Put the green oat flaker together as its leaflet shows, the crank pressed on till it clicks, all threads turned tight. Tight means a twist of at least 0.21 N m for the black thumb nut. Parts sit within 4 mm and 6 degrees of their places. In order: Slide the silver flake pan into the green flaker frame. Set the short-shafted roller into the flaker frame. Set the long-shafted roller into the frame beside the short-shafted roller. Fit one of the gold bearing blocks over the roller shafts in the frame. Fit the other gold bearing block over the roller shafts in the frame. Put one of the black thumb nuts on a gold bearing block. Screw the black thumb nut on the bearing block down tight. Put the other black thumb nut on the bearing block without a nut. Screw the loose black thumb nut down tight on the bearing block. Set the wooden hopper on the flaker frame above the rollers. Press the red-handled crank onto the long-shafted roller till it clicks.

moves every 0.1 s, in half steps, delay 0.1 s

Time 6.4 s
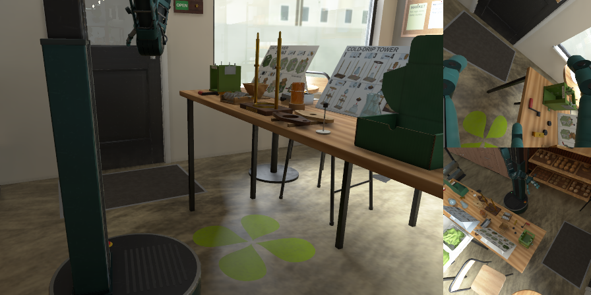C516 R412491668485553584591473533148t500416653i573542653m427542653e434496573

hold
R502506487490506503500t500506500i495497500m505497500
R503516468474514508500t500512500i490494500m510494500
R508528441458524517500t500511500i490494500m510494500
R511538417449532522500t500509500i491495500m509495500
R513548401447540526500t500506500i497498500m503498500
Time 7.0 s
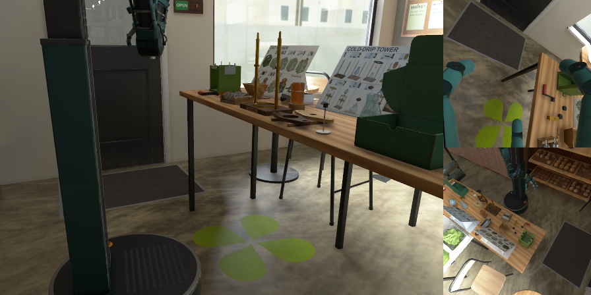C516 R414496659490568573596486526128t500428653i562536653m438536653e434497573

R513552393450544528500t500505500i497498500m503498500
R513554393456550530500t500498501i494497501m506497501
R515554395460554528500t500511502i477487500m523487500
R512546405468550524500t500501499i499500499m501500499
R509534423479542519500t500510499i491495499m509495499
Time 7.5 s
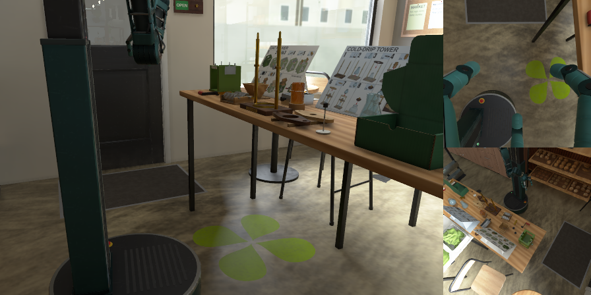C516 R418510632495590543598513484099t500437654i547527654m453527654e434503557

R506522450488528513500t500496498i511506499m489506499
R504510478
hold
Rt500498500
hold
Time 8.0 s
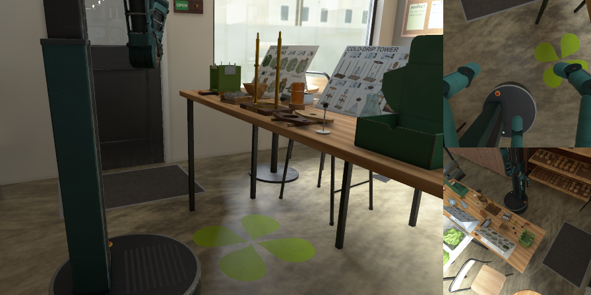C516 R419514623494593537592519467114t500434652i557533653m443533653e434506545

hold
B500500501
B500500507
B500500519
B500500534
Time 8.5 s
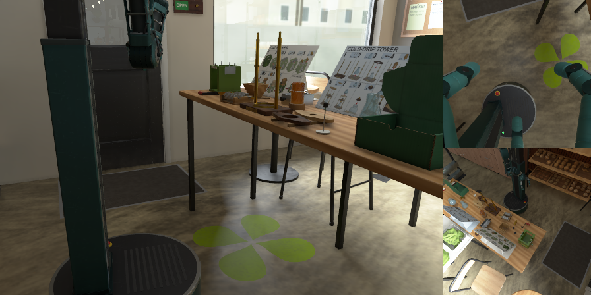C516 R418514623494593537593519468116t500434652i557533653m443533653e434506546

R499500502 B500500546
R497500500 B500500557
B500500566
B500500574
B500500578
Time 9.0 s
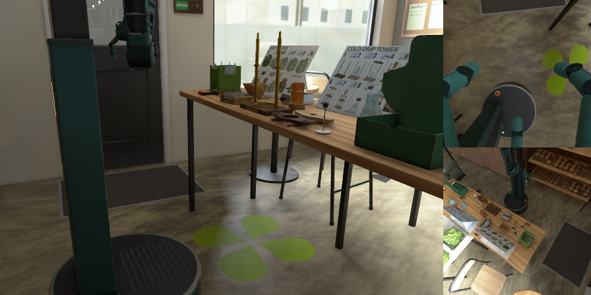C516 R399514622487593535597519486116t500434652i557533653m443533653e430506549

B500500580
B500500581
B500500579
B500500574
B500500566
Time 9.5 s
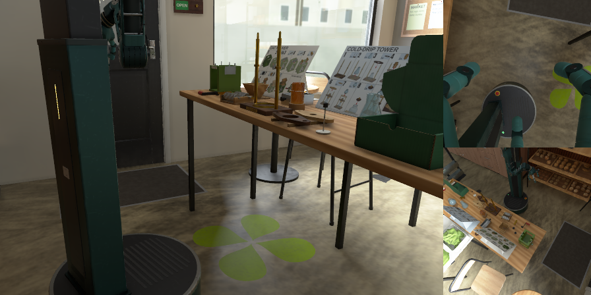C516 R373514615478593530597519514116t500434652i557533653m443533653e423506553

R500500500 B500500557
B500500547
B500500535
B500500522
R502500501 B501500510
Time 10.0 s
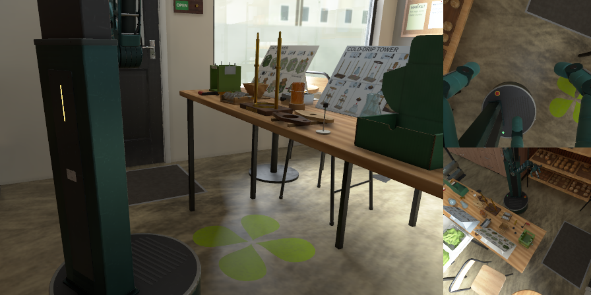C516 R358514606473593526593519531116t500434652i557533653m443533653e418506554

B507500509
B517500517
B529501531
B540502544
B549502555
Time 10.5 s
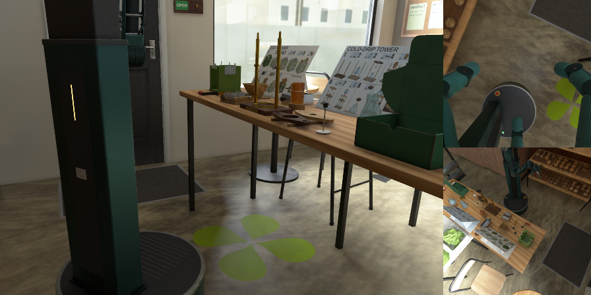C516 R357514608471593524591518537116t500434652i557533653m443533653e420506559

R501500504 B557503563
R498500500 B564504571
B568505576
B570505577
B570505576
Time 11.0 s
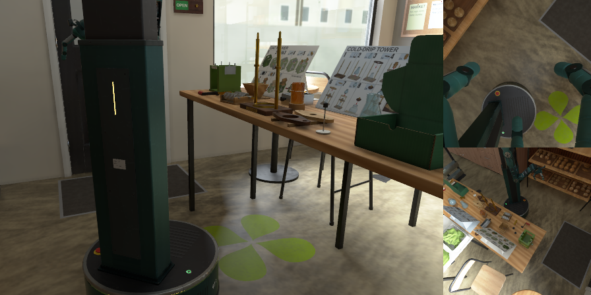C516 R354514620466593516579519558116t500434652i557533653m443533653e426506586

B568505573
B563504569
B556504561
B548503553
B540502542
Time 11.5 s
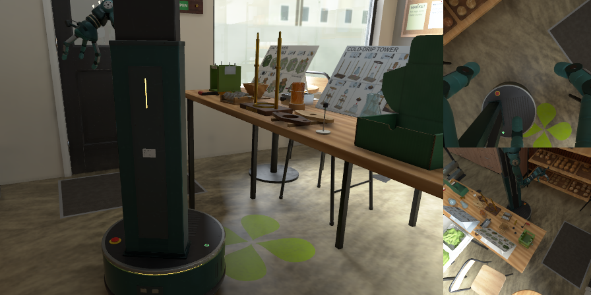C516 R348514631463593507562519576116t500434652i557533653m443533653e426506617

B529501529
R501500498 B517501518
hold
hold
hold
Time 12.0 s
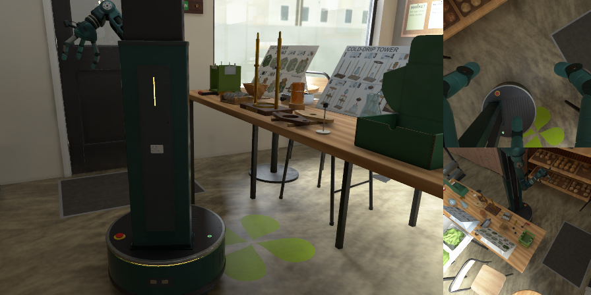C516 R346514635463593504556519580116t500434652i557533653m443533653e424506629

hold
R500500504
hold
hold
hold
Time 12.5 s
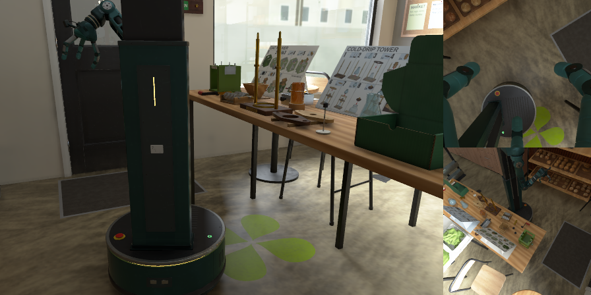C516 R346514635463593504556519580116t500434652i557533653m443533653e425506628

hold
E489501
E466504
E434508
E401513
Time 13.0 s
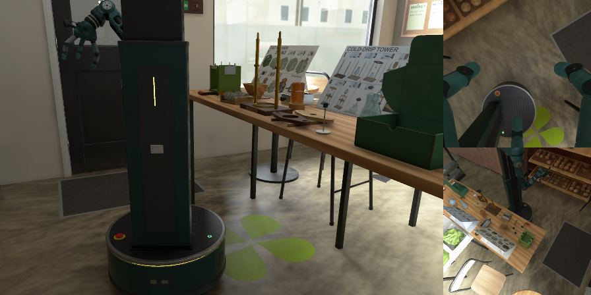C516 R346514635463593504556519581116t500434652i557533653m443533653e425506628

E372516
E351519
E341520
E341520
E352518
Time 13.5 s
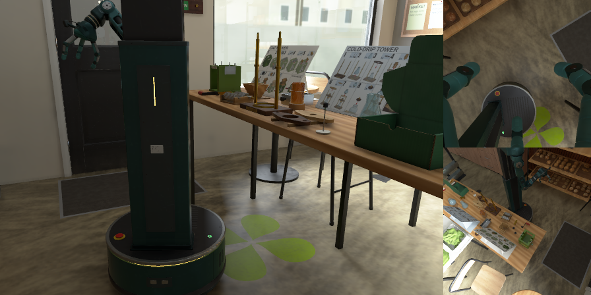C516 R346514635463593504556519581116t500434652i557533653m443533653e425506628

E373515
E402512
E438508
hold
hold
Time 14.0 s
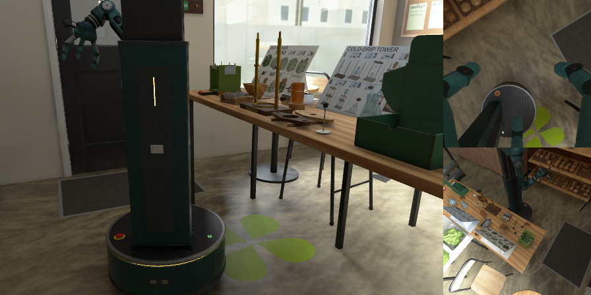C516 R346514635463593504556519581116t500434652i557533653m443533653e425506628

hold
hold
hold
hold
R506512538511496505500
R513526575522492507500
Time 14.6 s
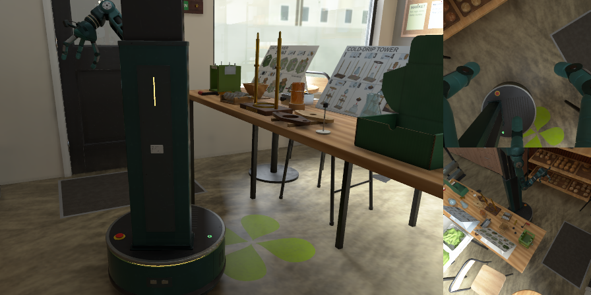C516 R346514635463593505556519581116t500434652i557533653m443533653e425506628

R522538602531490508500
R525542612533490507500
R531548613534490503500
R537550612534490499500
R544554608536488492500
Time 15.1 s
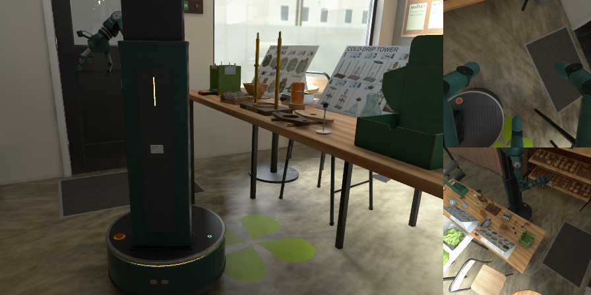C516 R352524663456586525548499588116t500434652i557533653m443533653e430507629

R552554603535488490500
R561554597533486486500
R570554591532484480500
R581554584532484476500
R591550573530482472500
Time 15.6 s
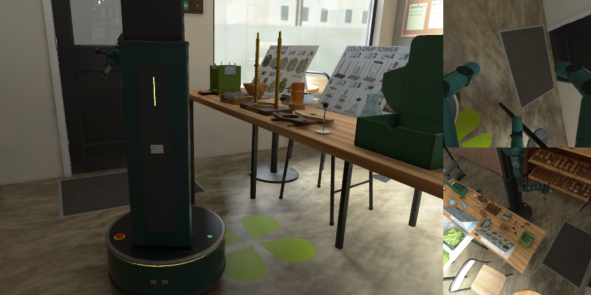C516 R366538689460581544534469589116t500434652i557533653m443533653e433507629

R602546557528482468500
R610540543526482464500
R620534525522482462500
R624524511519484460500
R626518496516486458500
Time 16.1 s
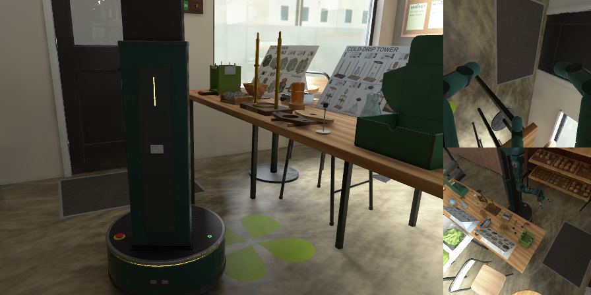C516 R394549701474579556506444582116t500434652i557533653m443533653e437507626

R627512488513490458500
R627506480508492458500
R626500475506496458500
R625496469501498458500
R623494465497502457500
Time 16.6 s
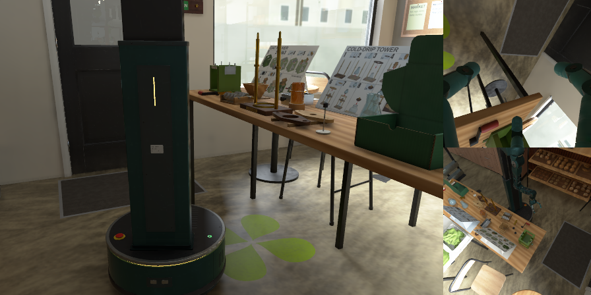C516 R427551698496579561478440577116t500434652i557533653m443533653e440507614

R623490465493504460500
R621488464489506462500
R621484464485508464500
R621482464482508465500
R623480465479504467500
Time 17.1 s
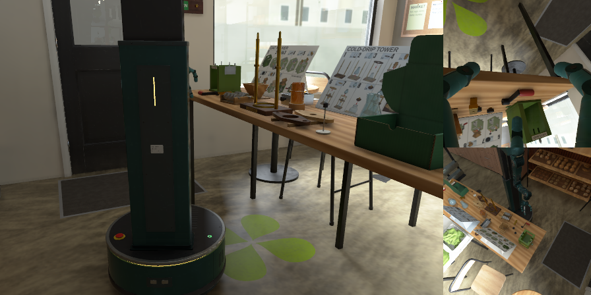C516 R459549688523581553463457582116t500434652i557533653m443533653e438506607

R623478468476502470500
R625474469473498473500
R625470474469492475500
R625466477466486478500
R626464482467480481500
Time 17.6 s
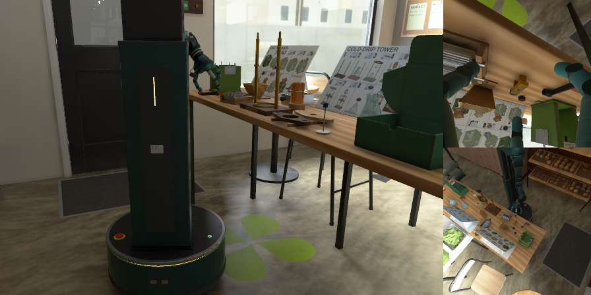C516 R491543680540584535453486587116t500434652i557533653m443533653e434507614

R627462485465474484500
R627462488464468489500
R627462488467468493500
R628464483471468498500
R626468475475472502500
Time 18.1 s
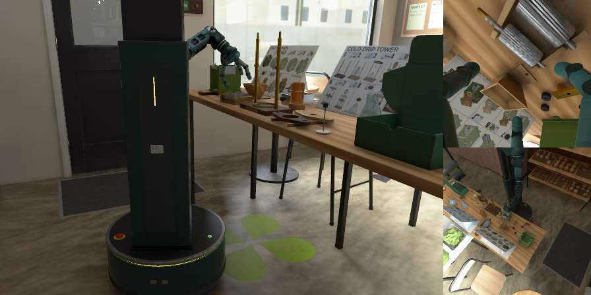C516 R523535676541589520432515572116t500434652i557533653m443533653e443507630

R626472468477478506500
R625478458482484510500
R624484449487490513500
R618492441492498516500
R614498436494504517500
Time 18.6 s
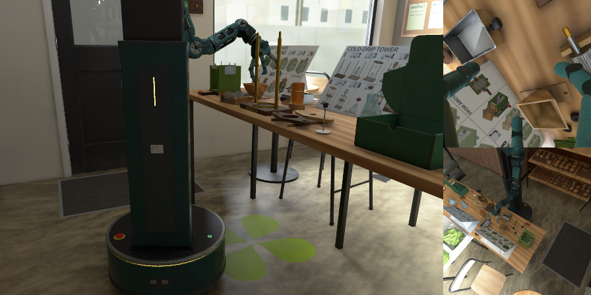C516 R554530665529595510420518557116t500434652i557533653m443533653e466501640

R602502435496506517500
R590502439498508513500
R569502449501510510500
R550502463500508507500
R526500481
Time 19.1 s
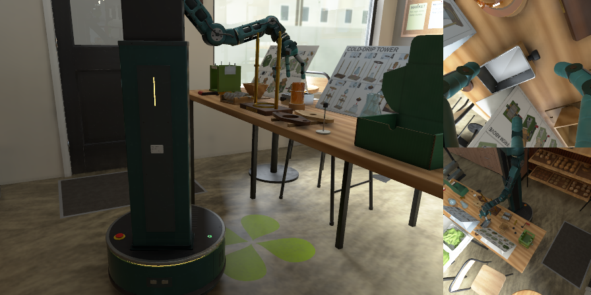C516 R577532650515599505422508562116t500434652i557533653m443533653e490488639

R510498495
R502498501501502498500
hold
hold
R495518504500496500500t500506500i498499500m502499500
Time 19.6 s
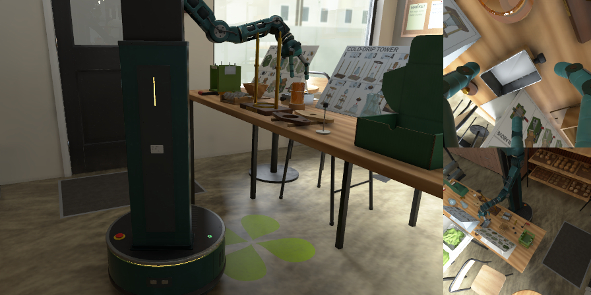C516 R579532648514599506423508563116t500434652i557533653m443533653e494484639

R492538509t500508500i496498500m504498500
R489558510500496500500t500506500
R493564507498496499500t500502500i496498500m504498500
R496566502i496498500m504498500
R499560502i496498500m504498500
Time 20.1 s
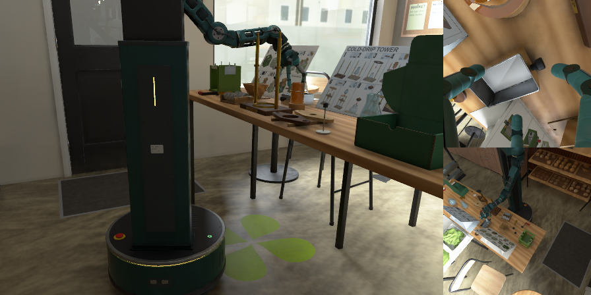C516 R577544650514599505421508560105t500441653i553531652m447531652e492486639

R500548500t500502500i496497500m504497500
R500536500t500503500i496497500m504497500
R500518500501500498500t500503500i496497500m504497500
Rt500503500i496497500m504497500
Rt500498500i501500500m504497500
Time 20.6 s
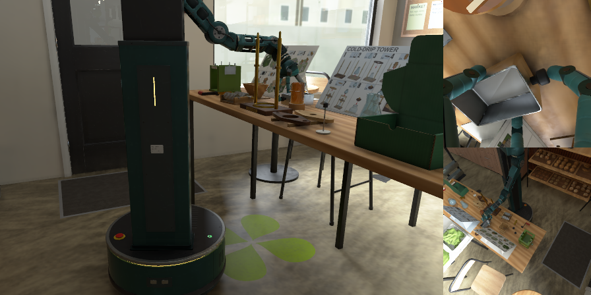C516 R577553650515599506421508560095t500443652i548528652m453527652e492485639

R500500500m504497500
Rt500504500i495497500m505497500
Rt500514499i482490498m516491498
Rt500523497i472484494m526485493
Rt500525496i470483492m529483491
Ri476486494m529483491
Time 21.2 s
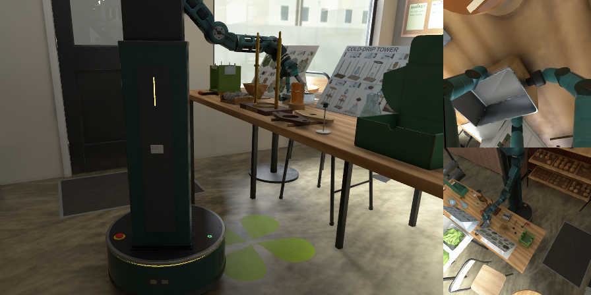C516 R577553650515599506421508560085t500445652i541524652m457525652e492486639

hold
Ri478487495m529483492
Rm529482492
Rm528482492
Rm528482491
R500498500m528482491
Ri477488494m528481491
Ri477488494m528481491
Ri477488494m528481491
R500490500i477488494m528481491
R500478500i477488494m527480491
R502458501501504491500i477488494m527480491
R502436504506512476500i477488494m527480491
R503412507509518465500i477488494m527479491
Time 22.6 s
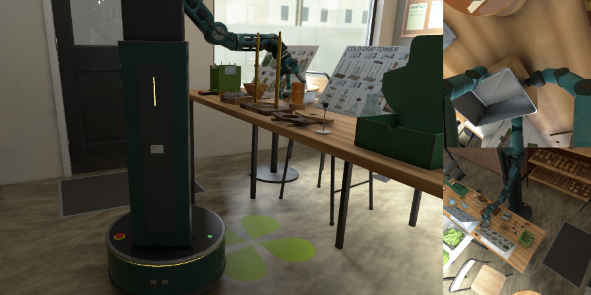C516 R578549650516598506421510561085t500445652i541524652m457525652e491487639

R500396507511520464500i477488494m527479491
R503390509511518472500i477488494m527479491
R506398509508514481500i477489494m527479491
R508412510505510489500i477489494m527479491
R506430509i478489495m527478491
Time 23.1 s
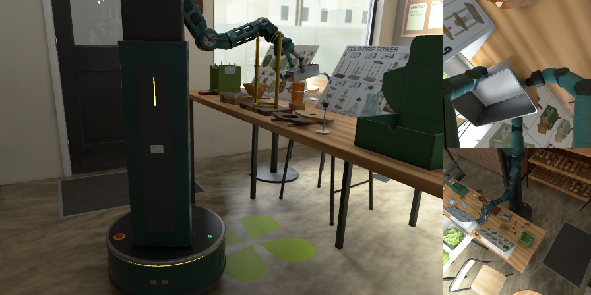C516 R579524652542590510436522573085t500445652i541524652m457525652e483493639

R502454504501502498500i478489495m527478491
R502476501i478489495m527478491
Ri478489495m527478491
Ri478490495m527478491
Rt499524496i479490495m527477490
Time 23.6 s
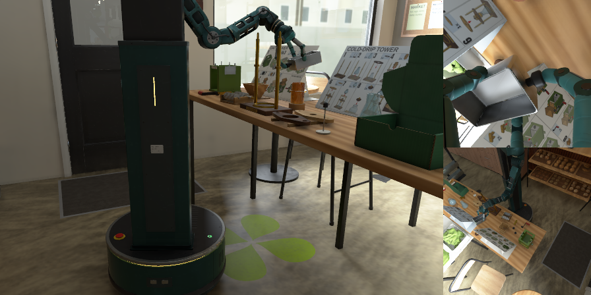C516 R580514653544589510438523575085t500445652i541524652m457525652e486491640

Rt499524496i479490495m527477490
Rt499524496i479490495m528477490
R497490501i479490496m527477491e499492502
R497478501i479490496m526477491e499480502
R500462500i480491496m526477491e500464500
R500450500i480491496m526477491e502456501
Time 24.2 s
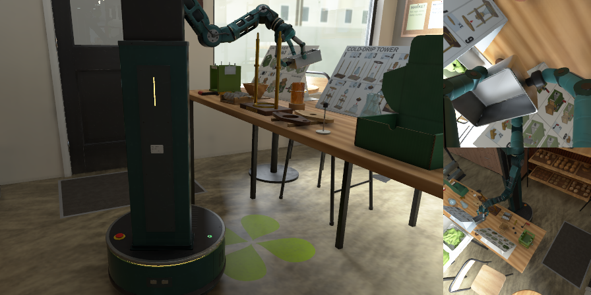C516 R580511653544589509438523575085t500445652i541524652m457525652e486489640

R500442500i480491496m526477491e503452502
R498448499i480491496m526477491e502456501
R498454499t499525496i480491496m526477491e500458500
R498458499t499525496i480491496m526476491e498458499
R500456500t499525496i481492496m526476491e500456500
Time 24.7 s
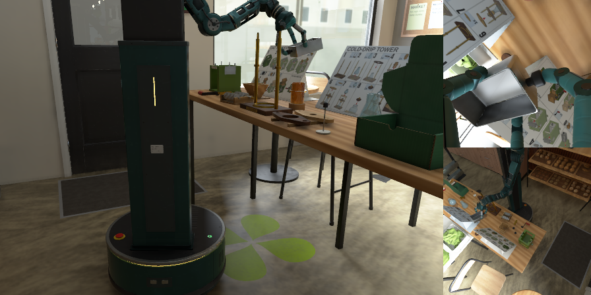C516 R580498653544589510438523575085t500445652i541524652m457525652e486477640

R500456500t499524496i481492496m525476491e500456500
R500454500t499524496i481492496m525476491e500456500
R498454499t499525496i481492496m526476491e499456502
R497460501t499525496i481492496m526476491e497458501
R497474501t499525496i482492496m525476491e496466499
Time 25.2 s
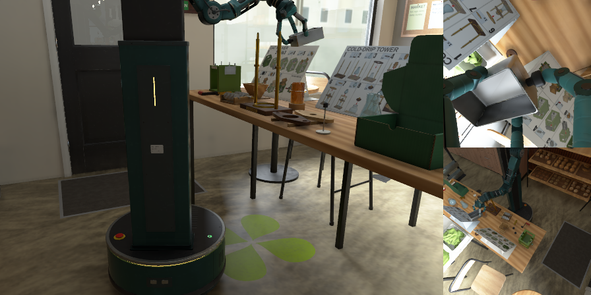C516 R580487653544589509438523575085t500445652i541524652m457525652e486466640

Rt499524496i482493496m525476491
Rt499524496i482493496m525476491
R500498500t499525496i482493497m525476491
Rt499525496i482493497m525475491
Rt499525496i482493497m525475491
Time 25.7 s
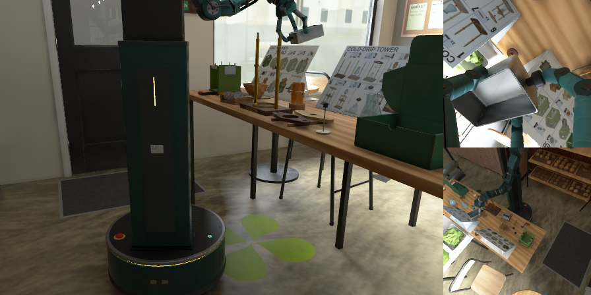C516 R580485653544589509438523575085t500445652i541524652m457525652e485462640

Rt499524496i482493497m525475491 B501500501
Rt499524496i482493497m524475491 B508500508
Rt499524496i482494497m524475491 B519500520
Rt499525497i482494497m525475491 B531501531
Rt499525496i482494497m525474491 B542501537
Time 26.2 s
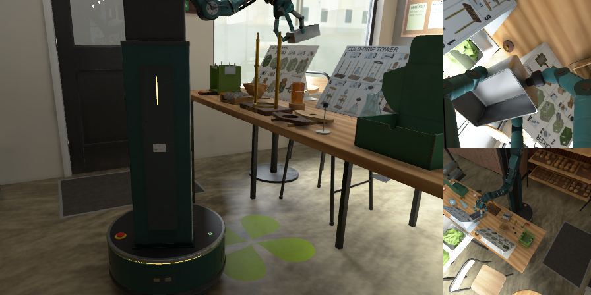C516 R577485664543589513434522572085t500445652i541524652m457525652e484462646

R496500515t499524496i482494497m524474491 B552501547
Rt499524497i482494497m524475491 B560502556
Rt499524497i483494497m524474491 B565503566
Rt499524496i483494497m524474491 B568503570
Rt499525496i483495497m524474491 B568503571
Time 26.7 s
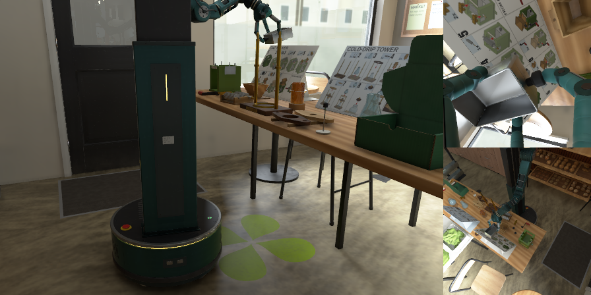C516 R557485722540589521421522557085t500445652i541524652m457525652e471462681

Rt499525496i483495497m524474491 B567503571
Rt499524496i483495497m523474491 B562503569
R498496497t499524496i483495497m523474491 B557502563
Rt499524496i483495497m523473491 B548502553
Rt499525496i483495497m524473491 B538501542
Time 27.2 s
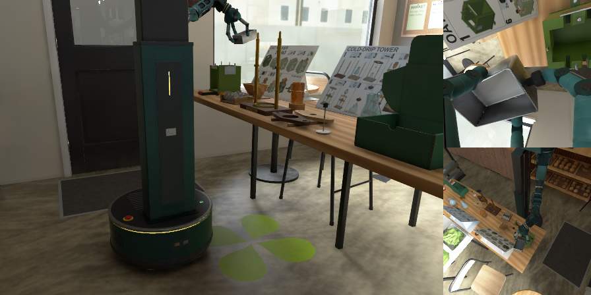C516 R521485780534589529410523536085t500445652i541524652m457525652e447462720

R503496492t499525496i483495497m524473491 B527500531
R505498491502500499500t499524496i483495497m523473491 B515500517
R507498490t499524496i483495497m523473491
Rt499524496i483495497m523473491
Rt499525496i483495497m523473491
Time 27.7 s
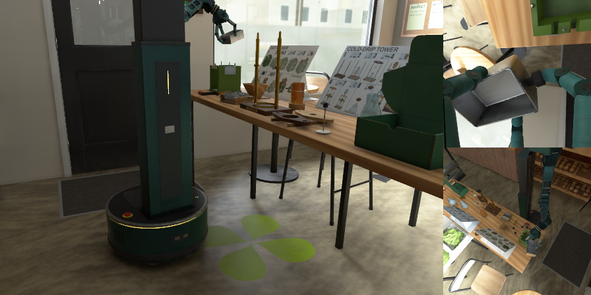C516 R507485795533589532407523530085t500445652i542524652m457525652e435462732

R501498497t499524496i482496497m523473491
Rt499524496i482496497m523473491
Rt499524496i482496497m523473491
Rt499524496i482496497m523473491
Rt499525496i482496497m523473491
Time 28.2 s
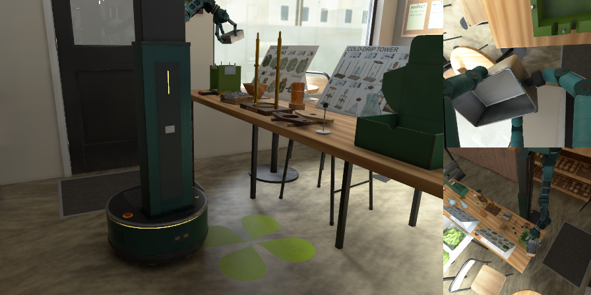C516 R507485795532589532407523529085t500445652i541524652m457525652e435462732

Rt499524496i482496497m523473491
Rt499524496i482496497m523473491
R494500496t499524496i482496497m523473491
R476508476t499524496i482496497m523473491
R454520450498500501500t499524496i482496497m523473491
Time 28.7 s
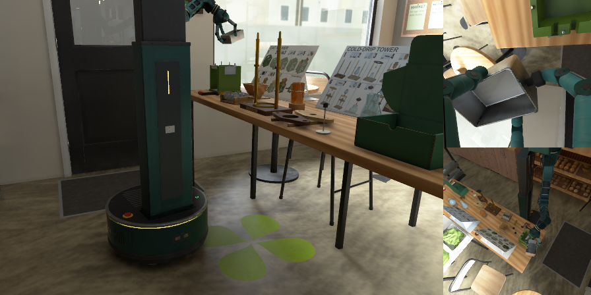C516 R507485794532589532407523529085t500445652i541524652m457525652e435462732

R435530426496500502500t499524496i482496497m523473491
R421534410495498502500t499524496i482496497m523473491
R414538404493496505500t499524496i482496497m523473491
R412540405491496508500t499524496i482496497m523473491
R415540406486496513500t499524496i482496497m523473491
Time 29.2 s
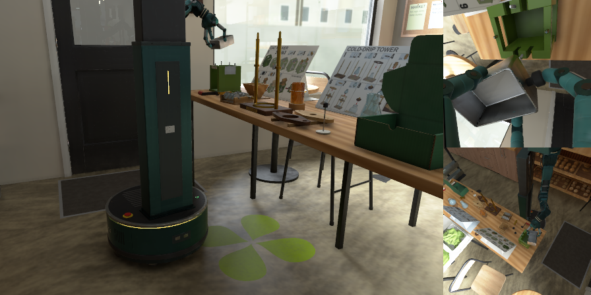C516 R489494773529591529406522527085t500445652i541524652m457525652e422473715

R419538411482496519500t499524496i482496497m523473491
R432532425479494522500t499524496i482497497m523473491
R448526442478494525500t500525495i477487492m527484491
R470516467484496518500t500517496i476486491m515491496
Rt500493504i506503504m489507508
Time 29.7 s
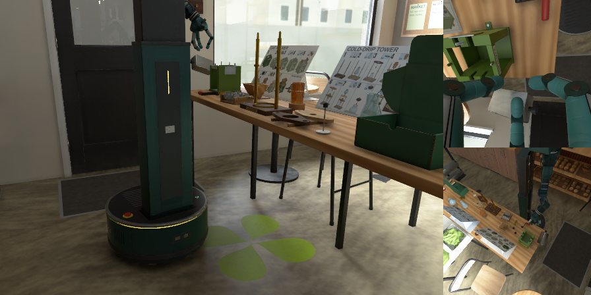C516 R472502753513598515403510520025t500473647i519511647m488507643e412477701

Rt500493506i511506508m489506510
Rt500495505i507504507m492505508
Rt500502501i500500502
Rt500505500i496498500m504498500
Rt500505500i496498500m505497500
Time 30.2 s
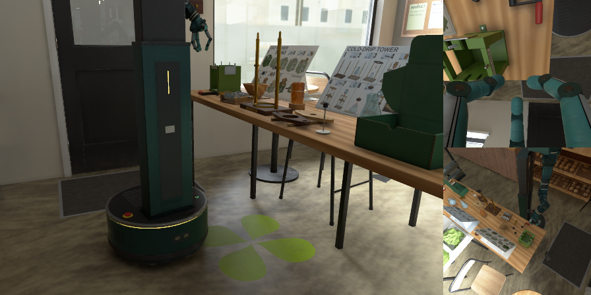C516 R471502753511599513402509520034t500471652i522512652m481511653e412477702

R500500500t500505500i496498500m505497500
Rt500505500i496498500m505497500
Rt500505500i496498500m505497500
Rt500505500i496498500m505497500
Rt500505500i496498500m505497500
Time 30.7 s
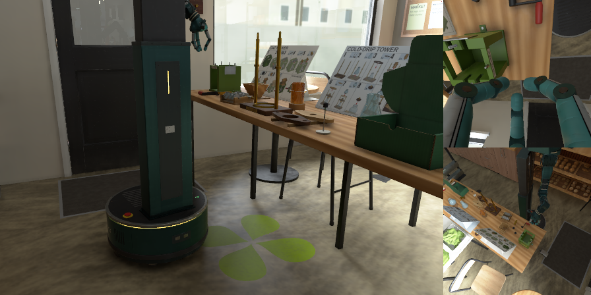C516 R471502753511599513402509520019t500479652i516509652m488507653e412477702

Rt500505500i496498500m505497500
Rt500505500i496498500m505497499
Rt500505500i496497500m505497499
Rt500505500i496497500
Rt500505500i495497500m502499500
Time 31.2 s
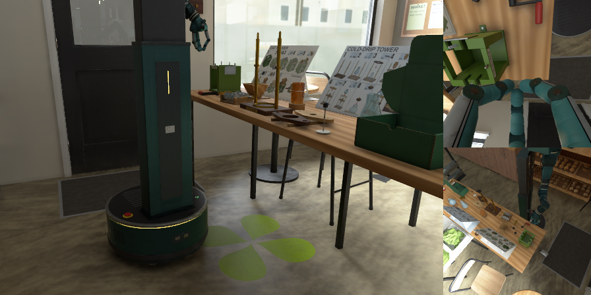C516 R471502752511599513402509520004t500487652i511506653m495503652e412477702

Rt500501500i500500499m497502500
R475504502503500497500t500494500i505503500m490506500
R439512505507500495500t500488500i511506500m486508500
R403518508510500493500t500484500i514508500m483510500
R382522510512498497500t500483500i516509500m483510500
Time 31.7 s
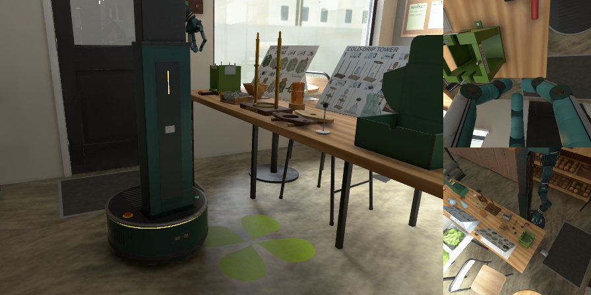C516 R463504753514598516403510520020t500481653i516509653m485509652e409478698

R372524513513496499500t500482500i516510500m483510500
R371528511512494503500t500482500i517510500m484510500
R374528512512492508500t500482500i517510500m484509500
R376530511510490513500t500483500i516509500m484509500
R374530512509488516500t500483500i516509500m484509500
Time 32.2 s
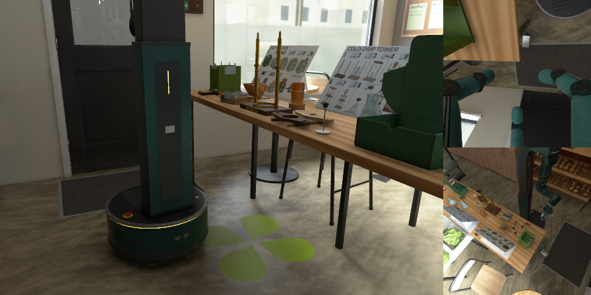C516 R431510756512596527402508517077t500452653i540523653m460523653e404478682

R372532508507486516500m488507500
R372532506505484517500
R373532504504484520500
R373532504503484523500
R374532503502486523500
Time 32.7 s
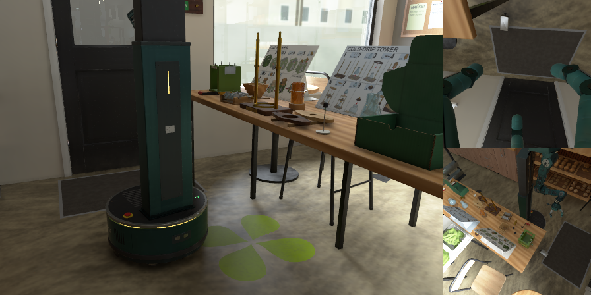C516 R398518757496594533400494505107t500438653i553531653m446531653e409477680

R372532502499488522500
R371530500495492524500
R370528498492494527500
R370526498490496531500
R373522499480498535500
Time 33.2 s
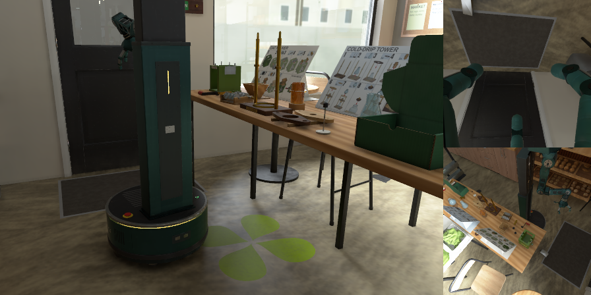C516 R366526756475592530403474497107t500438653i553531653m446531653e407478689

R375516498471500539500
R390508498467500539500
R412504499466500532500
R448500501475498522500
R478498501
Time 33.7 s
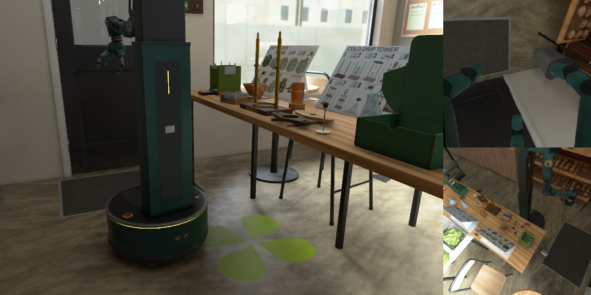C516 R338529754449586508414449508107t500438653i553531653m446531653e396477701

hold
hold
Rt500515500i488493500m493504500
R498500501
Rt500512499i489494499
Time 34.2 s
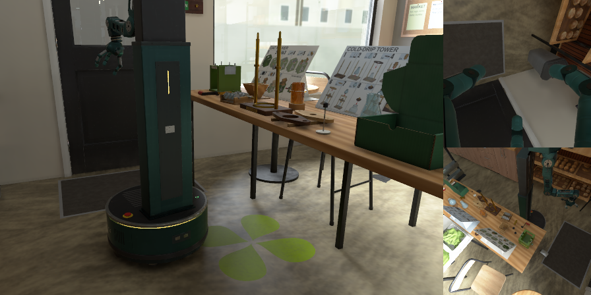C516 R337529754447585505416447508100t500446653i548528653m443533653e395477703

Rm495503500
Ri498499500m495503500
Rm495503500
Rm495503499
Rm495503499
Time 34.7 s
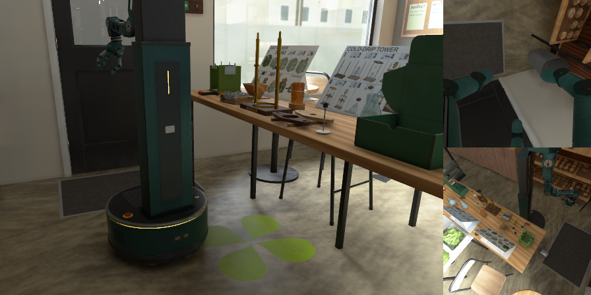C516 R336529754447585505416447508096t500454652i541523653m435538653e395477703

hold
Rm496502500
Rm497502500
Rm497502500
Rm496502499
Rm496502499
R500502500
hold
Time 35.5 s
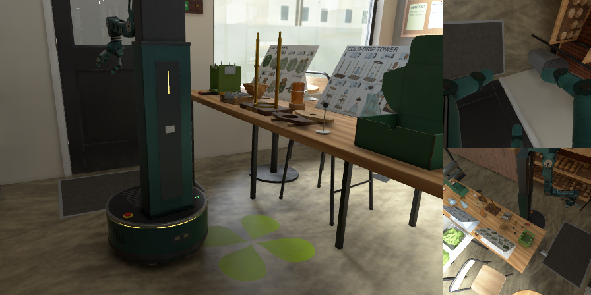C516 R336529754447585505416447508103t500454652i541523653m425543651e395477703

R500502500
hold
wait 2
B502500502
B509500506
B520500514
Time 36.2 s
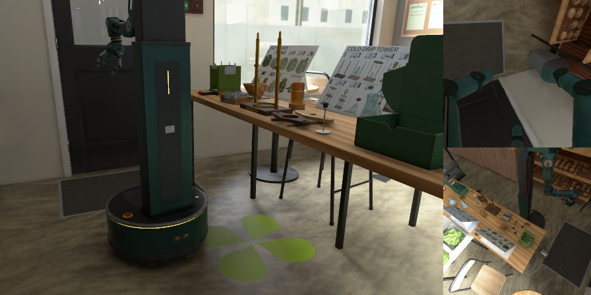C516 R336529754447585505416447508104t500454652i541523653m424544651e395477703

B532501522
R494504507 B541501531
B550502536
B558502540
R497500499 B564503544
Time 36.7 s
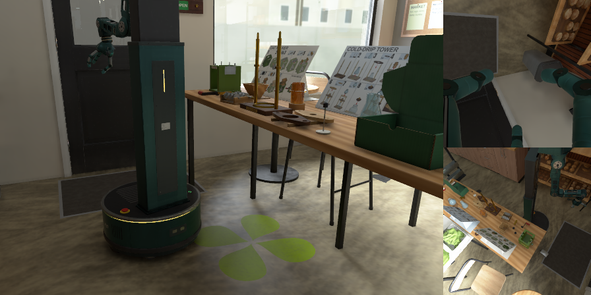C516 R318529763447585500415447500104t500454652i541523653m424544651e383477715

B568503546
B571504548
R498502500 B572504548
B571504547
B569503544
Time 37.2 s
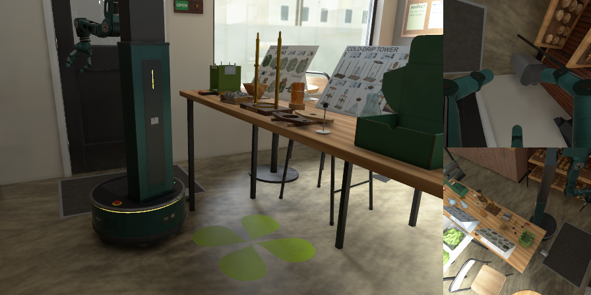C516 R282529773448585491416447486104t500454652i541523653m424544651e355477736

B564503542
B559503539
B551502533
B542502526
B532501521
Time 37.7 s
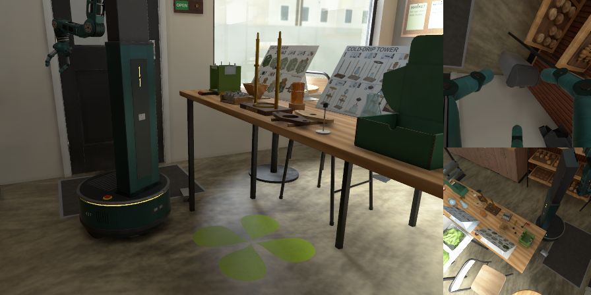C516 R250529777450585484419447474104t500454652i541523653m424544651e327477752

B522501514
R506496498 B511501505
B503501500
B500501494
B500501489
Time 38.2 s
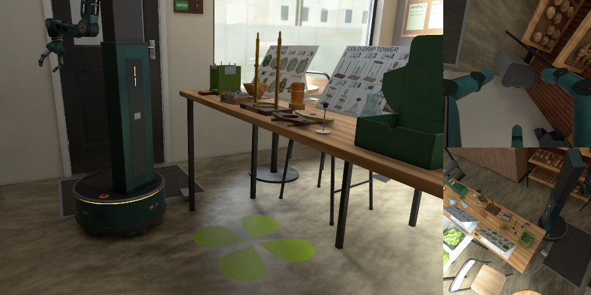C516 R243529778450585482420447472104t500454652i541523653m424544651e318477756

B500501483
R496502502 B500501477
R498502504 B500501470
B500501464
B500501459
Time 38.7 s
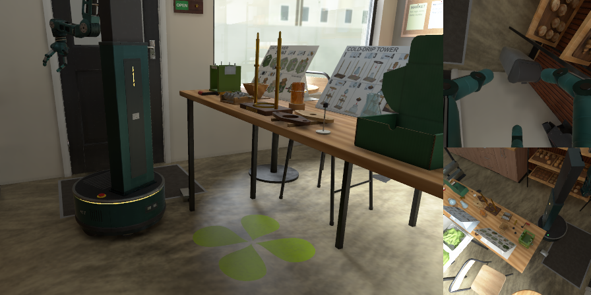C516 R246529786449585486418447478104t500454652i541523653m424544651e319477758

B500501454
B500501449
B500501444
B500501439
B500501435
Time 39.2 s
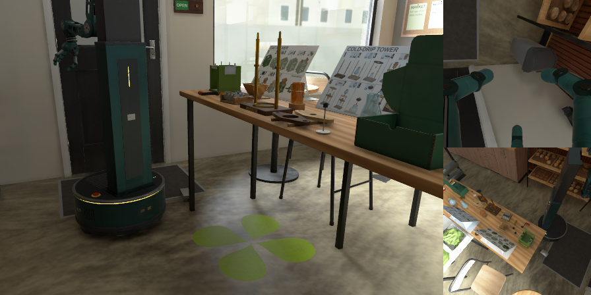C516 R257529804447585496416447493104t500454652i541523653m424544651e323477763

B501501431
R503500501500502500500 B501501427
B501501423
R500500500 B500501420
B500501418
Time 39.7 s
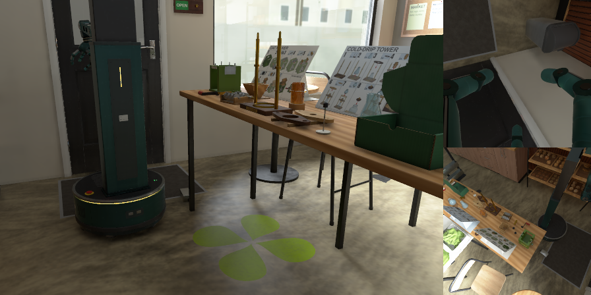C516 R276529825448585510417447516104t500454652i541523653m424544651e329477768

B501501415
B501501413
B501501411
R501500502 B501501410
B501501409
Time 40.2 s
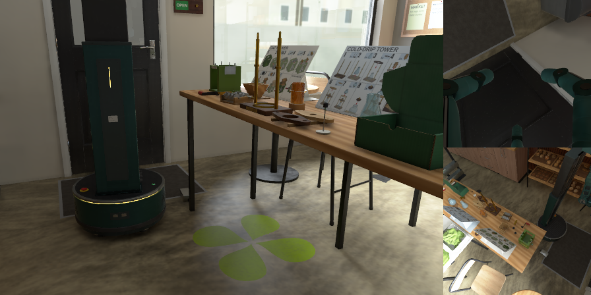C516 R306529843453585525425447540104t500454652i541523653m424544651e339477773

B501501409
B501501409
B501501409
B501501409
B501501410
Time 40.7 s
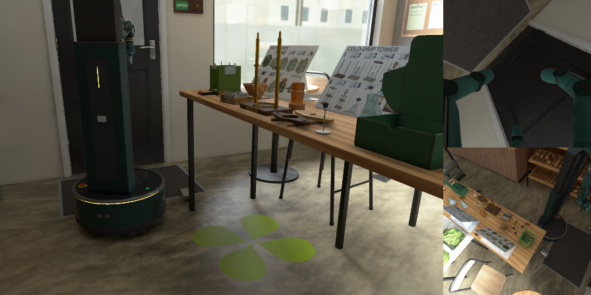C516 R341529851464585539442447562104t500454652i541523653m424544651e350477774

B501501412
B501501414
B501501416
B501502419
B501502422
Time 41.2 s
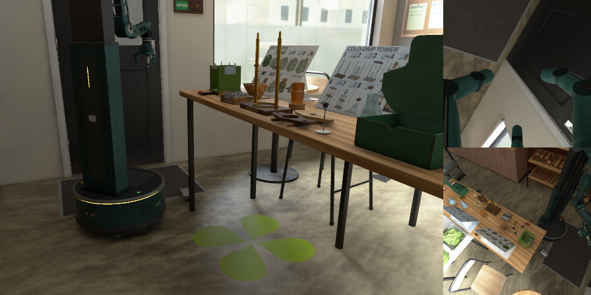C516 R376529848477585548464447577104t500454652i541523653m424544651e361477771

R498500500 B502502426
B502502429
B501502432
B501502436
B502502443
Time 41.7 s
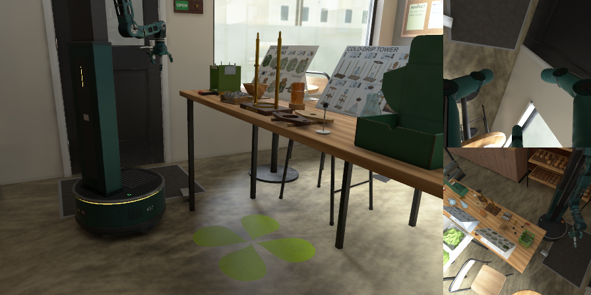C516 R403529837490585552485447583104t500454652i541523653m424544651e369477767

B502502448
B502502452
R500500502 B502502457
B502502462
B501502467
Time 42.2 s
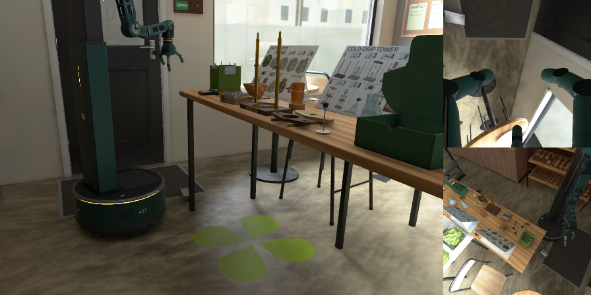C516 R419529826499585553499447585104t500454652i541523653m424544651e374477763

R498500501 B501502473
B501502479
B502502485
R499500503500498500500 B501502491
hold
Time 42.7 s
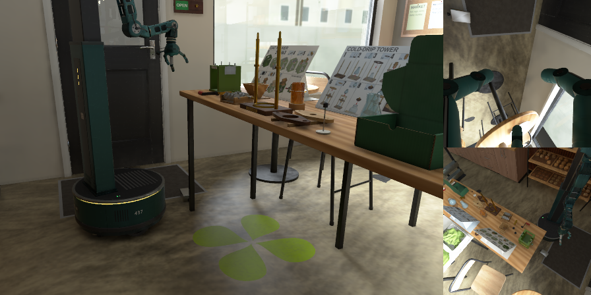C516 R425529820504585553506447584104t500454652i541523653m424544651e376477760

hold
hold
hold
hold
B500500500
R500504500
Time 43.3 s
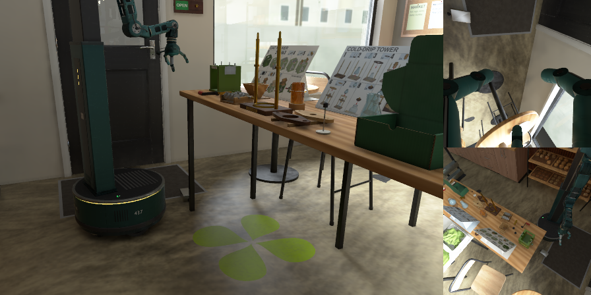C516 R426529820503585553506447584104t500454652i541523653m424544651e376477760

R500510500e500510500
R500518500e500520500
R500526500e500528500
R500530500e500532500
R500538500e500538500
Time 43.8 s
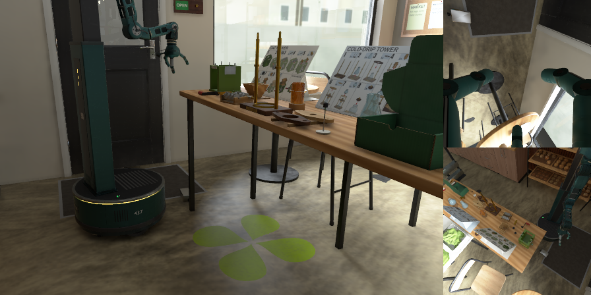C516 R426533820504585553506447584104t500454652i541523653m424544651e376480760

R500544500e500542500
R500550500e500544500
R500554500e500544500
R500548500e500544500
R500544500e500544500
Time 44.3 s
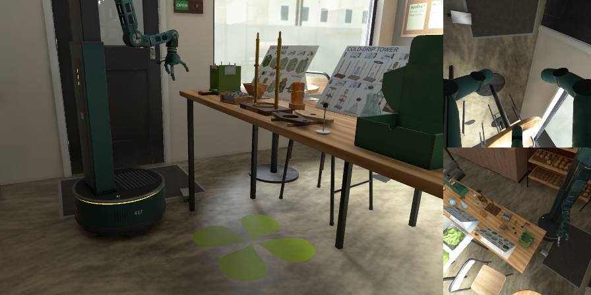C516 R426544820503585553506447584104t500454652i541523653m424544651e376491760

R500542500e500544500
R500542500e500544500
R500542500e500544500
R500544500e500544500
R500546500e500544500
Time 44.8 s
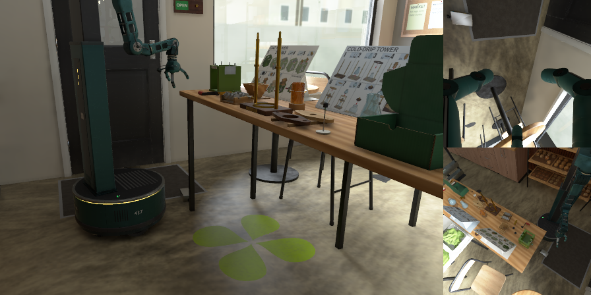C516 R426556820504585553506447584104t500454652i541523653m424544651e376502760

R500544500e500544500
R500544500e500544500
R500542500e500544500
R500544500e500544500
R500544500e500544500
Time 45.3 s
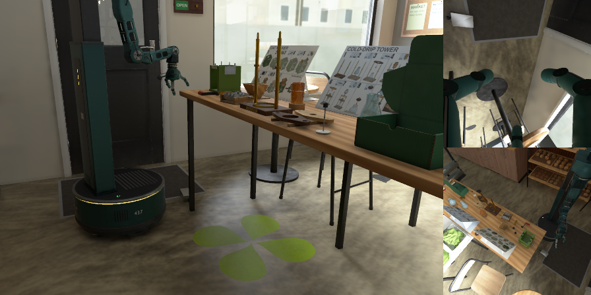C516 R426567820504585553506447584104t500454652i541523653m424544651e376513760

R500544500e500544500
R500542500e500544500
R500544500e500544500
R500544500e500544500
R500544500e500544500
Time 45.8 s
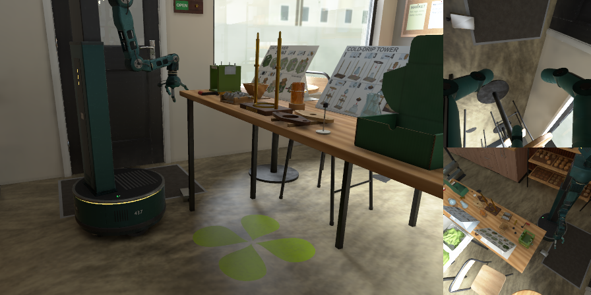C516 R426579820504585553506447584104t500454652i541523653m424544651e376525760

R500542500e500544500
R500544500e500544500
R500544500e500544500
R500542500e500544500
R500542500e500544500
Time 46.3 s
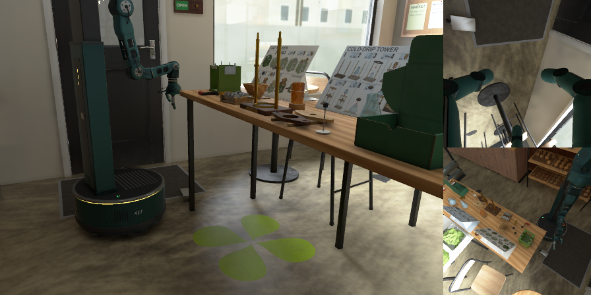C516 R426590820504585553506447584104t500454652i541523653m424544651e376536760

R500542500e500544500
R500544500e500544500
R500544500e500544500
R500544500e500544500
R500544500e500544500
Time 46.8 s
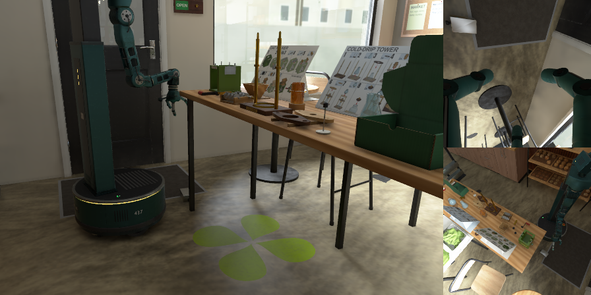C516 R426601820504585553506447584104t500454652i541523653m424544651e376547760

R500546500e500544500
R500544500e500544500
R500542500e500544500
R500544500e500544500
R500544500e500544500
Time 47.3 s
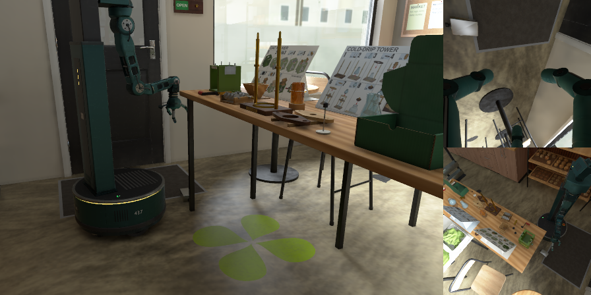C516 R426612820504585553506447584104t500454652i541523653m424544651e376559760

R500542500e500544500
R500542500e500544500
R500542500e500544500
R500538500e500544500
R500530500e500542500
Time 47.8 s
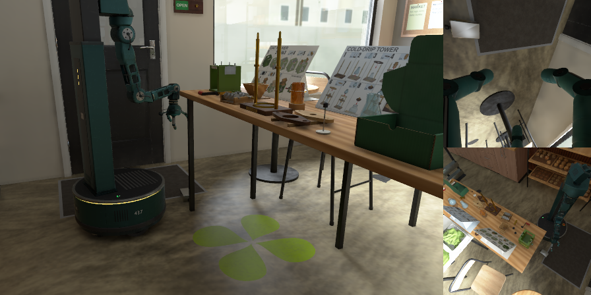C516 R426624820504585553506447584104t500454652i541523653m424544651e376570760

R500522500e500530500
R500516500e500518500
Re500508500
hold
hold
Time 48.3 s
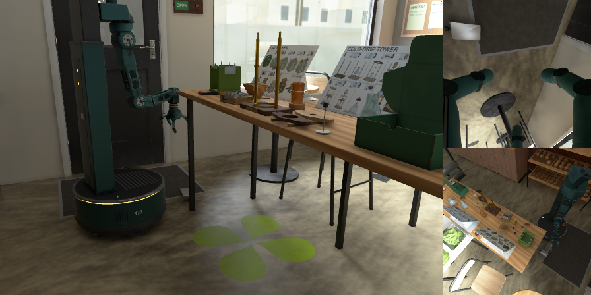C516 R426629820504585553506447584104t500454652i541523653m424544651e376577760

R500502500
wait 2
R500502500
R500506500
R500514500e500514500
R500522500e500524500
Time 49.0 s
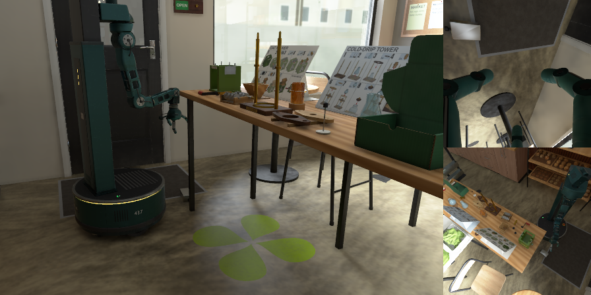C516 R426630820504585553506447584104t500454652i541523653m424544651e376577760

R500528500e500530500
R500532500e500534500
R500538500e500540500
R500546500e500544500
R500552500e500544500
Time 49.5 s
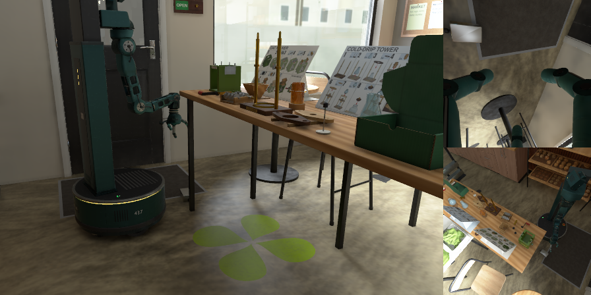C516 R426638820504585553506447584104t500454652i541523653m424544651e376585760

R500554500e500544500
R500550500e500544500
R500544500e500544500
R500544500e500544500
R500544500e500544500
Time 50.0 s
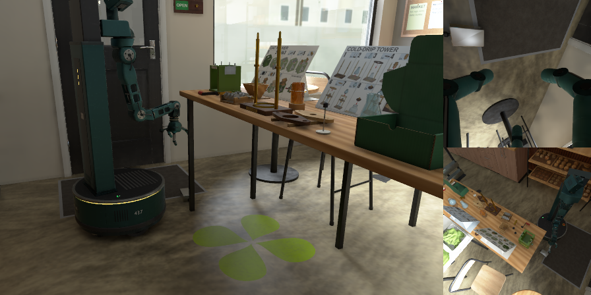C516 R426651820504585553506447584104t500454652i541523653m424544651e376596760

R500546500e500544500
R500542500e500544500
R500542500e500544500
R500542500e500544500
R500544500e500544500
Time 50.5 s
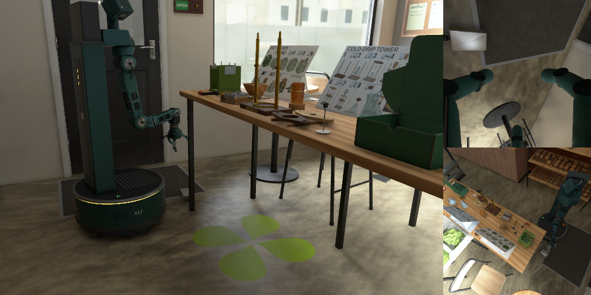C516 R426662820504585553506447584104t500454652i541523653m424544651e376607760

R500544500e500544500
R500546500e500544500
R500544500e500544500
R500542500e500544500
R500540500e500544500
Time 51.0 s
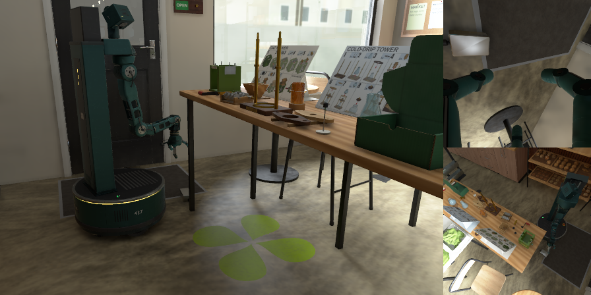C516 R426674820504585553506447584104t500454652i541523653m424544651e376619760

R500546500e500544500
R500546500e500544500
R500544500e500544500
R500540500e500544500
R500544500e500544500
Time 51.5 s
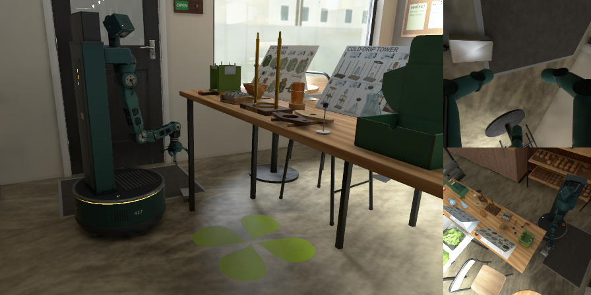C516 R426685820504585553506447584104t500454652i541523653m424544651e376630760

R500544500e500544500
R500546500e500544500
R500544500e500544500
R500544500e500544500
R500542500e500544500
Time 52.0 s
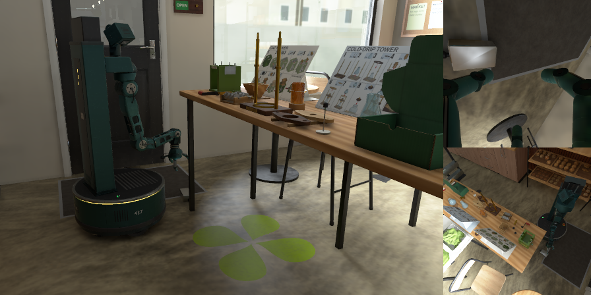C516 R426697820504585553506447584104t500454652i541523653m424544651e376641760

R500542500e500544500
R500542500e500544500
R500546500e500544500
R500544500e500544500
R500544500e500544500
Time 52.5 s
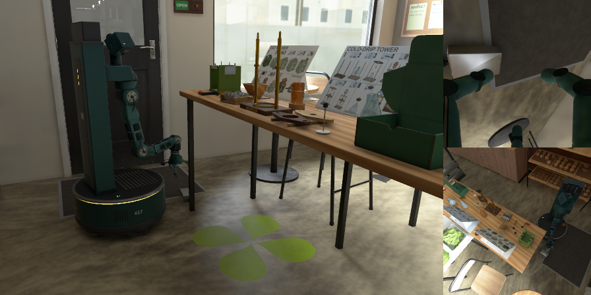C516 R426708820503585553506447584104t500454652i541523653m424544651e376653760

R500542500e500544500
R500544500e500544500
R500544500e500544500
R500544500e500544500
R500544500e500544500
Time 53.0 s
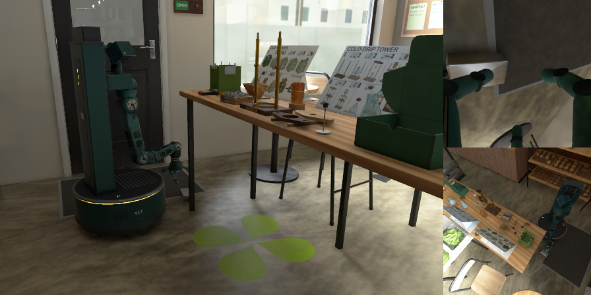C516 R426719820504585553506447584104t500454652i541523653m424544651e376664760

R500540500e500544500
R500534500e500544500
R500526500e500538500
R500520500e500526500
R500514500e500514500
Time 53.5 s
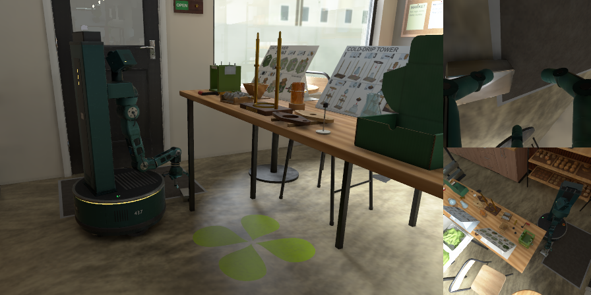C516 R426728820504585553506447584104t500454652i541523653m424544651e376675760

hold
hold
hold
R513506490497506503500
R528512480492510507500
R541518473487514512500
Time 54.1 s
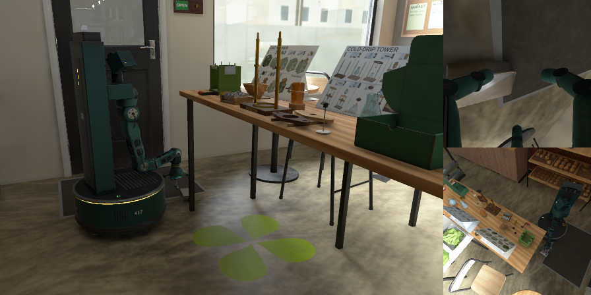C516 R427729820504585552507447585104t500454652i541523653m424544651e377677761

R542524472486516514500
R535534479483512518500
R519542488482508520500
R507542495485502515500
R504538498489500509500
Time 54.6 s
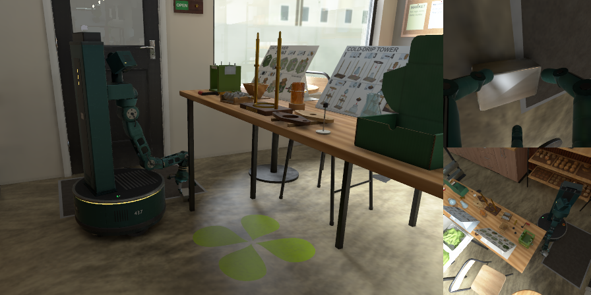C516 R435737814496591541523461589104t500454652i541523653m424544651e388673767

R500534500495500504500
R500532500
R500532500
R500528500
R500526500
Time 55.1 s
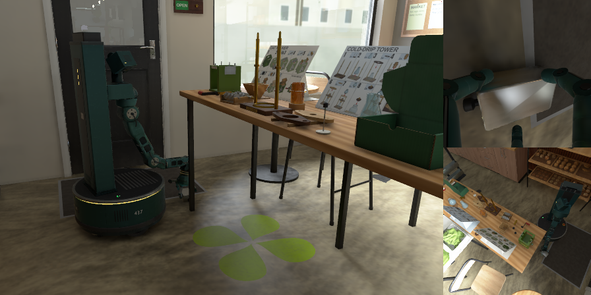C516 R435746814492593537525466591104t500454652i541523653m424544651e392671770

R500524500
R500516500
hold
hold
hold
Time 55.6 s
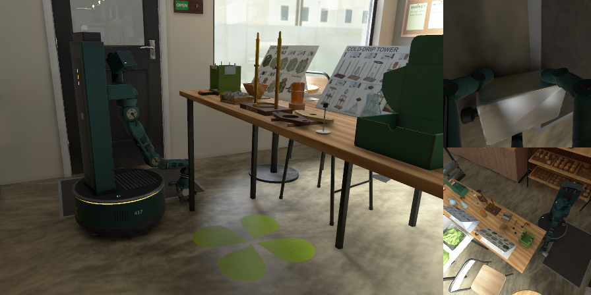C516 R435751814493593537525466591104t500454652i541523653m424544651e393671771

Rt500511500i490494500m506497501
Rm507496502
Rm507496502
Rt500505500m507496501
Rt500506500m506496501
Rt500508499i498499500m506496501
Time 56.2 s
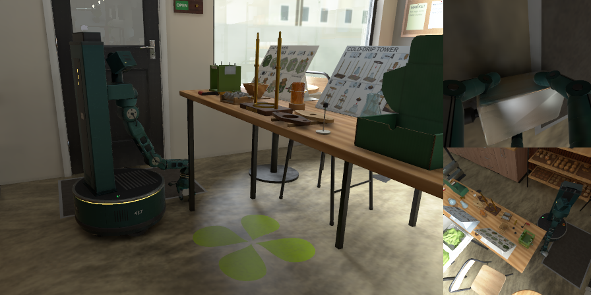C516 R435751814493593537525466591084t500464652i531518653m432539653e393671771

Rt500508498i497498499m507496500
Rt500506498m508495501
Rt500503498i497498499
Rt500500499i498499500
Rt500498499i499499500
hold
Rt500498501i502501500m509495500
Rt500498502m511494501
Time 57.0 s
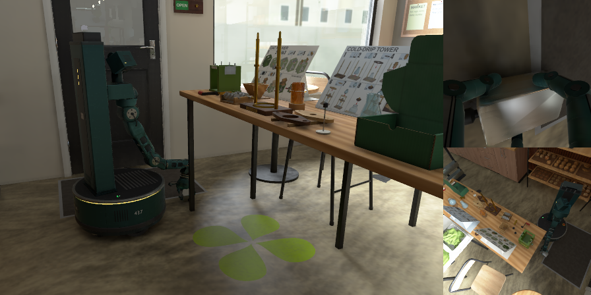C516 R435751814493593537525466591080t500466651i529517652m434538652e393671771

Rt500499503i503502500
Rt500501502
Rt500503501i500500501
Rt500505499i497498501
Rt500506496i495497500
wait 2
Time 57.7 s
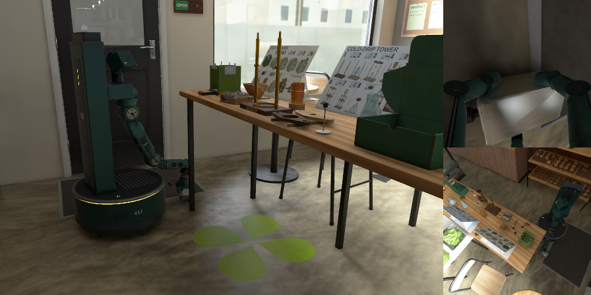C516 R435751814493593537525466591081t500464654i532518653m436537651e393671771

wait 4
R502498499
hold
hold
hold
Rt500507501i494496498m517490502
Rt500510501i490494497m518489502
Rt500514500i487493496
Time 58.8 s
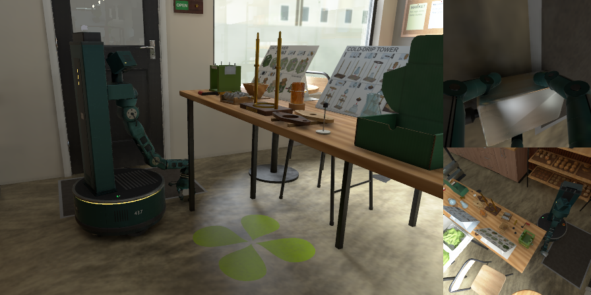C516 R435751813493593537525466591080t500465653i530517653m435537651e393671771

Rt500516498i486492495
Rt500516496i486492496
Rt500514493i490494496
Rt500507493i493496498
hold
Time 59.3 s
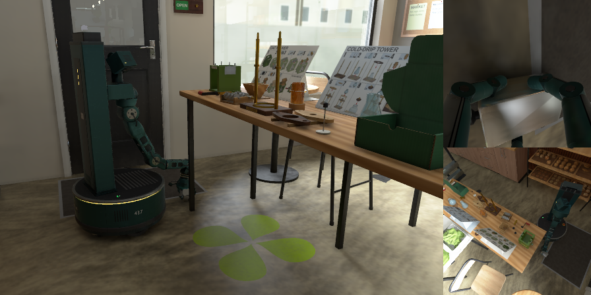C516 R435751814493593537525466591070t500474652i522513651m432539650e393671771

hold
R500500500
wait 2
R500486500
R498470501
R493458505503496497500
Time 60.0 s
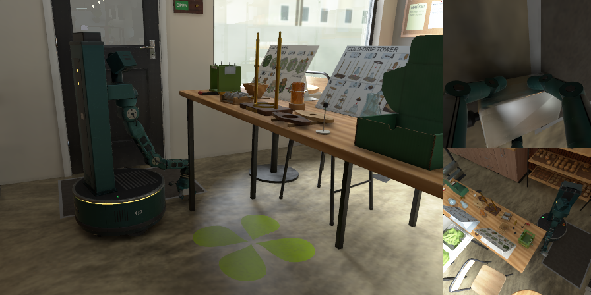C516 R435750814492593537525466591070t500474650i522513651m432539650e393671771

R487454510506494493500
R482452514511492489500
R476452516513492488500
R469452519515490485500
R466452523517488484500
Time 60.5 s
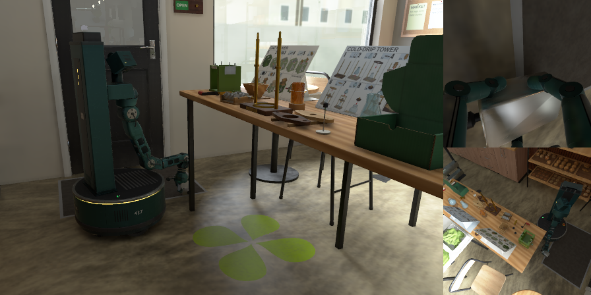C516 R432738816497591542518459589070t500474650i522513651m432539650e385674766

R470456521517488484500
R477464518514490488500
R485480511508494493500
hold
hold
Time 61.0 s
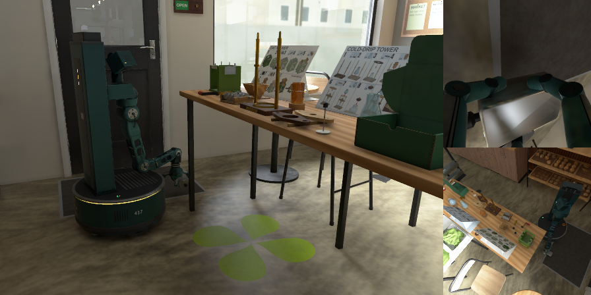C516 R425728821502585553505447585070t500474650i522513651m432539650e376677761

hold
R502496499502500499500
R500492500
R500486500e499488498
R500480500e500476500
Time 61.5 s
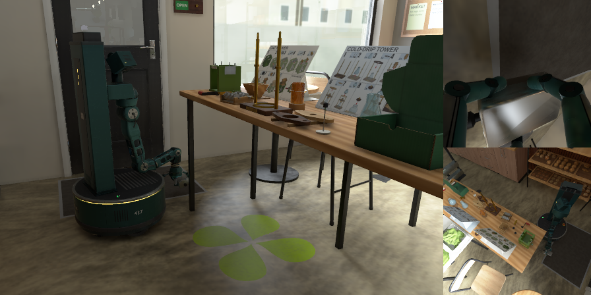C516 R425728821503584553505446584070t500474650i522513651m432539650e376677761

R500472500e500468500
R500466500e500466500
R500460500e500460500
R500454500e500456500
R500448500e500454500
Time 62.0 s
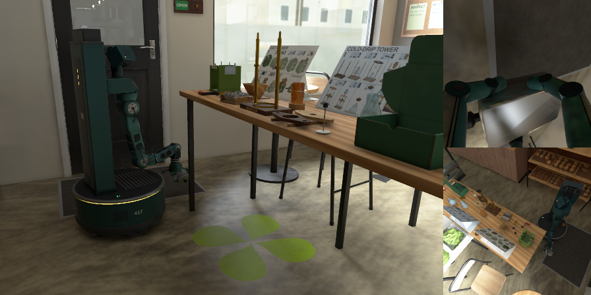C516 R425719821503585553505447584070t500474650i522513651m432539650e376669761

R500442500e501454502
R500444500e501454502
R500452500e500456500
R500458500e500458500
R500458500e500458500
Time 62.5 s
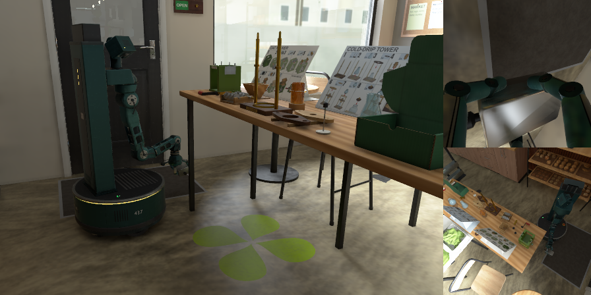C516 R425706821503585553505447584070t500474650i522513651m432539650e376657761

R500456500e500458500
R500456500e500458500
R500458500e500458500
R500456500e500458500
R499456498e500458500
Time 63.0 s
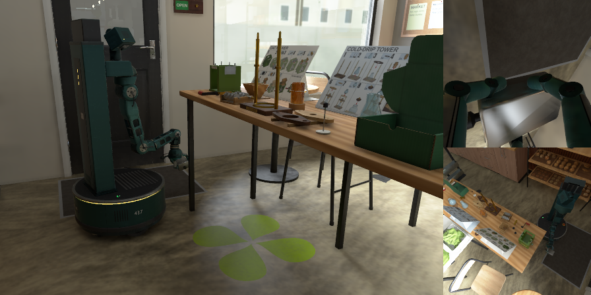C516 R425695821503585553505447584070t500474650i522513651m432539650e376647761

R499458498e500458500
R499458498e500458500
R500458500e500458500
R500458500e500458500
R500458500e500458500
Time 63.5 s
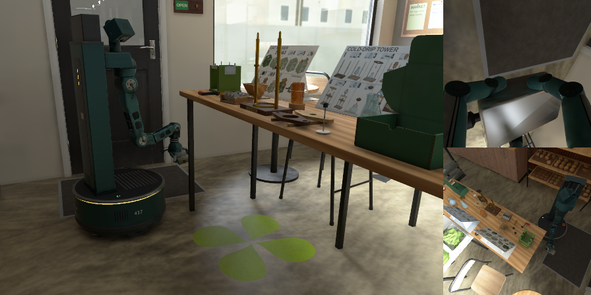C516 R425684821503585553505447584070t500474650i522513651m432539650e376636761

R500456500e500458500
R500456500e500458500
R500456500e500456500
R500454500e500456500
R500454500e500456500
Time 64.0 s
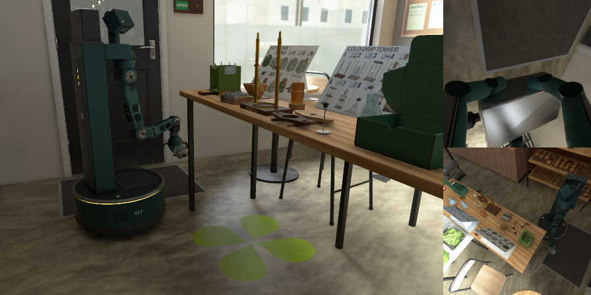C516 R425673821503585553505447584070t500474650i522513651m432539650e376625761

R500456500e500456500
R500454500e500456500
R500456500e500456500
R500454500e500456500
R500454500e500456500
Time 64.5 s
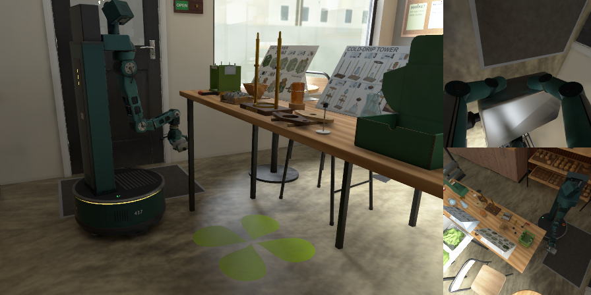C516 R425662821503585553505447584070t500474650i522513651m432539650e376614761

R500456500e500456500
R500456500e500456500
R500456500e500456500
R500454500e500456500
R502456499e500456500
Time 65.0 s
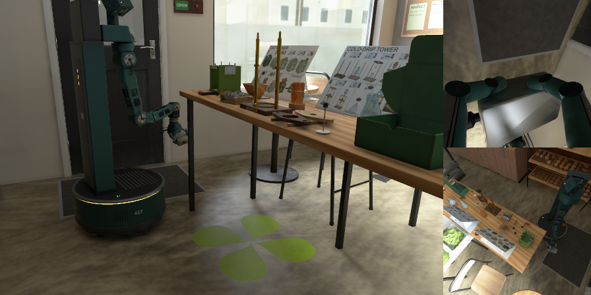C516 R425651821503585553505447584070t500474650i522513651m432539650e376602761

R501456497e500456500
R499454498e500456500
R498456501e500456500
R500454500e500456500
R500454500e500456500
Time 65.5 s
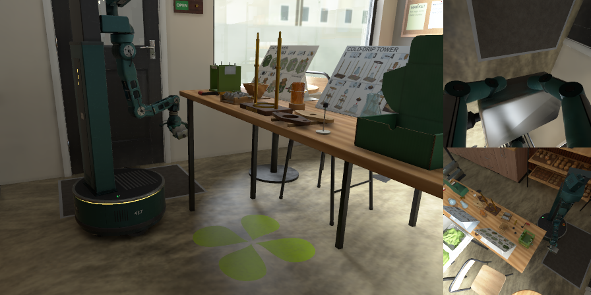C516 R425640821503585553505447584070t500474650i522513651m432539650e376591761

R500456500e500456500
R500462500e500456500
R500468500e499458498
R500474500e499468498
R499482498e500480500
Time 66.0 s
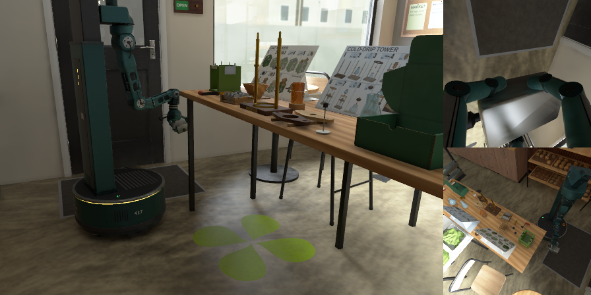C516 R425630821503584553505447584070t500474650i522513651m432539650e376580761

R499490498e500492500
hold
R500496500
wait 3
R500496500
R500488500e500490500
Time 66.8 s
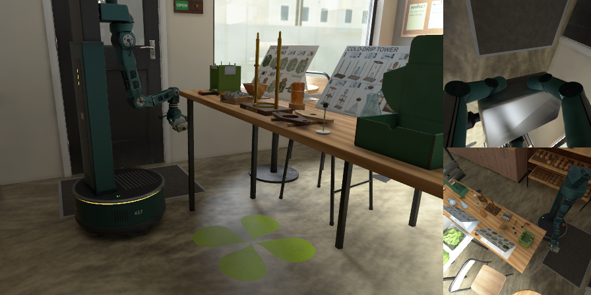C516 R425628821503584553505447584070t500474650i522513651m432539650e376577760

R500476500e500476500
R500462500e500462500
R500452500e500456500
R500444500e501454502
R500444500e501454502
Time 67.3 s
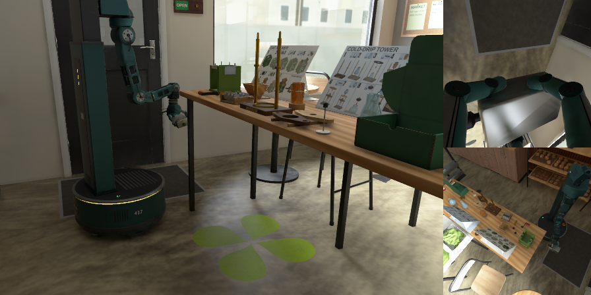C516 R425620821503584553505447584070t500474650i522513651m432539650e376571761

R500448500e500454500
R500452500e500454500
R500454500e500456500
R500454500e500456500
R500454500e500456500
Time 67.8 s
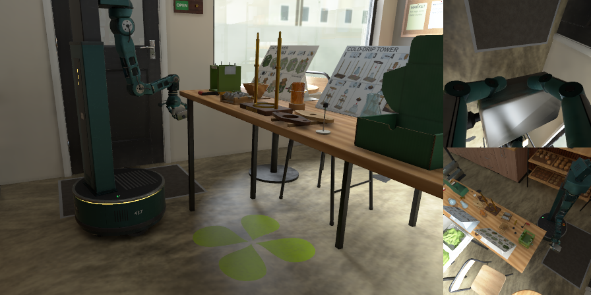C516 R425607821503585553505447584070t500474650i522513651m432539650e376559761

R500454500e500456500
R499456498e500456500
R499458498e500456500
R500456500e500456500
R500454500e500456500
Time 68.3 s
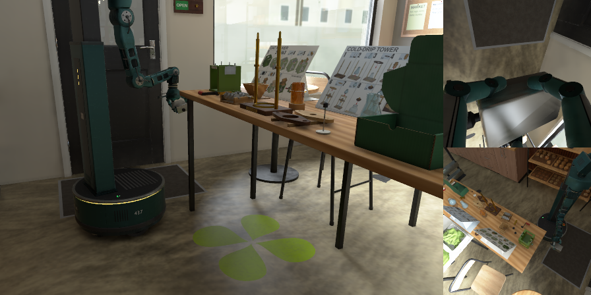C516 R425596821503585553505447584070t500474650i522513651m432539650e376547761

R500456500e500456500
R500458500e500456500
R500464500e500456500
R500474500e499464498
hold
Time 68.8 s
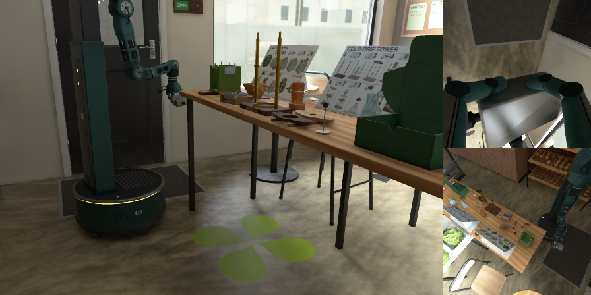C516 R425586821503585553505447584070t500474650i522513651m432539650e376536761

R499496498
hold
hold
hold
R502498504503518503500
R502498510508538510500
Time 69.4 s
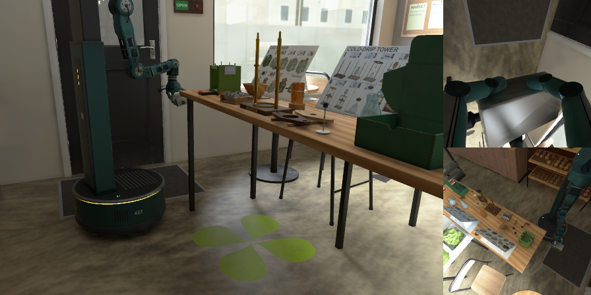C516 R425585821503585553505447584070t500474650i522513651m432539650e376534760

R503496514513554516500
R506492515517560521500
R509482516521564524500
R511474517522566528500
R513464516525566531500
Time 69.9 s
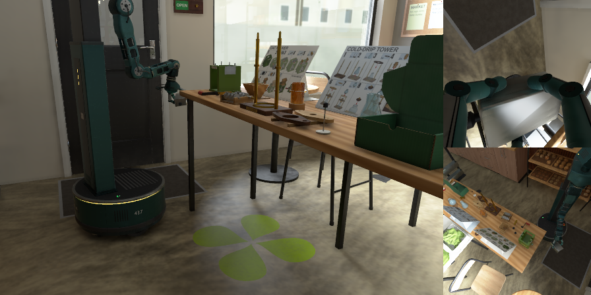C516 R427584825516579559548442566070t500474650i522513651m432539650e376534760

R515456515527564534500
R519444514529562538500
R522436512527560541500
R523426508529556544500
R525420503528554547500
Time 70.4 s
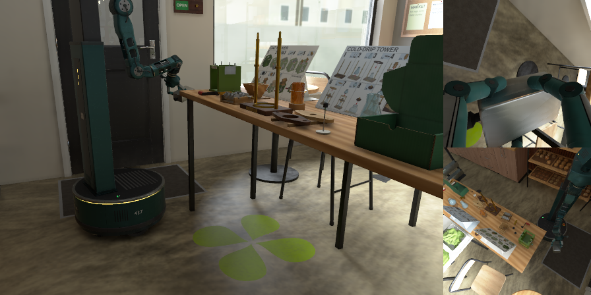C516 R431571829527573563589456513070t500474650i522513651m432539650e378534759

R526412494524554548500
R526410485521552552500
R526410474520552554500
R528412463516550556500
R527416450515550557500
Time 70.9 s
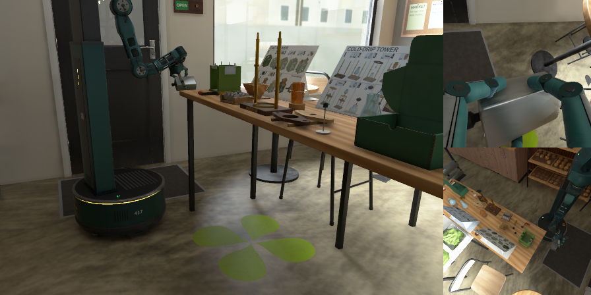C516 R438550827525572565593501463070t500474650i522513651m432539650e384533758

R528422437513550557500
R528432421511550558500
R530440410512552556500
R534454398513554553500
R536466388515554552500
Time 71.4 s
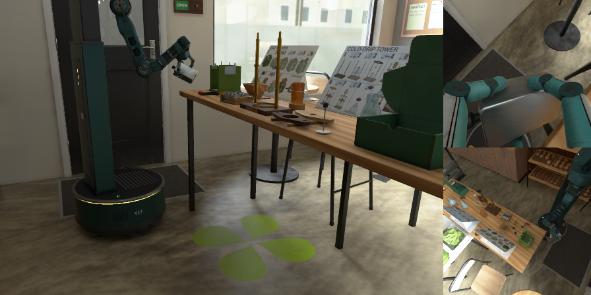C516 R445531809516576563555547431070t500474650i522513651m432539650e391531753

R540484380519554551500
R543500379524554548500
R549518383529548551500
R555534391535538553500
R557546407541526552500
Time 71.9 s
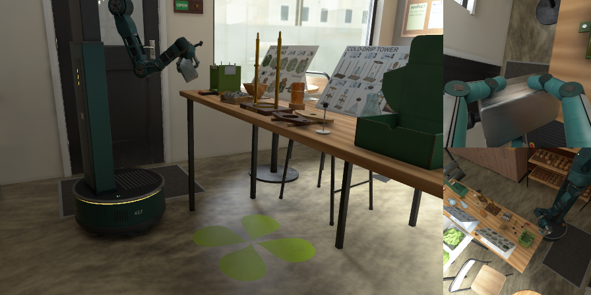C516 R456527780512569571493572431070t500474650i522513651m432539650e392530743

R555550423542518550500
R547546446536510541500
R534536467528504532500
R515520485516500517500
hold
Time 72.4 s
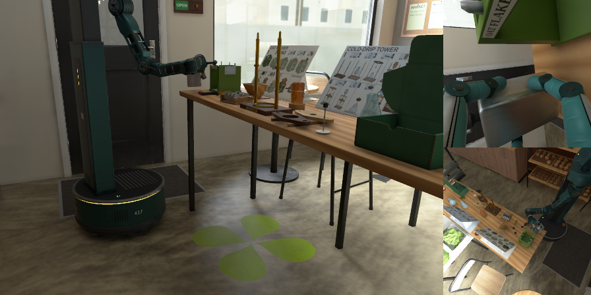C516 R469537763499545589454579460070t500474650i522513651m432539650e401525733

hold
hold
R501500502
R503502501
R502510499
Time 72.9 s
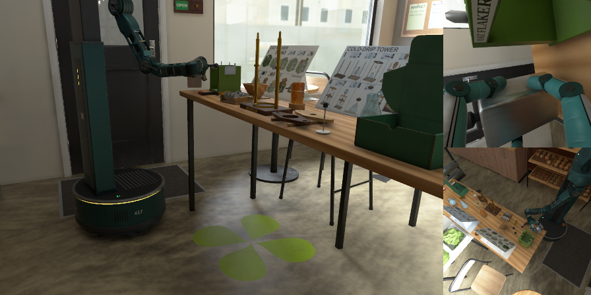C516 R469538762498543590452579462070t500474650i522513651m432539650e402524732

R500516500498502501500
R499520498
R500520500501502502500
R502518499
R502516499
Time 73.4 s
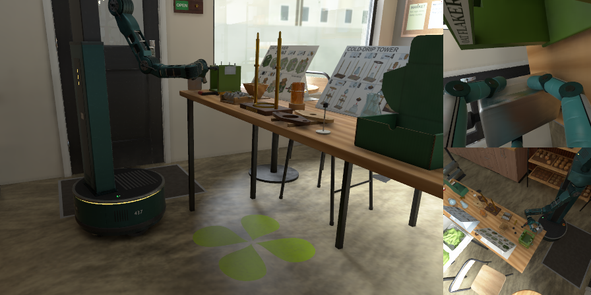C516 R469542762499543590451579462070t500474650i522513651m432539650e402524732

R500512500
R500510500
hold
hold
Rt500491501i510506500m494503500
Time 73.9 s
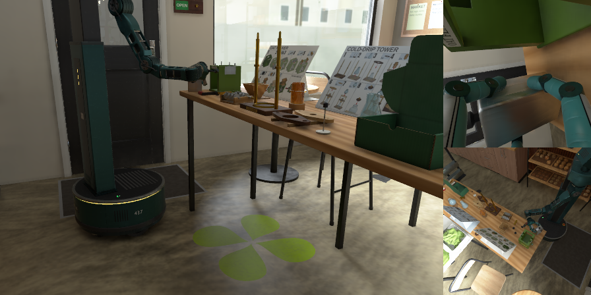C516 R470544762499543590451579462070t500474650i522513651m432539650e403524732

Rt500485500i509505499m492505498
Rt500482500i509505498m490506497
Rt500491500i511506499m491505497
R498500501t500500501i507504501m497502500
Rt500503502i504502502
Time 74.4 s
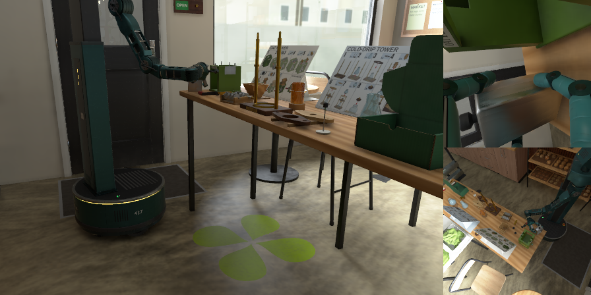C516 R470545762499543590451578462097t500457650i532518650m422545648e403524732

Ri500500502m501499502
hold
Rt500500501
hold
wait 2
R501492482
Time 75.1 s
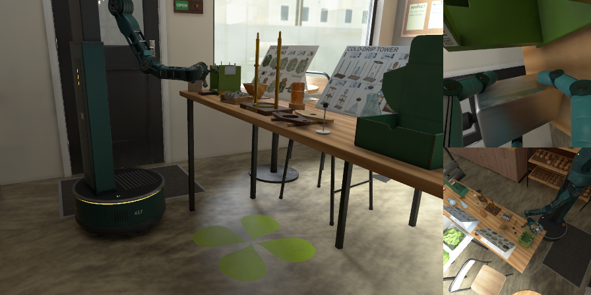C516 R470545762499543590451578462098t500460652i535520652m421545649e403524732

R503484464
R503478454
R501478454
R500478457
R499476461498502501500
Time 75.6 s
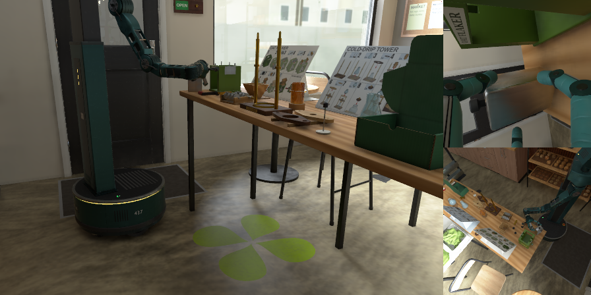C516 R470541754499543590451578462098t500460652i535520652m421545649e405522727

R496462480487506505500
R492444501475512512500
R490432519466514516500
R502420536453518517500
R519410553442520517500
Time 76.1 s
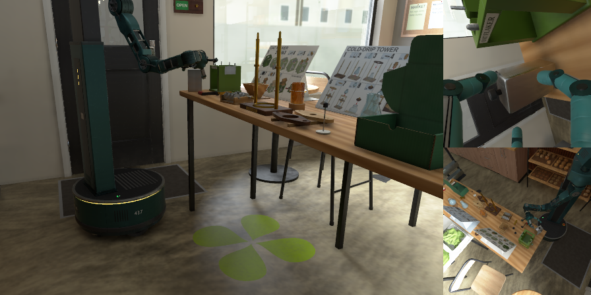C516 R469530750502556583443568455098t500460652i535520652m421545649e403523728

R541414569435518516500
R556428583432516513500
R561450590430516509500
R555472592429516505500
R542494587428518504500
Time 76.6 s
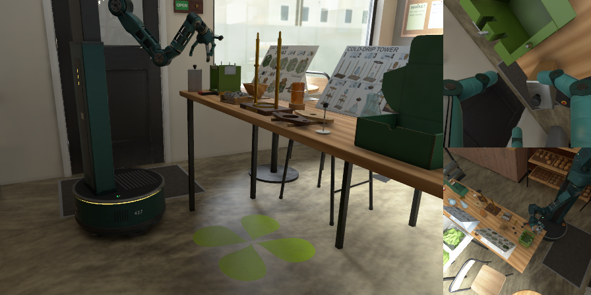C516 R479513767503592538428528436098t500460652i535520652m422545649e421513741

R526512578427518502500
R506528567428518499500
R490538556427516495500
R474546541426514494500
R459550527423512492500
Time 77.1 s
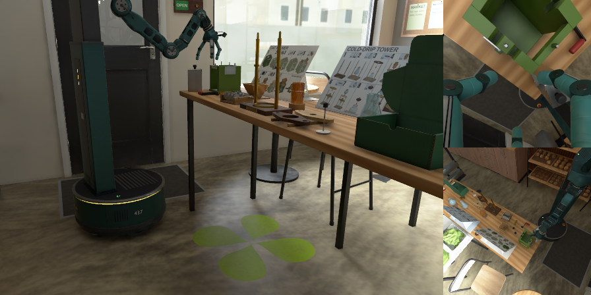C516 R484516785504597477418490443098t500460652i535520652m422545649e425506772

R447550513423510491500
R440548501423508492500
R437548493424506494500
R441546487426506498500
R451542486432506504500
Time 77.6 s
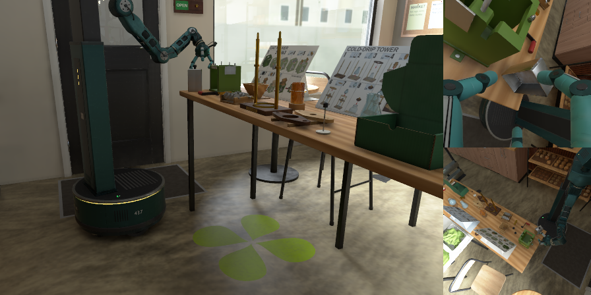C516 R471527786505562422412466467098t500460652i535520652m422545649e407514787

R463538485440506507500
R476530488452506509500
R484524492464506508500
R492512497481504506500
hold
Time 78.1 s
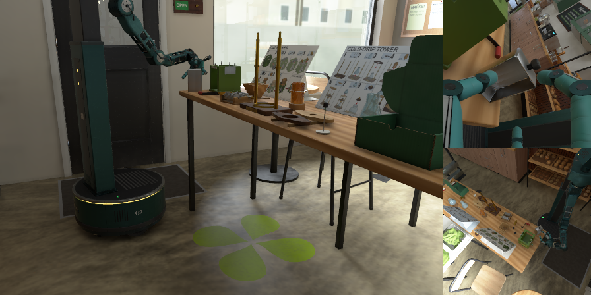C516 R462534783499518402413451492098t500460652i535520652m422545649e402516790

hold
hold
Rt500476500i518511501m508495503
Rt500474500m509495503
Rt500478500i518511500m508495503
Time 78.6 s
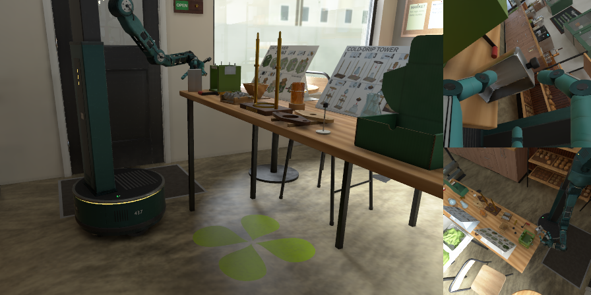C516 R461535783498515401413450494103t500454653i539522653m423544650e402516790

Rt500492499i510506499m507496501
Rm506496501
Rm506497500
Rm506497500
Rm506497500
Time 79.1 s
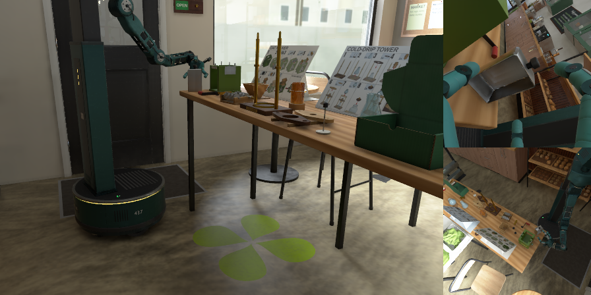C516 R461535783498515401413450494121t500433652i557533653m436537653e402516790

hold
Rm503498500
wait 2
R499502483500498500500t500502500i498499500m501499500
R498506468t500501500m502499500
R496508458500498500500t500509501i488493501m512493501
R498506458500496500500t500502500i498499500m503498500
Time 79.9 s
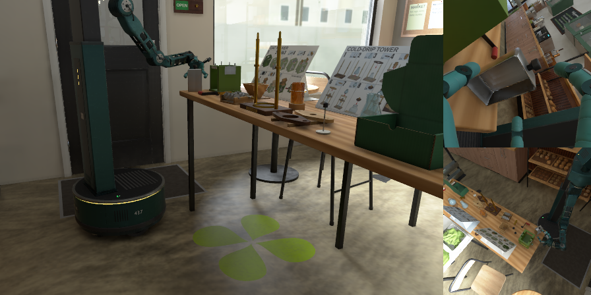C516 R461535779499515401414450493115t500434652i557533653m442533653e401518788

R499506460t500508500i490494500m510494500
R497506462t500498500i504502499m496502499
R500504468
R499504472t500496500
R499502483
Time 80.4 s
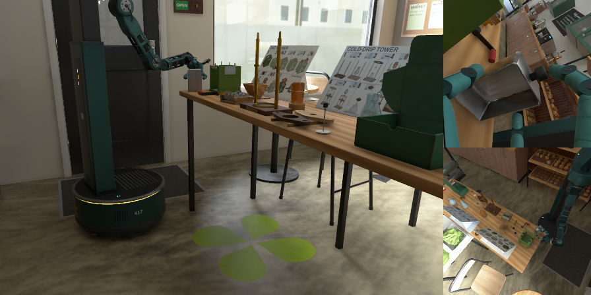C516 R461537770501515401414450491105t500438653i552530653m448530653e397523780

hold
hold
hold
Rt500505500i497498500m503498500
Rt500507500i495497500m505497500
hold
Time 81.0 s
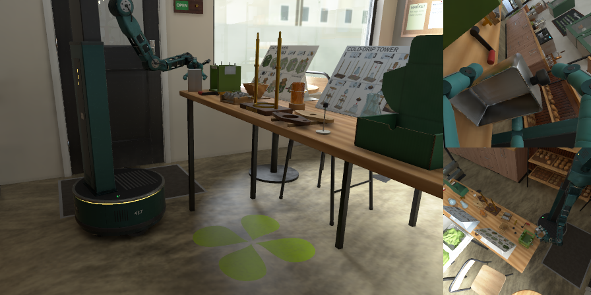C516 R461537767501515401414450491106t500439653i553531652m447531652e396524779

Rt500502500i495497500m505497500
Ri495497500m505497500
Ri495497500
Rt500502500i500500501m505497500
Rt500503500m504497500
Rt500504500m501500500
Rt500507500i488493499m510494499
Rt500516498i477487496m521488496
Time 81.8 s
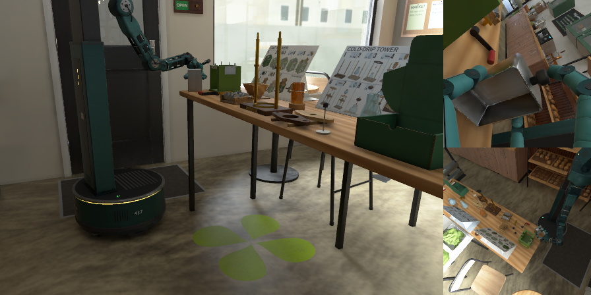C516 R461537768501515401414450492092t500444653i548528653m455526652e397524779

Rt500524496i469482492m531482492
R500502500
Rm529483492
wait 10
R500500500
R500490500e500486500
R500474500e500472500
R500460500i475486494m529482491e500458500
R500448500t500523496i484491496m529481491e501454502
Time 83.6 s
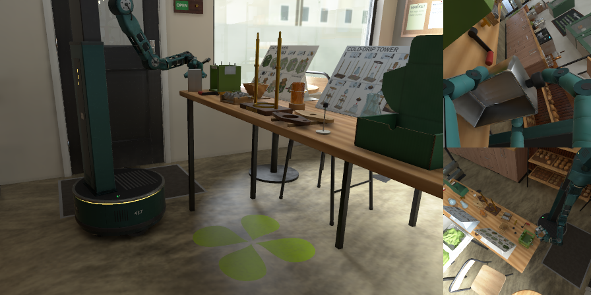C516 R461534767501515401414450492082t500446652i538522652m456525652e396521779

R500440500i485492497m529480491e501452502
R500446500m529480491e501454502
R500454500m528479491e500456500
R500458500m528479491e500456500
R500454500m528478491e500456500
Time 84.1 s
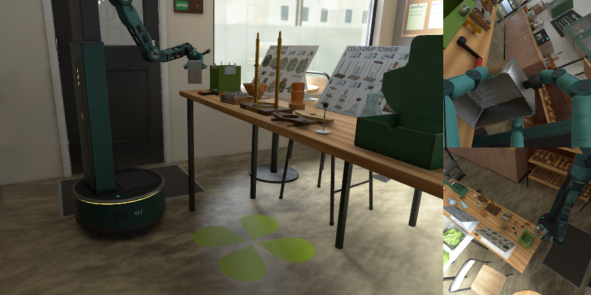C516 R461521767501515401414450491082t500446652i537522652m456525652e397510779

R500454500m528478491e500456500
R498456501t499523496m527477491e500456500
R498456501t499523496m527477491e500456500
R500456500t499524496m527476491e500456500
R500458500t499524496i485492497m527476491e500456500
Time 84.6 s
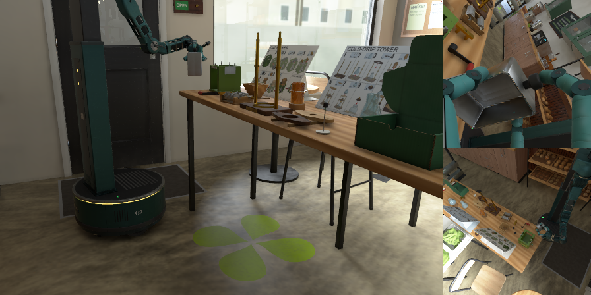C516 R461510767501515401414450491082t500446652i537522652m456525652e397498779

R500464500t499524496i486492497m526476491e500456500
R500476500t499523496i486493497m526476491e500464500
Rt499523496i487493497m526475491
Rt499524496i487493497m526475491
Rt499524496i488493497m526475491
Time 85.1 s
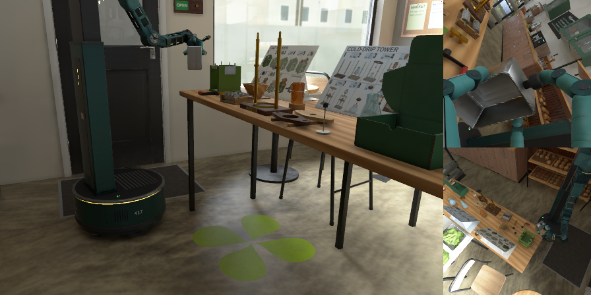C516 R461503767501515401414450491082t500446652i537522652m456525652e397489779

Rt499523496i488494497m525475491
Rt499523496i489494498m525474491
R502494499501494502500t499523496i489494498m525474491
R510482494504478509500t499524496i489495498m525474491
R522470491506458521500t499523496i490495498m525474491
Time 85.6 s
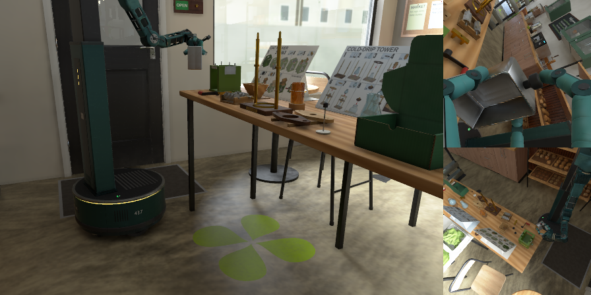C516 R462502767504516401415449489082t500446652i538522652m456525652e396490778

R534462493503444533500t499523496i490495498m524473491
R545464499496438543500t499523496i491495498m524473490
R552470505487438548500t499523496m524473490
R557478513482440551500t499522496m523473491
R560486519476444551500t499522496i491495498m523473491
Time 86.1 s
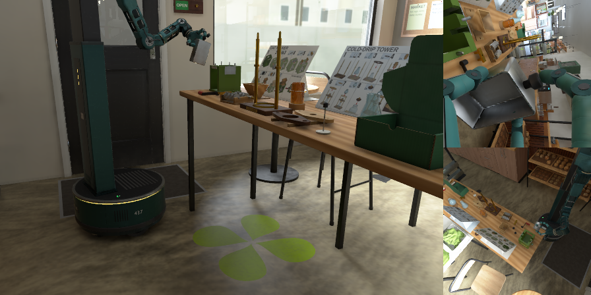C516 R473494767544522413452424456082t500446652i538522652m457525652e391494772

R563492522469446552500t499523496m523473491
R563498522465450551500t499523496m523473491
R561502523461452553500t499523496m523473491
R560508521457456552500t499522496m523473491
R560514519454458551500t499522497m523473491
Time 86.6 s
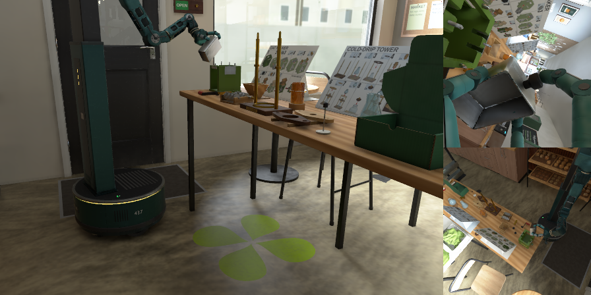C516 R490494774569525432510404474082t500446652i538522652m457525652e400489774

R554518517451460550500t499522497m523473491
R550518516451460548500t499523497m523473491
R542518513449462549500t499523497m523473491
R537518511449462549500t499522497m523473491
R528518506447464550500t499523497m523473491
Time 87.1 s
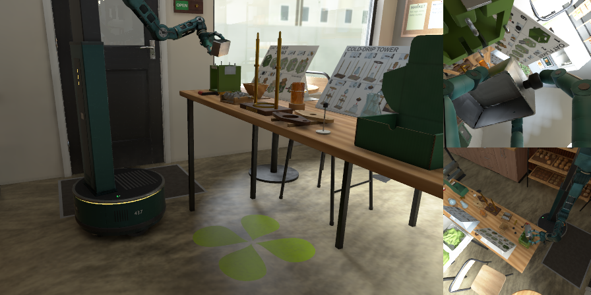C516 R503499778578530446550418526082t500446652i538522652m457525652e411481779

R519516503447464550500t499523496m523473491
R509512501449464549500t499523496m523473491
R499508498451462550500t499522497m523473491
R489506494451460550500t499522497m523473492
R479502491451460550500t499523497m523473492
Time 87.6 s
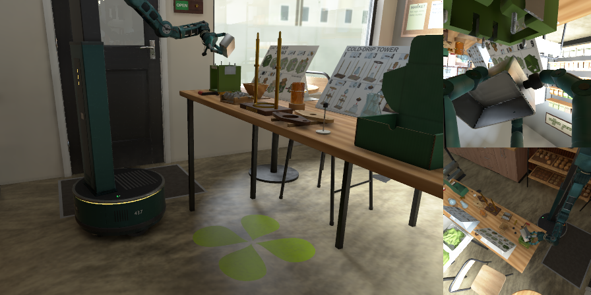C516 R506503779579543456559467574082t500446652i538522652m457525652e416476782

R469500487453458549500t499523496m523473491
R462496485456456550500t499523497m522473492
R454496482458454552500t499523497m523473492
R447492483463452552500t499523497m523473492
R440492481467450552500t499523497m523473492
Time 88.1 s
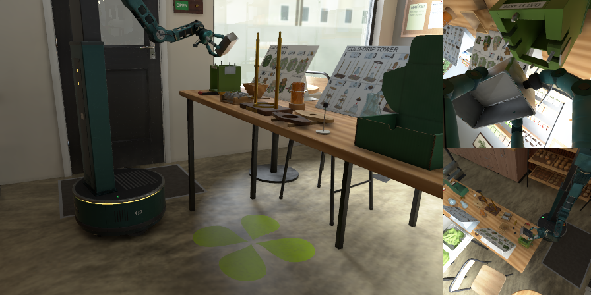C516 R497503775571561466527521594082t500446652i538522652m457525652e408484778

R436490481472446553500t499523497m523473492
R432492482478444552500t499523497m523473492
R429492484484442552500t499523497m523473492
R427494486493440551500t499523496m523473491
R428496488499440550500t499523496m523473491
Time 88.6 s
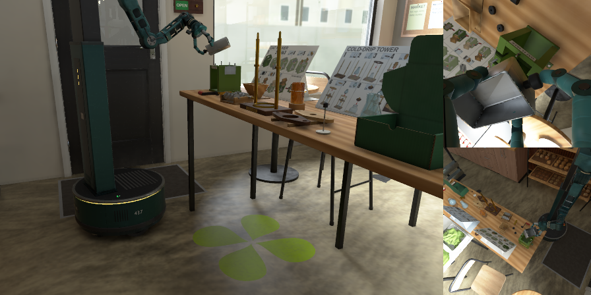C516 R480502771550585483465538586082t500446652i538522652m457525652e396493769

R433498491504444548500t499523496m523473491
R439500493509450542500t499523496m523473491
R453502496509460533500t499523497m523473492
R467502498507472523500t499523497m523473492
R483498501505486511500t499523497m523473492
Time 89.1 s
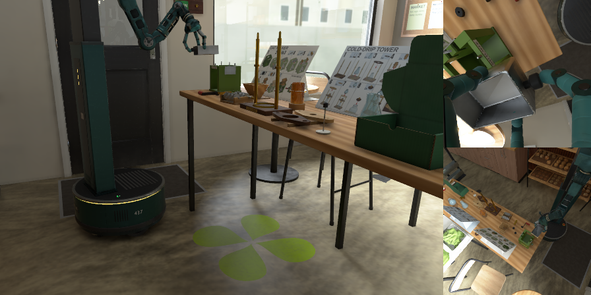C516 R464502770519598503422513561082t500446652i538522652m457525652e395494762

Rt499523496m523473491
Rt499523496m523473491
Rt499523497m523473492
R496504495501500497500t499523497m523473492
R479520480503498492500t499523497m523473492
R461540462504498490500t499523496m523473491
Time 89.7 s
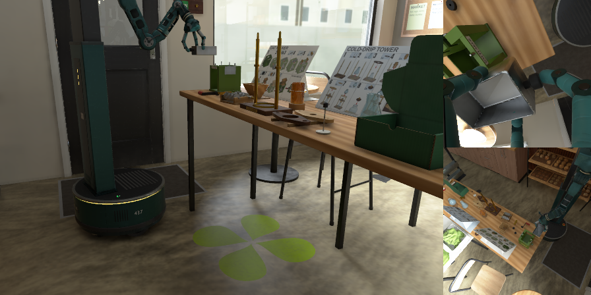C516 R462503770516599505419510558082t500446652i538522652m457525652e395494761

R449556445503498492500t499523496m523473491
R453568437502498495500t499523496m523473491
R472584442500500496500t499523497i491495499m523473492
R494598453t499523497m523473492
R511604463498502501500t499523497m523473492
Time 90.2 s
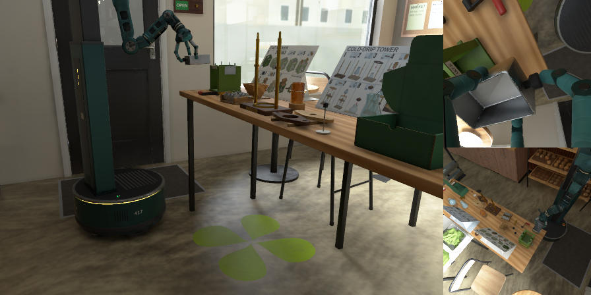C516 R453518757522597508419513557082t500446652i538522652m457525652e372500752

R518604469499502503500t499523496m523473491
R521596472500502504500t499523496m523473491
R520584475500502506500t499523496m523473491
R518564480500502506500t499523496m523473491
R515546485t499523496m523473491
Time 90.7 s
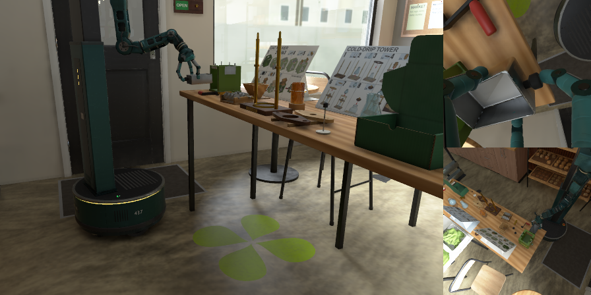C516 R457544749518598507419510558082t500446652i538522652m457525652e367501750

R513526495501500502500t499523496m523473491
R514510503t499523496m523473491
R516500507t499523496m523473491
R516498508t499522496m523473491
R518498508t499522496m523473491
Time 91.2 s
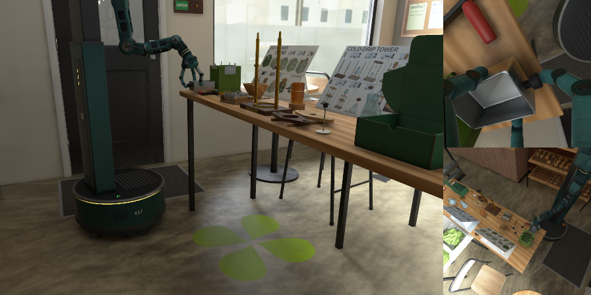C516 R460550748515599508419508559082t500446652i538522652m457525652e372500750

R516498508t499522496m523473491
R509498505t499523496m523473491
R503498501t499523496m523473491
Rt499522497m523473492
Rt499522497m523473492
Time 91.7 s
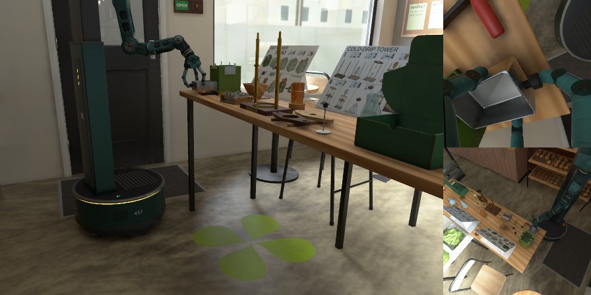C516 R464550749515599508419508559082t500446652i538522652m457525652e375500751

R503498503t499523496m523473491
R516500508501500497500t499523496m523473491
R531502513t499522497m523473492
R541502516500500496500t499522497m523473492
R542502517502500495500t499523496m523473491
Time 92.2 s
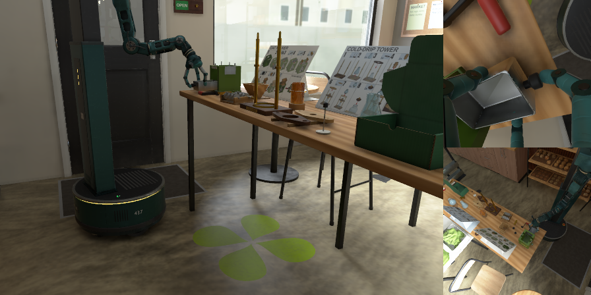C516 R467551750516598508419508559082t500446652i538522652m457525652e378500751

R540502518504500494500t499523496m523473491
R537502517504500494500t499523496m523473491
R529502514501500493500t499522497m523473492
R524502512501500493500t499522497m523473492
Rt499523496m523473491
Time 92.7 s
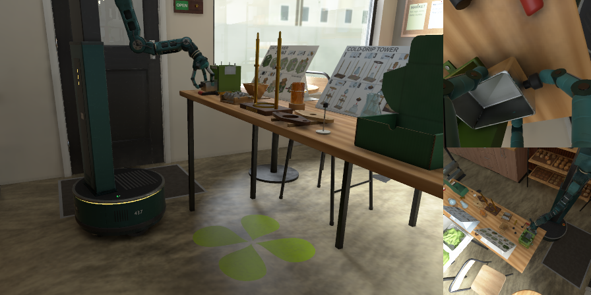C516 R477552755520597510420510559082t500446652i538522652m457525652e385498752

Rt499523496m523473491
Rt499522497m523473492
Rt499522497m523473491
R500498500t499523496m523473491
Rt499512499i501501500m515481496
Rt500486499i513508500m487508499
Rt500482498
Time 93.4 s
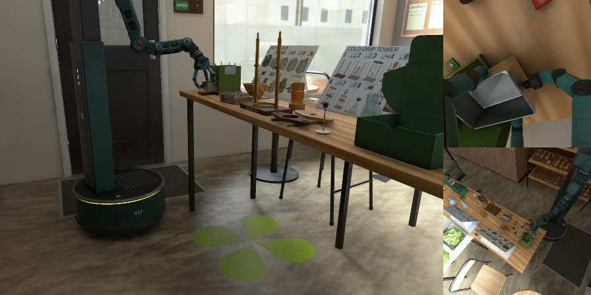C516 R478552756522597510420511559083t500446652i538522653m457525652e386498753

Rt500481497i513508500
R497502499t500493499i510506499m491505499
Rt500505502i505503500m498501501
R500502500t500509503
Rt500507502m502499501
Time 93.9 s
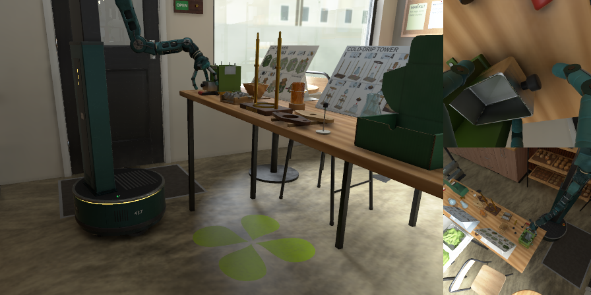C516 R478552756522597511420512559118t500429651i555532652m442533651e386498753

Rm502499501
Rt500502500i499500500
Rt500501500
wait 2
R482500492
R461500484
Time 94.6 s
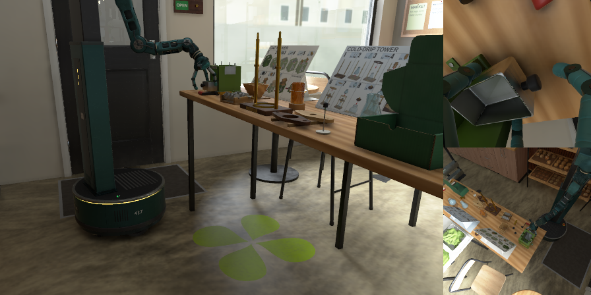C516 R478552756522597511420512559111t500436653i555532653m445532653e386498753

R437500474
R430500466
R438506454
R456510446
R481512443
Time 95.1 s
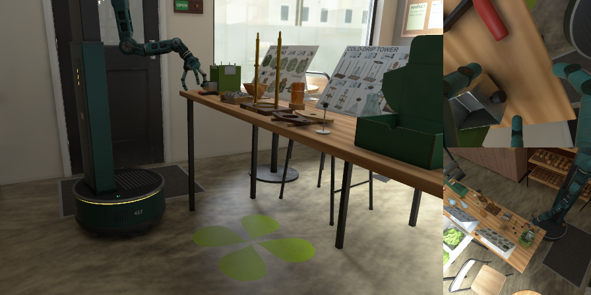C516 R464553747522597511420512559111t500436653i555532653m445532653e372500750

R503510443
R520506453
R528502469
R536500492
R543498510
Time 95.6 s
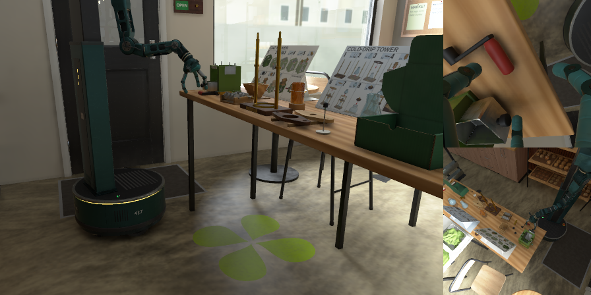C516 R466554735522597511420511559111t500436653i555532653m445532653e373500749

R545498520
R542500519m500500499
R537500517
R534500514
R529500512500500500500
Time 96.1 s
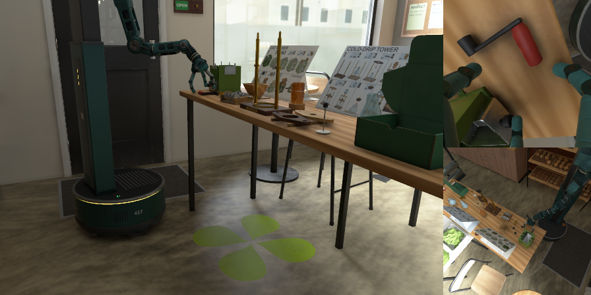C516 R477554740522597511420511559110t500436653i555532653m446531652e383499749

R523500508m499501500
R518498508m499501501
R514498507
R509500505m499500502
Rm500500501
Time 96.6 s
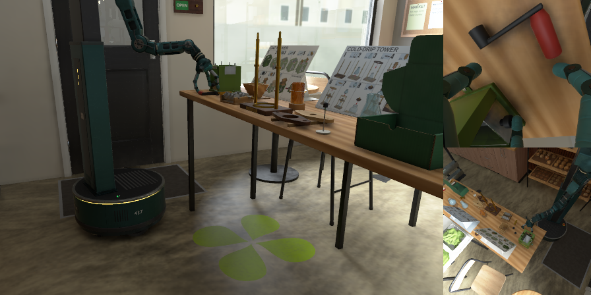C516 R482554742521597510420511559111t500436653i555532653m445532653e389497749

hold
Rm499500499
R500500500t500503500i498499500
R489494494t500508500i493496500m504498499
R475486491499502498500t500511500i490494500m508495499
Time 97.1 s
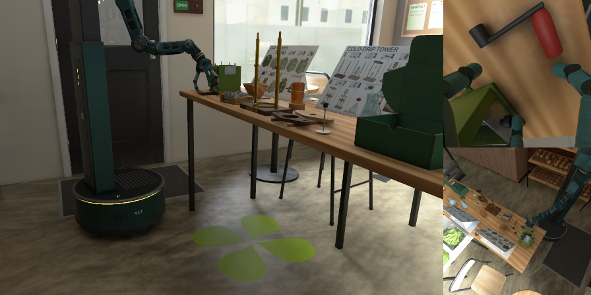C516 R482554742522597511420511559108t500438653i554531653m446531653e389497749

R451474496491502489500t500509500i490494500m509495500
R431462505482504477500t500506500i490494500m510494500
R415450509480504478500t500504500i490494500m510494500
R413446510485502485500t500504500i490494500m510494500
R426454509493500492500t500508500i490494500m510494500
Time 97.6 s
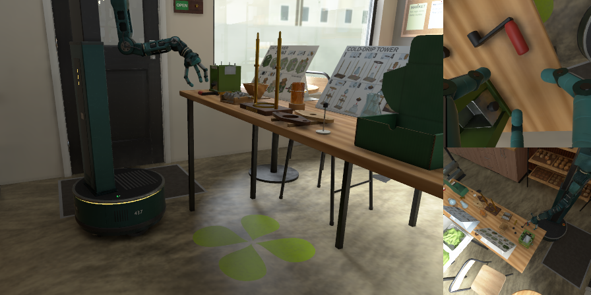C516 R467545742535594500424528558078t500450653i539522653m459523653e370501750

R444468506497500497500t500512500i490494500m510494500
R471484503t500512500i495497500m506497500
R490494502t500511500i496498500m505497500
R498500501t500505500m504498500
Rt500502499i496498499m504498499
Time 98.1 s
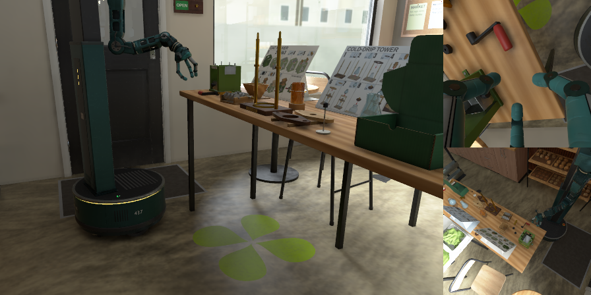C516 R457539743537593497425531558051t500466653i529517653m470517653e357500750

Rt500508497i488493496m512493496
Rt500502500i499500500m501500500
Rt500500501i503502501 B500500498
B500500493
B500500485
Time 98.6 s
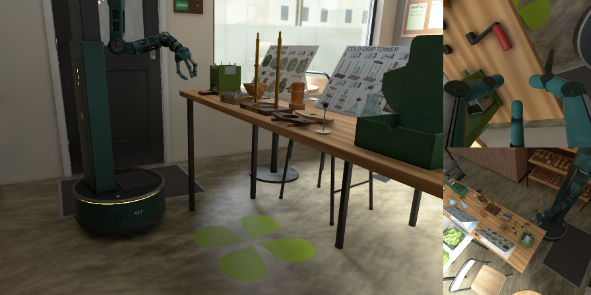C516 R457539742537593497425531558044t500469652i526515652m474515652e357500750

B500500477
B500500469
R501500497499502498500 B500500461
B500500454
B500500448
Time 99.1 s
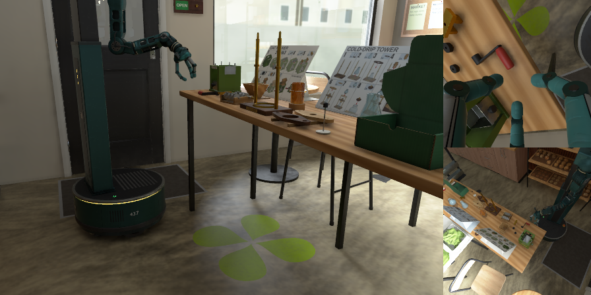C516 R457539731537593493432532566046t500469652i527516652m473515652e358500749

B500500442
B500500435
B500500430
R499500498 B500500425
B500500421
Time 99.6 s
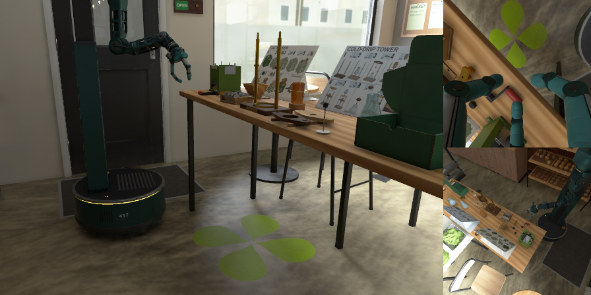C516 R452539707534593485448532579046t500469652i527516652m473515652e360500747

B500500418
B500500415
B500500413
B500500412
B500500411
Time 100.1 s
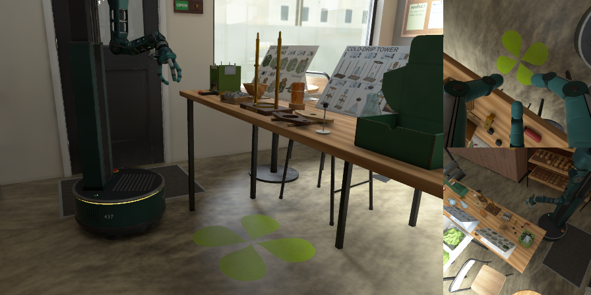C516 R438539678528593476474532591046t500469652i527516652m473515652e362500743

B500500410
B500500411
B500500414
B500500416
B500500419
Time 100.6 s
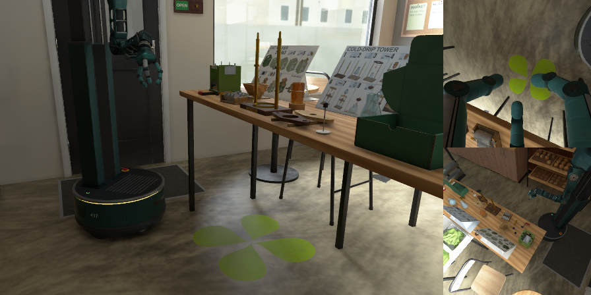C516 R415539653519593468503532595046t500469652i527516652m473515652e362500739

B500500423
B500500427
B500500432
B500500438
B500500445
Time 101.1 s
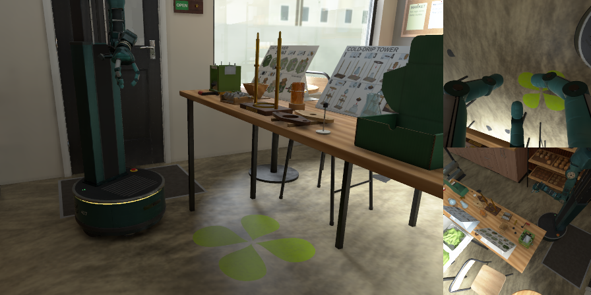C516 R390539639510593464528532591046t500469652i527516652m473515652e362500735

B500500451
B500500458
R502500500 B500500465
B500500473
B500500481
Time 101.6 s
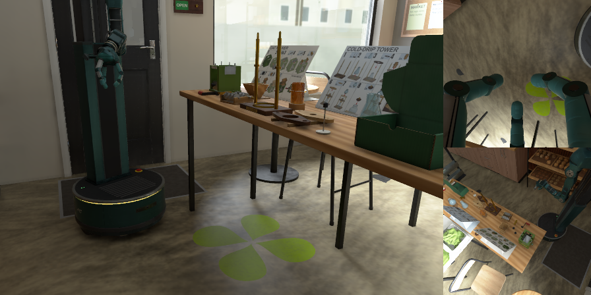C516 R374539633505593463542532585046t500469652i527516652m473515652e361500733

B500500489
R502500502 B502500496
B508500500
B518500501
B529500501
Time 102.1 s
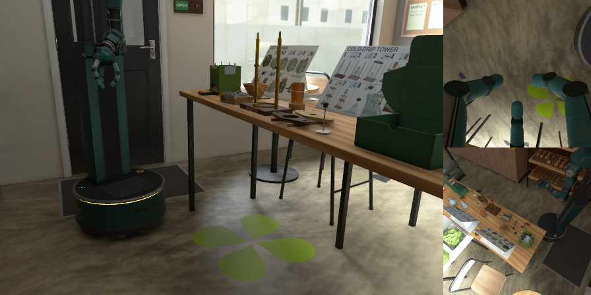C516 R373539632504593462544532584046t500469652i527516652m473515652e362500732

B540500500
B549500500
B557500500
B563500500
B568500500
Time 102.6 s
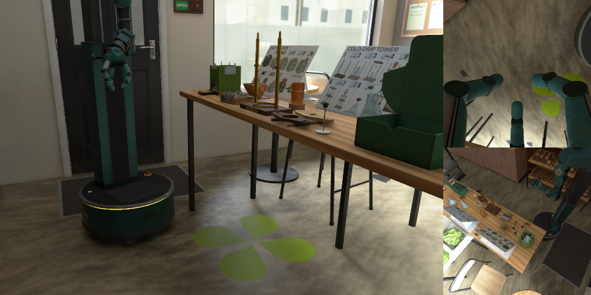C516 R390539615504593463544532584046t500469652i527516652m473515652e377500717

B571500500
B572500501
B571500501
B568500500
B563500500
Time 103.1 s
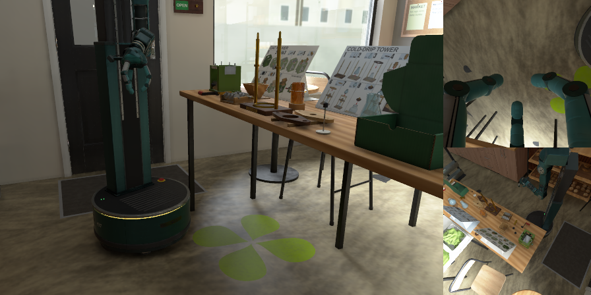C516 R416539589503593463544532584046t500469652i527516652m473515652e402500692

B556500500
B548500500
B539500500
B530500500
B519500500
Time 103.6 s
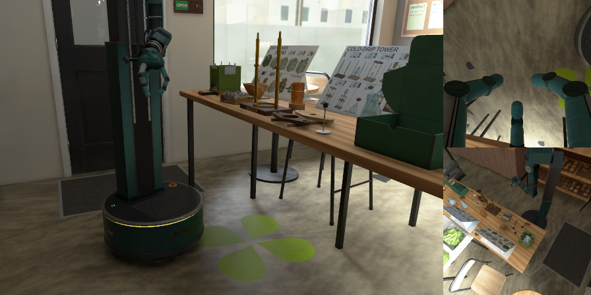C516 R434539571503593463544532584046t500469652i527516652m473515652e422500672

hold
hold
hold
hold
hold
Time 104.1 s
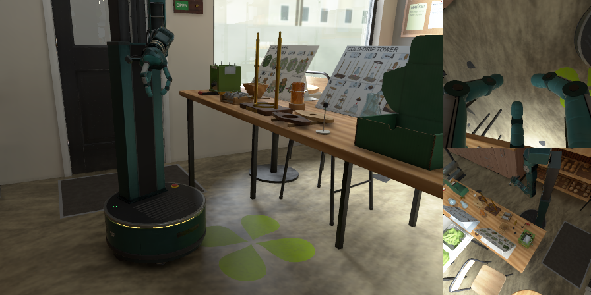C516 R436539570504593463544532584046t500469652i527516652m473515652e425500669

hold
hold
hold
R503498505
R531496520502494502500
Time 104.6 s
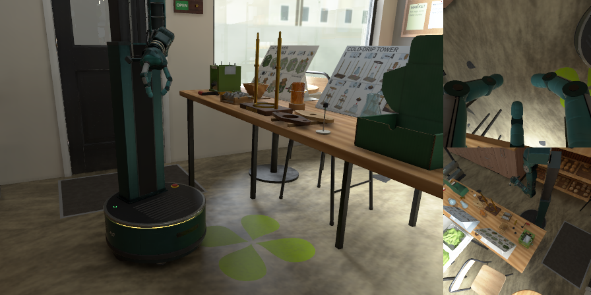C516 R436539570504593463544532584046t500469652i527516652m473515652e425500669

R565492537502486502500
R593488552504478501500
R605488564504472501500
R609488571506466501500
R608488575506462501500
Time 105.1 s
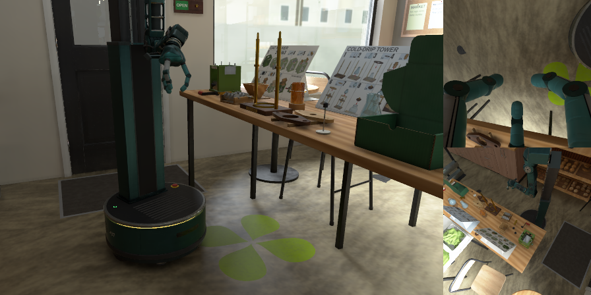C516 R456537582508594466529531591046t500469652i527516652m473515652e421500672

R606490578508460498500
R603492582508458498500
R598494588508456498500
R593496593506454499500
R588498598506452499500
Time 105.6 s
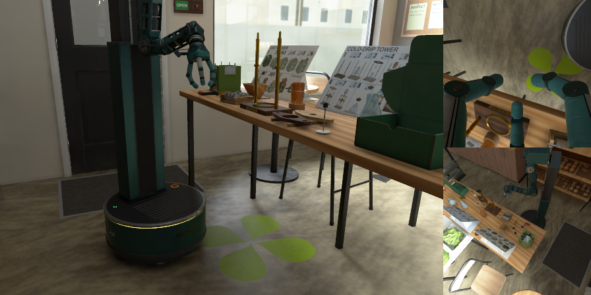C516 R482534603518595475495526596046t500469652i527516652m473516652e416500669

R582500605506448499500
R574504609506446499500
R569508612504444501500
R563512615503440503500
R560514618503436505500
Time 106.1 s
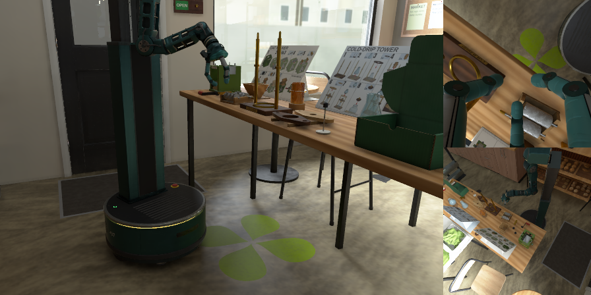C516 R501535631525596488452523585046t500469652i527516652m473516652e415500664

R558516619506434511500
R555516615507434515500
R547512596510442518500
R538508574510456520500
R523504540507476515500
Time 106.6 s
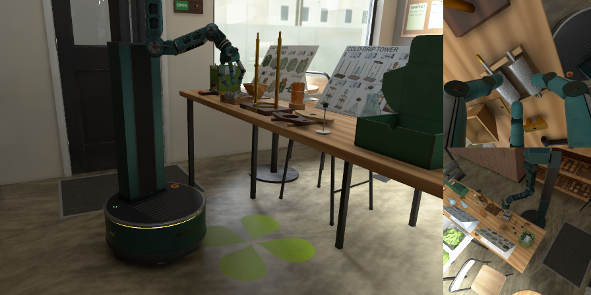C516 R513539660515599504413511548046t500469652i527516652m473516652e424501661

hold
R500500502502498500500
hold
hold
Rt500510500i509505500m506496501
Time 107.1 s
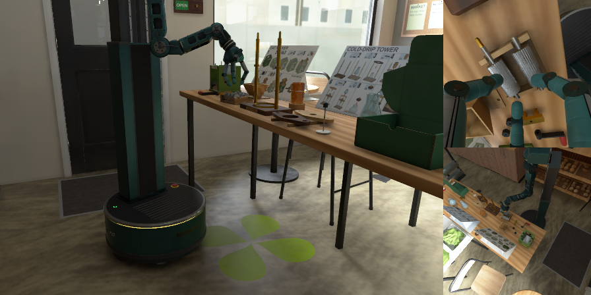C516 R515539663510599507410506542046t500469652i527516652m473516652e430501662

R502500500t500508502i510506501
Rt500509501i510506500m506497501
Rt500511499i510506500m507496500
Ri509505500m507496500
Rm508495499
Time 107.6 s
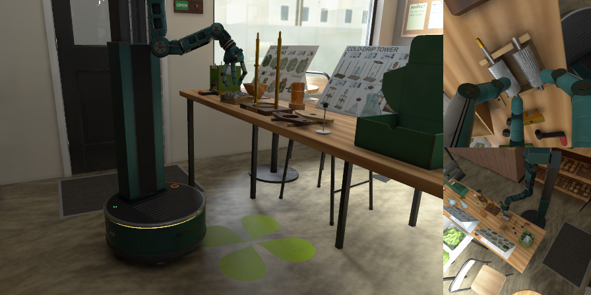C516 R515539663510599507410506542041t500483653i540523653m481511654e430501662

hold
hold
hold
R498520500
R498542500500502500500
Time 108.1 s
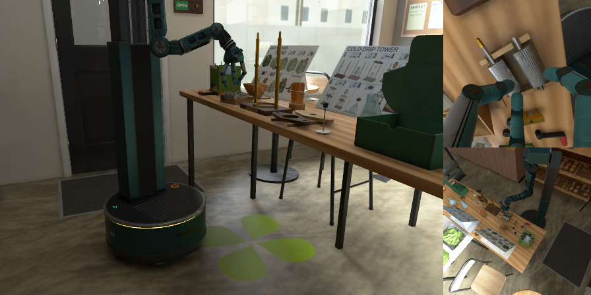C516 R515540663510599507410506542036t500486652i545526653m488507653e430501662

R498558500
R500560500
R498552498
R498536498
R500518500
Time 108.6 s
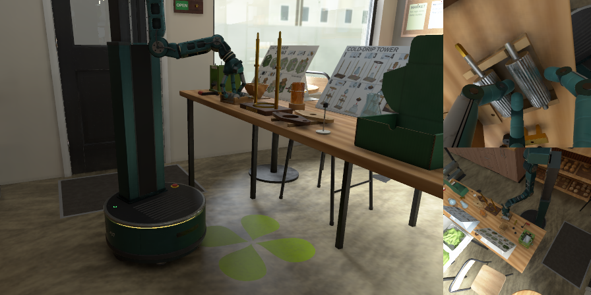C516 R515553663510599507410506543036t500486652i545526653m488507653e428501661

R500506500
hold
hold
R500500500t500504501i496498500m505497500
hold
Rt500505500i496498500m505497500
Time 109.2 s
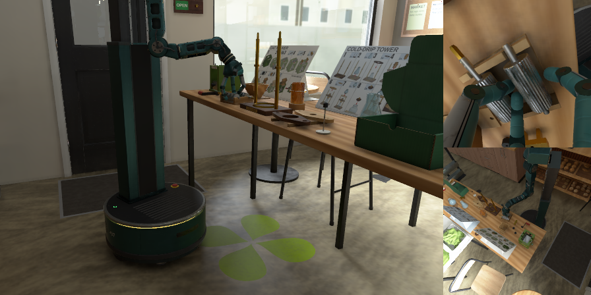C516 R515555663510599507410506543033t500488653i543525653m490506653e427501661

Rt500506500i496497500m505497500
Ri495497499
Rm504498499
Rt500508496i491495498m510494494
Rt500519487i476486492m524486481
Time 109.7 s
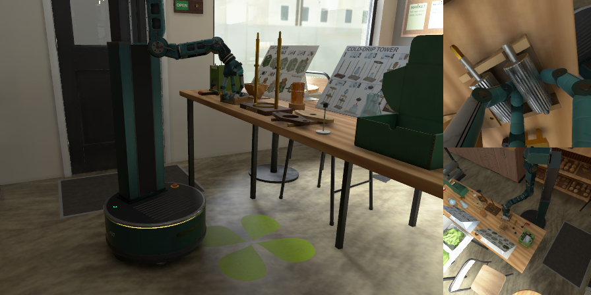C516 R515555663510599507410506543024t500492654i539523653m493504654e427501661

Rt500525482i467481487m531482473
hold
hold
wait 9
R500496502
R500494502
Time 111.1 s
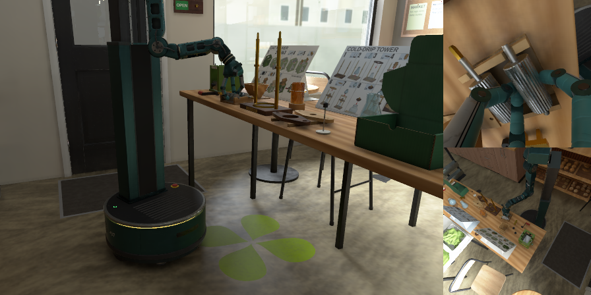C516 R515555663510599507410506543020t500494652i537522652m495503653e427501661

hold
Rt500525483i467481486m531482472
Rt500528480i463479483m534480468
R500494500t500532476i458476478m538478461
R500484500
R500472500
R500466500
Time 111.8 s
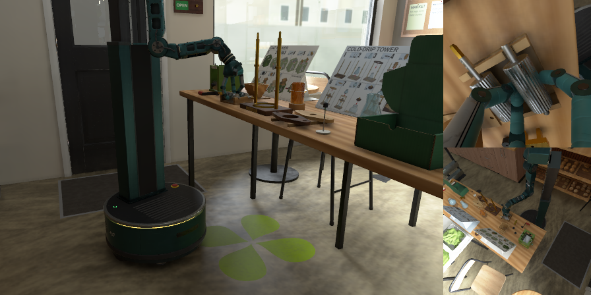C516 R515554663510599507410506543020t500494652i537521652m495503652e427501661

R499460504500500498500t500529479i462478482m535480466
R499456533503504487500t500532476i458476478m538478461
R500450566507508476500
R500446594509508476500
R504440607510506481500
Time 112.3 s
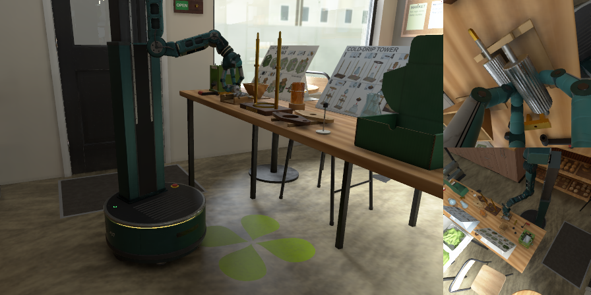C516 R515544670519598509412513546020t500494652i537521652m495503652e424501661

R510438612508502490500
R514436614507500494500
R514436614508500498500
R511434612508502500500
R511436612507502503500
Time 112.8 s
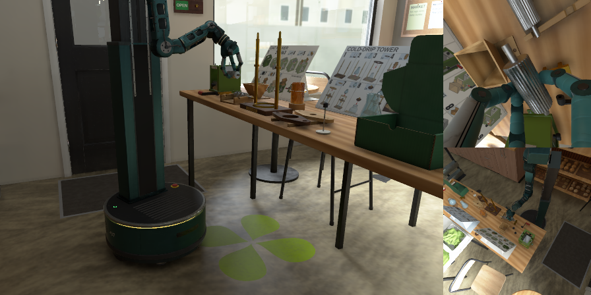C516 R517529698530594515415519549019t500494652i537521652m495503652e432500665

R510436614507500503500
R510440614508500500500
R508442615508502500500
R504448618508504500500
R501452620508504500500
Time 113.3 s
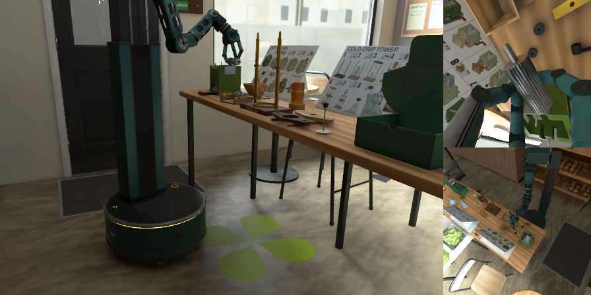C516 R520515728530593521416515552019t500494652i537521652m495503652e448495683

R495468622506504499500
R487482623502506498500
R480506617497508497500
R475522605495508495500
R476532581492508493500
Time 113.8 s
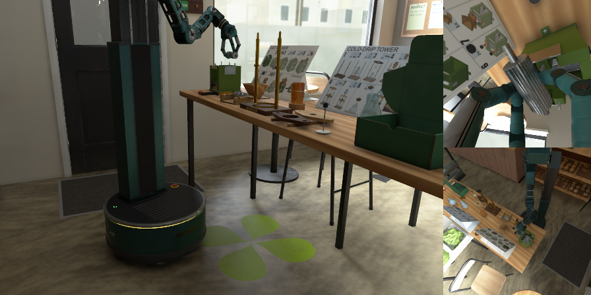C516 R518509759533592522419515557019t500494652i537521652m495503652e453484704

R481528555494506493500
R489516527
hold
hold
hold
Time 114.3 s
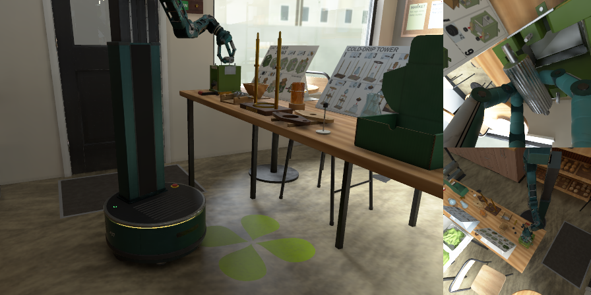C516 R514515772538591517422521560019t500494652i537521652m495503652e451479714

hold
R498496500498500500500
R498500498
R496508499498502500500
R495518497
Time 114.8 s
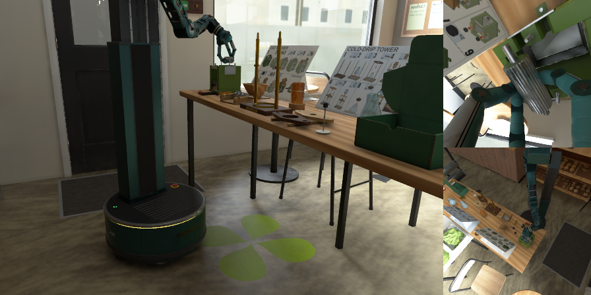C516 R514516772537591516422521559019t500494652i537521652m495503652e451478714

R495520497
R497522497
R498528498
R498532498
R498534498
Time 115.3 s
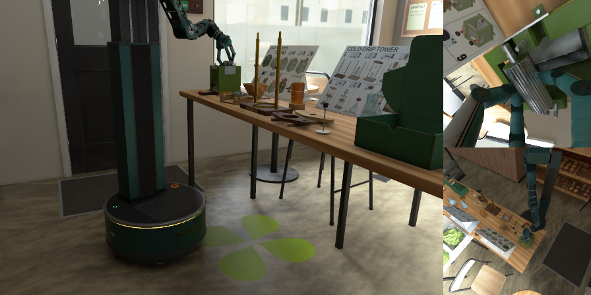C516 R513522772538591516423521560019t500494652i537521652m495503652e451479713

R498530498
R498524498
R498514498
hold
hold
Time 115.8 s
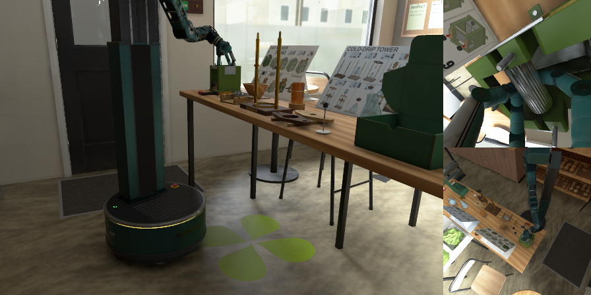C516 R513530772538591516423521560019t500494652i537521652m495503652e451479713

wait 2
R498498498t500516489i477487492m524486479
Rt500492501i510506500m493504500
Ri515508499
Rt500493501i516509499
R498500498i507504500
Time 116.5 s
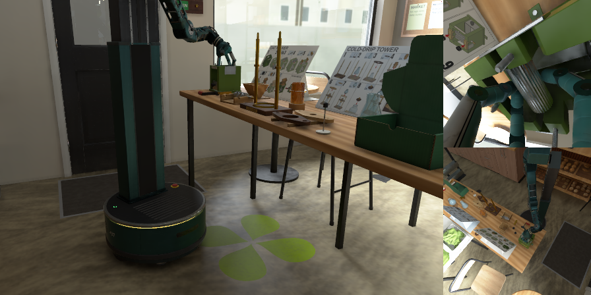C516 R513530772538591516423521560030t500489652i543525652m492505652e451479713

Ri499500500
Ri492496500m498501501
Rm497502501
Ri494497500m499501501
Rm500500499
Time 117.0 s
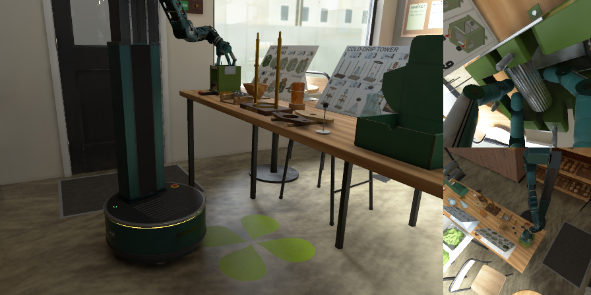C516 R513530772537592516423521560035t500486653i543525652m488507653e451479713

Rm501500500
hold
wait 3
R500502500
hold
hold
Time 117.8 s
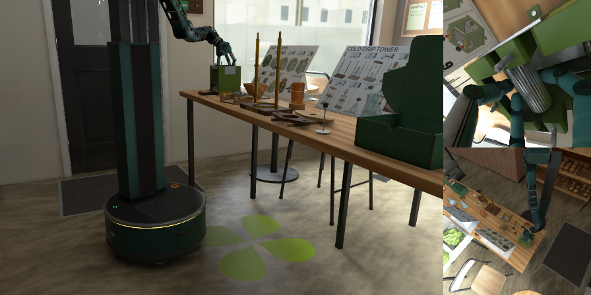C516 R513531772537591516423521560033t500486653i540523652m488507653e451479713

hold
E505500
E521500
E546500
E576500
E605500
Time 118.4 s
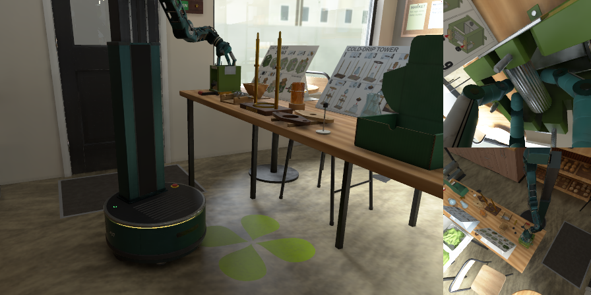C516 R513531772537591516423521560033t500486653i540523652m488507653e451479713

E630500
E651500
E666500
E675500
E677500
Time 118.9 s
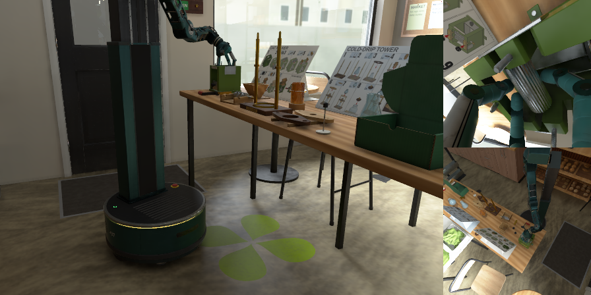C516 R513531772537591516423521560033t500486653i540523652m488507653e451479713

E673500
E661500
E643500
E620500
E592500
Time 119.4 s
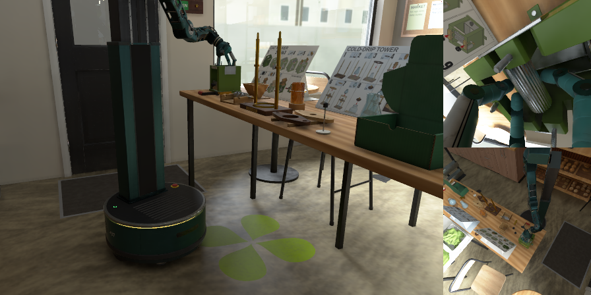C516 R513531772537591516423521560033t500486653i540523652m488507653e451479713

E561500
hold
hold
hold
hold
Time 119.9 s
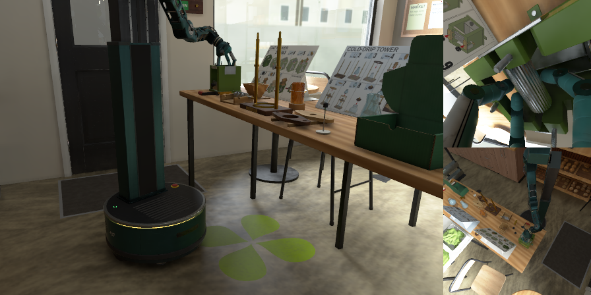C516 R513531772537591516423521560033t500486653i540523652m488507653e451479713

hold
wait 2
R500470500
R501444494502502502500
R503438470511512510500
R504452438519522519500
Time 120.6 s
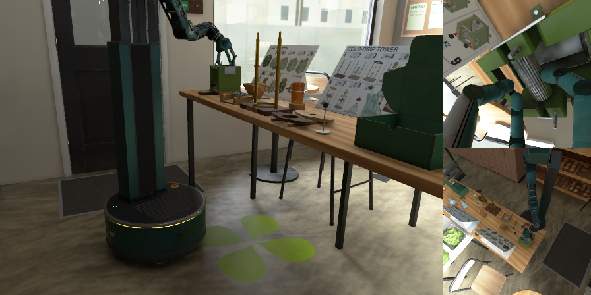C516 R513523771536592516423520561033t500486653i540523652m488507653e451479713

R505462410523524522500
R504468393519522521500
R501484385512520514500
R497500384505518505500
R493518383502516500500
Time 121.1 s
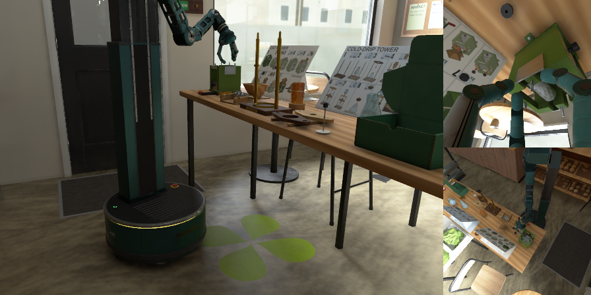C516 R514516746526593525435498576033t500486653i540523652m488507653e453488699

R490526387498516498500
R489530387496518497500
R486530390496518497500
R485528396496516497500
R485524408496512499500
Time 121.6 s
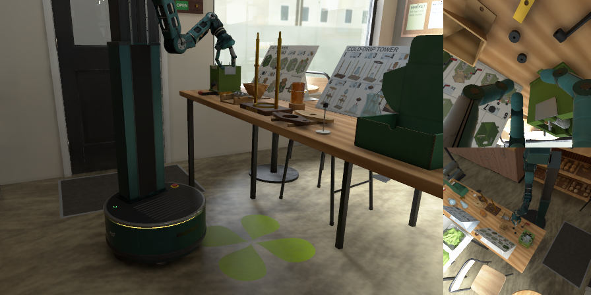C516 R512522717531593520447499585033t500486653i540523652m488507653e445497680

R488518425496510499500
R491512444496506499500
R495508469
R498504489498502500500
hold
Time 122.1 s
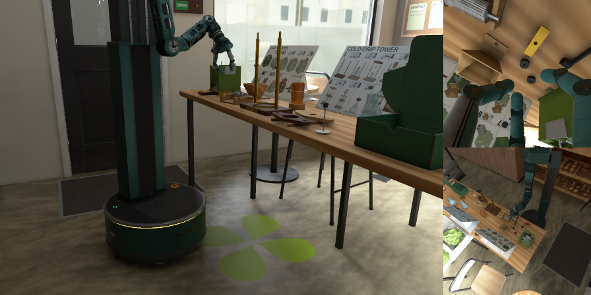C516 R510526702533593516452502588033t500486653i540523652m488507653e437500670

hold
hold
hold
B503500505
B511500519
B521501538
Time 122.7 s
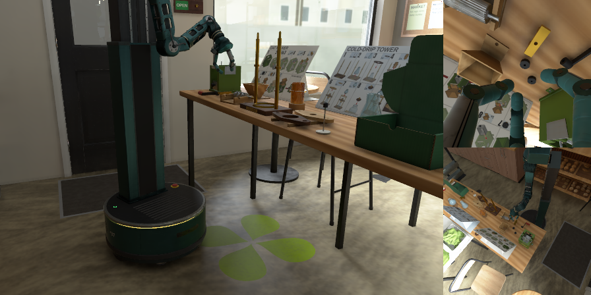C516 R510526703533593516452502588033t500486653i540523652m488507653e437500670

B529501552
B531501554
B526501546
B516501529
hold
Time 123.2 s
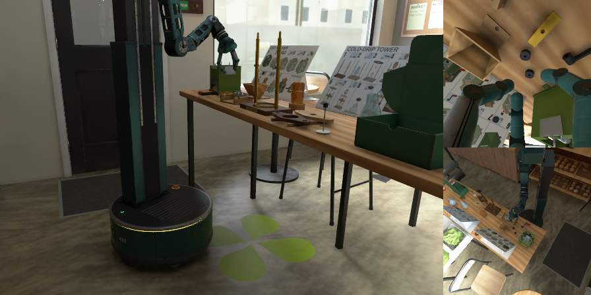C516 R515526709530593521439502579033t500486653i540523652m488507653e448500665

hold
hold
hold
hold
hold
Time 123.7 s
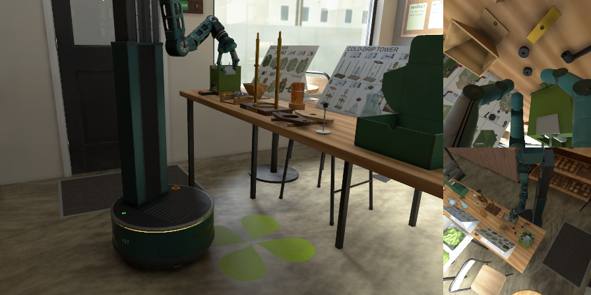C516 R514526710530593521438502578033t500486653i540523652m488507653e449500665

R500500500
hold
hold
hold
R510510467496494499500
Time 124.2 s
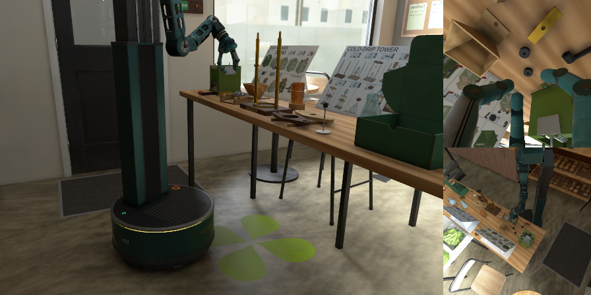C516 R515526710530593521438502578033t500486653i540523652m488507653e449500665

R519522435492488499500
R528532404485478499500
R533534391481470500500
R533536382477460505500
R534534387475456510500
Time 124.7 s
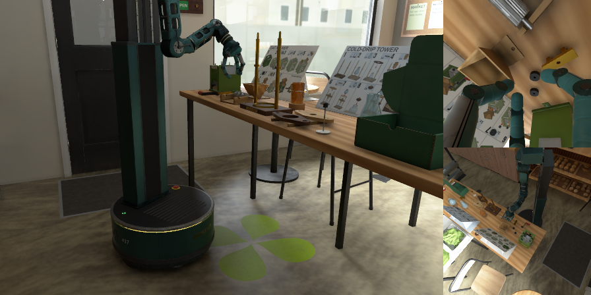C516 R520532693527595517427509568033t500486653i540523652m488507653e443501657

R534532406479460518500
R529528432484470522500
R520518462491484514500
hold
R499500497498500499500
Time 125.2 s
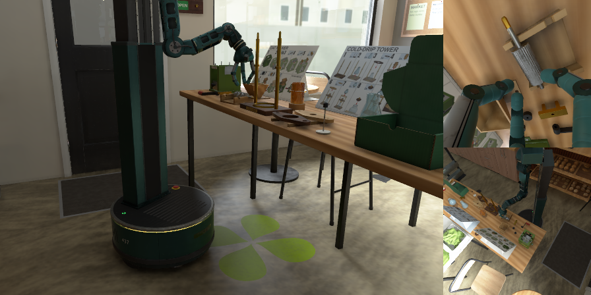C516 R527539672510599508410506542033t500486653i540523652m488507653e445501656

hold
Ri504502500
Ri505503500
hold
hold
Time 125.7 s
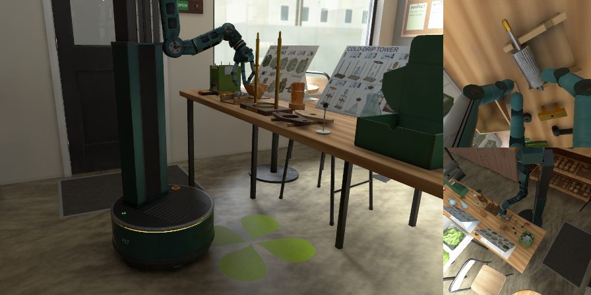C516 R527539671510599507410506542035t500486653i542524652m488507653e445501656

hold
hold
hold
hold
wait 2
R497520501500502500500
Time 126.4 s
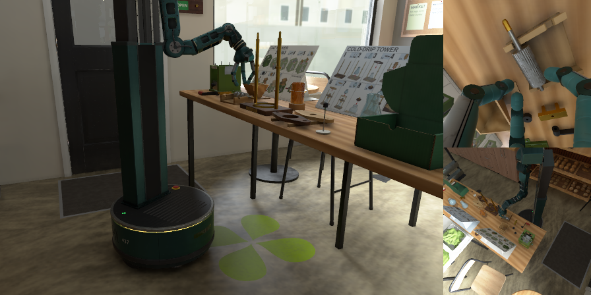C516 R527539671510599507410506542037t500486653i545526652m488507653e445501656

R497542501500504500500
R496558501
R498560499
R500552500
R500536500
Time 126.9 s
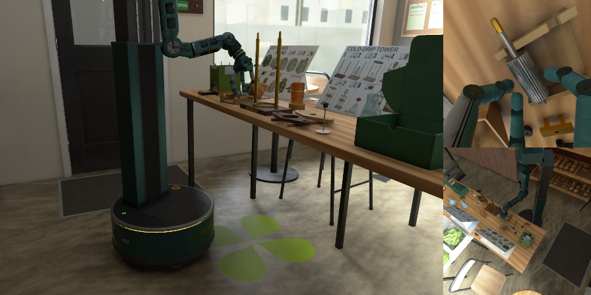C516 R527551671510599507410506544037t500486653i545526652m488507653e443501655

R500518500500500500500
hold
R500500500
hold
Rt500504499i497499500m503498499
Rt500506499i496497500m505497499
Rt500505500m505497500
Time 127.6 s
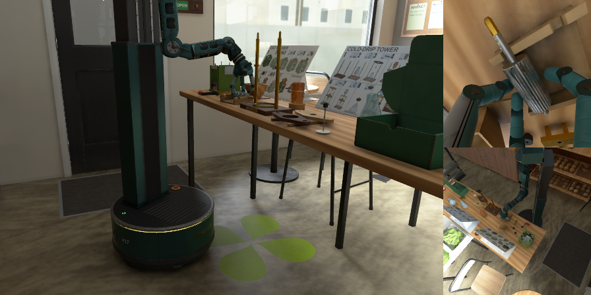C516 R527555671510599507410506544036t500487653i544526652m488507653e442501655

Rt500505500i496498500m502499500
Rt500505500i496498500m499501500
Rt500505499i496498500
Ri496498500
Rt500513492i484491496m516491490
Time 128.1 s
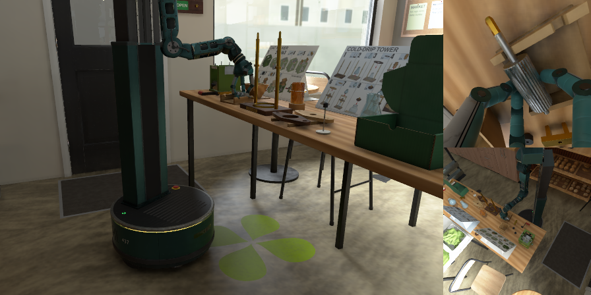C516 R527555672510599507410506544027t500492654i539523652m490506653e442501655

Rt500525483i468482488m530483477
Rt500533475i457475478m537479464
Rt500531476m535480466
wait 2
R498486499
R498474499
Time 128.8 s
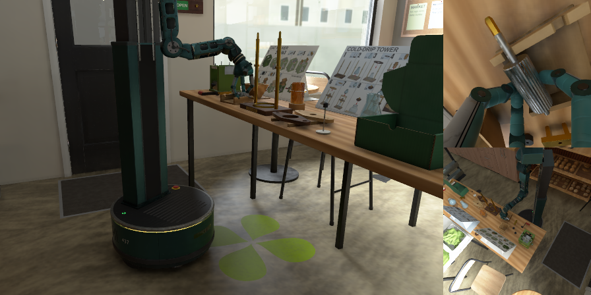C516 R527555672510599507410506544020t500494652i537521652m495503650e442501655

R502464501
R506458502499504497500
R523436512500522487500
R544416526502542475500
R561406539505558468500
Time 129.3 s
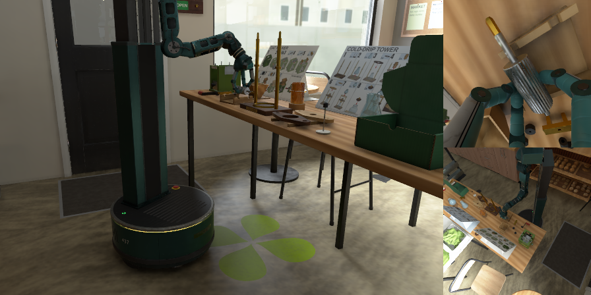C516 R528546672514599506413509549020t500495652i537521652m495503650e444501656

R569408544511566464500
R572418549519568464500
R570432553525568466500
R566448558532566469500
R563460561538564471500
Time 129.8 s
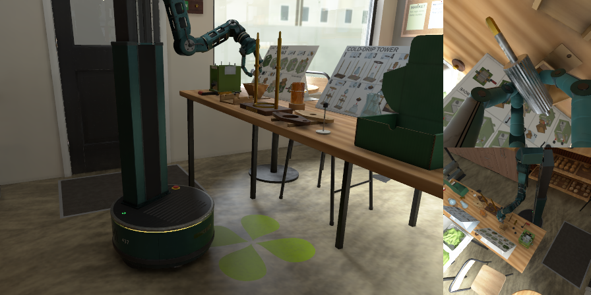C516 R546525684545589502458519589020t500495652i537521652m495503650e459498666

R559472568544560473500
R553478572547558476500
R542486579554556481500
R534490584559554485500
R518492591562552488500
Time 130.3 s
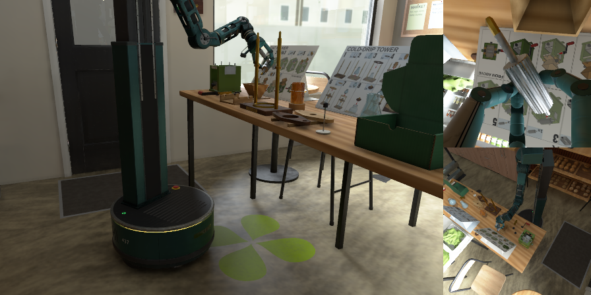C516 R561519702565576505511484598020t500494652i537521652m495503650e474490679

R505490599564550493500
R490490607566546498500
R477488611567544503500
R462486614568542512500
R450484616568542518500
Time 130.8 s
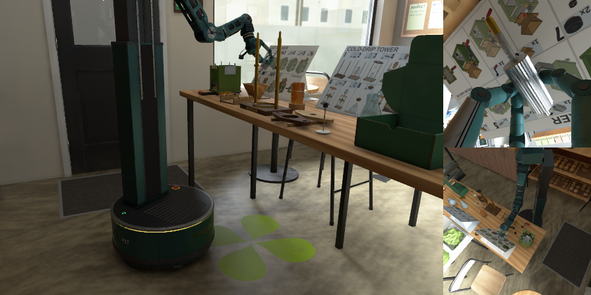C516 R562518728572568514547437562020t500494652i537521652m495503650e480483689

R438480614565544525500
R427476610561544530500
R420472599557544537500
R413472588550546543500
R408470573539548550500
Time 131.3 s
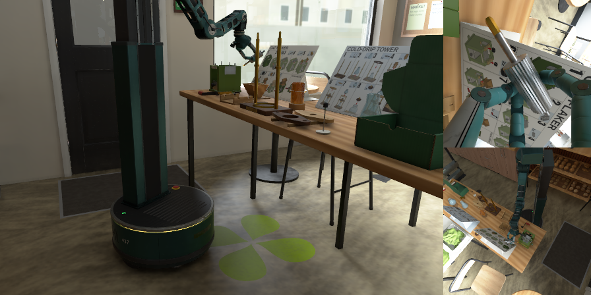C516 R545514757563574523576435501020t500494652i537521652m495503650e479479696

R401476556529548557500
R396486535516546561500
R390496518504544565500
R386508499492540565500
R388518486482534562500
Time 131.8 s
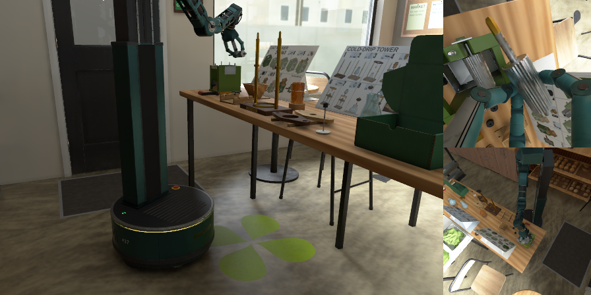C516 R518512769529594517588481456020t500494652i537521652m495503650e478476702

R406524479477524551500
R431520480480514538500
R464510487489506519500
R487502493
R499496497
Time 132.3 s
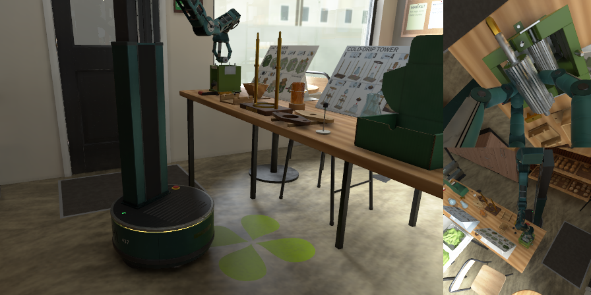C516 R496517764492600498580505441020t500495652i537521652m495503650e477476703

hold
R501496498503500499500
R501502498505500498500
R501508496507502498500
R501512496
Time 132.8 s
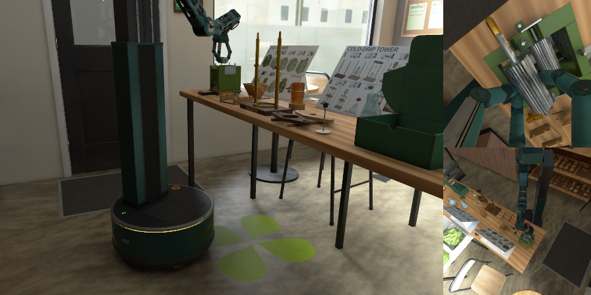C516 R496518764492600499580506441020t500495652i537521652m495503650e476477702

R501514498503500499500
R500516500
R500520500
R501516498
R501512498
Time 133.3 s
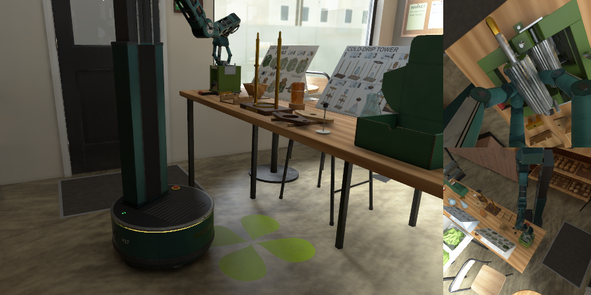C516 R497523764492600501580507440020t500495652i537521652m495503650e476478701

hold
R498498499
hold
hold
R498500499t500514490i478487493m518489486
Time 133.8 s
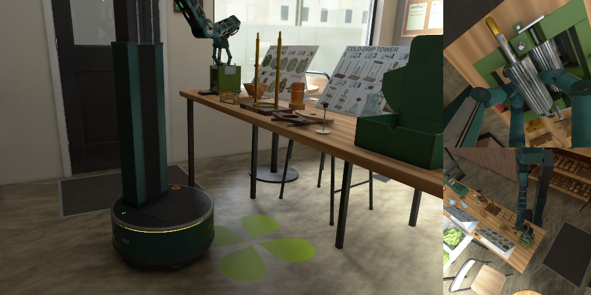C516 R497525764493600501580507440020t500495652i537521652m495503650e476479700

Rt500491501i510506500m493504502
Rt500492501i515508499
R501494498i516509498
Rt500497500i508505499
Rt500499500i496498501
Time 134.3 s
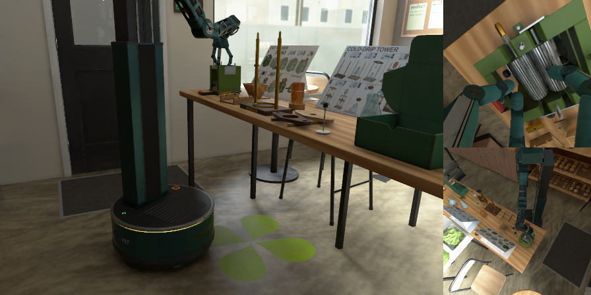C516 R497525764493600502580507440040t500487653i551529651m489507652e475479700

Ri491495501
Ri490494501
Ri486492501
Ri485492500
Ri497498500
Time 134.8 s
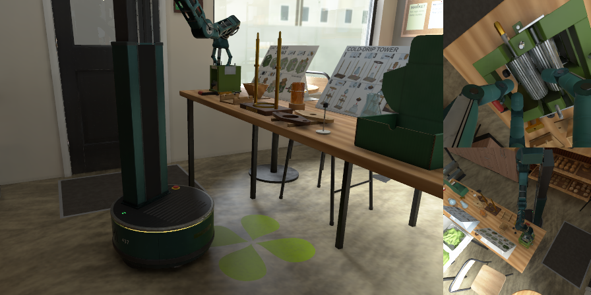C516 R497525764493600502580507440032t500486653i538522653m488507652e475479700

Ri504502500
R500494500t500491500i491495501m492505500
R500470500i484491500
R500446494504502501500
R504448465516510497500
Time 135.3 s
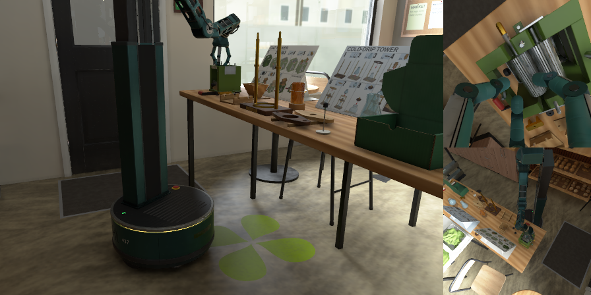C516 R497521764493600502580507440032t500478653i526515653m482510652e476479701

R508470431528518493500
R507492398530526487500
R504506382527528484500
R504524381519526483500
R509538386510522483500
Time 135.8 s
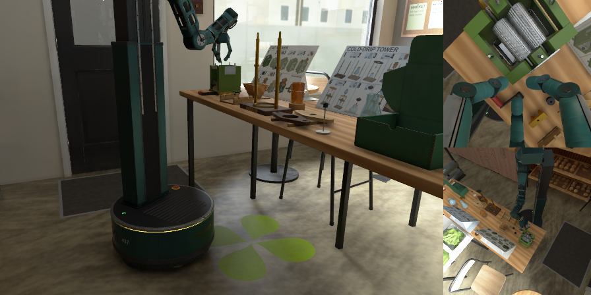C516 R499516743504597525569515429030t500477653i520512652m480512652e467492680

R514552395503518484500
R515560399498516487500
R514564401493516489500
R513566403492516493500
R510564408489516500500
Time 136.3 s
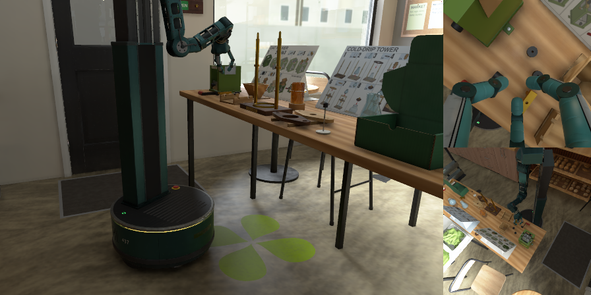C516 R503530717520595524558508419030t500477653i520512652m480512652e449500660

R507558415490514505500
R505546432491510507500
R504536448495506509500
R502520471495504507500
hold
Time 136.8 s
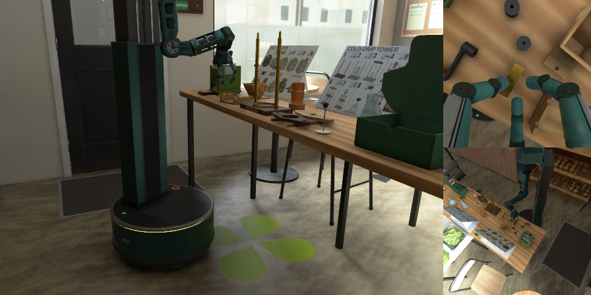C516 R505543698517597517550506414030t500477653i520512652m480512652e442501655

hold
hold
Rt500488500i492495500m508495500
hold
hold
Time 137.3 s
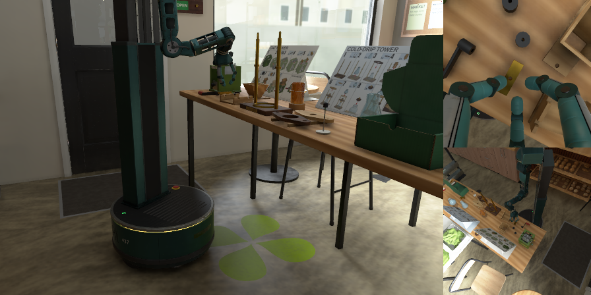C516 R505543698516597515550506413029t500471653i517510653m483510653e442501655

hold
hold
hold
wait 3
R501518496
R501534496499498502500
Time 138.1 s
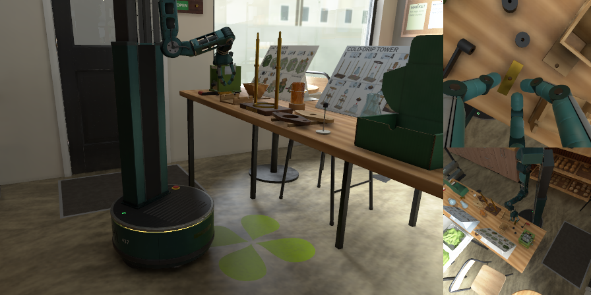C516 R505543698516597516550505413026t500465653i512507652m488507652e442501655

R499546496
R501548498
R498542499
R498528499
R498514499
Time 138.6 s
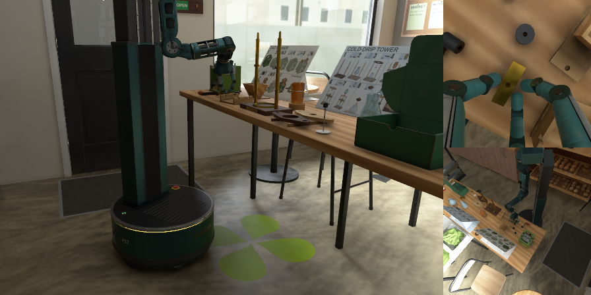C516 R505554697515598515550506414026t500465653i512507652m488507652e442501655

R500506500
hold
hold
Rt500503500i498499500m502499500
Rt500505500i496498500m504498500
Rt500506500i496498500
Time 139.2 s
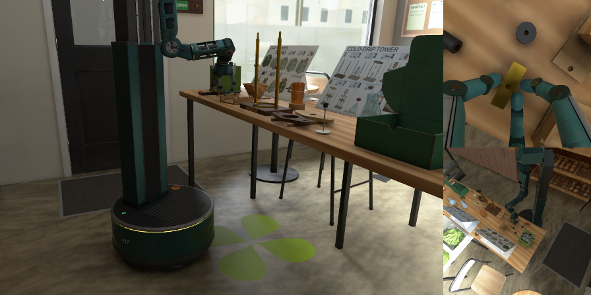C516 R505555697515598515550506414023t500466653i512507652m489506652e442501655

Rt500501500i496497500m504498500
Ri495497500m504498500
Ri495497500m505497500
Rt500508497i493496495m507496495
Rt500522491i478487482m522487482
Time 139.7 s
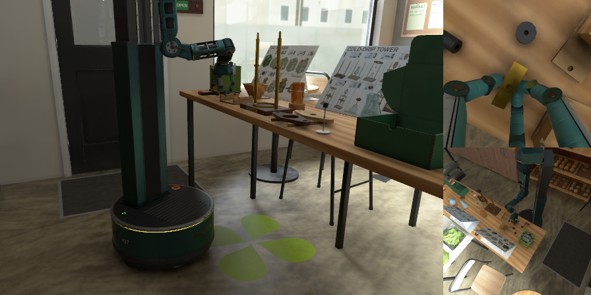C516 R505555697515598515550506414016t500468653i507504654m493504654e442501655

Rt500532484i467481467m533481467
Rt500534482i465480463m535480463
Rt500533483i465480464m534480465
Ri466480465
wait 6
R500484500
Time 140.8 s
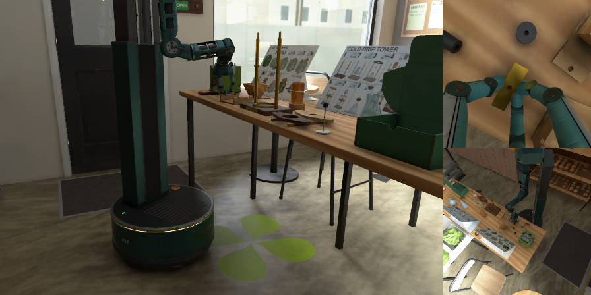C516 R505556697515598515550506414010t500472651i505503651m495503651e442501655

R501470504501500498500
R505456527506502494500
R511446553512504490500
R515434577514504490500
R518424591511502493500
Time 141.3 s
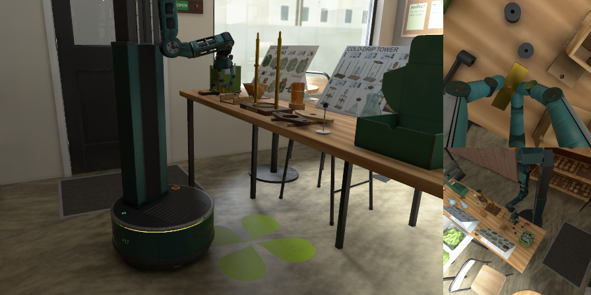C516 R507546704520596520549508413010t500472651i505503651m495503651e442501655

R520420598
R519420600
R518422600502500501500
R515424601502502501500
R515430601499504502500
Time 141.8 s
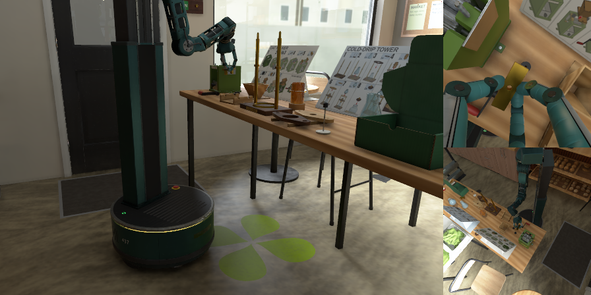C516 R511526730522595523549510413010t500472651i505503651m495503651e455499665

R513438600496508505500
R506462589491508507500
R498486571488508509500
R497498539
R498498512499502502500
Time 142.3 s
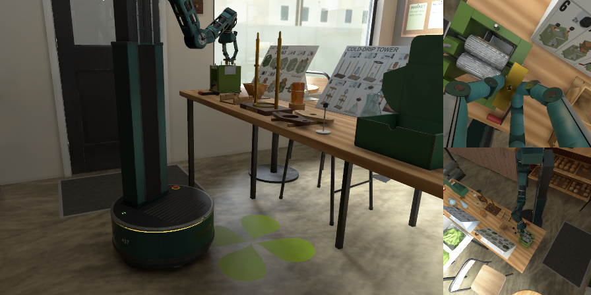C516 R512516752518597514543505410010t500472651i505503651m495503651e468491683

hold
hold
hold
hold
hold
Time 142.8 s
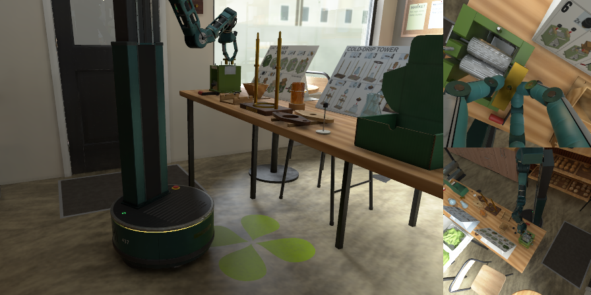C516 R512516752518597515542506410010t500472651i505503651m495503651e469490685

R502500501
hold
hold
hold
R498502499
R498506499500502500500
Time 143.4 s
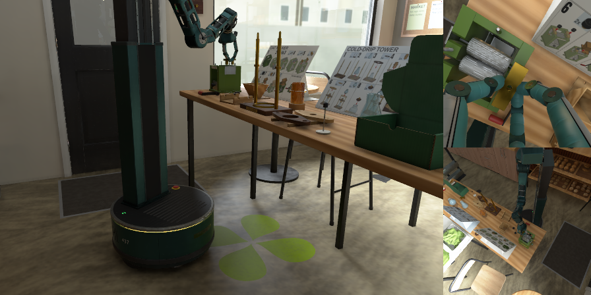C516 R512516753518597515542506410010t500472651i505503651m495503651e469490685

R498510499
R498510499
R498510499
R500512500
R500514500
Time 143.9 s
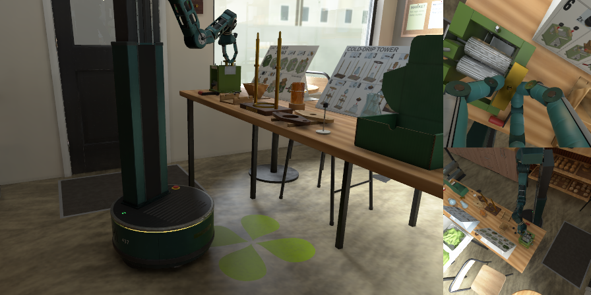C516 R512519753518597515542506409010t500472651i505503651m495503651e468491684

R500514500
hold
hold
R499498497
hold
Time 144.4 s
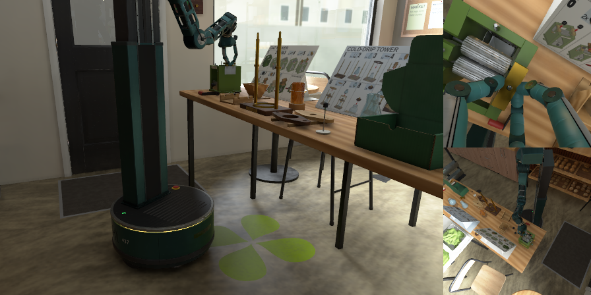C516 R512522753518597514542506409010t500472651i505503651m495503651e467491683

R500500500t500513494i481489484m519489485
Rt500484500i507504502m493504502
Rt500482499
Rt500481498
Rt500496500m496502501
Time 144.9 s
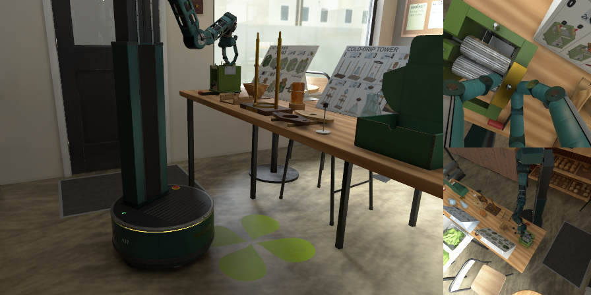C516 R512522753518597515542506409023t500461651i509505652m491505652e467491683

Rt500506501
Rt500510502
hold
hold
hold
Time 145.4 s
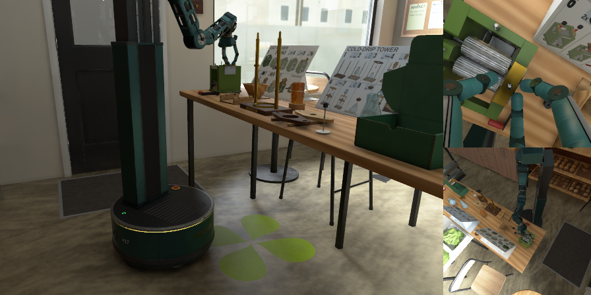C516 R512522753518597515542506409027t500462652i512507653m488507653e467491683

hold
R500478500
R498460493502500501500
R494460462507502498500
R490480422512506496500
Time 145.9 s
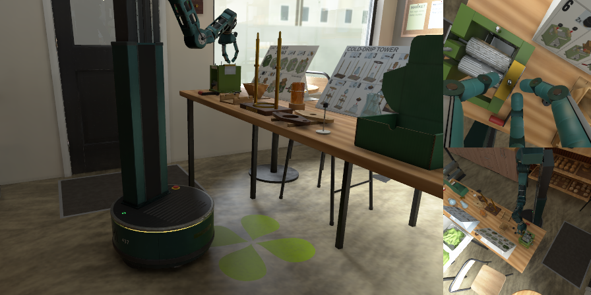C516 R512516752518597516542507409027t500463652i512507653m487507653e468491684

R487492389515510495500
R489498371515514495500
R491506365508518496500
R495512366503522499500
R496514367500526500500
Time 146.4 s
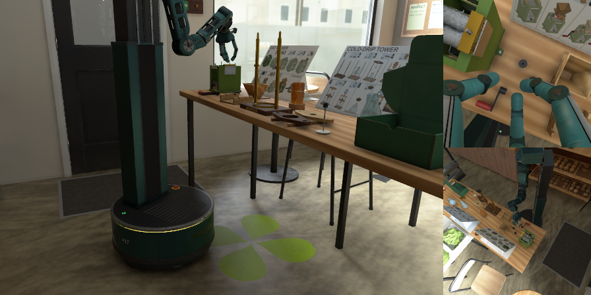C516 R510515722524594524531516406027t500463652i512507653m487507653e456499665

R498514368500528500500
R496514367499534502500
R495514366499538502500
R495512366499542502500
R495512366499546502500
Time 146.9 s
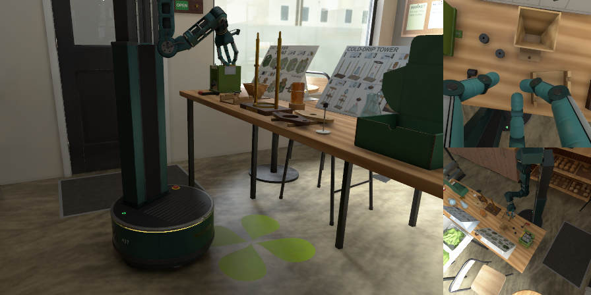C516 R509518688529594518504518402027t500463652i512507653m487507653e438501655

R493512366499550502500
R490512367499554502500
R490512367497558501500
R488512366497560501500
R486514366497560501500
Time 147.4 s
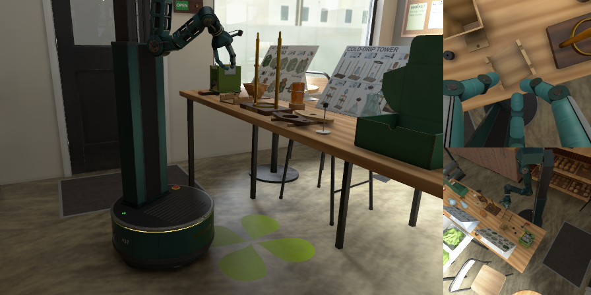C516 R508521654534594505460519410027t500463652i512507653m487507653e428500660

R486516367497562501500
R483518369497562501500
R482518372496562501500
R483516392496554501500
R484516420496542501500
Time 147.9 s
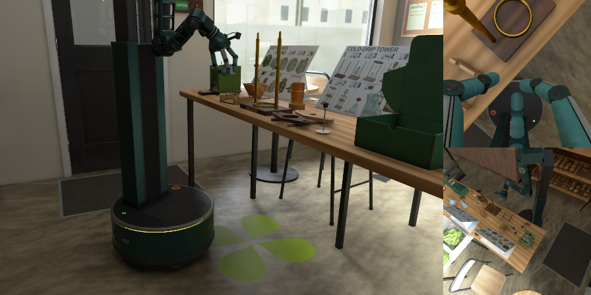C516 R504525621531594487420518443027t500463652i512507653m487507653e432500664

R491510454496524501500
R496504482
hold
R500500500
B500500499
B500500491
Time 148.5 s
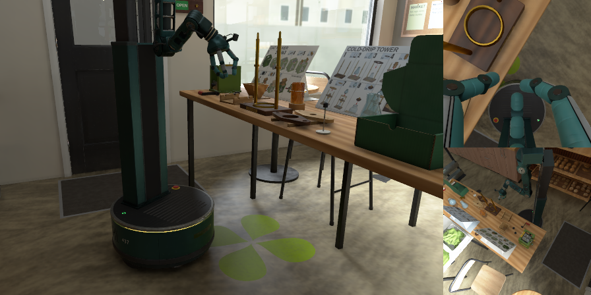C516 R502526613529594481413517455027t500463652i512507653m487507653e434500664

B500500476
B500500458
R499500497 B500500443
B500500433
B501500428
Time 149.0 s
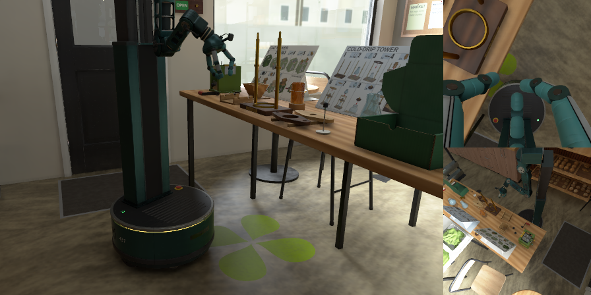C516 R496526605526594478408517464027t500463652i512507653m487507653e433500664

B501500430
R500500500 B501500435
B500500445
B501500460
R500500502 B501500478
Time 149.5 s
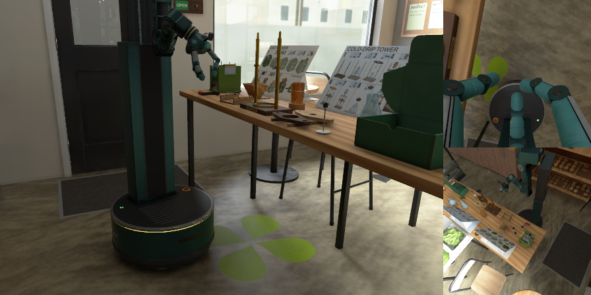C516 R480526589520594472402517486027t500463652i512507653m487507653e432500661

B503500493
B509500500
R502500500 B520500501
B531500497
B540500493
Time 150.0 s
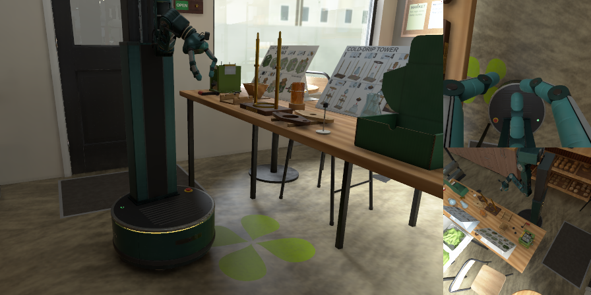C516 R479526586520594471402517489027t500463652i512507653m487507653e434500658

B548499492
B555499493
B562499494
B567499496
B571498496
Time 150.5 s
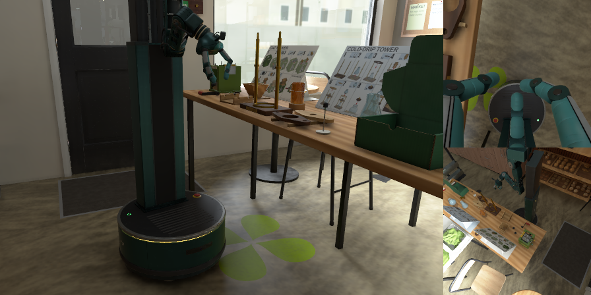C516 R494526564520594471402517489027t500463652i512507653m487507653e449500638

B573498496
B572498498
B571499501
B568499502
B564499502
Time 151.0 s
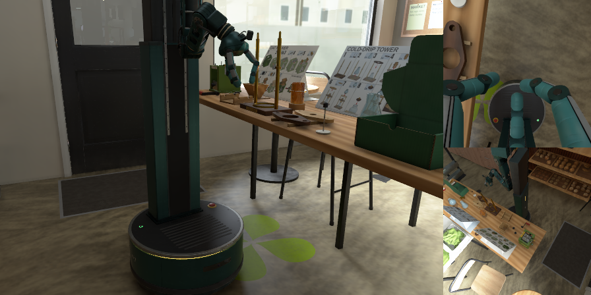C516 R514526533519594472402517490027t500463652i512507653m487507653e469500607

B558499501
B551499502
B543499502
B534499502
R498498504 B523499503
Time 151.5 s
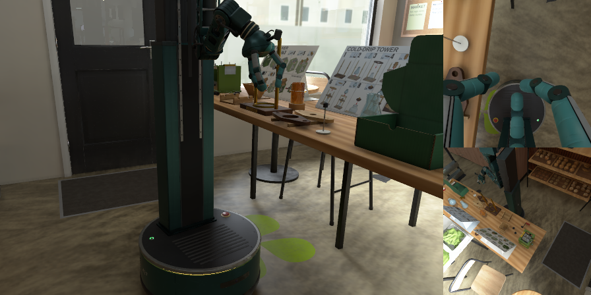C516 R530527509519594472402517490027t500463652i512507653m487507653e485500584

B512499503
hold
hold
hold
hold
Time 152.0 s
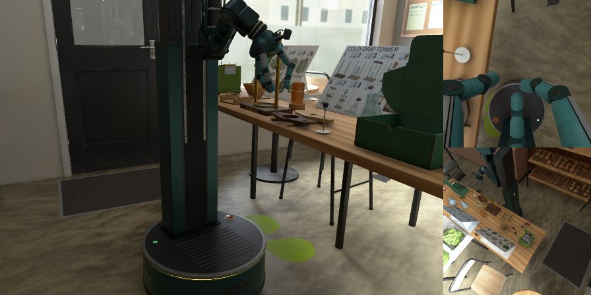C516 R534526505520594472402517489027t500463652i512507653m487507653e489500578

hold
R530500497496480504500 B500500500
R558500500490458506500
R582498500486440510500
R592498501484432510500
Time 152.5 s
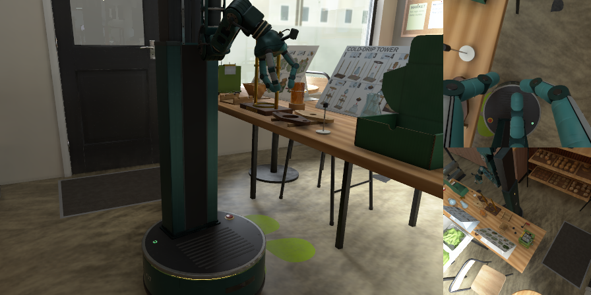C516 R540526505521593471404514476027t500463652i512507653m487507653e489500574

R600500501482428511500
R604504503482428509500
R604508503482428509500
R604512505480428509500
R604520507476430509500
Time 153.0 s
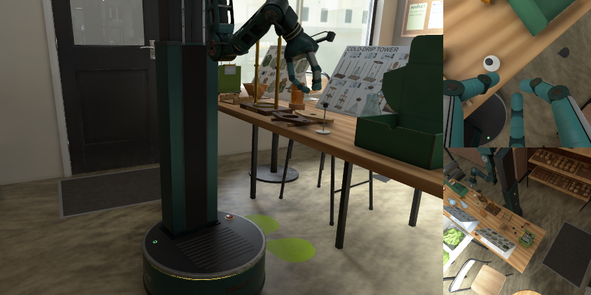C516 R565527506530591472436498423027t500463652i512507653m487507653e500500557

R604528509474430509500
R600540513472432509500
R596546515470434507500
R587550518466434503500
R575550518462436501500
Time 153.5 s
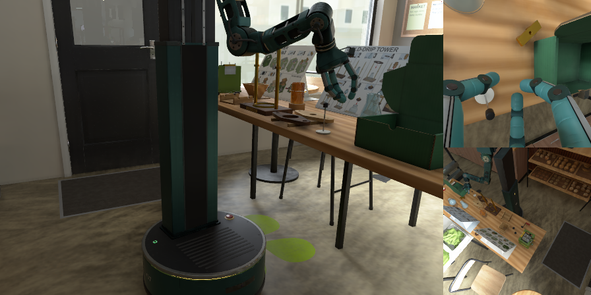C516 R592535509540587472492473404027t500463652i512507653m487507653e517495548

R558544514462444499500
R542532509466452499500
R526520503470462497500
R518512501476472497500
R508506500486484498500
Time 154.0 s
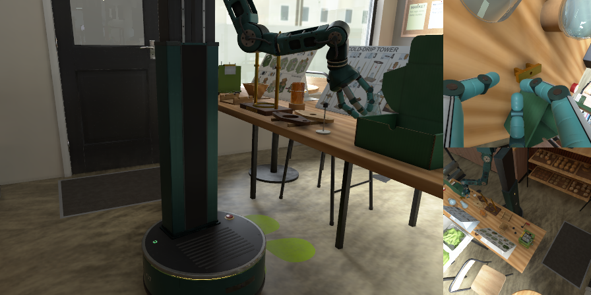C516 R607545512555578469534445423027t500463652i512507653m487507653e524493549

R502500500
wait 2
R500500500
hold
Rt500515502m491505499
Rt500514503
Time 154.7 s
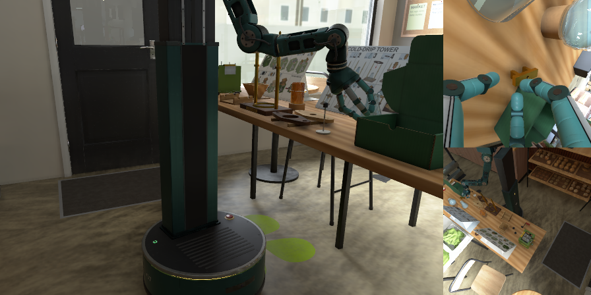C516 R608546512557575468539441430027t500463652i512507653m487507653e523493550

Rt500516501m490506500
Rt500513499m488507501
Rt500509498
hold
hold
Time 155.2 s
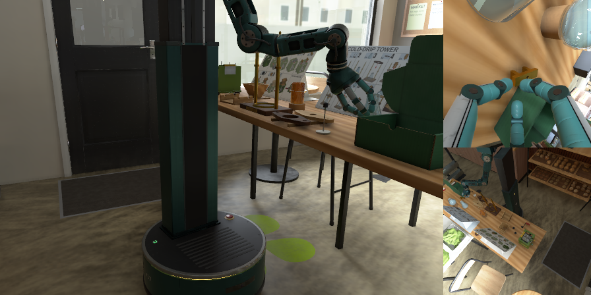C516 R608546512557575468539441429024t500485653i512507653m473516653e523493550

hold
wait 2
R512508494
R526518485500502500500
R535526479
R537532481
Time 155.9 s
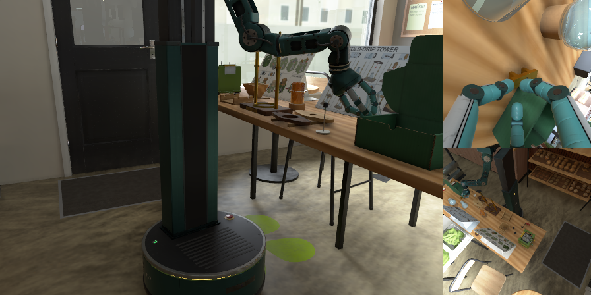C516 R610547511557575468538441429025t500486653i512507653m470517653e526492549

R532530483
R526524487
R520518489
R516514492
R510508496
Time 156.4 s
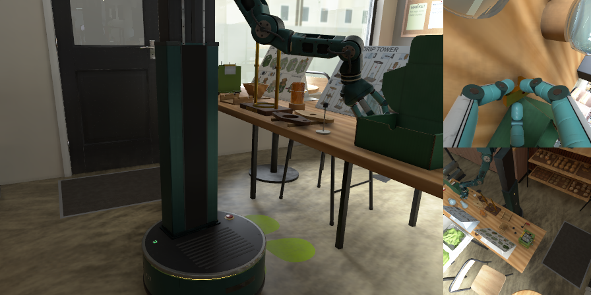C516 R618554507557575467538441429025t500486653i512507653m470517653e535486544

hold
hold
R498500500
hold
hold
hold
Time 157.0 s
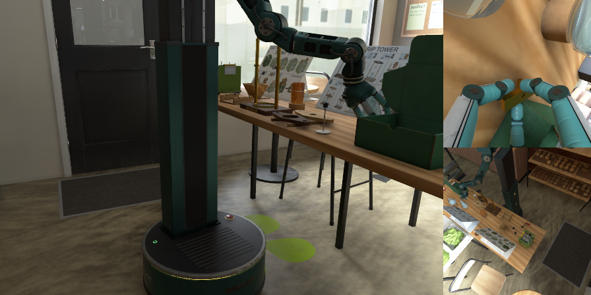C516 R619555506557575467538441429025t500486653i512507653m470517653e537484543

R498500500
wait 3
Rt500503500i497498500m503498500
Rt500505500i495497500m505497500
Rt500505500
Rt500505500i494497500m505497500
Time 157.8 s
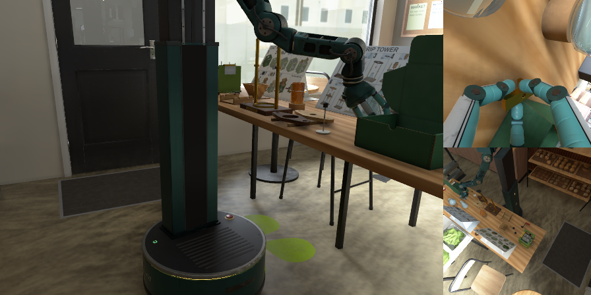C516 R619555506557575467538441429020t500489653i510506653m472516653e536484543

Rt500506497i492495495m509495497
Rt500517489i477487482m525486487
Rt500527479i467481467m537478474
Rt500529477i465480462m540477470
Rt500523483i470482471m534480478
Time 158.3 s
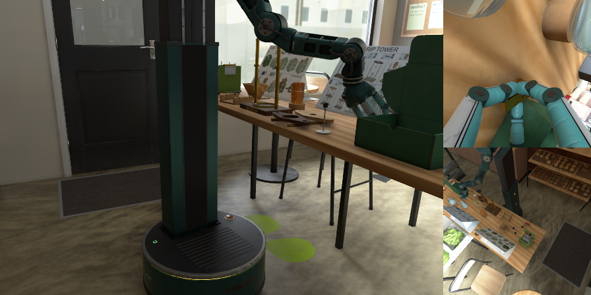C516 R619556506557575467538441429011t500494651i505503652m475514652e536484543

Rt500519487i474485477m529483483
hold
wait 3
R500498500
hold
hold
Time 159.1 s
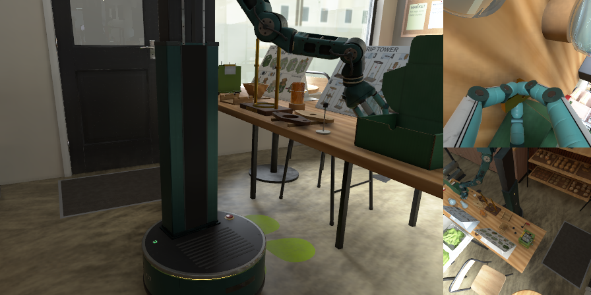C516 R619555506557575467538441429011t500494650i505503651m475514652e536484543

R486482508
R470468517
R461462521
R465460521502500500500t500522485i471483473m533481480
R489452530514502506500t500525482i468481469m536479476
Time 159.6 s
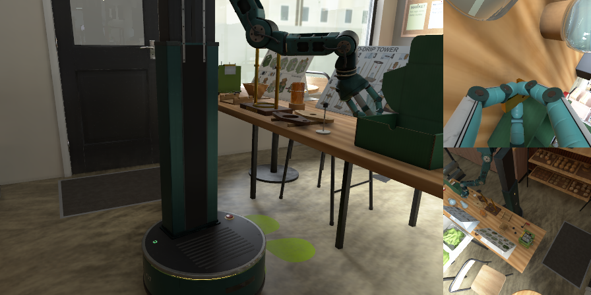C516 R613549510557576468538441429011t500494650i505503651m475514652e530489546

R517440544526506511500t500527479i465480464m539477472
R542424555530508513500
R548416565530510511500
R552412571528510507500
R552414575526510505500
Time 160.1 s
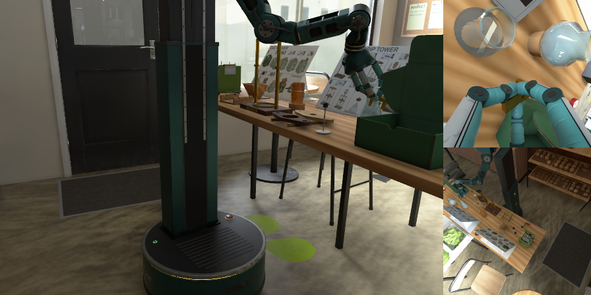C516 R619532523548586482537461416010t500494650i505503651m475514652e536485546

R554426580522508503500
R557440588516506502500
R555456590512502500500
R548466585510500500500
R536474569508500500500
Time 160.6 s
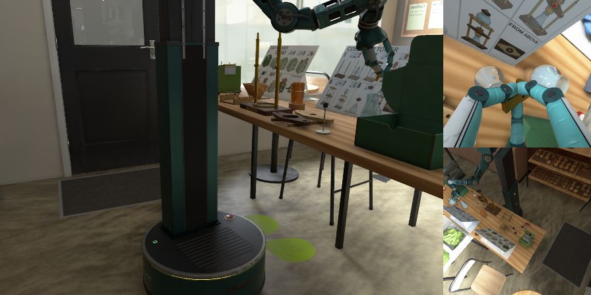C516 R632517545545589493534476409010t500494650i505503651m475514652e549477550

R526478553
R513486530
hold
R500498498502500500500
hold
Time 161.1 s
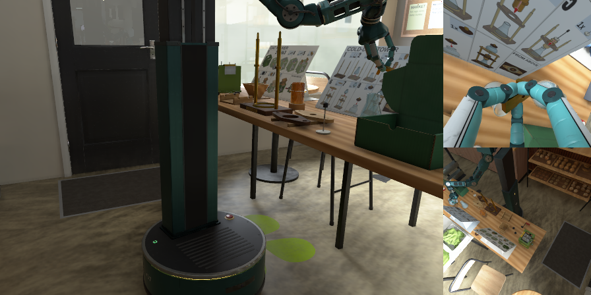C516 R637513555545589495534478408010t500494650i505503651m475514652e554473554

hold
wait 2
R498496500
R500484500e500484500
R500466500e500466500
R500450500e500454500
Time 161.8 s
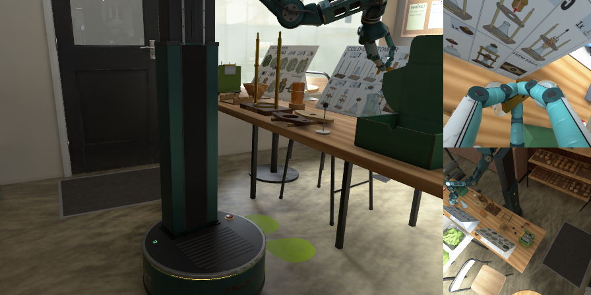C516 R637512554545589496534479408010t500494650i505503651m475514652e554472554

R498442502e502454500
R498448502e502456500
R500452500e500456500
R500458498e500458500
R500460498e500460500
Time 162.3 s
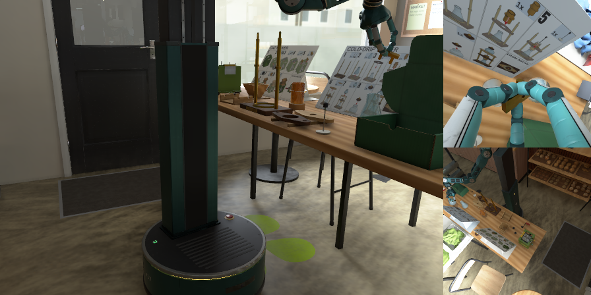C516 R637500555545589496534479408010t500494650i505503651m475514652e554461554

R498460500e500460500
R498466500e498460500
R498478500e498470500
hold
hold
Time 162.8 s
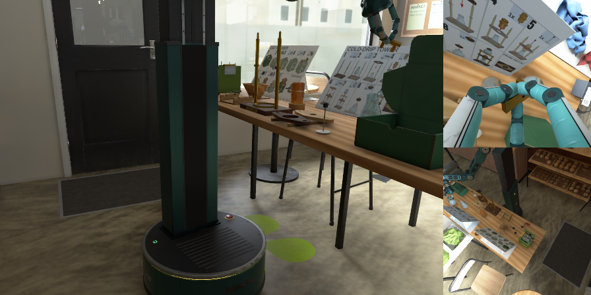C516 R637491554545589496534479408010t500494650i505503651m475514652e554451554

hold
hold
hold
B497500501
B491500503
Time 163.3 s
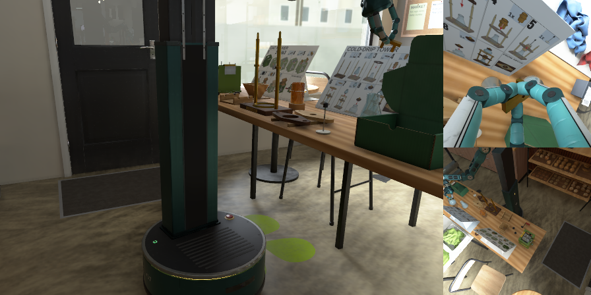C516 R637491554545589496534479408010t500494650i505503651m475514652e554451554

B481500505
B472500508
B463500511
B455499514
B447499515
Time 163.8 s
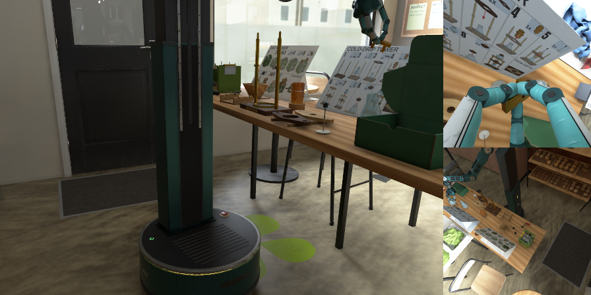C516 R632491566545589497536479409010t500494650i505503651m475514652e548451564

B441499516
R498498502 B436499517
B432499520
B429499520
B426499521
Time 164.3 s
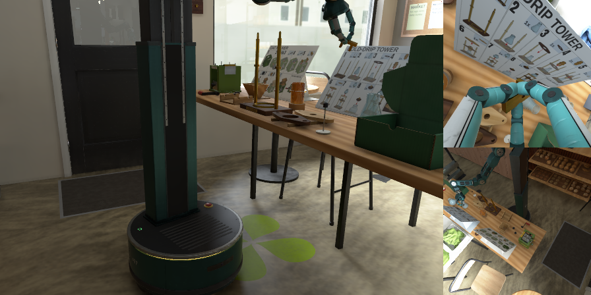C516 R614491600545589500541479411010t500494650i505503651m475514652e531451593

R498496502 B425498522
B426498522
B428499520
B431499518
B435499519
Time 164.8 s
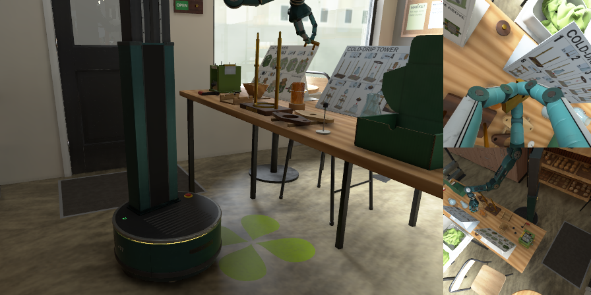C516 R590491641545589503548479415010t500494650i505503651m475514652e508451627

R501500496 B440499518
B446499515
B453499513
B461499511
B470500508
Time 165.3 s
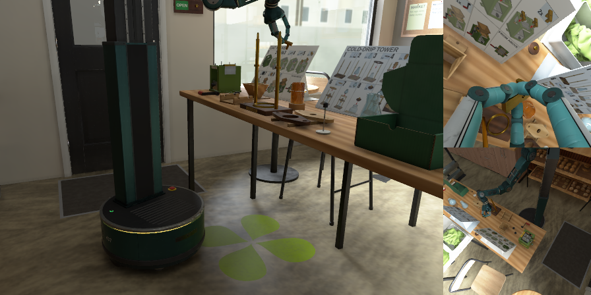C516 R568491672545589506553479418010t500494650i505503651m475514652e488451653

B479500505
B488500503
B496500504
B500500510
B501500521
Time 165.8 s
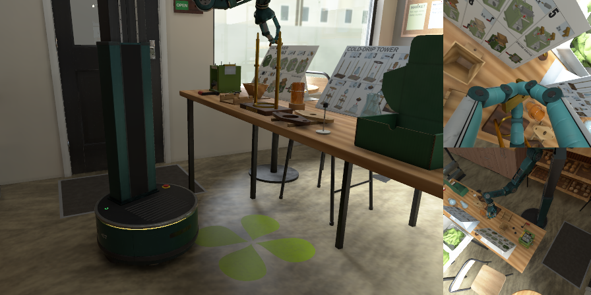C516 R561491681545589507554479419010t500494650i505503651m475514652e481451661

R500498502 B500500534
B500500545
R496498507 B500500555
B500500563
B500500570
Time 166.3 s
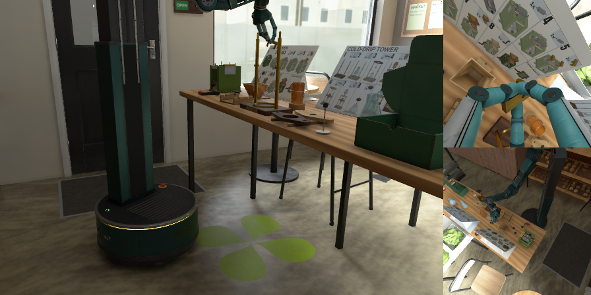C516 R559491701544589513564479426010t500494650i505503651m475514652e481451671

R500498500500498500500 B500500576
B500500581
B500500583
B500500583
B500500582
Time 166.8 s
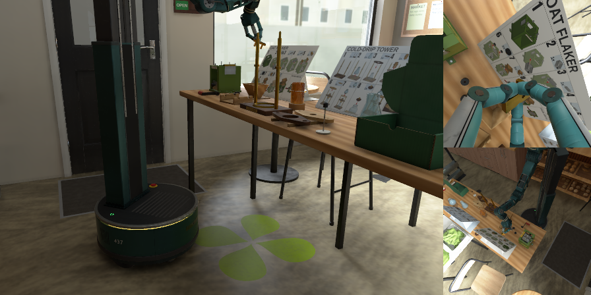C516 R545491742538589524582479447010t500494650i505503651m475514652e479451692

B500500579
B500500574
B500500568
B500500560
R502498499 B500500551
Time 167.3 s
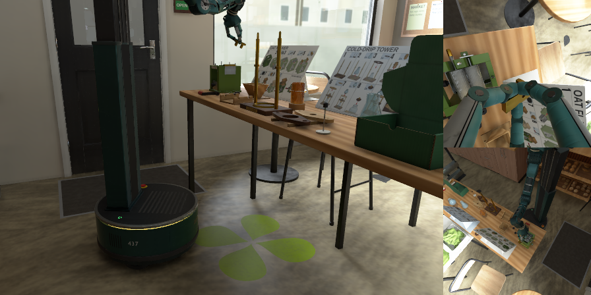C516 R521491778530589534593479471010t500494650i505503651m475514652e471451712

B500500540
R502498496 B500500529
B500500517
R502498496500502500500
hold
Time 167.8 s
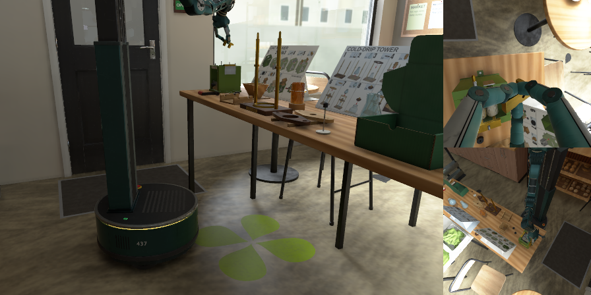C516 R506491793526589537596479484010t500494650i505503651m475514652e465451721

hold
hold
hold
R486528485499500494500
R470560471493502485500
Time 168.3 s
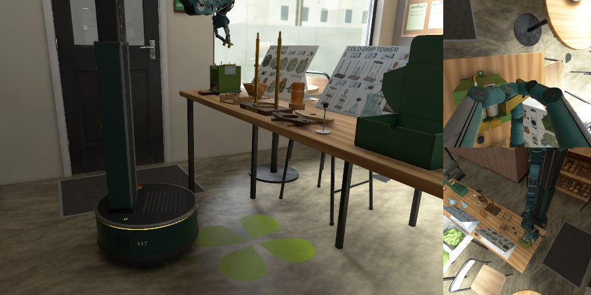C516 R506491793526589537596479483010t500494650i505503651m475514652e465451721

R454590460487504468500
R450596458485508453500
R452592461484510451500
R465570474487510456500
R483538487493506474500
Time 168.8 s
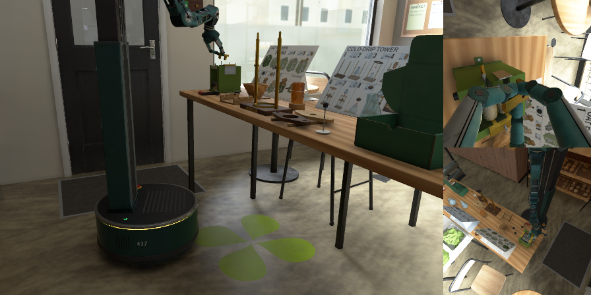C516 R497511783552581526585451482010t500494650i505503651m475514652e447466710

R494516494498502489500
hold
R502500499
hold
R498502501502500499500
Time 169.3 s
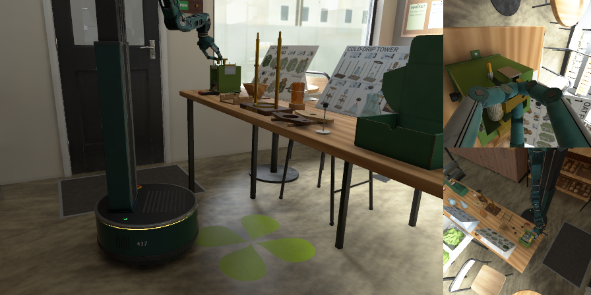C516 R496517782562575523578441481010t500494650i505503651m475514652e441469707

R498508501502502496500
R500512500
R500512500502502499500
R500512500
R499514498
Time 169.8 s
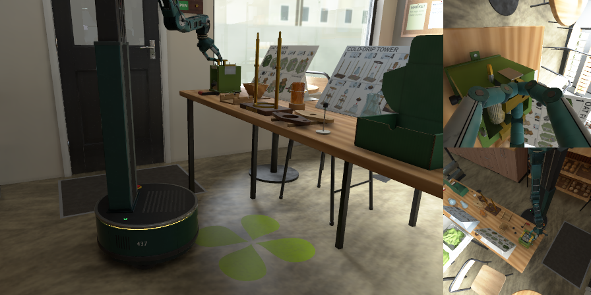C516 R496519782564573523577440479010t500494650i505503651m475514652e441469707

R499516498
R499516498
hold
hold
hold
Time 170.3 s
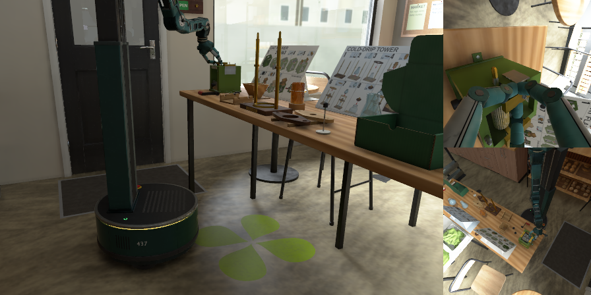C516 R496522782564574523577440479010t500494650i505503651m475514652e441470707

R497500499t500509494i480488483m522487488
Rt500492502i507504501m488507500
Rt500492502m489507499
R500498500i508505502m488507499
Ri504503501m494504500
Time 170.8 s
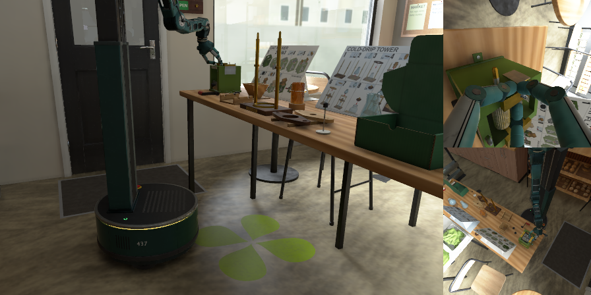C516 R496522782564573523577440479021t500489651i508505651m469518651e441470707

Rm501499501
Rm504498501
hold
hold
hold
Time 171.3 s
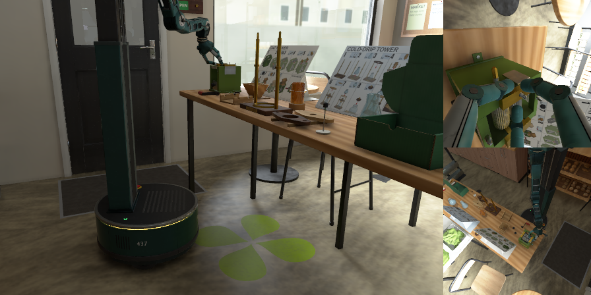C516 R496522782564573523577440479028t500486652i513507652m467519652e441470707

R500480500t500488500i510506500m510494500
R501460497501502502500t500482500i515509500m505497500
R502460485510510513500
R506474468519522523500
R509482447527536533500
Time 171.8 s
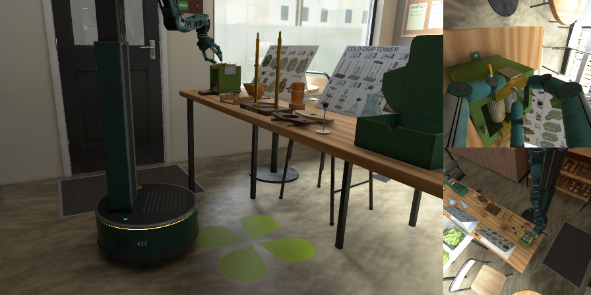C516 R495517781562575524578443476043t500470652i525514652m473516652e441470706

R513480433531544539500
R514484421530552540500
R517488414528556537500
R515496411526560534500
R515502406524562532500
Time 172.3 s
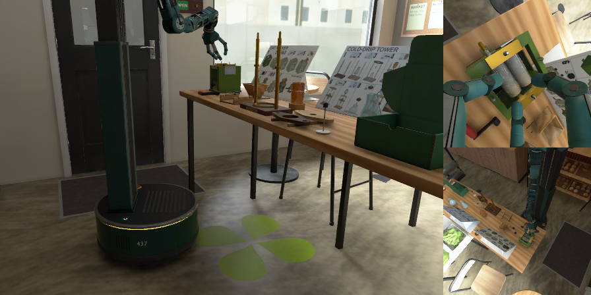C516 R498513763544587523573480435047t500468652i528516652m472516652e441474693

R512512405522562528500
R512520405521564527500
R513532407519566526500
R516542412516566523500
R518556418514566522500
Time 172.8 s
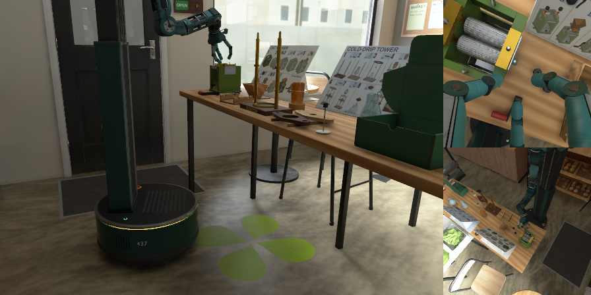C516 R502516739531593519527511404047t500468652i528516652m472516652e432478679

R522566425511568521500
R529574433507568522500
R536578440501568525500
R547576450495564529500
R555572459491558531500
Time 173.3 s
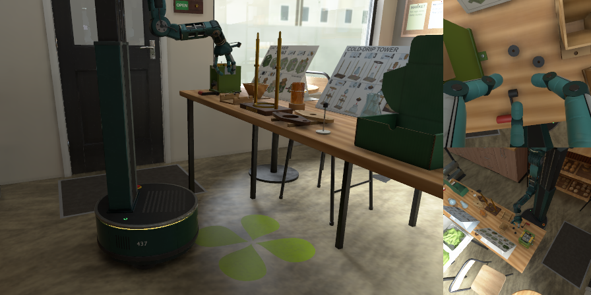C516 R508533720520597512465518408047t500468652i528516652m472516652e428478676

R552558470489544528500
R538540478490532522500
R521520489494518513500
R507506496496506505500
hold
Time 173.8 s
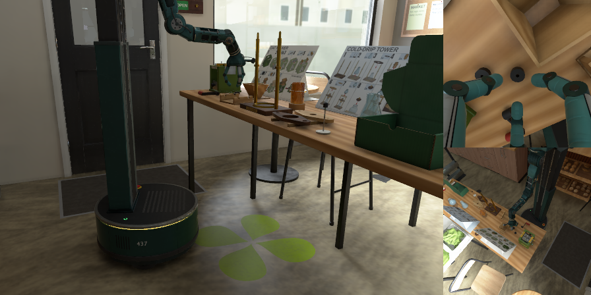C516 R518547713500600501432500426047t500468652i528516652m472516652e445475680

hold
R498516501t500502500i498499500m501499500
R500534500501500497500t500505500i496498500m503498500
R500546500i496498500
R500546500t500505500i496498500m503498500
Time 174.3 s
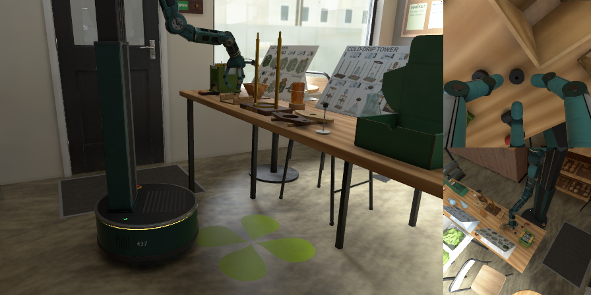C516 R518550713500600500432500426044t500470652i526515652m473515652e445475681

R500540500499500498500t500505500i496498500m503498500
R500528500i496498500m503498500
R500514500t500504500i496498500m503498500
Rt500504500i496498500m503498500
Rt500504500i496498500m503498500
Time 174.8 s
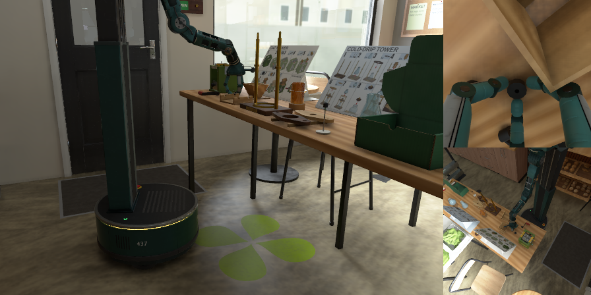C516 R518559713501600500432500426031t500477652i520512652m478513652e448474682

Rt500504500i496497500m503498500
Rt500500501i499500500m503498500
Rt500502499i496498498m502499499
Rt500508496i489494494m509495495
Rt500514493i483490491m515491492
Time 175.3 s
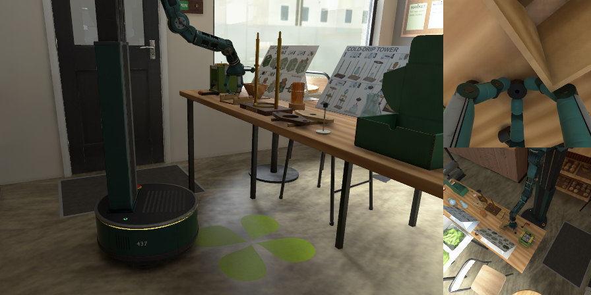C516 R518559713501600500432500426025t500480653i518510653m481511652e448474682

Rt500511495i486492493m512493494
hold
hold
R500486500
R497472502502496499500
R473462510501478490500
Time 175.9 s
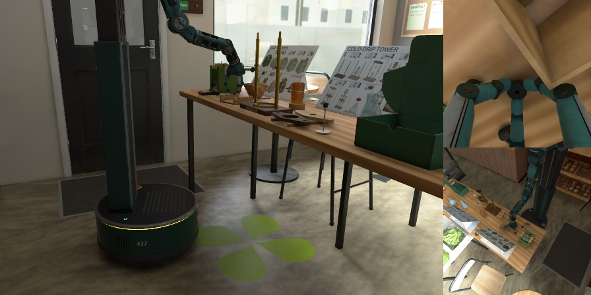C516 R518557713501600500433501426023t500481652i517510652m482510651e448474682

R451456519500458481500
R447448528499440479500t500511495m512493494
R462438538498430482500t500513494i485491492m514492493
R482434544498424485500t500514493i483490490m516491492
R496434547498422489500t500515493i482489490m516490491
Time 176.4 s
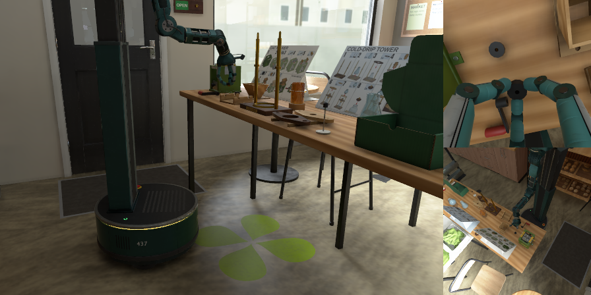C516 R509543719515599503472508404023t500481652i517510652m482510651e434477678

R505432549497422492500i482489490
R508428551496422493500i482489490
R513426555492422495500
R517428558490422499500
R517436565486424504500
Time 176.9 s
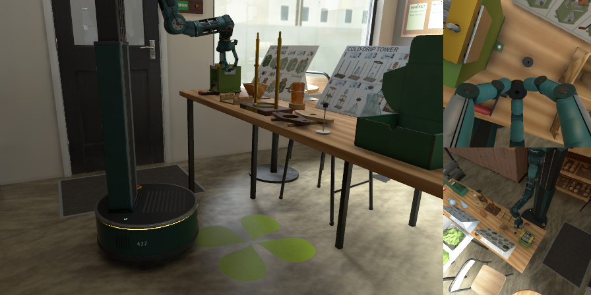C516 R510526732518598511539503408022t500481652i516509652m482510651e444475683

R515444570482424509500
R510458576481426512500
R502470579483432515500
R494482570487444513500
R492488552490460511500
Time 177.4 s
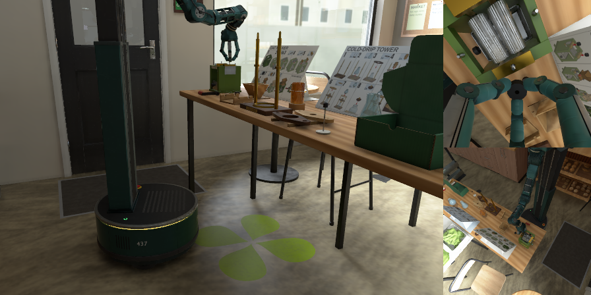C516 R511515751505600504587498450022t500481652i516509652m482510651e467461701

R494494528495478508500t500512494i485490492m513492493
Rt500514493i484489491m515490492
Rt500510495i488492494m510493495
Ri488492494m510493495
R500500500500500500500i488492494m510493495
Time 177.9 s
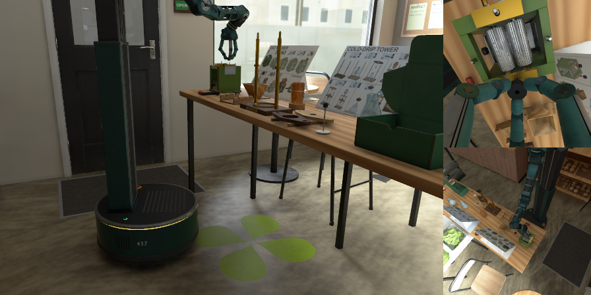C516 R510514756500600501593500463023t500481652i517510652m482510651e473452710

Ri488492493m510493495
R501502502i488492494m510493495
R506506501i488491494m510493495
R506508501503500501500i488491494m510493495
R504508500i488491493m510493495
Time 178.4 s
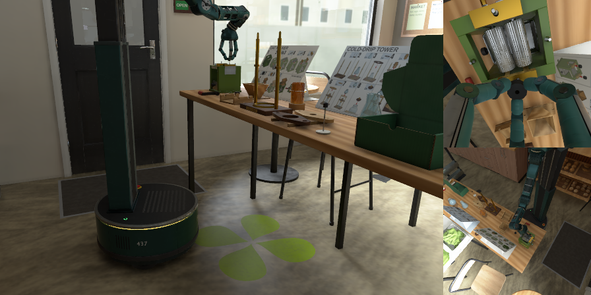C516 R511515756500600501593500463023t500481652i517510652m482510651e474451710

R502508499i488491493m510493495
R499508498i488491493m510493495
R497508499i488491494m510493495
R498508501i488491494m510493495
Ri488491494m510493495
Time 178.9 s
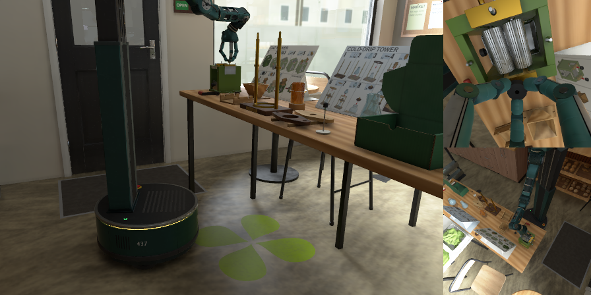C516 R511517756500600502593501463023t500481652i517510652m482510651e474451710

Ri488491493m510493495
R502500499i488491493m510493495
Ri488491493m510493495
Ri488491493m510493495
R500502500i488491493m510492495
R500508500i489491493m510492495
R500508500500522500500i489491494m510492495
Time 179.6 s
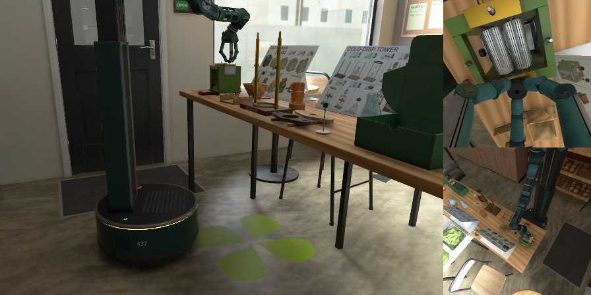C516 R511518756500600502593501463023t500481652i516510652m482510651e474450710

R500504500500562500500i489491494m510492495
R500502500500592500500t500512495i488491493m511492494
R500502500500602500500t500513494i486489492m513491493
R500502500500604500500t500514494i484488491m515489492
R500502500500606500500t500515493i483488490m516489491
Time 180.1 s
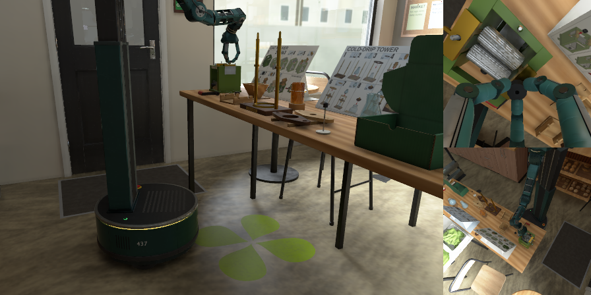C516 R511518756500600501553501415022t500481652i516509652m482510651e467459704

R500502500502606499500i484488490m515489491
R498502501502604499500i484488490m515489491
R498502501502604499500i484488490m515489491
R498502501499604498500i484488490m515489492
R499502503499582498500i484488490m515489492
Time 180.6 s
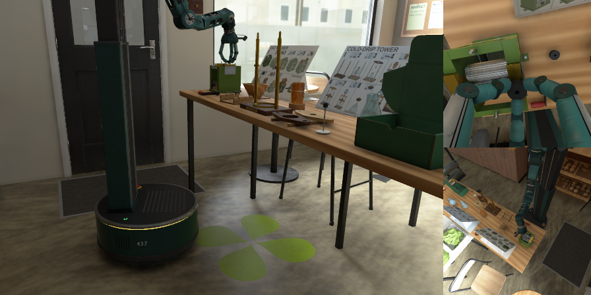C516 R511518756501600501464501407022t500481652i516509652m482510651e454468698

R499502503501542497500i484488490m515489492
R501502502502514499500i483487490m515489492
R501502502500502500500i483487490m515489491
Ri483487490m515489491
Rt500507497i491493496m508494496
Rt500499500i499500500m501500500
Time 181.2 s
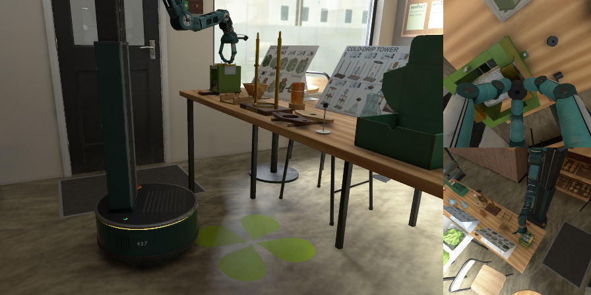C516 R511518756502600500440501420022t500482652i517510652m482510651e451470698

Ri501500500m499500500
Rt500499500i501501500m499501500
Rt500498500i501501500m498501500
Rt500497500i502501500m498501500
Rt500490500i508505499m492505500
Rt500488500i512507499m490506500
Ri509505500m493504501
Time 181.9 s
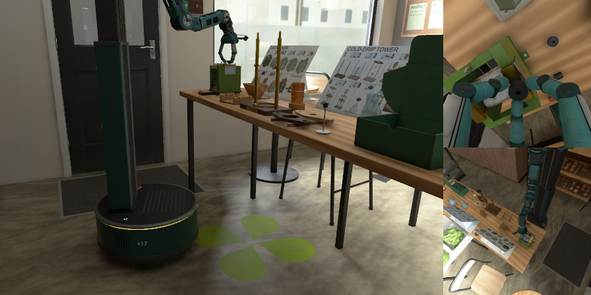C516 R511519756502600500440501420033t500476652i521512652m478513652e451470698

hold
hold
hold
R499500484500492500500
R501498457499476503500
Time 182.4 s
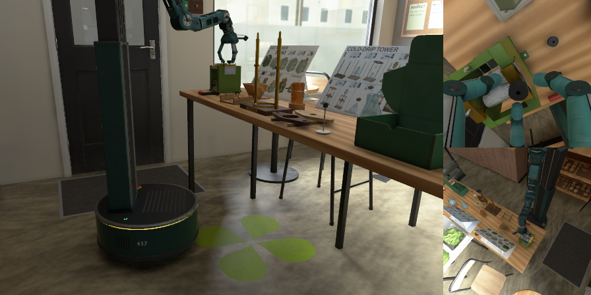C516 R511518756502600500440501420051t500466652i530517652m471517653e451470698

R501498438499468503500
R501498441501466502500t500499501
R486500455499472503500
R465502470498480501500t500503500
R452502495498488501500t500504499
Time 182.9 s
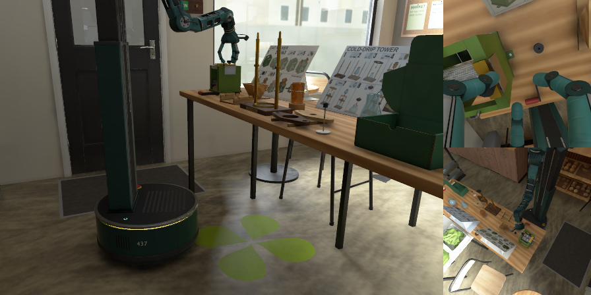C516 R511518743501600500462501408054t500463653i530517652m471517653e450472692

R452502525499490503500
R472500546498490501500
R501500551500490500500
R527500540500490500500t500496501
R543502520501492502500
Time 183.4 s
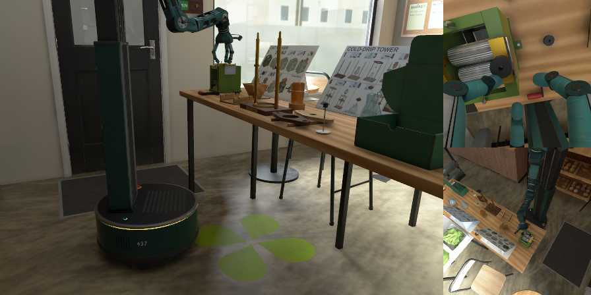C516 R504518750500600500471500404050t500468652i530517652m471517653e447473692

R548500501500492500500t500496501
R545500482500492500500
R534498467500492500500
R517500454500492500500t500503499
R493500455500492500500t500504499
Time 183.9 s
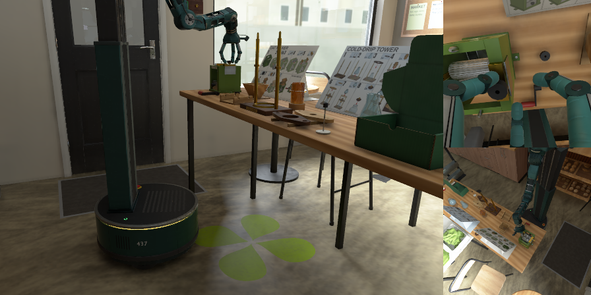C516 R514518748500600500479500402055t500461653i530517652m471517653e455469695

R468502463500490500500t500506499
R453500485500490500500t500506499
R447502514498490501500t500504499
R465500538500490500500
R493502549500490500500t500499500
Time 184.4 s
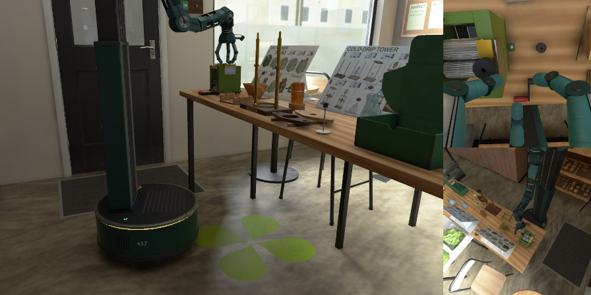C516 R506518744500600500486500401049t500470651i530517652m471517653e449472691

R519502542500490500500t500497501
R538500528500490500500t500495502
R547500508500492500500t500494502
R551500492500492500500t500496501
R540500473500492500500
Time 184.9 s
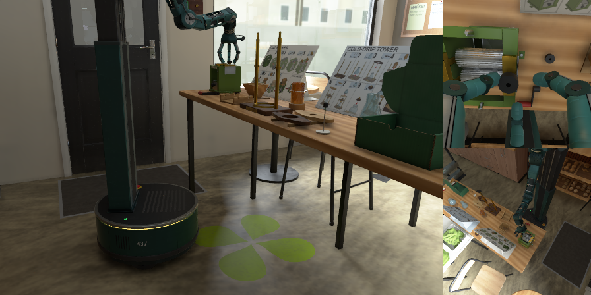C516 R511518752500600500495500400054t500463653i530517652m471517653e455468696

R526498458500492500500t500502500
R502500454500492500500t500503499
R478500457500492500500t500505499
R456502475500490500500t500506499
R446502503498488501500t500504499
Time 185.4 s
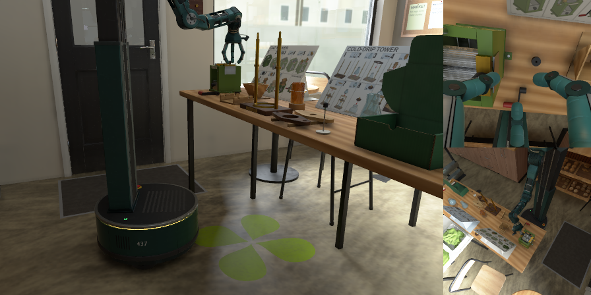C516 R514518742500600500502500400052t500466652i530517652m471517653e458468693

R457502529498488501500
R482502547498490501500
R511500548500490500500t500497501
R532500537502490499500t500494502
R545500519502492499500t500493502
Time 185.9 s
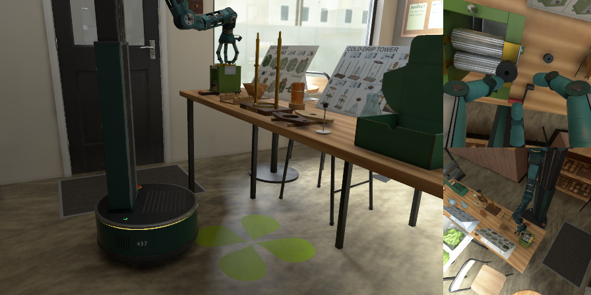C516 R507519750499600500513500401049t500470651i530517652m471517653e455469695

R552500501500492500500
R546500483500492500500
R533498466500492500500t500503499
R510500456500492500500t500503499
R483498454500490500500t500504499
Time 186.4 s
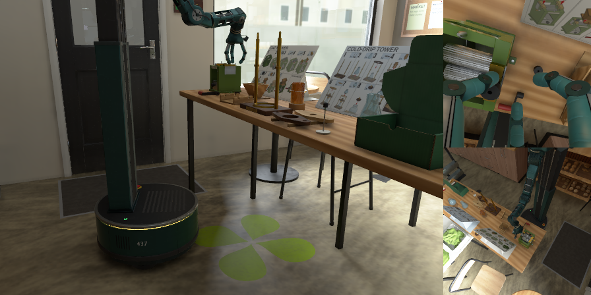C516 R518519747500600500520500402054t500462653i530517652m471517653e464464698

R462500469500490500500t500504499
R447502495500490500500t500503499
R455502523500490500500t500499500
R474502542498490501500t500498501
R500500549498490501500t500495502
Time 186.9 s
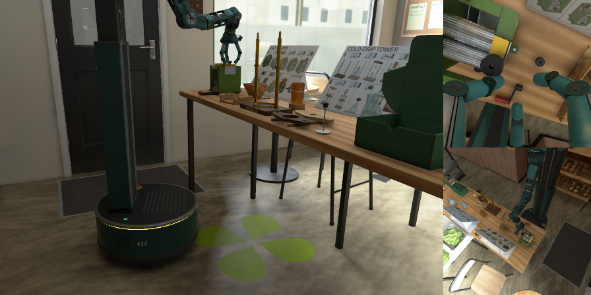C516 R509519744500600501528500404049t500470651i530517652m471517653e458468694

R524500542500490500500t500495502
R540500527502492499500
R550500512502492499500t500498500
R547500492500492500500
R541498472499492498500t500503499
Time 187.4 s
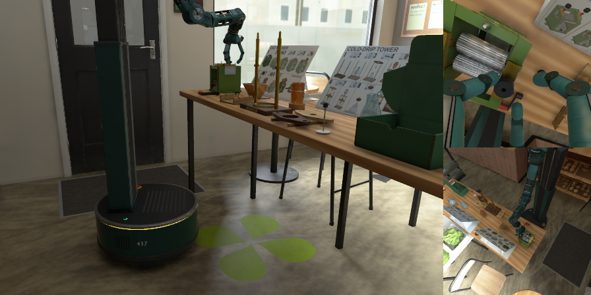C516 R515519752500600500537500407054t500462653i530517652m471517653e465462700

R520498460500492500500
R496498451500490500500t500505499
R470500462500490500500t500505499
R450502484500490500500
R448502516500490500500
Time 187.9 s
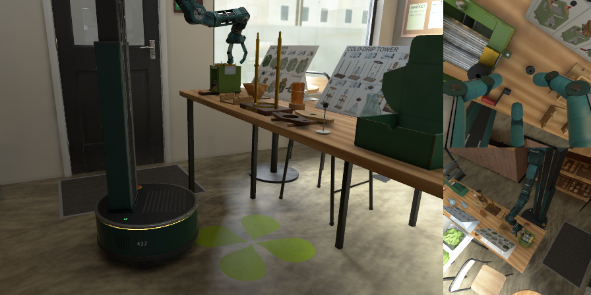C516 R517519743500600500543500410051t500468652i530517652m471517653e467463697

R454502543498490501500t500498501
R471502548498492501500t500496501
hold
R500500507500498500500
hold
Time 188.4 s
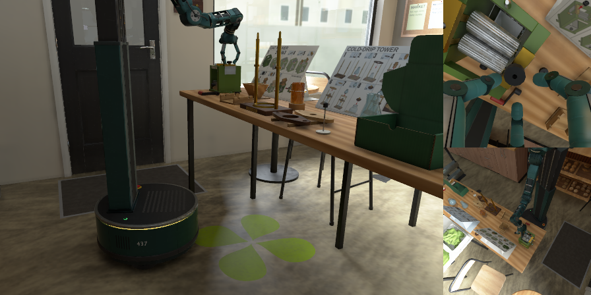C516 R509519750500600500549500413052t500466652i530517652m471517653e462465699

hold
hold
R510502524t500503500i498499500m503499500
R519502545500494500500t500505500i496498500m504497500
R517500539500464500500
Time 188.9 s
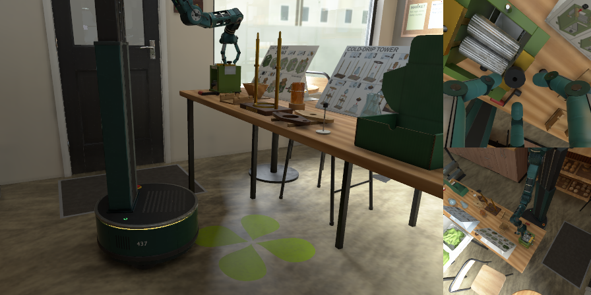C516 R510519752500600500550500413049t500467652i529517652m472516653e463464700

R508500516500430500500t500505500i496498500m504497500
R501500502500410500500t500505500i496498500m504497500
R499498498500410500500t500505500i496498500m504497500
R499498498501442502500t500505500i496498500m505497500
R500498500501478502500t500505500i496498500m505497500
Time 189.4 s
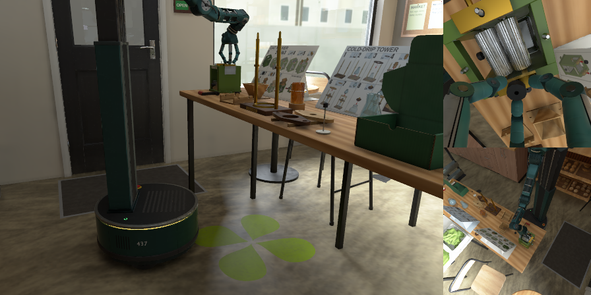C516 R511519756500600500591499459035t500475652i523513652m478513653e473452710

Rt500505500i496498500m505497500
Rt500505500i496498500m505497500
R500498500500500500500t500499500i496498500m500500499
Ri496498500m500500499
Rt500499499i496498500
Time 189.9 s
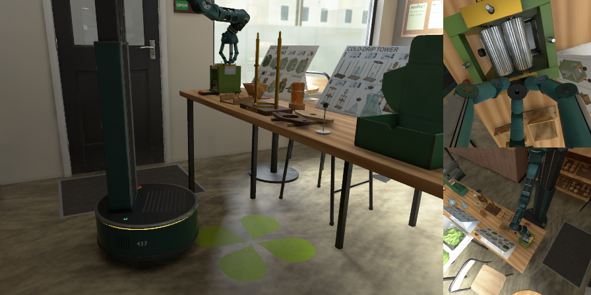C516 R511519756500600500593500463026t500478653i518510652m481511653e475449711

Rt500508497i493496496m509495496
Rt500518492i481489488m522487488
Rt500522489i476486483m527484483
Rt500523488i473484481m530483480
hold
hold
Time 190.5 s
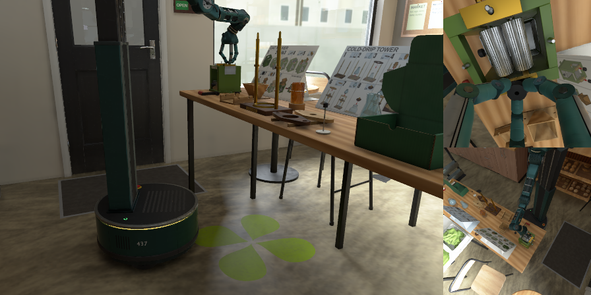C516 R511519756500600500593500463021t500482651i515509651m483510652e475449711

R501500497499528498500i474485482
R501500497499558498500
R501498497502574499500
R501500497502574499500t500525486i471484478m533481476
R499500498500574500500t500528483i467482474m536480471
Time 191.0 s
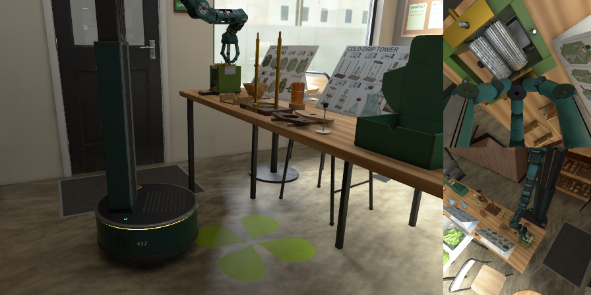C516 R511519756500600500572500430021t500482651i515509651m483510652e470456707

R499500498500574500500t500530480i465480470m539478467
R499500498502574499500m539478467
R499498498502574499500t500530481m539478467
R499498498500576500500i465481471m539478467
R497498499500576500500
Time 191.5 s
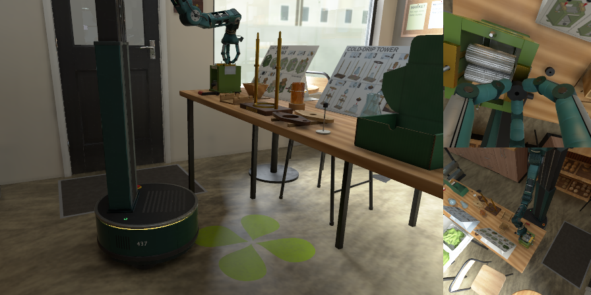C516 R511519756500600500515500401020t500482651i515509651m483510652e461464701

R497498499501574497500
R497498499501574497500
R497498499499574498500
R498498501500568500500
R498498501502544499500i465481471m540479467
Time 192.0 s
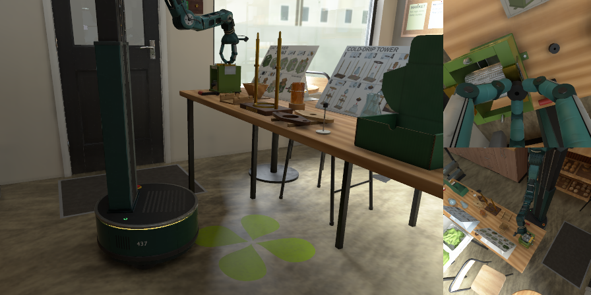C516 R511519756500600500451499413020t500482651i515509651m483510652e453469698

R498498501501518497500i465481471m540479467
R498498504i464481471m540479467
Ri465481471m540479466
Rt500512493i480490487m525487484
Rt500485498i508505498m491505498
Rt500488496
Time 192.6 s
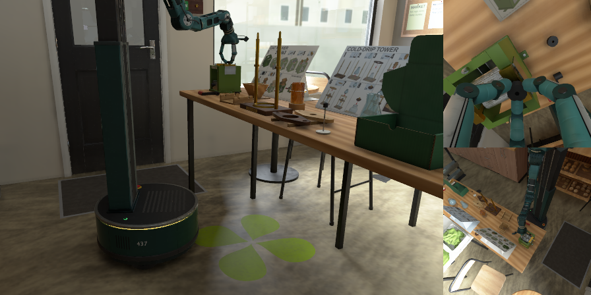C516 R511519756500600500440500420021t500482651i515509651m483510652e451470699

Rt500488497i509505498m491505498
Rt500493501i512507500m490506501
R501500497t500498504i507504502m496502502
Rt500501504i502501503
Rm502499502
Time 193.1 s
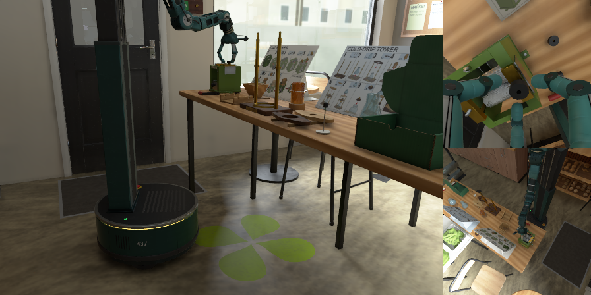C516 R511519756501600500440500420050t500467650i528516649m471517651e451470699

Rt500501501
Ri499499501
hold
hold
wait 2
R500500500500468500500
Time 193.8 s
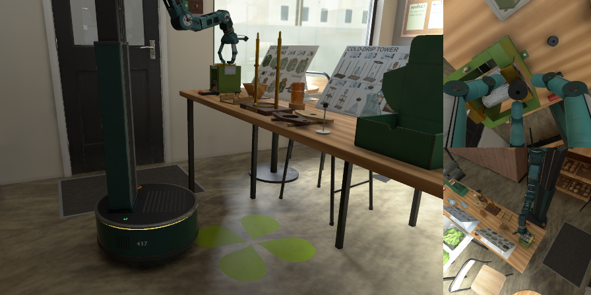C516 R511519756501600500440500420046t500469652i527516652m473516653e451470699

R500500500498434501500
R500500500500414500500
R500500500501414502500
R502500499501414502500
R503498501500414500500
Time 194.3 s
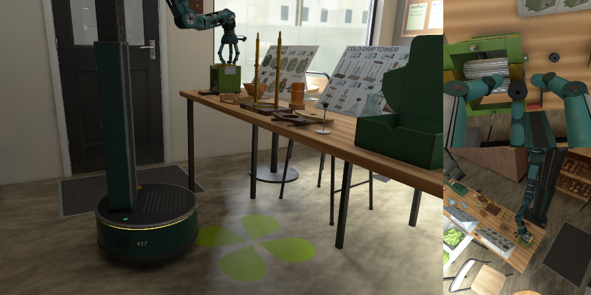C516 R511519756500600500489500401046t500469652i527516652m473516653e456467699

R501498502500414500500
R500500500500414500500
R502500499501414502500
R502500499501414502500
R501498502500414500500
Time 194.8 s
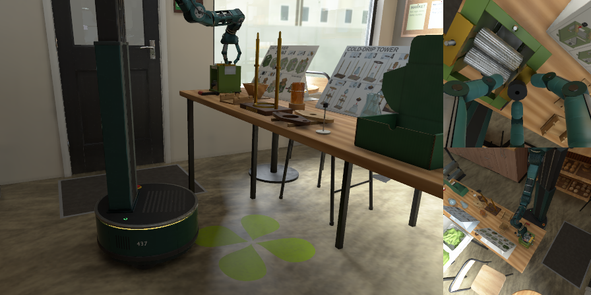C516 R511519756501600500561500421046t500469652i527516652m473516653e467459704

R498498501498420501500
R498498501498448501500
hold
hold
hold
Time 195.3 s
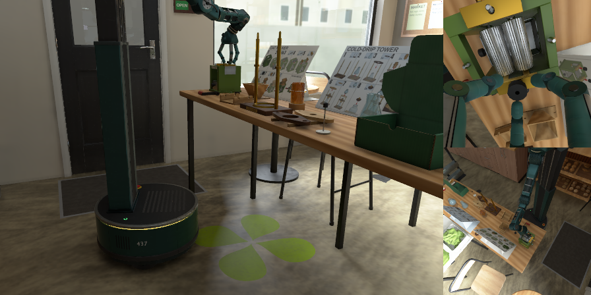C516 R511519756500600500593500463046t500469652i527516652m473516653e475450711

Rt500504500i496497500m504497500
hold
Rt500504501i496497500m505497500
Rt500504501i495497500m505497500
Rt500504500m505497500
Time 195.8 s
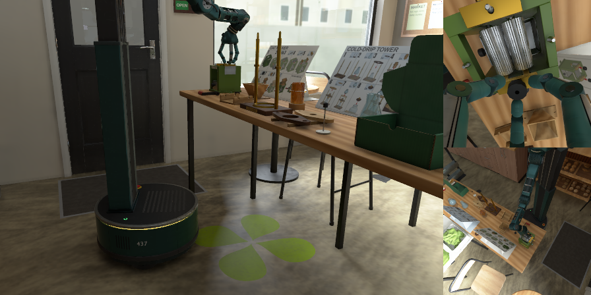C516 R511519756500600500593500462037t500473652i523513653m477513653e475450711

Rt500506500i495497500m505497500
Rt500506500i495497500m505497500
Rt500505500i495497500m500500499
Rt500501499i499499499m502499499
Rt500512494i485492491m516491491
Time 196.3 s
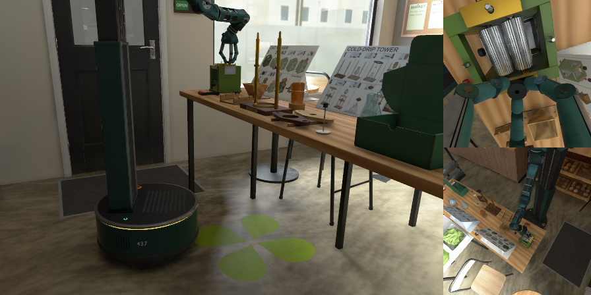C516 R511519756500600500593500462025t500479653i517510653m481511653e475450711

Rt500522488i473485482m529483482
Rt500524487i471484480m531482479
Rm529483480
Rt500522488
hold
R501498502500502500500
R503498501502526499500t500525486i468482477m532482477
R503498501502552499500t500528483i465480472m535480472
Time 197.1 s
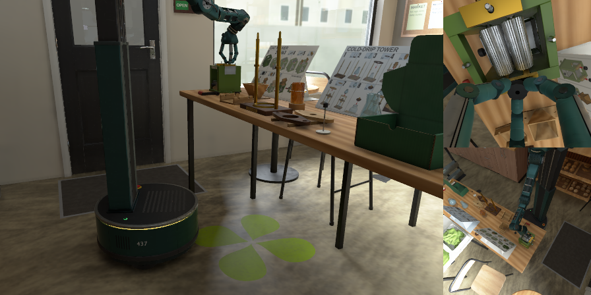C516 R511519756500600500592500462021t500482652i516509652m483510652e475450711

R503498501500570500500t500531480i463479468m538478468
R503498501500574500500i462479468
R503498501502576499500
R503498501502576499500t500530481m537479469
R503498501502576499500
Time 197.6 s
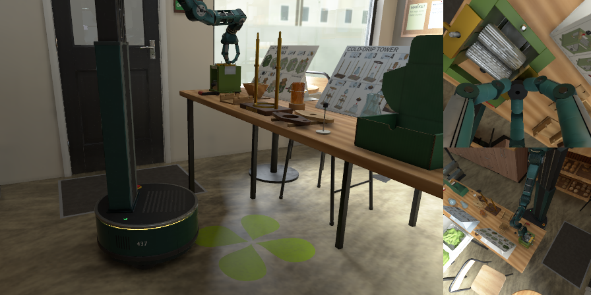C516 R511519756500600500558500419021t500482651i516509652m484509652e467459704

R503498501499574498500
R503498501499574498500
R502498499500576500500
R502498499502576499500
R499498498502576499500
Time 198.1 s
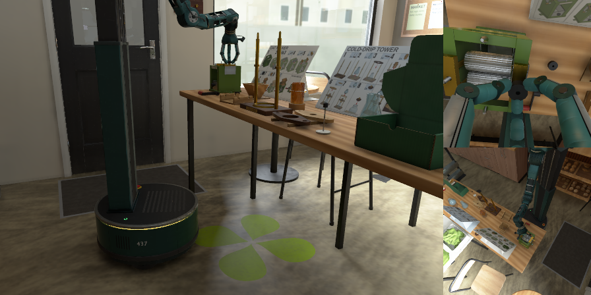C516 R511519756500600499497499400020t500482651i516509652m483510652e458466699

R494498499500576500500t500528482i465480469m540478467
R496498500500574500500
R494500501500550500500i465481470
R493498504i465481470m541477467
R493498504500508500500i465481470m541477467
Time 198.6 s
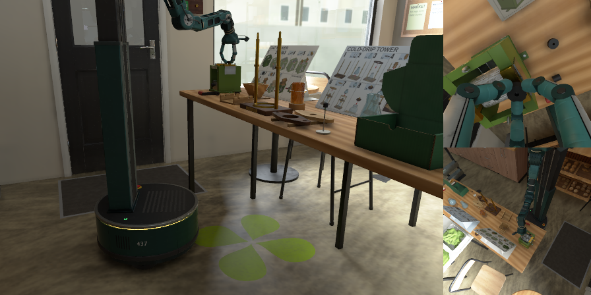C516 R512519756500600500443500418020t500484651i514508651m481511652e452469698

Ri465482470m541477467
Rt500527483i465482470m541477467
Rt500522487i470485478m535481476
Rt500509496i487494493m515492493
Rt500499500i500500501m500500501
R493496504t500499500i501500500m499500500
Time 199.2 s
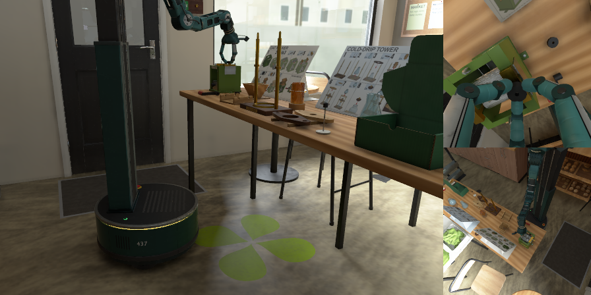C516 R512519756500600500441501419021t500483651i515509652m480511653e451469698

Rt500498499i501500499m499500499
R493498500t500498500i500500499m499500499
R494496499498500501500t500495500i503501498m497502499
R496482498t500488502i509505499m492505500
R496466498500500500500i511506499m494504500
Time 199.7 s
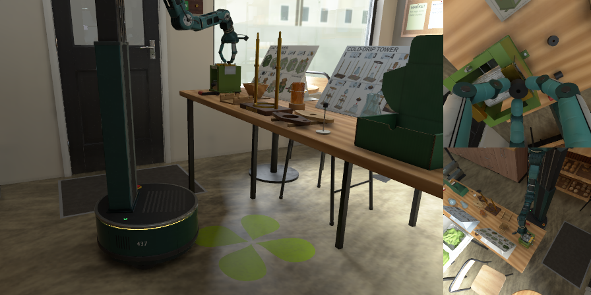C516 R511518756500600500440501420031t500478651i520512652m477513653e451470699

R495466496506500491500t500492501i508505500
R492478491514500482500i503502501
R477472479525500473500i500500501
R466454467531500467500t500499500
R461448463529500468500
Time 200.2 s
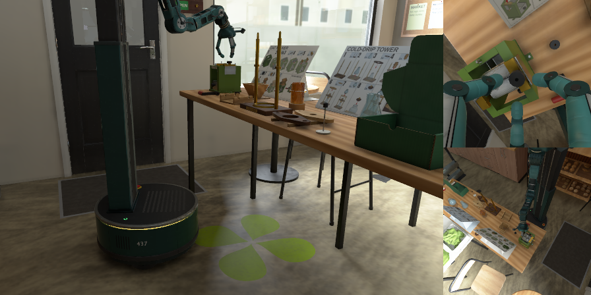C516 R509509754515598514441520422048t500468652i529517652m472516653e444473692

R467456469524500474500
R481474484514500484500
hold
hold
R503502501
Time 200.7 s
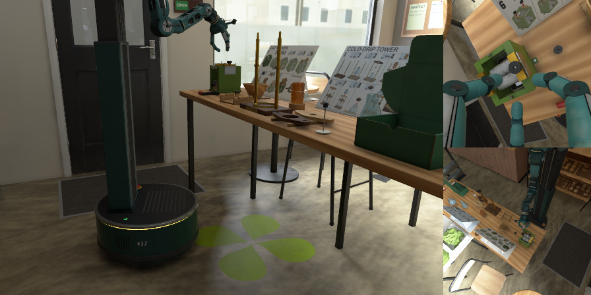C516 R504501749530591527446540426048t500468652i528516653m472516653e430478680

hold
B509500491
B523499474
B538499456
B544498449
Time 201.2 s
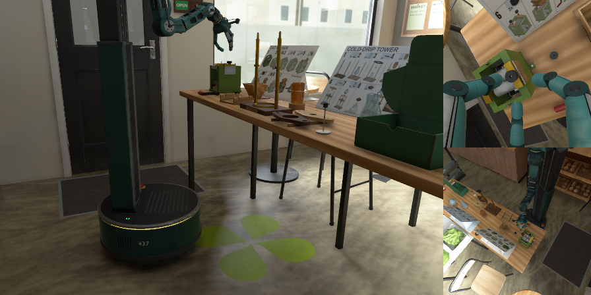C516 R511500744532591526443540428048t500468652i528516653m472516653e434478679

B541498454
R505502496 B527499469
R490496498
R479490503
hold
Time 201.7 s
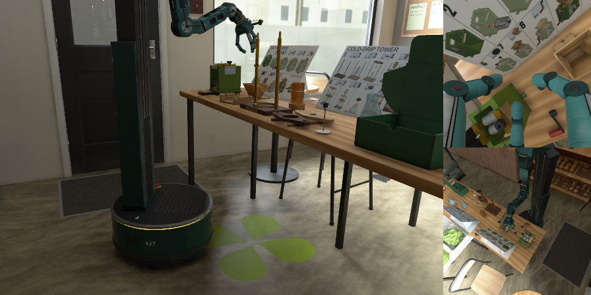C516 R536502731532592523434539435048t500468652i528516653m472516653e451478675

hold
hold
hold
hold
hold
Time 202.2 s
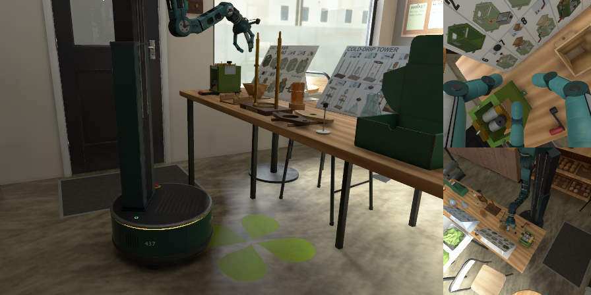C516 R535502732533592522435539435048t500468652i528516653m472516653e450478676

hold
hold
R496528498
R490558495498498501500
R479584494497494503500
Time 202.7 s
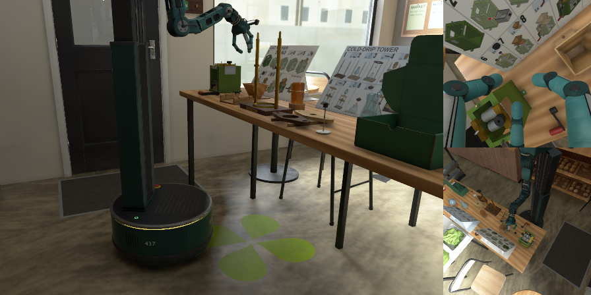C516 R533505732533592522435539435049t500468652i528516653m472516653e449478675

R472594495493488504500
R468604493488482508500
R469606495483476514500
R475606495477472525500
R479600497472470532500
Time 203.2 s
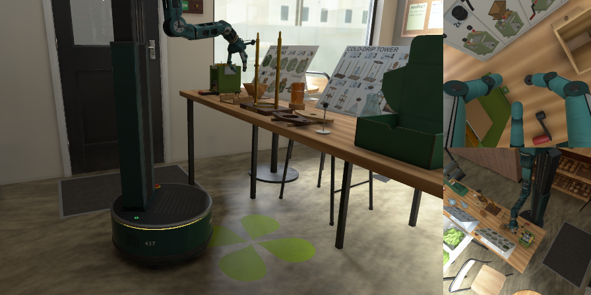C516 R525530731523596516443527422049t500468652i528516653m472516653e445478673

R485584497472476532500
R486564499478484527500
R492532499487492516500
R494510500
hold
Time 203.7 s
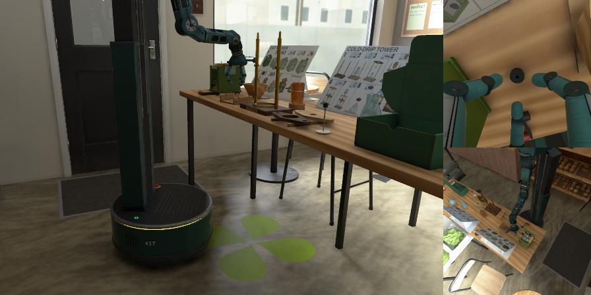C516 R521547730500600500453500412049t500468652i528516653m472516653e458476680

hold
R502516499t500502500i497498500m503498500
R503534500t500505500i495497500m505497500
R503546500
R500546500t500505500i495497500m505497500
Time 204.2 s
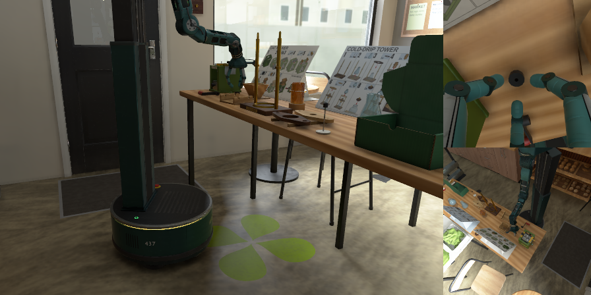C516 R522551730500600500453500412041t500471652i525515653m475514653e459476681

R499540498t500505500i495497500m505497500
R500528500i495497500m505497500
R502514499t500504500i495497500m505497500
Rt500504500i495497500m505497500
R500500500t500505500i495497500m505497500
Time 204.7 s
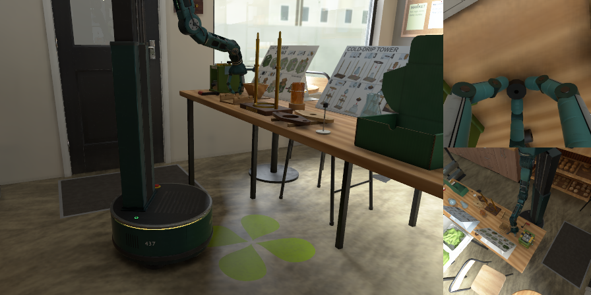C516 R522559729500600500453500412027t500477652i518511653m482511653e461475682

Rt500501500i498499499m503498499
Rt500506497i491495495m510494495
Rt500511494i484491491m517490490
Rt500515492i481489488m520488487
Rt500514493i481489489
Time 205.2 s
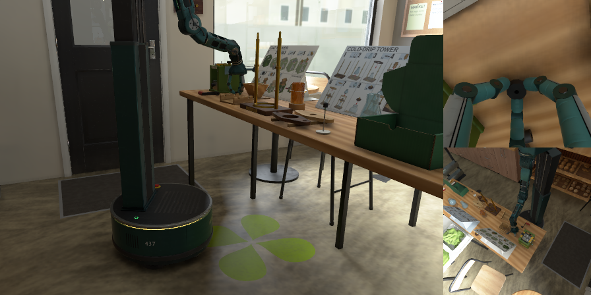C516 R522559729500600500453500412023t500479652i516509652m484510653e461475682

Rm519489488
Rt500513494i482490490
hold
hold
R500486500
R497470500502496499500
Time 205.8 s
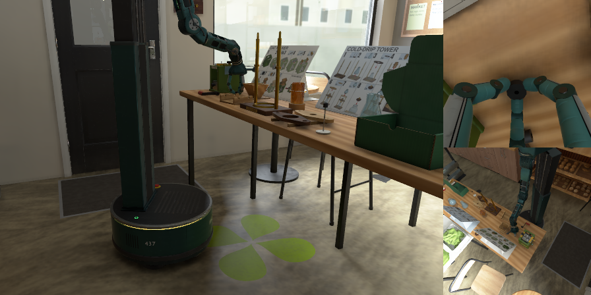C516 R522559729500600500453500412022t500480651i516509652m483510652e461475682

R482444497511482485500
R466420495519466473500
R452396499522452468500
R448382513521444469500
R447382530513438473500
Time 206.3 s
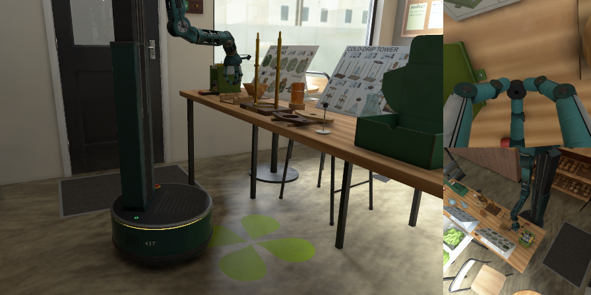C516 R516543729514598512474516405022t500480651i516509652m483510652e447478673

R450386543507432478500
R453398562500428482500
R455414576494424484500
R464442597487422488500
R476468613482422492500
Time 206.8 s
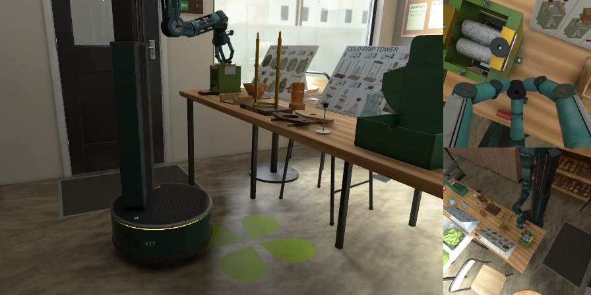C516 R503515742521594529535520409022t500480651i516509652m484510652e444478672

R491490624478422495500
R499502625473424497500
R506506608470426499500
R506506584470430502500
R504504557474438507500
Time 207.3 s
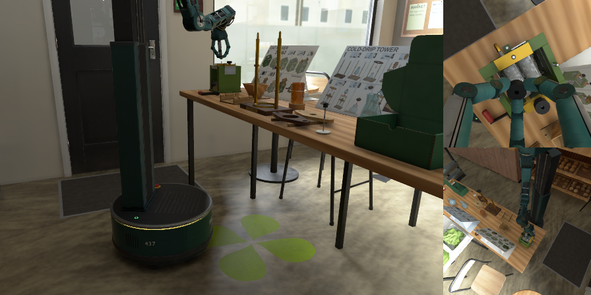C516 R500513770510598518586501449022t500480651i516509652m483510652e468469701

R503504537477446507500
R503502521481456506500
R500502513487466506500
R500502506491480505500
hold
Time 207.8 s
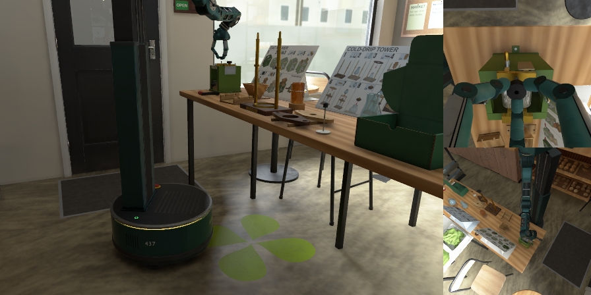C516 R500514780500600501600500492022t500480651i516509652m483510652e480448724

hold
hold
hold
hold
hold
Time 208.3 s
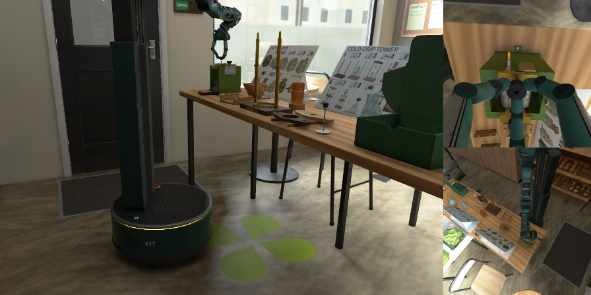C516 R500514780500600499600500495022t500480651i516509652m483510652e481446726

hold
R500506500
R500510500
R500510500503500500500
R500506500
R500506497500500500500
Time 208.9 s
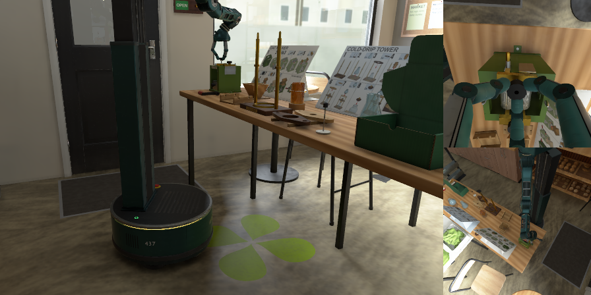C516 R500516780499600500600501495022t500480651i516509652m483510652e481446726

R500506500
R500508500
R500508500
hold
hold
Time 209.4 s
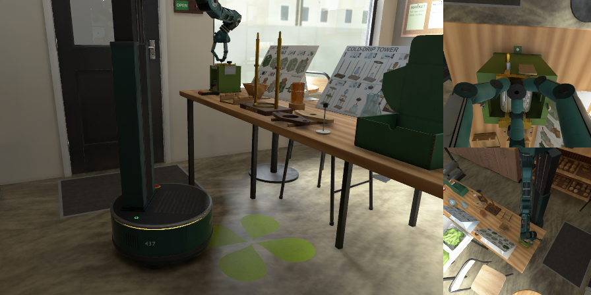C516 R500517780499600500600501495022t500480651i516509652m484510652e481445726

hold
R500504500
R500510500500506500500
R500508500500540500500
R502504499500578500500
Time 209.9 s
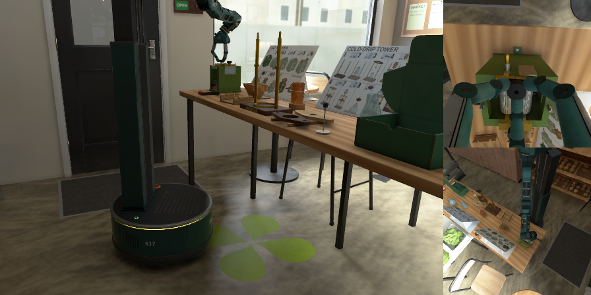C516 R500518780499600500600501491022t500480651i516509652m483510652e481445726

R500502497500600500500
R500502497501604502500
R500504497503604500500
R500504497502606499500
R499502498500606500500
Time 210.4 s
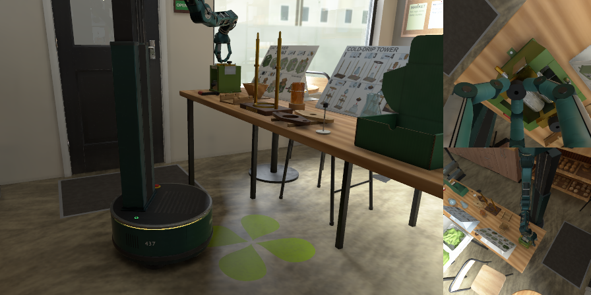C516 R500519780499600501558501419022t500480651i516509652m483510652e473460713

R499502498500604500500
R499504498500604500500
R499502498502598499500i482491490m519488489
R500502500502564499500i482491490
R500502500502526499500i482491490
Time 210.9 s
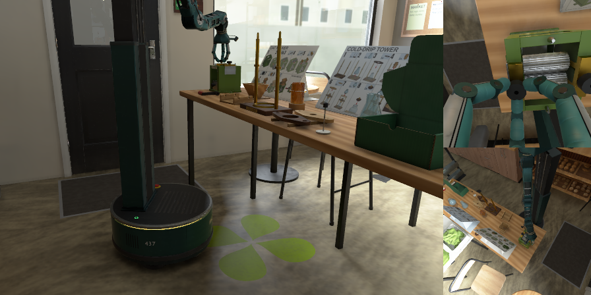C516 R500519780500600501475501403022t500480651i516509652m483510652e463468706

Ri482491490
Ri482491490
Rt500510496i486493493m515491492
Rt500503499i495498498m505497498
Rt500499500i501500500m499500500
Rt500499500
Rt500498500i501501500m499501500
Rt500498500i502501500m498501500
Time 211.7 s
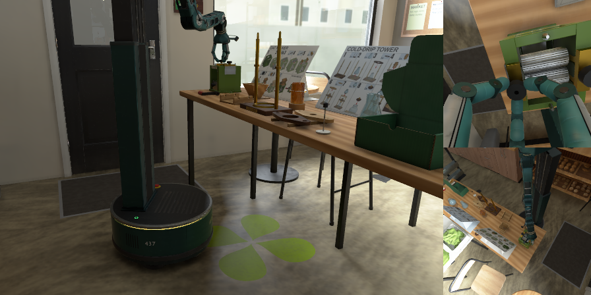C516 R500518780500600501470501405026t500478652i517510652m482511653e462469705

Rt500494500i506504500m494503500
Rt500489500i511506500m489506500
Ri510506500
hold
hold
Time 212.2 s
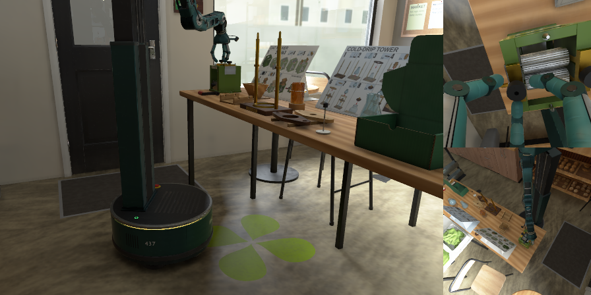C516 R500519780500600501470501405046t500468652i527515652m473516653e462469705

hold
R502500496500498500500
R510498475500486500500
R521496451497472500500
R521496442499466498500
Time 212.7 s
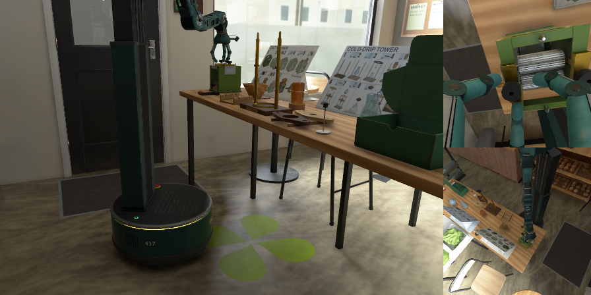C516 R501519777500600501476501403052t500466652i529517652m470517653e462469704

R514498449500468500500
R489502457498476501500t500502500
R465502469498484501500
R451502495500490500500
R452502520498490501500
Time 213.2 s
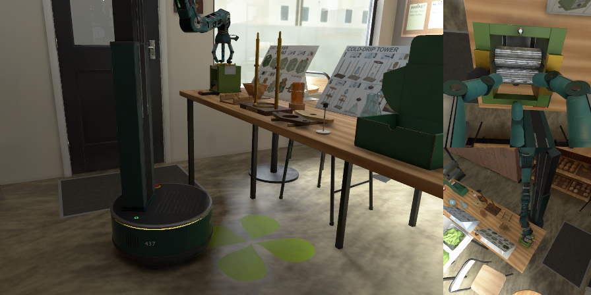C516 R501518766501600501498501400050t500468652i529517652m470517653e461472696

R474500541498490501500
R502500548500490500500
R527500540500492500500t500498501
R539500527500492500500
R552498508502492499500t500496501
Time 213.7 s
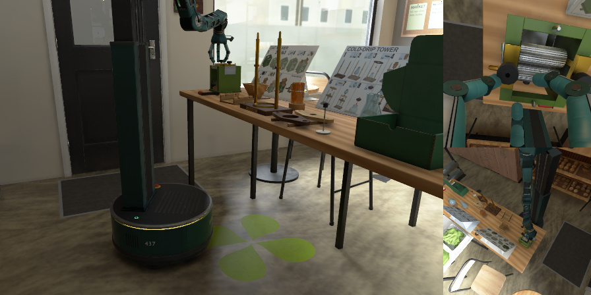C516 R497518774500600500507500400052t500466653i529517652m470517653e462470701

R549500490502492499500
R539500469500492500500t500502500
R523500456500492500500t500505499
R496500453500492500500t500506499
R470500459500492500500t500507499
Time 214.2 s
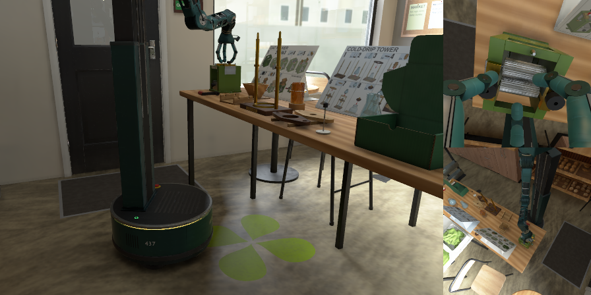C516 R506518770500600501515501401054t500462653i529517652m470517653e467468702

R453500482498490501500t500505499
R450502509498490501500
R469500535499490498500t500499500
R494502545499490498500
R518500542500490500500t500496501
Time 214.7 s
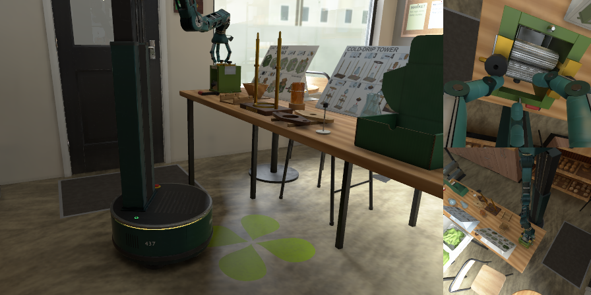C516 R497519770500600500523500403049t500470652i529517652m470517653e463471699

R533500532500492500500t500494501
R550498518502494499500t500494501
R554500501500494500500t500499500
R547500478500492500500
R531500463500492500500t500504499
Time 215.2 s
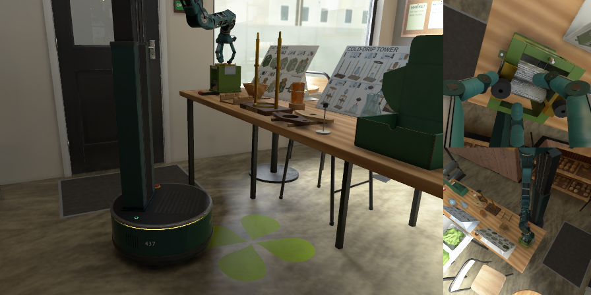C516 R505519775500600500531500405055t500461653i529517652m470517653e469466706

R505500454502492499500t500505499
R479500454500490500500t500506499
R457502474500490500500
R450502501498490501500
R463500527498490501500t500499500
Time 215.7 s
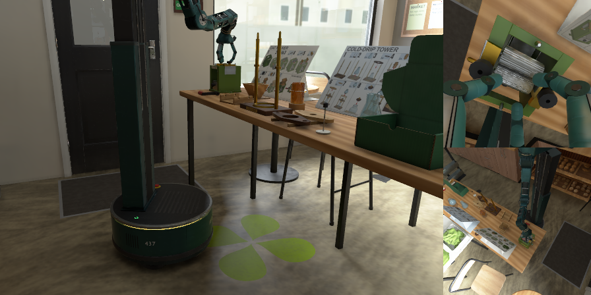C516 R503519766500600501538501408050t500469652i529517652m470517653e468469700

R484500543500490500500t500497501
R508500546500490500500t500496501
R527500540500492500500t500495501
R542498527502492499500t500496501
R550500509502492499500
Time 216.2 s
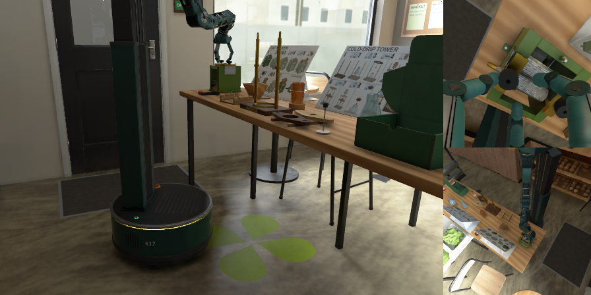C516 R501519775500600500547500412054t500463653i529517652m470517653e469466706

R548500488502492499500
R539500469500492500500t500504499
R515500453500492500500t500506499
R490500451500490500500
R464500465500490500500t500505499
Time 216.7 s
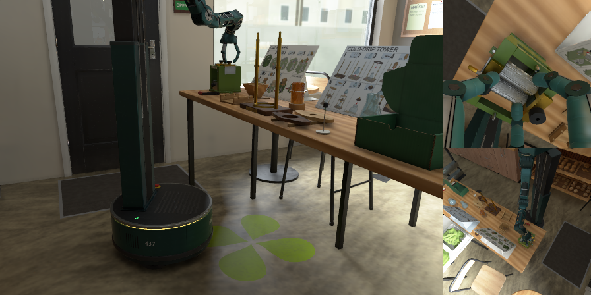C516 R510519771500600501553501415052t500465653i529517652m470517653e475463707

R451500489498490501500
R458500518499490498500
R476502539499490498500t500498501
R499500545500490500500t500497501
R519500544500490500500t500494501
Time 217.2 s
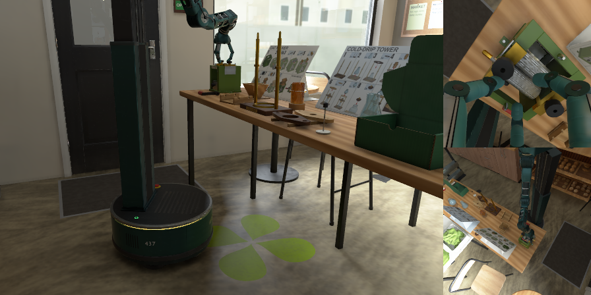C516 R501519772500600500560500420049t500470652i529517652m470517653e470466705

R537500534500492500500t500495501
R547500521502492499500t500499500
R550500497502492499500
R546498477500492500500t500504499
R524498458500492500500t500505499
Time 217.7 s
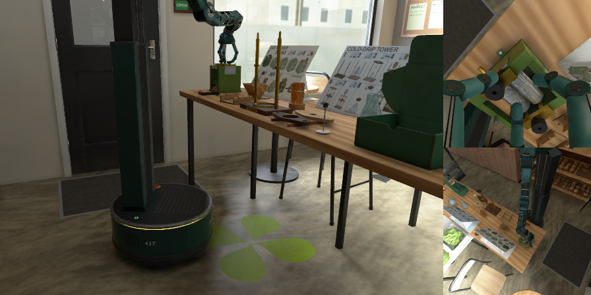C516 R509519777500600500567500426055t500461653i529517652m470517653e477459713

R500500448500492500500t500507499
R471502457500490500500t500506499
R451502479498490501500
R447500512500490500500t500499500
R452500533500490500500t500497500
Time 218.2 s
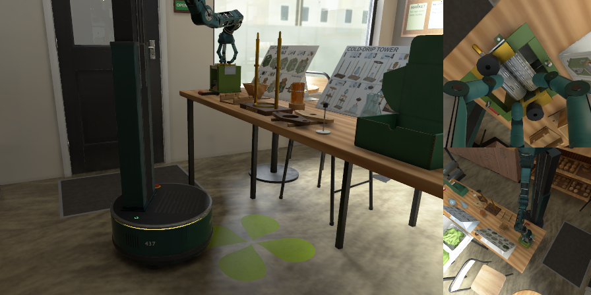C516 R505519769500600501573500431050t500469652i529517652m470517653e475463707

R471500530t500496501
hold
hold
hold
hold
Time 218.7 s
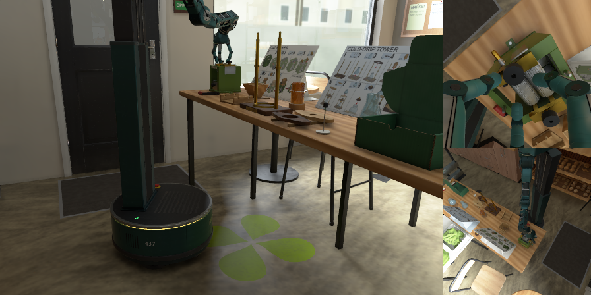C516 R500519773500600501575500434052t500466653i529517652m470517653e472463709

R500500500
R502502517t500505500i497498501m505497500
R503502540
R504500544500480500500t500505500i496498500
R502500527499444498500t500505500i495497500m505497500
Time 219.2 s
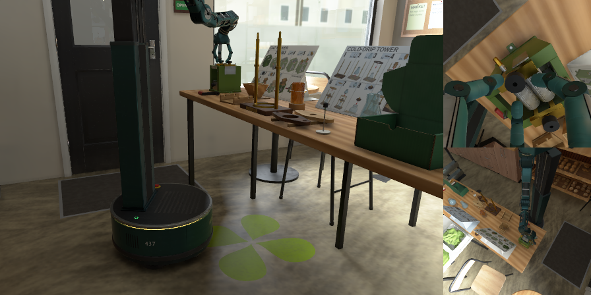C516 R500519778500600501576500434044t500470653i527516653m474515653e473461712

R501500507500416500500t500505500i495497500m505497500
R500498500500406500500t500505500i495497500m505497500
R499498498500424500500t500505500i495497500m505497500
R497498500500460500500t500505500i495497500m505497500
Rt500505500i495497500m505497500
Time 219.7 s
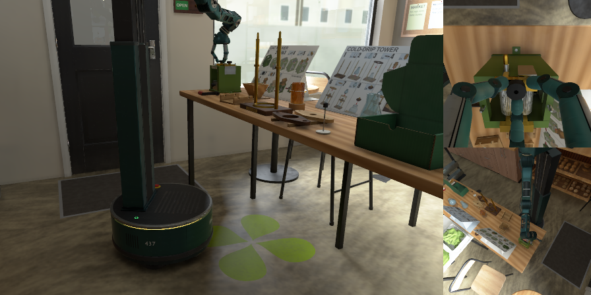C516 R500519780500600501600500494029t500478653i520512653m481511653e480447725

R500498500t500505500i495497500m505497500
Rt500506497i491495496m509495496
Rt500519490i476486484m524486484
Rt500530481i464479470m536479470
Rt500532479i462478467m538478467
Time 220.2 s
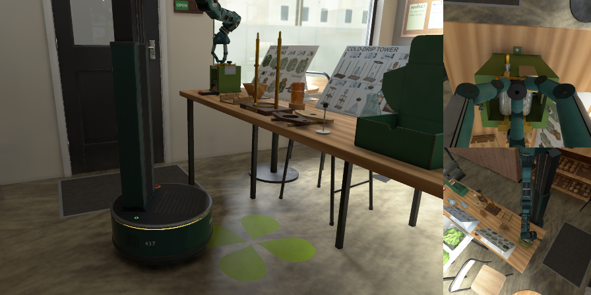C516 R500519780500600500600500495022t500481652i517510653m484509652e481445726

hold
Ri463479469m537479468
Rt500531480
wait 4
R500494500
hold
hold
R500494500500528500500
R500494500500558500500
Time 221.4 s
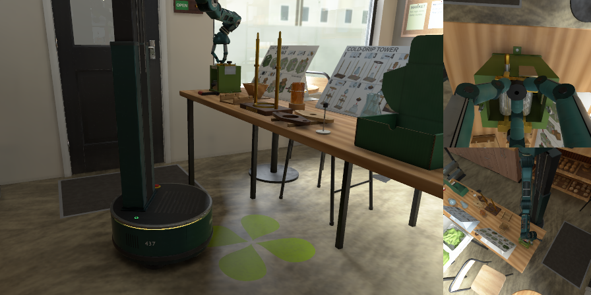C516 R500519780500600500600500494021t500481652i516509652m484509652e481445726

R500494500502572499500
R500494500503574500500
R500494500503574500500
R500494500500574500500
R501494502500574500500
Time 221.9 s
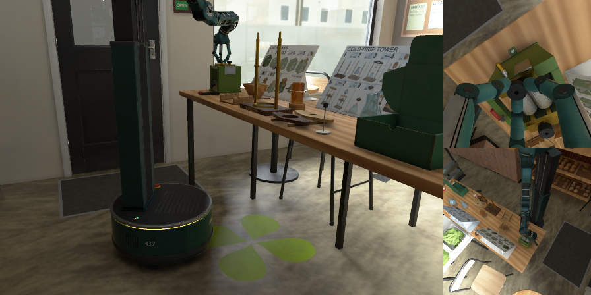C516 R500519780500600500577500436021t500481652i516509652m484509652e475458716

R501494502502574499500
R500494500502574499500
R500494500502572499500
R501494502502572499500
R501494502500574500500
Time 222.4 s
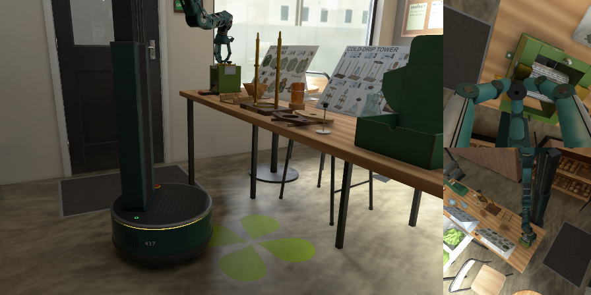C516 R500519780500600500522500402021t500481652i516509652m484509652e468465708

R501494502500574500500
R501494502502570499500
R501494502500544497500
R501494502500518497500
hold
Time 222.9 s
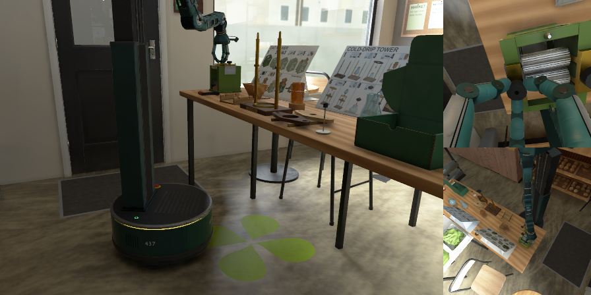C516 R500519780500600500470500405021t500481652i516509652m484509652e462468705

hold
Rt500513492i479488486m521487485
Rt500485498i509505498m492505498
Rt500488497
Rt500486497i509505498m491505498
Rt500493501i511506500m489506499
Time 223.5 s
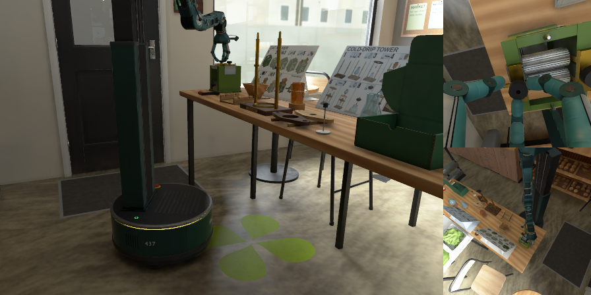C516 R500518780501600502469502405037t500470649i522513650m478512650e462468706

Rt500499503i505503502m493504502
Rt500502504i501501503m497501503
Rt500503502i498499502m501499502
hold
hold
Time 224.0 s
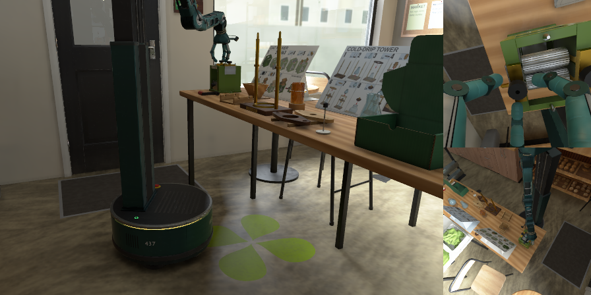C516 R500519780501600501470501405047t500468652i528516652m472516652e462468706

hold
hold
hold
R500502500
R499504498
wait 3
R502498499498466501500
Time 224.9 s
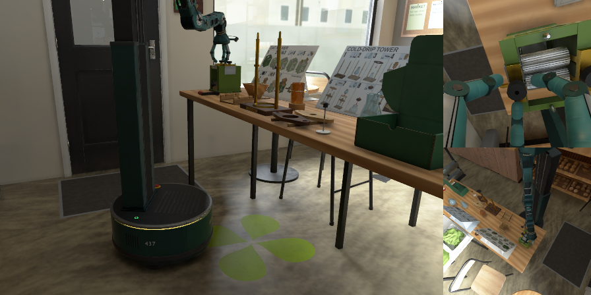C516 R500519780501600500470501405046t500469652i527516652m472516652e462468705

R502498499498432501500
R501498502500414500500
R501500502501414502500
R500500500501414502500
R500500500500414500500
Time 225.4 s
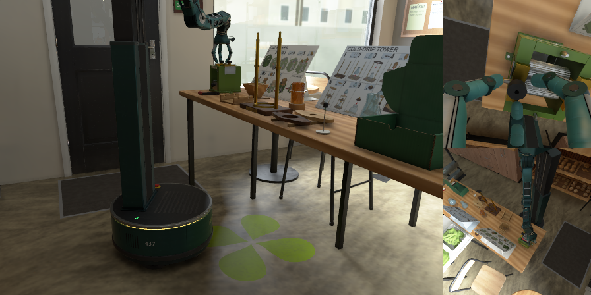C516 R500519780500600500522500402046t500469652i527516652m472516652e467466708

R500500500500414500500
R501498502500414500500
R503498500500414500500
R503498500500414500500
R500500500500414500500
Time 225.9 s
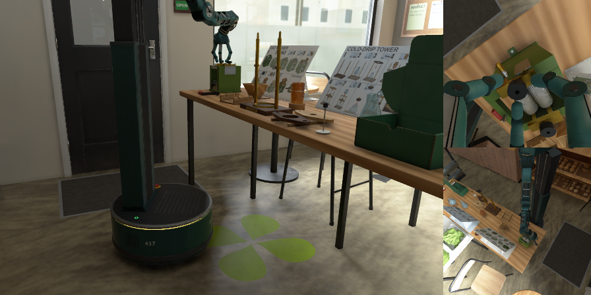C516 R500519780501600500584500445046t500469652i527516652m472516652e476457716

R498498501500420500500
R498498501498448501500
hold
hold
hold
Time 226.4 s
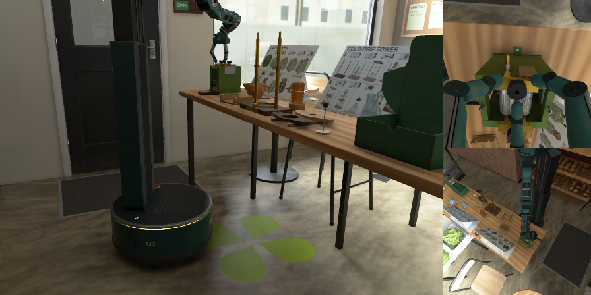C516 R500519780500600500600500496046t500469652i527516652m472516652e481445726

hold
hold
hold
R501500502
hold
hold
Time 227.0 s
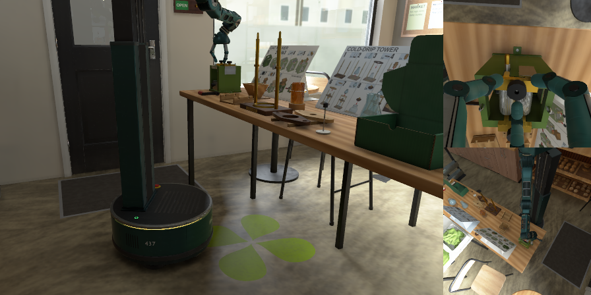C516 R500519780500600500600500495046t500469652i527516652m472516652e481445727

hold
Rt500502500i498499500m502499500
Rt500505500i496498500m504498500
hold
Rt500505500i496498500m504498500
Rt500505500i496498500m504498500
Rt500505500i496498500m504498500
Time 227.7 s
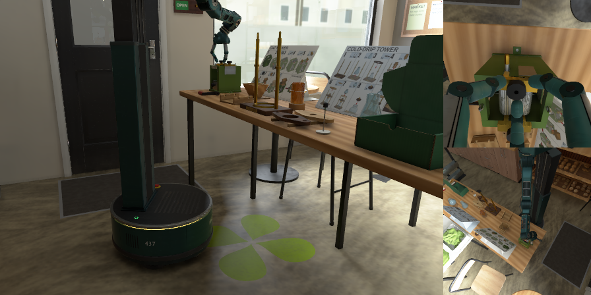C516 R500519780500600500600500495037t500474652i523514652m476514652e481444727

Rt500505500i496498500m504498500
Rt500502500i496498500m504498500
Rt500499500i496498500m504498500
Ri496498500m504498500
Ri496498500m499500500
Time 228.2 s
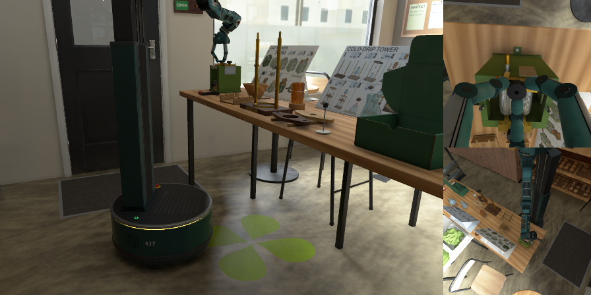C516 R500519780500600500600500495026t500477653i518510653m482511652e481444727

Rt500512495i487492493m513492493
Rt500525488i473484481m527484482
Rt500527485i469482476m532482477
Rt500523488i473484480m528484481
hold
Rt500521489i473485481
R500498497500512500500t500523487i472484479m530483479
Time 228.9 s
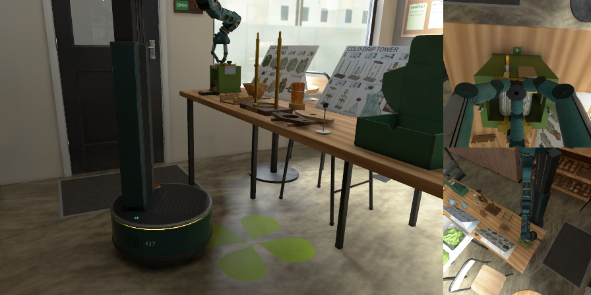C516 R500519780500600500600500495021t500481652i515509652m483510652e481444727

R502500499500540500500t500526485i468482475m533481475
R502500499502564499500t500529482i465481471m536480471
R500498497502574499500t500530481i464480469m538479468
R500498497501574502500i465480470m538479469
R500498497501574502500i464480470m537479469
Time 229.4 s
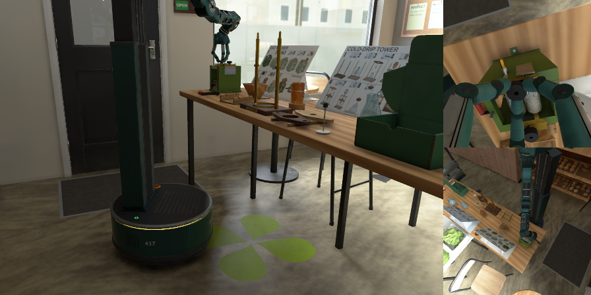C516 R500519780501600500591499459021t500481651i515509651m483510651e478453720

R500498497500574500500
R499498498502574499500
R499498498502574499500
R499498498502574499500i464481470m538479469
R499498498500574500500i464481470m538479469
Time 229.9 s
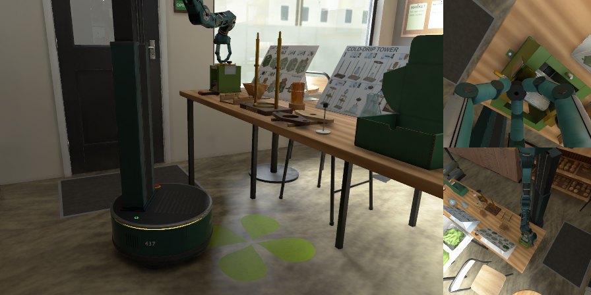C516 R500519780500600500548500412020t500481651i515508651m483510651e470463710

R499498498500576500500i464481470m538479469
R500498500502576499500t500529482i464481470m538479469
R497498500502576499500i464481470m538479468
R498498501502562499500i464481470m538480469
R498498501502536499500i464482470m538480469
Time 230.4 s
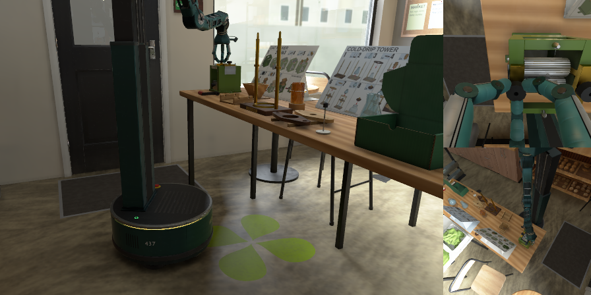C516 R500519780500600500485500401020t500481651i514508651m483510651e464468706

Ri464482470m538480469
Ri465482470m538480469
Ri465482471m538480469
Rt500517492i478489487m524488486
Rt500502499i498499499m503499499
R497496503t500499500i501500500m499500500
R497496503t500499500i501501500
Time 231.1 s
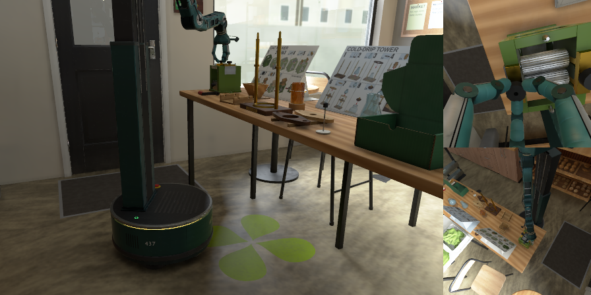C516 R501519780500600501470501404022t500481651i515509652m482511652e462468705

Rt500498499i501500499m499500499
R498496501t500498500i501500499m499501500
R499486498t500491500i508505499m493504500
R499470498t500485501i515509499m489507500
R506462482505496496500t500481501i519511500m485508500
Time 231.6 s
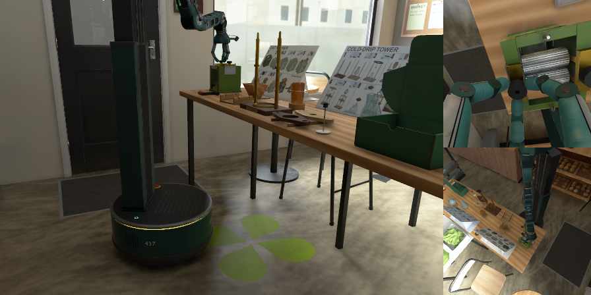C516 R500518780500600501470501405031t500476651i520511652m479512652e462468705

R517468446520486486500t500481501i517510501m484509500
R525478407529474478500t500482501i515509501m484509501
R533482382528466471500t500482500i515509500m484509500
R542488374518464469500t500482500i515509500m484509500
R549502376505464469500t500482500i516509500m484509500
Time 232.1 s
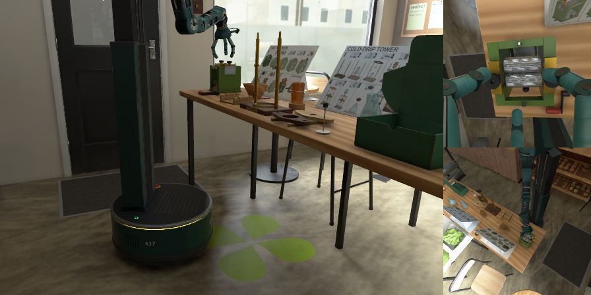C516 R505510765512598518486520403087t500447653i545526652m456526653e456475688

R556518384496466474500i512507500m487507500
R559534391492470478500
R562546394488474484500
R562550394487480488500
R563550396487484490500
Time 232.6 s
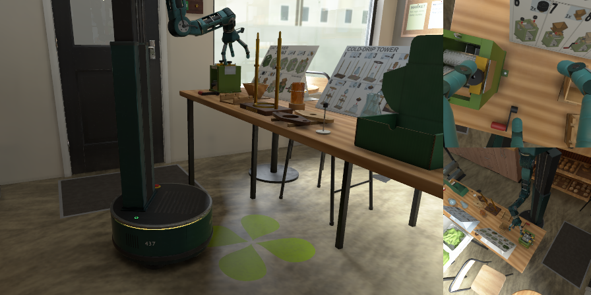C516 R520515736527593524519519404125t500429653i561535652m439535653e450478675

R565550397485486495500
R564550400482486500500
R563548401480484507500
R558542411479482513500
R550532426480484517500
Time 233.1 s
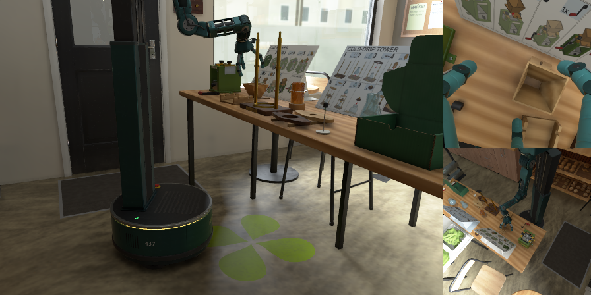C516 R537528709526595515533506406125t500429653i561535652m439535653e462476674

R534520450485488516500
R516510476492494509500
hold
hold
R498498501
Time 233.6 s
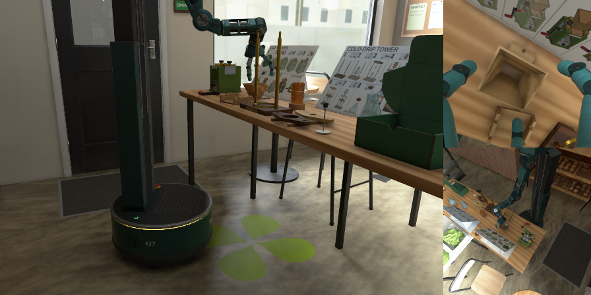C516 R544534698516598508541501409125t500429653i561535652m439535653e476471673

hold
R500502500
R500518500
R500536500
R500552500
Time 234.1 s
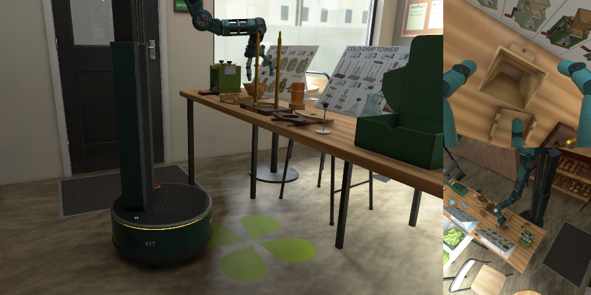C516 R544535698516598507541500409125t500429653i561535652m439535653e476471673

R500558500
R500550500
R502536499499498498500
R500518500
hold
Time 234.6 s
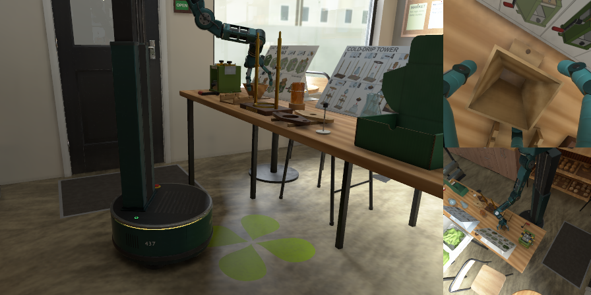C516 R544547698516598507541500409125t500429653i561535652m439535653e479470673

R497500500
hold
hold
hold
Rt500509501i490494502m510494502
hold
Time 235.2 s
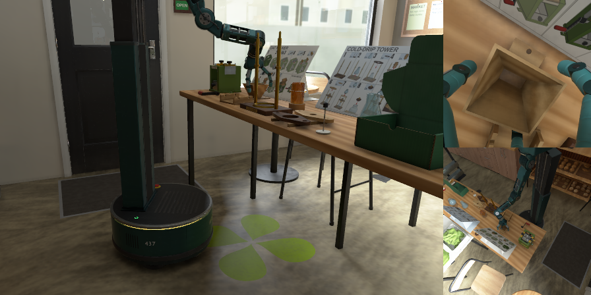C516 R544548698516598507542500409125t500429653i561535652m439535653e479470673

R500500500i490494501m509495501
Rt500505500i494497500m505497500
Rt500504499i496498499m504498499
Rt500504499i496498499m504498499
Rt500504499i496498499m504498499
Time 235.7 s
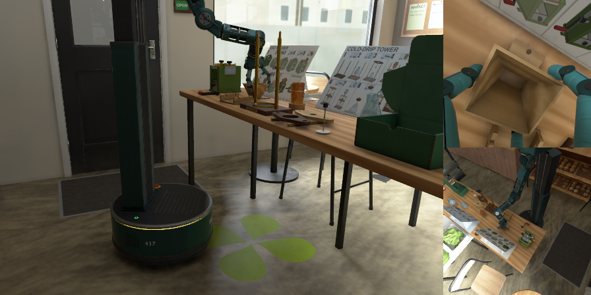C516 R544548698516598507542500409099t500441653i549528653m450529654e479470673

Rt500505499i495497499m504497499
Rt500507499i494496499m506497499
Rt500508498i493496499m507496499
Rt500507499i492495499m509495499
Rt500503500m510494499
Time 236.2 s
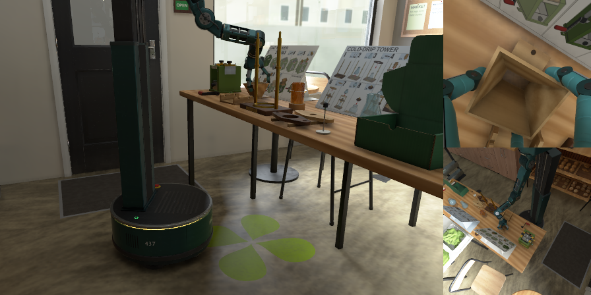C516 R544548698516598507542500409088t500449651i544526652m453527652e479470673

R500498500t500498502i495497500
R500486500
R498472504502500499500
R485454523505500490500t500495500i502501501m500500501
R469440547508498482500t500493499i503502501
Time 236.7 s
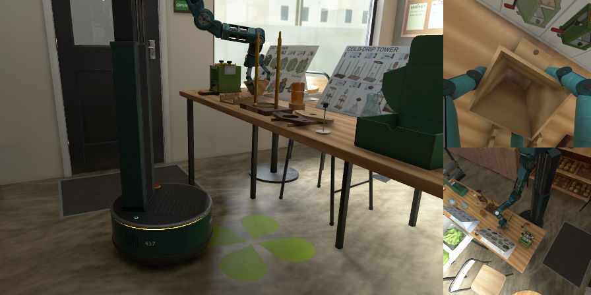C516 R544544699517598508542500409088t500446653i544526652m455526652e478470673

R454424566510496481500t500493499i503502501
R449410576510494484500t500499500m502499500
R449406578508494491500t500503500i498499499m504498499
R452406579507496496500t500504500i497498499
R452408579507498502500t500503500m500500499
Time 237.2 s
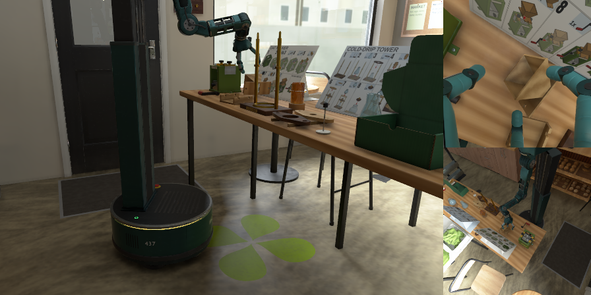C516 R532523716529594516545501411092t500442652i547527653m456525653e460476675

R460426566505498503500m499501500
R477462535503498503500
hold
hold
R502500499500500500500
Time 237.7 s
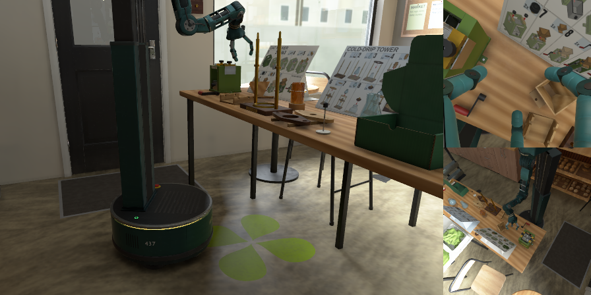C516 R525511727528594519546504411090t500444652i545526652m456526652e458476677

hold
hold
hold
R520514475503520500500t500501500i502501500m497502500
R541530446507542502500t500496500i507504500m492504500
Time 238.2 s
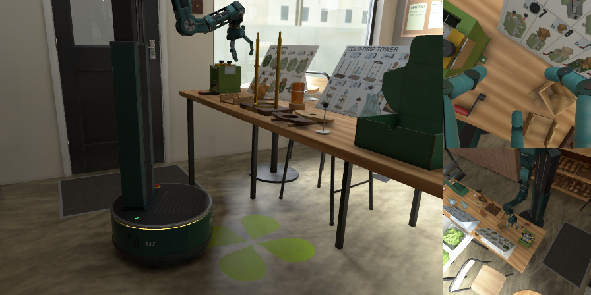C516 R525511727528594518545504411090t500444652i545526652m455526652e458476677

R557542425510560505500t500490500i512507500m488507500
R564546418509568508500t500485500i515509500m485508500
R569550414508570512500t500484500i515509500m485509500
R570552416507568518500t500488500
R571552420502566524500
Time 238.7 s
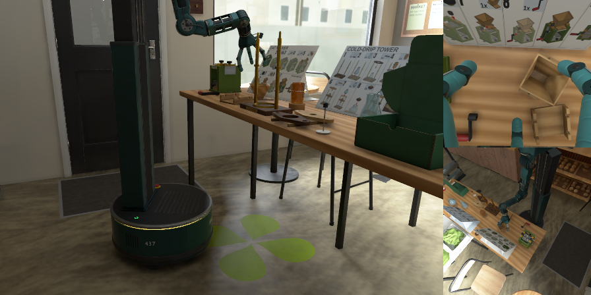C516 R541522707528596510491512401130t500427653i563537653m437536653e458477674

R570550424498560528500t500498500
R558540439497548527500
R543528458497536521500
R523514480498520513500
R508504493
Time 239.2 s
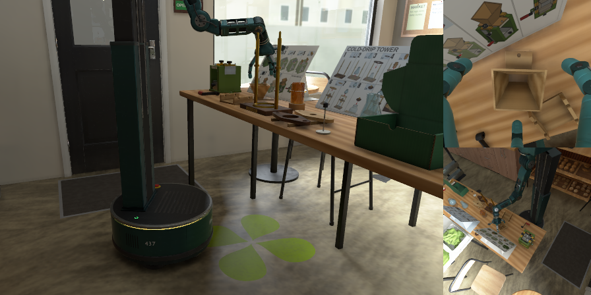C516 R555533692508600501449505414136t500423652i566538653m434538653e474472673

hold
hold
R500498500500500500500
Rt500508500i493496500m495503500
Rt500509500i492496500m489506496
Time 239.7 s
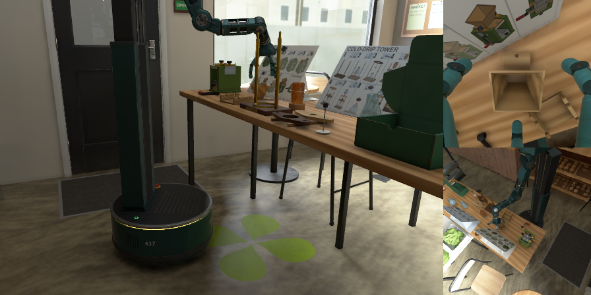C516 R555533691507600500448504415136t500423652i566538653m434538653e476471673

Rt500509500i492496500m489507496
Rt500508500i494497500m489506496
Rt500507500m492504497
Rm495503498
Rt500501500
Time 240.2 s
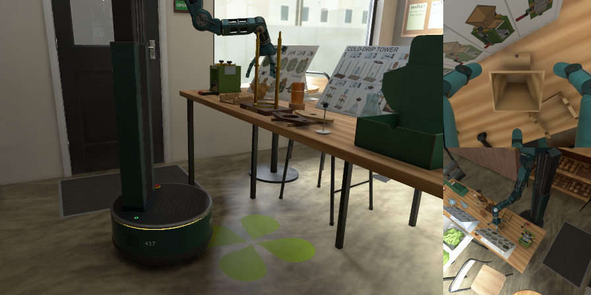C516 R555533691507600500448504415131t500438652i556532653m418547648e476471673

hold
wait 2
R500514500
R500528500
R500536500
R501536502
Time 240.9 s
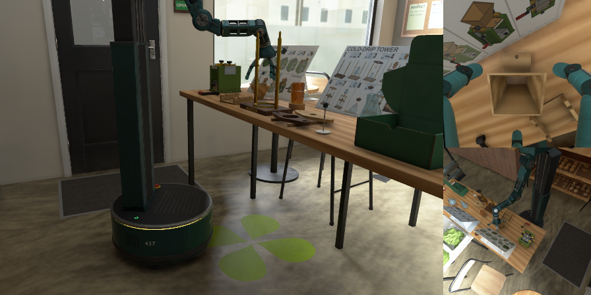C516 R555536691507600500448504415132t500438653i555532653m417548647e476471673

R500534500
R500530500
R500526500
R500522500
hold
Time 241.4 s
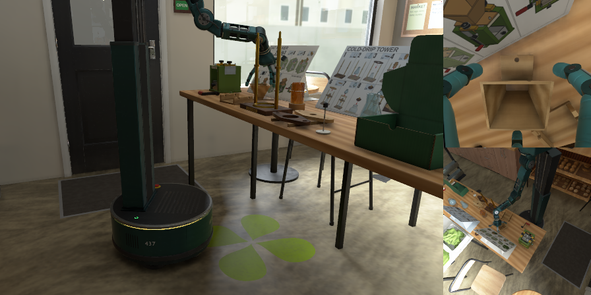C516 R555544691507600500448504415132t500438653i555532653m417548647e478470673

R500504500
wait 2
Rt500507500i491495500m505497503
Rt500522500i482489500m509495504
Rt500521500m512493506
Rt500516498m511494504
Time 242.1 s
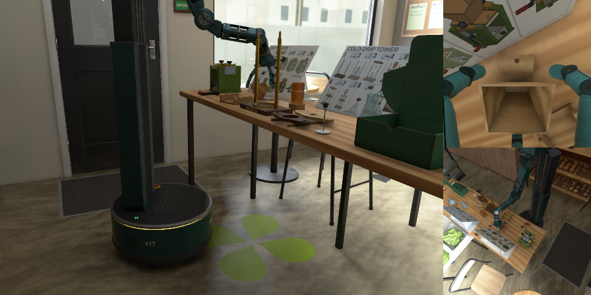C516 R555546691507600500448504415117t500446653i547527653m421546649e479470673

Rt500510497m514492505
Rt500510497i497498500m517490506
Rt500512496i495497499m519489506
Rt500515495i494497499
Rt500517495
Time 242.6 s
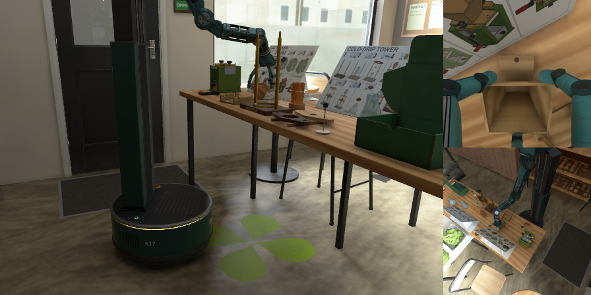C516 R555546691507600500448504415096t500460651i537521653m425543651e479470673

Rt500516496
Rt500514498i500500499
Rt500494503i504503500
Rt500489504i496498501
Rt500488504i491495502
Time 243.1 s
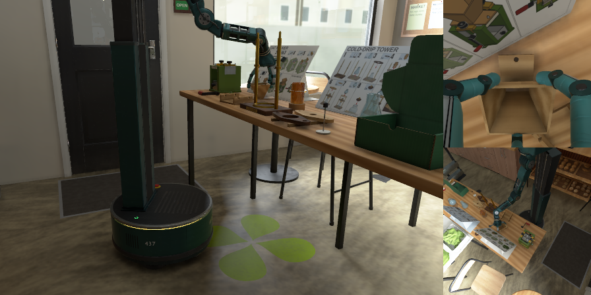C516 R555545691507600500448504415093t500462652i535520652m425543651e479470673

Rt500492502
Rt500501500m515491505
Rt500509497
Rt500514495
R500500500499500498500
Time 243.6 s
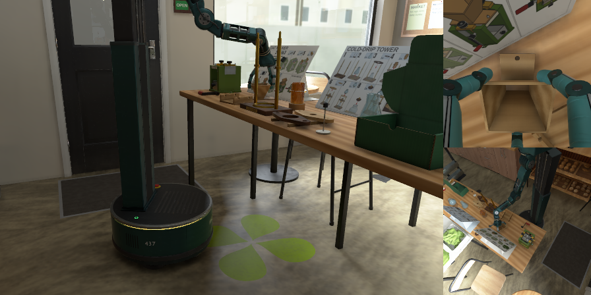C516 R555546691507600500448504415098t500453654i535520655m428542652e479470673

Rt500505499
Rt500505500i496498499
Rt500507501m517490506
Rt500510500
Rt500513500i497499500m517489506
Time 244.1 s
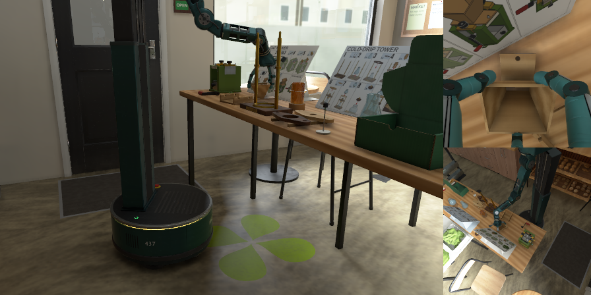C516 R555545692507600500448504415093t500458653i532518655m426543651e479470673

Rt500513498i498499500m517489506
R500498500
R500488500
R495474504500498497500t500498499
R478458524505494485500t500496498i496498500
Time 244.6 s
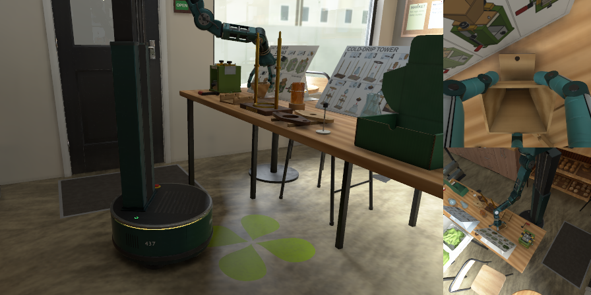C516 R555544691507600500448504415091t500461653i531518655m425543651e478470673

R457444545510492475500t500495497i495497501
R438432563514488470500t500497497
R435420572515486471500t500501498i494497500
R438414575514484480500t500506500i492496499m516491505
R443412575514484488500
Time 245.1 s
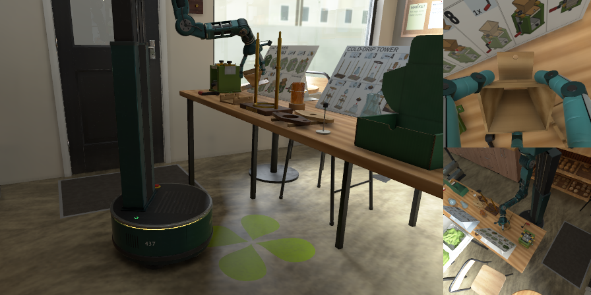C516 R543527705528595511459522412094t500456650i533519657m427542652e457477673

R447412577512484495500
R447414577508486501500
R446416581507484505500
R445422587505484506500
R447432595504484507500
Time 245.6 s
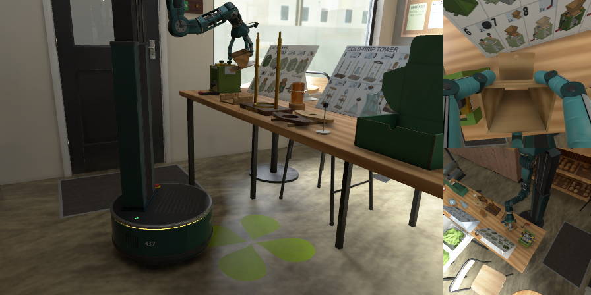C516 R529505725527594522471530409093t500457651i532518657m427542652e449478673

R450444604501484507500
R455462613497484508500
R463480619491484508500
R470504621480484514500
R475520619473484521500
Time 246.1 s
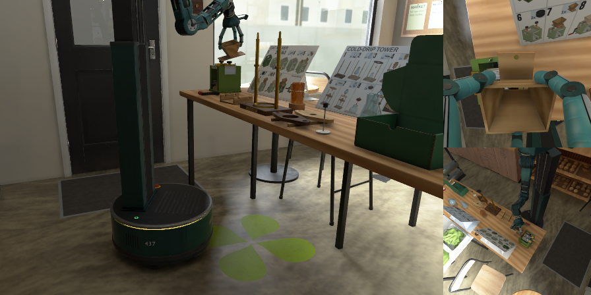C516 R516495753518596521482524405093t500457651i532518657m427542652e458476683

R484528601470486523500
R490526574473488521500
R494516539484492512500
R498504513495496504500
hold
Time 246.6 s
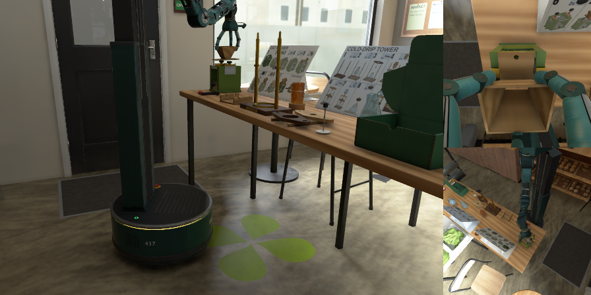C516 R512501772502600500490500400093t500457651i532518657m427542652e470466705

hold
R500498497
hold
R500504500498500501500
R502512499496500501500
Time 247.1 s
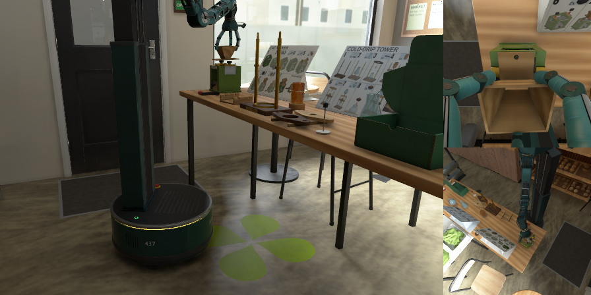C516 R512501771502600501490501400093t500457651i532518657m427542652e470466705

R500516497494500502500
R500516497494500502500
R500512500496498501500
hold
R500500500500500500500
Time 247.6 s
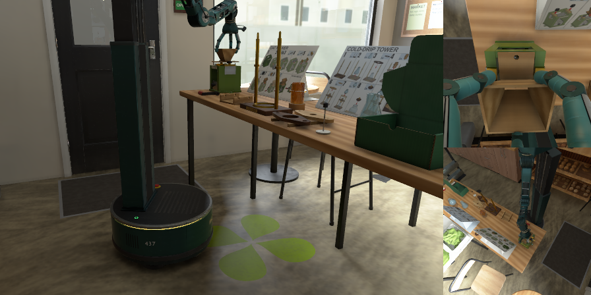C516 R512505771501600496491496400093t500457651i532518657m427542652e471465706

hold
hold
hold
R500504500
R500510500
R500514500
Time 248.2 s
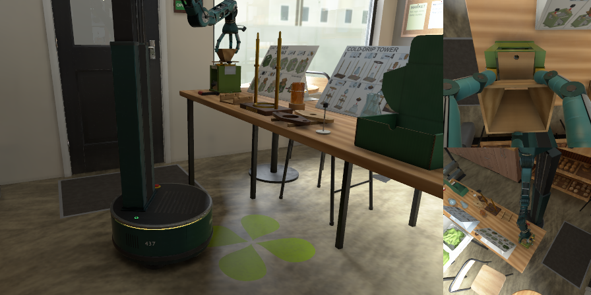C516 R512505771501600497491497400093t500457651i532518657m427542652e471465706

R500516500
R500516500
R500512500
R500508500
hold
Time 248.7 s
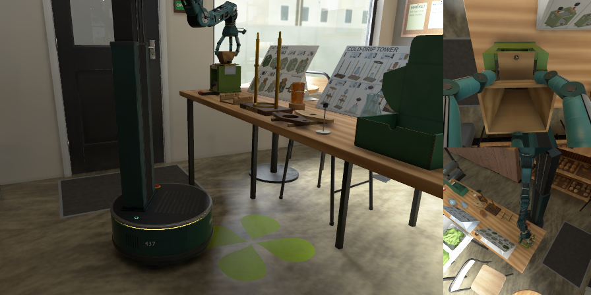C516 R512509771501600496491497400093t500457651i532518657m427542652e470466705

hold
hold
Rt500479500i518510500m488507493
Rt500473499i519511501m483510490
Rt500473498i519511500m483510489
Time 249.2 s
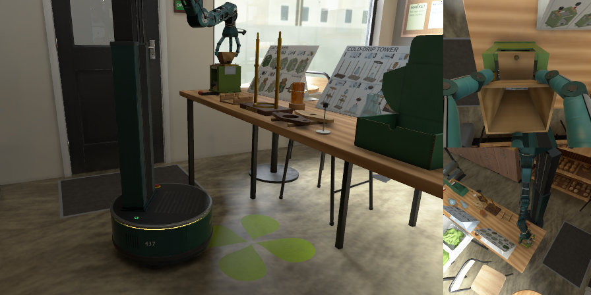C516 R512509771501600496491497400108t500447652i538522657m423545650e470466705

Rt500484499i518511498m491505494
Rt500495501i512507496m501499501
Rt500502502m505497504
Rt500505502i502501497
R499500498
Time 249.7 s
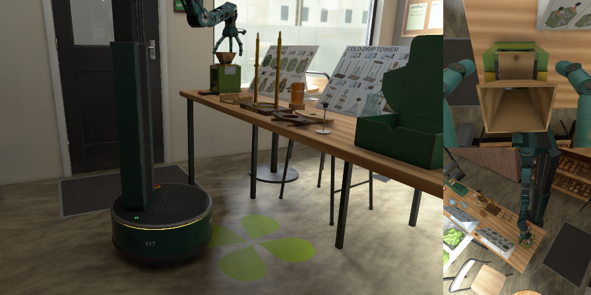C516 R512509771501600497491497400144t500428652i560534654m413550644e470466705

hold
Rt500501500
R500500500i500500499
hold
R500496500
R504482502
R507464502
R505452503
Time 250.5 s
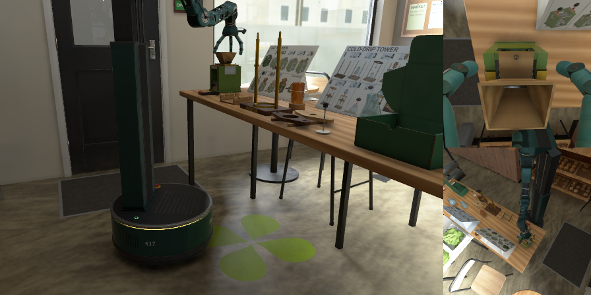C516 R513507771501600496491497400140t500432653i559534652m415549646e470466705

R501452502
R500468500
hold
hold
hold
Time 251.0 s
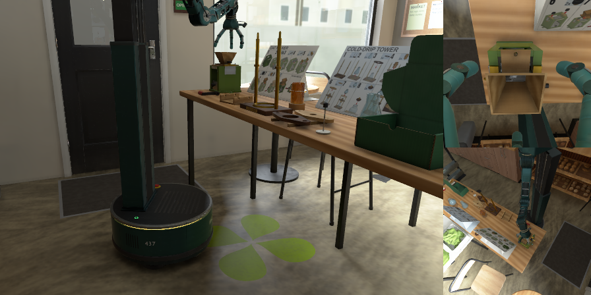C516 R513499771501600497491497400140t500432653i559534652m415549646e472464708

R476500476513488491500t500495500i497498500m514492507
R449498446525476483500t500501500i492496500m519489507
R428498417530464482500t500505500i489494500m520489505
R427498402528456484500i489494500m513492501
R430514397522452486500t500504500i489494500m511494500
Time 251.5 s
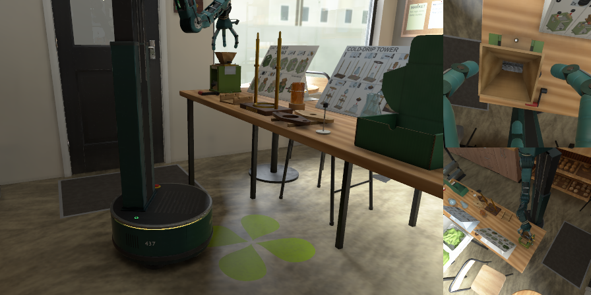C516 R503499760510599514510513401117t500433653i551529652m435538652e462473694

R435532403518450487500t500503500i489494500m511494500
R443556415514454488500t500505499i489494500m511494500
R446576425509458489500t500507499i490494500m511494500
R448590437506464492500t500509500i490494500m511494500
R450596445503466495500t500509500i490494500m511494500
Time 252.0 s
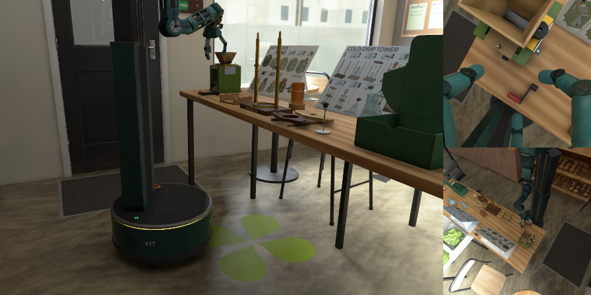C516 R489511738511594532549523416088t500442652i535520652m451528652e441478669

R452600454500466497500t500509500i490494500m511494500
R452602460497466500500t500510500i490494500m510494500
R450598466497466508500t500512500i496498500m510494500
R449590468496464514500t500512500i496498500m510494500
R455572475496468517500t500512500m510494500
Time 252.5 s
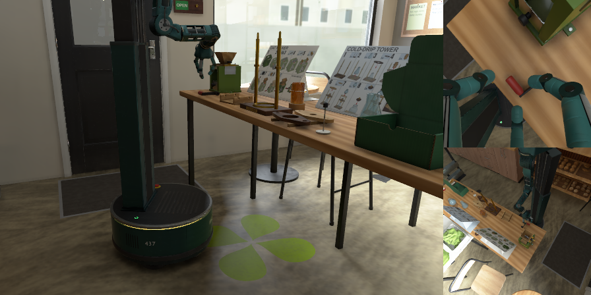C516 R475536727499594534572524435055t500458652i523513652m466519652e431477664

R463552482496474514500t500512500m510494500
R479528491498486510500t500511500m506497500
R492510497498494504500t500505500m504498500
Rt500505500m503498500
Rt500503499i495497498m505497498
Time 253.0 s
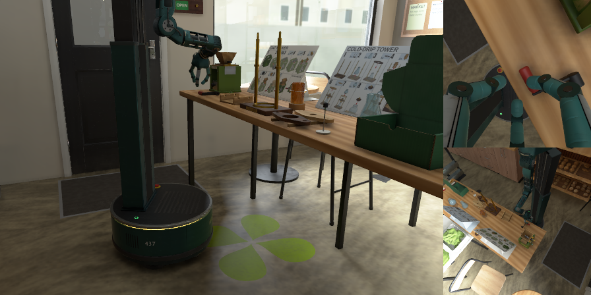C516 R469546724486594531579530446036t500473652i521512652m477513652e434478667

Rt500509500i508505500m509495500
Rt500512501i511506500m508495501
Rt500512501i512507501m508495501
Rt500508500i508504500m507496500
hold
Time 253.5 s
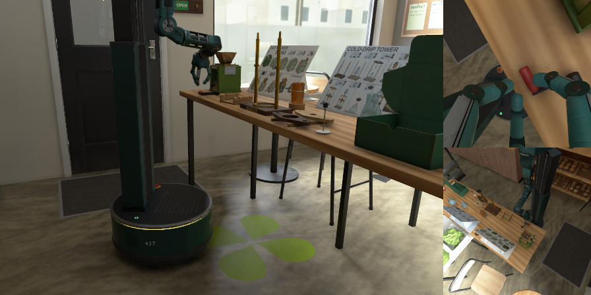C516 R469546724486594531579529446025t500487653i530518652m487507653e434478667

hold
hold
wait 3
R500518497
R500536497
R500550497
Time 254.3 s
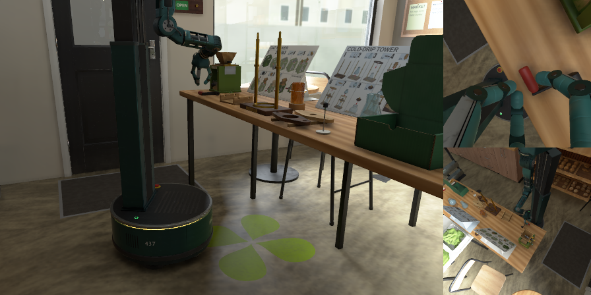C516 R469547723486594531579529446023t500490653i533519652m491505653e435478667

R502554499
R502546499
R500532500
R500518500
R500506500
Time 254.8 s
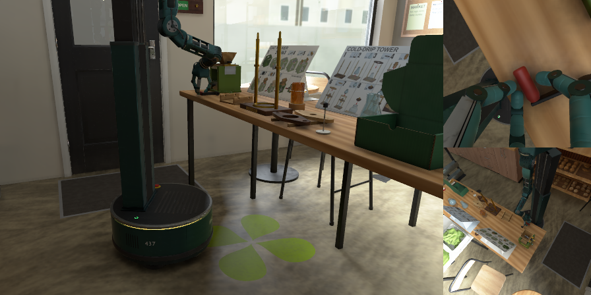C516 R469558723486594531579530446023t500490653i533519652m491505653e439478669

hold
hold
Rt500503500i498499500m502499500
Rt500505500i496498500m504497500
Rt500505500
Rt500504500i496498501m504498500
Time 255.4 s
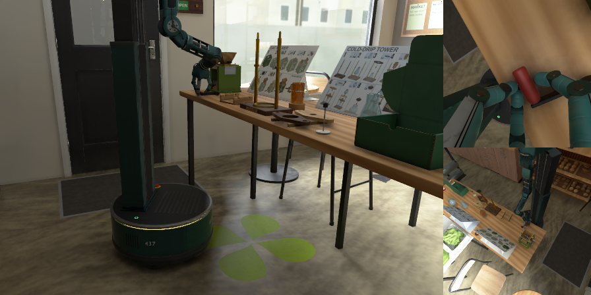C516 R469559723486594531579529446018t500492653i531518652m492504653e439478669

Ri496498500
Ri496498500
Ri498499500
Rt500515492i484491494m518490488
Rt500527482i469482483m531482473
Rt500534473i460477472m540477458
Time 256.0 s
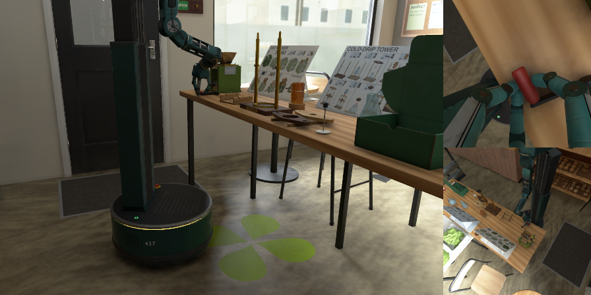C516 R469559723486594531579529446014t500494654i527516653m494504654e439478669

R500500500t500529479i467481479m535480467
Rt500525483i473484485m530483474
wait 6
R500486500
R500474506
R488468532503498495500
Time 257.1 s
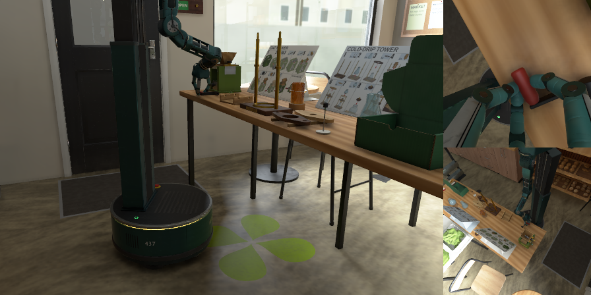C516 R469558723486594531579529446011t500495653i525515652m494503653e439478669

R471468562505496490500
R461464589506496489500
R457458606508498488500t500527480i469482481m533481469
R453456617508498488500t500530477i466480477m536479464
R451460618509496489500t500533475i463478474m539478460
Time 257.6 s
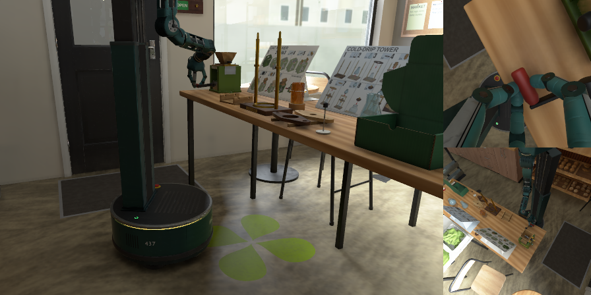C516 R462549740493594534582525448011t500495653i525514652m494503653e438478666

R457468622511496491500
R462476622512498492500
R482480626511502491500
R506482624509504489500
R537480608504506489500
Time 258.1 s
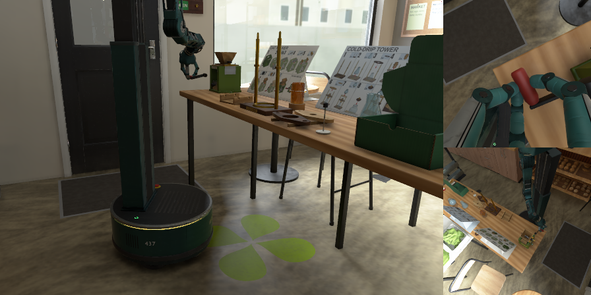C516 R452542770501591541585521451010t500495653i525514651m494503653e445478678

R560480588501506492500
R565482563
R555486542
R531492521500500500500t500530477i465480477m537479463
Rt500525483i472484484m531482473
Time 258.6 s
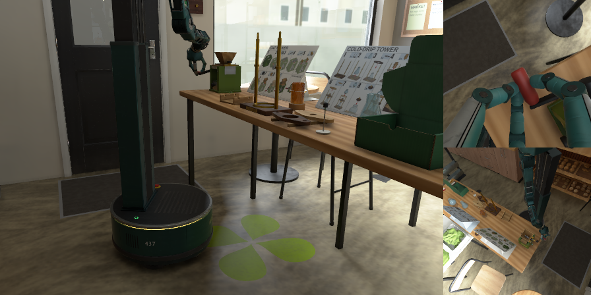C516 R464538791507591542584517449010t500495653i525514651m494503653e452473698

Rt500524484i473484485m530483474
hold
hold
hold
R503500492
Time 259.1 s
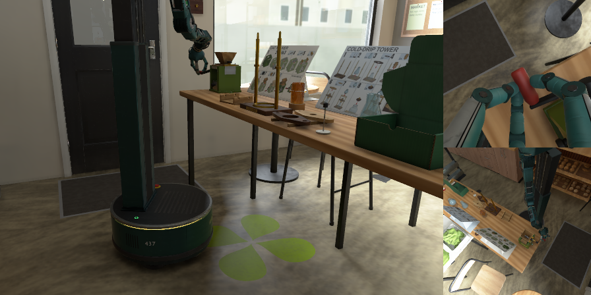C516 R465537792507591542584517449011t500495653i525514652m494503653e453473699

R505500485
R507502481
R506500482
R507500484
R507500486
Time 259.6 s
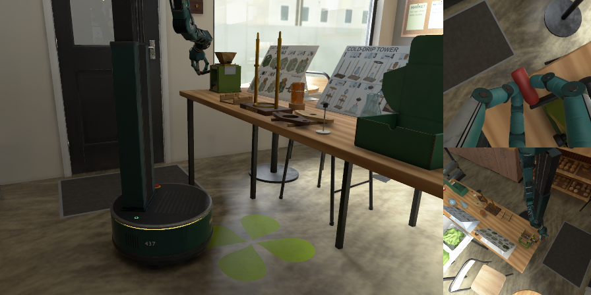C516 R467538789507591542584517449011t500495653i525514652m494503653e453474696

hold
hold
hold
R502500493
R505500488
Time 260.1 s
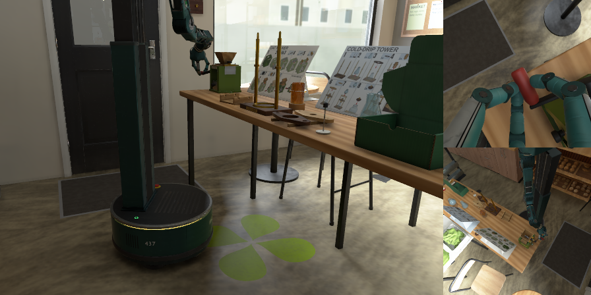C516 R467538787507591542584517449011t500495653i525514652m494503653e453474695

R505500485
R505498488
R504500489
R503500492t500526482i471483483m532482472
R503500495t500529479i467481479m535480467
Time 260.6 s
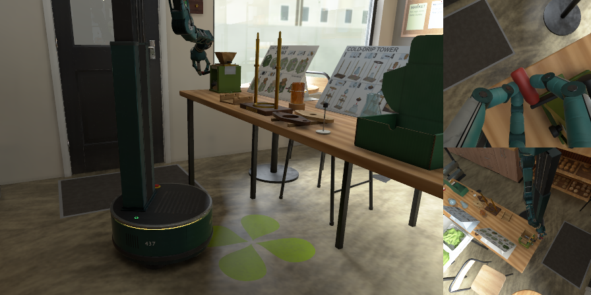C516 R468538784507591542584517449011t500495653i525515652m494503653e452475692

Rt500531476i464479476m537478462
Rt500533475i463478474m539478460
hold
R503500497
R501500502
R498500507
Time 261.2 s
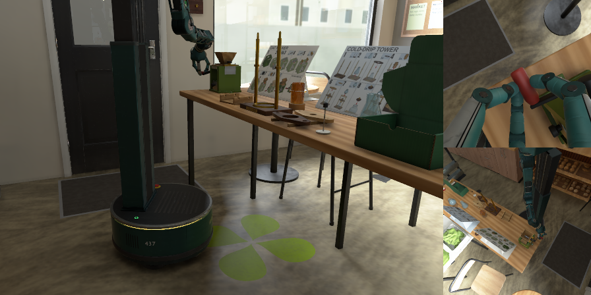C516 R468538784507591542585517449010t500495653i525514651m495503653e452475692

R496500511
R495500512t500530477i465480477m537479463
Rt500525483i472484484m531482473
Rt500527481i469482482m533481470
R498498504500498500500t500526482i471483483m532482471
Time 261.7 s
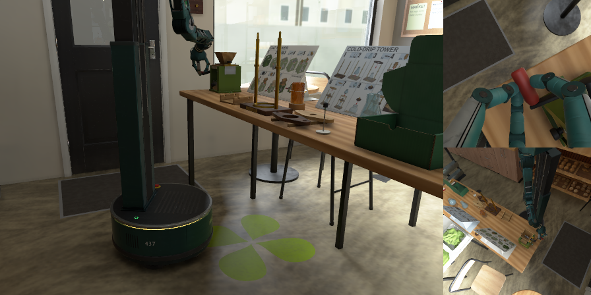C516 R468538786507591542584517449010t500495653i525514651m494503653e453474694

Rt500529479i467481480m535480467
Rt500531476i464479476m537478462
R498498504500500500500t500531477i465480477m537479463
R500498500t500525483i472484484m531482473
R500502497500500497500t500521487i477487489m526485479
R503516497507498484500t500518489i481489491m523487483
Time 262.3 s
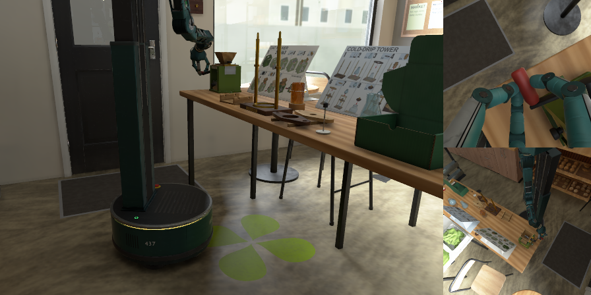C516 R468538786507591541584517449010t500495653i525514651m494503653e453474694

R507532499514498470500t500513493i488493495m516491489
R511540501517500462500t500511494i491495496m514492491
R514540504517500459500i490494496
R519540507517500459500m515491490
R522538510519500460500t500512493i488493496m516491490
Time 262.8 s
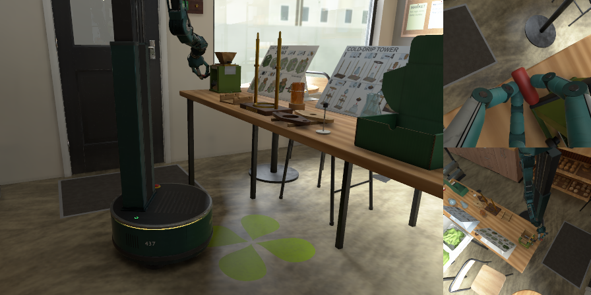C516 R470545787529581551587501450012t500494653i526515651m494504653e449476690

R526534512519500460500t500512494i489494497
R526530512517500462500m515491491
R522520510514500470500i490494497m515492491
R516512507509500479500t500511494
R515510505507500484500
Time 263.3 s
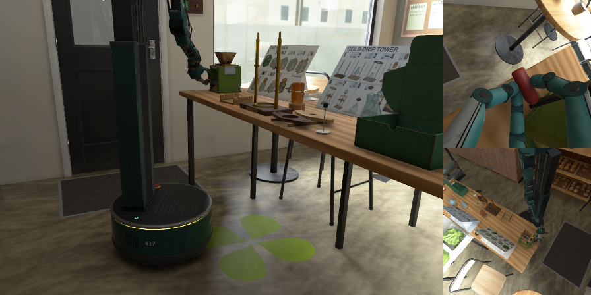C516 R477552790552558562583480449012t500494653i526515651m494504654e448475694

R514510507507498486500m514492491
R514508507507500486500i491495497
R510504502504500489500
R506502500
R503500500500500500500
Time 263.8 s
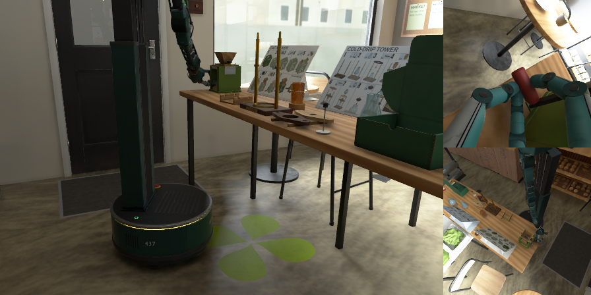C516 R480554791559548565581473447012t500494653i526515651m494504654e450472701

hold
R500500500t500510495i492495498m513493492
Rt500511494i491495497m514492491
hold
Rt500497500i503502500m497501500
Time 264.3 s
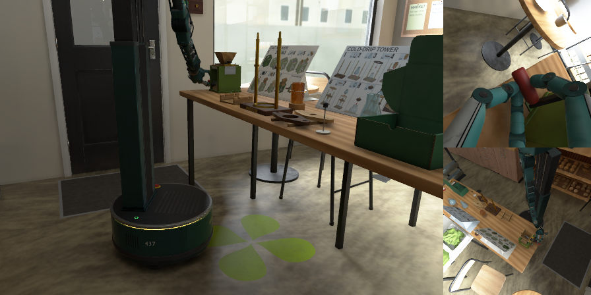C516 R481554791559547565580472447012t500494653i526515651m493504654e450472701

Ri503501499
hold
Rt500497499i503502499m497501500
Ri505503501
Rt500497499i506503501m497502500
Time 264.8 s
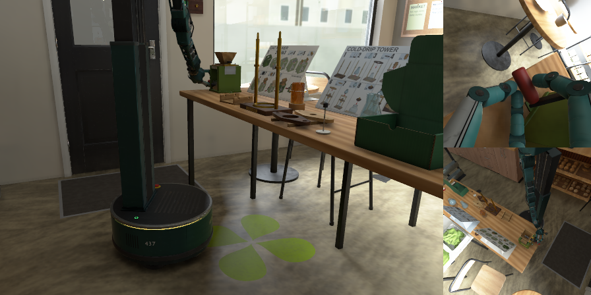C516 R481554791559548565580473447020t500490653i529517650m490506654e450472701

Rt500496500
Ri503502501m497501500
hold
Rm500500499
hold
Ri500500501
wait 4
R499502498
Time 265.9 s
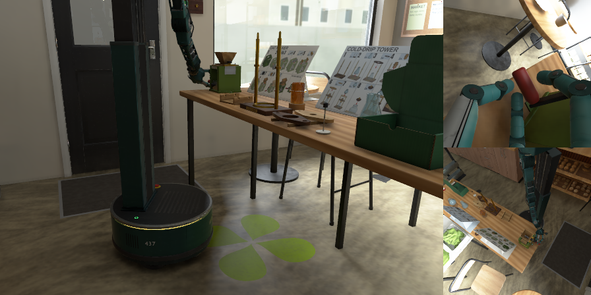C516 R481554791559548565581473447029t500486652i535520653m488507653e450472701

hold
hold
hold
R491492492
R480484483
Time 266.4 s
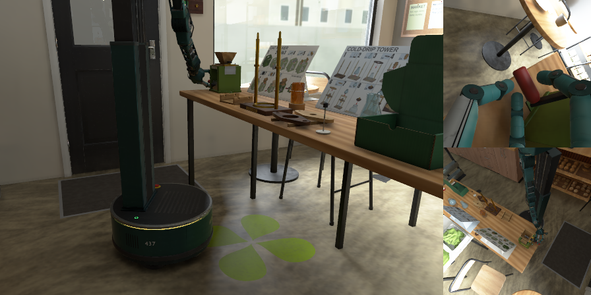C516 R480554791559548565581473447029t500486652i535520653m488507653e450472702

R473474478
R470464481
R468458488
R468454493
R467450499
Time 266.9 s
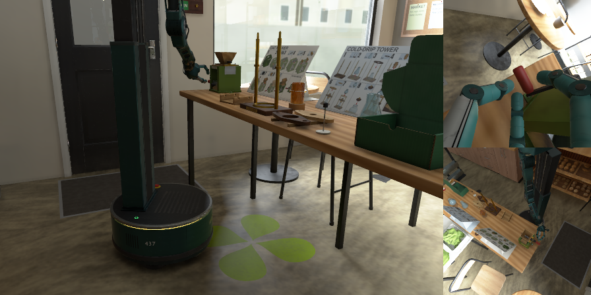C516 R473546787559547566581473448029t500486652i535520653m488507653e445477687

R464444502
R466444503
R473452502
R482468500
hold
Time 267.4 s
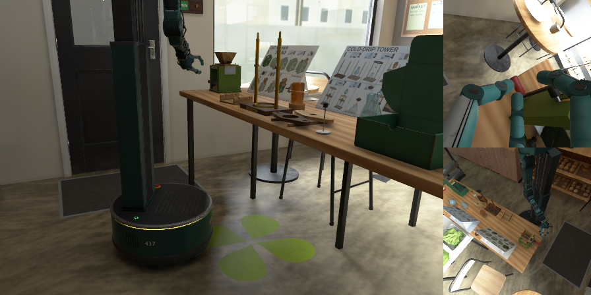C516 R465533787559548565581473447029t500486652i535520653m488507653e443478678

hold
hold
hold
hold
hold
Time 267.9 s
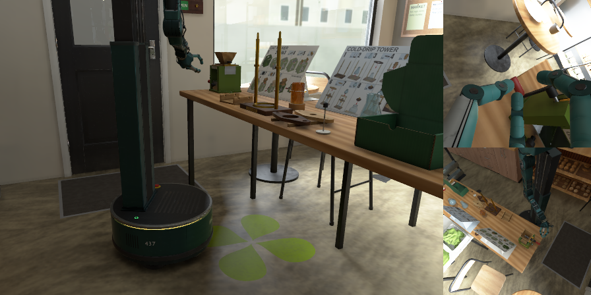C516 R465532787559548565581473447029t500486652i535520653m488507653e442478678

hold
hold
hold
hold
hold
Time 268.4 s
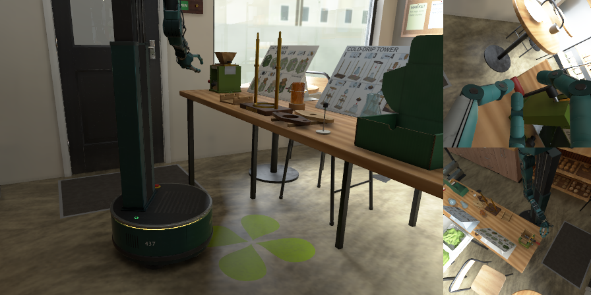C516 R465532787559548565581473447029t500486652i535520653m488507653e442478678

done
